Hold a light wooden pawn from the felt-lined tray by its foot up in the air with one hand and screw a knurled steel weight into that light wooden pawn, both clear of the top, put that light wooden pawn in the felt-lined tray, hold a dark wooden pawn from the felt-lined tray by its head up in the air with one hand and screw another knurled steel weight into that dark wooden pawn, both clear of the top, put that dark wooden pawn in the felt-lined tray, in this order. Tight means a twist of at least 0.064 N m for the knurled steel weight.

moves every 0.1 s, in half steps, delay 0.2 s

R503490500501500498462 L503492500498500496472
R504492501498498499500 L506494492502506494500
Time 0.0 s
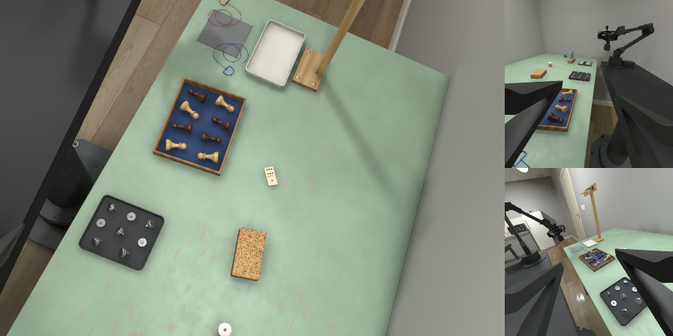C568 R429678298572513568569492428066 L484694426471516406408522532066

R509496504492496501500 L509500482509514492500
R515504511478488506500 L516508455523532479500
R520514517460480510500 L524520423537552463500
R523530522441468516500 L531530394551568443500
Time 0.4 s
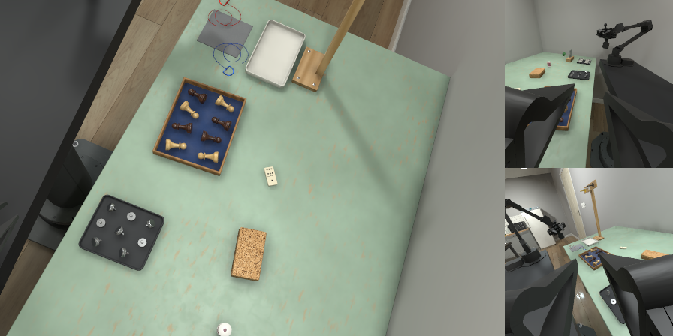C568 R430679298571516568570492429028 L485694425468519407410523536038

R529544521424458516500 L538538374563576425500
R532552521413450513500 L545542362565572411500
R537554520406444506500 L552542355562562402500
R539552521404440499500 L558538347554550396500
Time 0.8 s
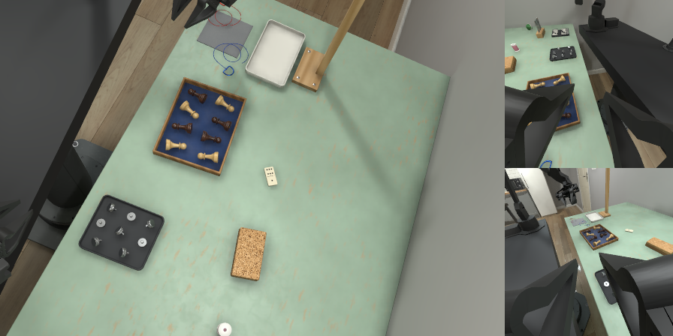C568 R433686301556545570582480447028 L489701409449555434436528572038

R542552521403438491500 L564530341545540394500
R543550522403438483500 L566524340535532392500
R545550523403438476500 L567520341527526393500
R547546524406438469500 L568518344518520394500
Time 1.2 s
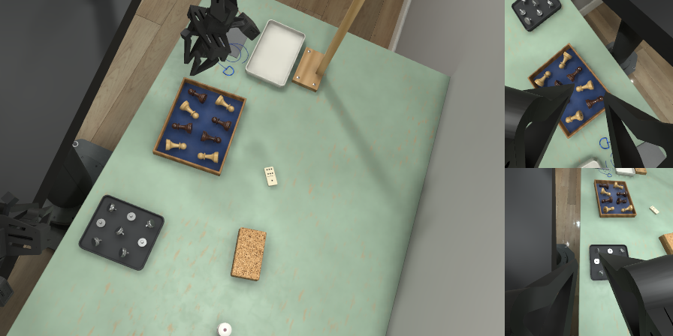C568 R438699304532582547594466497028 L499710383482595473478524595038

R549542524408436463500 L568516344510518395500
R548542523411434459500 L562516352502516402500
R546546519409432458500 L553516363497514413500
R545546520413432456500 L539520390493512432500
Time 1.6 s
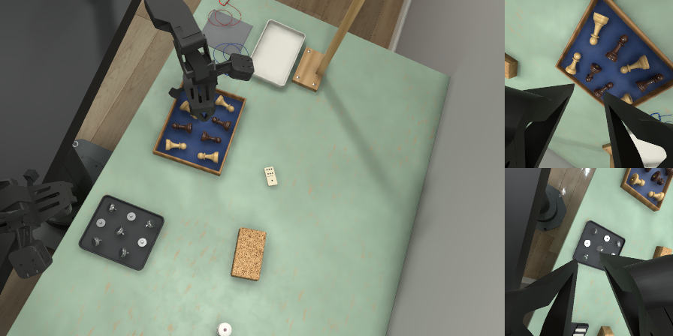C568 R443709307534593512581465547028 L508718360533593482500519598038

R547542524416430456500 L528522419492508454500
R545544526425432457500 L518520451493506472500
R539552524433438463500 L512514477496504485500
R531554518449450472500 L507502488
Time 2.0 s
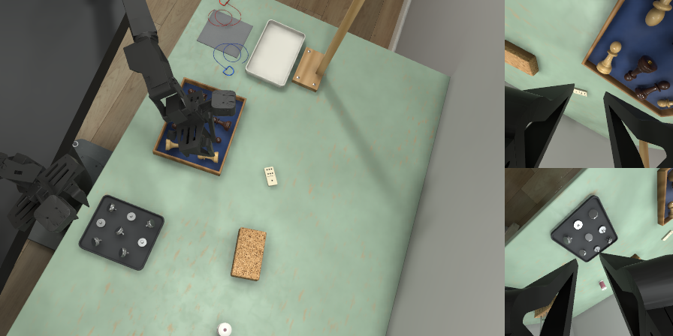C568 R449716309552585488554479581028 L512725348556581479510518598038

R522554514466464482500 L502492491
R514544508480478490500 L500482493
R508532503 L502470494495500496500
R504518501 L502464494492500497500
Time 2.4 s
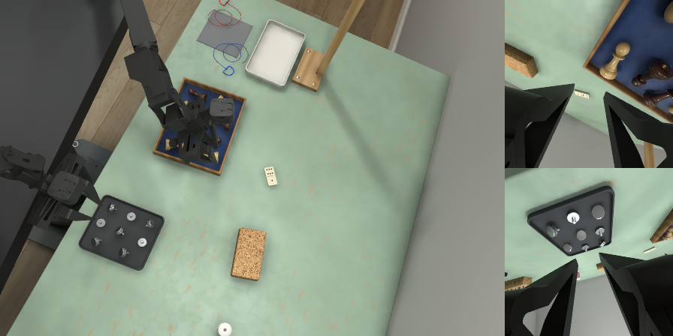C568 R453725312566572481530498595028 L514728346558578479512518598038

R502508501498498499500
R504496505501500498500
R506488509502500497500
R507482510505500496500
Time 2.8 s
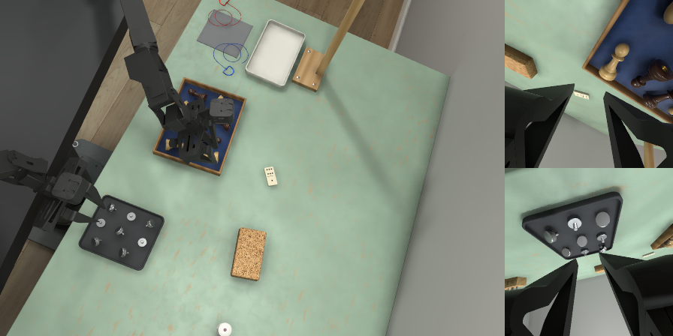C568 R454729311567571480527501596028 L514729346558578479512518598038

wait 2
R510488517504498495500 L508462499
R511496523504496495500 L511468505
R511508533504494495500 L515482511494502495500
R509520542502492497500 L519486514494504495500
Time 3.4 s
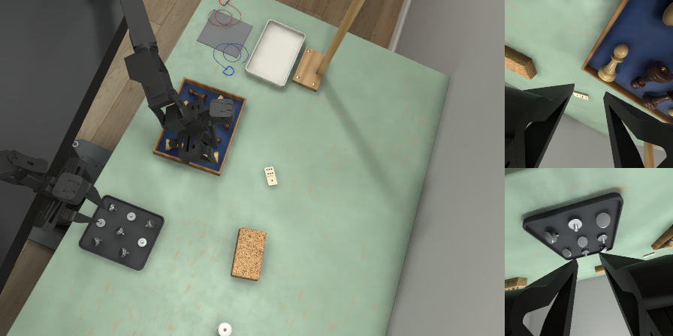C568 R454729312568571480527501596028 L513730347558579479512517598038

R510526547502490497500 L521484513
R512528548 L520476510491502496500
R512522541505492496500 L516464502
R510512534
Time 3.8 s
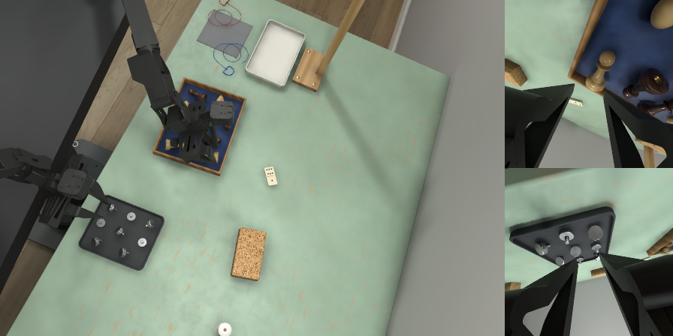C568 R455734316568571482524501597028 L514736350557579479514516598038

L508452489491500496500
R507494518 L507452488
R506490512 L505454486491500496500
R506486509
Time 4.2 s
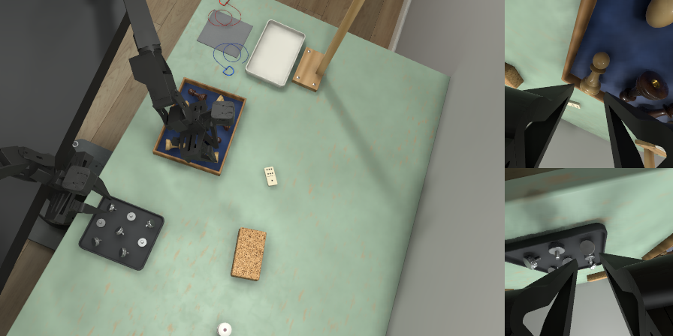C568 R455738319569571484522500598028 L515738350557579478515516598038

R505486506
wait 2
R506492505502500497500 L503462485
R508500503 L502472484492500497500
R509510504502502497500 L501480481
R511518505 L498486479
R511516505 L497490480495502496500
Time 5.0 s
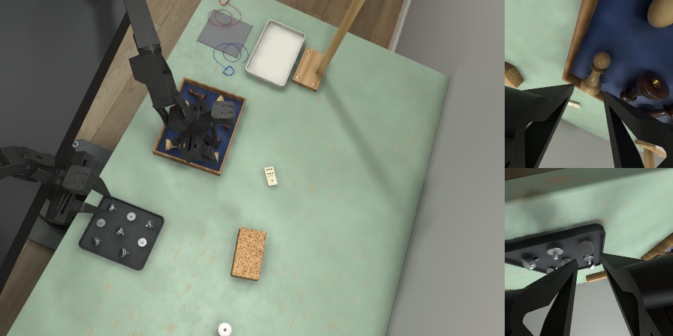C568 R456738319569571485522499598028 L515737350557579478514517598038

R512508507 L497486480
R512500507 L497480480
hold
R508490506 L501468486
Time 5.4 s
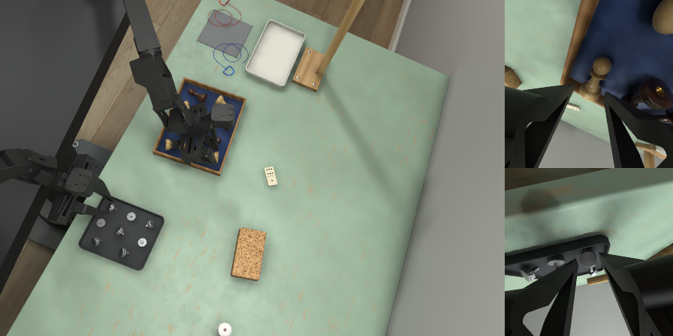C568 R456742319569571484522500597028 L515740350557579478514516598038

R507486508504500498500 L503464490492500497500
L503462490
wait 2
L500472490495500496500
L497480490
L496482492
L494482491497502498500
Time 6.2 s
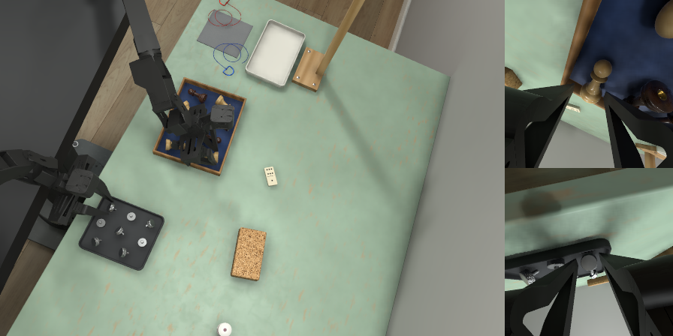C568 R456743319568571484522500597028 L514740349557579478514516598038

L494482491
hold
hold
L494480491
L493482490
L493482490497500498500
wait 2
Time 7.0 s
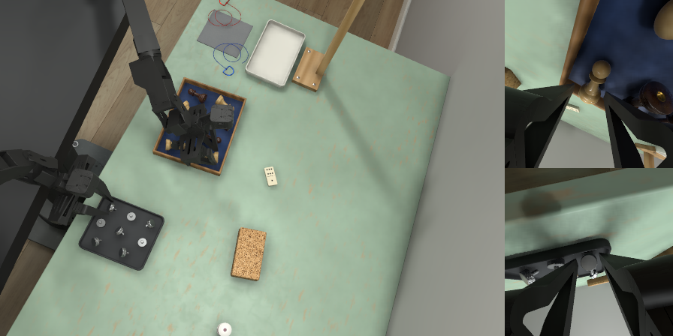C568 R456743319568571484522500597028 L514740350558579479514516598038

hold
hold
R508484506504500495472 L498478489495502496462
hold
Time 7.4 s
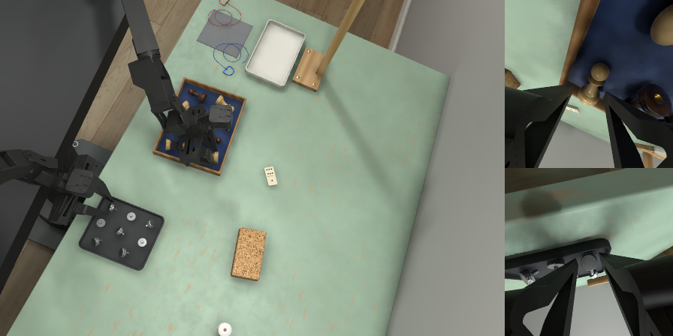C568 R456743319568571484522500597028 L514741350558579479513516598038

hold
hold
L497480490
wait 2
R506476505 L501450486494502495500
R507462508504498495500 L504422481492502494500
R509440512 L501400481
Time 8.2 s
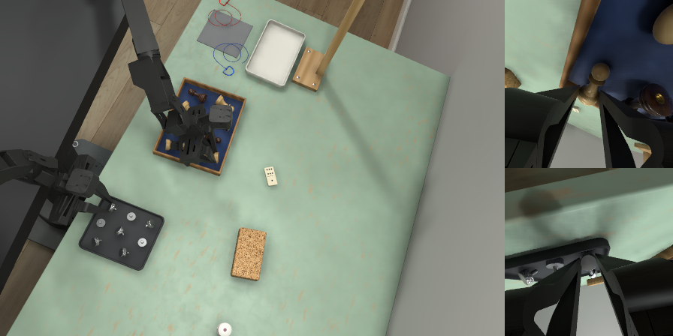C568 R456743319569571485522500598018 L514741349558579479514516598025

R511418515505498494500 L500380480488504493500
R516406509504504498500 L493366480489506492500
R522400504503510502500 L485364479491512488500
R531406498503518517500 L473382475497524483500
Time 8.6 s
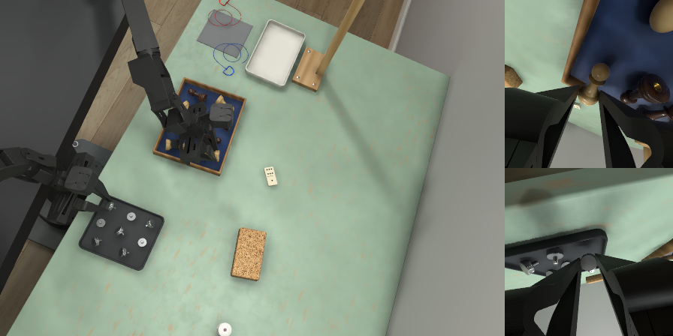C568 R456738319569571485521501598018 L514737350558579480514515598025

R539416491503524530500 L462396470501534478500
R542434486510524544500 L453414466505544474500
R542448486517522555500 L448422462507550470500
R540450490529516561500 L448422459506554468500
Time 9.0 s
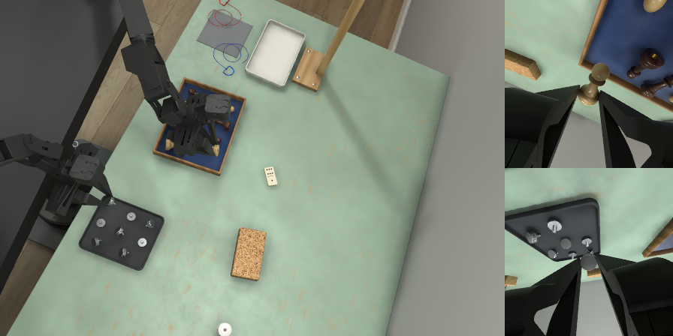C568 R459727318558578477526508596018 L511725348561575475527510596025

R540452492541510562500 L446420458506554465500
R540452497552500561500 L445420460506554465500
R542450501563490556500 L444420461506554465500
R543444502576482548500 L444422461503554465500
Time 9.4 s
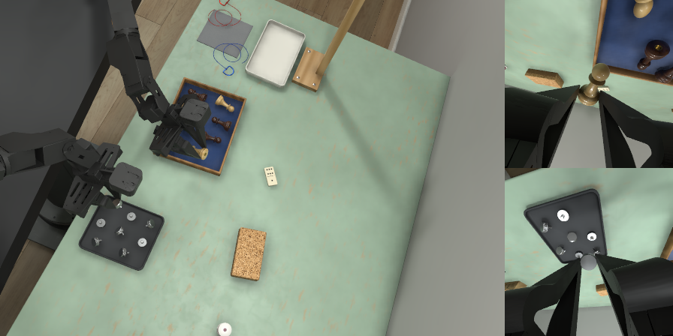C568 R464722315531594482529508595018 L505722344563569465550499587025

R544440505586476538500 L444422461503552465500
R548436506595474525500 L446424463503552465500
R548436506604474514500 L446424463503552465500
R546438504610476502500 L444424461503552465500
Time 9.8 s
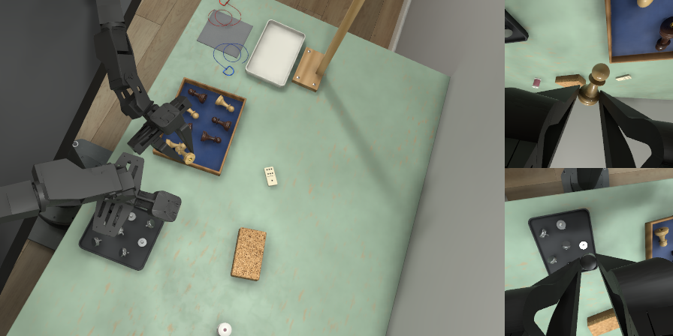C568 R468716314499598518520482596018 L497718339562562452571482568025

R543440502613480491500 L445422460502552464500
R544442505609488480500 L442422460502550464500
R541446512598496475500 L441424462500550463500
R530460527574500477500 L442424467500546466500
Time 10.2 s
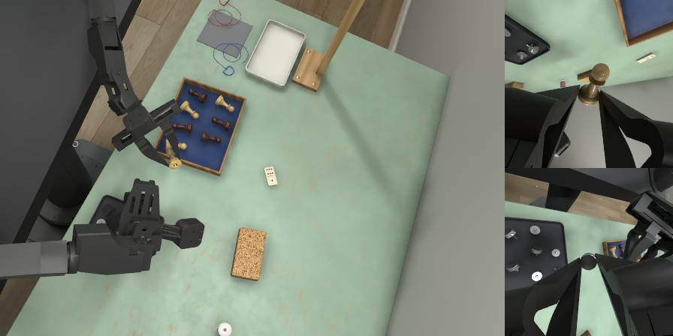C568 R475709314486568572505428569018 L488713333556554438583463542025

R519472539549502484500 L447426471498542469500
R513480539528502489500 L459430478496534475500
R512482534 L470434483494524481500
R509484524508500493500 L481440489
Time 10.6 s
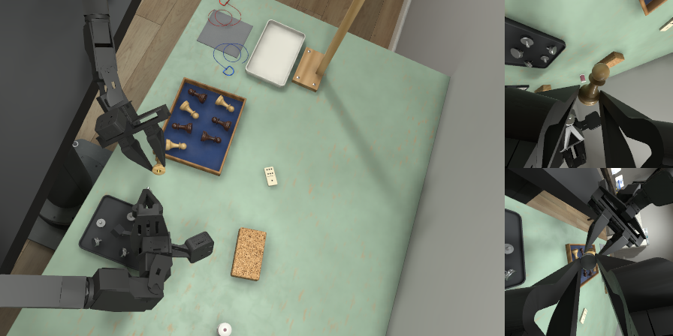C568 R480705317491539592496408539018 L481710329549549428583449522025

hold
R508478506 L493448492
R507474500 L497452490
L499452492
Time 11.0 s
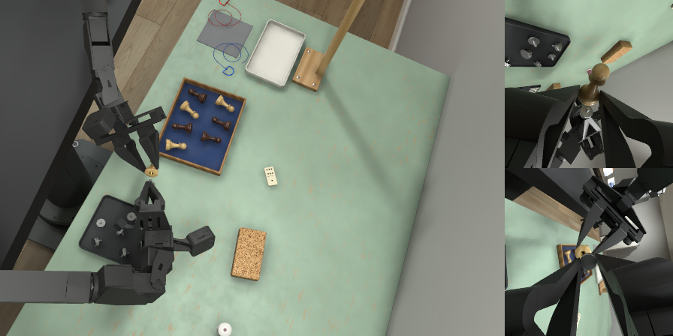C568 R480705320492534594495406534018 L479709327546547424581443513025

hold
L500454493
hold
R507476500
R503482502502500494500
R500490507
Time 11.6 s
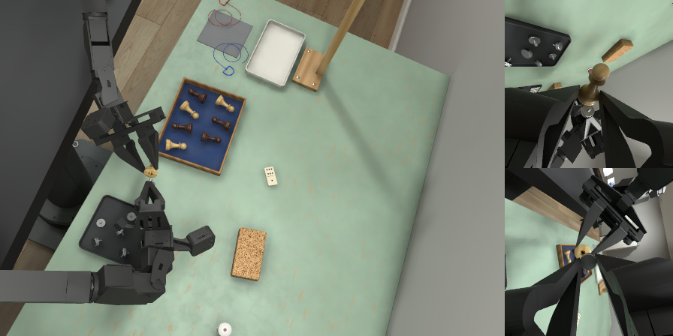C568 R480705320492534594495406534018 L478709327545547424581443513025

R499498512501502496500
R497504515501504496500
R498504516500504497500
R499502514
R500494510501502496500
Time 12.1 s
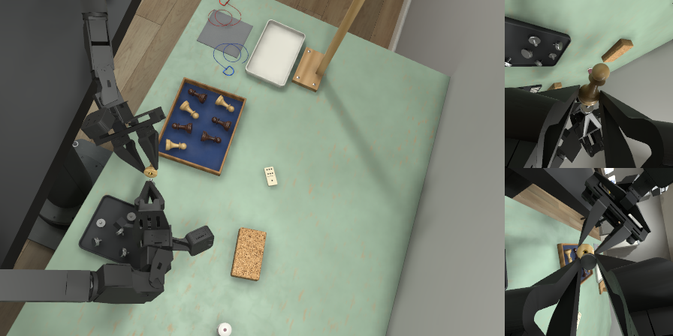C568 R480707321494535594495406534018 L478709327545547424581443513025

hold
R502484504502500494500
R505478504503500492500
R505476504
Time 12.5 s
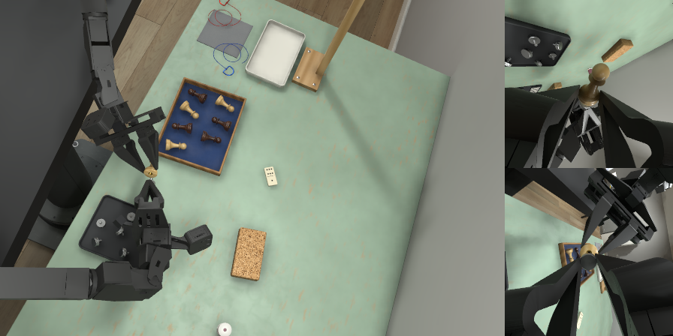C568 R480708322495535593495406535018 L478709327545547424581443513025

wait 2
R500474507
R495472511
R491472516
R490472517
R496476519502498491500
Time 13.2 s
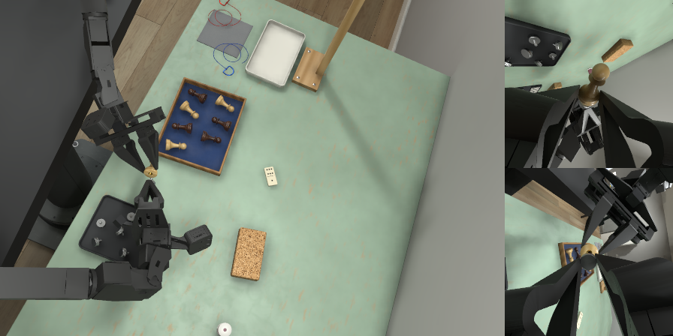C568 R480709322495535594495406535018 L478709327545547424581443513025

R503480520
R507482518
R508482513502500497500
R508484506504508515500
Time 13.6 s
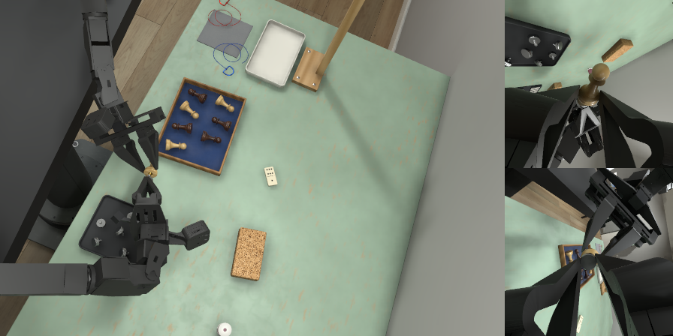C568 R479709324495535593495407535018 L478709327545547424581443513025

R506488499506516536500
R504488498508522550500
R504490498510522554500
R504490498510522554500
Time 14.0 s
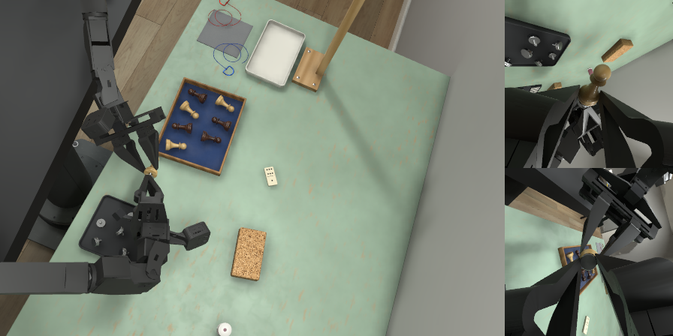C568 R479709325495534594512407534018 L478709327545547424581443513025

R504490498510522554500
R504490498509522556500
R504490498509524556500
R502482497508524553500
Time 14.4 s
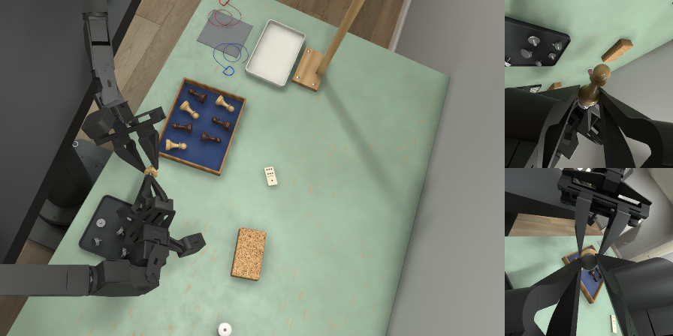C568 R479709325496529596541413528018 L479709327545547424581443513025

R502474497509524552500
R502472497508522550500
R502472497507522548500
R502472497506516532500
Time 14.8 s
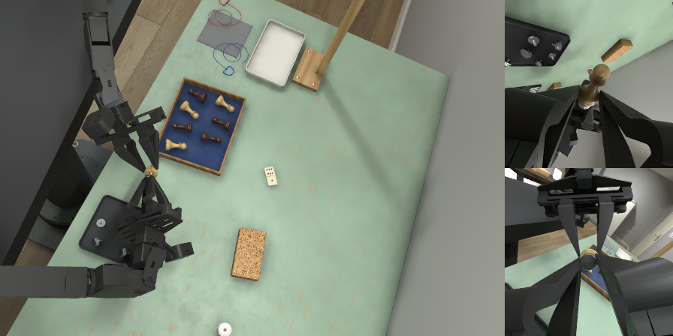C568 R479709325500524597573433516018 L479709327545547424581443513025

hold
hold
R500470493
R499468487502500494500
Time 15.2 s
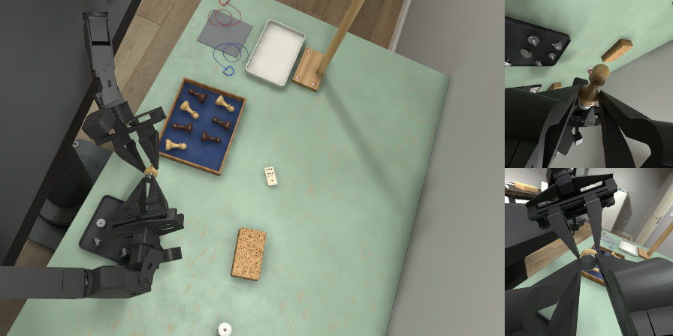C568 R479709325503522597583446510018 L479709327545547424581443513025

R500468483
R501468481
R504468481
hold
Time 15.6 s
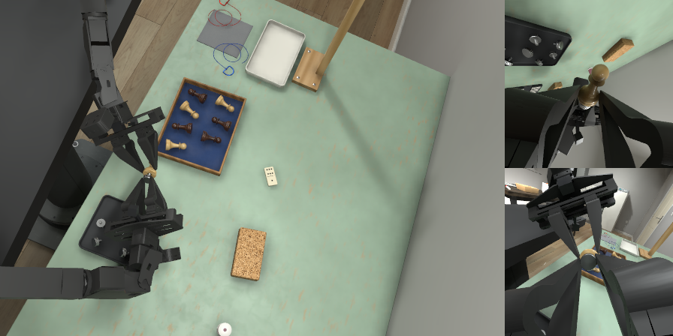C568 R478709324501522597584446511018 L478709327544547424581443512024

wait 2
R504474491502502494500 L506456495
R503480500501500496511 L503458492494498498500
R502482501
R502482501501498496500
hold
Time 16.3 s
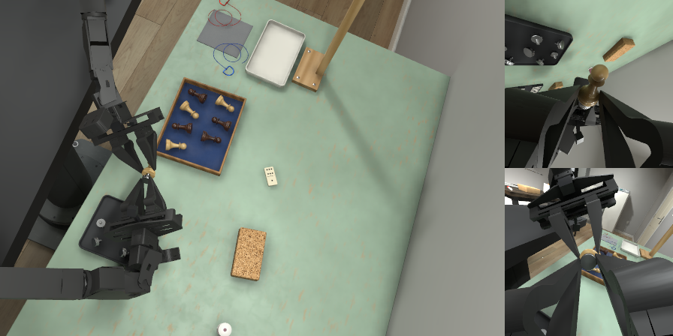C568 R478709324501522597584446511021 L477709327544547424581443512024

R503480502501498488500
R504476505496492448500
R501474508489484403500
R500472510481478370500
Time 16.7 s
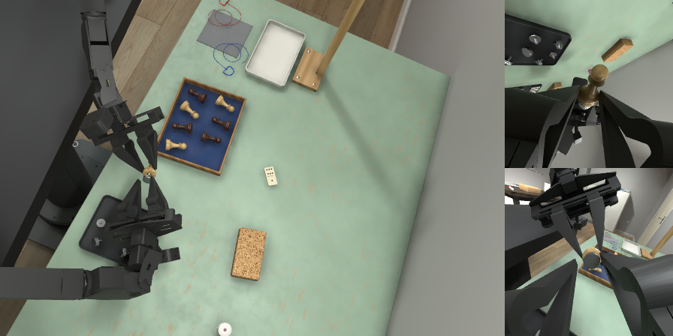C568 R478709324500523597583446512029 L478708327545547424581443513024

R498468513478472357500
R498470513475468355500
R497472510475464355500
R498474509477462359500
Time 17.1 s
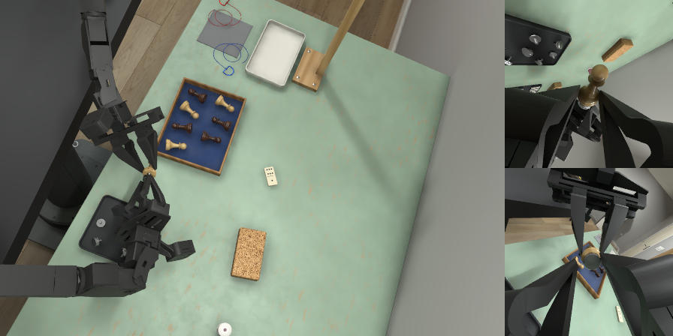C568 R478709325506530595527408528029 L478708327545547424581443513024

R498476506482456363500
R499476504484454367500
R500474503485452368500
R503474500485452368500
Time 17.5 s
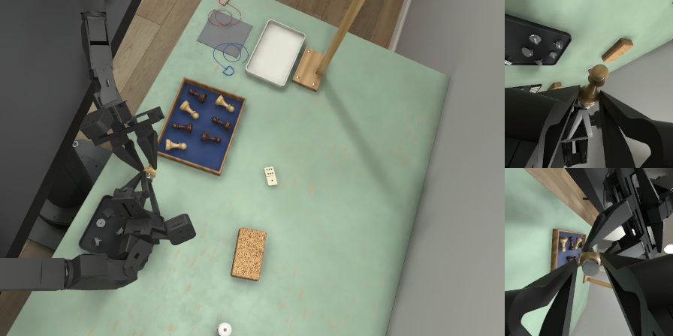C568 R478710326511536593448423536029 L478708327545547424581443513024

R506472499485452368500
R507472498485452368500
R507472498487452369500
R508472499487452369500
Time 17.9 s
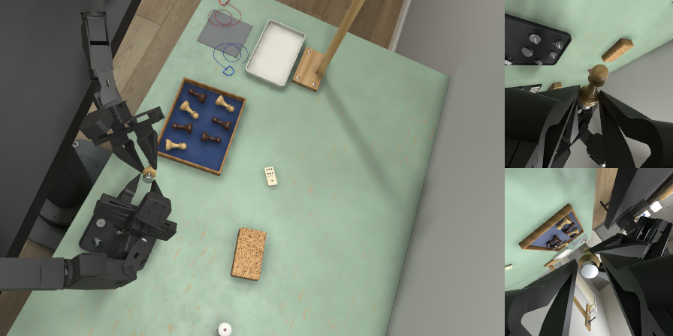C568 R478710326511537592403483518029 L478708327545547424581443513024

R508470499488454375500
R508472499491468407500
hold
R509472502501494476500
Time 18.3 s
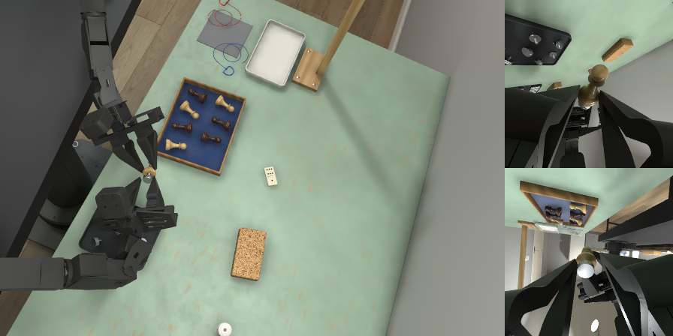C568 R478710325511537592414551490029 L478708327545547424581443513024

hold
R508470499
R511460495503502492500
R510452493
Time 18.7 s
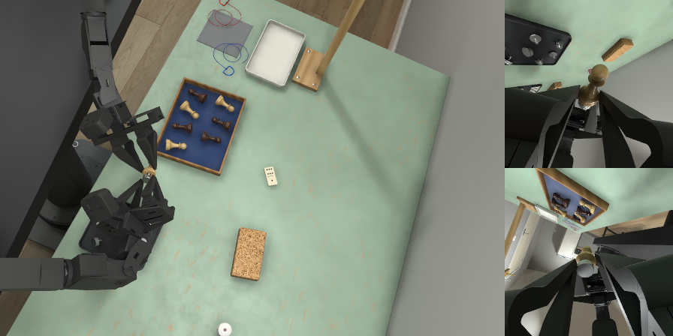C568 R478710325511537592422561485029 L478708327545547424581443513024

R512450491504502495500
R513452492503502492500
hold
hold
hold
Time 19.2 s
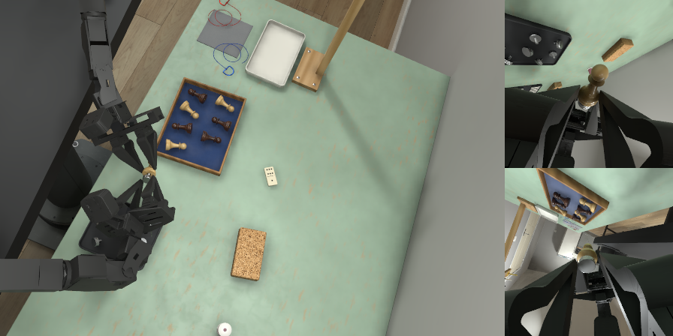C568 R478709325511537592421560486029 L478708327545547424581443513024

R510462497502502491471
hold
hold
hold
R508466499505510516500
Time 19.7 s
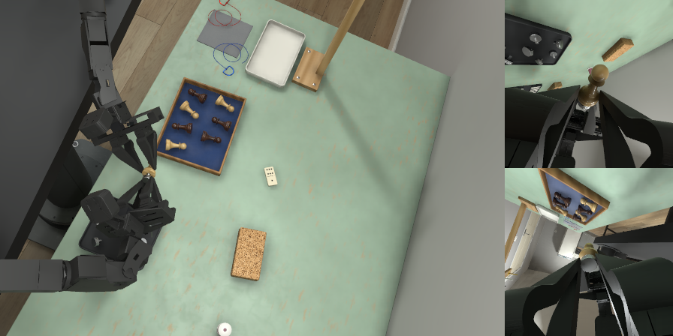C568 R478708325511537592421560486018 L478708327545547424581443513024

R509468502511528560500
R508470503515542601500
R506472505519550623500
R505474506519554630500
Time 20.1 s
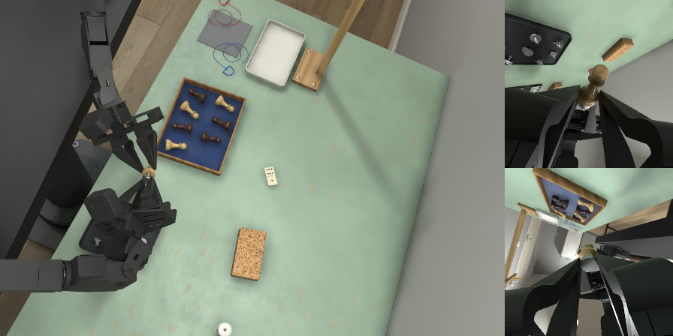C568 R478708325511537592413549491018 L478708327545547424581443513024

R505474506519554633500
R504476508519554636500
R504476508519554636500
R503478510519554633500
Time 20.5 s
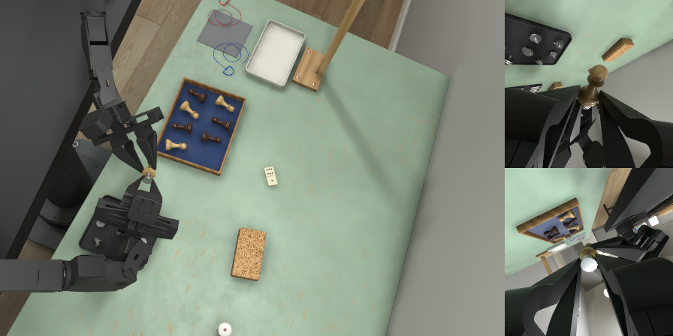C568 R478708325511537592406473522018 L478708327545547424581443513024

R503480510519552633500
R502482511521552634500
R502482511519552636500
R502480511519552636500
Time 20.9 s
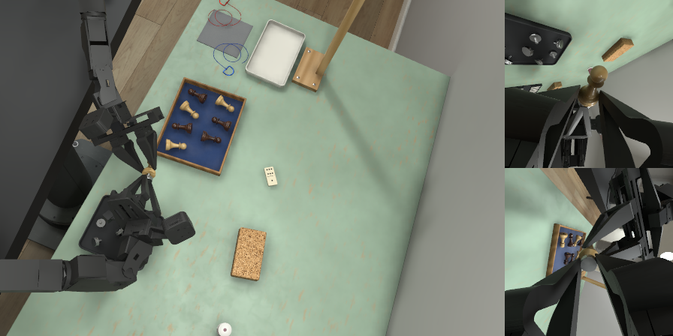C568 R478708325512537592466414539018 L478708327545547424581443513024

R502480511521552637500
R502480511519552636500
R505480511519552636500
R505480511519552636500
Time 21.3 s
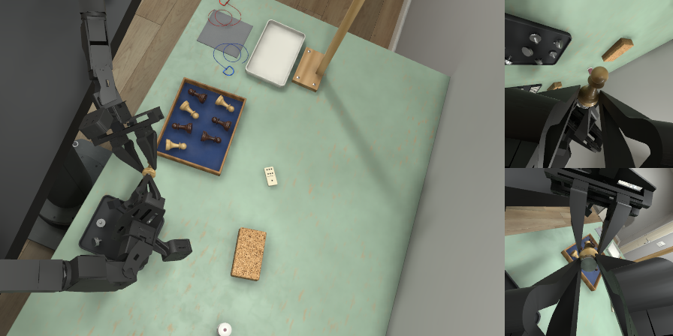C568 R478708324511537592560424523018 L478708327545547424581443513024

R503480512519552636500
R502478511521554634500
R502478511519554636500
R502478511519554636500
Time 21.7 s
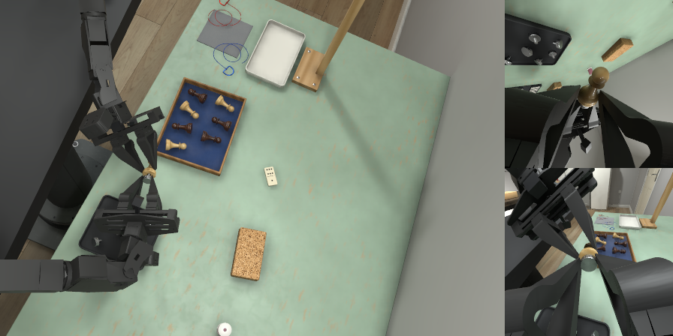C568 R478709324511537592598483495018 L478708327545547424581443513024

R502478511519554636500
R500478510519554636500
R501478508519554636500
R500478507519554636500
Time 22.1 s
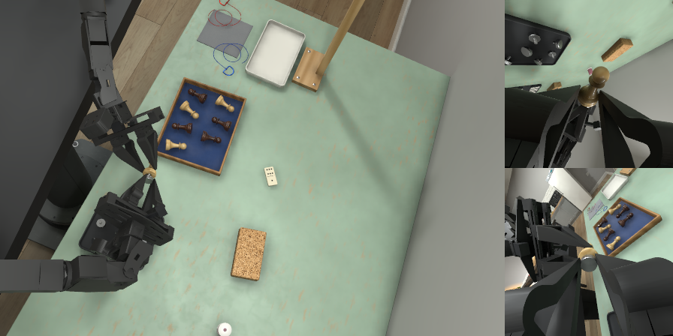C568 R478708325511537592565568465018 L478708327545547424581443513024

R501478506519554636500
R499478504516544611500
R499478504510528567500
R499478504507512528500
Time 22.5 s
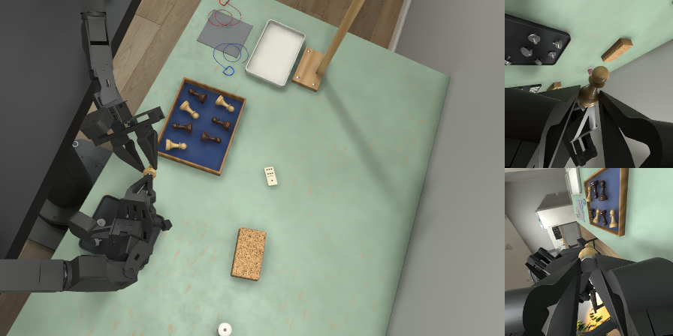C568 R478708325511537592483592466018 L478708327545547424581443513024

hold
hold
R502478504 L499458492491502498519
R505476504 L500454490
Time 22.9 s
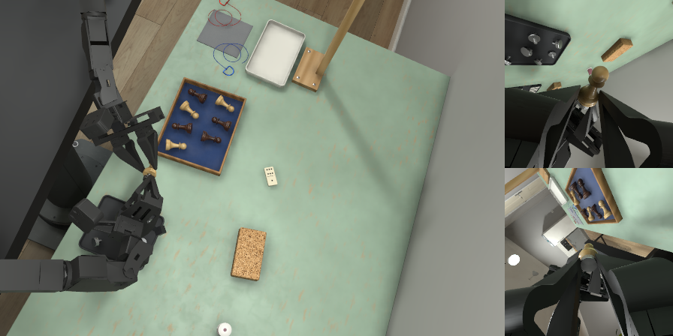C568 R478708325511536592461587470018 L478708327545547424581443513024

hold
hold
R505476504502500494500
hold
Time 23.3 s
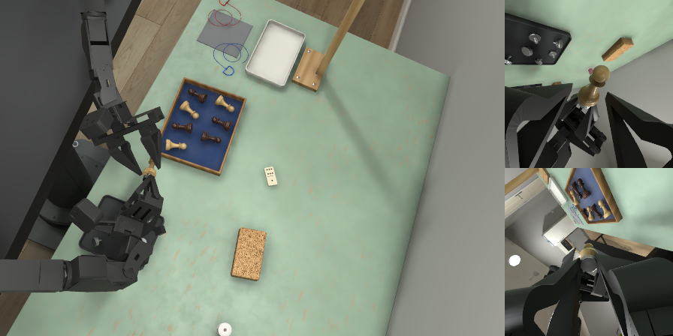C568 R478708325511536593461587471018 L478708327545547424581443513043

hold
L504462488492500497500
L506466485495500496500
hold
L505474489
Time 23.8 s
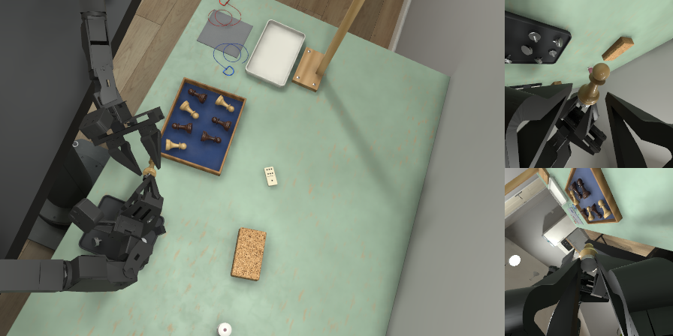C568 R478708325511536593460587471018 L478707326545546424581443513043

hold
hold
hold
L503472492494500498460
L503472492494500498460
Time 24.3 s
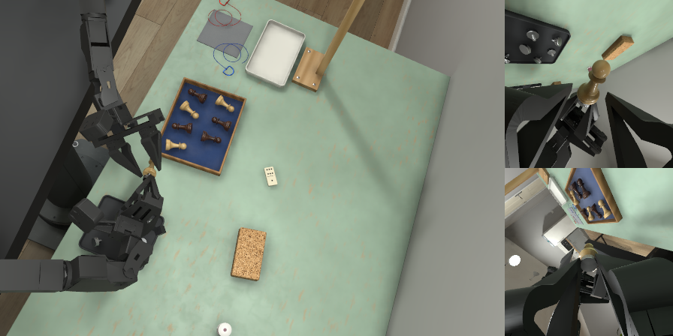C568 R478708325511536593460587471018 L478707325545547424581442512043

L505470494494500498474
hold
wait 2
R505476504502500494511
hold
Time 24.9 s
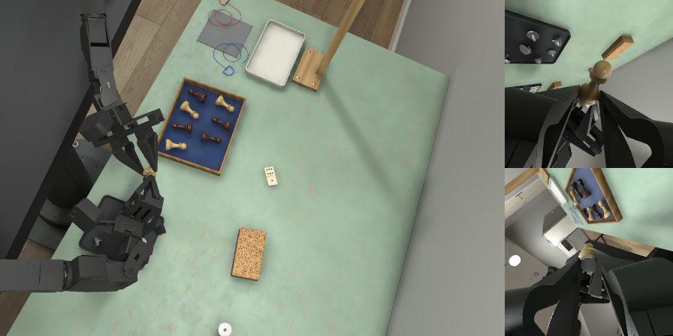C568 R479708325511536593461587471018 L478707325545547424581442512025

hold
hold
R505476504500492470500
R505476504495476429500
R505476504490460391500
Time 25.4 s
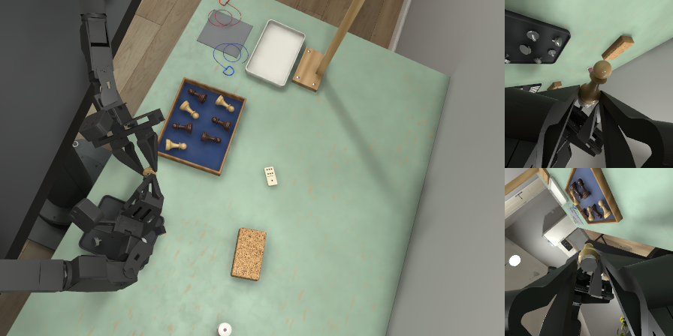C568 R479708325511536593461587471029 L478707325545547424581442512025

R505476504487452372500
R505476504487450366500
R506476502488450365500
R506478502486448363500
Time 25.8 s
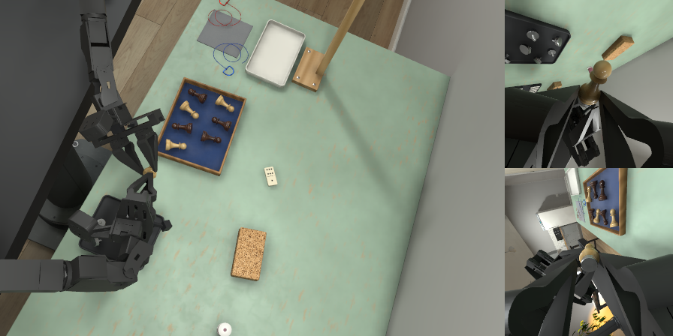C568 R479708325511536593521590462029 L478707325545547424581442512025

R506478502486448363500
R506478502486450363500
R506478502486450363500
R504478501486450363500
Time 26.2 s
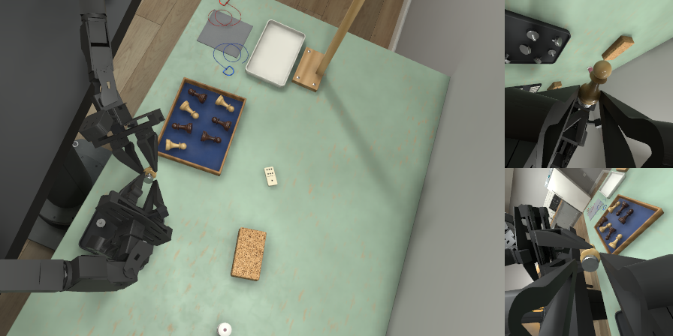C568 R478708325511536593586543473029 L478707325545547424581442512025

R504478501486450363500
R504478501486450363500
R506478499486450363500
R506478499486450363500
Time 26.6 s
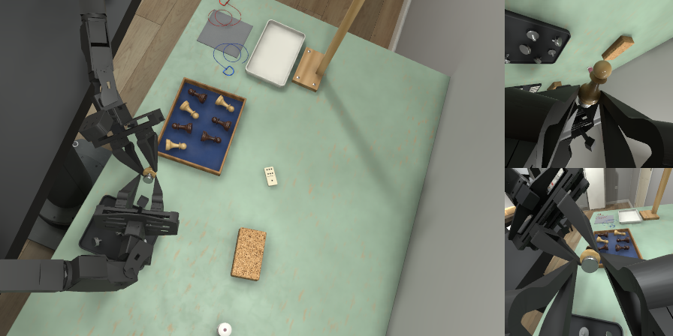C568 R478708325511536593597478497029 L478707325545547424581442512025

R506480499486450363500
R506480499486450363500
R507480500486450363500
R507480500486450363500
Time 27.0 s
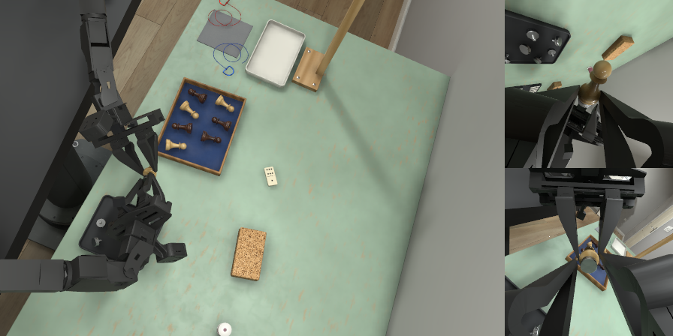C568 R478708325511536593542414529029 L478707325545547424581442512025

R507480500486450363500
R506480499486450363500
R506480499486450363500
R506480499486450363500
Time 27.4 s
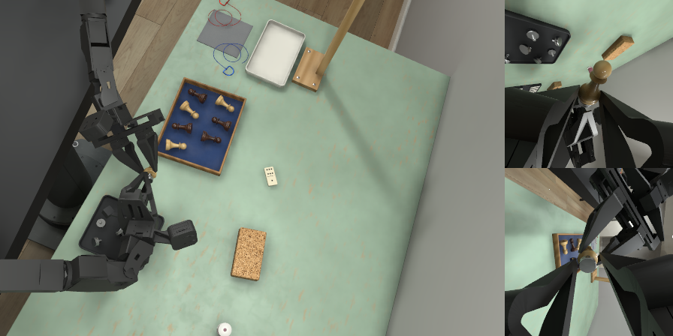C568 R478708325511536593472412538029 L478707325545547424581442512025

R507480500486450363500
R507480500486450363500
R507480500486450363500
R506480502486450363500
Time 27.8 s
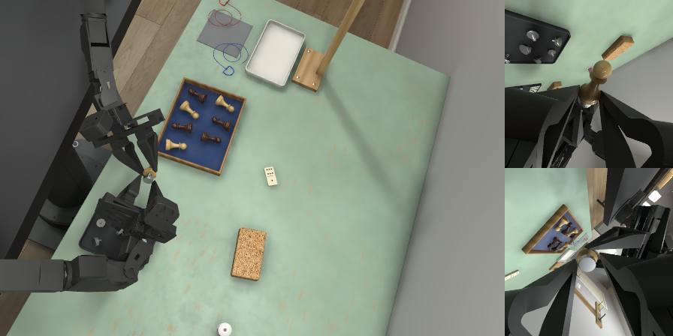C568 R478708325511536593411463525029 L478707325545547424581442512025

R506480502486450363500
R506480502490460386500
R506480502494476426500
R504480501499490464500
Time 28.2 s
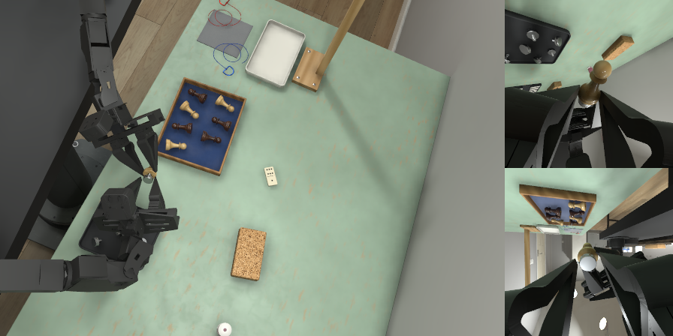C568 R478708325511536593408538496029 L478707325545547424581442512025

R503482502
hold
R503482502502500494471
hold
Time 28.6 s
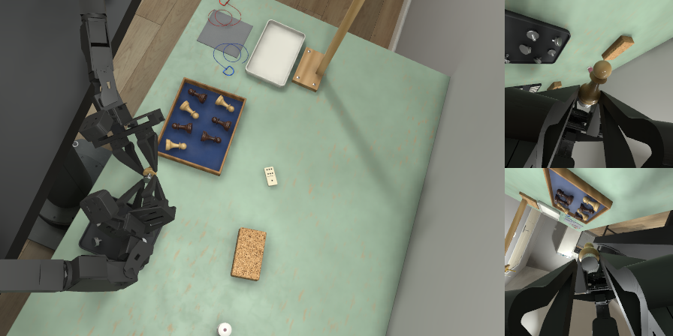C568 R479708325511536593424563485029 L478707325545547424581442512025

hold
hold
R503480502506510519500
R505480504511524560500
R504480505515540598500
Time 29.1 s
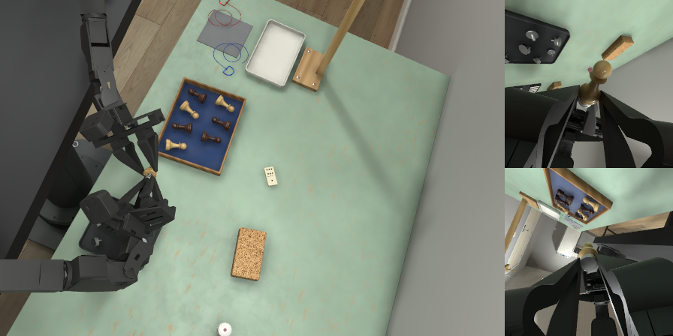C568 R479708325511536593424563485018 L478707325545547424581442512025

R505482506517546619500
R504482508518550625500
R502482507516550626500
R502482507516548626500
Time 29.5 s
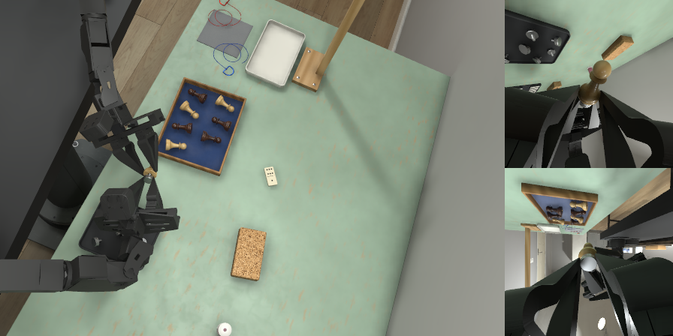C568 R479708325512536593402522504018 L478707325545547424581442513025

R502480507518548627500
R502480507519548626500
R501480508519548626500
R503480510519548626500
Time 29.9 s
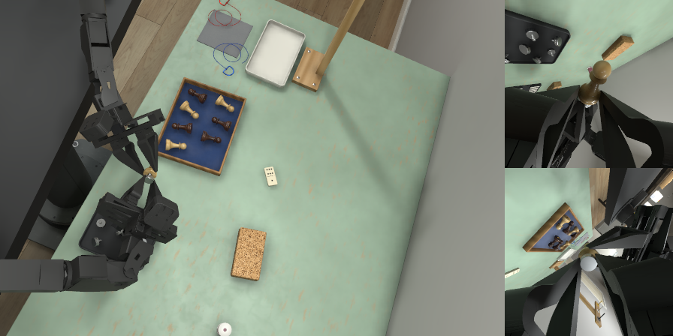C568 R479708325512536592421448531018 L478707325545547424581442512025

R503478510519548626500
R503478510519548626500
R503478510519548626500
R503476510519548626500
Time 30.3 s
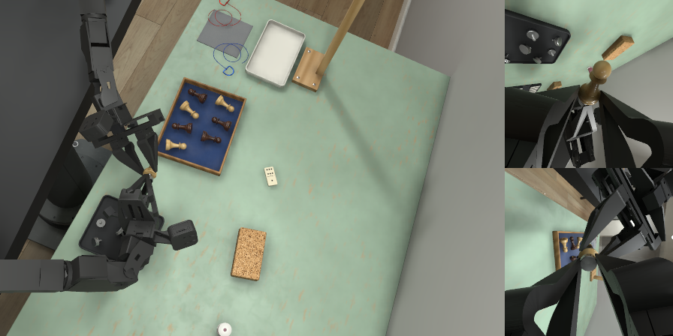C568 R479708325512536592490408538018 L478707325545547424581442512025

R501476508519548626500
R501476508521548627500
R503476510521548627500
R503476510521548627500
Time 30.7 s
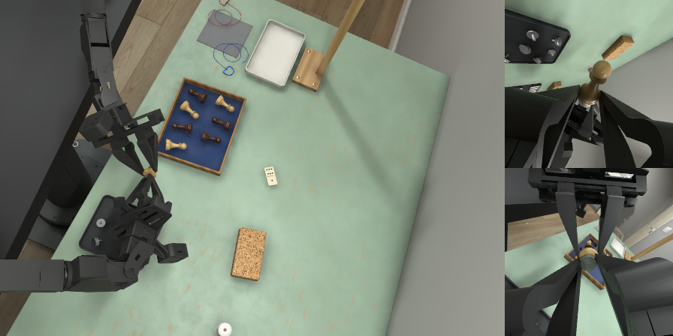C568 R479708325512537592566428520018 L478707325545547424581442512025

R503476510521548627500
R503476510519550626500
R503476510519550626500
R505476511519550626500
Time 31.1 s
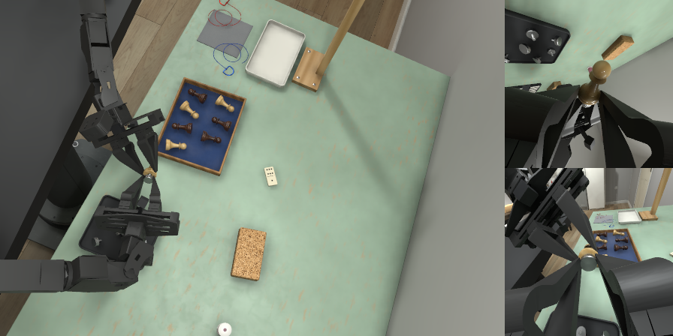C568 R479708325511536592599495490018 L478707325545547424581442513025

R504474508519550626500
R504474508519550626500
R502474507519550626500
R502474504519550626500
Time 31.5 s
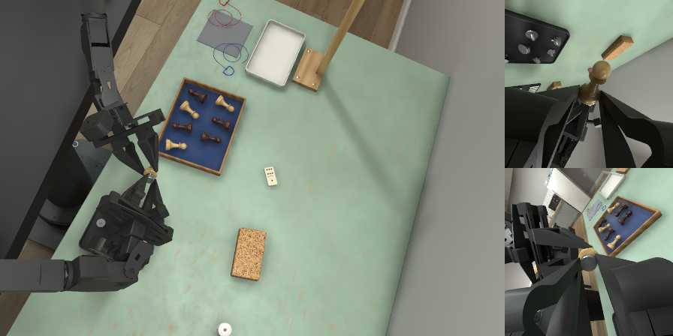C568 R479708325511536593560572464018 L479707325545547424581442513025

R502474504519550626500
R502474504517540602500
R502474504511526563500
hold
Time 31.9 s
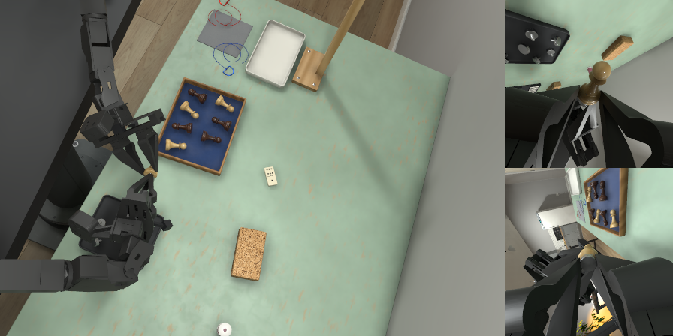C568 R479708325511536593483592466018 L479707325545547424581442513025

hold
hold
R502474504504500495511
hold
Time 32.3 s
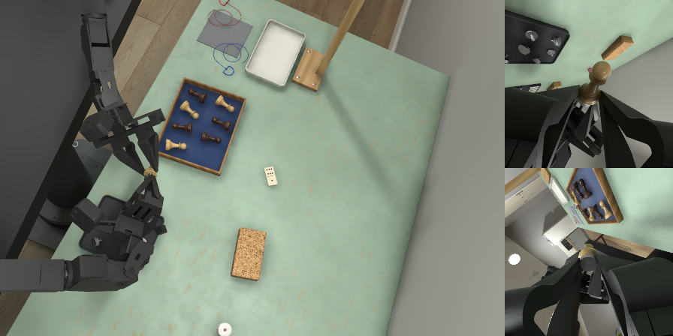C568 R479708325511536593462588471018 L479707325545547424581442513025

hold
hold
R503474502500490470500
R506474502493476428500
R508476499490462388500
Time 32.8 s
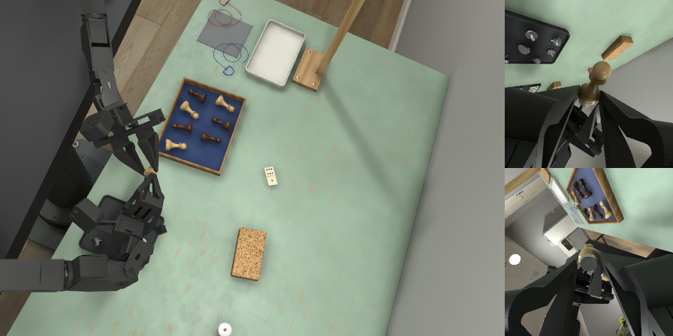C568 R479708325511536593462588471029 L479707325545547424581442513025

R511476498487454369500
R511478498486452363500
R511480495485452365500
R511480495485452365500
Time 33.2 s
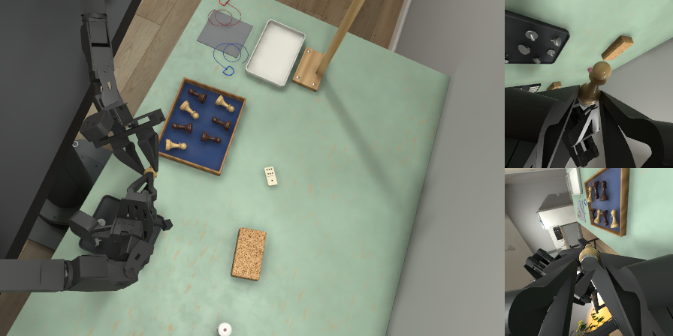C568 R479708325512536593523590463029 L479707325545547424581442513025

R511480495485452365500
R510480497486450363500
R510480497486450363500
R507480498486450363500
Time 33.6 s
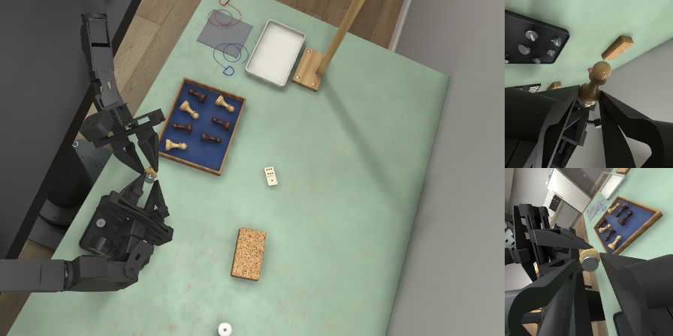C568 R479708325512536593581550470029 L479707325545547424581442513025

R506480499485450365500
R504480501485450365500
R504480501485450365500
R504480501486450363500
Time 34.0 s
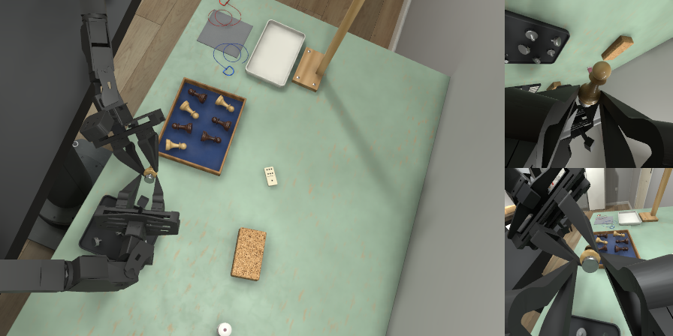C568 R479708325511536593597476498029 L479707325545547424581442513025

R507480500486450363500
R507480500486452363500
R507480500486452363500
R507480500486452363500
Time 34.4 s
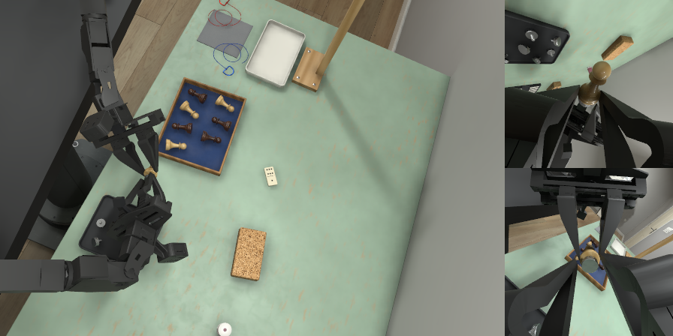C568 R479708325511536593550417526029 L479707325545547424581442513025

R504480501487452366500
R504480501487450366500
R504480501485450365500
R504478501486450363500
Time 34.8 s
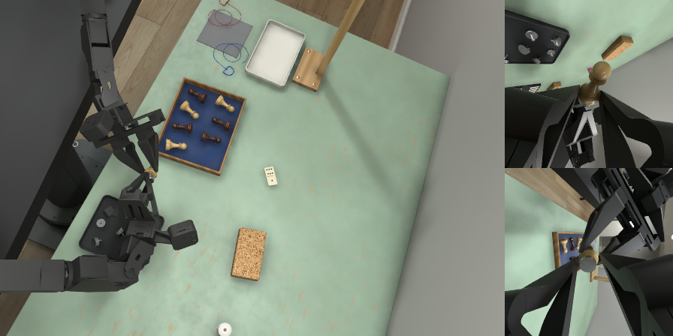C568 R479708325511536593470412538029 L479707325545547424581442513025

R506478502486450363500
R506478502486452363500
R506478502486452363500
R506480502486452363500
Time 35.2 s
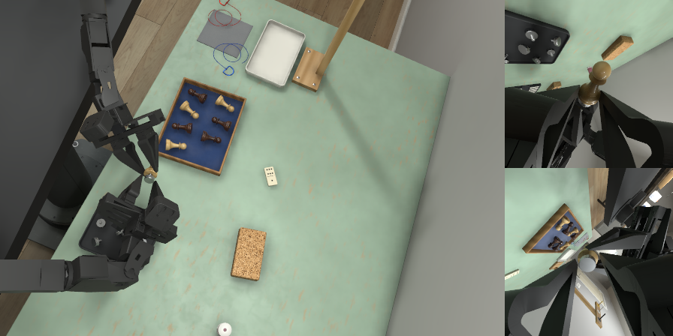C568 R479708325511536593406473522029 L479707325545547424581442513025

R505480504485450365500
R503480502490460388500
R503480502495474429500
hold
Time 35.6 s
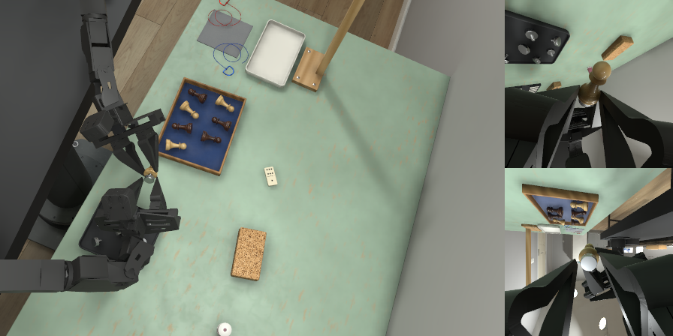C568 R479708325512536593408539496029 L479707325545547424581442513025

hold
hold
R506482502502500494471
hold
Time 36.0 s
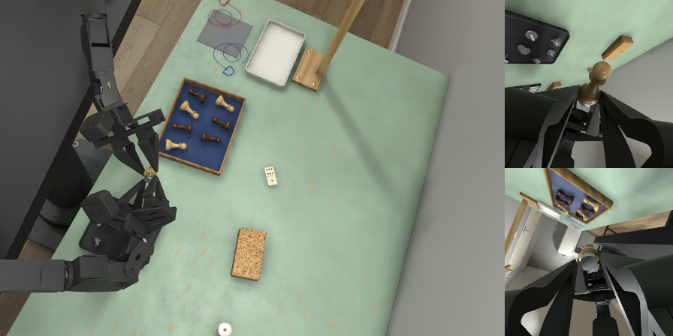C568 R479708325511536593424563485029 L479707325545547424581442513025

hold
hold
R505480504504510518500
R506480505509524559500
R505482506513540597500
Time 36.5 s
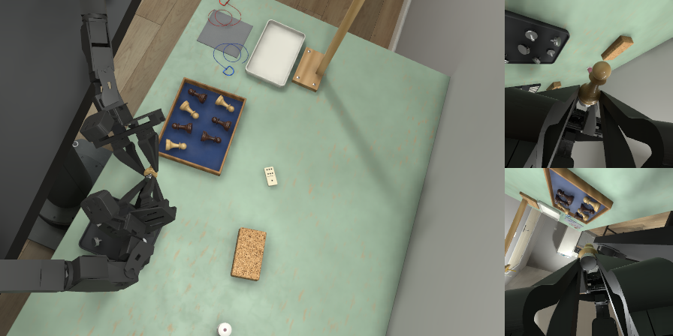C568 R479708325511536593424563485018 L479707325545547424581442513025

R505482506516546616500
R504482508518548625500
R504480508519550626500
R501480508518548627500
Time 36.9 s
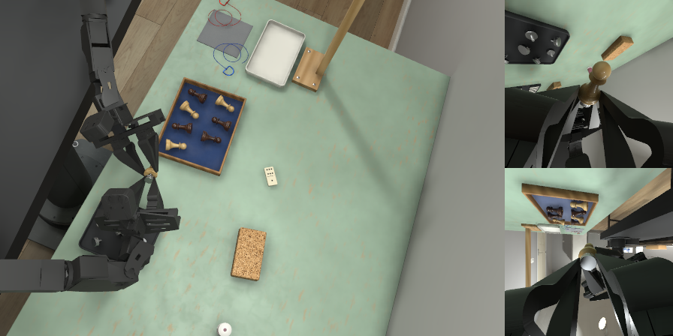C568 R479708325512536593402522504018 L479707325545547424581442512025

R501480508518548627500
R501478508518548627500
R501478508519548626500
R502476511519548626500
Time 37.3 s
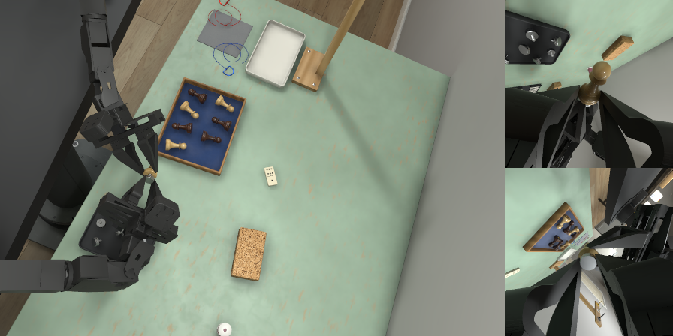C568 R479708325512536593427440533018 L478707325545547424581442512025

R502476511519548626500
R502476511519548626500
R502476511519548626500
R502476511522548625500
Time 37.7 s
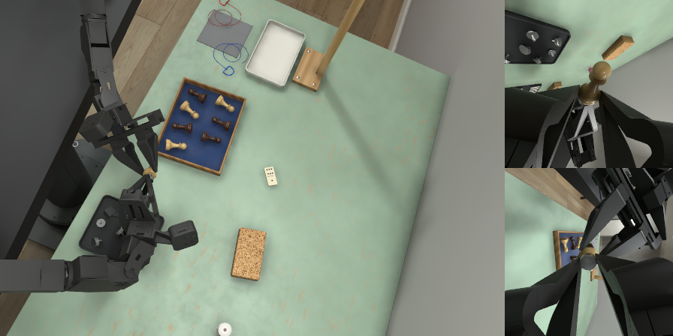C568 R479708324512537592490408538018 L478707325545547424581442512025

R503474512522548625500
R503474512522548625500
R503474512521550627500
R505472514521550627500
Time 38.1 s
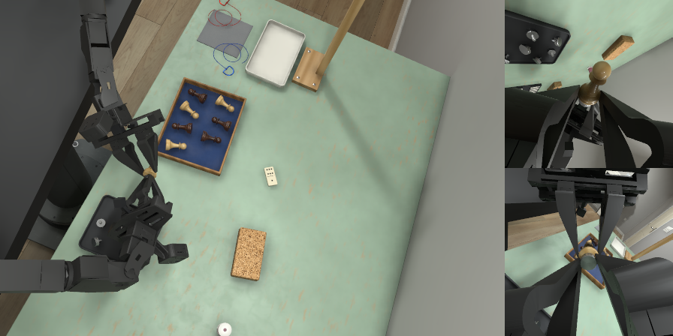C568 R479709324512537592566428521018 L478707325545547424581442512025

R505472514521550627500
R505472514522550625500 L502470494
R506472512522550625500
R505472511522550625500
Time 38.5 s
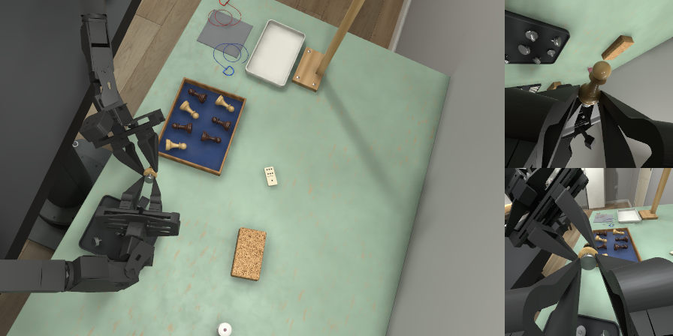C568 R479709324511537592599495490018 L478707325545547424580442512025

R505472511521550627500
R504474508521550627500
R504472508521550627500
R504472505519550626500
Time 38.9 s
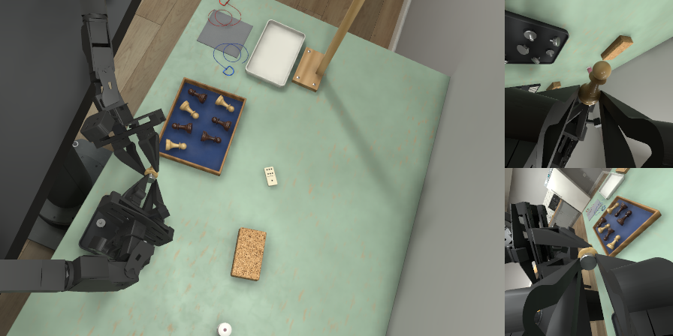C568 R479709325512536592568565466018 L479707325546547424580442513025

R504472505519550626500
R502474504517540602500
R503474502512526561500
hold
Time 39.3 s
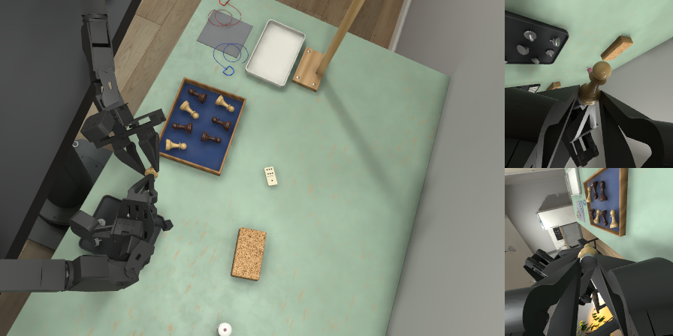C568 R479708325511536593492593465018 L479707325546547424580442513025

R503474502
hold
R503474502502502497511
hold
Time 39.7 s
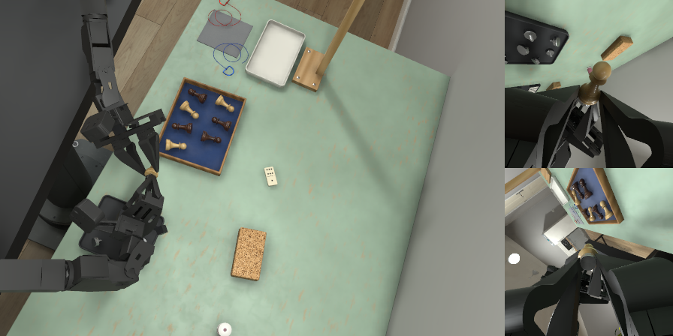C568 R479708325511536593463588471018 L479707325546547424580442513025

hold
hold
R503476502500490470500
R507478500494474426500
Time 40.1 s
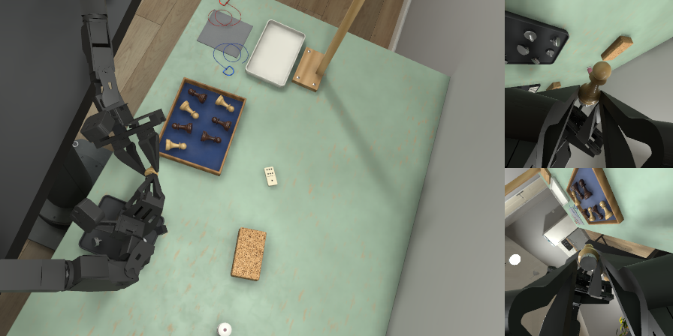C568 R479708325512536593462588471029 L479707325546547424580442513025

R510478500490460388500
R511480498487454369500
R511480498487452366500
R512482497487452366500
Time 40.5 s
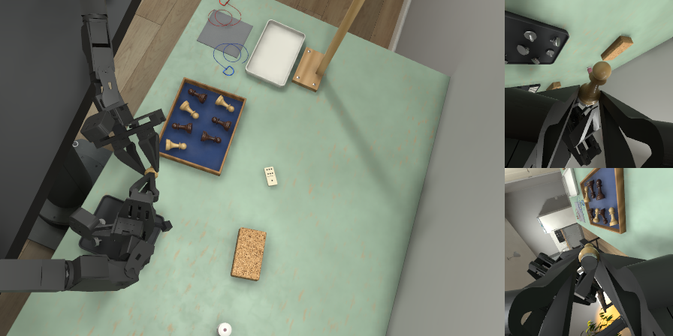C568 R479708325511536593514592463029 L479707325546547424580442513025

R511482495487452366500
R511482495486452363500
R511480495486452363500
R510480497485452365500
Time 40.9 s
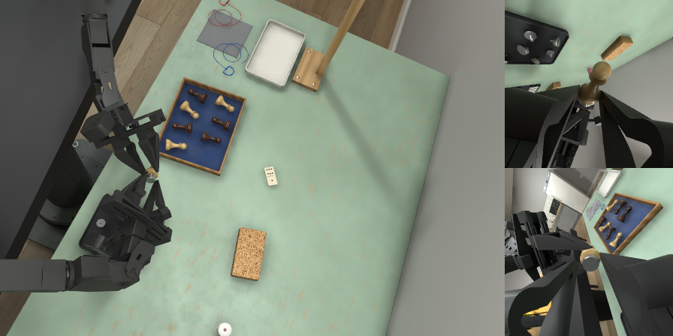C568 R479708325511535593582550471029 L479707325546547424580442513025

R507480498485452365500
R506478499486450363500
R504478501486450363500
R504478501486450363500
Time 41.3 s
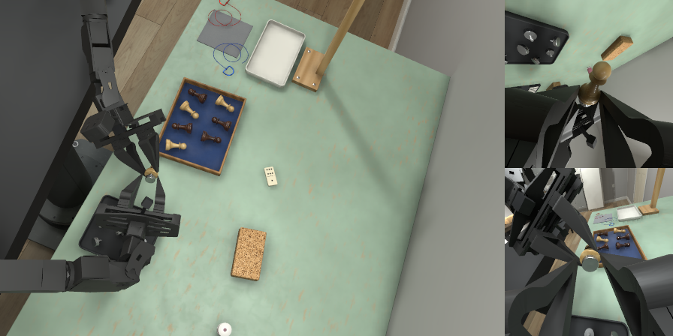C568 R479708325511536593597476498029 L479707325546547424580442513025

R506478502486450363500
R507478500486450363500
R507478500486452363500
R506478502486452363500
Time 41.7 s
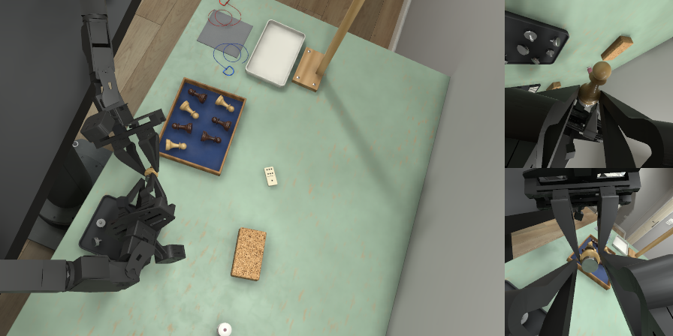C568 R479708325511536593550417526029 L479707325546547424580442513025

R506478502486452363500
R506478502486452363500
R506476502486450363500
R506476502486450363500
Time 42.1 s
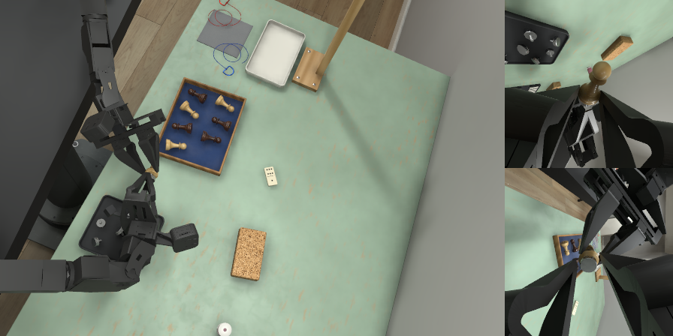C568 R479708325511536593471412537029 L479707325546547424580442513025

R506476502486450363500
R506476502486450363500
R506476502486450363500
R506476502486452363500
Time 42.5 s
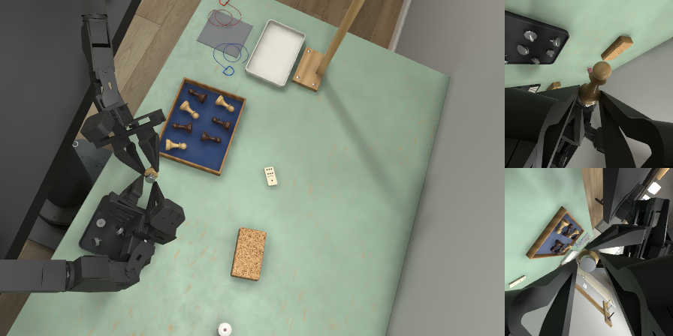C568 R479708325511536593415455528029 L479707325546547424580442513025

R506476502486452363500
R506478502486452363500
R503478502490460386500
R503478502494474426500
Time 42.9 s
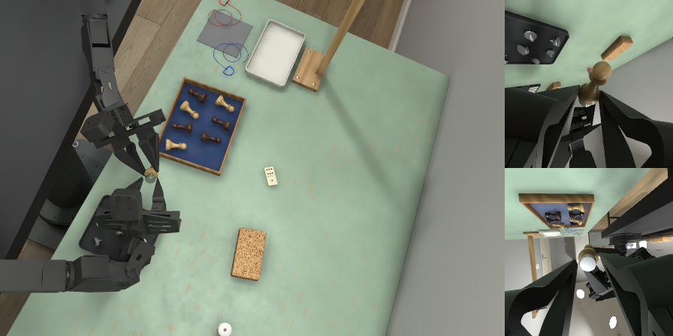C568 R479708325511536593404530500029 L479707325546547424580442513025

hold
hold
R502480501502500494471
hold
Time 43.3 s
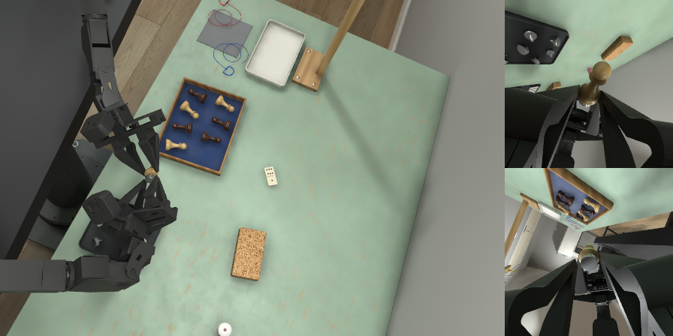C568 R479708325511536593424563485029 L479707325546547424580442513025

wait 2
R503480502503502502500
R503480502507516538500
R504480505514532579500
R504480505517544609500
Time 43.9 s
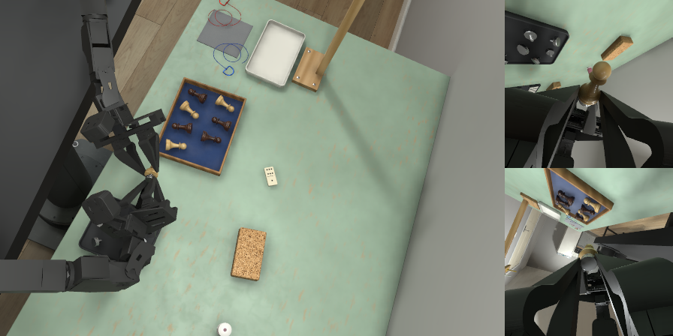C568 R479708325511536593424563485018 L479707325546547424580442513025

R502480507517548622500
R504478508518550627500
R504478508518550627500
R502478507518548627500
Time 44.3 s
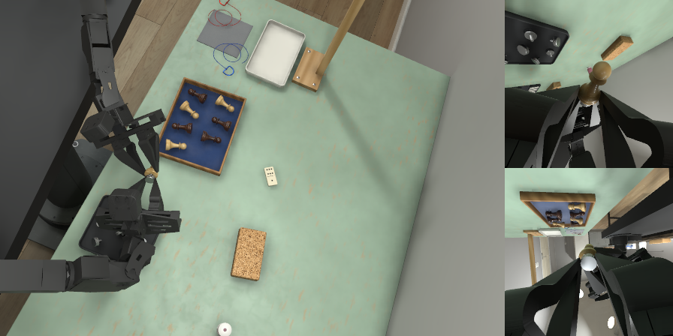C568 R479708325512536593401513507018 L479707325546547424580442513025

R502478507518548625500
R504478508518548625500
R504478508518548625500
R504476508519548626500
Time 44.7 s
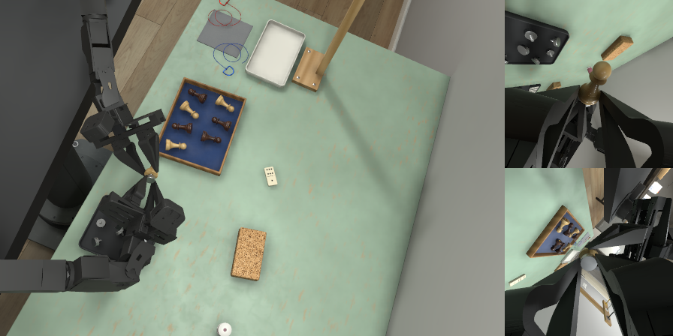C568 R480708325512536593427440533018 L479707325546547424580442512025

R504476508519548626500
R504476508519548626500
R504476508519548626500
R506476509519548626500
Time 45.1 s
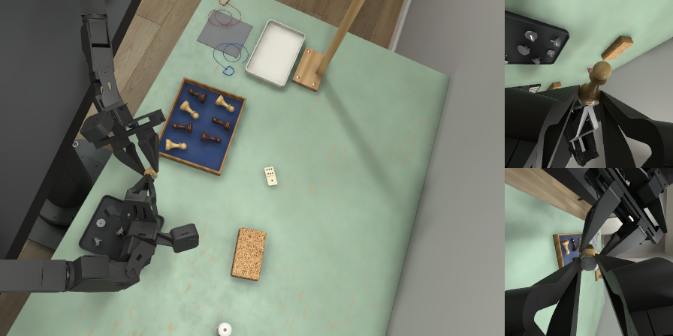C568 R479709325512536592511407535018 L479707325546547424580442512025

R506476509519548626500
R507476510519548626500
R507476510520548624500
R507476510520548624500
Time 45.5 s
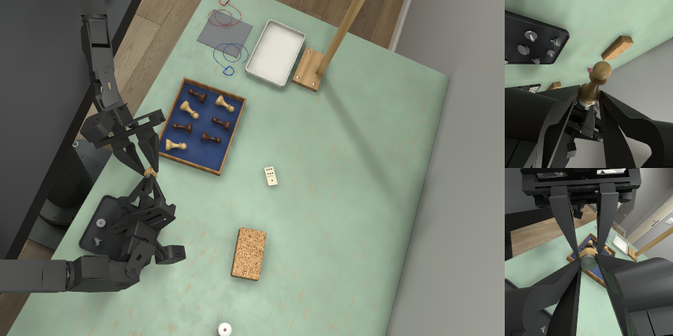C568 R479709325511536592574435517018 L479707325546547424580442512025

R508476509519550626500
R507474508519550626500
R507474508519550626500
R507474508519550626500
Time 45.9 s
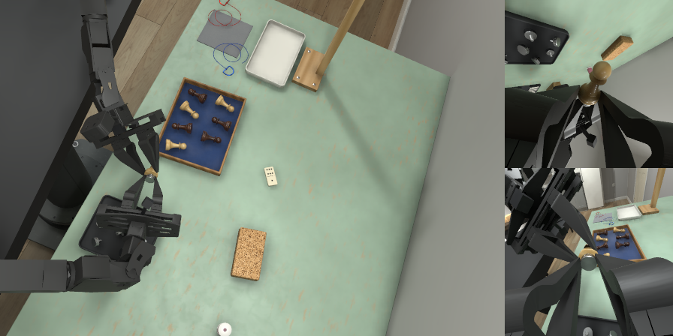C568 R479709325511536593598514483018 L479707325546547424580442513025

R507474508519550626500
R505474506519550626500
R504474505519550626500
R505474504519550626500
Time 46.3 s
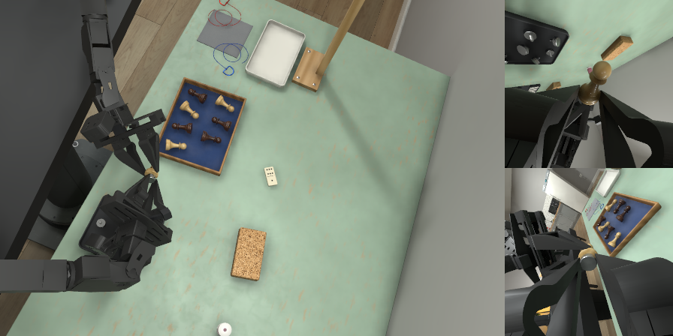C568 R479709325511536593552578464018 L479707325546547424580442513025

R503472502518548617500
R504474501514534582500
R504474501509518542500
hold
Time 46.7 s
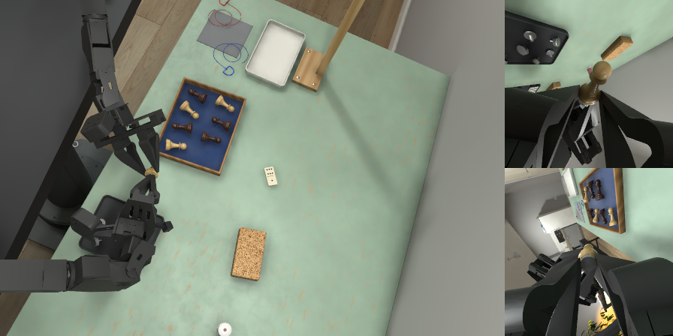C568 R479709325511536593475591468018 L479707325546547424580442513025

hold
R504474501502502497511
hold
hold
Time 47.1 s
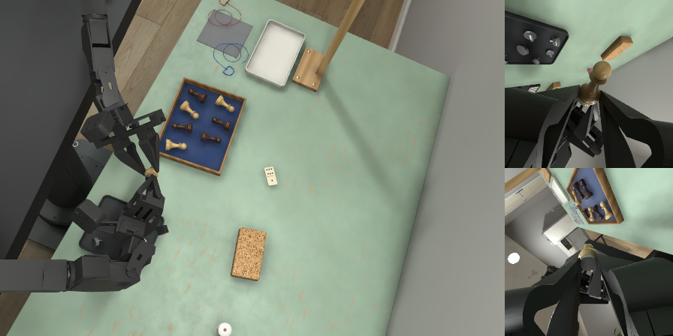C568 R479708325511536593463588470018 L479707325546547424580442513025

hold
R504474501502498487500
R503474502498484449500
R503474502493466405500
R503474502490456376500
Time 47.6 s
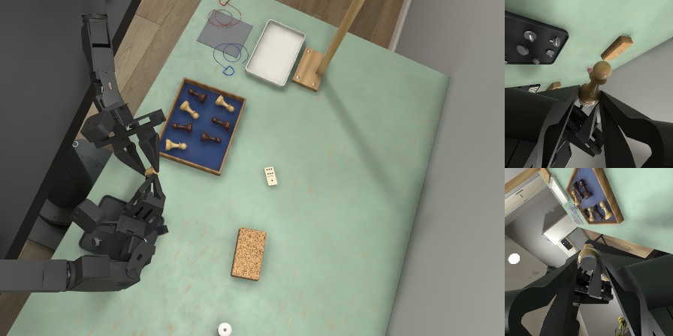C568 R479708325511536593463588470029 L479707325546547424580442513025

R503474502487452366500
R503474502488450365500
R504476501488450365500
R504476501486450363500
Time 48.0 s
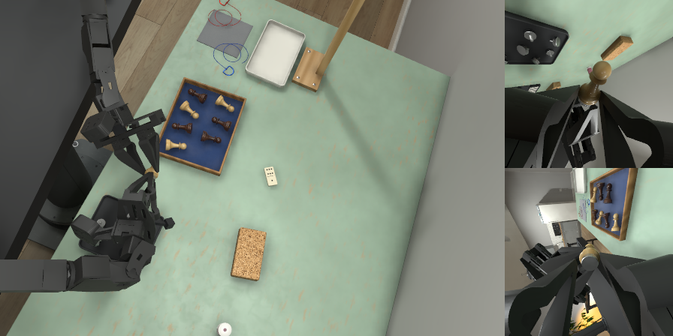C568 R479708325511535593534586463029 L479707325546547424580442513025

R506476502486452363500
R506476502486452363500
R506476502486452363500
R506476502487450362500
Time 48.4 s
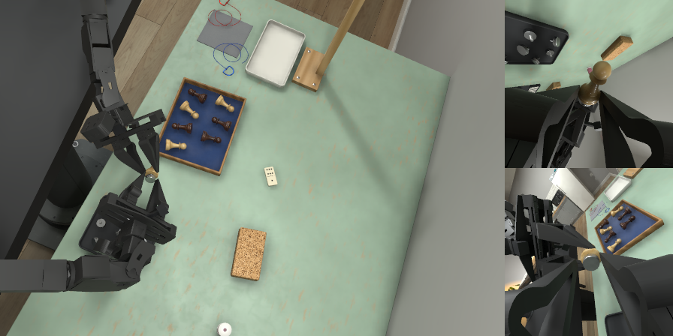C568 R479708325510535593592533477029 L479707325546547424580442513025

R506476502487450362500
R507478500486450363500
R507478500486452363500
R509478502486452363500
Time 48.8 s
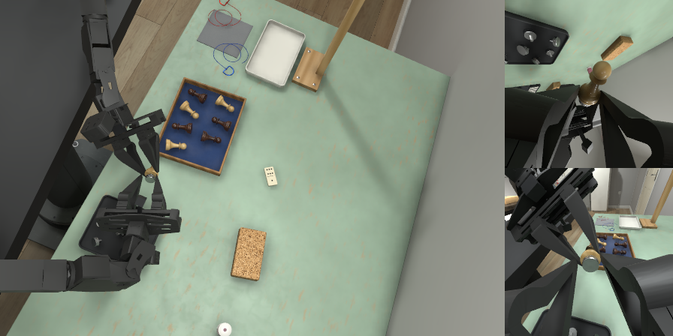C568 R479708325510535593594466502029 L479707325546547424580442513025

R510478500486452363500
R510478500486452363500
R509476502486452363500
R507476500486452363500
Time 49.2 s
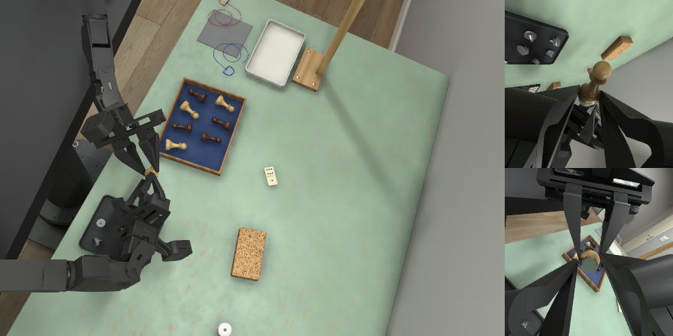C568 R479708325510536593541413529029 L479707325546547424580442513025

R507476500487452362500
R506476502487450362500
R506476502486452363500
R506478502486452363500
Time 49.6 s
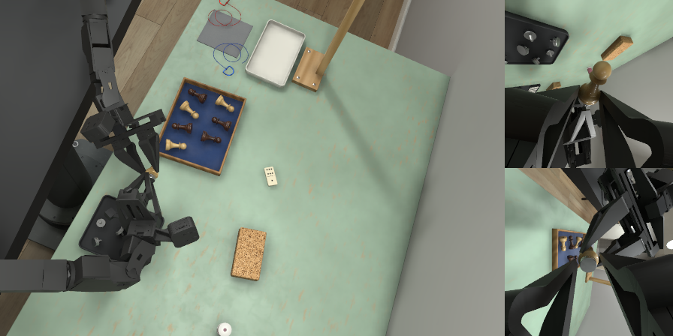C568 R479708325511536593452420536029 L479707325546547424580442513025

R507478500486452363500
R506478502486450363500
R504476501488452365500
R504476501488452365500
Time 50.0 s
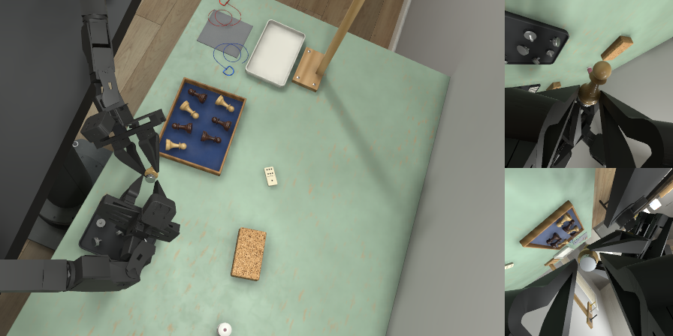C568 R479708325511536593403482518029 L479707325546547424580442513025

R506476499489454370500
R506478499491468407500
R506478499496482448500
hold
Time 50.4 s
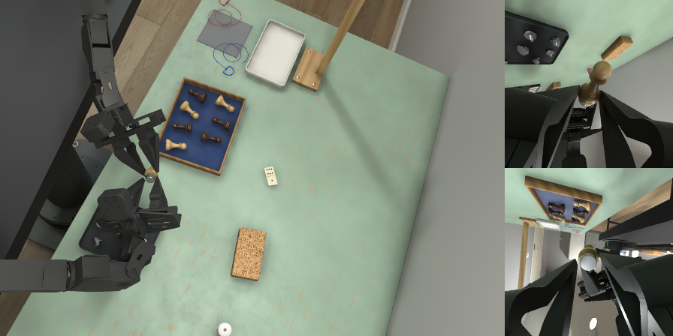C568 R479708325511535593412547493029 L479707325546547424580442513025

hold
R507478500503500492471
hold
hold
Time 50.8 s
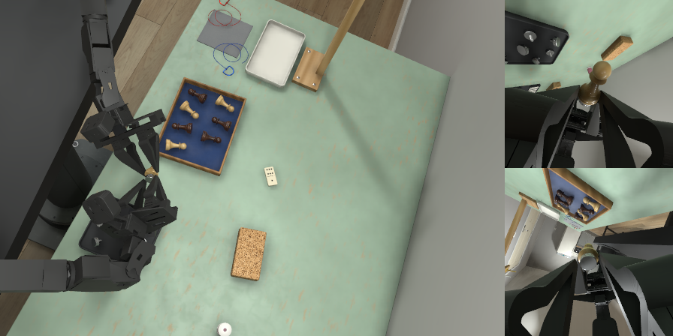C568 R479708325511535593424563485029 L479707325546547424580442513025

hold
R507478500503504502500
R506478502507516538500
R508478503512532578500
R506478505516544611500
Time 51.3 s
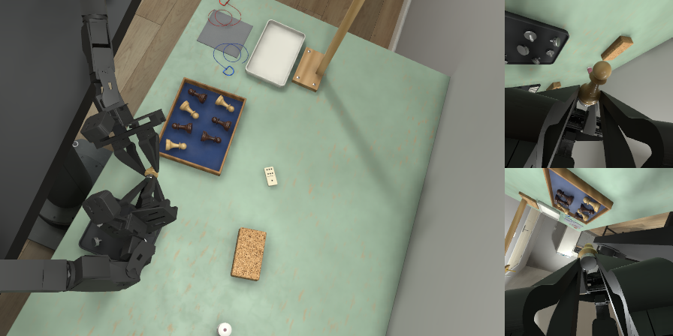C568 R479708325511535593420558487018 L479707325546547424580442513025

R507480508517548622500
R507480508518550625500
R504480508516548626500
R504480508516548626500
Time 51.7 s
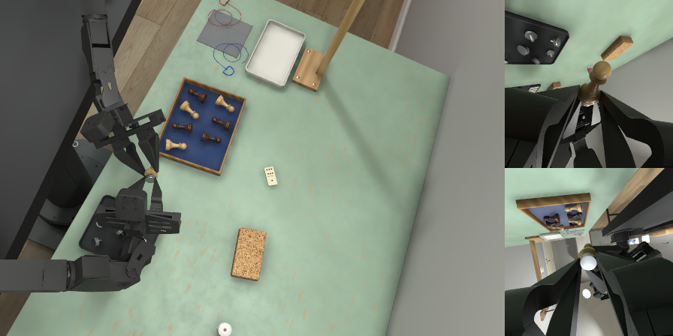C568 R479708325511535593401502511018 L479707325546547424580442513025

R503480510518548627500
R501478508516548626500 L499468494
R501478508519548626500
R501478508519548626500
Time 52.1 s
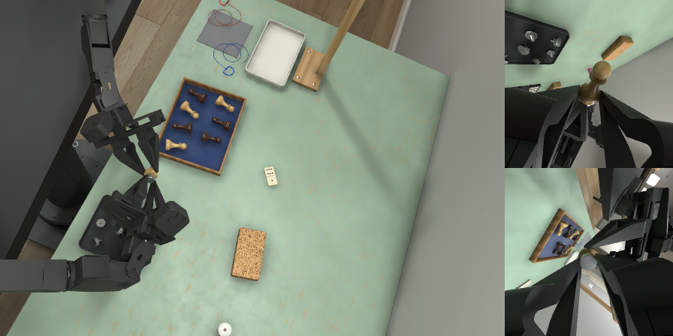C568 R480708325512536593443426536018 L479707325546547424580442512025

R502478511519548626500
R502476511518548627500
R502476511521548627500
R502474511519548626500
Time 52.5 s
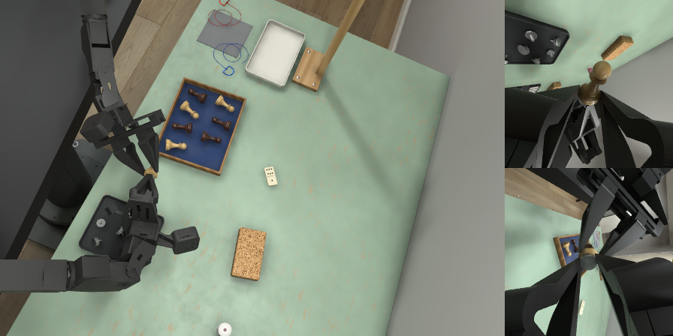C568 R480709325512536593510407535018 L479707325546547424580442512025

R502474511519548626500
R502474511521548627500
R502474511521548627500
R502474511521548627500
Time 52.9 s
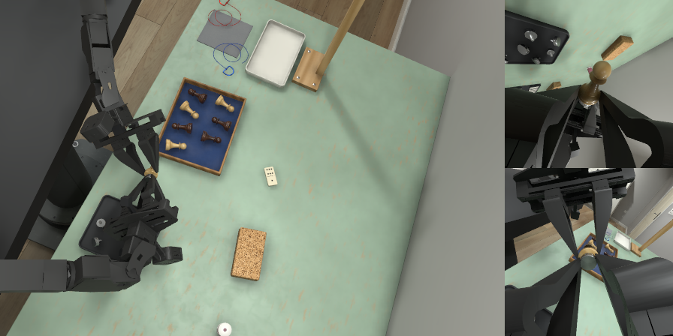C568 R480709325511536592586449509018 L479707325546547424580442513025

R502474511521548627500
R502474511521548627500
R502474511521548627500
R503474512521548627500
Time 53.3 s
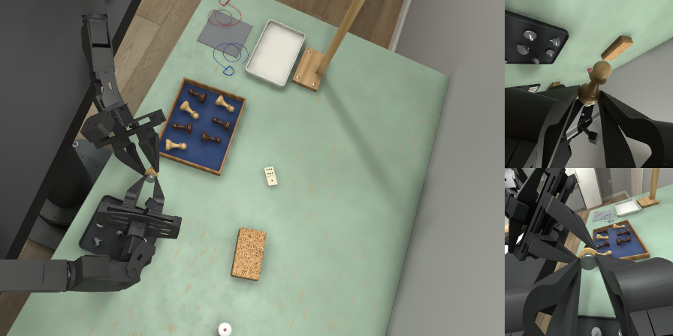C568 R479709325511536592597514483018 L479707325546547424580442513025

R505474511519550626500
R504474508519550626500
R504474508519550626500
R504474505519550626500
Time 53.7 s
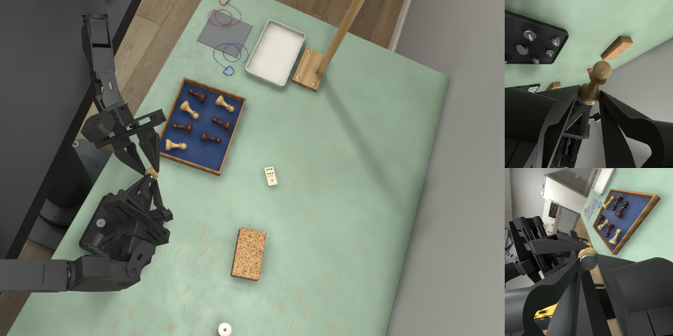C568 R479709325511536593552578464018 L479707325546547424580442513025

R505474504520546619500
R505474504513534584500
R503476502508518543500
hold
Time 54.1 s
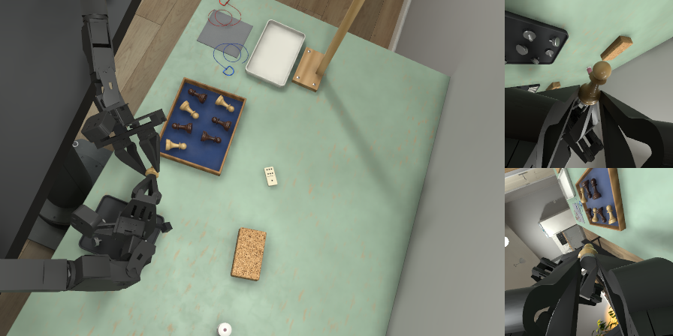C568 R479708325511535593470590469018 L479707325546547424580442513025

hold
R503476502502500497511
hold
hold
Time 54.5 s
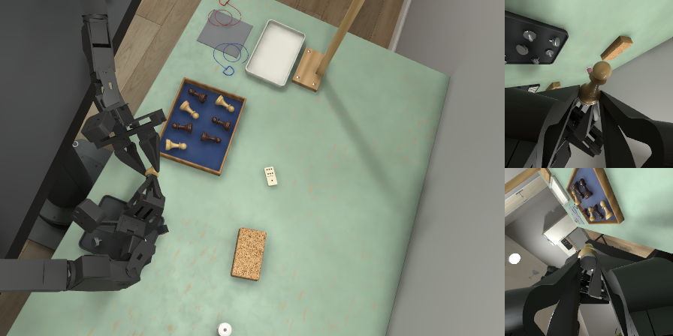C568 R479708325511535593462588471021 L479707325546547424580442513025

hold
R506476502500492470500
R508476499494476426500
R511474498490462386500
R512476497488454367500
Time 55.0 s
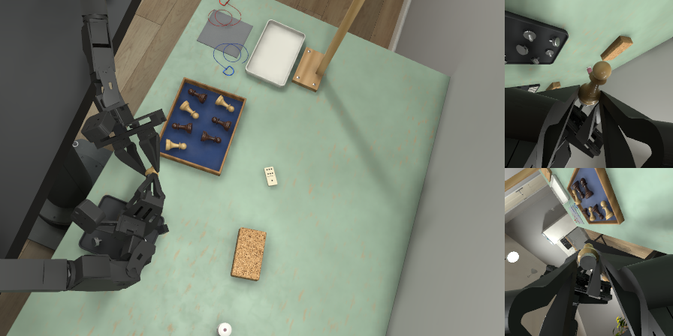C568 R479708325511535593476592468029 L479707325546547424580442513025

R514476495488452365500
R514476495488452365500
R514480495486452363500
R512482497486452363500
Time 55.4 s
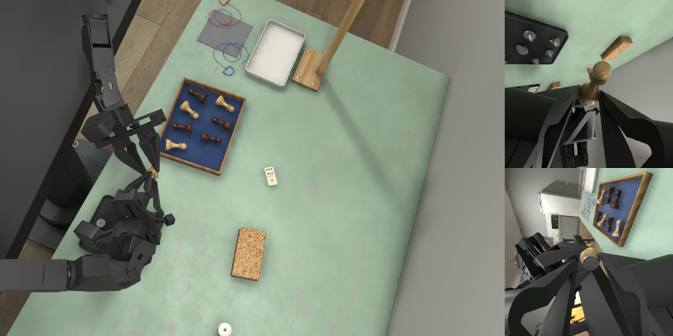C568 R480708325511535593553577465029 L479707325546547424580442513025

R511482495486452363500
R509482494486452363500
R508482496486452363500
R504480498487452366500
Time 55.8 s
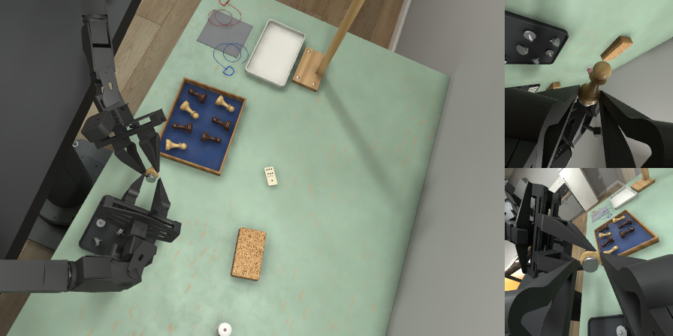C568 R480708325511535593595523481029 L479707325546547424580442513025

R503480500487452366500
R502480501487452366500
R502480501486452363500
R502480501486452363500
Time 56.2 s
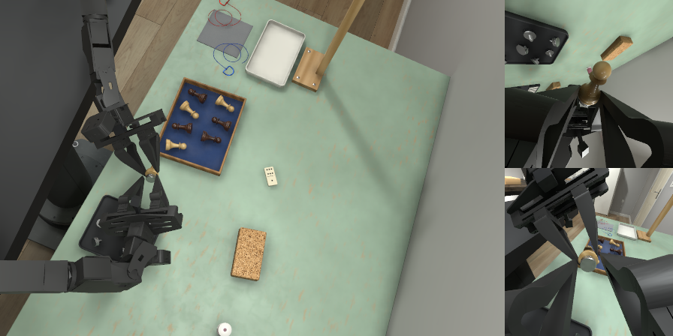C568 R480708325511535593586449509029 L479707325546547424580442513025

R502480501486452363500
R502480501486452363500
R503478502486452363500
R503478502487452366500
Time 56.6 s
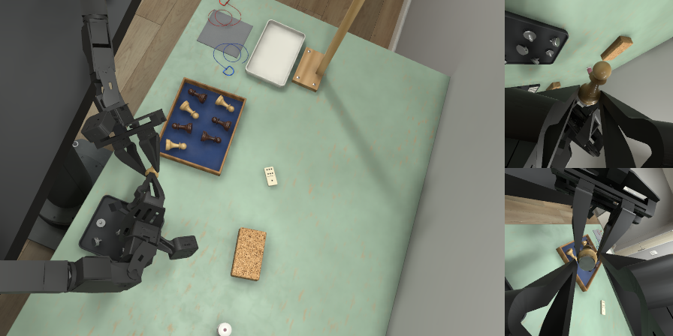C568 R480708325511535593510407534029 L479707325546547424580442513025

R503478502487452366500
R503478502486452363500
R503478502486452363500
R503478502486452363500
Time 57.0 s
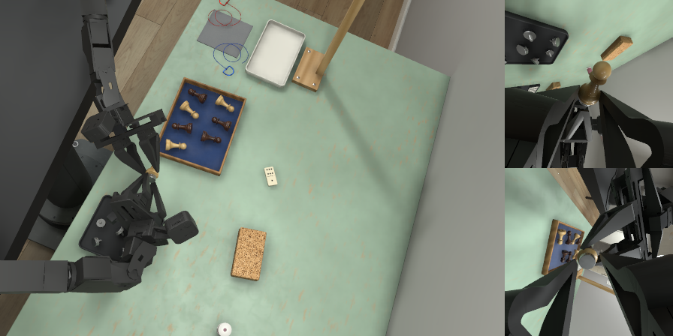C568 R480708325511535593435432533029 L479707325546547424580442513025

R503478502486452363500
R503478502486452363500
R503478502488452365500
R503478502488452365500
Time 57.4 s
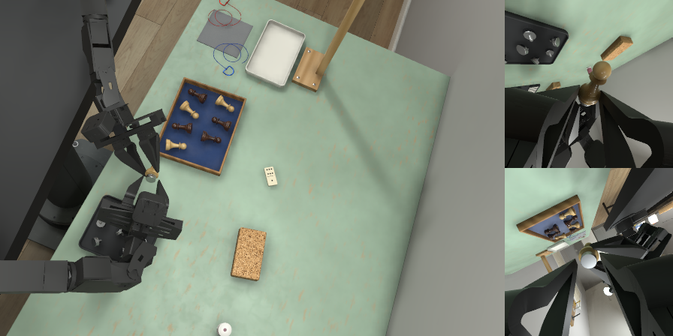C568 R480708324511535593401502511029 L479707325546547424580442513025

R502480501490460388500
R502480501495476429500
R502480501498490466500
hold
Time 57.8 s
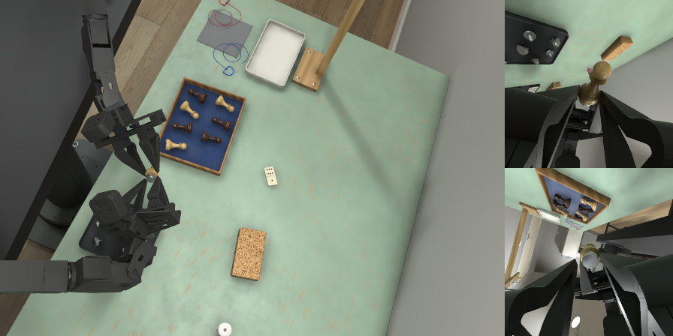C568 R480708325511535593419558488029 L479707325546547424580442513025

hold
R502480501502500494471
hold
hold
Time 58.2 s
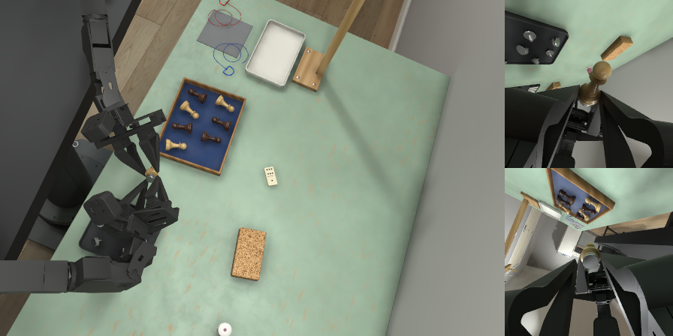C568 R480708324511535593424563485018 L479707325546547424580442513025

hold
R503478502504508518500
R505478504509524559500
R505478504515538598500
R505478506516546616500
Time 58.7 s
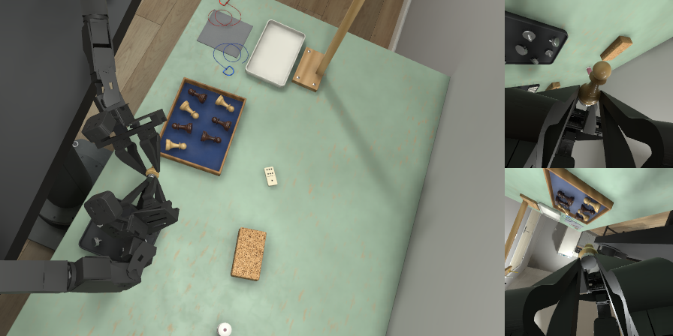C568 R480708324511535593420558487018 L479707325546547424580442513025

R505478506518548625500
R508478506518548625500
R508478506518548625500
R508478506518548625500
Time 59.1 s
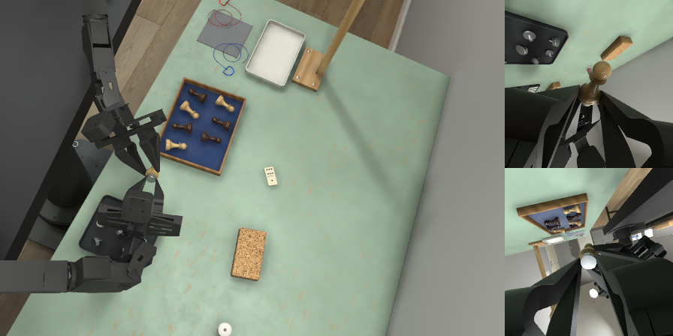C568 R480708324511535593403483518018 L479707325546547424580442513025

R507476508519548626500
R507476508519550626500
R507476508519548626500
R507476508519548626500
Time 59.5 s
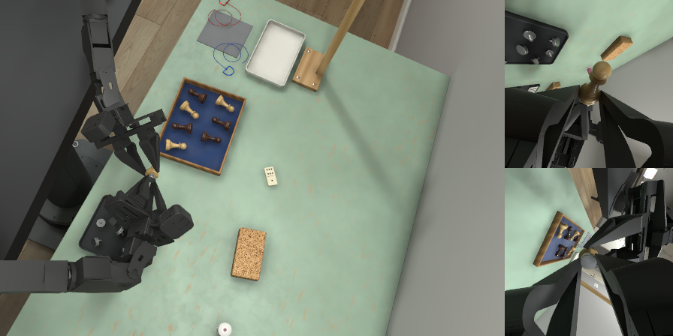C568 R480708324511536593450421536018 L479707325546547424580442513025

R507476508519548626500
R507474508519548626500
R506474509519548626500
R506472509519548626500
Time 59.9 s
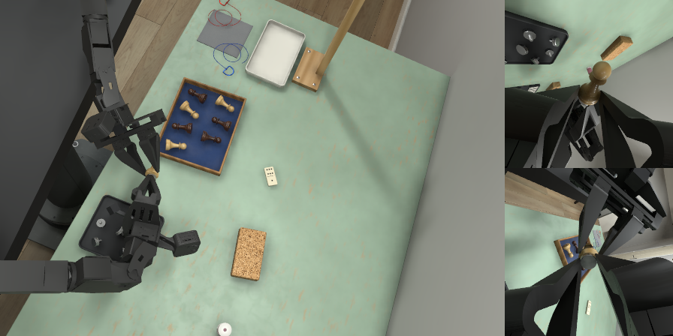C568 R480708324511536593530410531018 L479707325546547424580442513025

R506472509519548626500
R506472509519550626500
R508472509520550624500
R508472509520550624500
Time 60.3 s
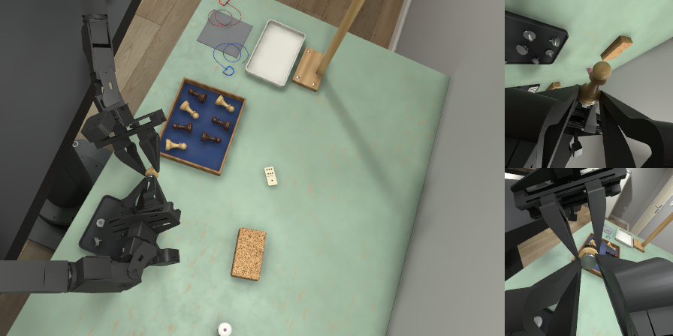C568 R480709324511536593590458506018 L479707325546547424580442513025

R508472509520550624500
R508472509521550627500
R508474509521550627500
R507474508521550627500
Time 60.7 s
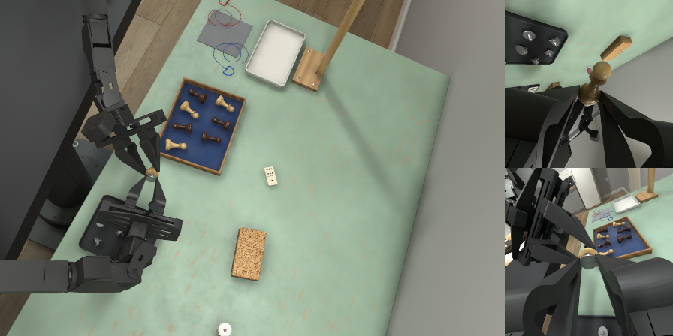C568 R480709324511536593595523480018 L479707325546547424580442513025

R507474508521550627500
R506472505521550627500
R506472505521550627500
R506472502519550626500
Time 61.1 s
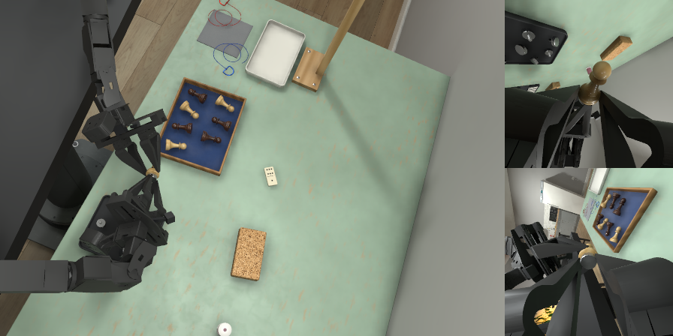C568 R480708325511536593543582463018 L480707325546547424580442513025

R506472502517542602500
R506474502512526561500
R506474502507512525500
hold
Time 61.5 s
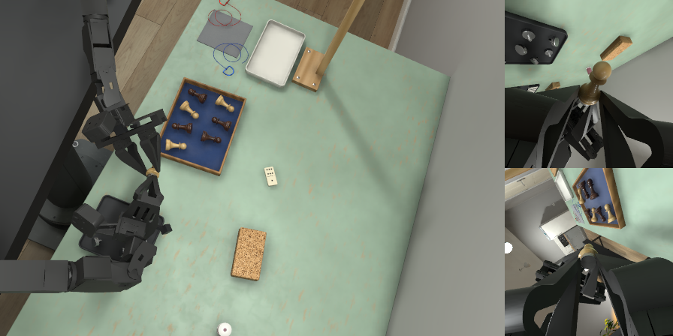C568 R480708325511535593467589470018 L480707325546547424580442513025

hold
R506474502504502495511
R506474502504502495500
hold
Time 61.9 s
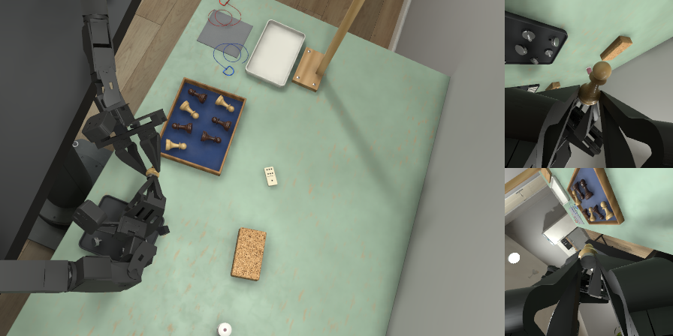C568 R480708325511535593463588471029 L480707325546547424580442513025

hold
R504476501500492470500
R504476501494474426500
R504478501490460388500
R504478501487452369500
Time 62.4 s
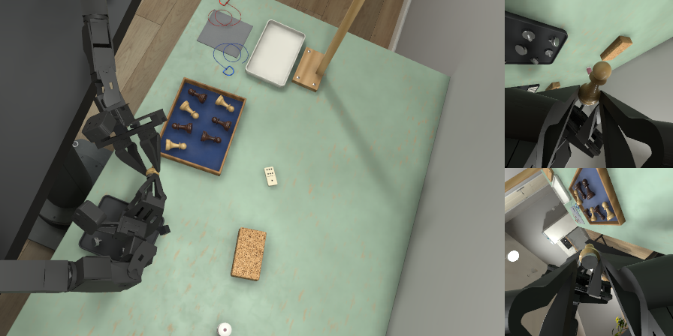C568 R480708325511535593470590470029 L480707325546547424580442513025

R506478499486452363500
R507478500486452363500
R507478500486452363500
R506476499486452363500
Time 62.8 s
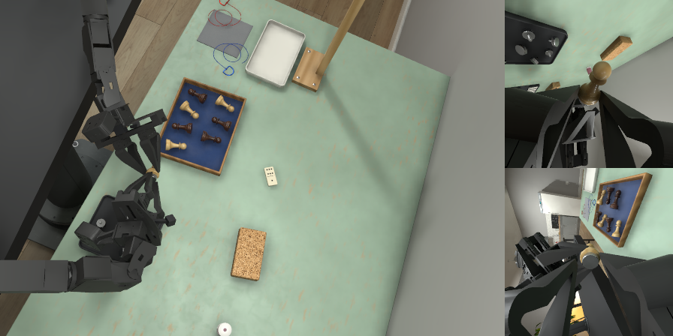C568 R480708325511535593544582464029 L480707325546547424580442513025

R506476499486450363500
R507476500486450363500
R506476502487450362500
R507476500487452362500
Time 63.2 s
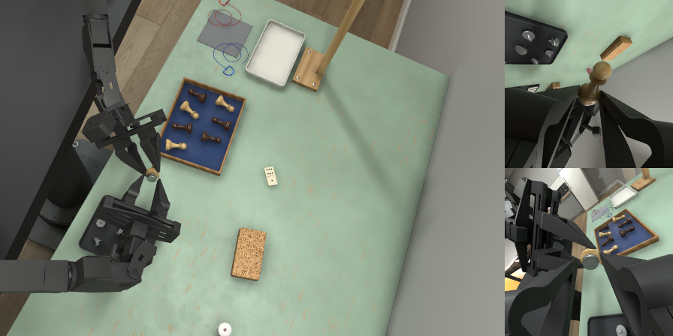C568 R480708325510535593595523481029 L480707325546547424580442513025

R506476499489452363500
R506476499488452365500
R506478499488452365500
R506478499488452365500
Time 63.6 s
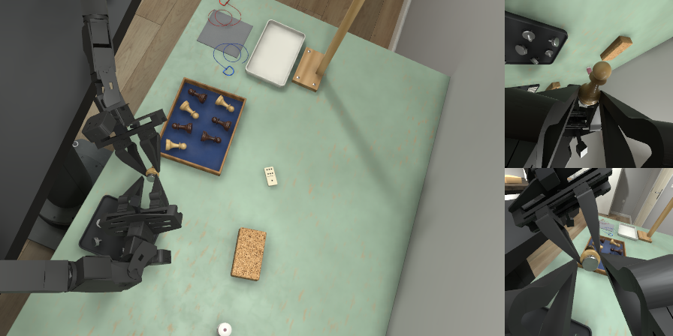C568 R480708325510535593579441514029 L480707325546547424580442513025

R506478499486452363500
R506478499486452363500
R506478499486452363500
R506478499486452363500
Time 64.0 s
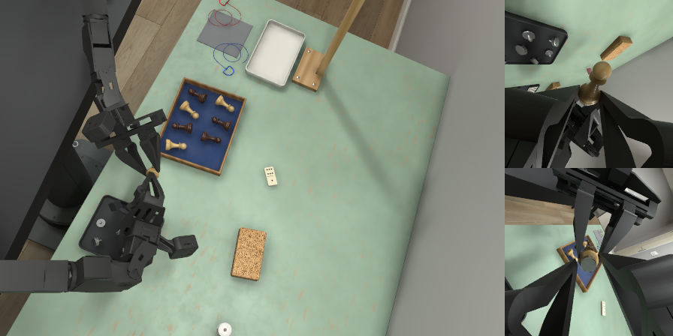C568 R480708325510535593520408533029 L480707325546547424580442513025

R506478499486452363500
R506478499486452363500
R506478499486452363500
R506478499486452363500
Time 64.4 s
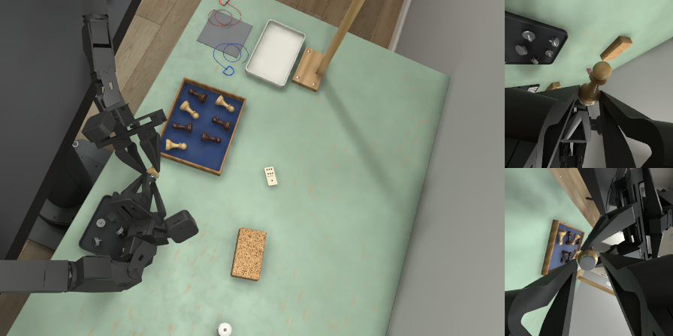C568 R480708325510535593442426535029 L479707325546547424580442513025

R506478499488452365500
R504478501488452365500
R504478501488452365500
R504478501488452365500
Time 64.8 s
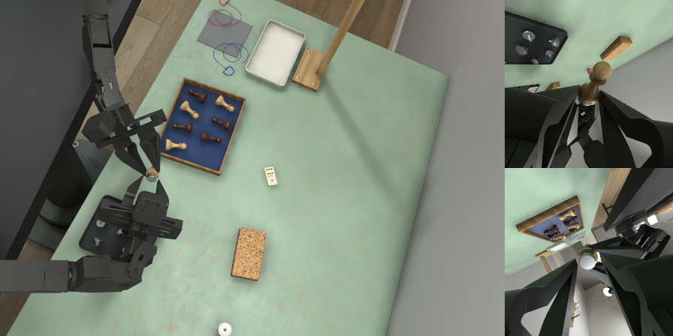C568 R480708325510535593401492514029 L479707325546547424580442513025

R504478501490460386500
R504478501494476426500
hold
hold
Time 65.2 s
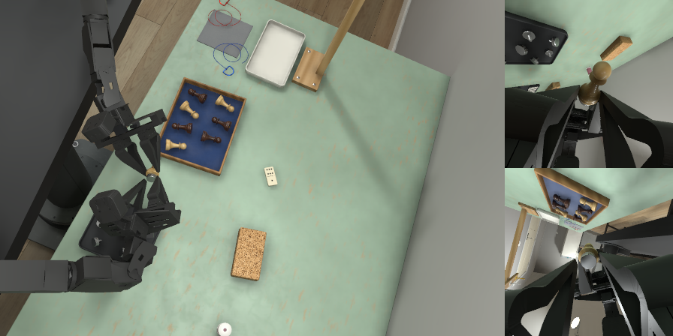C568 R480708325511535593422561486029 L479707325546547424580442513025

R504480501502500494471
R504480501502500494500
hold
hold
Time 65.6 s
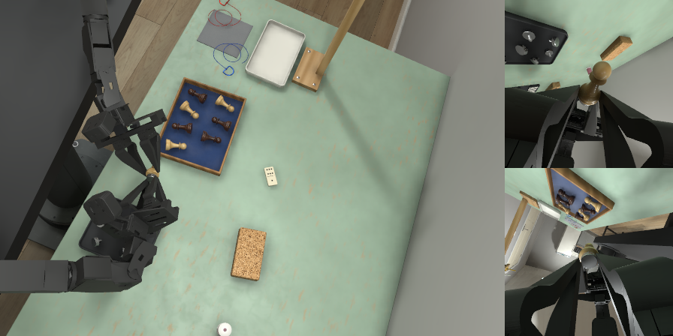C568 R480708325511535593424564484018 L480707325546547425580442513025

R504478501503504502500
R506478502507516538500
R505478504512532578500
R505478506516544611500
R505478506517548622500
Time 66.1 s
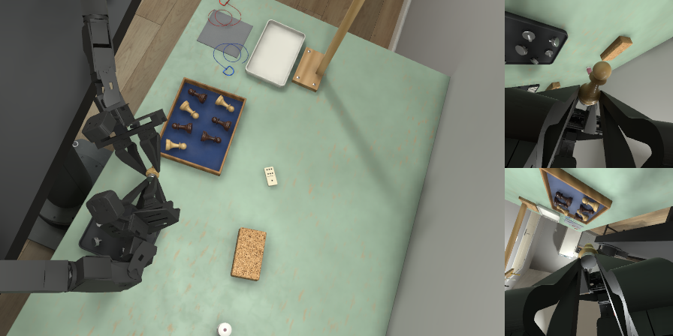C568 R480708325511535593412547492018 L479707325546547425580442513025

R504478508516548626500
R502478507516548626500
R502478507516548626500
R504478508518548625500
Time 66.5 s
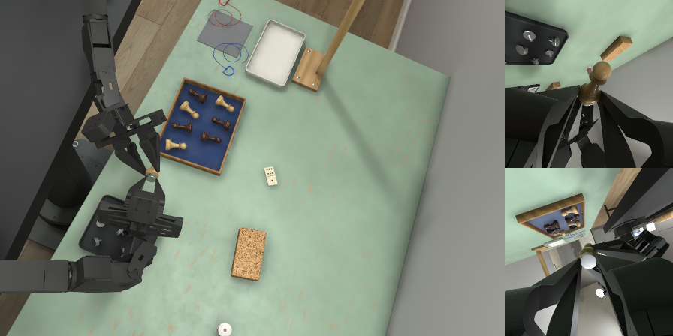C568 R480708325511535593406474521018 L479707325546547424580442513025

R504476508518548625500
R504476508518548625500
R503476510518548627500
R503476510519548626500
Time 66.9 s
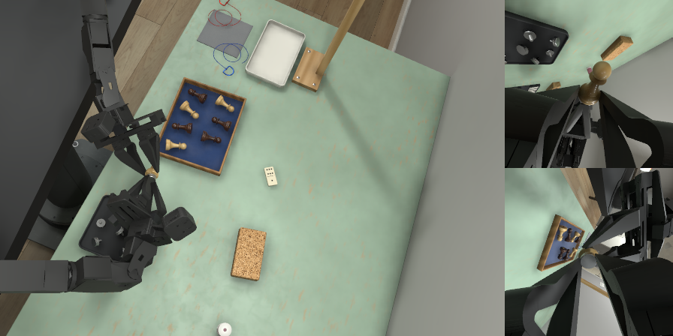C568 R480708325511536593450421536018 L479707325546547424580442513025

R503476510519548626500
R502476511519548626500
R503474512519548626500
R505474511521548627500
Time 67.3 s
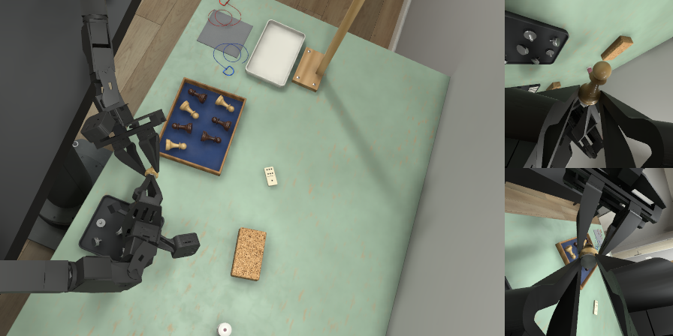C568 R480709324511536593529410532018 L479707325546547424580442513025

R505474511521548627500
R505472511521548627500
R505472511519548626500
R506470512519550626500
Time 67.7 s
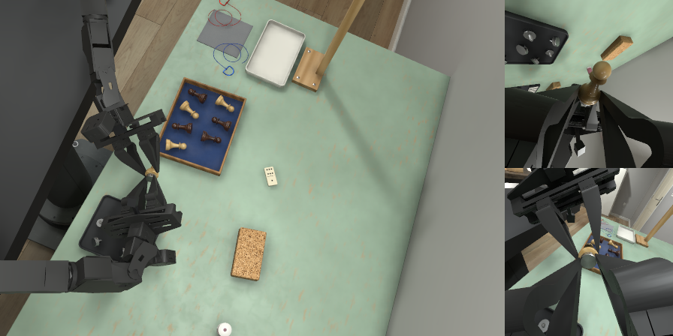C568 R480709324511536593590457507018 L479707325546547424580442513025

R506470512519550626500
R506472512519550626500
R506472512519550626500
R506472512519550626500
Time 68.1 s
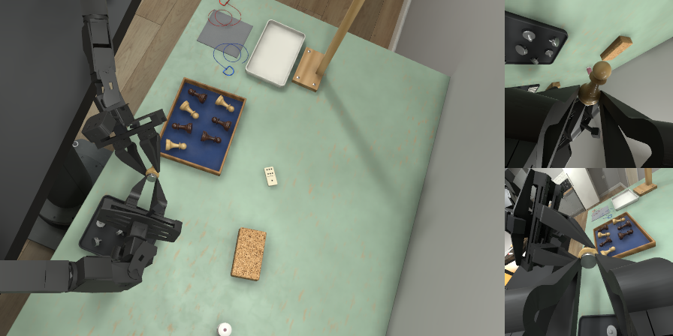C568 R480709325510536593587541474018 L480707325546547424580442513025

R506472509519550626500
R507472508519548626500
R506472505518548625500
R505474504518546617500
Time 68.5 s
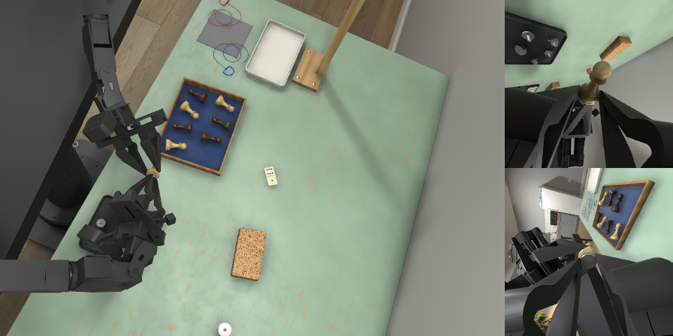C568 R480709325511536593534587463018 L480707325546547425580442513025

R506474502514534582500
hold
hold
hold
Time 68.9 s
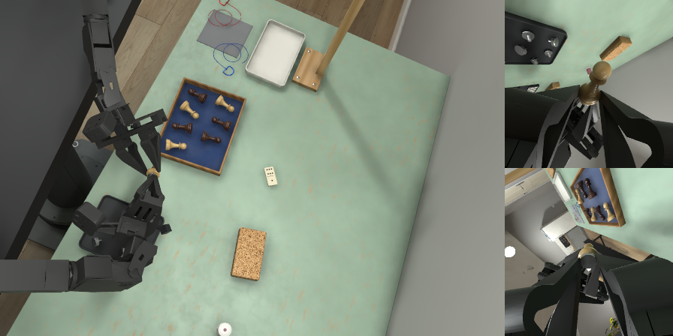C568 R480708325511535593466589470018 L480707325546547425580442513025

R504474501502502497511
hold
hold
hold
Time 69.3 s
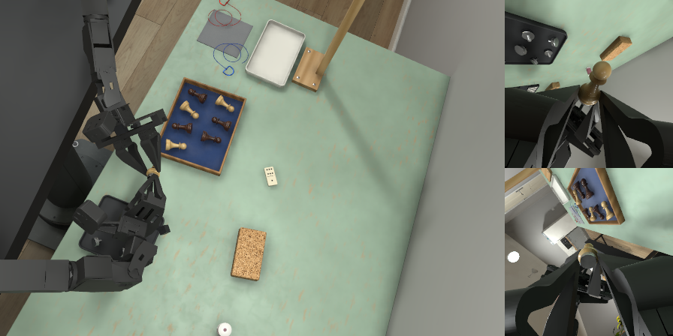C568 R480708325511535593464588471029 L480707325546547425580442513025

R506476502500492473500
R509480502496476430500
R510482503492462392500
R510482503490456376500
R512482501489456373500
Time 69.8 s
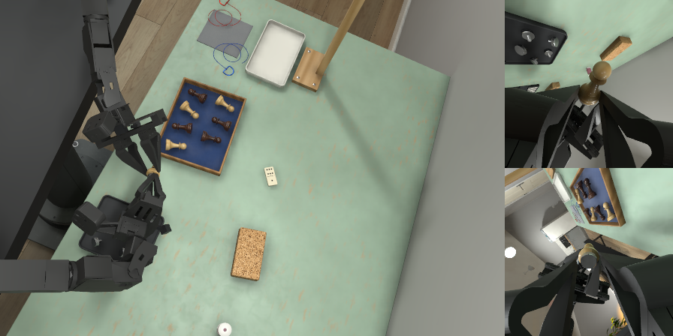C568 R480708325510535593476592468029 L480707325546547425580442513025

R512482501489456373500
R512482501489456373500
R509482502489456373500
R507480500489454373500
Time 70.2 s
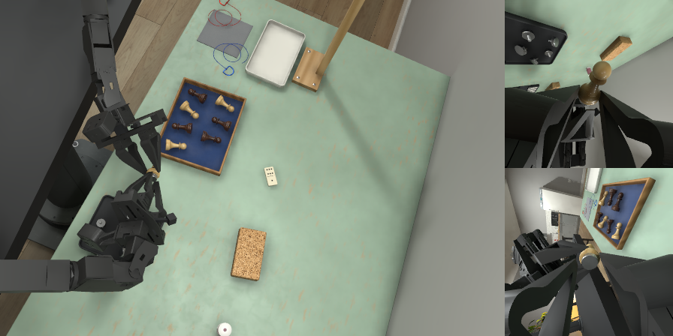C568 R480708325510535593557574466029 L480707325546547425580442513025

R507480500489454373500
R506478499489456373500
R506478499489456373500
R506476499489456373500
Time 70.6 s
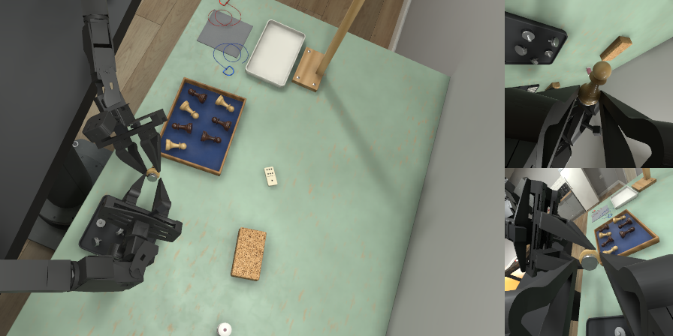C568 R480708325510535593598514485029 L480707325546547425580442513025

R504476501489456373500
R504476501487456372500
R504476501487456372500
R504476501487456372500
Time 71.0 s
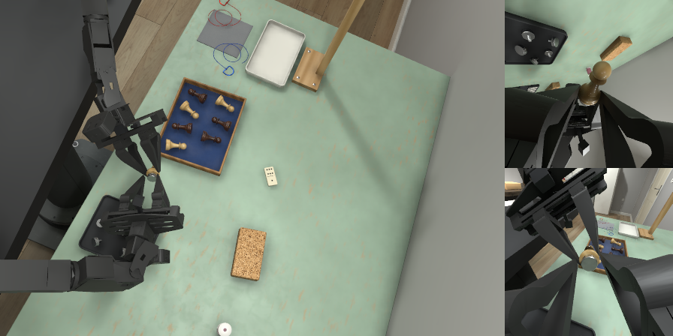C568 R480708325510535593588454508029 L480707325546547425580442513025

R504476501487456372500
R503476502487456372500
R502476501487456372500
R502476501489454373500
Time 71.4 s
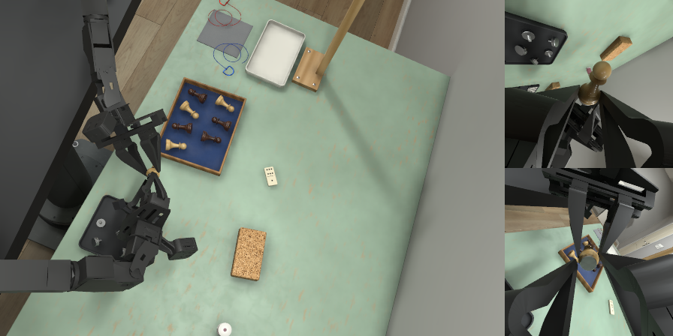C568 R480709325510535593532410530029 L480707325546547425580442513025

R503474502489454373500
R503474502489454373500
R504474501487456372500
R506474502487456372500
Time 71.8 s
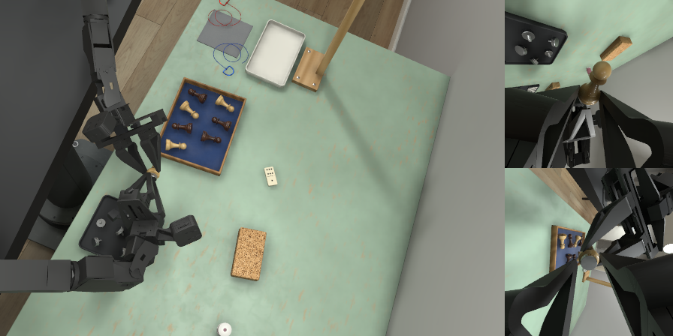C568 R480709325510535593449421535029 L480707325546547425580442513025

R506476502489456370500
R504474501489456370500
R504474501489456373500
R503474500489456373500
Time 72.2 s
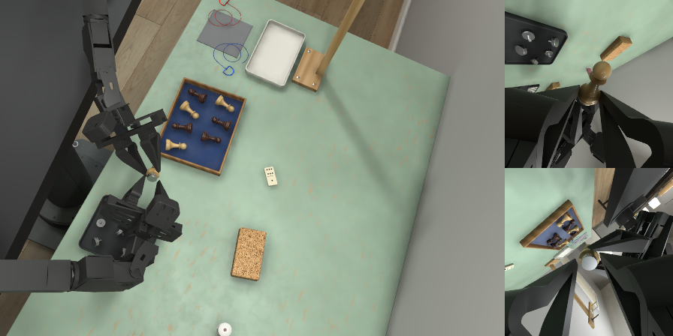C568 R480709325510535593404480518029 L480707325546547425580442513025

R503474500489456373500
R503474500491464394500
R503476500495478432500
hold
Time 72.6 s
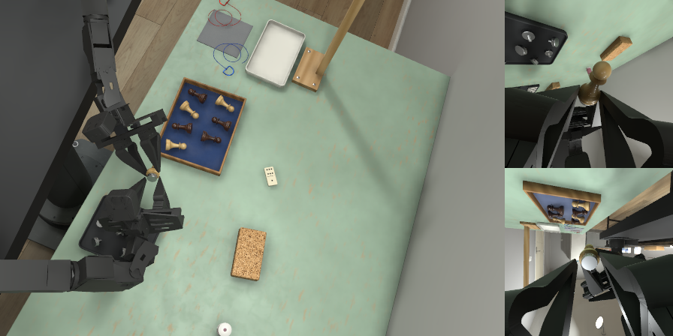C568 R480709325510535593409541495029 L480707325546547425580442513025

hold
R503476500502500491471
hold
R503476500502500494500
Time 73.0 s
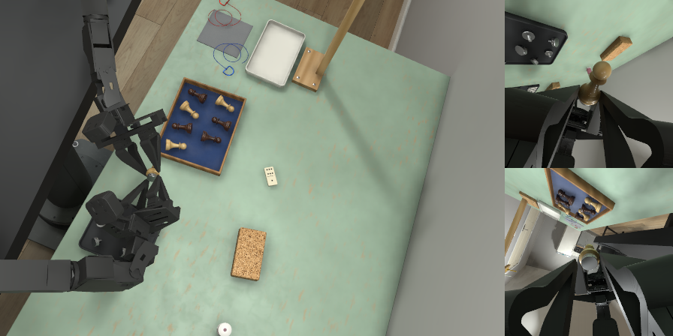C568 R480709325510535593424563485029 L480707325546547425580442513025

hold
R504474501503504502500
R504474501507516538500
R505476504512532578500
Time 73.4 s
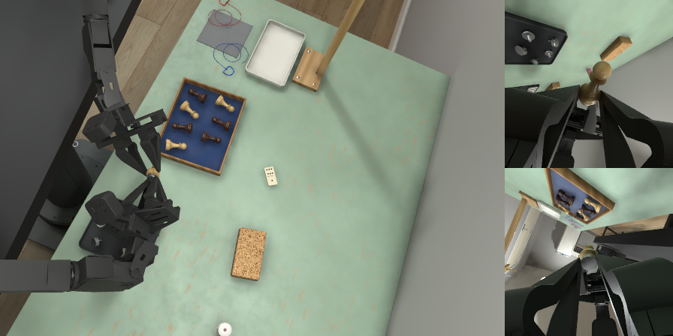C568 R480709325510535593424564485018 L480707325546547425580442513025

R506476505515542608500
R506478505517548622500
R507478508516548626500
R507478508516548626500
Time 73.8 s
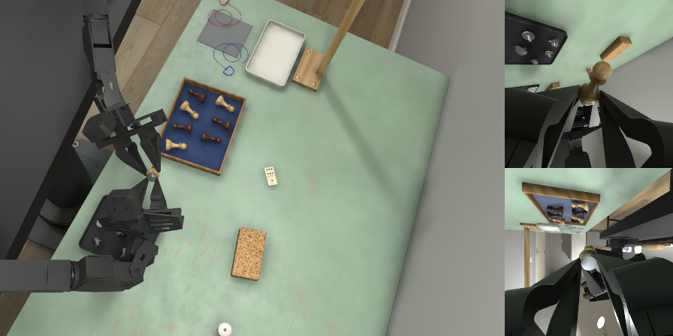C568 R480709325510535593402522503018 L480707325546547425580442513025

R505478506516548626500
R505478506516548626500
R505478506516548626500
R505478506516548626500
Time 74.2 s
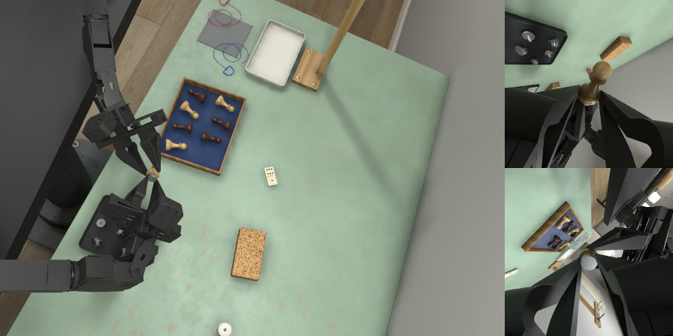C568 R480709325510535593420448529018 L480707325546547425580442513025

R505478506516548626500
R505478506516548626500
R505478506518548625500
R505478506518548625500
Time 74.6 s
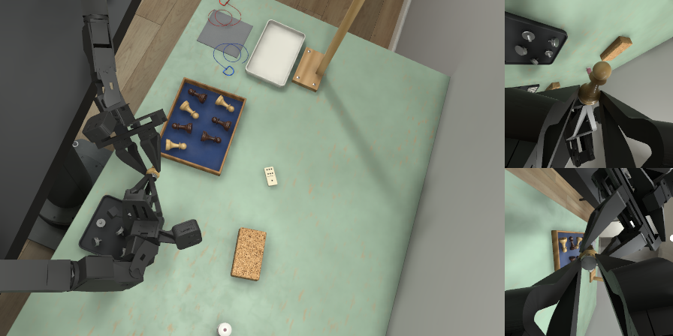C568 R480709325510535593500406535018 L480707325546547425580442513025

R505478506516548626500
R505476506518548627500
R505476506518548627500
R505476506516548626500
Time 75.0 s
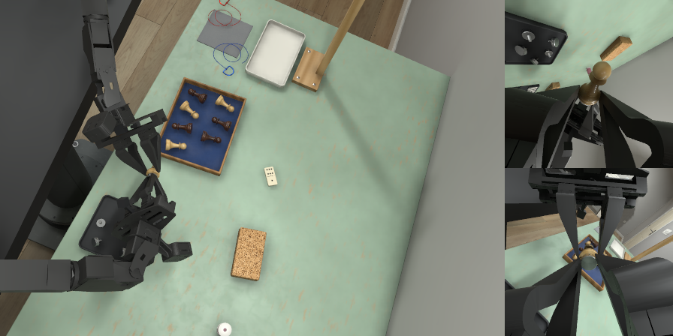C568 R480709325510535593573434517018 L480707325546547425580442513025

R507476508518548627500
R507476508518548625500
R507478508518548625500
R507478508518548625500
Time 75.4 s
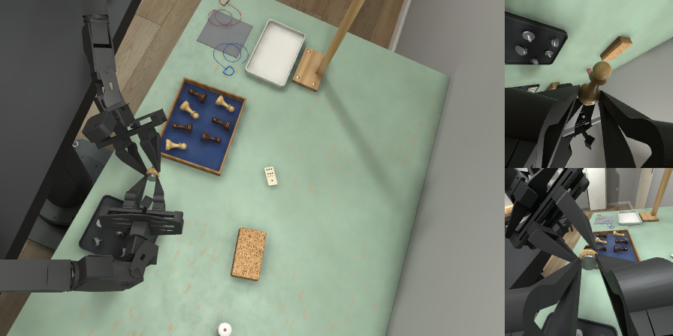C568 R480709325510535593599504487018 L480707325546547425580442513025

R507478508518548627500
R507478508518550627500
R507478508518550627500
R506478505518550627500
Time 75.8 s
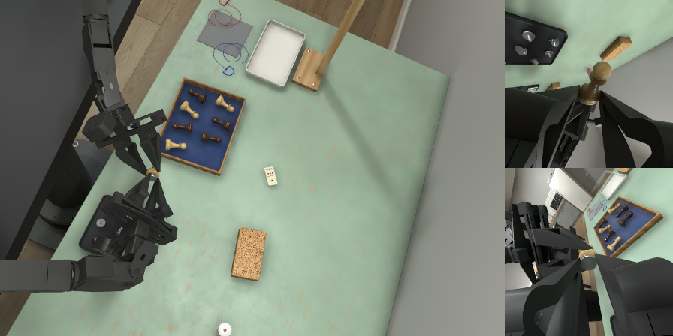C568 R480709325510535593569565468018 L480707325546547425580442513025

R506476505518550627500
R506476502517546619500
R506476502513534584500
hold
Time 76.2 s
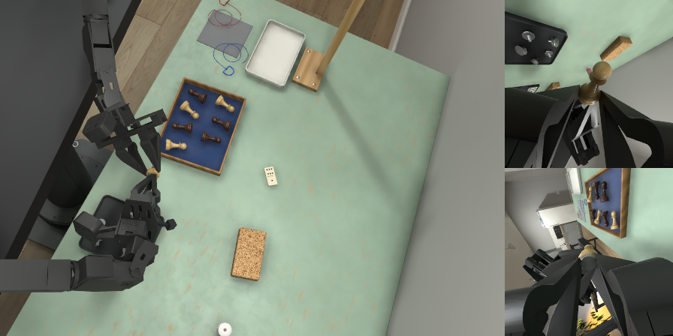C568 R480709325510535593494594465018 L480707325546547425580442513025

hold
hold
R506476502504502498511
hold
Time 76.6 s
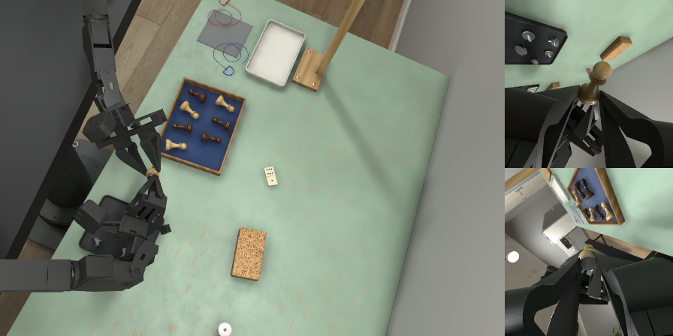C568 R480709325510535593464588471018 L480707325546547425580442513025

hold
hold
R506478502500492473500
R504478501495476429500
R504478501492462392500
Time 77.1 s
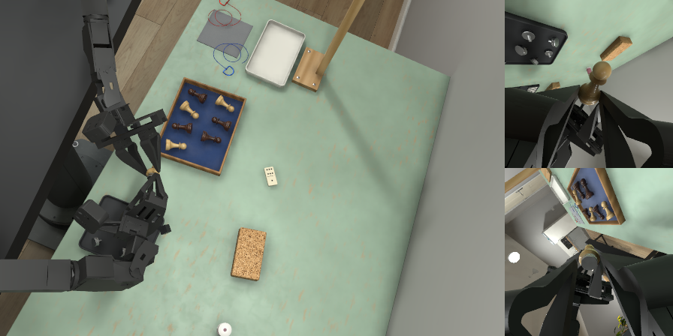C568 R480709325510535593463588471029 L480707325546547425580442513025

R506478502490456376500
R507478500489454373500
R507480500489456373500
R507478500489454373500
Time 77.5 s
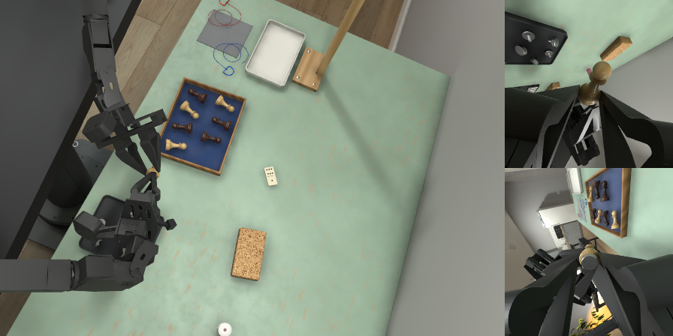C568 R480709325510535593522591464029 L480708325546547425580442513025

R507480500489456373500
R507480500489456373500
R507480500490456371500
R507480500489456373500
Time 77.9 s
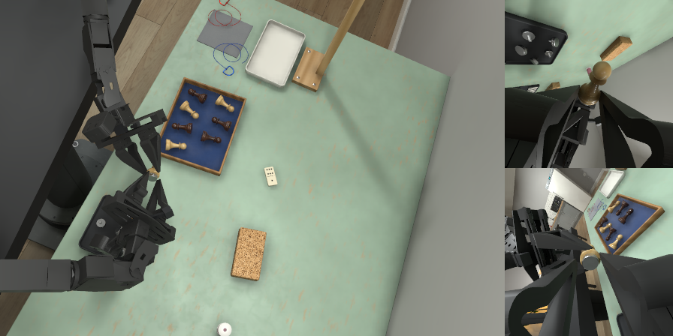C568 R480708325510535593583548473029 L480708325546547425580442513025

R507480500489456373500
R506480499489456373500
R506480499487456372500
R506480499489456373500
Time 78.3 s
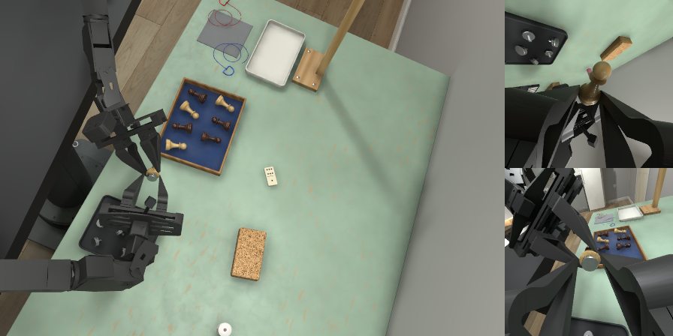C568 R480708325510535593599488494029 L480708325546547425580442513025

R507480500489456373500
R507478500489456373500
R507478500487456372500
R507478500487456372500
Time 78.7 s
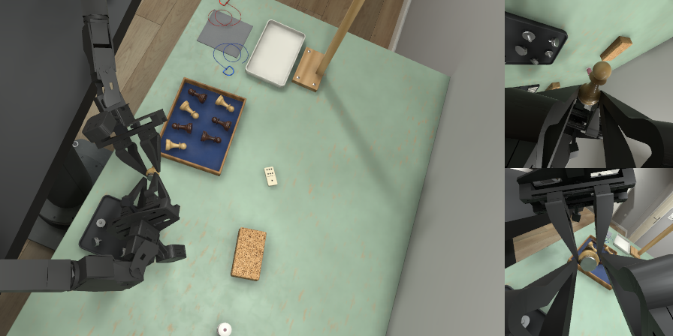C568 R480708325510535593565426521029 L480708325546547425580442513025

R507478500487456372500
R504478501487454372500
R504478501487454372500
R504478501487454372500
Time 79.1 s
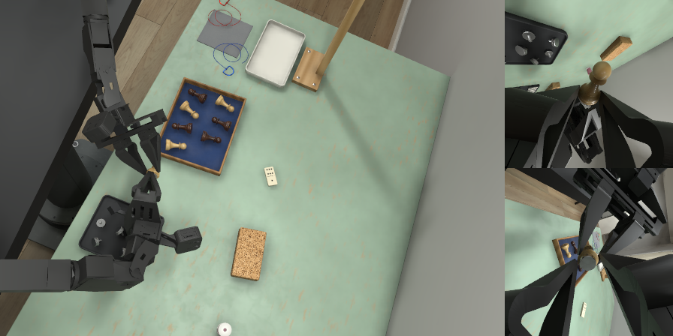C568 R480709325510535593494407536029 L480708325546547425580442513025

R504478501489456373500
R504478501490456371500
R504476501490456371500
R504478501489456373500
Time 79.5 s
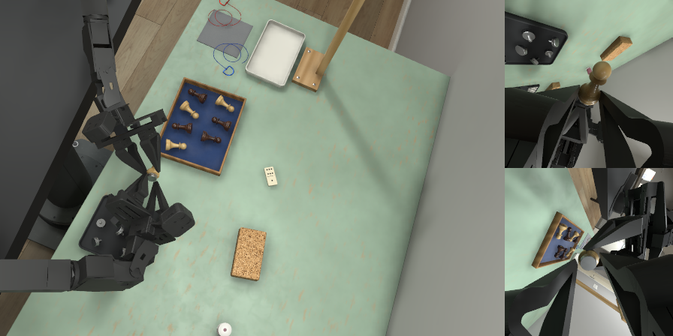C568 R480709325510535593427439531029 L480708325546547425580442513025

R503478500489456373500
R503478500489456373500
R504478501489456373500
R504478501491464394500
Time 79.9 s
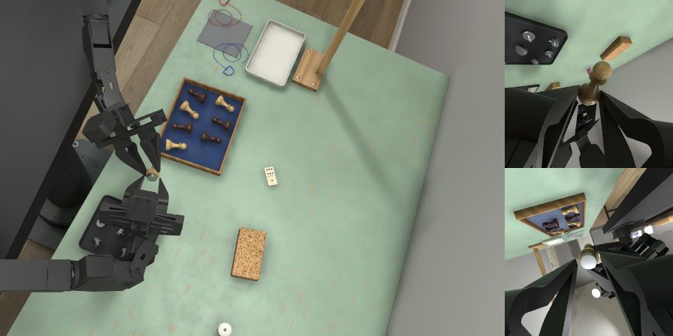C568 R480708325510535593401516505029 L480708325546547425580442513025

R504478501495478432500
hold
hold
R504478501502500494471
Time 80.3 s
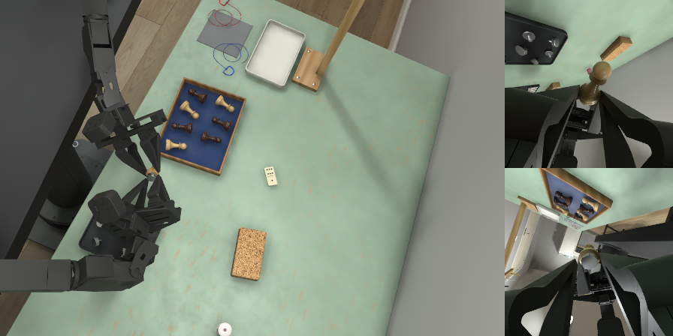C568 R480708325510535593422561485029 L480708325546547425580442513025

hold
hold
hold
R504476501503504502500
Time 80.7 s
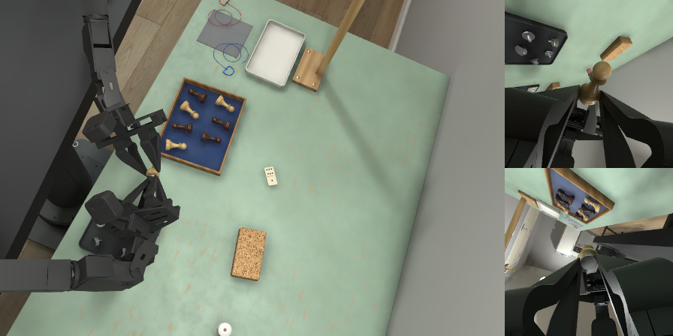C568 R480709325510535593425564484018 L480708325546547425580442513025

R506476502507516538500
R505478504511532580500
R505478504514544609500
R505478506516548621500
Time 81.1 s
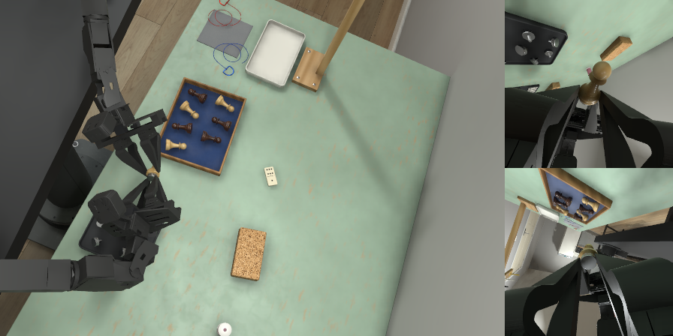C568 R480709325510535593412547492018 L480708325546547425580442513025

R505478506515548625500
R504476505516548626500
R504476505516548626500
R504476505516548626500
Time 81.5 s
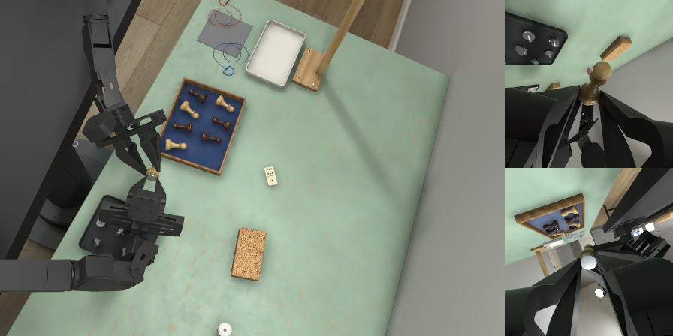C568 R480709325510535593406474520018 L480708325546547425580442513025

R505476506516548626500
R504476508516548626500
R504476508516548626500
R504476508516548626500
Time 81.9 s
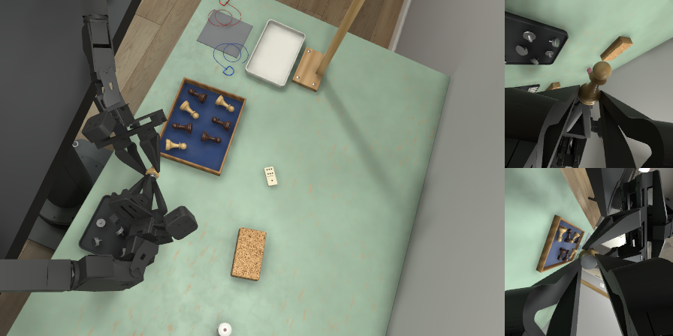C568 R480709325510535593460416536018 L479708325546547425580442513025

R504476508516548626500
R504476508518548625500
R506476509518548625500
R506476509518548627500
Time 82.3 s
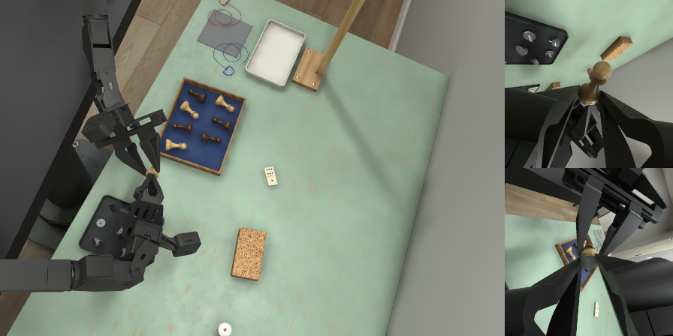C568 R480709325510536593540413529018 L479708325546547425580442513025

R506474509518548627500
R506474509518548627500
R506474509519548626500
R506474509519548626500
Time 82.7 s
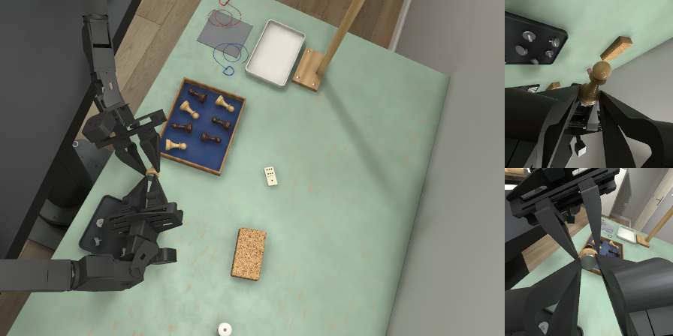C568 R480709325510536593590458507018 L479708325546547425580442513025

R506474509519548626500
R506474509518550627500
R506474509518550627500
R507474508518550627500
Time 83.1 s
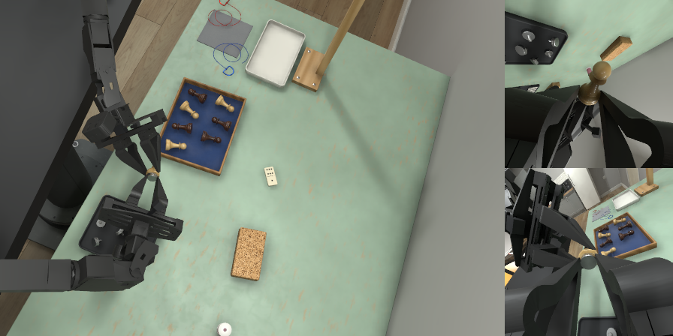C568 R480709325510535593588541475018 L480708325546547425580442513025

R507474508519548626500
R507472508518548625500
R506472505516550626500
R508472503517546619500
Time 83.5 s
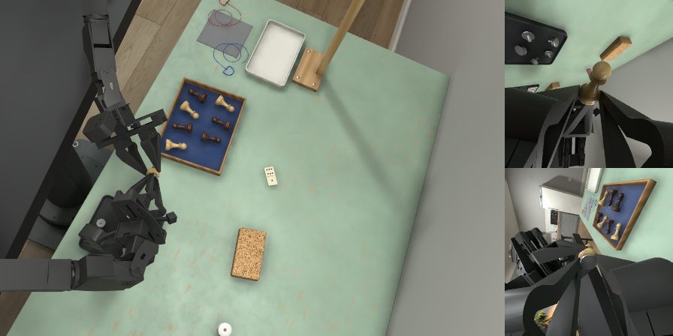C568 R480709325510535593524590463018 L480708325546547425580442513025

R506472502513534584500
hold
hold
hold
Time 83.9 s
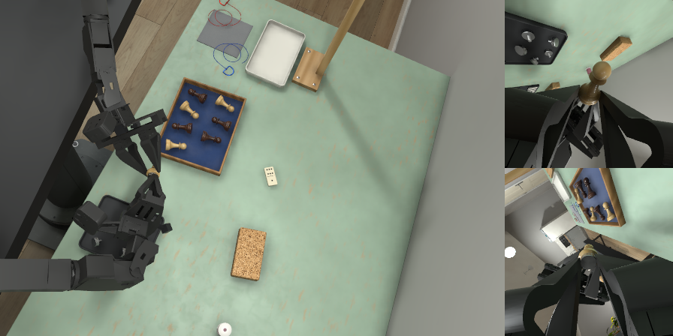C568 R480709326510535593464589470018 L480708325546547425580442513025

R506474502502502497511
hold
hold
hold
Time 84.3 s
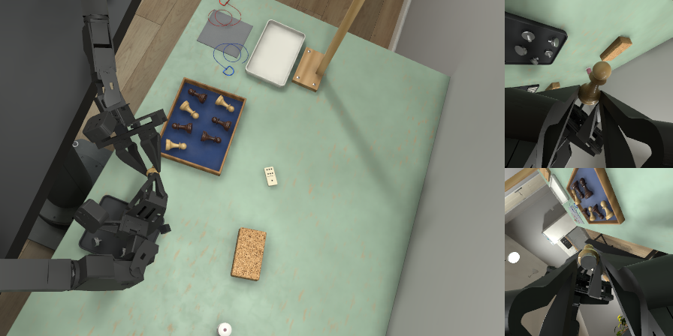C568 R480709326510535593463588471029 L480708325546547425580442513025

R506472502500492470500
R509472502496476428500
R510472500492462390500
R510474500489456373500
R510474500490454368500
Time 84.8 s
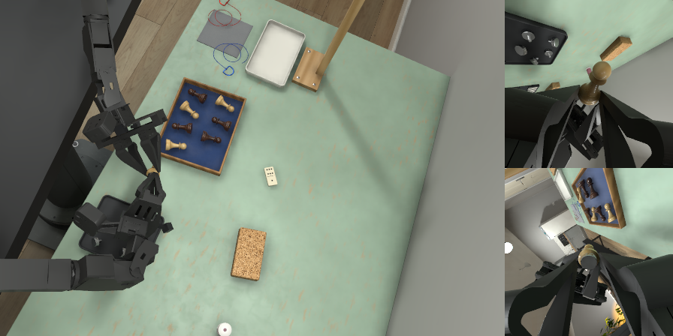C568 R480709326510535593493594466029 L480708325546547425580442513025

R511476498489454370500
R511476498489454370500
R511478498489454370500
R511480498489454370500
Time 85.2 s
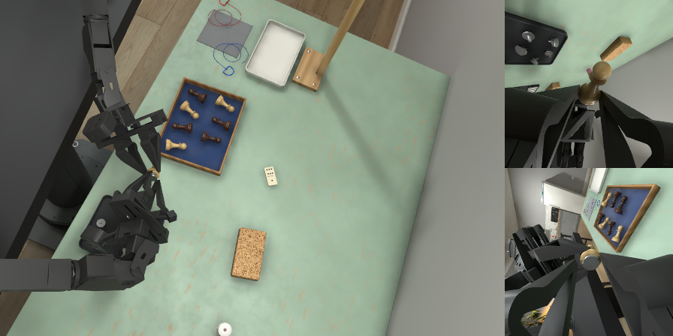C568 R480708326510535593557575466029 L480708325546547425580442513025

R510480497489456370500
R510480497490456371500
R507482498489454373500
R506482499489454373500
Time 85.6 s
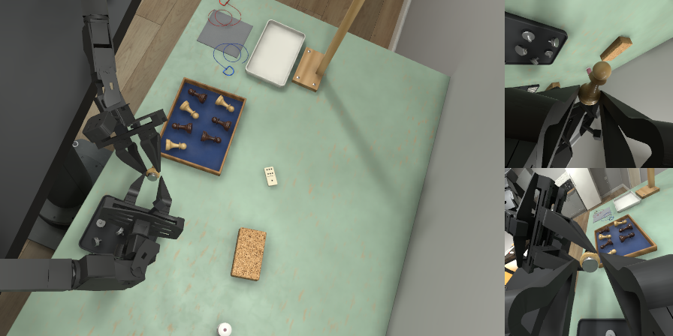C568 R481708326509535593599503489029 L480708325546547425580442513025

R506482499489454373500
R506482499490456371500
R506482499490454371500
R506480499490456371500
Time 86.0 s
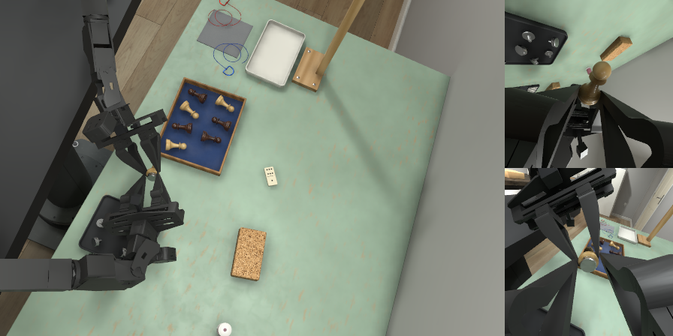C568 R480708326509535593576437516029 L480708325546547425580442513025

R506480499489456373500
R506480499489456373500
R504480501490456371500
R504480501489454370500
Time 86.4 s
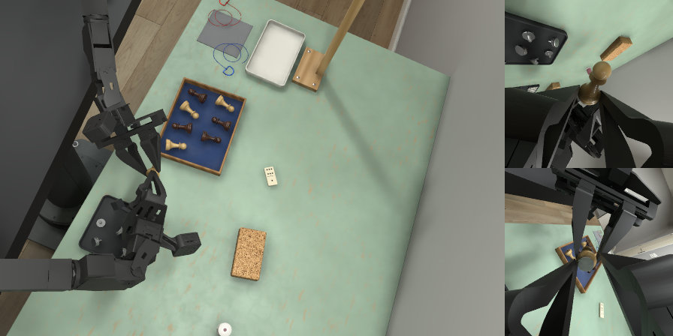C568 R480708326509535593519407533029 L480708325546547425580442513025

R504480498489456370500
R504482498489456373500
R503482500489456373500
R503482500489456373500
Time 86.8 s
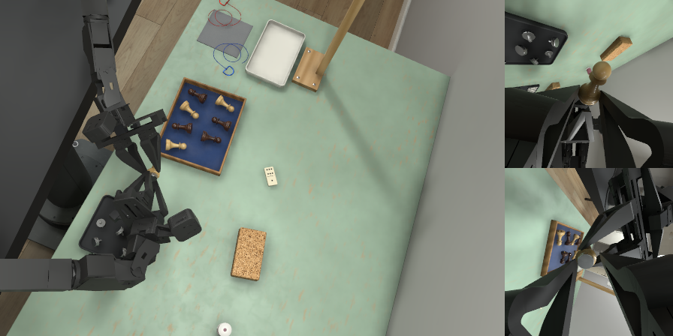C568 R481708326509535593437430533029 L480708325546547425580442513025

R503482500490456371500
R503480500491464394500
R503480500495478432500
hold
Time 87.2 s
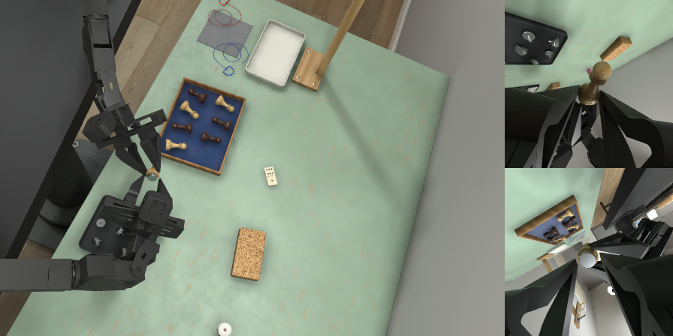C568 R481708326510535593403484516029 L480708325546547425580442513025

hold
R503480500500500493471
R503480500502500494500
hold
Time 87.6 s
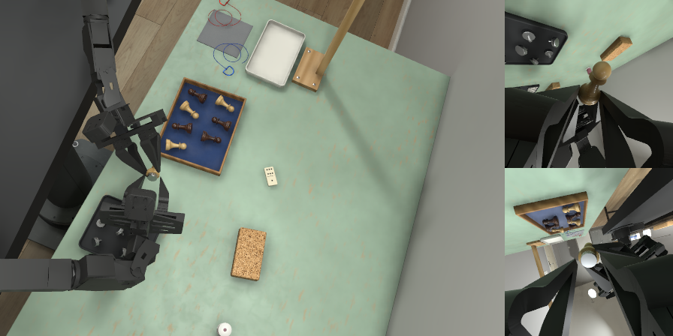C568 R480708326510535593400503509019 L480708325546547425580442513025

hold
R504480498502502501500
R503480500507514535500
R503480502510530574500
R502478504513540601500
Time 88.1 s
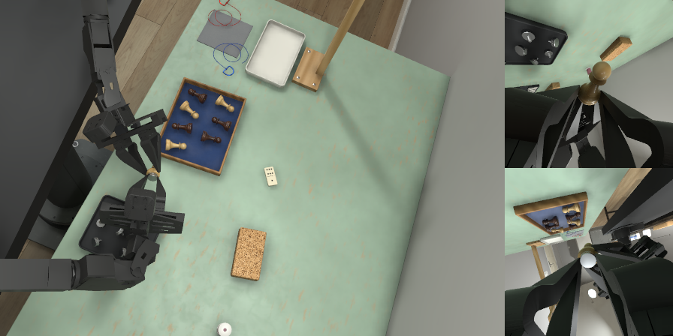C568 R480708326510535593401501510018 L480708325546547425580442513025

R504478505514542609500
R501478506511534590500
R501476506510524564500
R502476507508518546500
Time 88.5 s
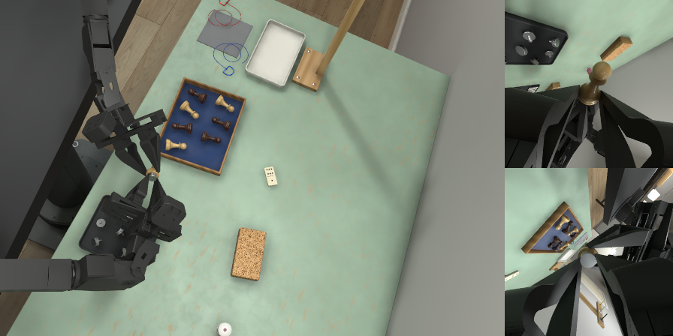C568 R481708325510535593425441530018 L479708325546547425580442513025

R502476507507516538500
R502476507507514538500
R501476508508516540500
R501476508511524563500
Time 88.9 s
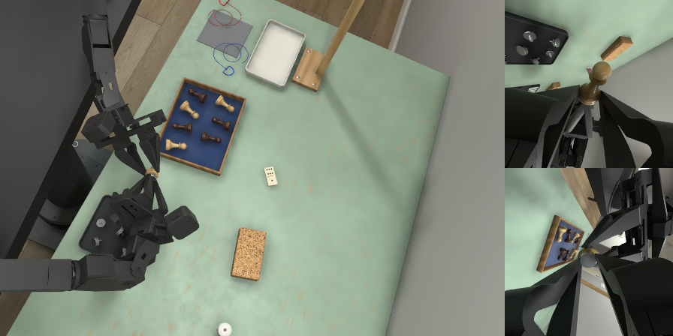C568 R481709325510536593448422535018 L479708325546547425580442513025

R503474510513534587500
R503474510516540606500
R503474510516544613500
R503472510516544616500
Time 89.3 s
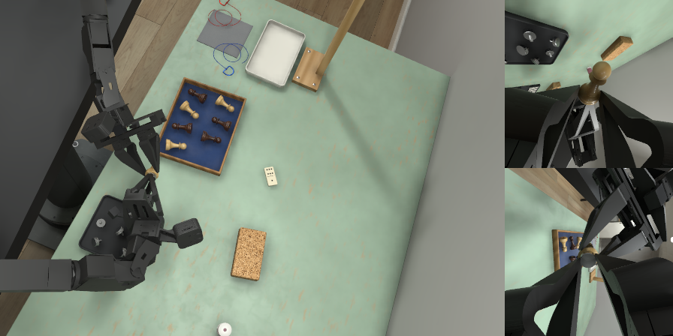C568 R481709325510536593487408537018 L479708325546547424580442513025

R505470511518544617500
R505470511519544616500
R506468512518544615500
R506468512518544615500
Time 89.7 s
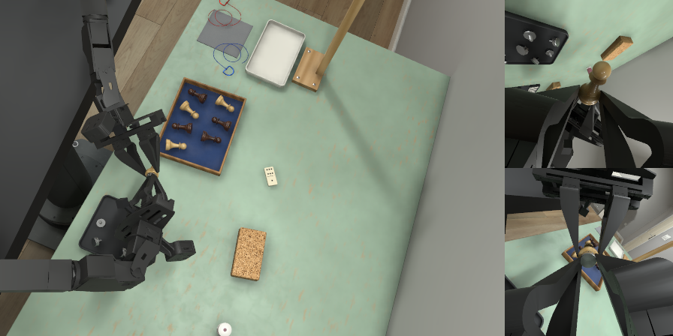C568 R481709325510536593559423524018 L479707325546547424580442513025

R505466511518544610500
R505466511517536589500
R505466511513526564500
R506466509511520545500
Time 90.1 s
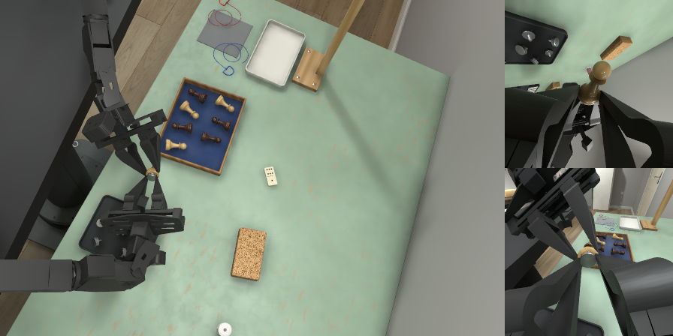C568 R480709325509536593598478499018 L480707325546547424580442513025

R506466509510516537500
R504464508511516535500
R504464508510516534500
R504464508510514530500
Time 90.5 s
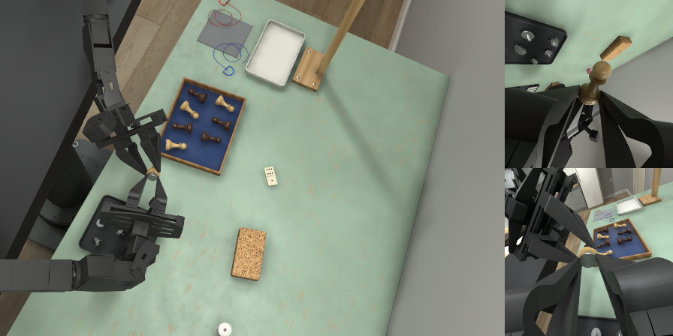C568 R480709325509536593598513485018 L480707325546547425580442513025

R505464506509512524500
R505464506509510519500
R505464506507510518500
R505464506507510518500
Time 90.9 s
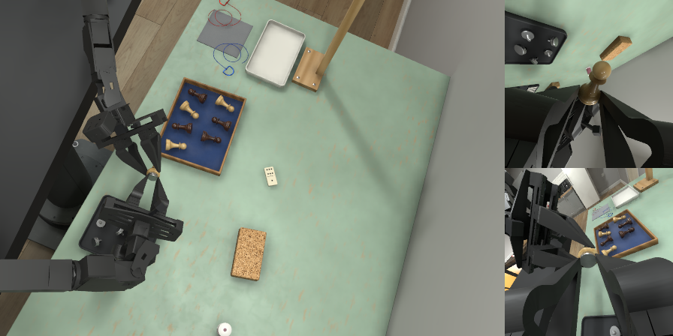C568 R480709325509536593593529480018 L480707325546547425580442513025

R505464506508510516500
R505466506508508513500
R505466506507506508500
R504480501502498491500 L501464496494500498500
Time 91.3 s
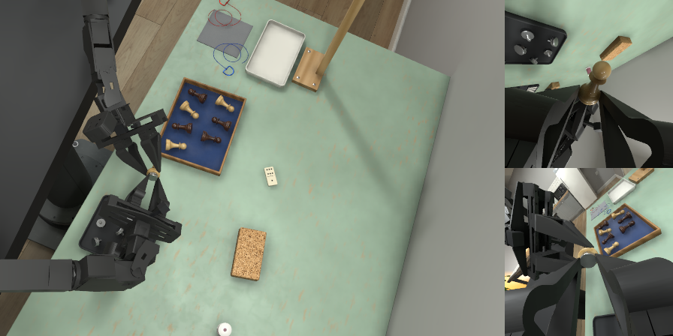C568 R480709325509536593587542475018 L480707325546547425580442513025

hold
hold
hold
hold
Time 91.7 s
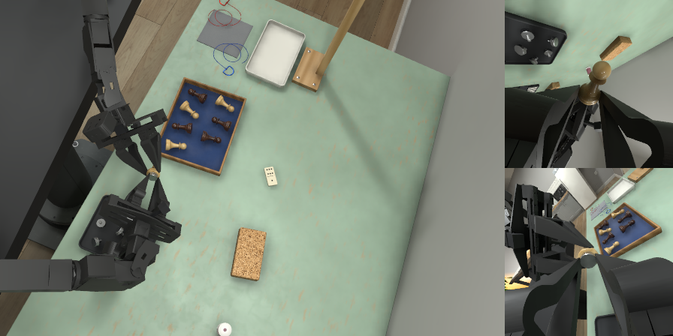C568 R480709325509536593588541476018 L480707325546547425580442513025

R504480501505510524500
R506478502506520549500
R506478502509524559500
R506478502508522550500
R506478502505516534500
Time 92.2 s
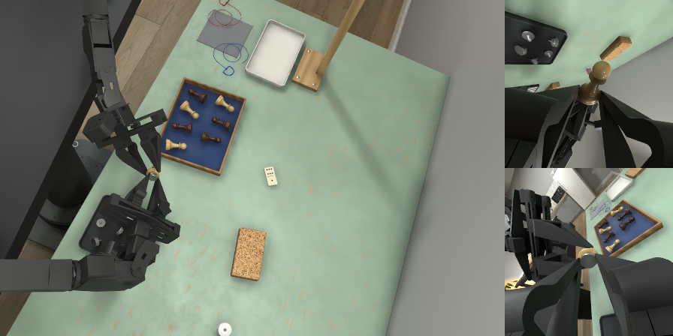C568 R480709325509536593581552472019 L480707325546547425580442513025

R507478500505512521500
R506478499505508511500
hold
hold
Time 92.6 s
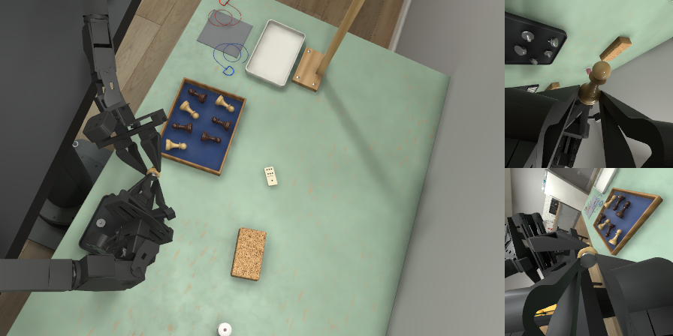C568 R480709325509536593561572467018 L480707325546547425580442513025

R507478500503508512500
R507478500505514526500
R507480500506516536500
R506480499506516536500
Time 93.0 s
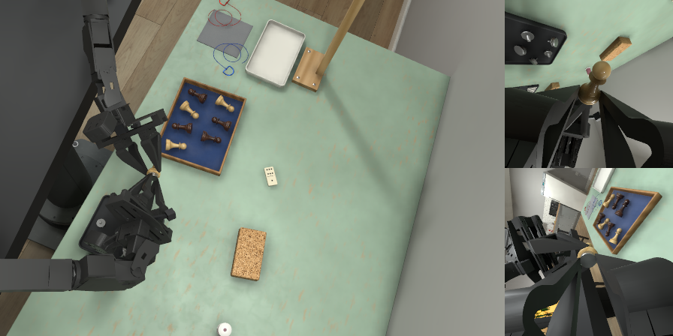C568 R480709325509536593559574466018 L480707326546547425580442513025

R506480499506514529500
R506480499505510521500
hold
R506482499502504504500
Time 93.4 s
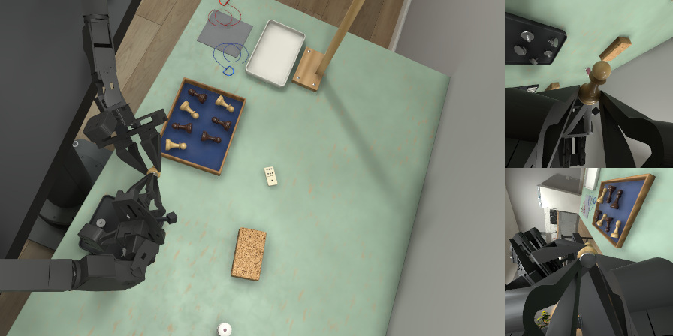C568 R480709325508536593538585464018 L480707326546547425580442513025

hold
hold
R507480500502502497512
L501464496
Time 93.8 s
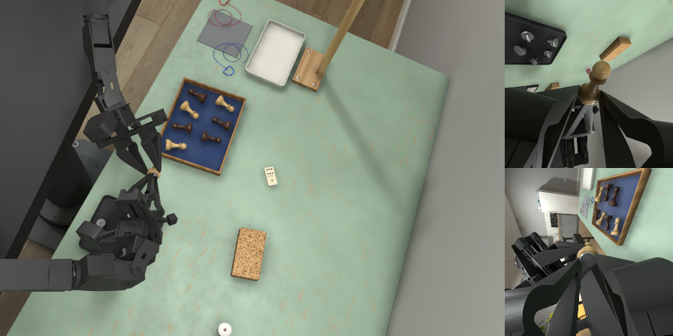C568 R480709325508536593532587463018 L480707326546547425580442513025

R507480500502500494500
R506480499 L500464497493500500500
R504476491
R503472480 L502468497492496501500
R501464461499500494500 L512476501491490508500
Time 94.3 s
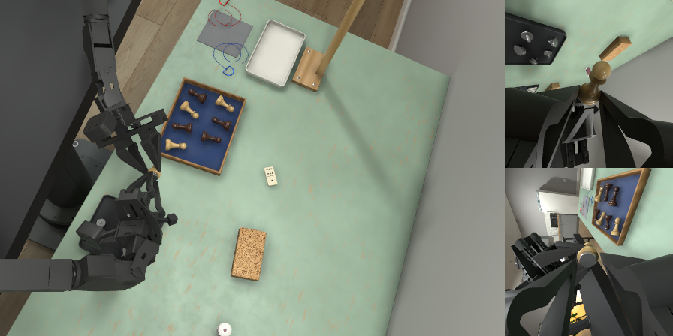C568 R480709325508536593532587463030 L480707326546547425580442513025

R499458444494496488500 L526488509491480516500
R494456441481486479500 L545500520488462531500
R488460449465474467500 L567510534484442543500
R484472468447458454500 L587514547477426552500
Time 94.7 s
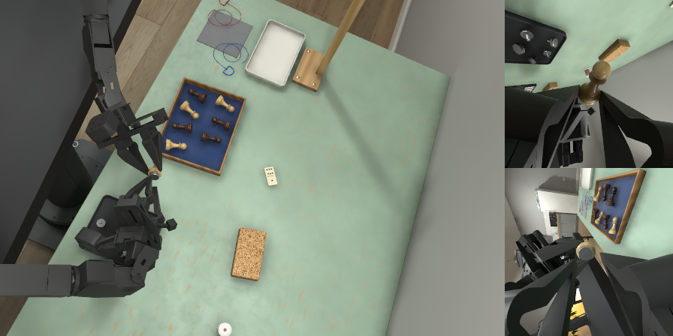C568 R479709321507537593533587463030 L481708326548548426582445517025

R479484485431446445500 L598516552473414557500
R474494495423438443500 L600518556471408560500
R473498500418432442500 L597518557469406559500
R477498498418430442500 L592518557467404558500
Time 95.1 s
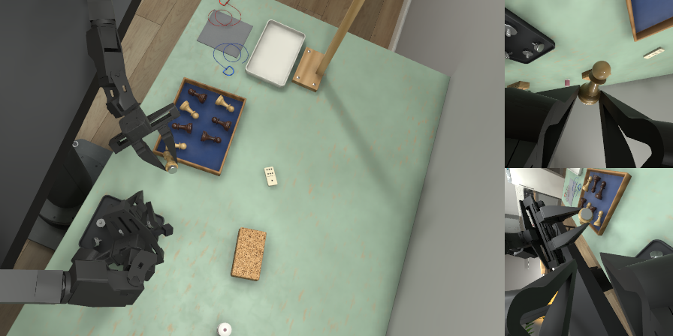C568 R475710314497563578558564450030 L493716334558558444579475556025

R482496494418428442500 L586520556468406554500
R482500491419426445500 L576524548471416546500
R477502491419422448500 L566528539476432537500
R477504491421418452500 L547536527482454524500
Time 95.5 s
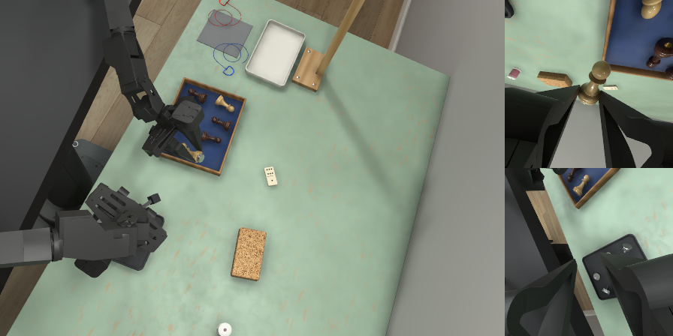C568 R470714313493589545585529456030 L504722343562570464548503588025

R477506488422416455500 L530540517488472513500
R479504487420414456500 L515530506
R481500489422410458500 L508516499
R482498491421406459500 L507502498
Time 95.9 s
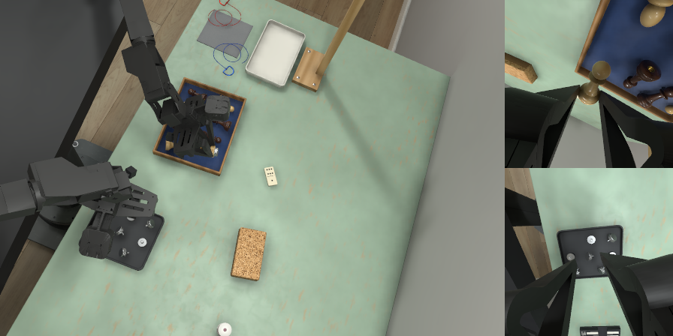C568 R465720311508600496600492499030 L512732350558578477516517597025

R485498494423404463500
R486508495426408468500
R487518498435418474500
R490530500450438483500
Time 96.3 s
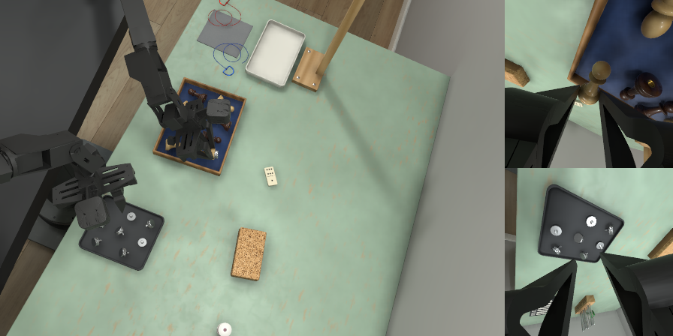C568 R462723309532589467588485546030 L512735350558578477515518597025

R493538502465458490500
R497534500
R500524500
R502514501
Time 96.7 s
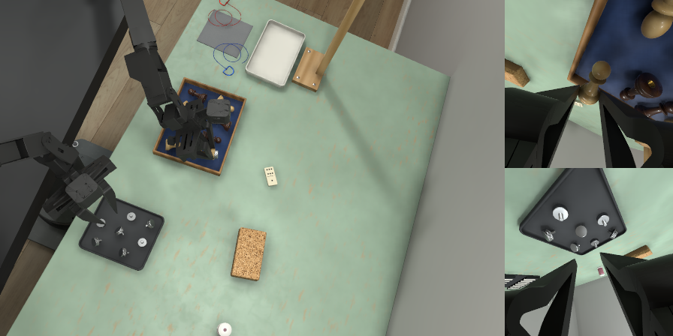C568 R459729309555572458562498579030 L512735350558578477515518597025

hold
R502498504
hold
L507484498
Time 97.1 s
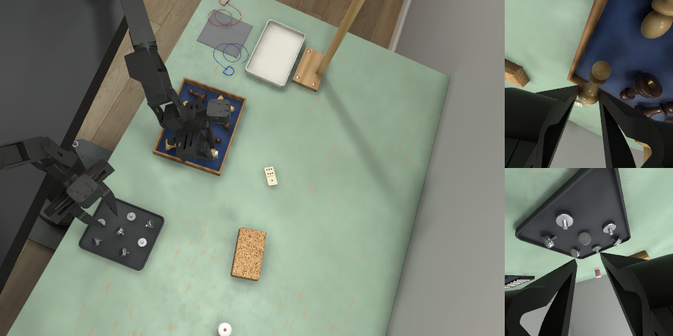C568 R459732309557571458560500580030 L512736350558578477515518597025

L507488498
L505494496498500499500
L502502497
L501506496
L499504494
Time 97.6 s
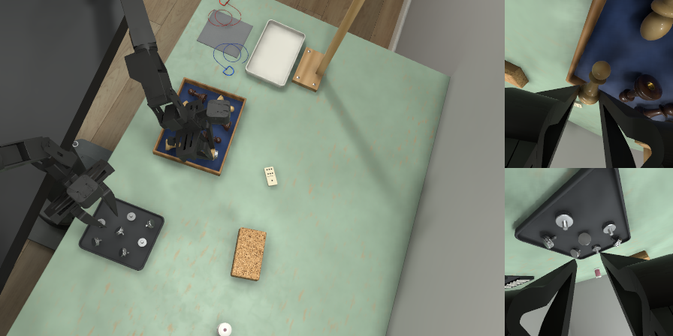C568 R459732309557571458560500580030 L512737350557579478515517597025

L499504494
L499498494497502498500
L500494493
hold
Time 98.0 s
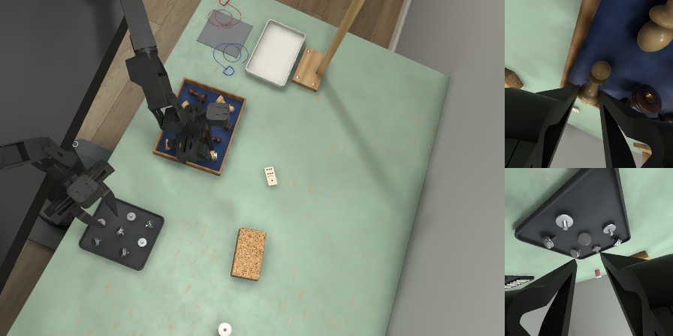C568 R459732309557571458560500580030 L512741350557579478515517597025

hold
L501486496496500499510
L500486497497500500500
hold
L501480496
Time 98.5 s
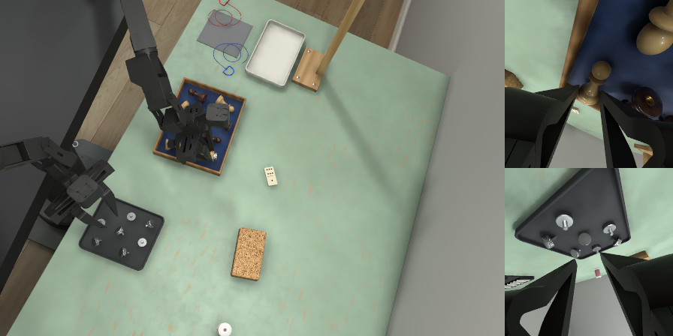C568 R459732309557571458560500580030 L512741350557579477515517597035

L502462494495502496500
L502442491494502495500
L497428490
L493412490
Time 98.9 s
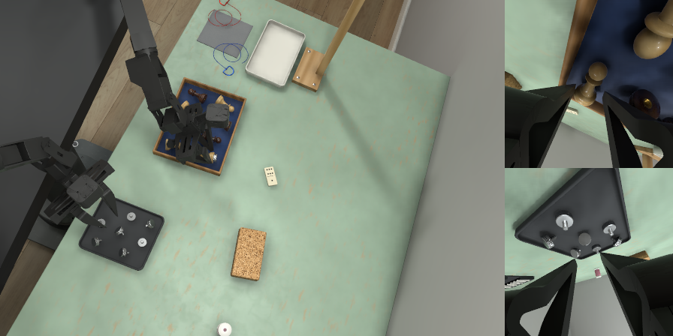C568 R459732309557571458560500580030 L512741350557579478515517597035

L490392490492504494500
L488378496
L492368514496508495500
L498370540499514494493
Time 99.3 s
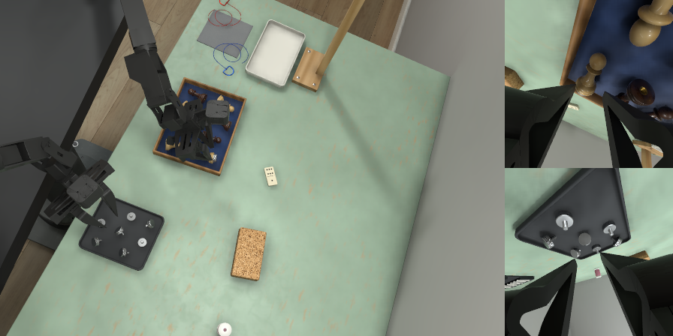C568 R459732309557571458560500580030 L512737351557579478515516598035

L502390576508524493500
L508418608512530491500
L517450622513532489500
L520478619512532491500
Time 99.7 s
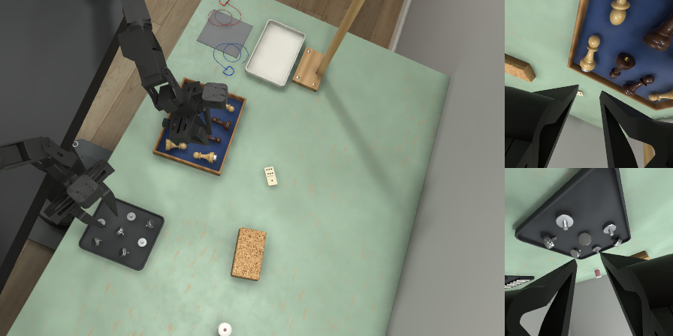C568 R459732309557571458560500580030 L509724356556579477523512597028

L514510592509524494500
L505530564506516499500
L501528533
L500512510
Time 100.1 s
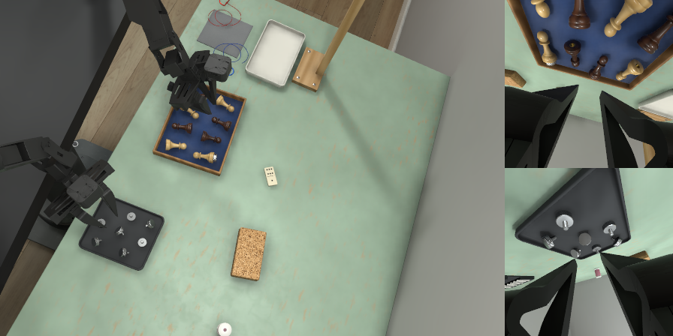C568 R459732309557571458560500580030 L511724375554580476540501592028

hold
hold
L506476495
L507468490492500497500
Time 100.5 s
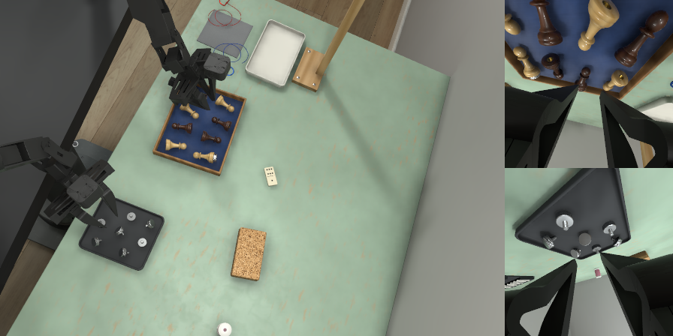C568 R459732309557571458560500580030 L510730379553581475543500590028

L508466489
hold
L508464489
hold
R503494502 L508466489
R506500499 L513478489495504496500
R510508493 L519494487497506498500
R518520486500500500500 L527512480497510498500
R526528482 L531526475495512496500
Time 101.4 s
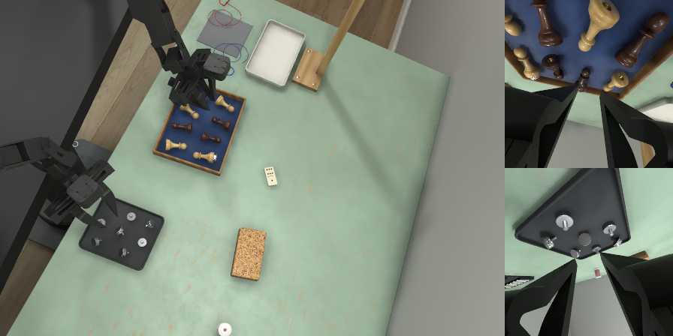C568 R459732309557571458559500580030 L510731379552581475543500590028

R526528482 L530524472495510496500
R521520488 L526512475495508496500
R514510495 L520498480495506496500
R510500500 L515486483
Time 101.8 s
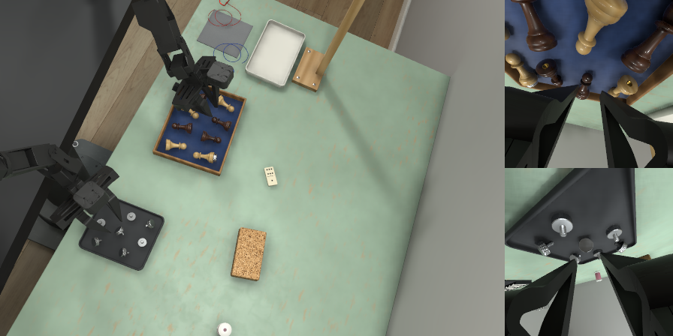C568 R462737306556571458559501580030 L513737377551582472549499587028

R509490504504500495500 L511476485494502495500
R511482505 L508470486
R510480507504500495500 L507470488
L505470486
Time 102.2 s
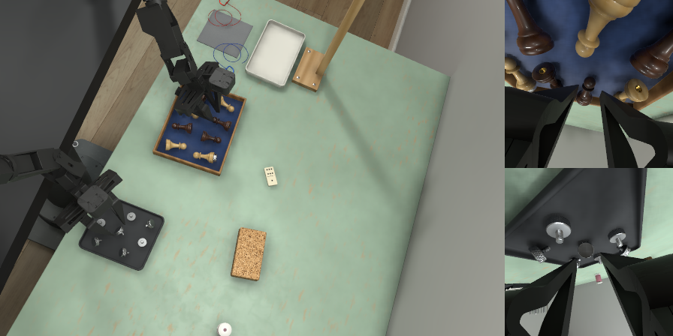C568 R463739306557571458559501581030 L514738375550581471551499586028

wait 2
R510490507 L505480486
R508498506502498497500 L502490487496500499500
R506506505 L503498485
R503514502501498498500 L502504484
R500514500 L503500482
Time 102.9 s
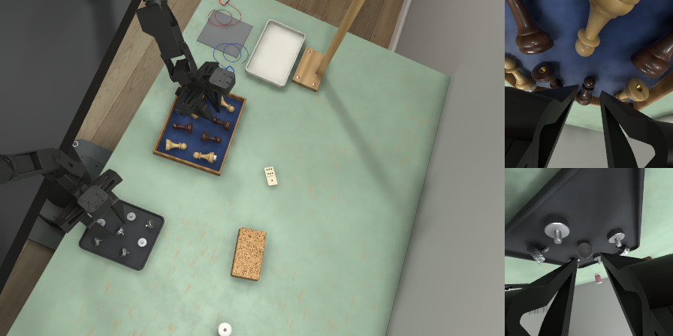C568 R463739306557571458559500581030 L514739375550581471550499586028

R498510499 L503496482495502496500
R500504500
L503484482
R505492504 L502478484
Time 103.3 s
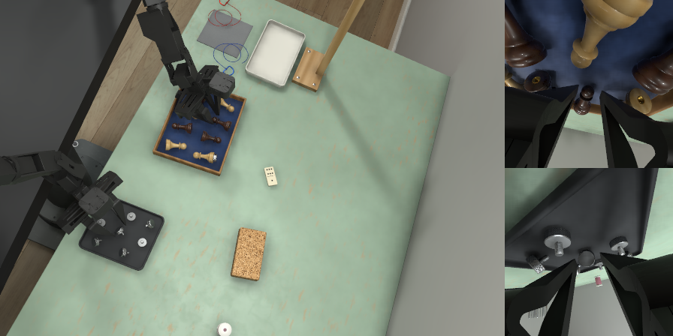C568 R463742306557571459559500581030 L514742375550582472550499586028

R506486505502500497500 L503474485492502497500
L502472487
hold
hold
L504472491495500496500
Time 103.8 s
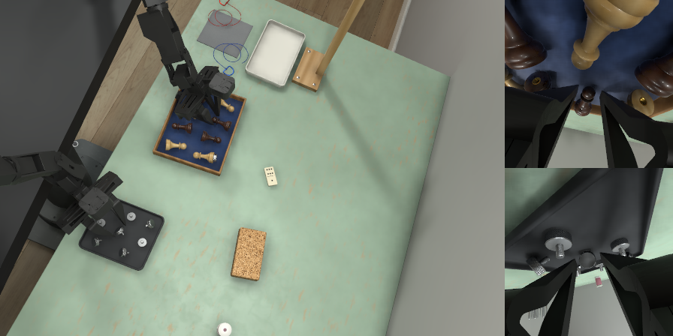C568 R463742306557571459559500581030 L514742375550582471551500586028

hold
hold
R506484505502500497470 L504472491495500496472
hold
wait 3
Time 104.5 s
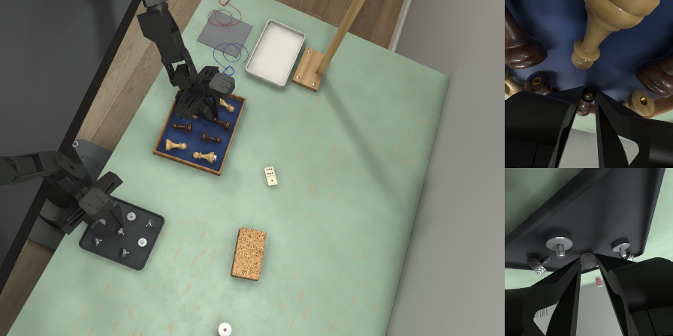C568 R462742306557571459559500581018 L514742375550582471551499586014

hold
R511472508504498495500 L505456486494502495500
R513456509505498494500 L505438484492502494500
R513434509 L503416482
R512412507506502495500 L499394477490504490500
R516400505509508502500 L489382465492508484500
R526396505513518512500 L473380448494516478500
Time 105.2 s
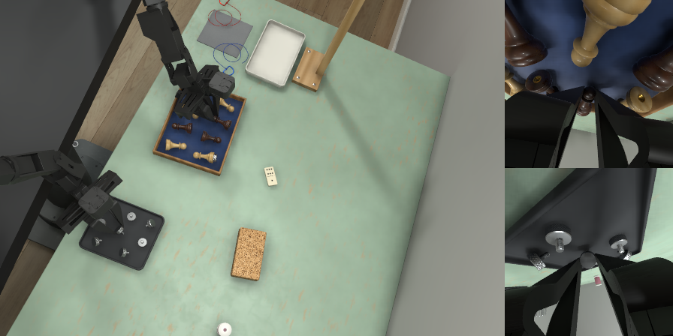C568 R463740306557571459558500582018 L514741375550582472551498586014

R536410502523530529500 L448396425500528466500
R542426504533538546500 L425414403505540456500
R546434509551536559500 L406420381506548445500
R548438516566528566500 L394422367502554437500
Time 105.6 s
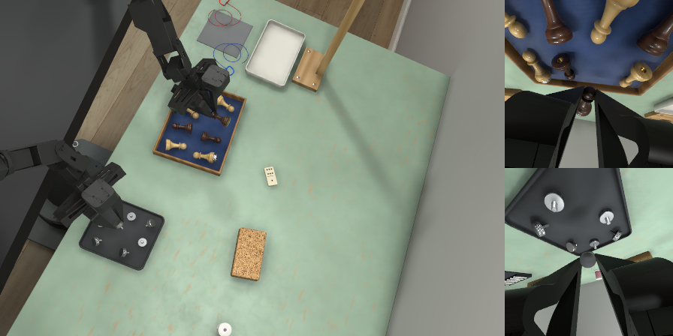C568 R464728306548577458562504578018 L511730372555578470556493583014

R549444518580516566500 L389426367499554434500
R549442521594504561500 L389426371494554434500
R551436522607492551500 L398428383489550437500
R554430525616484541500 L405434396486544445500
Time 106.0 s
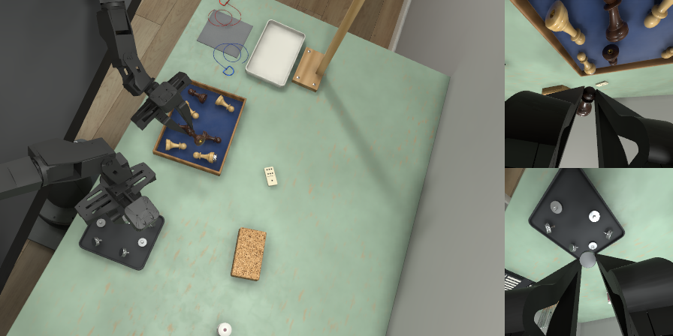C568 R470721307511597478571508570018 L495722354566562457570471565014

R557424524625476525500 L428442420486534458500
R557422524632474513500 L449450441487522471500
R554424525630476499500 L473456463489512482500
R549432528619480490500
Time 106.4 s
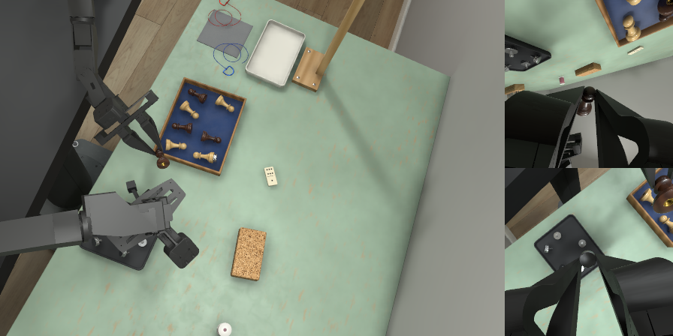C568 R478713310480588543563478574018 L479715338567538437573450548014

R534452538591486487500 L497464488
R518472546564492490500 L500462493
R508484543538496493500 L499462494
R504490532
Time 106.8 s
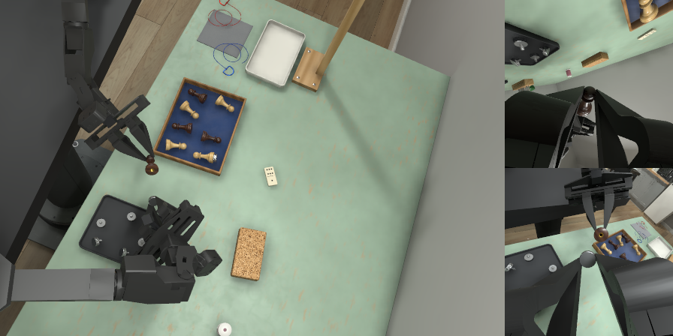C568 R484707314474550583555437555018 L477714335567534434572447546014

R499490522
R499490514
R501482508504500495500
R504474505503500492500
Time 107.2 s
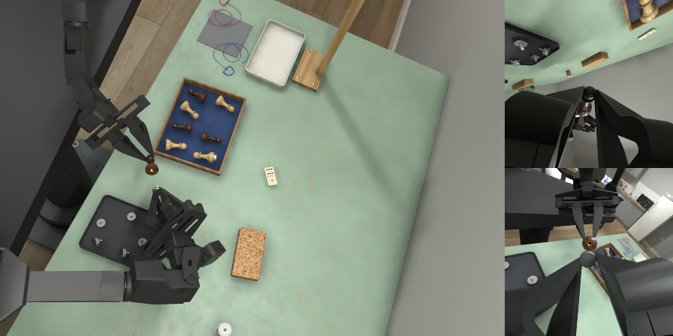C568 R484707318474541587554431549018 L477714335567534434572447546014

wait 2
R502476511502500494500
R499480519499498494500
R495486534498498496500
R491492546495496496500
R493492547
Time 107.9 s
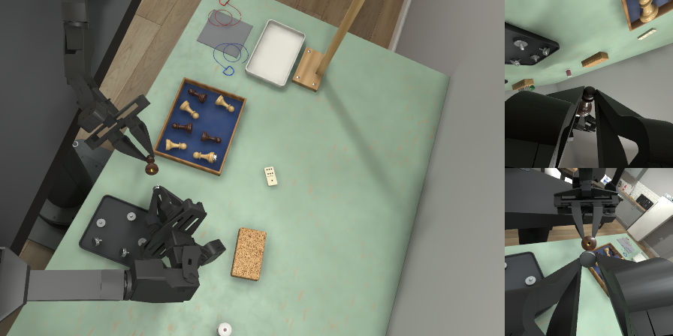C568 R485707319474541587553431549018 L477714335567534434572447546014

R493490540498496496500
R497488525498498496500
hold
R505482504
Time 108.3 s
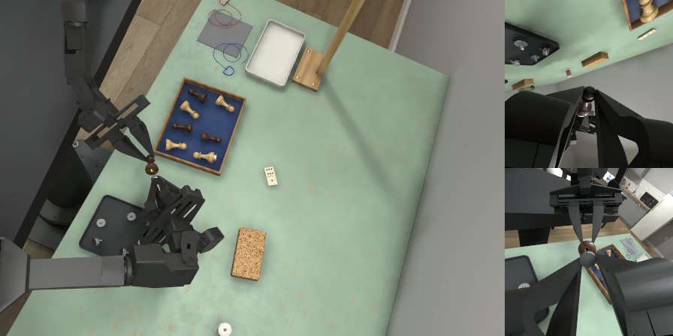C568 R483708325472543586552432551018 L477714335567534434572447546014

R503478500
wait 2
R499472504503500492500
R494468508
R490468510
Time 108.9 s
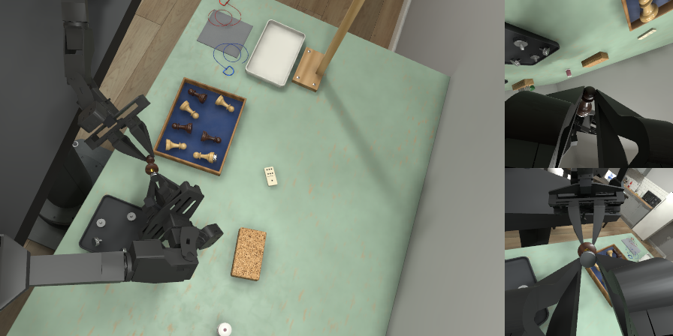C568 R483709326472544585553433552018 L477714335567534434572447546014

R489468512
R491474516505498494500
R494486518504498495500
R497486518
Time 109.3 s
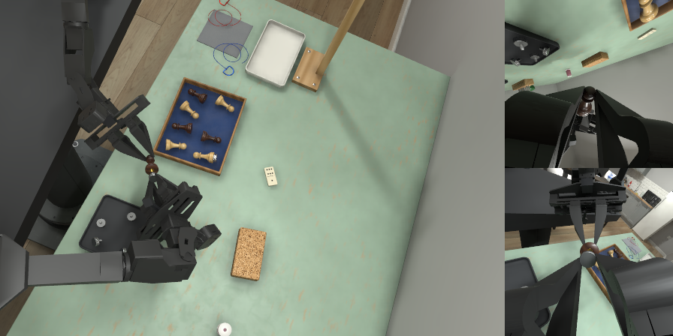C568 R482710326472544585553433552018 L477714335567534434572447546014

R498486516503502500500
R499478512499512512500
R501470508495522526500 L499460494
R501466506493530537500
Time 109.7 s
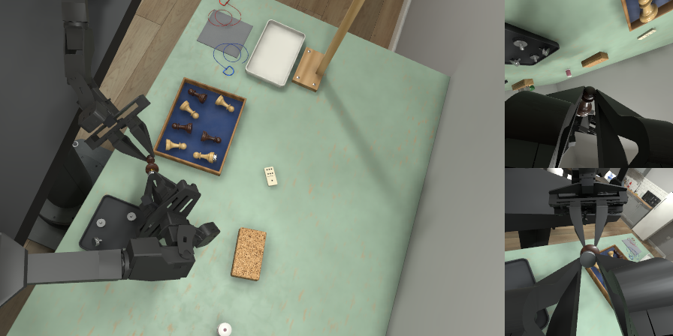C568 R481710327472544585553433552018 L477714336567534434572448546014

R500466503493532540500
R500464503494534542500
R499464504494534542500
R499464504494534542500
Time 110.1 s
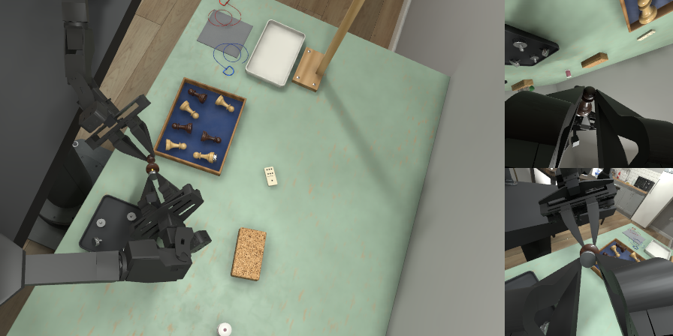C568 R481710327475543587573449546018 L477714336567534435572448546014

R499464504492534541500
R500464503492534541500
R499466504492534541500
R499466504494534542500
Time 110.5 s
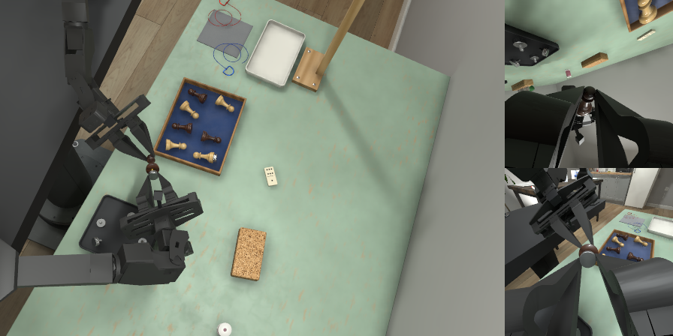C568 R481710327480542589591475532018 L477714336567534434572448546014

R498466506493532540500
R498466506497522528500
hold
R500466507
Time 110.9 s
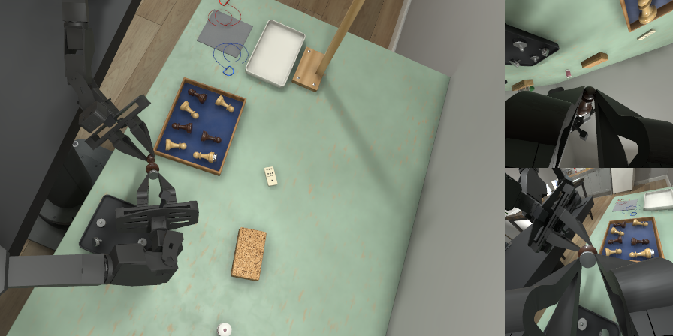C568 R481710327485542589599504514018 L477714336567534434572447546014

hold
R501466506
R507460498503502492500
R510456490503502490500
R513454485
R513452482
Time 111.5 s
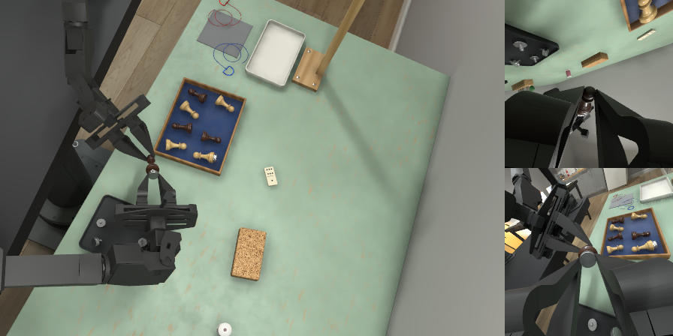C568 R481710327486542590599512510018 L477714336567534434571447546014

L499460494491500498500
R516452482 L499460494
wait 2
R509464494502502494500 L502462494
R502472501502500497511
R500474503
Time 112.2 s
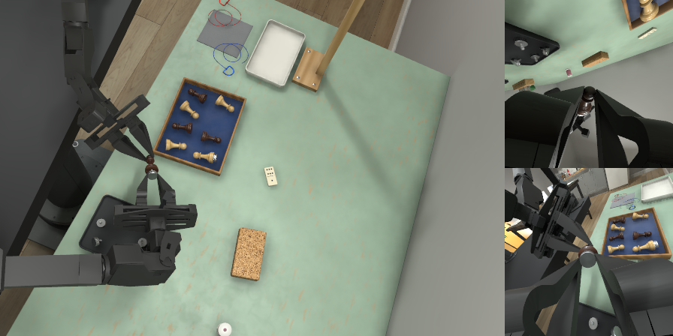C568 R480710326485542589599512511018 L477713335567533434571447546014

L503462492
hold
R502474504501496488500
R505468506504480454500
R509460512507460413500
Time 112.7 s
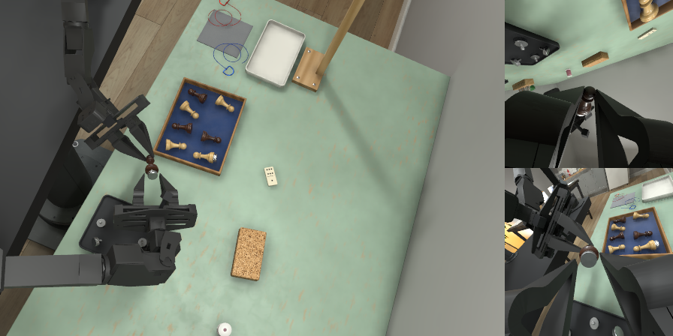C568 R480710326485542589599513511029 L477714335567534434572447546014

R509456514510444385500
R508456516510436375500
R504456515510434375500
R503456512511432377500
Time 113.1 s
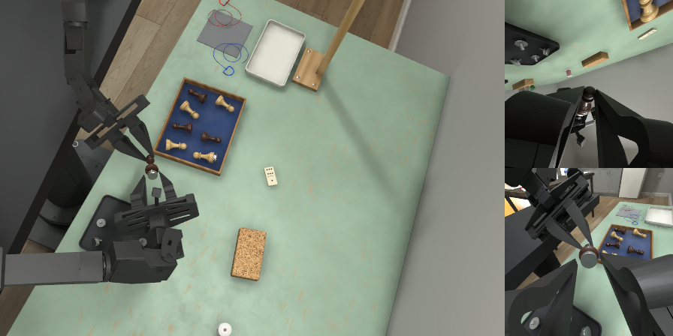C568 R480710327484547587586464535029 L477713335567534434572447546014

R503458510515434382500
R505458506517436386500
R505460504520438391500
R505460504520438391500
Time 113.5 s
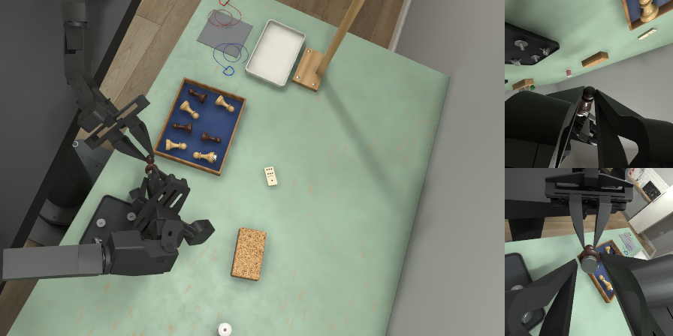C568 R480710328483552584530422554029 L477713335567534434572447546014

R506466502522438392500
R506470499523438395500
R506472499523438395500
R506472499521440397500
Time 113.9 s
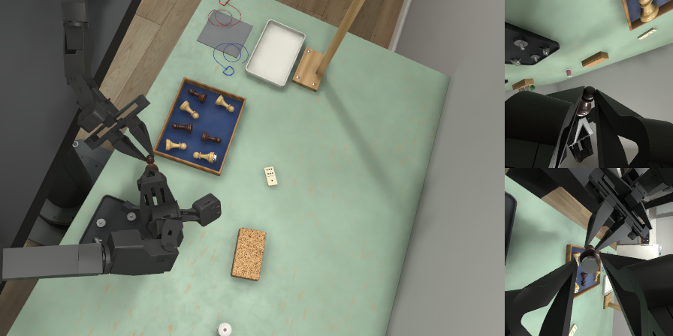C568 R480710328483552584472416546029 L477713335567534434572447546014

R507472500523440395500
R507472500523440395500
R507472500523440395500
R507474500521440397500
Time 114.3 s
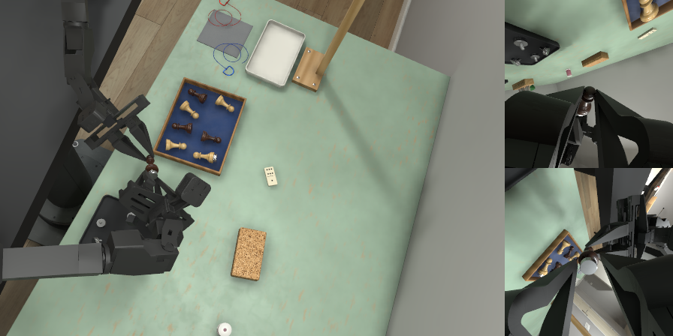C568 R480710328482552584414450512029 L477713335567534434572447546014

R507474500521440397500
R507474500523440395500
R509472502523438395500
R509472502523438395500
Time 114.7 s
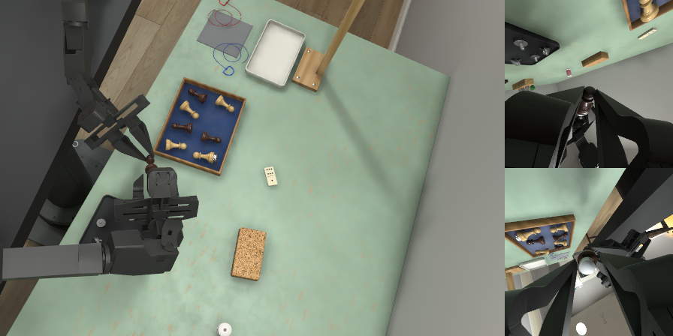C568 R480710327482552583402498480029 L477713335567534434572447546014

R509472502523440395500
R509474502521442401500
R508476503516460427500
R508476503509478457500
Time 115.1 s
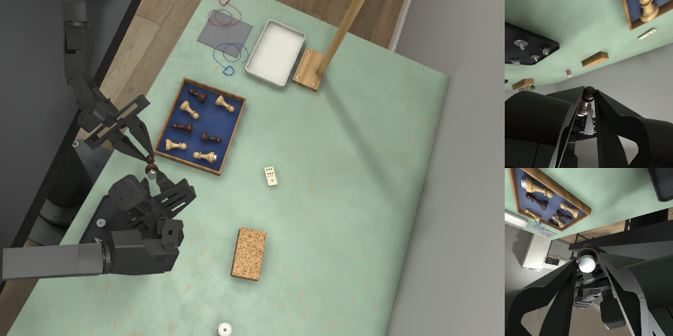C568 R480710327482552583435557450029 L477713335567534434572447546014

hold
R506474502
R506474502503500492471
hold
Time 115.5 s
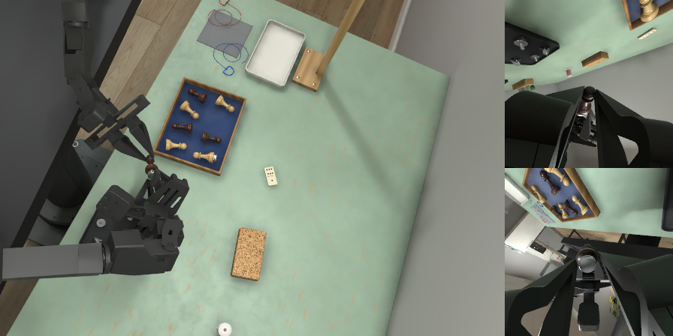C568 R480710327482553583450568446029 L477713335567534434572447546014

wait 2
R506474502500504500500
R505476504494524532500
R505476504486548569500
R504476505481564597500
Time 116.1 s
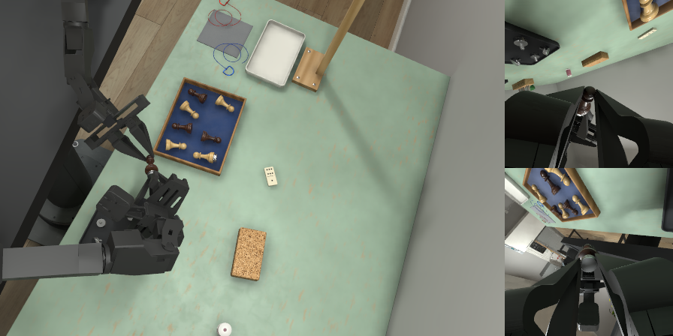C568 R480710327482553583450568446018 L477713335567534434572447546014

R504476508478570608500
R502476507478572611500
R502478507478572611500
R502478507478572611500
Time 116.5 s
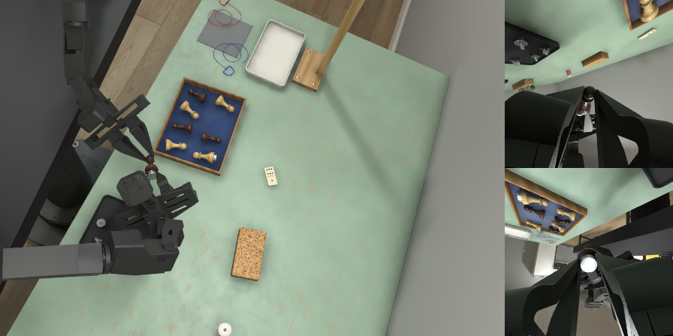C568 R480710327482552583406517469018 L477713335567534434572447546014

R502478507479574613500
R502478507479574613500
R502478507479574613500
R502480507479574613500 L500462493494500498500
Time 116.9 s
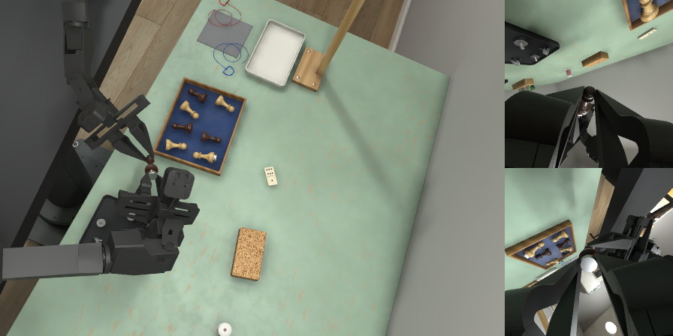C568 R480709328482552583414451513018 L477713335567534434572448546014

R501480508479574613500
R502480507479574613500 L500462493
R502480504478574615500
R502480504478574615500
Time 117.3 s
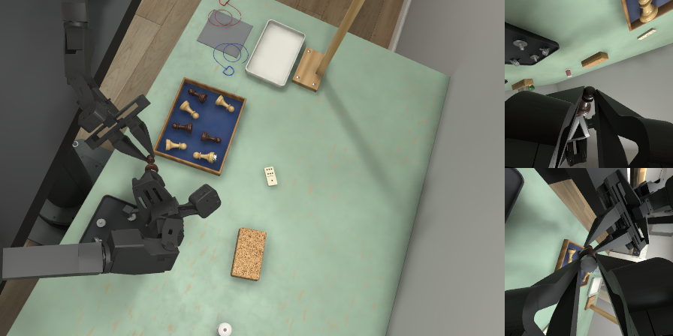C568 R480709328483552584476415548018 L477714336567534434571447546014

R502480504478574615500
R502480504477574612500
R502480504477572612500
R500480503477572612500
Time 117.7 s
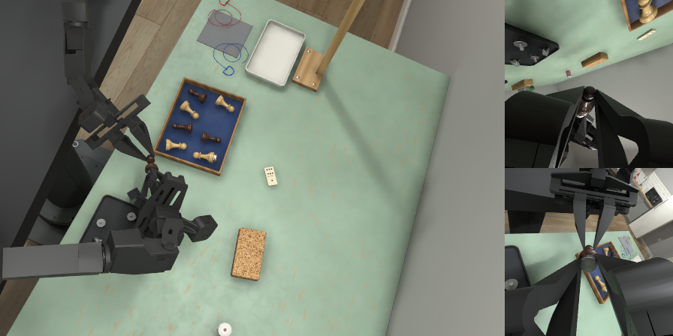C568 R480709328483552584547429553018 L477714336567534434572447546014

R499480504477574612500
R499480504476574614500
R501480506476574614500
R499478504477572612500
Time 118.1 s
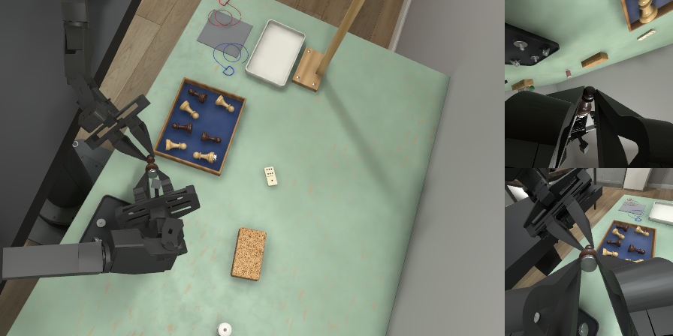C568 R480709328483552584595487527018 L477714336567534434572448546014

R499478504477572612500
R500476503477572612500
R500476503477572612500
R502476501477572612500
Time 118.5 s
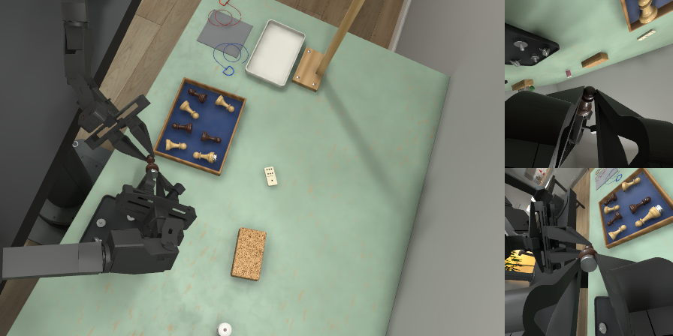C568 R480710328483552584583554483018 L477714336567534434572448546014

R502476501479568606500 L502460491
R503474500486548574500
R503474500493526537500
hold
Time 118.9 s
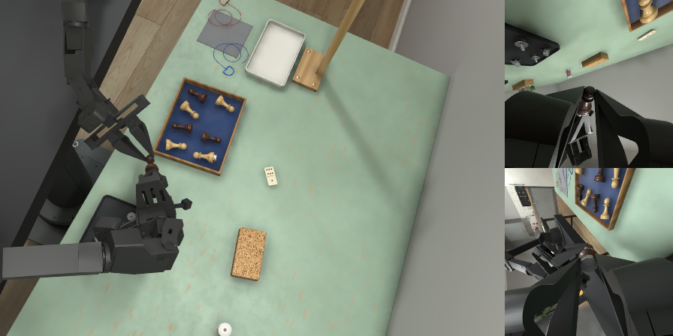C568 R480710328483552583517585450018 L477714336567534434572448546014

hold
R504476501501500496511
hold
R504474501
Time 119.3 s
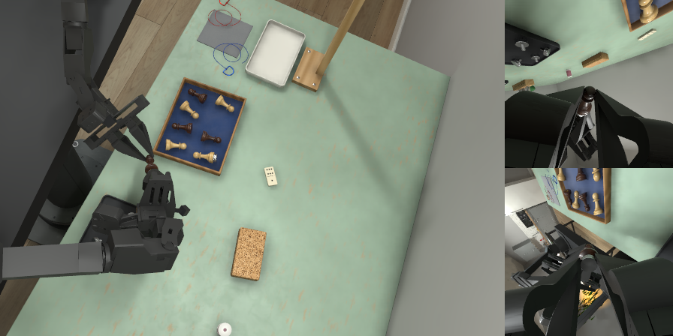C568 R480710328483552583495584446018 L477714336567534434572447546014

hold
R506474502504496488500
R506472502512476454500
R509470502518452414500
R510468500526434387500
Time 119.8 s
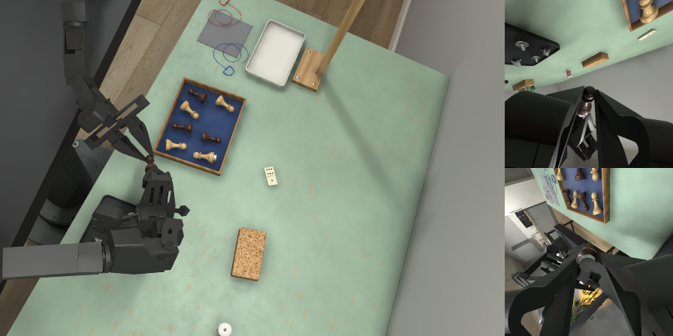C568 R480710328482553583498584446029 L477714336567534434572447546014

R511468498527428376500
R511468498528428374500
R511468498527428376500
R511468498527428376500
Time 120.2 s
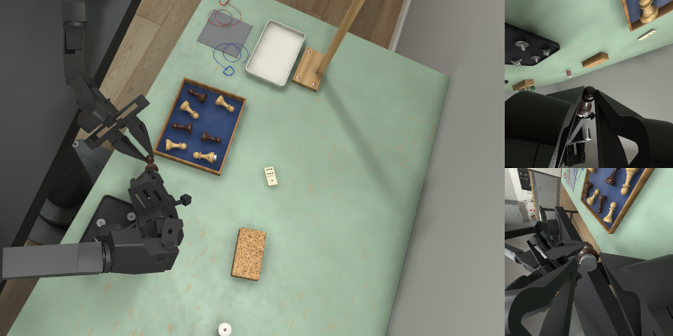C568 R480710328482553583563571468029 L477714335567534434572447546014

R511470498527428376500
R510470500528428374500
R507470500527428376500
R506472502527428376500
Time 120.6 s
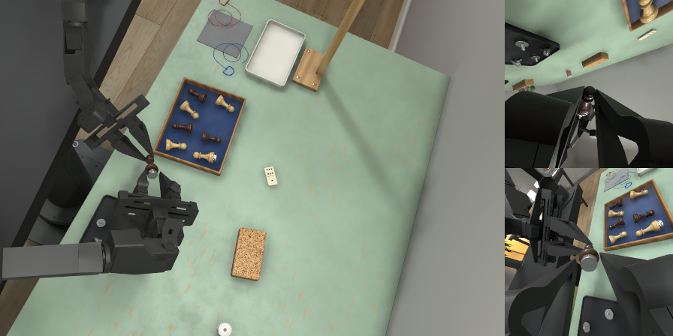C568 R480710328483553583598514512029 L477714335567534434572447546014

R503474502527428376500
R503474502527426376500
R503474502527426379500
R502474501527426379500
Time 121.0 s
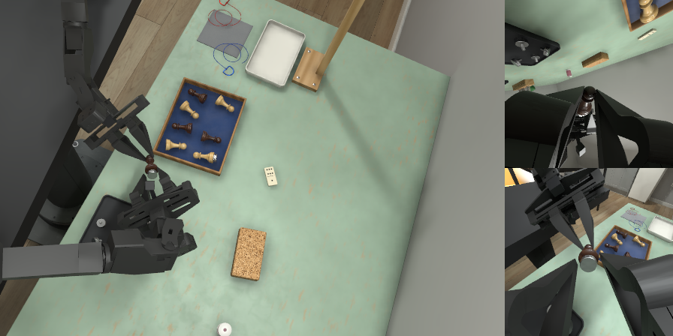C568 R480709328483552583571447547029 L477714335567534434572447546014

R502476501526426377500
R504476501527428376500
R504476501527428376500
R503476500527428376500
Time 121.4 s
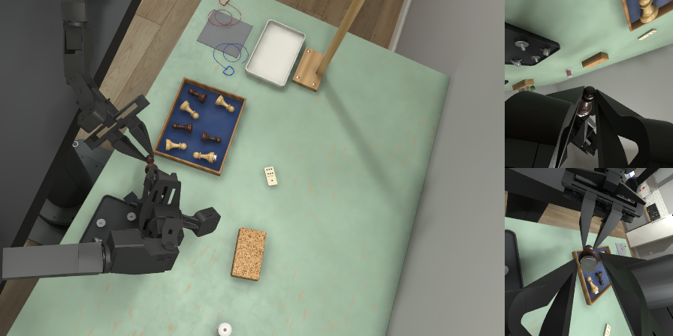C568 R480709328482552583498415553029 L477714335567534434572447546014

R502476501527426379500
R502474501527426379500
R503474502527426379500
R506474502527428376500
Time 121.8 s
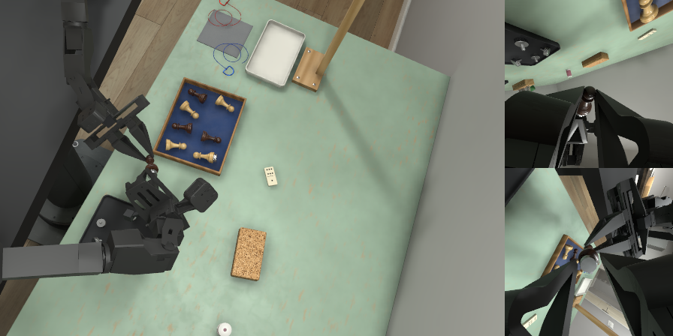C568 R480709328483552583433432529029 L477714335567534434572447546014

R506476502527428376500
R506476502527428376500
R506476502527428376500
R506476502527426376500
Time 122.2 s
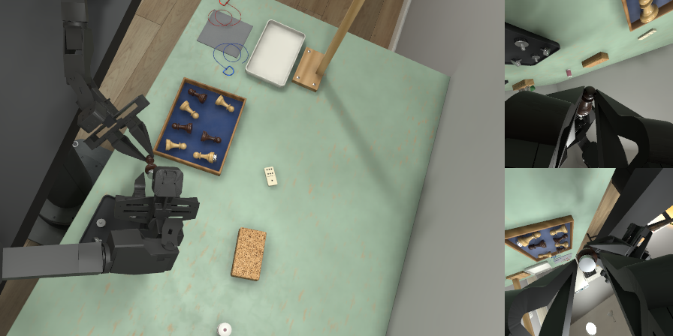C568 R480709328482552583402500479029 L477714335567534434572447546014

R506476502525430382500
R506476502518450414500
hold
hold
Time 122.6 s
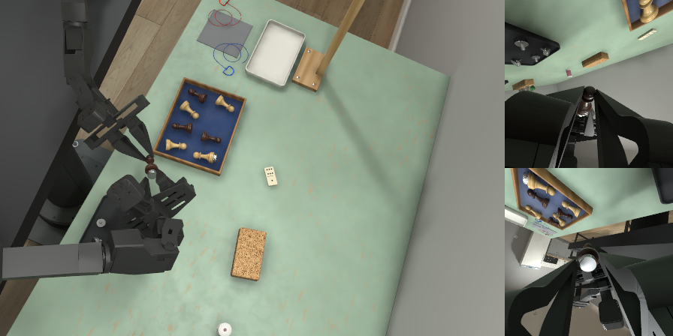C568 R480709328482552583439561449029 L477714335567534434572447546014

hold
R506474502503498492471
hold
hold
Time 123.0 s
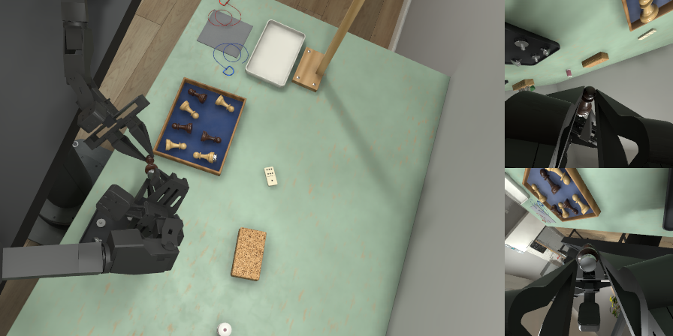C568 R480709328482552583450568447029 L477714335567534434572448546014

hold
R505476504498512513500
R505476504491536550500
R505478506483558584500
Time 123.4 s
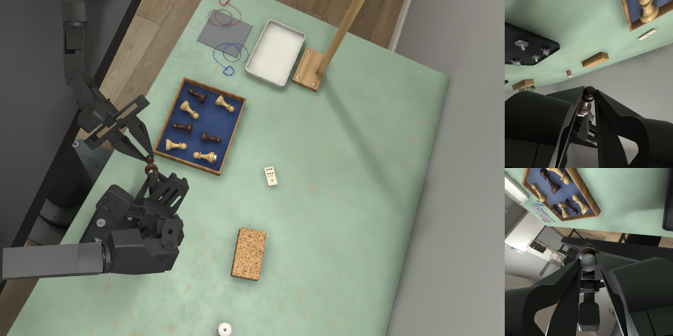C568 R480709328482552583450568446018 L477713335567534434572447546014

R505480506479568603500
R505480506478572611500
R502480507477572612500
R502480507477572612500
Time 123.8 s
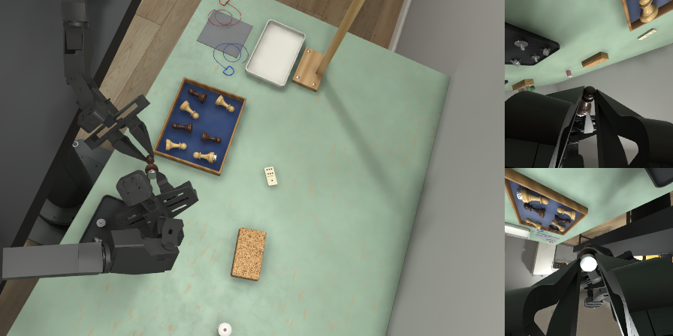C568 R480709328482552583411527464018 L477713335567534434572447546014

R502480507477572612500
R502480507479572613500
R502480507479572613500
R501480508479574613500
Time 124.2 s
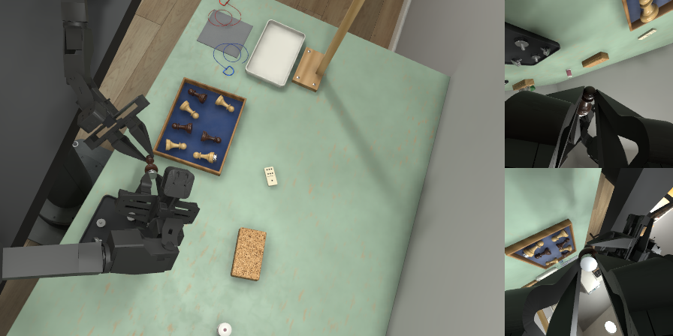C568 R480709328483552583413451512018 L477713335567534434572447546014

R501478508478574615500
R501478508478574615500
R500478507479572613500
R500478507479572613500
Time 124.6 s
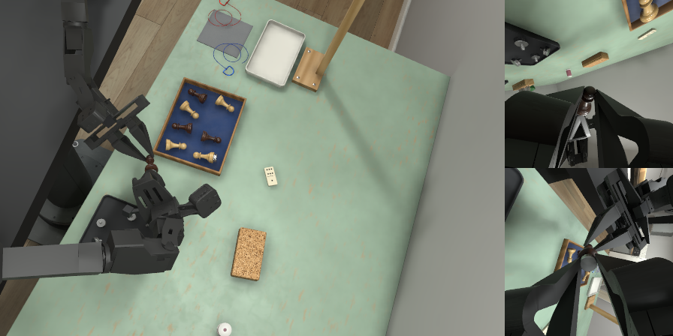C568 R480709328483552584467417545018 L477713335567534434572447546014

R500478507479572613500
R500478507479572613500
R500478507479572613500
R500478507479572613500
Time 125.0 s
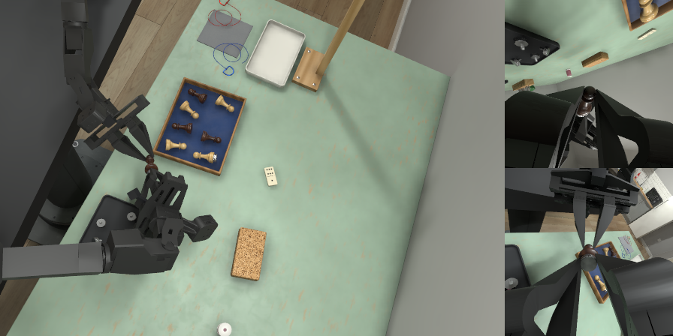C568 R480709328483552583555434552018 L477713335567534434572447546014

R500478507479574613500
R500478507479574613500
R500478507479574613500
R500478507479572613500
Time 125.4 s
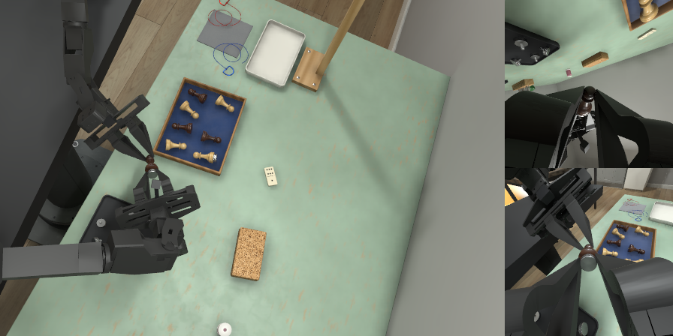C568 R480709328483552583595487528018 L477713335567534434572447546014

R500478507479572613500
R501478506479572613500
R499476504479572613500
R500476503479572613500
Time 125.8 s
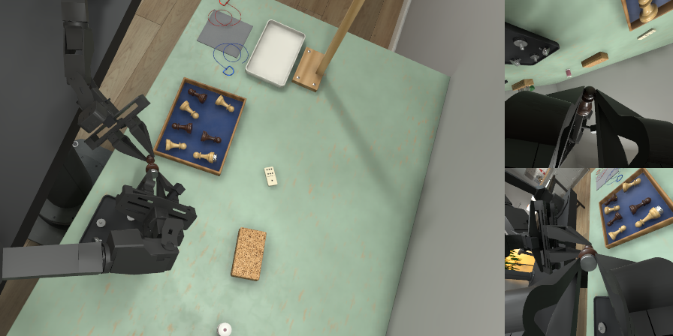C568 R480710328483552584583553483018 L477713335567534434572447546014

R500476503479572613500
R502474501481560593500
R502474501489536556500
R503474502496516522500
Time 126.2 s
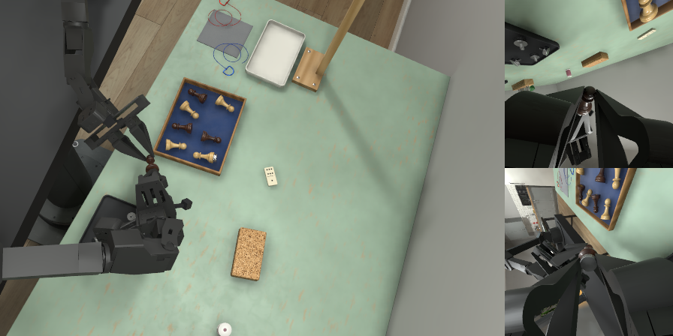C568 R480710328483552583518585450018 L477713335567534434572447546014

hold
hold
R503474502501500496510
hold
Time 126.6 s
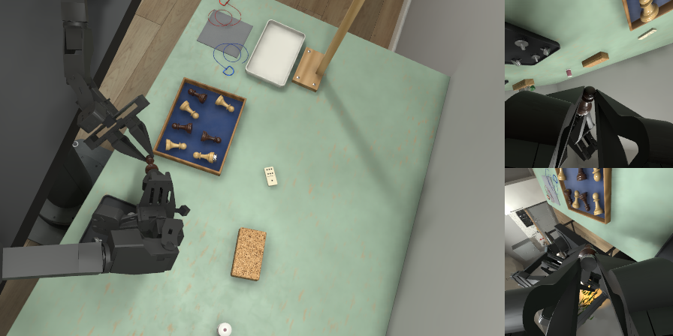C568 R480710328482552583496584446018 L477713335567534434572447546014

hold
R505474504
R505474504507486473500
R506474505516462435500
R506474505523440398500
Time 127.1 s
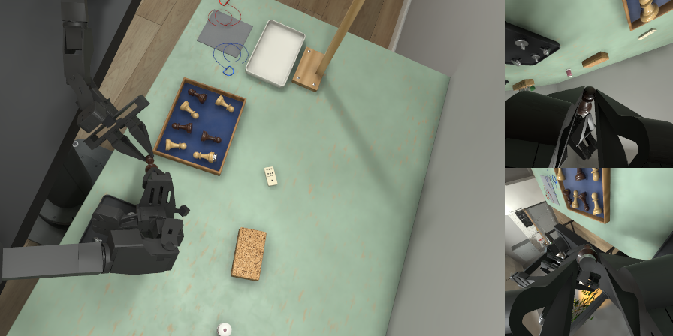C568 R480710328482553583496584446028 L477713335567534434572447546014

R508474506526430380500
R508474506527428376500
R506476505527426376500
R504474505527426376500
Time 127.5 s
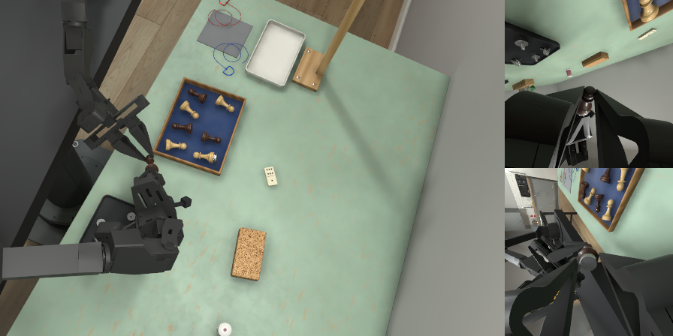C568 R480710328482553583555575464028 L477713335567534434572447546014

R504474505528426377500
R504474505527426379500
R504474505527426379500
R503474502526426377500
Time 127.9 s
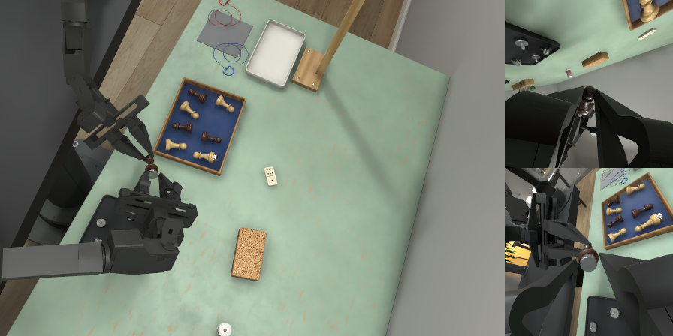C568 R480710328483553583597522506028 L477713335567534434572447546014

R503474502527426376500
R503474502527426376500
R503474502527426376500
R503474502527428379500
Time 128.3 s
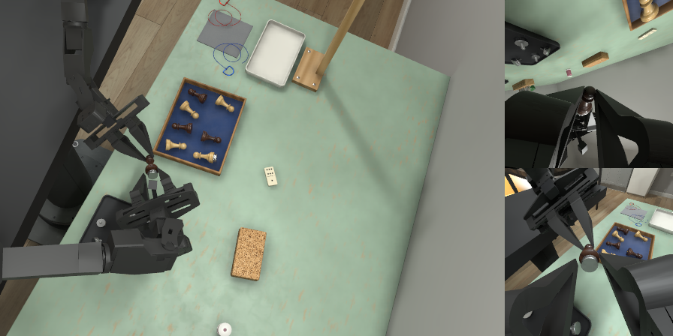C568 R480710328483553583583462541028 L477713335567534434572447546014

R503474502527428379500
R503474502527426379500
R503474502526426377500
R503476502527426376500
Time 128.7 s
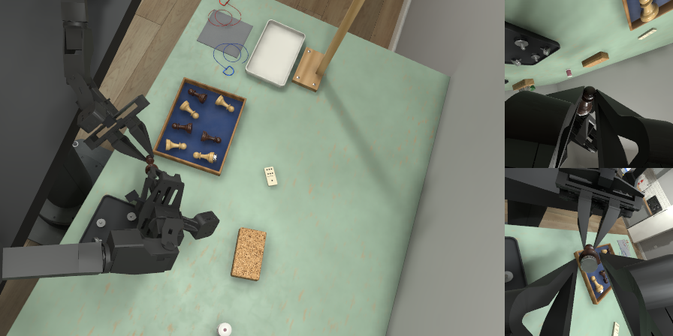C568 R480710328483552583507416554028 L477713335567534434572447546014

R503476502527426376500
R505476504527426376500
R505476504526428377500
R505476504526426377500
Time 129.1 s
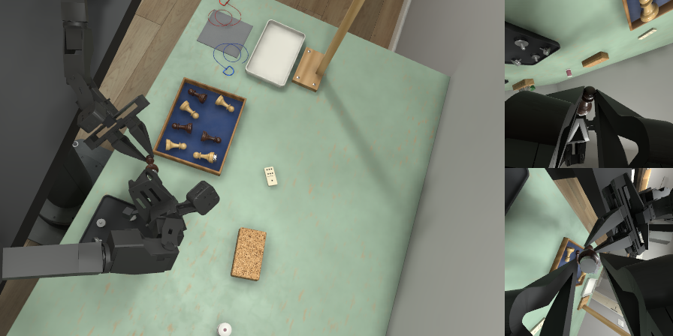C568 R480709328482552583440427533028 L477713335567534434572447546014

R505476504526426377500
R505476504527426376500
R504474505527426376500
R504474505527426376500
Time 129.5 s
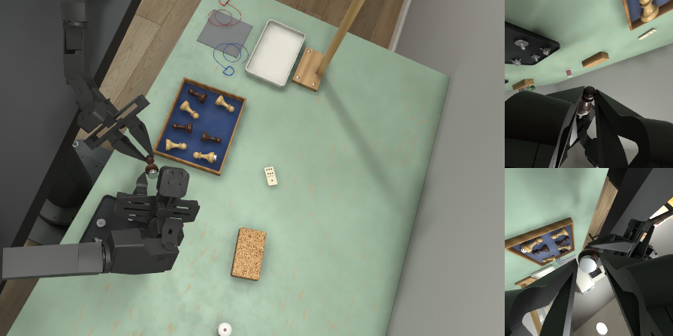C568 R480710328482553583402491485028 L477713335567534434572447546014

R504474505526426377500
R504474505523440398500
R504474505514462433500
hold
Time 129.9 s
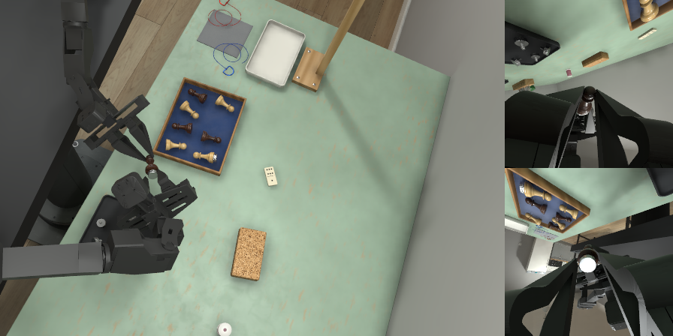C568 R480710328482553583426549453028 L477713335567534434572447546014

hold
R504474505504498491472
R504474505503498492500
hold
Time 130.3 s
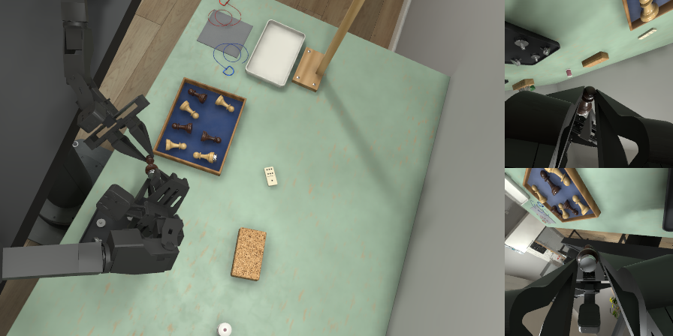C568 R480710328483553583450568446028 L477713335567534434572447546014

hold
R504476505503502500500
R504476505495522531500
R502476507488546571500
R502476507482564599500
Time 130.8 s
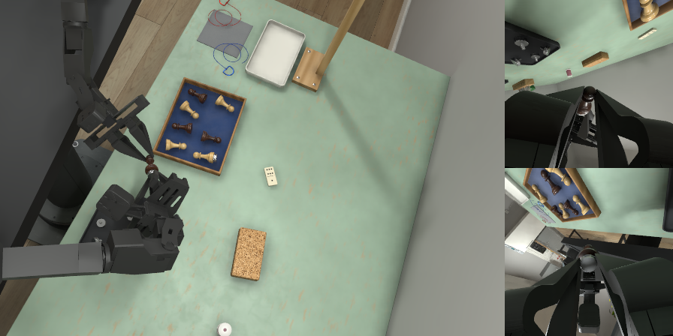C568 R480710328483553583449567447018 L477713335567534434572447546014

R503478510480572609500
R503478510478574611500
R503478510479574613500
R501478508479574613500
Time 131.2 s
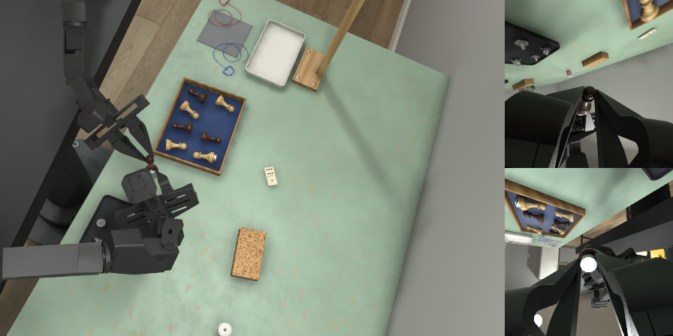C568 R480710328483553583407519469018 L477713335567534434572447546014

R501478508479574613500
R501478508479572613500
R501478508479572613500
R501478508479572613500
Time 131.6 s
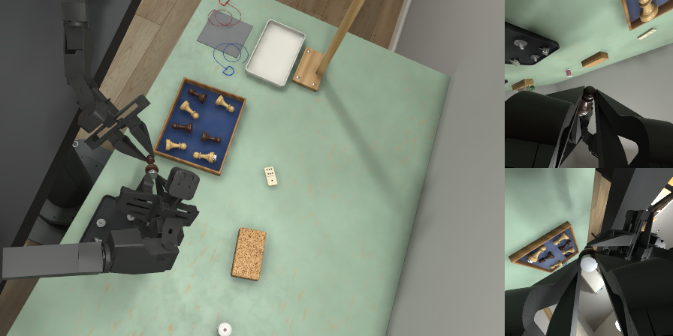C568 R480710328483553583413452513018 L477713335567534434572447546014

R501478508479572613500
R501478508479574613500
R502478507479574613500
R502478507477572612500
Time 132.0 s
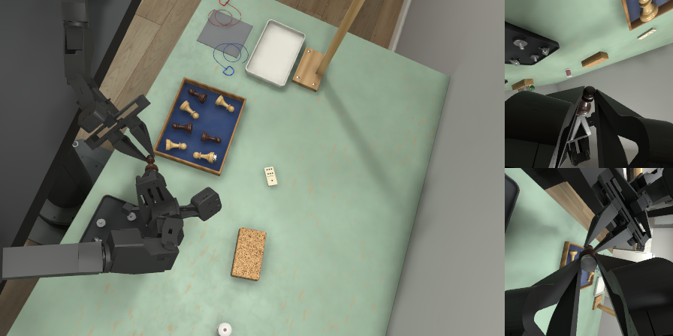C568 R480709328483552583486415551018 L477713335567534434572447546014

R502478507477572612500
R502478507477572612500
R502478507478572611500
R502478507478572611500
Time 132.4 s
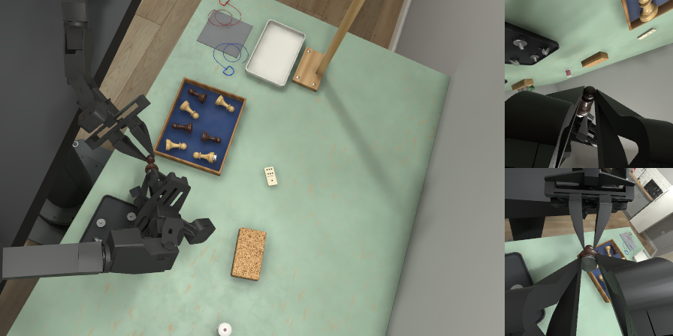C568 R480709328483552584555434552018 L477713335567534434571447546014

R501480506477572612500
R501480506477574612500
R500480507479574613500
R500480507479572613500
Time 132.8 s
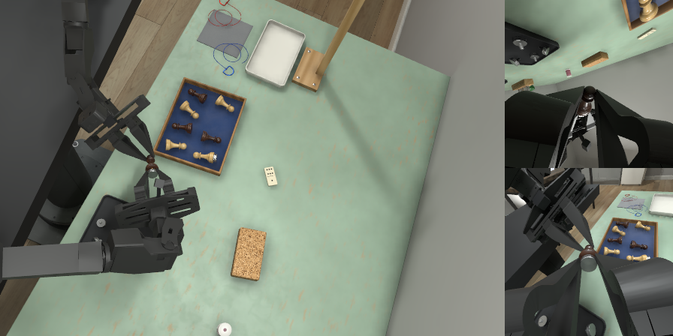C568 R480709328483552584598504517018 L477713335567534434571447546014

R501480506479572613500
R501478506479572613500
R500478503479572613500
R500478503478572615500
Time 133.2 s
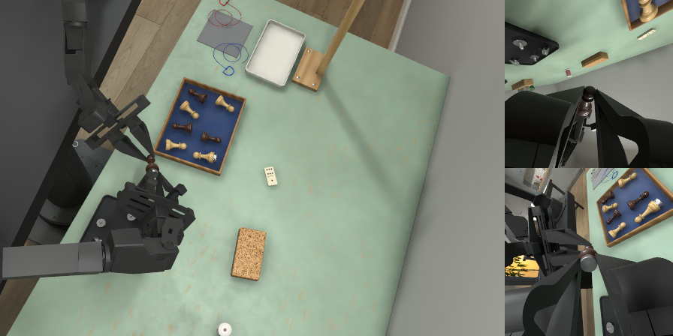C568 R480710328483552584571565473018 L477713335567534434572447546014

R500476503478568608500
R502476501484548575500
R502476501493526537500
hold
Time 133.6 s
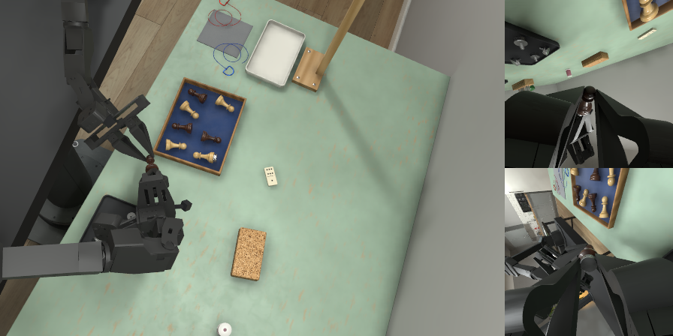C568 R480710328483552583504585447018 L477713335567534434572447546014

hold
R503476502501500496511
hold
hold
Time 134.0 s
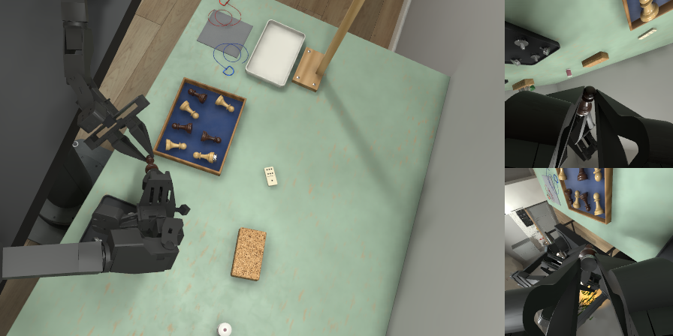C568 R480710328483552583497584446018 L477713335567534434572447546014

hold
R503474502504496488500
R504474505512476454500
R504474505520450415500
R504474505524434389500
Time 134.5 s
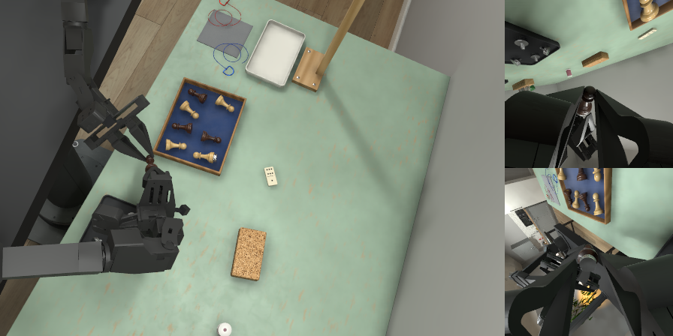C568 R480710328483553583504585447029 L477713335567534434572447546014

R502476504527428379500
R503476502526426377500
R503476502526426377500
R503476502526426377500
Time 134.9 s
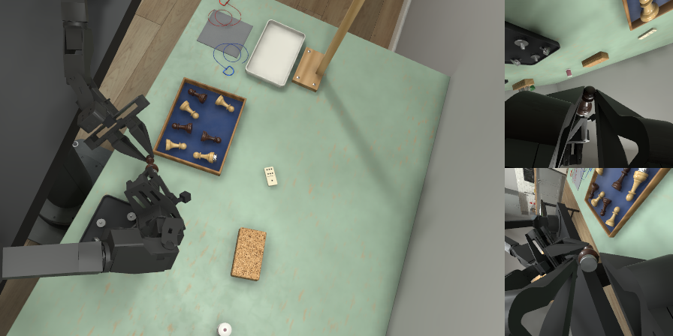C568 R480710328483553583564570469029 L477713335567534434572447546014

R503476502526426377500
R502474504526426377500
R502474504527426379500
R502474504527426376500
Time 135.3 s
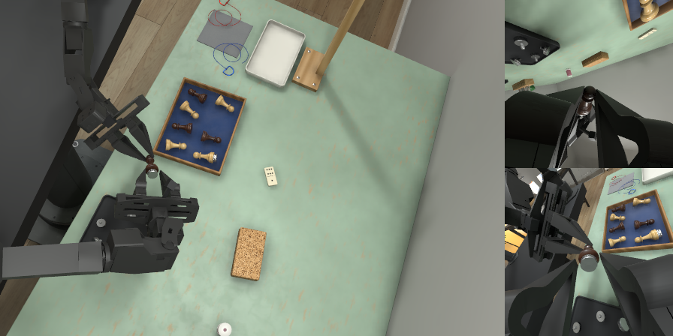C568 R480710328483553583598513512029 L477713335567534434572447546014

R502474504527426376500
R503474502528426377500
R503474502527426379500
R502474501527428379500
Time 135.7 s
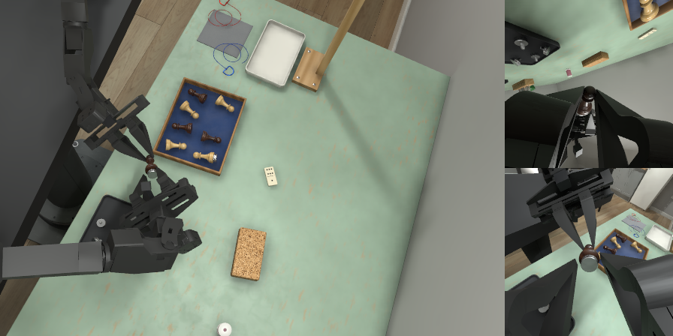C568 R480710328483553583569447548029 L477713335567534434572447546014

R504474501527428379500
R504476501527428376500
R504476501527428376500
R504476501526428377500
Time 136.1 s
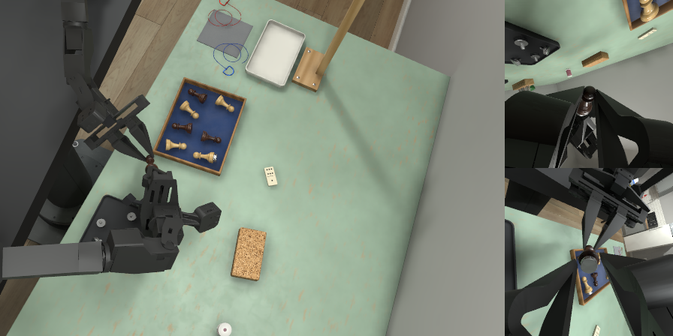C568 R480709328482552583496415553029 L477713335567534434572447546014

R504474501527428379500
R504474501527426379500
R503474502526426377500
R506474502527426376500
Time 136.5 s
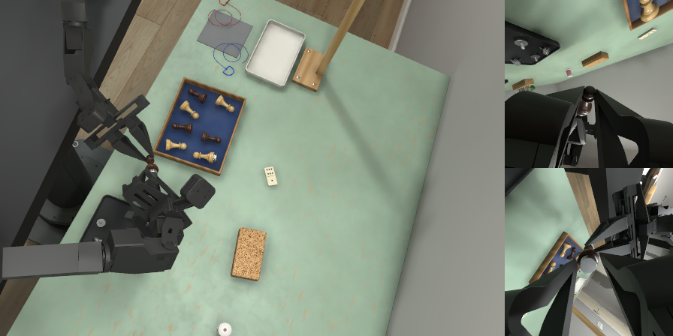C568 R480709328483552583425438523029 L477713335567534434572447546014

R506474502527426376500
R506474502527426376500
R506474502527428376500
R506474502527428376500
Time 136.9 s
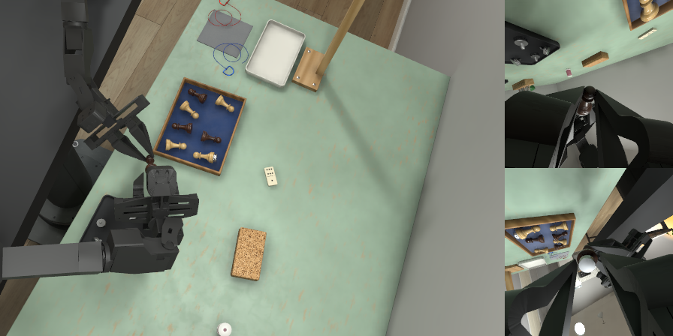C568 R480709328482552583402500479029 L477713335567534434572447546014

R506474502526432383500
R506474502518450414500
hold
hold
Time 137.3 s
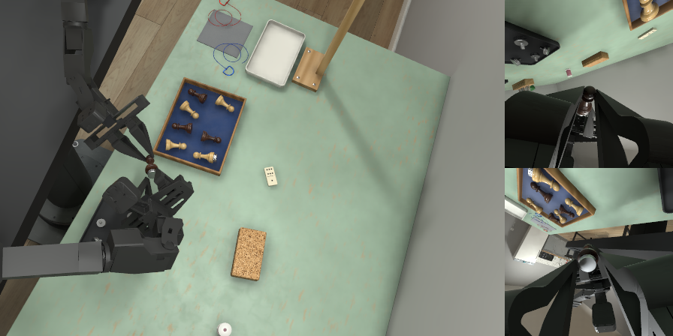C568 R480709328482552583440561449029 L477713335567534434572447546014

hold
R506474502503498492471
hold
hold
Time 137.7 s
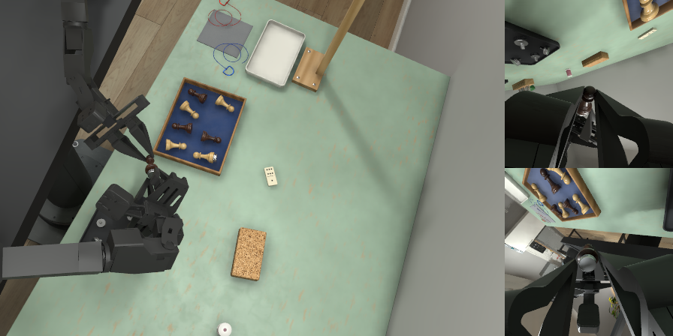C568 R480710328482552583451568446019 L477713335567534434572447546014

hold
R505474504498512513500
R505474504491536550500
R504476505484558585500
R502478507480568605500
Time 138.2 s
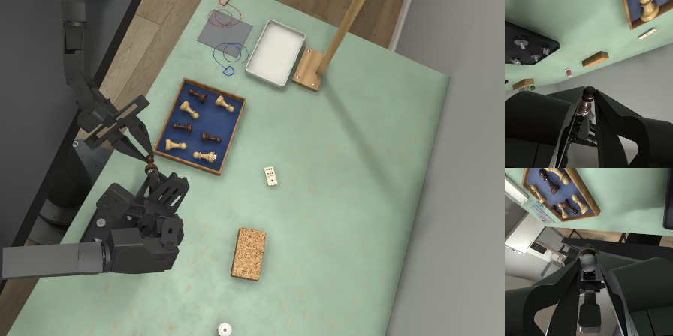C568 R480709328482552583445565447018 L477713335567534434572447546014

R502478507478572611500
R502478507477574612500
R502478507477574612500
R502480507477574612500
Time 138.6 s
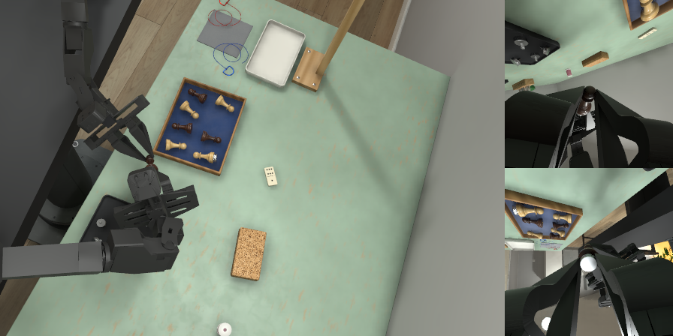C568 R480709328482552583404510473018 L477713335567534434572447546014

R501480506479572613500
R501480506479572613500
R501480506479574613500
R500480507479574613500
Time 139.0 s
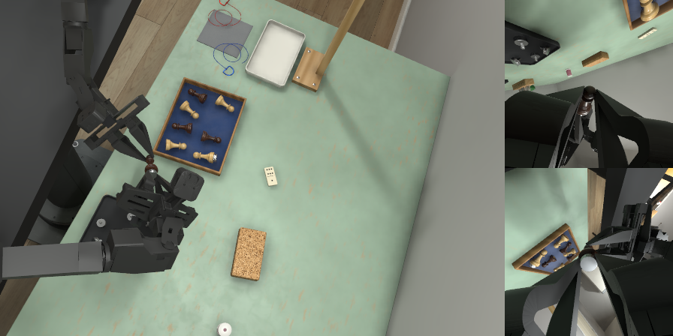C568 R480709328483552583424439523018 L477713335567534434572447546014

R500480507479574613500
R500480507479574613500
R500478507478572615500
R500478507478572615500
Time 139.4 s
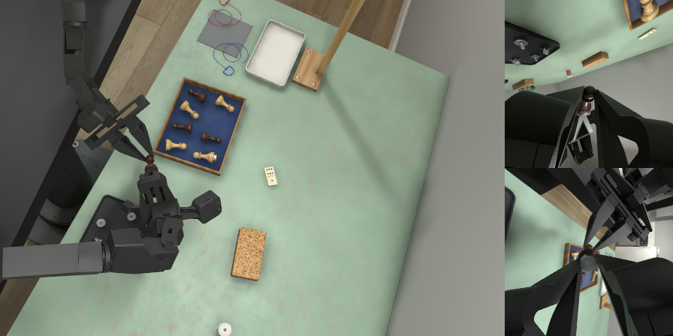C568 R480710328483552584496415552018 L477713335567534434572447546014

R500478507479572613500
R500478507479572613500
R500478507479572613500
R501478508479572613500
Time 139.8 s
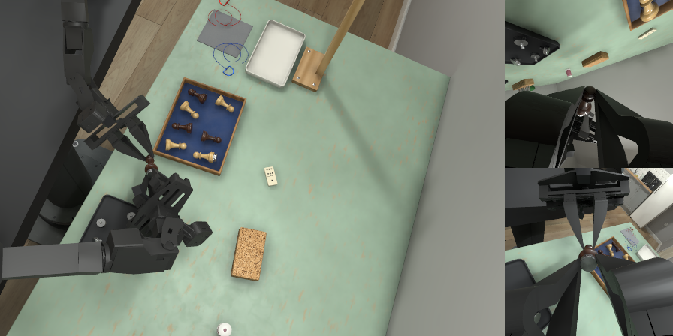C568 R480710328483552584570447548018 L477713335567534434572447546014

R501478508479572613500
R500478507479572613500
R500478507479572613500
R501478508479572613500
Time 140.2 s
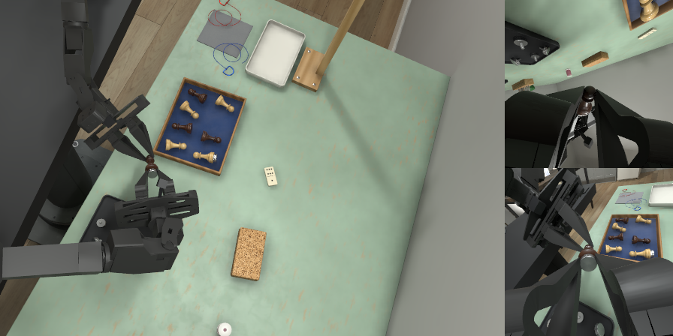C568 R480710328483552584598504517018 L477713335567534434572447546014

R501478508479572613500
R501478508479572613500
R501476506478572615500
R501476506478572615500
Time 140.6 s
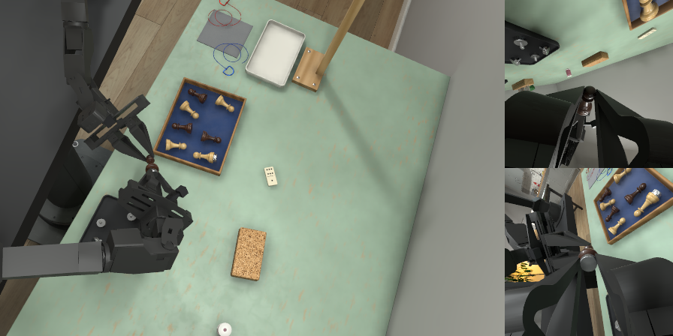C568 R480710328483552584563571469018 L477713335567534434572447546014

R502476504481560593500
R504476505490536555500
hold
R504476505500504503500
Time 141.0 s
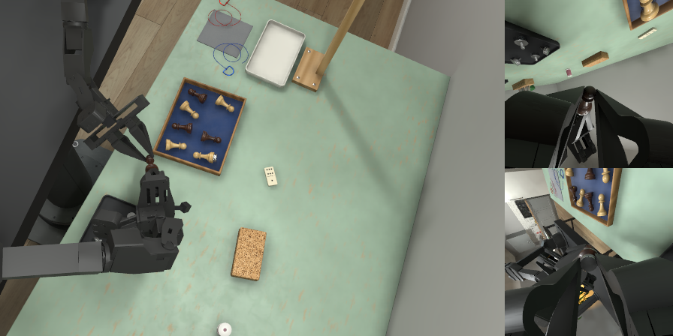C568 R480710328483552583500585447018 L477713335567534434572447546014

hold
hold
R504476505502500494511
hold
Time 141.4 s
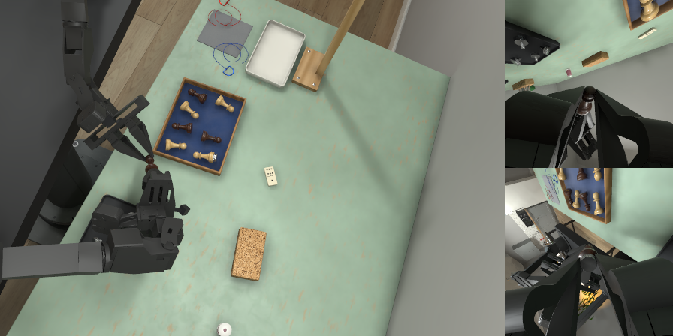C568 R480710328483552583496584446018 L477713335567534434572447546014

hold
hold
R505474504507486473500
R508474503514462433500
R509474502522440399500
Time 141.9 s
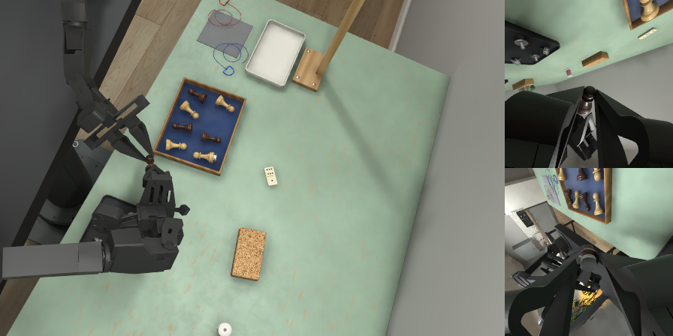C568 R480710328483552583496584446029 L477713335567534434572447546014

R512476501526430380500
R510478500526426377500
R510482500526428377500
R508482499526428377500
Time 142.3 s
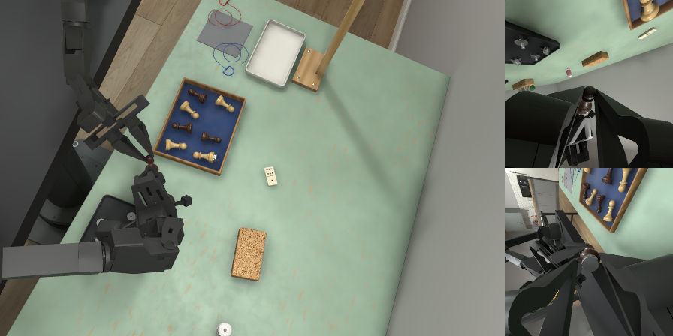C568 R480709328483552583555575464029 L477713335567534434572447546014

R508482499526428377500
R506482499526428377500
R506482499526428377500
R503480500526428377500
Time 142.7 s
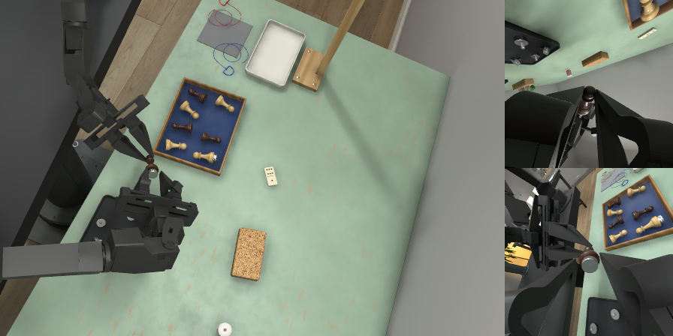C568 R480709328483552583596530501029 L477713335567534434572447546014

R502480501527428379500
R500478500527426379500
R502478501527426379500
R502478501526428380500
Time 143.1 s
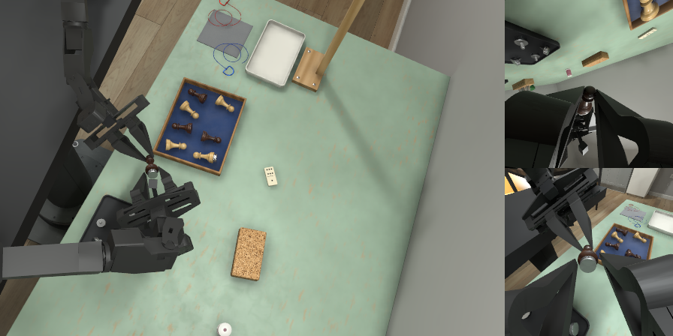C568 R480709328483552583582461541029 L477713335567534434572447546014

R502478501527428379500
R502478501526428377500
R503478500526428377500
R503478500526428377500
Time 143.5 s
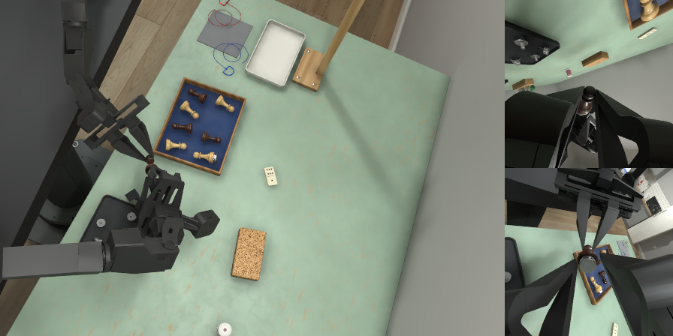C568 R480709328483552584517418555029 L477713335567534434572447546014

R504478501526426377500
R504476501526426377500
R504478501526426377500
R504476501527426376500
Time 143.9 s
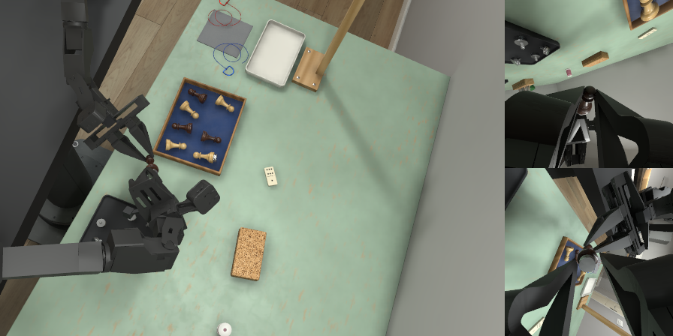C568 R480709328483552584440427533029 L477713335567534434572447546014

R507476500527426376500
R506476499527426379500
R504476501527428379500
R506476499527428376500
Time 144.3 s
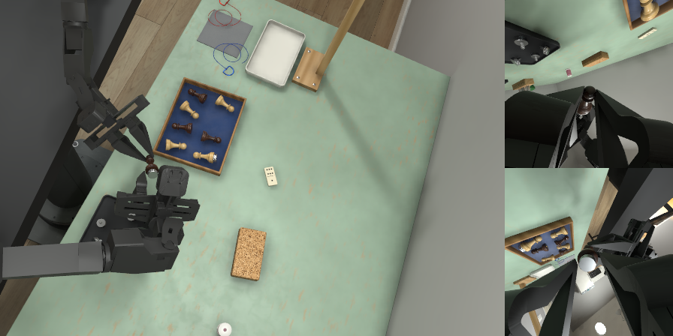C568 R480709328482552583402483490029 L477713335567534434572447546014

R507478500527428376500
R507476500523440398500
R506476499516462435500
hold
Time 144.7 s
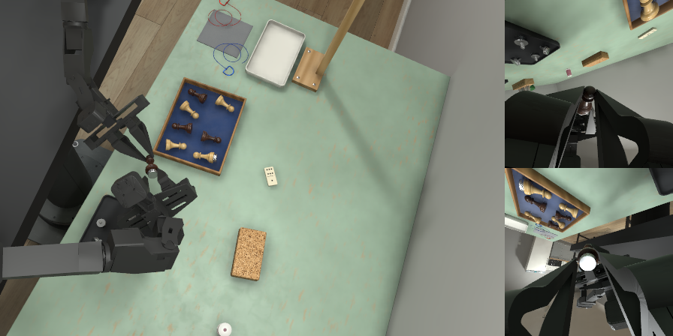C568 R480709328482552583434556450029 L477713335567534434572447546014

R507476500
hold
R507478500503500492471
hold
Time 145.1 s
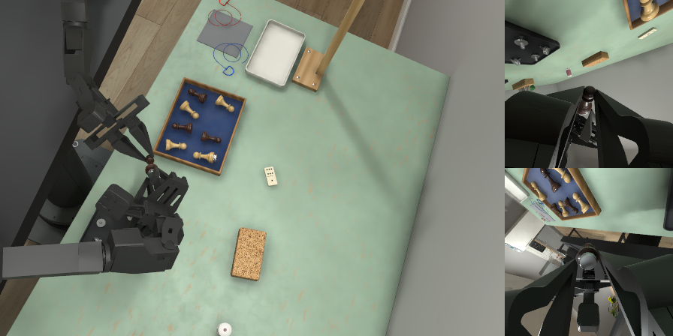C568 R480709328482552583451569446029 L477713335567534434572447546014

hold
R507478500502502494500
R507478500497514515500
R508478503489538552500
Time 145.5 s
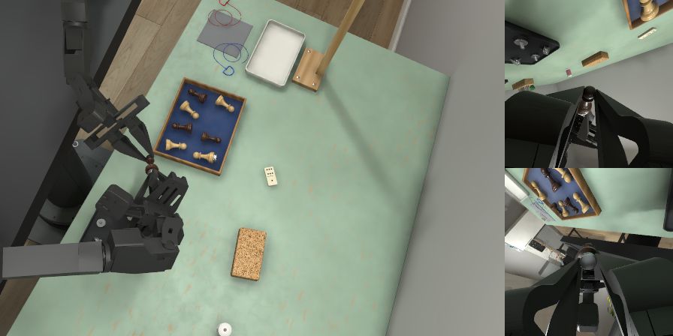C568 R480709328482552583452569446018 L477713335567534434572447546014

R506478502482558586500
R505480504479570603500
R504480505478572611500
R504480505477574612500
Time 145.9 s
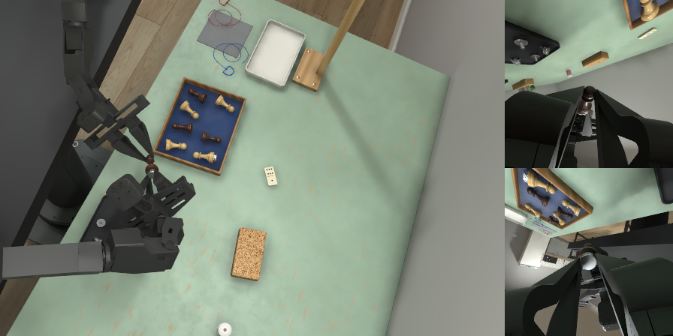C568 R480709328482552583416536460018 L477713335567534434572447546014

R502480507478574615500
R501480506478574615500
R501480506479572613500
R500478507479572613500
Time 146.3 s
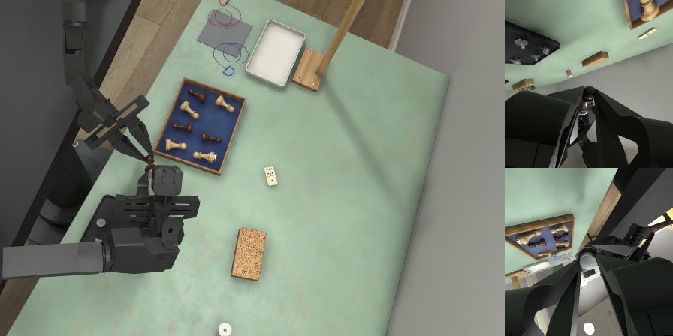C568 R480709328483552584406467501018 L477713335567534434572447546014

R500478507478572615500
R500478507478574615500
R500478507478572615500
R500478507479572613500
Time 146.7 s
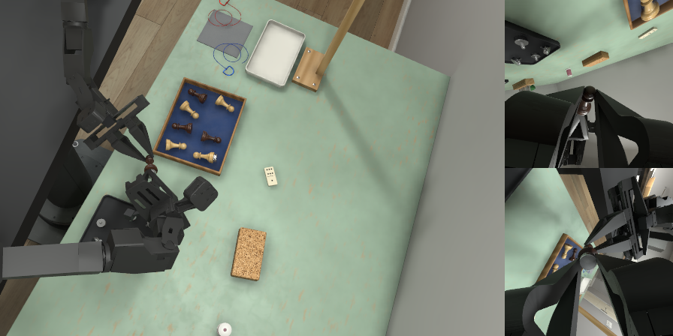C568 R480709328483552583448423537018 L477713335567534434572447546014

R498478509479572613500
R500478510479574613500
R500478510479574613500
R500478510480574615500
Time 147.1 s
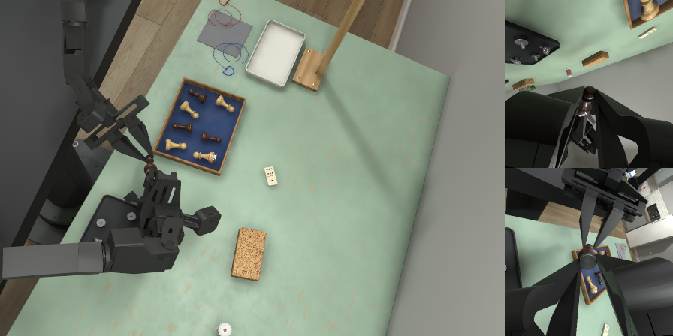C568 R480709328483553583526421555018 L477713335567534434571447546014

R500478510480572615500
R498478509480572615500
R500478510480574615500
R500478510480574615500
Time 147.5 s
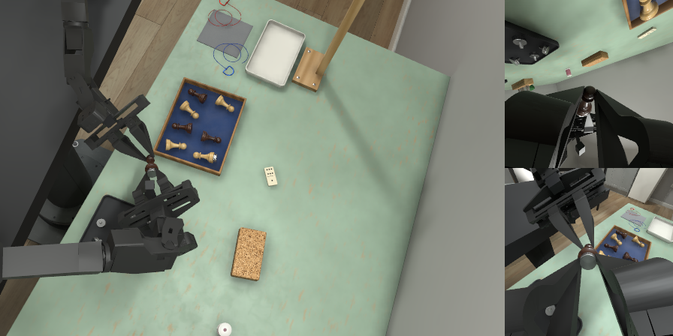C568 R480710328483553583588470537018 L477713335567534434571447546014

R500478510480574615500
R498478509480574615500
R498476509479572616500
R500476507478572615500
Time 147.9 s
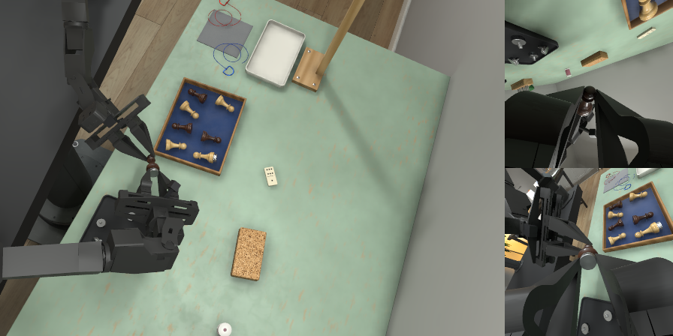C568 R481710328483553583592538494018 L477713335568534434571447546014

R500474507479572613500
R501474506479572613500
R501474506483560591500
R502474507490536555500
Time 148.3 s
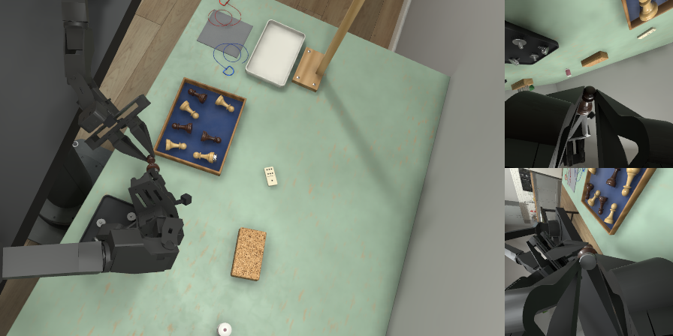C568 R480710328483552583536582456018 L477713335567534434571447546014

R502474507496516522500
hold
hold
R502474507502500494511
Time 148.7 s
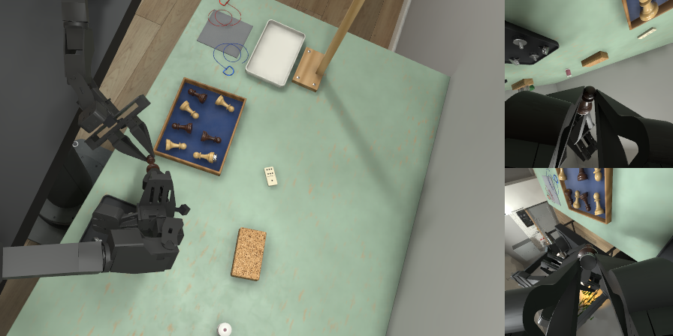C568 R480709328483552583495584446018 L477713335567534434571447546014

hold
hold
hold
R504476505507486473500
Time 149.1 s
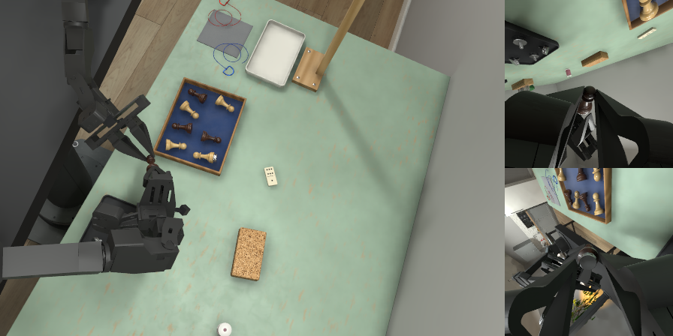C568 R480710328483552583495584446029 L477713335567534434571447546014

R505478506514460433500
R506480505523440398500
R508480503526428380500
R508480503526426377500
R509480504526426377500
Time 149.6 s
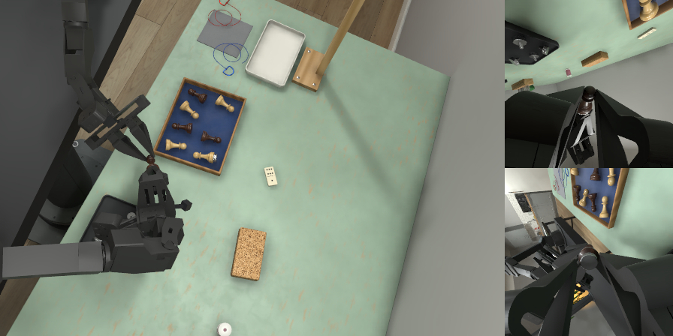C568 R480709328483552583527584453029 L477713335567534434571447546014

R509480504526426377500
R509480504527426376500
R506480505527426376500
R506480505526426377500
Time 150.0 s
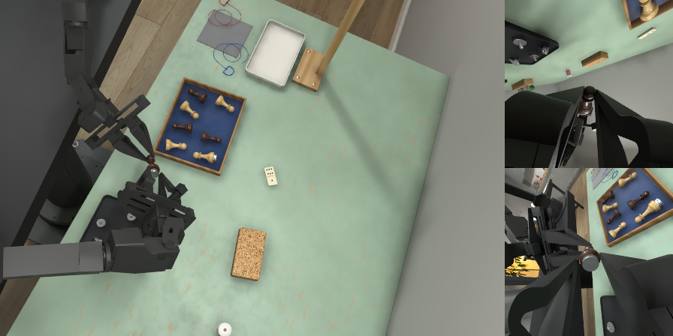C568 R481709328483552583588546489029 L477713335567534434571447546014

R506480505527426379500
R505478504526426377500
R505478504526426377500
R505478504527426376500
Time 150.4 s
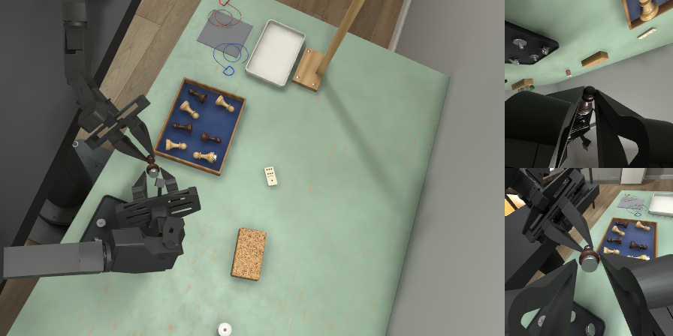C568 R481709328483552583592478533029 L477713335567534434571447546014

R505476504527426376500
R505476504527426376500
R505476504527426379500
R505476504527426379500
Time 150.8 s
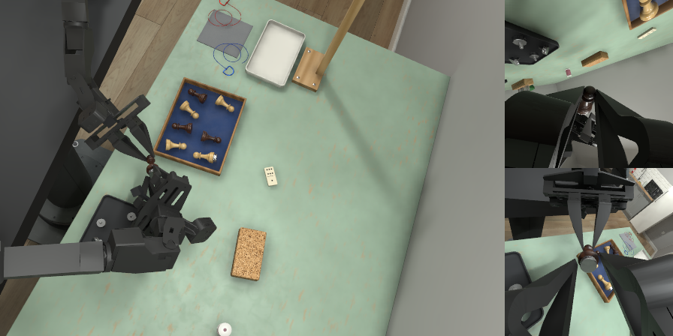C568 R481709328483552583536424555029 L477713335567534434571447546014

R505476504526426377500
R506478502527426376500
R506478502527426376500
R506478502527426376500
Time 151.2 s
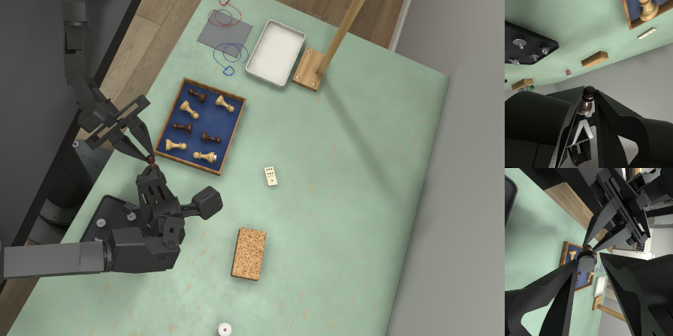C568 R481709328482552584458419541029 L477713335567534434571447546014

R506478502527428376500
R506480502527428376500
R506480502526428377500
R503478502527428379500
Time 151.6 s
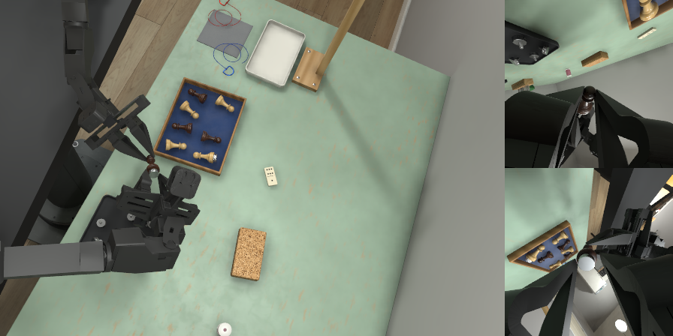C568 R481709328482552583403475495029 L477713335567534434571447546014

R503478502527426379500
R503478502526426377500
R503478502523440398500
R503478502514462433500
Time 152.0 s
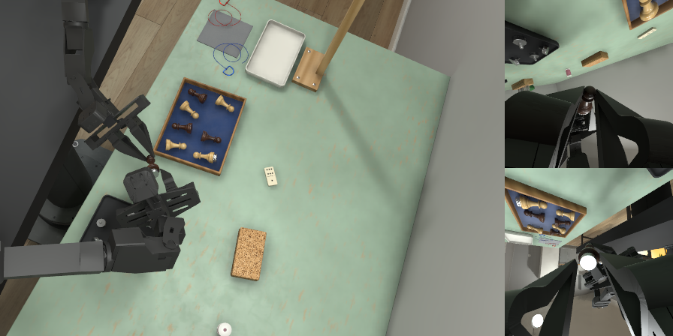C568 R481709328483552583415535460029 L477713335567534434571447546014

hold
hold
R503478502503498492471
hold
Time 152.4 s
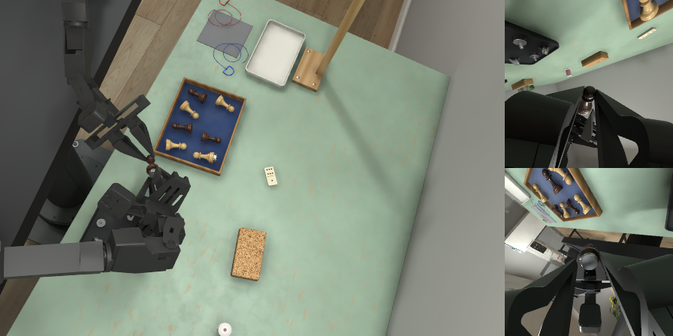C568 R481709328482552583451569447029 L477713335567534434571447546014

hold
hold
R503478502502504501500
R505478504495524534500
R504478505487548572500
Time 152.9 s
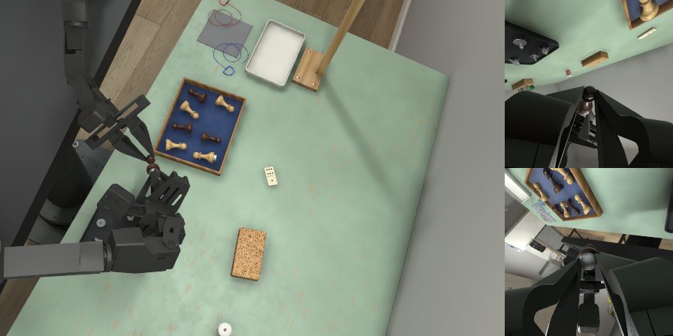C568 R481709328482552583451569446018 L477713335567534434571447546014

R505478506482564599500
R504478508480570609500
R504478508478572611500
R504478508479574613500
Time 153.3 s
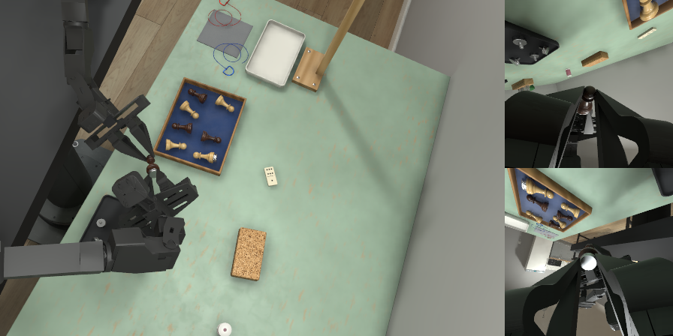C568 R481709328482552583416536460018 L477713335567534434571447546014

R504478508479574613500
R502478507479574613500
R502476507479572613500
R501476508479572613500
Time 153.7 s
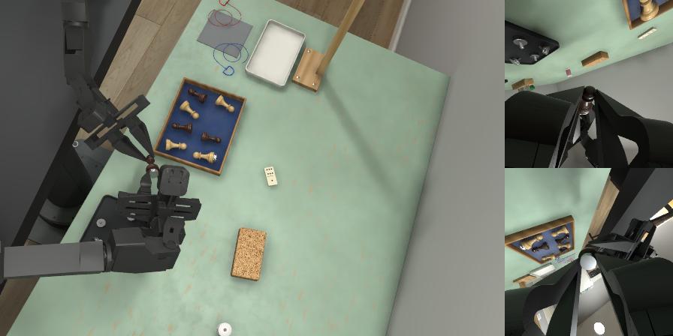C568 R481709328483552583405468501018 L477713335567534434571447546014

R501476508479572613500
R502476507480572612500
R501476508480572612500
R501474508480574615500
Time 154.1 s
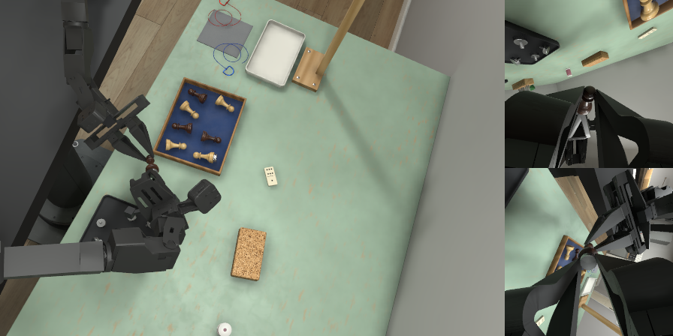C568 R481709328483553583456420541018 L477713335567534434572447546014

R501474508480574615500
R501474508480574615500
R501474508482574613500
R500474510482574613500
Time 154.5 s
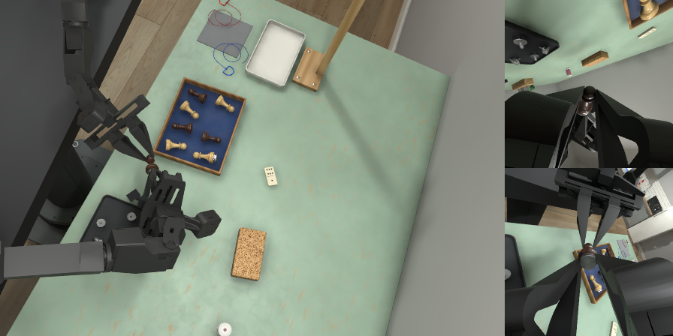C568 R481709328483553583535424555018 L477713335567534434571447546014

R500474510482574613500
R500474510480574615500
R500474510480574615500
R500474510480574615500
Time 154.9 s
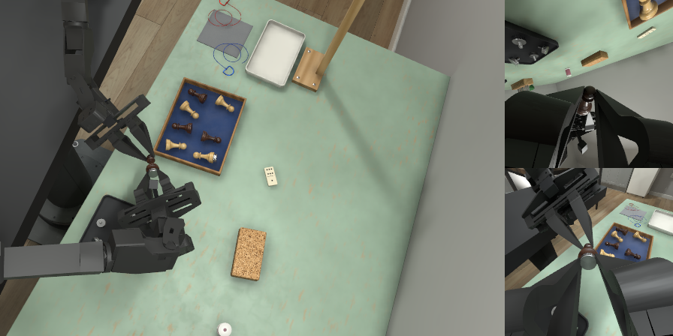C568 R481710328483553583592477533018 L477713335568534434571447546014

R500474510480574612500
R500474510480574612500
R501474508479574613500
R502472507479574613500
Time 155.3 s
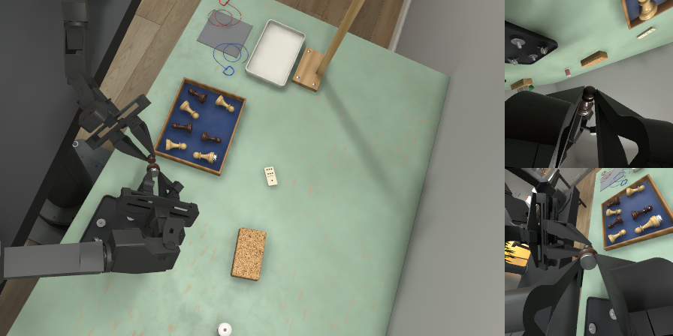C568 R481710328483553583589545489018 L478713335568534435571447546014

R501472506479574613500
R502472504480568605500
R502472504487548572500
R502472504496526536500
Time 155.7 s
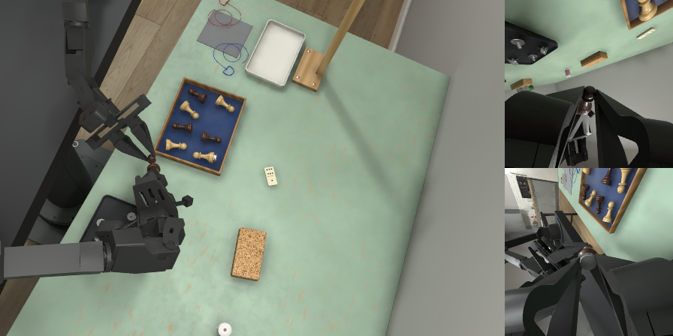C568 R481709328483552583518585450018 L478713335568534435571447546014

R502472504500510510500
hold
hold
R502472504502500497511
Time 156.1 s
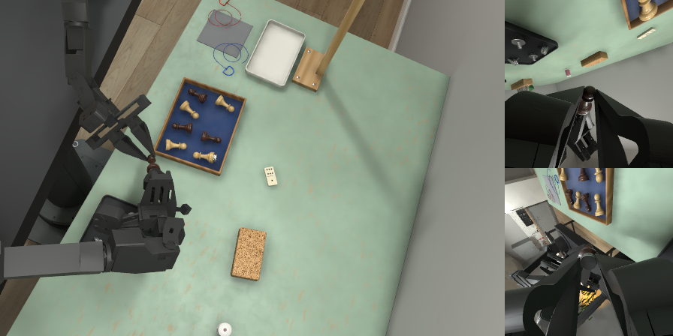C568 R481709328483552583497584446018 L478713335568534434571447546014

hold
hold
R505472504502500494500
R505472504504496488500
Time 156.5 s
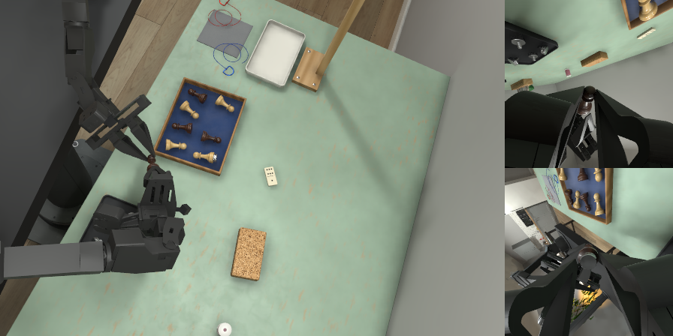C568 R480709328482552583496584446029 L478713335568534434571447546014

R508476503510476453500
R510480503520450413500
R510480503524434386500
R510480503526428377500
R512480501526428377500
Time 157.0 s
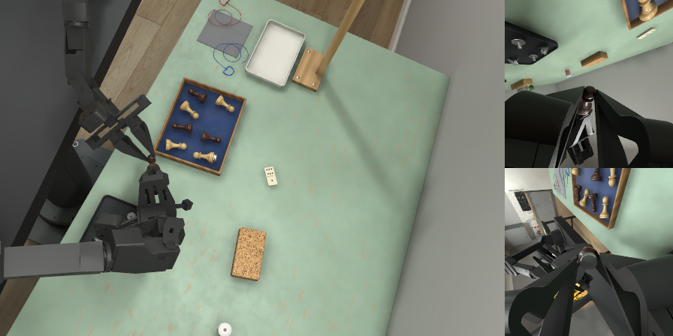C568 R481709328483552583529584453029 L478713335568534434571447546014

R512480501527426376500
R509480502526426377500
R507480500526426377500
R507480500526428377500
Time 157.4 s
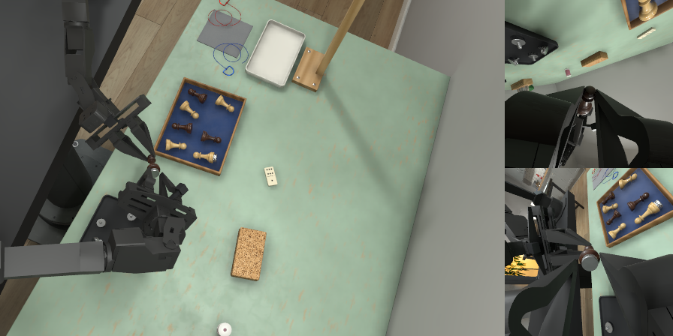C568 R481709328483552583593537496029 L478713335568534434571447546014

R506480502526428377500
R504478501527428379500
R503476502527426379500
R502474501527426379500
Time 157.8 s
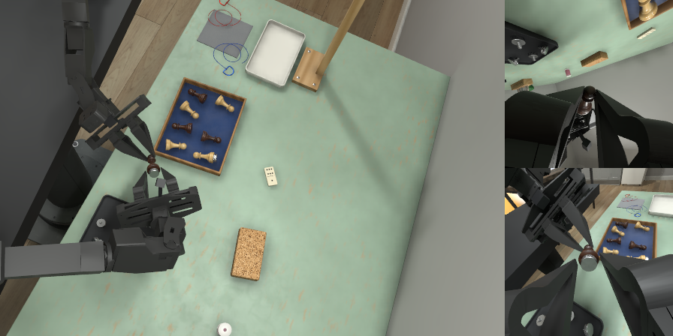C568 R481709328483553583592477533029 L478713335568534434571447546014

R503474502526426377500
R506476502527428376500
R506476502527428376500
R507476500527428376500
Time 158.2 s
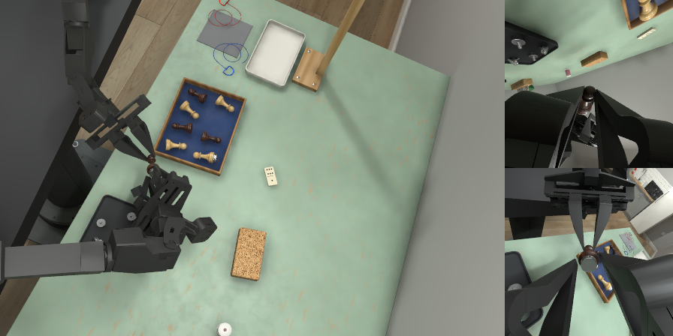C568 R481709328483552583526421555029 L478713335568534434571447546014

R506476499526428377500
R506476499527428379500
R504476501526426377500
R504476501526426377500
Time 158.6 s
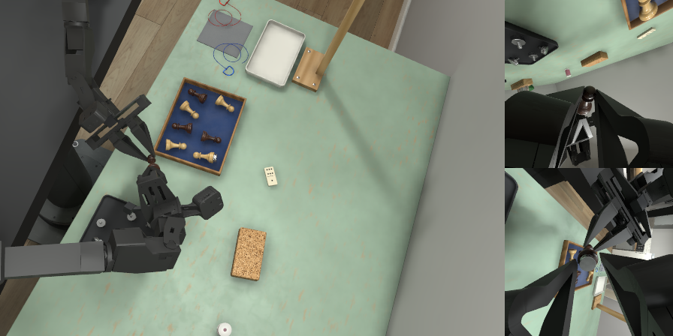C568 R481709328483552584448423537029 L478713335568534434571447546014

R506476502527426376500
R506476502527426376500
R506476502527426376500
R508476503526428377500
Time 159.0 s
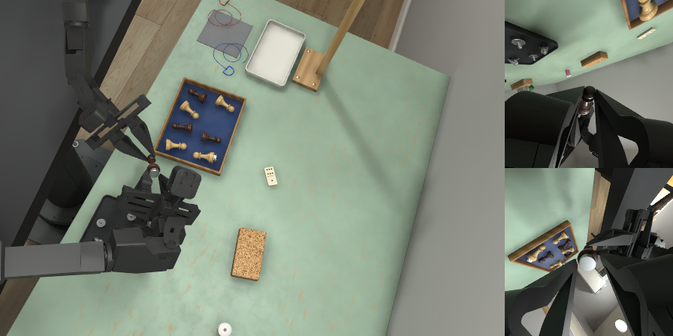C568 R481709328482552583403475495029 L478713335568534434571447546014

R508478503526428377500
R508478503527426376500
R506478502525430382500
R506478502518450414500
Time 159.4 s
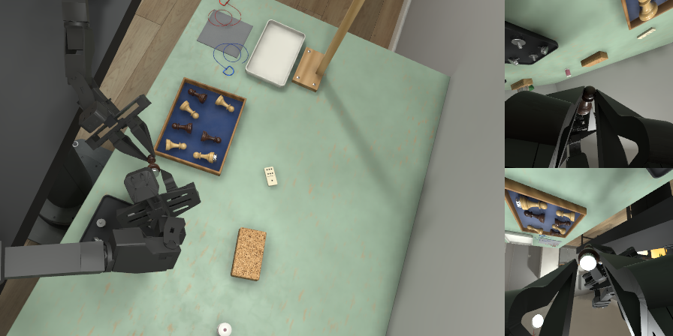C568 R481709328483552583421543456029 L478713335568534434571447546014

hold
R506478502505490479500
hold
hold
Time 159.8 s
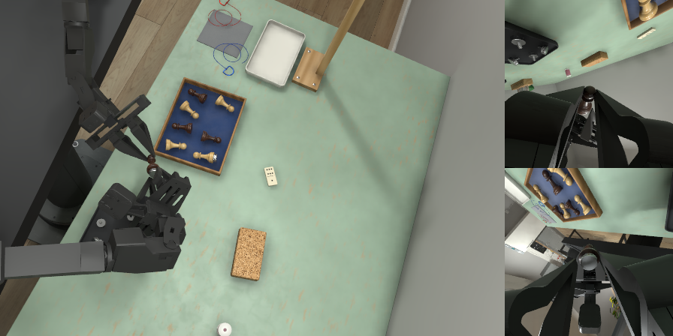C568 R481709328483552583451569446029 L478713335568534434571447546014

R506478502502500494471
hold
hold
hold
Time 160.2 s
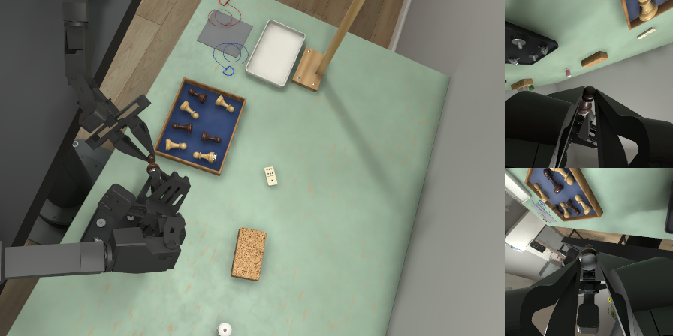C568 R481709328483552583452569446019 L478713335568534434571447546014

R506478502502504501500
R506478502495524534500
R505478504488546571500
R504478505482564599500
R504480505480572609500
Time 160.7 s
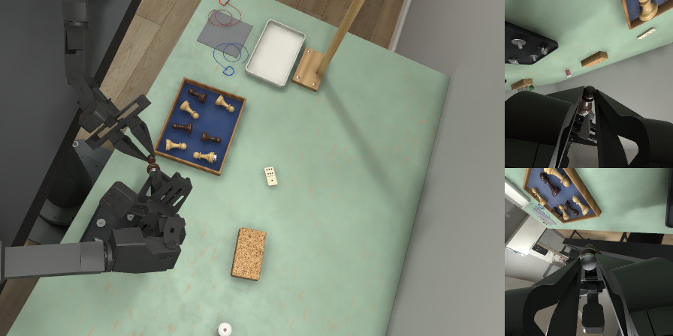C568 R481709328483552583441562449018 L478713335567534434571447546014

R504478508479574613500
R504478508479574613500
R501478508479574613500
R501478508479574613500
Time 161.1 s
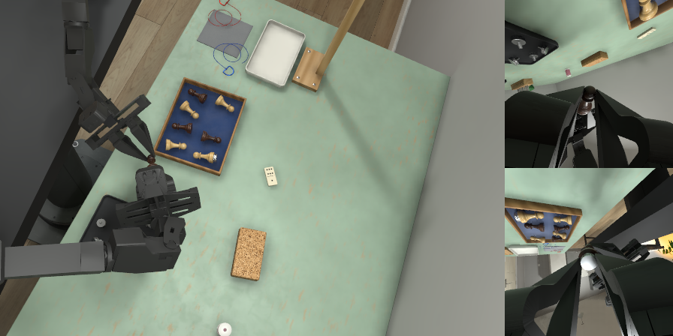C568 R481709328483552583402502478018 L478713335567534434571447546014

R501478508479574613500
R500478507479574613500
R498478509479574613500
R498476509479574613500
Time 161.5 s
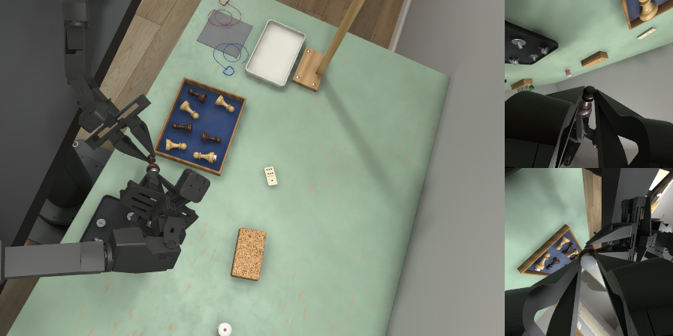C568 R481709328483553583431433528018 L478713335568534434571447546014

R498476509479572613500
R498476509479572613500
R498476509480572615500
R500476510480574615500
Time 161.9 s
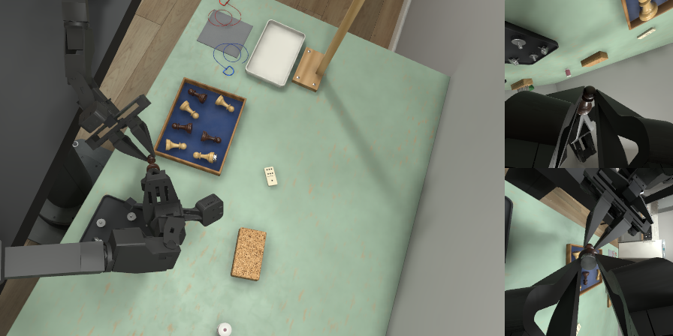C568 R481710328483553583496415553018 L478713335568534434571447546014

R500474510480574615500
R500474510480574615500
R500474510480574615500
R500474510479574613500
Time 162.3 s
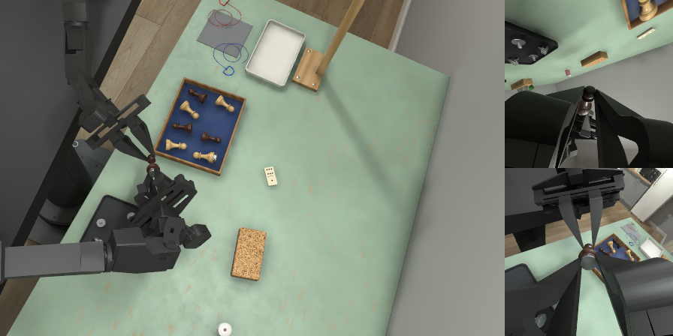C568 R481710328483553583577454545018 L478713335568534435571447546014

R500474510480572612500
R500474510480572612500
R500474510480574612500
R501474508479574613500
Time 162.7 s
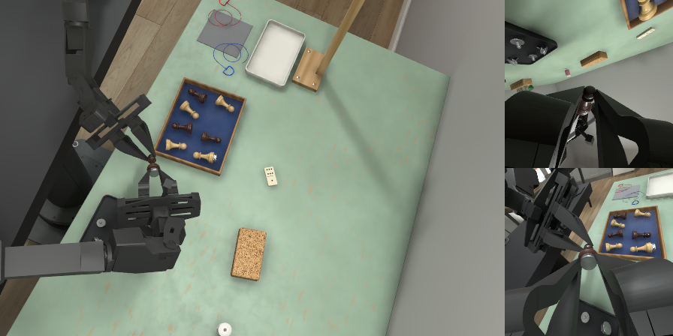C568 R481710328483553583598513512018 L478713335568534435571447547014

R502474507479574613500
R502474507479574613500
R504472505479574613500
R504472505481570607500
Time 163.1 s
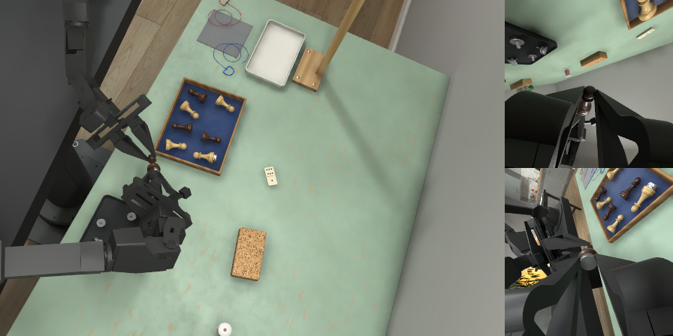C568 R481710328483553583563571468018 L478713335568534435571447547014

R505472504486550574500
R505472504494526535500
hold
hold
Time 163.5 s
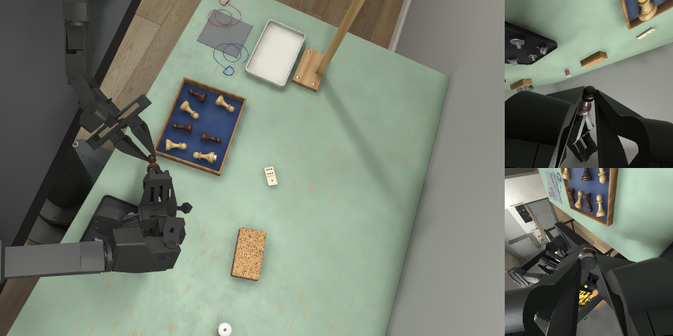C568 R481709328483552583497584446018 L478713335568534435571447547014

R505472504502500497511
hold
R505472504502500494500
hold
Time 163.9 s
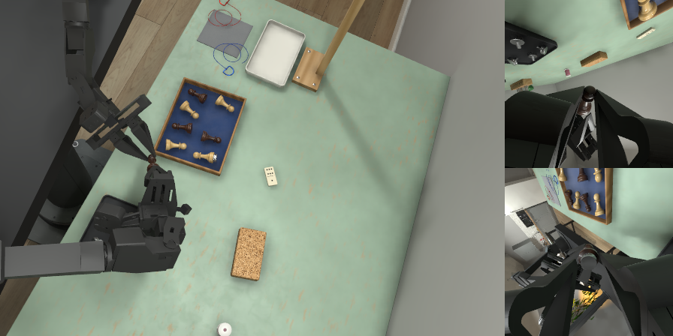C568 R481709328482552583495584446029 L478713335568534435571447547014

R508476503507488473500
R508474503515464436500
R510476503522444402500
R510476503524434386500
R509478502525432385500
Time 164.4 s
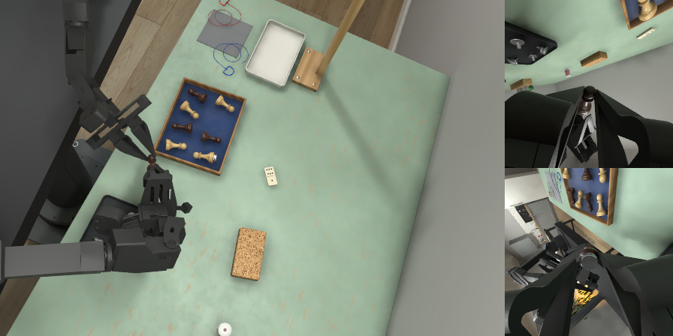C568 R481709328482552583509585448029 L478713335568534435571447547014

R509480502525432385500
R509480502525432385500
R507480500525432385500
R509480502525432385500
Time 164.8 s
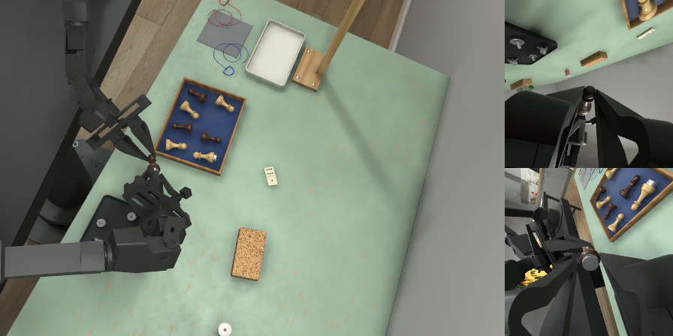C568 R481709329482552583574563476029 L478713335568534435571447546014

R509480502525432385500
R506478502525432385500
R504478501524432386500
R504476501524432386500
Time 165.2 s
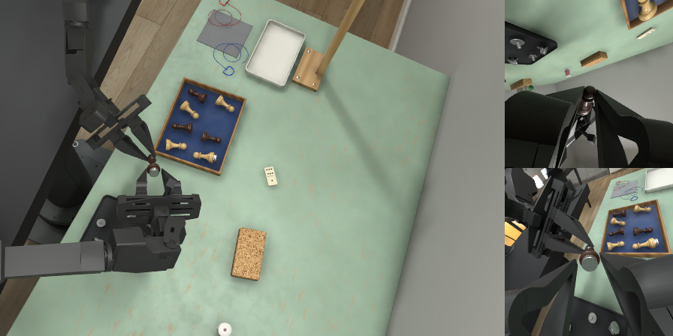C568 R481709329483552583598505518029 L478713335568534435571447546014

R504476501525432385500
R504476501525432385500
R503476502525432385500
R503476502525432385500
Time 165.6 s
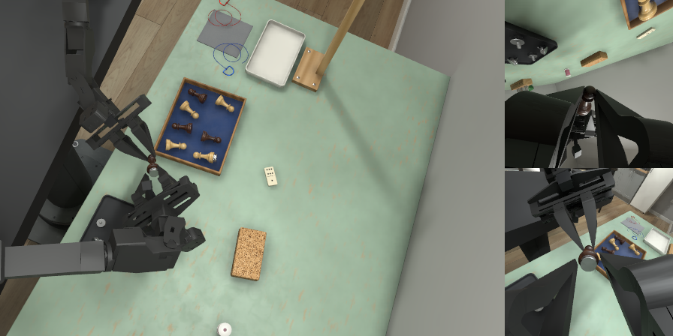C568 R481709329483552583560438551029 L478713335568534435571447546014

R503476502525432385500
R503478502525432385500
R503478502525432385500
R503478502524432386500
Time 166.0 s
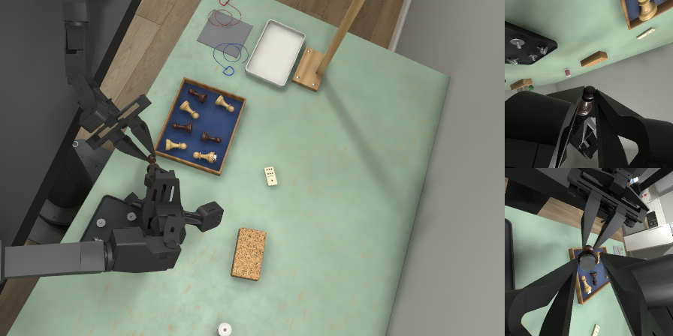C568 R481709329483552583488415551029 L478713335568534435571447546014

R503478502526432387500
R503478502524432386500
R503478502525430385500
R504478501525430385500
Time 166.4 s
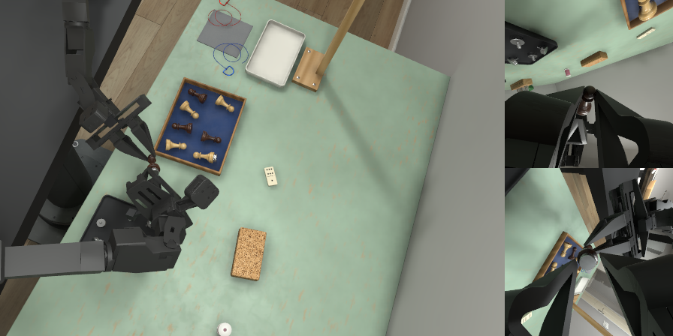C568 R481709329483552583423439522029 L478713335568534435571447546014

R504478501525430385500
R504478501525432385500
R506478502525432385500
R506478502525432385500
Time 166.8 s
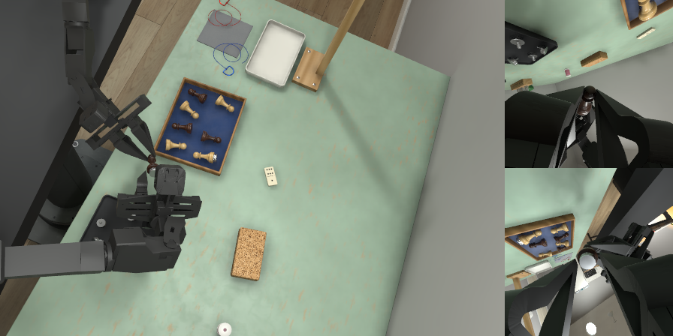C568 R481709329482552583402490485029 L478713335568534435571447546014

R505478504525432385500
R505478504521444404500
R505478504513466438500
hold
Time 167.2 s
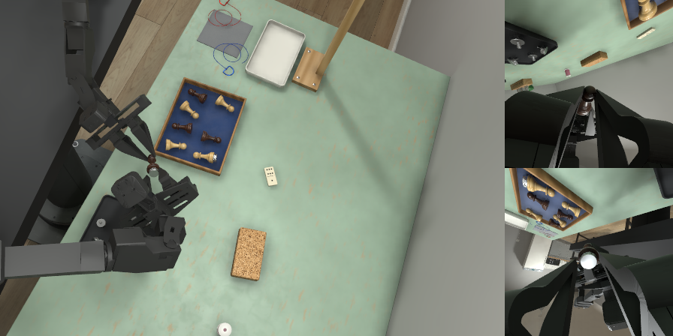C568 R481709329482552583429552452029 L478713335568534435571447546014

hold
hold
R503476502502498494471
hold
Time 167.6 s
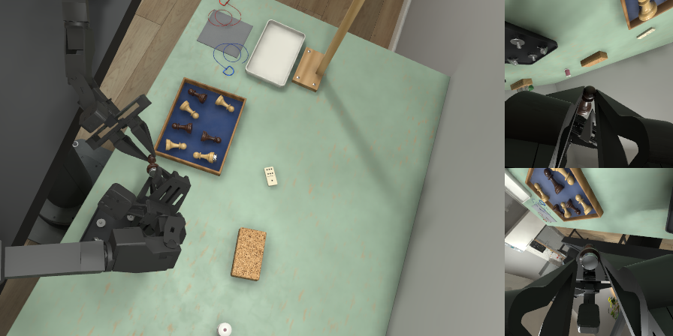C568 R481709329483552583452569446029 L478713335568534435571447546014

hold
hold
R504476505499512514500
R504476505492536551500
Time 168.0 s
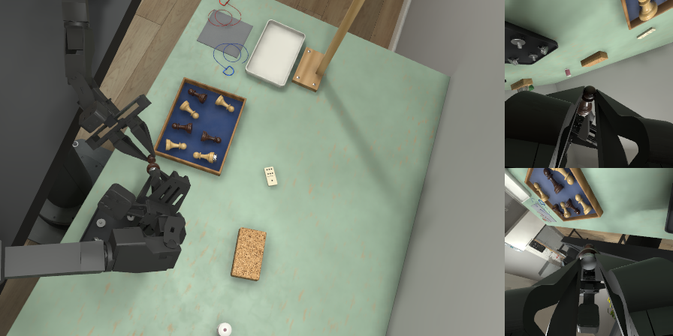C568 R481709328482552583452569446018 L478713335568534434571447546014

R502476507483556587500
R501478508479568606500
R501478508478572611500
R501478508479572613500
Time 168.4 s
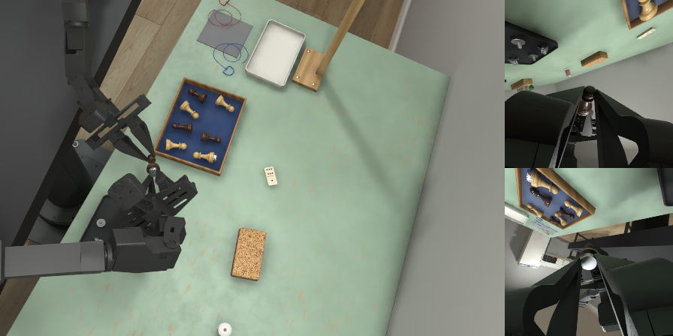C568 R481709328482552583422544456018 L478713335568534434571447546014

R501478508479574613500
R500478507479574613500
R500478507479574613500
R500476507479574613500
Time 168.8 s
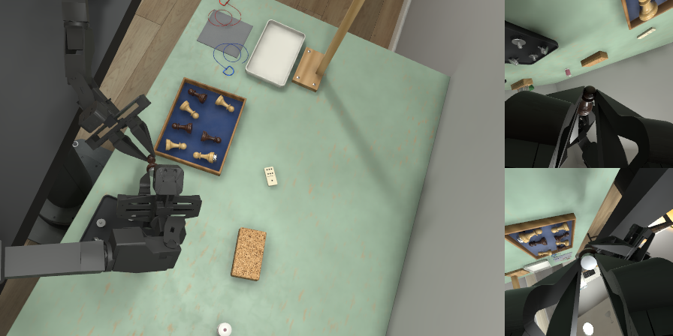C568 R481709329483552583403476495018 L478713335568534434571447546014

R498476509479572613500
R498476509479572613500
R498476509479572613500
R498476509479572613500
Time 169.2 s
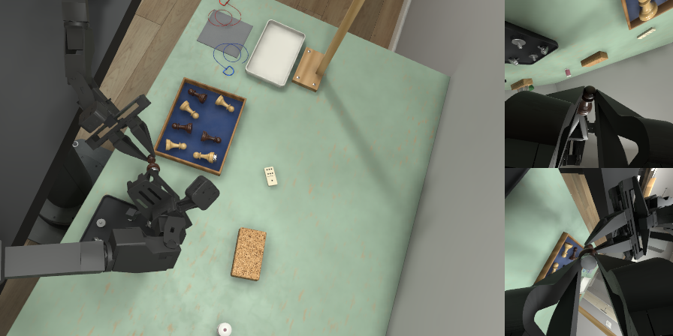C568 R481709328483553583447424537018 L478713335568534434571447546014

R498476509479574613500
R498476509480574615500
R498476509480574615500
R500474510480574615500
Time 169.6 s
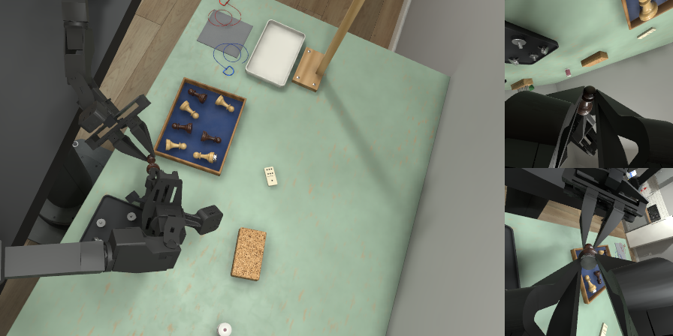C568 R481709328483553583525421556018 L477713335568534434571447546014

R500472510479574613500
R500472510479574613500
R500472510479572613500
R500472510480572612500
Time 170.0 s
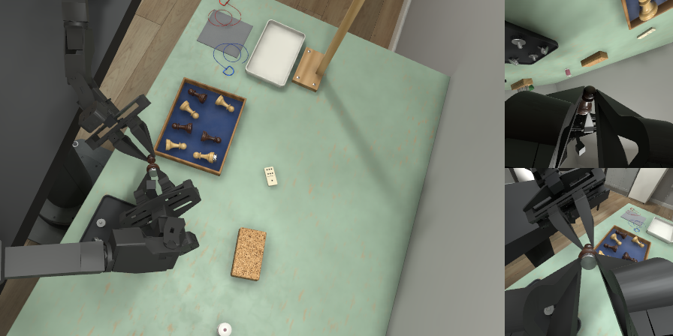C568 R481710328483553583592478533018 L478713335568534434571447546014

R502472511480572612500
R502472511480574612500
R503472510479574613500
R503472510479574613500
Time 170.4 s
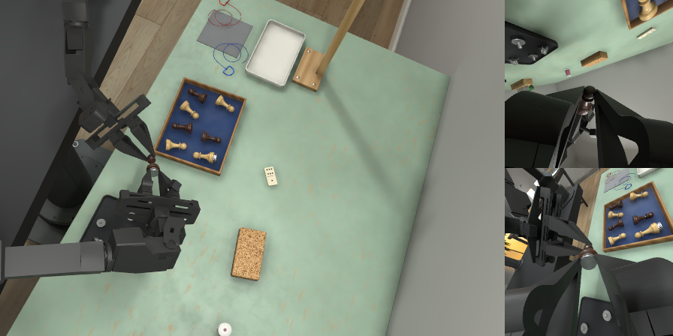C568 R481710328482553583592538495018 L478713335568534434571447546014

R504472508479574613500
R504470505478572611500
R505470504484560590500
R505470504491536553500
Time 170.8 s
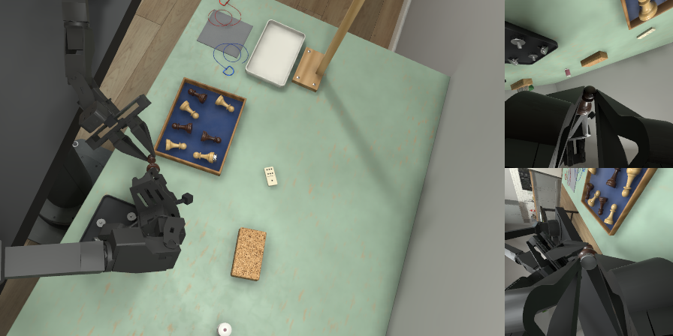C568 R481709328482553583527584453018 L478713335568534435571447546014

R505470504497516520500
hold
hold
R505470504504500495511
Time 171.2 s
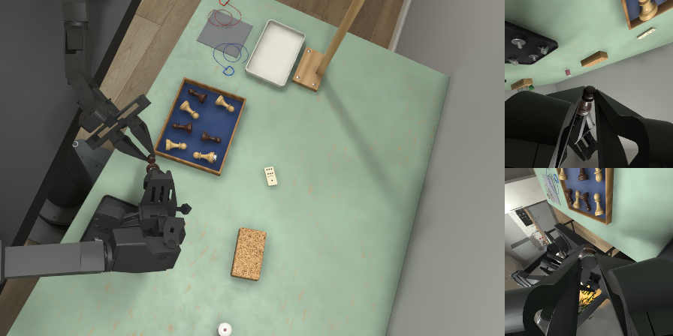C568 R481709328482552583497584446018 L478713335568534434571447546014

hold
hold
hold
R508472503507488470500
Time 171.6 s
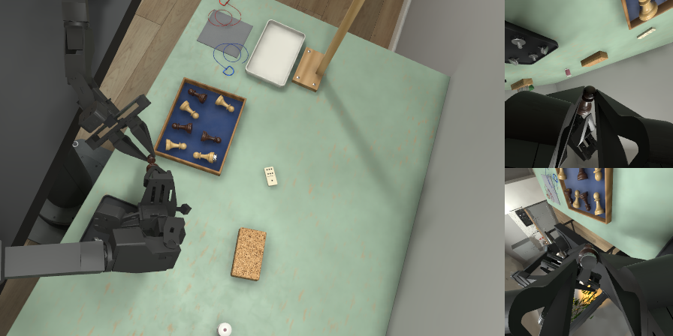C568 R480709328482552583496584446029 L478713335568534434571447546014

R510474503515462432500
R510474503523440398500
R510476503526430380500
R509478502526428377500
R510480500527426376500
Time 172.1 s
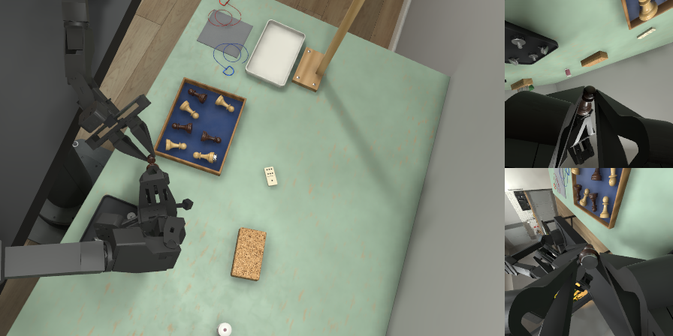C568 R481709328482552583538582457029 L478713335568534434571447546014

R507480500526426377500
R507480500526426377500
R507480500527428379500
R507480500527426379500
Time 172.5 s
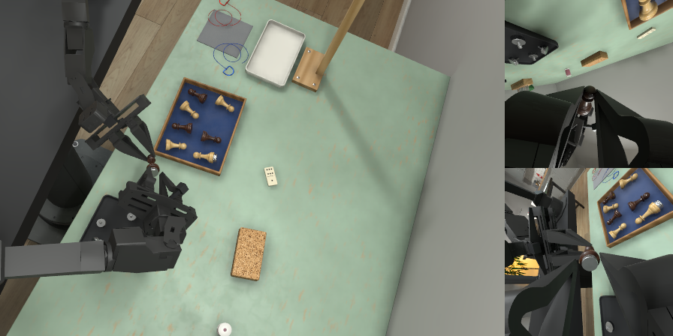C568 R481709328482553583593537496029 L478713335568534434571447546014

R506480502528426377500
R504478501528426377500
R503478502527428379500
R504478501527428379500
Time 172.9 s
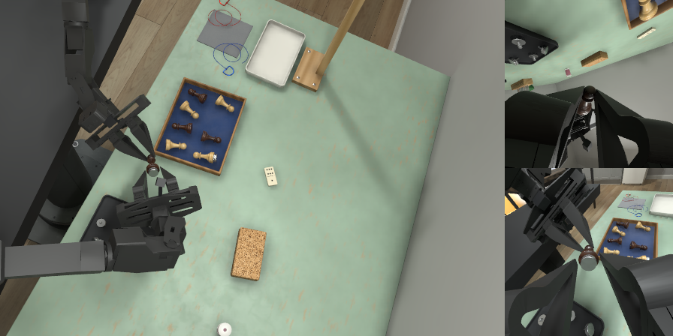C568 R481709328482553583587469538029 L478713335568534434571447546014

R504480501527428379500
R504478501527426379500
R504478501527426379500
R504478501527426379500
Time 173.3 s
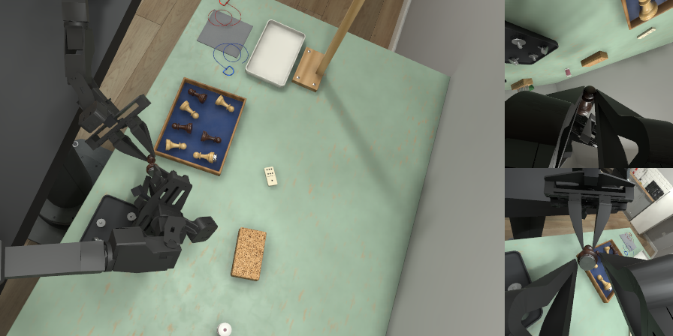C568 R481709328482553583535424555029 L478713335568534434571447546014

R504480501528426377500
R503480502528428377500
R503480502528428377500
R503480502527428379500
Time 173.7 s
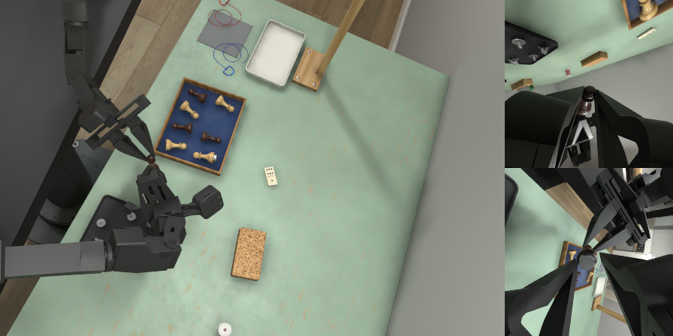C568 R481709328482552583456420541029 L478713335568534434571447546014

R502480501527428379500
R502480501527426379500
R502480501527426379500
R503480502527426379500
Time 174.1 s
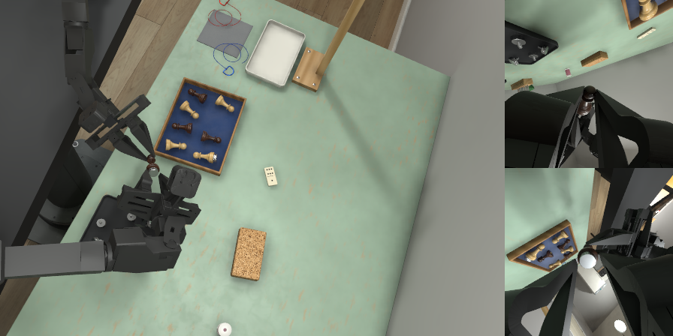C568 R481709329482552583403476495029 L478713335568534434571447546014

R503480502527428379500
R504480501527428379500
R503480502523440398500
R503480502516462435500
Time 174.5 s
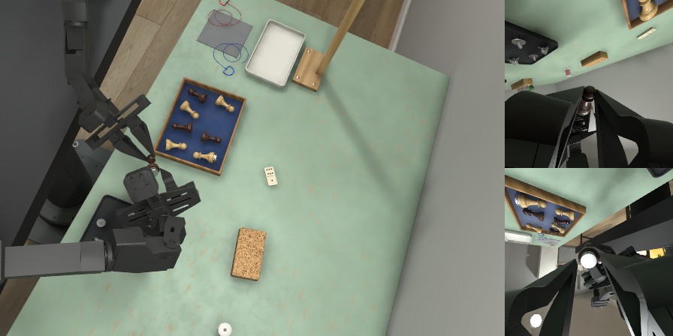C568 R481709328482552583416535459029 L478713335568534434571447546014

hold
hold
R503480502502500494471
hold
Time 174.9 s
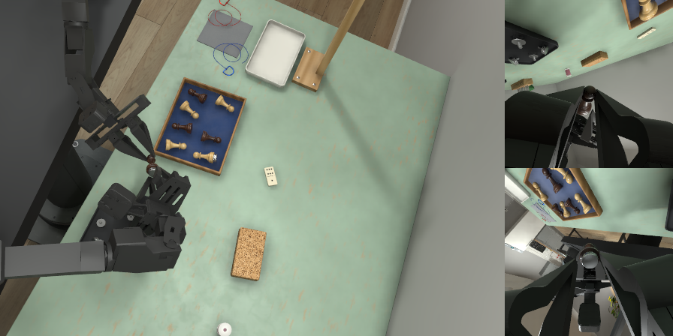C568 R481709328482552583452569446029 L478713335568534434571447546014

hold
hold
hold
hold
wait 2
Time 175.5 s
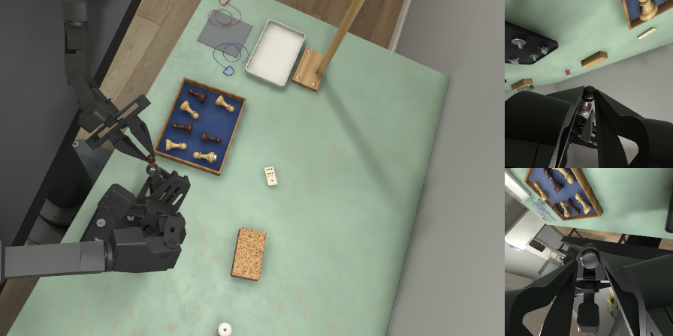C568 R481709328482552583452569446019 L478713335568534434571447546014

R503480502502504501500
R503480502494524532500
R502480504485548571500
R502480507479564599500
R502480507477570609500
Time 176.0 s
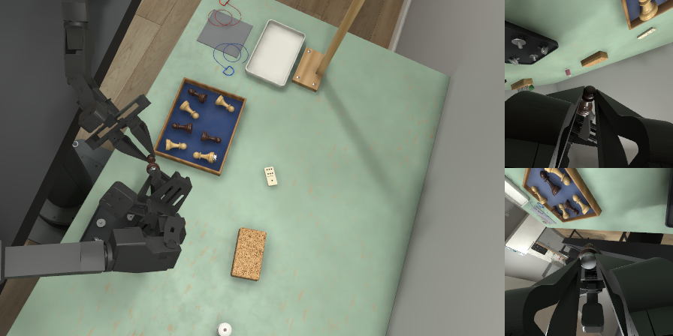C568 R481709328482552583441562448018 L478713335568534434571447546014

R502480507477572612500
R502478507477572612500
R502478507477572612500
R502478507477572612500
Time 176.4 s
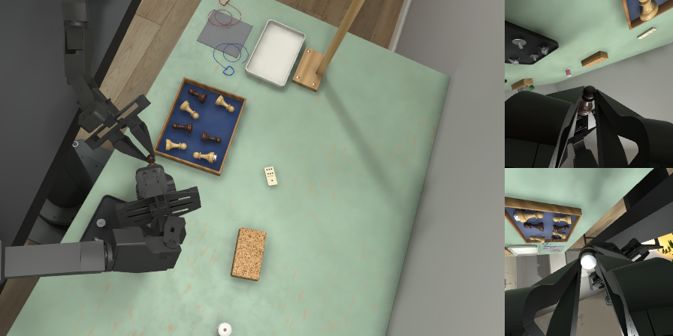C568 R481709328482552583403502478018 L477713335567534434571447546014

R502478507477572612500
R504476508479572613500
R503476510479574613500
R501476508479574613500
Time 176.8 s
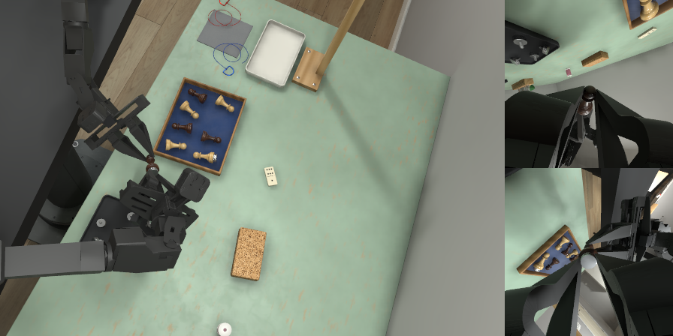C568 R481709328482553583424439522018 L477713335567534434571447546014

R501476508479574613500
R501476508479574613500
R501476508479574613500
R501476508480574612500
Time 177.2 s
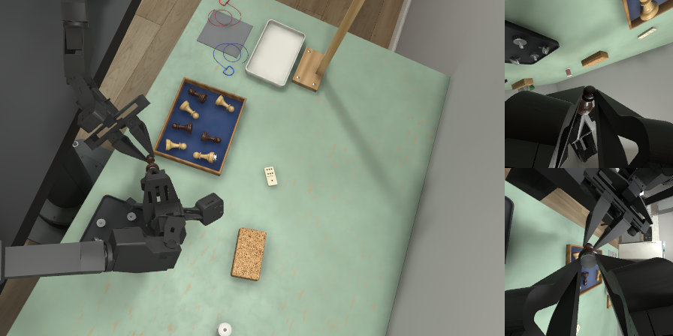C568 R481709328482553583495415553018 L477713335567534434571447546014

R500476510480574612500
R500476510480574612500
R500474510479574613500
R500474510480574615500
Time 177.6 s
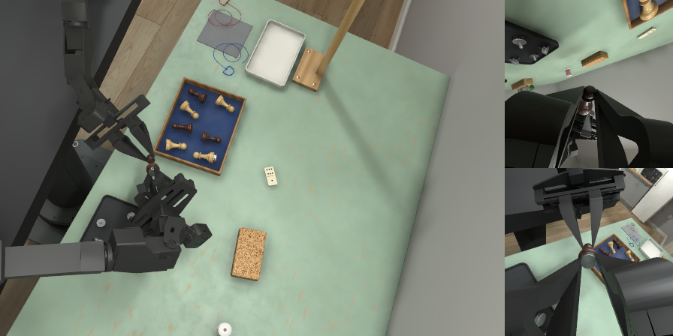C568 R481709328483553583569446549018 L477713335568534434571447546014

R500474510479574613500
R500474510479574613500
R500474510479574613500
R500474510480574612500
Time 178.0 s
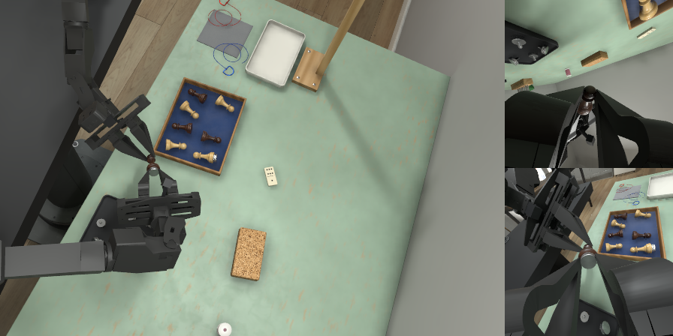C568 R481709328483553583598512513018 L478713335568534434571447546014

R500474510480572612500
R501474508480572612500
R500472507479574613500
R500472507481570607500
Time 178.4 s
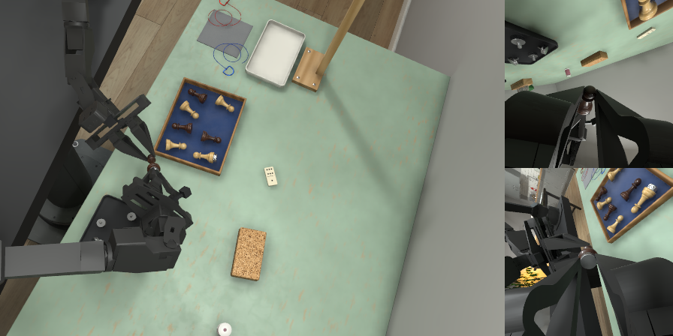C568 R481709328483553583564570469018 L478713335568534434571447546014

R500472507487550575500
R501472506494526538500
hold
hold
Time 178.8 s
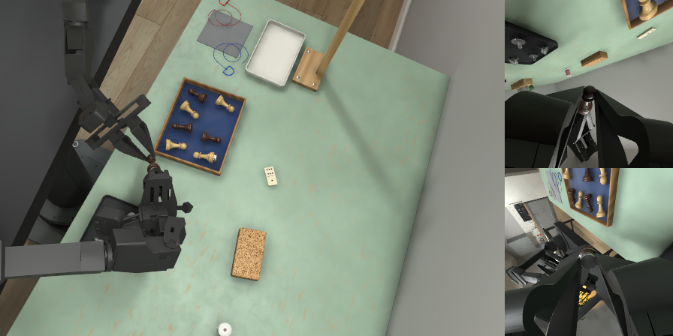C568 R481709328483553583502584446018 L478713335568534434571447546014

R501472506502500497511
hold
hold
hold
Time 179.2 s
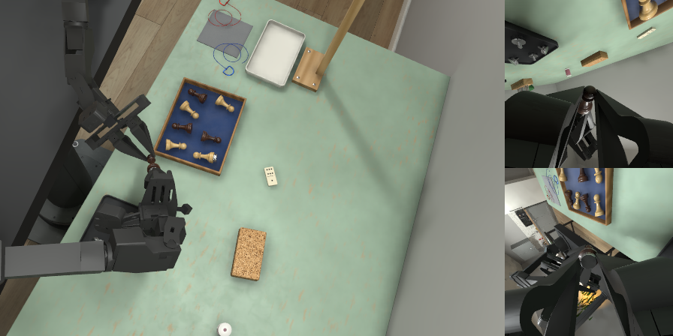C568 R481709328482553583497584446029 L478713335568534434571447546014

R502472507504496488500
R504474508510476455500
R506476509519452417500
R506476509522436392500
R506478509525430385500
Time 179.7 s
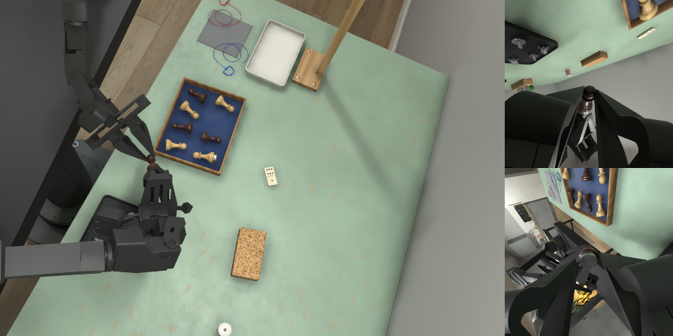C568 R481709328482553583510585448029 L478713335568534434571447546014

R505478511525430385500
R505478511525430385500
R505478511525430385500
R504478508525430385500
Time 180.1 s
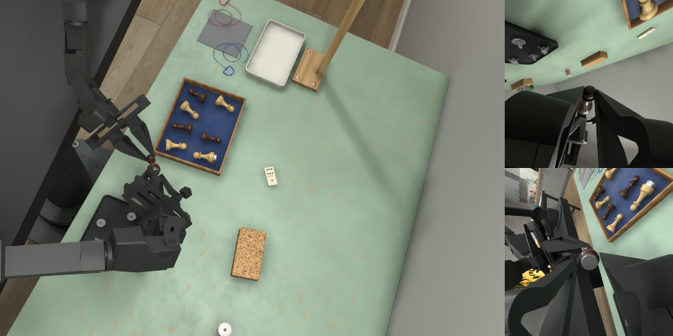C568 R481709329483553583581556481029 L478713335568534434571447546014

R504478508525430385500
R504478505525430385500
R502476504525430385500
R503474502524432386500
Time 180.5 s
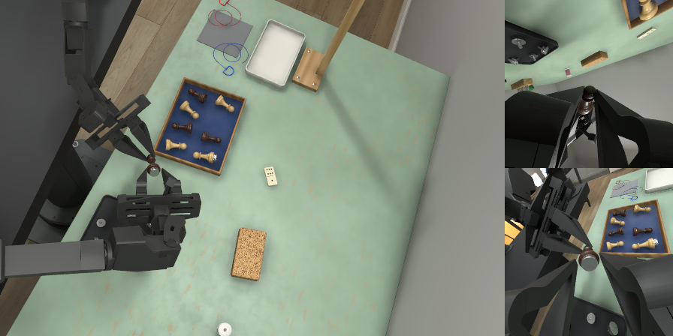C568 R481709329483553583597495523029 L478713335568534434571447546014

R503474500524432386500
R503474500524432386500
R502474501525430385500
R503474502525430385500
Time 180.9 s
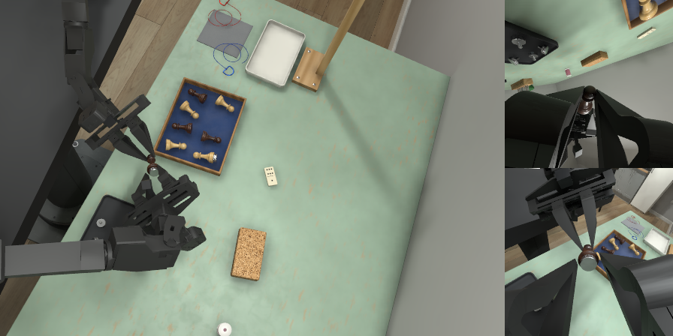C568 R481709329483553583559438552029 L478713335568534434571447546014

R504474501525430385500
R504476501525430385500
R504476501525432385500
R505476504525432385500
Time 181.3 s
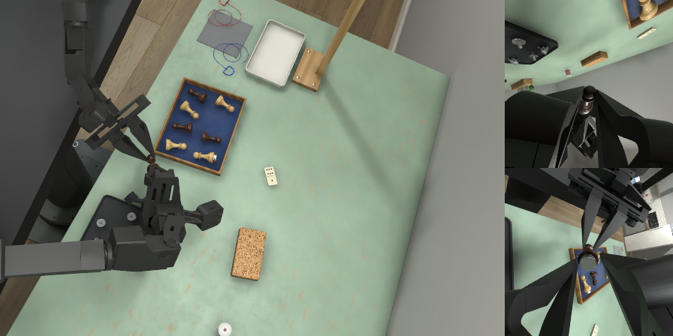C568 R481709329483553583496415553029 L478713335568534434571447546014

R505476504524432386500
R503476502524432386500
R503476502524430386500
R503476502525430385500
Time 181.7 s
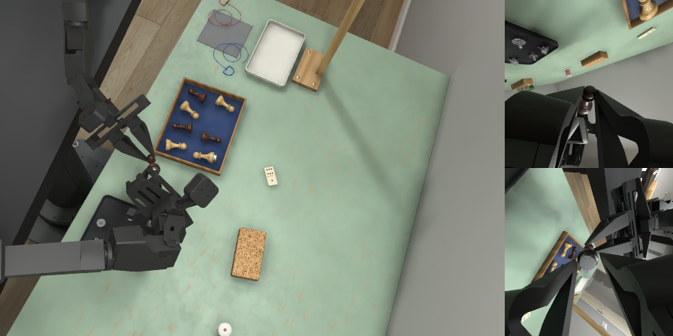C568 R481709329483553583422441522029 L477713335568534434571447546014

R503476502525430385500
R503476502523434391500
R503476502518454421500
R503476502510474455500
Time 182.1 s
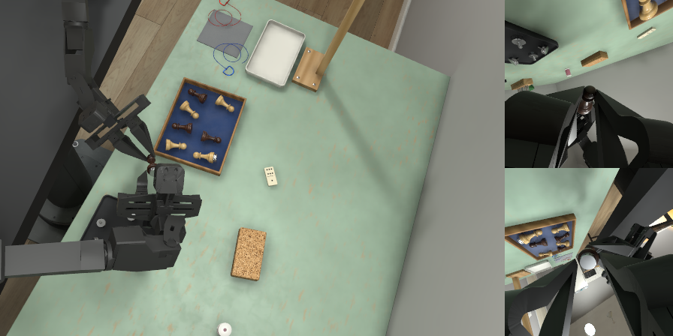C568 R481709329483553583402500480029 L477713335568534434571447546014

hold
hold
R506476502503500492471
hold
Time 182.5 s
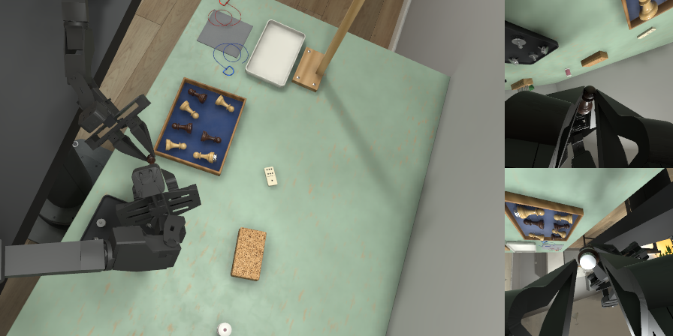C568 R481709329482553583406516470029 L477713335568534434571447546014

hold
hold
R505476504499512512500
R505476504491532546500
R504478505485552578500
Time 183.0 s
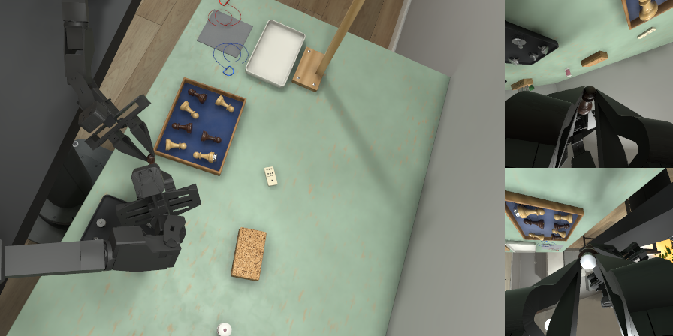C568 R481709329483553583406515471018 L477713335568534434571447546014

R502478507482564596500
R502478507485558588500
R502478507487546568500
R502478507492532548500
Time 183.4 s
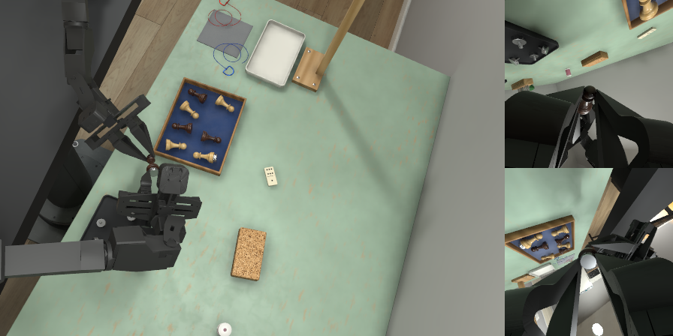C568 R481709329483553583405470499018 L477713335567534434571447546014

R502478507494526538500
R502478507496524532500
R502478507496522532500
R502478507492530544500
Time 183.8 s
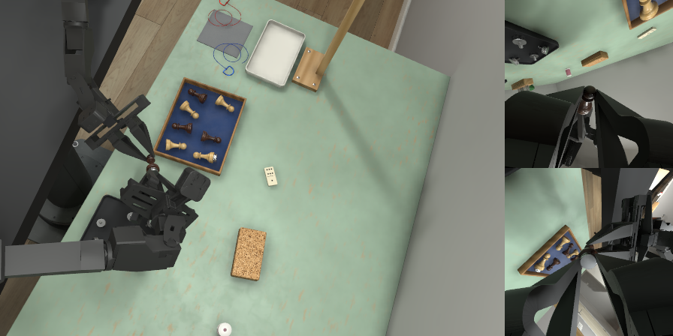C568 R481709329483553583421443520018 L477713335567534434571447546014

R501478508489544566500
R501478508487550575500
R500478510490542565500
R500476510493532547500
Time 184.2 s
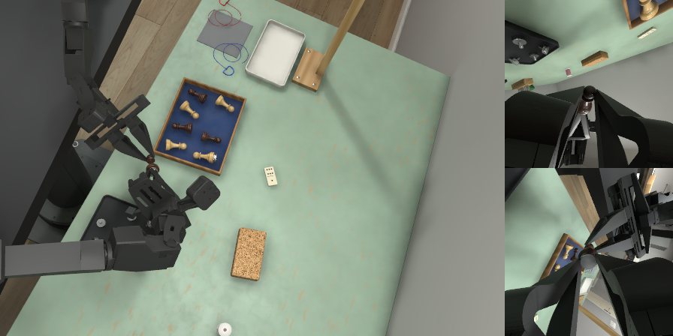C568 R481710329483553583454421541018 L477713335567534434571447546014

R500476510496526536500
R499476512496524532500
R497476510496522532500
R497476510494530545500
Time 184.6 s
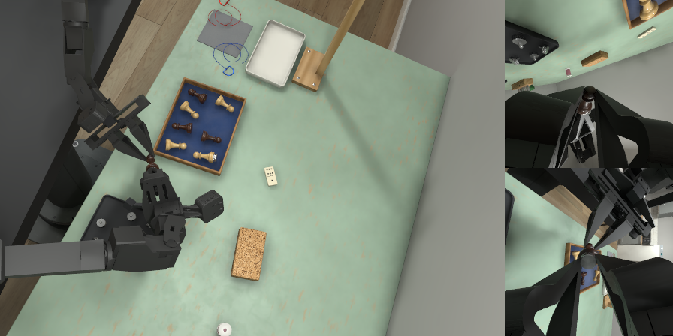C568 R481710329483553583485415551018 L477713335567534434571447546014

R497476510490544567500
R497476510489550576500
R497474510490542565500
R497474510494532548500
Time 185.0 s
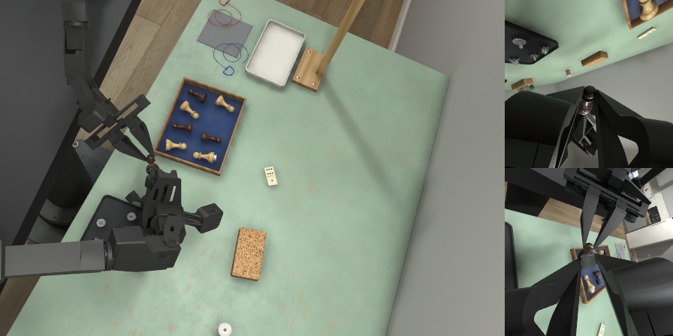C568 R481710329483553583520419556018 L477713335567534434571447546014

R499474512496526536500
R498474513496522532500
R498474513496522532500
R498474513495530544500
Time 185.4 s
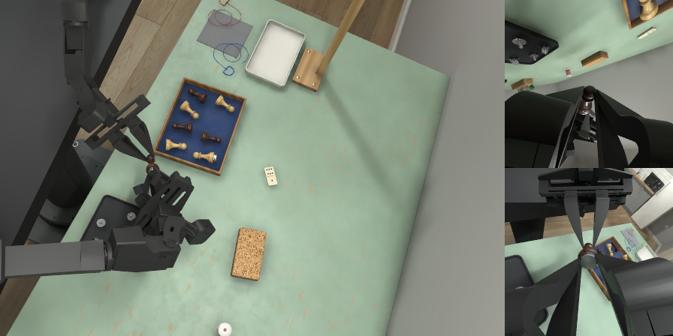C568 R481710329483553583554435553018 L477713335567534434571447546014

R499474512490544567500
R499472512486558587500
R500472510482566599500
R500470510486558587500
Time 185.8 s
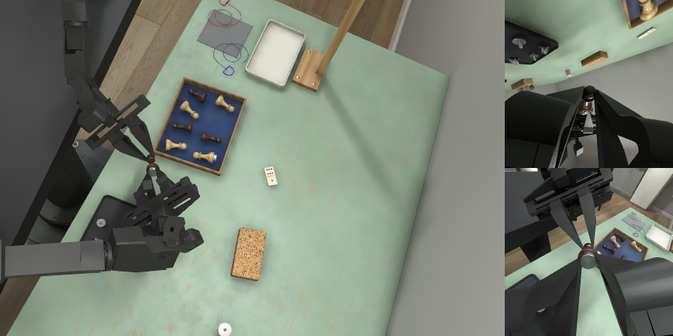C568 R481710329483553583581460543018 L477713335568534434571447546014

R500470510491540560500
R501470508497524535500
R501470508499516522500
R501470508499514514500
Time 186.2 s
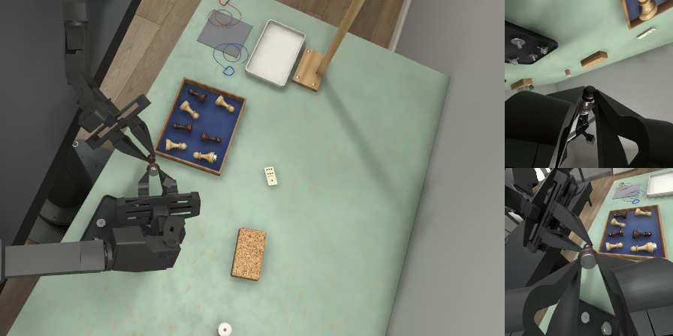C568 R481710329483553583599510514018 L478713335568534434571447546014

R501470508499512514500
R501470508501512513500
R501470508501510508500
R501470508501508506500
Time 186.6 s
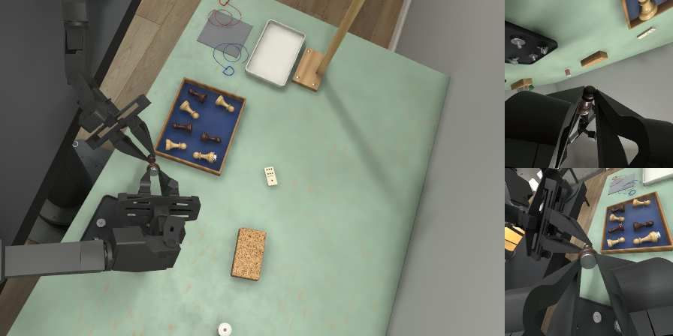C568 R481710329483553583598520507018 L478713335568534434571447546014

R501470508502506504500
R501470508502506504500
R501470508502506504500
hold
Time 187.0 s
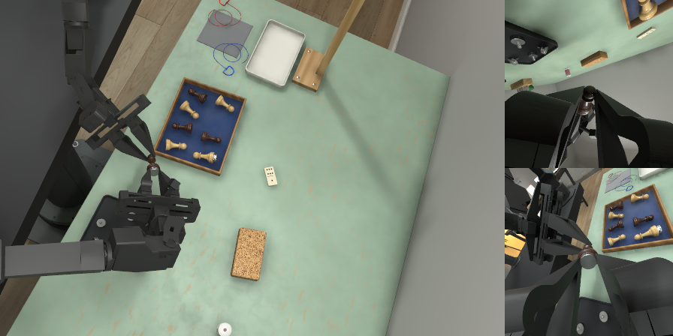C568 R481710329483553583596527503018 L478713335568534435571447546014

hold
R502470507498518523500
R502470507494532545500
R504470508492536551500
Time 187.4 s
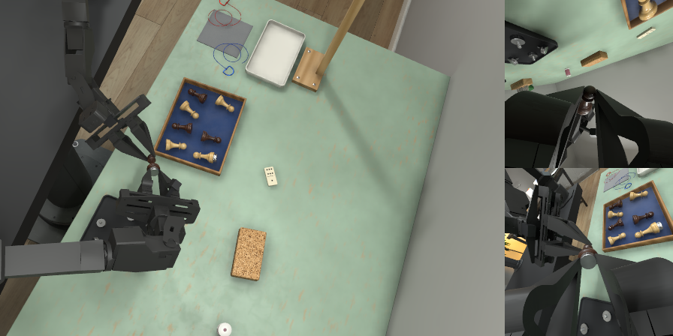C568 R481710329483553583595531500018 L478713335568534435571447546014

R505472506494530542500
R505472506497522528500
R505472506498516516500
R506472505500510507500
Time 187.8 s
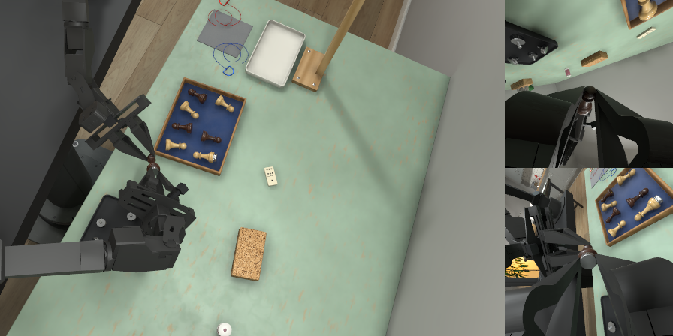C568 R481710329482553583580556481018 L478713335568534435571447546014

hold
hold
R505472506497518520500
R505472506492532544500
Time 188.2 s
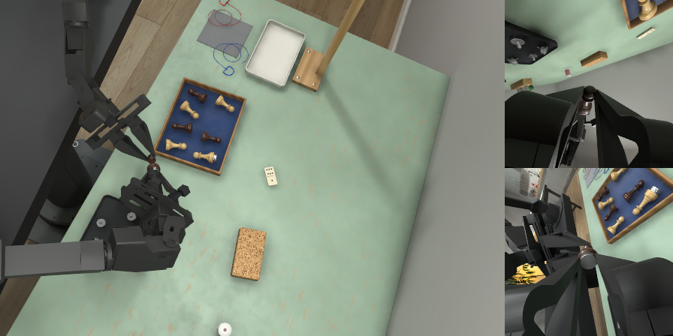C568 R481710329482553583575562476018 L478713335568534435571447547014

R504472505491538553500
R504472505494532542500
R504472505496522529500
R504474505499516519500
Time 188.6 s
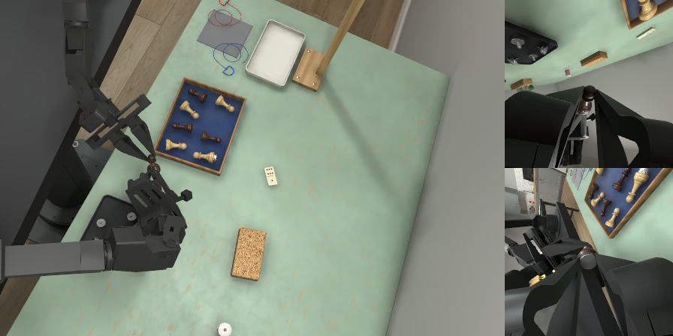C568 R481710329482553583553576462018 L478713335568534435571447547014

hold
hold
R504474505500510510500
R504474505498518523500
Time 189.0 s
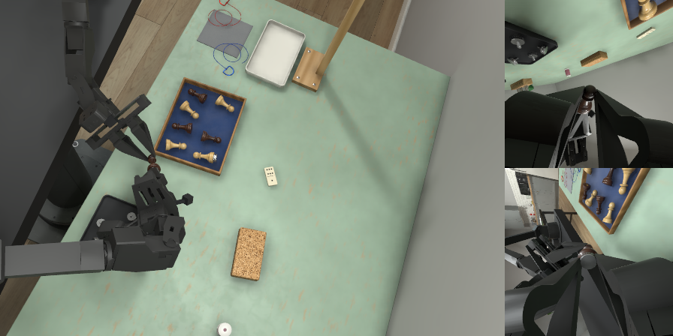C568 R481710329483553583540581457018 L478713335568534435571447547014

R504474505495524531500
R502474504495524531500
R502474504497518525500
R502474504498514516500
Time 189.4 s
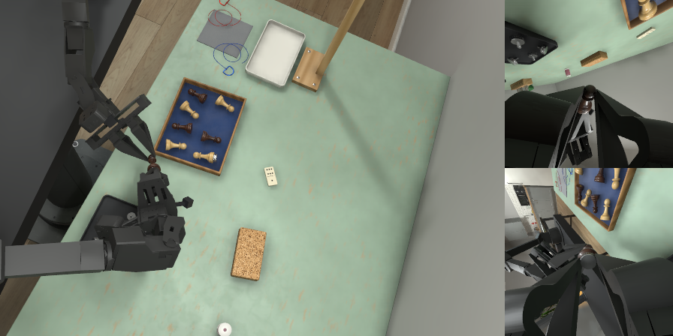C568 R481710329483553583523584451018 L478713335568534435571447547014

R502474504501508508500
hold
hold
R503474502504500495512
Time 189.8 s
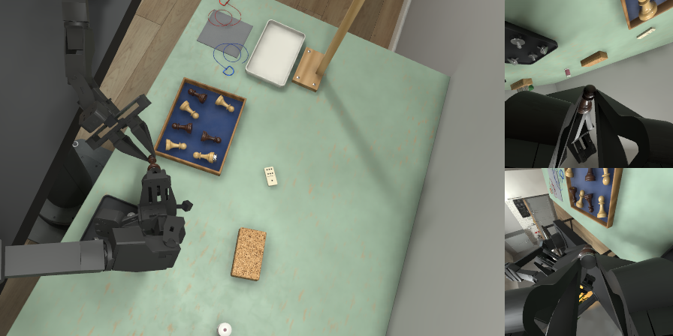C568 R481710329483553583510585448018 L478713335568534435571447546014

R503474502502500494500
L495468494493500500500
R506474502503500492500 L496466495
R508468499 L498464496
R510458493503500490500 L503460500493498500500
R514450481 L516462512495494504500
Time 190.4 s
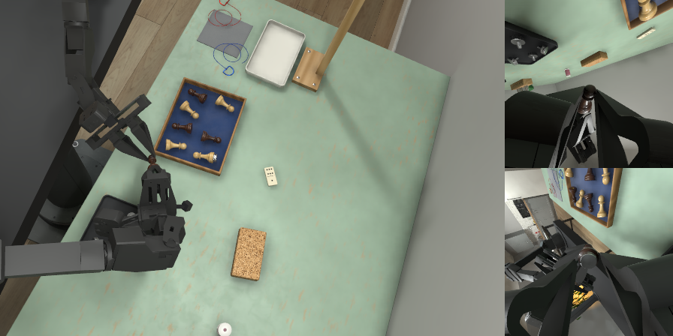C568 R481710329482553583510585448030 L478713335568534435571448547014

R518442466502500487500 L533466529498488513500
R520434453503496480500 L561476559499476529500
R519430447502490467516 L588484587498464543500
R510438453499478447500 L608490609495452554500
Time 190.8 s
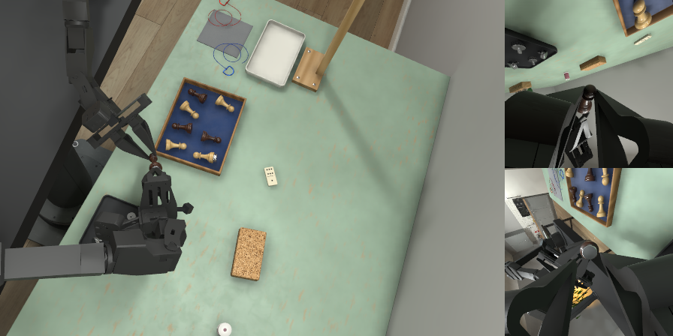C568 R481708325482553583512585448030 L480715339568540439573451548014

R498452466495468432500 L617494621492446561500
R487462481493456418500 L615494627487444565500
R480470490492448410500 L610500628481442566500
R479472495490440406500 L596522613481446560500
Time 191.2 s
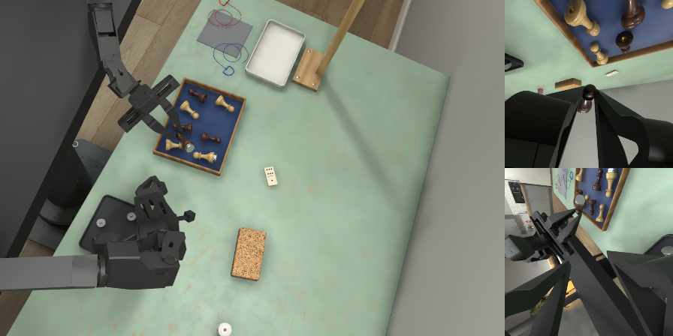C568 R482705319485558580539578450046 L494720355567560456570469564014

R480472497488436405500 L579544592483454550500
R480474497485432405500 L552548561487468535500
R479474495485430405500 L531544532489482522500
R480474493483428408500 L513538512
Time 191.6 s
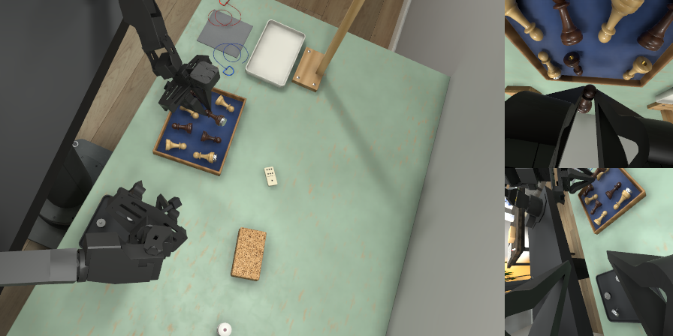C568 R479705317492570571588538472046 L510728374554578470553496585014

R482474491482426410500 L506526502
R482474491481424411500 L506510499496498502500
R482476494480420413500
R482476494477418416500
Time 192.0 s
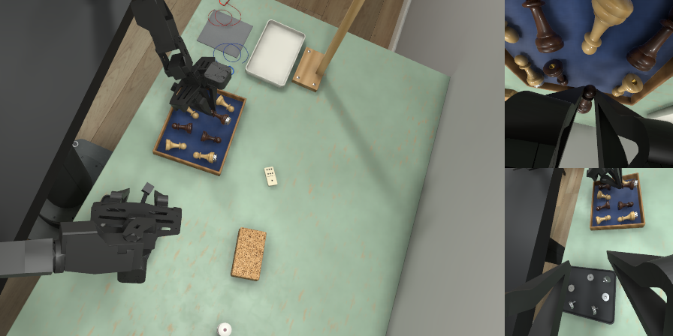C568 R476705315499578563600495506046 L511735376551581470551500586014

R482476494476416418500
R483476493474414421500
R485476494471412421500
R485476494470410423500
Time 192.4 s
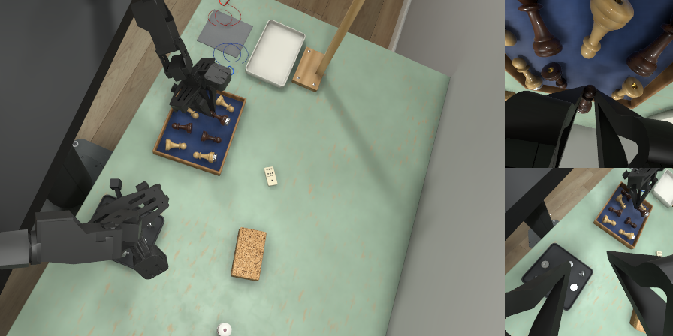C568 R474705314508584554575459553046 L511736376551581470551500586014

R485474497468408425500
R485476494466408428500
R485476494465408430500
R483478493464406431500
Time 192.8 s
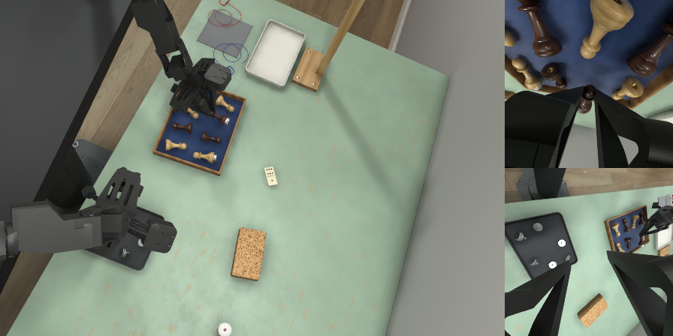C568 R471705312516588545518452586046 L511736376551581470551500586014

R484478491463404433500
R484478491460404436500
R484478491459404438500
R484480491456404438500
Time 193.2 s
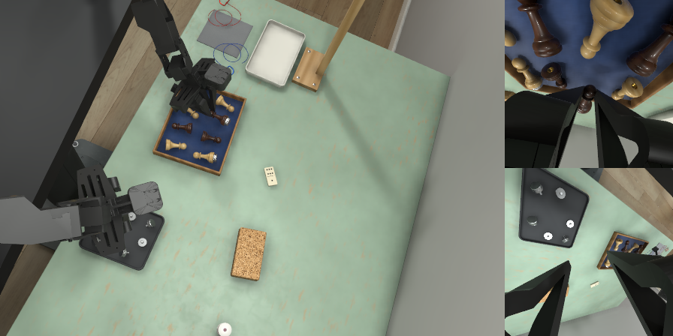C568 R468705310526589537449480584046 L511736376551581470551500586014

R485480494455402440500
R485480494454402441500
R484480495451402442500
R484478495450404443500
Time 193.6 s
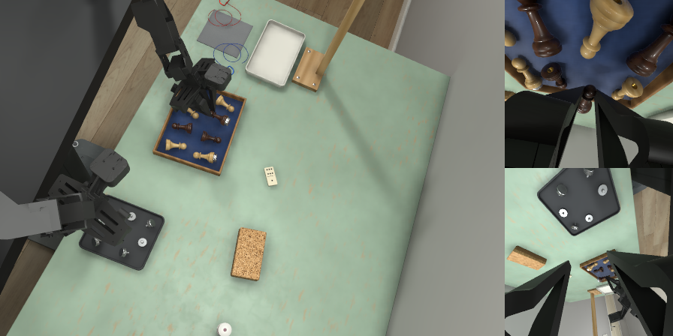C568 R466705309534589532414515550046 L511736376551581470551500586014

R485478497449404445500
R486478495446404445500
R486478495445404447500
R486480495447412451500
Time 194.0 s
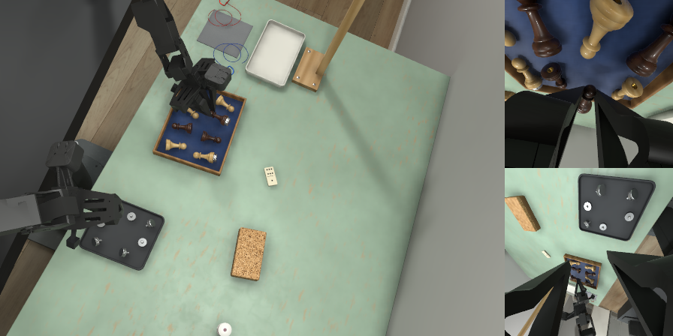C568 R463704307543586527412547489046 L511736376551581470551500586014

R488480496453422456500
R491482498466440465500
R496484499476460475500
R497484500487478483500
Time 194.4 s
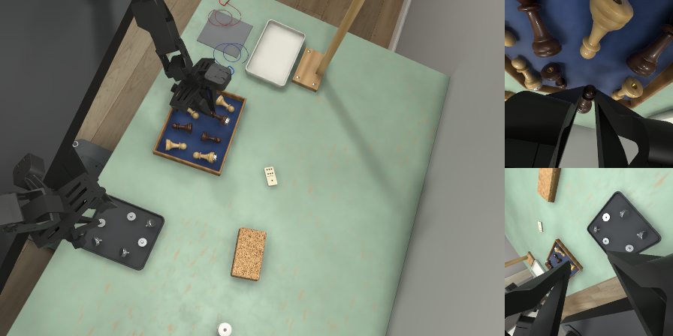C568 R461704306551582525447553434046 L511736376551581470551500586014

hold
hold
hold
L507492498
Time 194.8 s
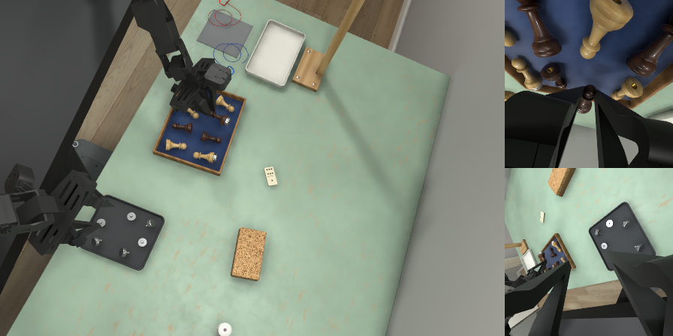C568 R461704305552582524455551426046 L511736376551581470551500586014

L507500498
L507510500
L509518502
L509518502
L512514501
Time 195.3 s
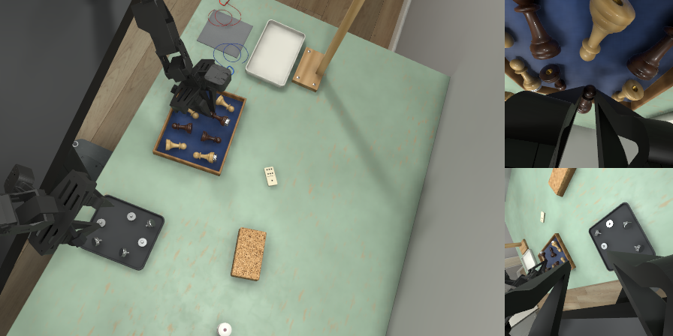C568 R460704305553582524456551426046 L511737376551581470550500586014

L510506500
L508498499
hold
hold
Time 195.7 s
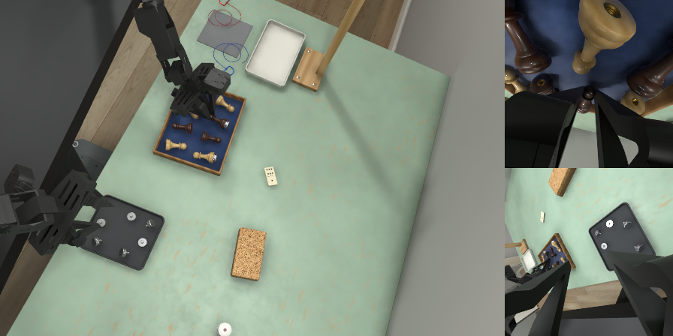C568 R460704305553582524456551426046 L511741376551581470550500586014

L506492499498498499510
hold
hold
L505486496
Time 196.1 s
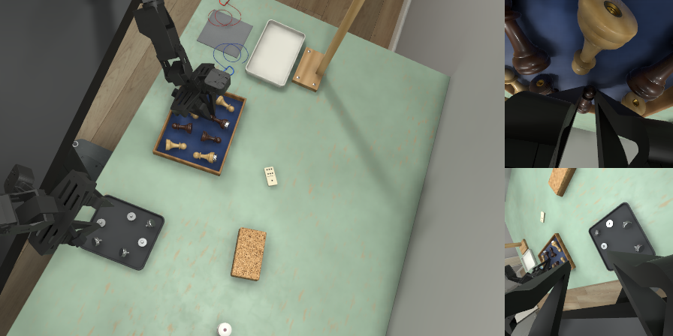C568 R460704305553582524456551426046 L511742376551581470550500586024

L505474494495500496500
L504458491494502495500
L499446487
L495430486492504494500
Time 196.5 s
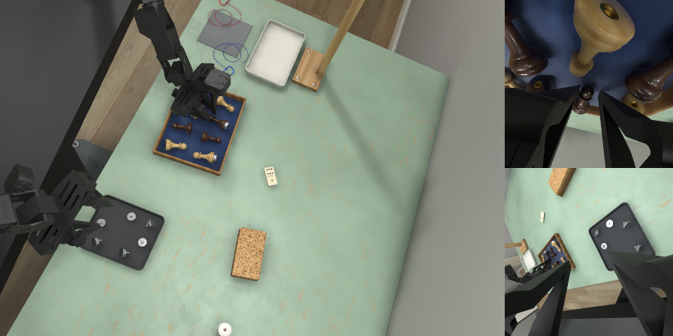C568 R460704305553582524456551426046 L511742377551581471550500587024

L491408488
L486390495491502496500
L481374509486496502500
L478364523480488510522
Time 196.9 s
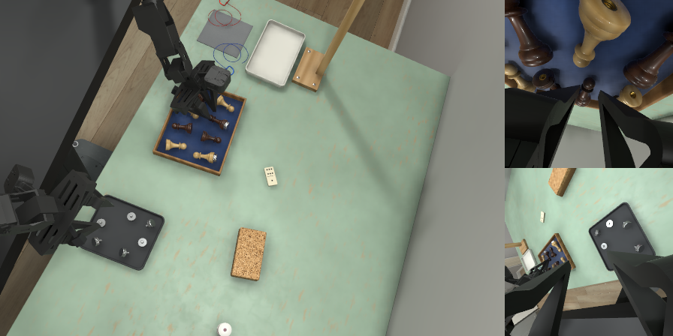C568 R460704305553582524456551426046 L511737377551580470551500586024

L469362539469478525500
L463362554457470538500
L461372566450464545500
L463386567447462545500
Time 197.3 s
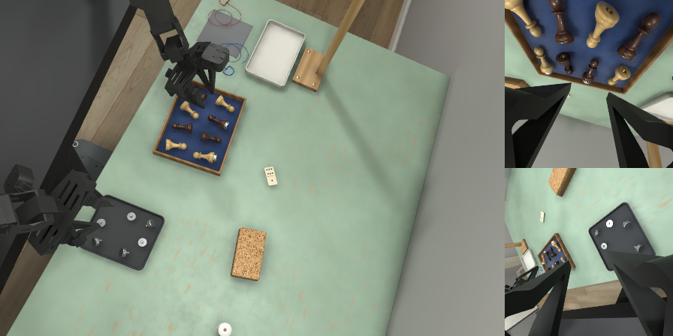C568 R460704305552582524456551426046 L507722380548581467547508588046

L469408552455470534500
L475430534465480524500
L485450517
L495464506486494505500
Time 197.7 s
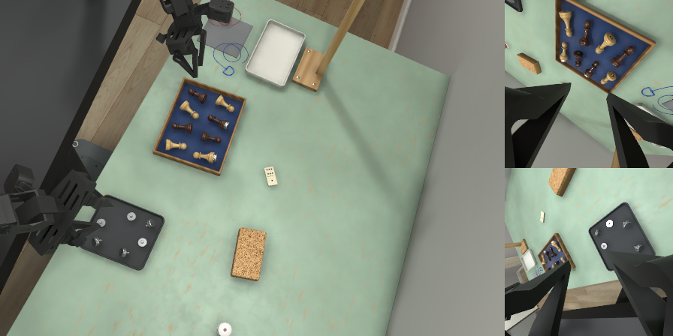C568 R460704305552582524456551426046 L501708390535583456524538589046

hold
hold
hold
L506474502494498495500
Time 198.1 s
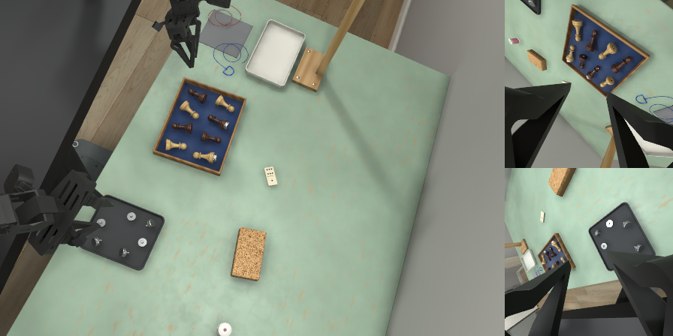C568 R460704305552582524456551426046 L498704392531582452518545587046

hold
hold
hold
hold
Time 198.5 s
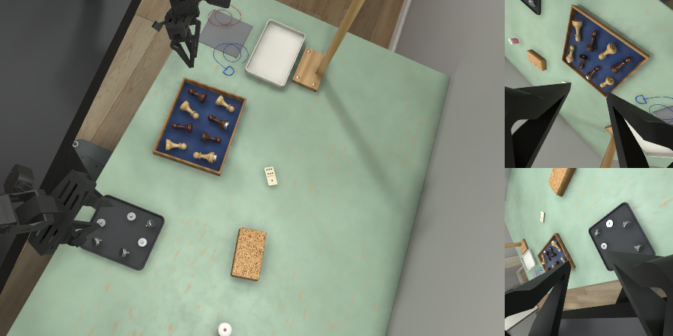C568 R460704305552582524456551426046 L498705392531582451518545587046

hold
hold
hold
hold
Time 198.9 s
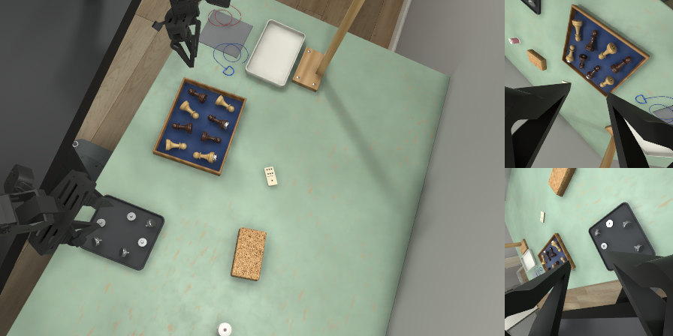C568 R460704305552582524456551426046 L498704392532582451518545587046

done
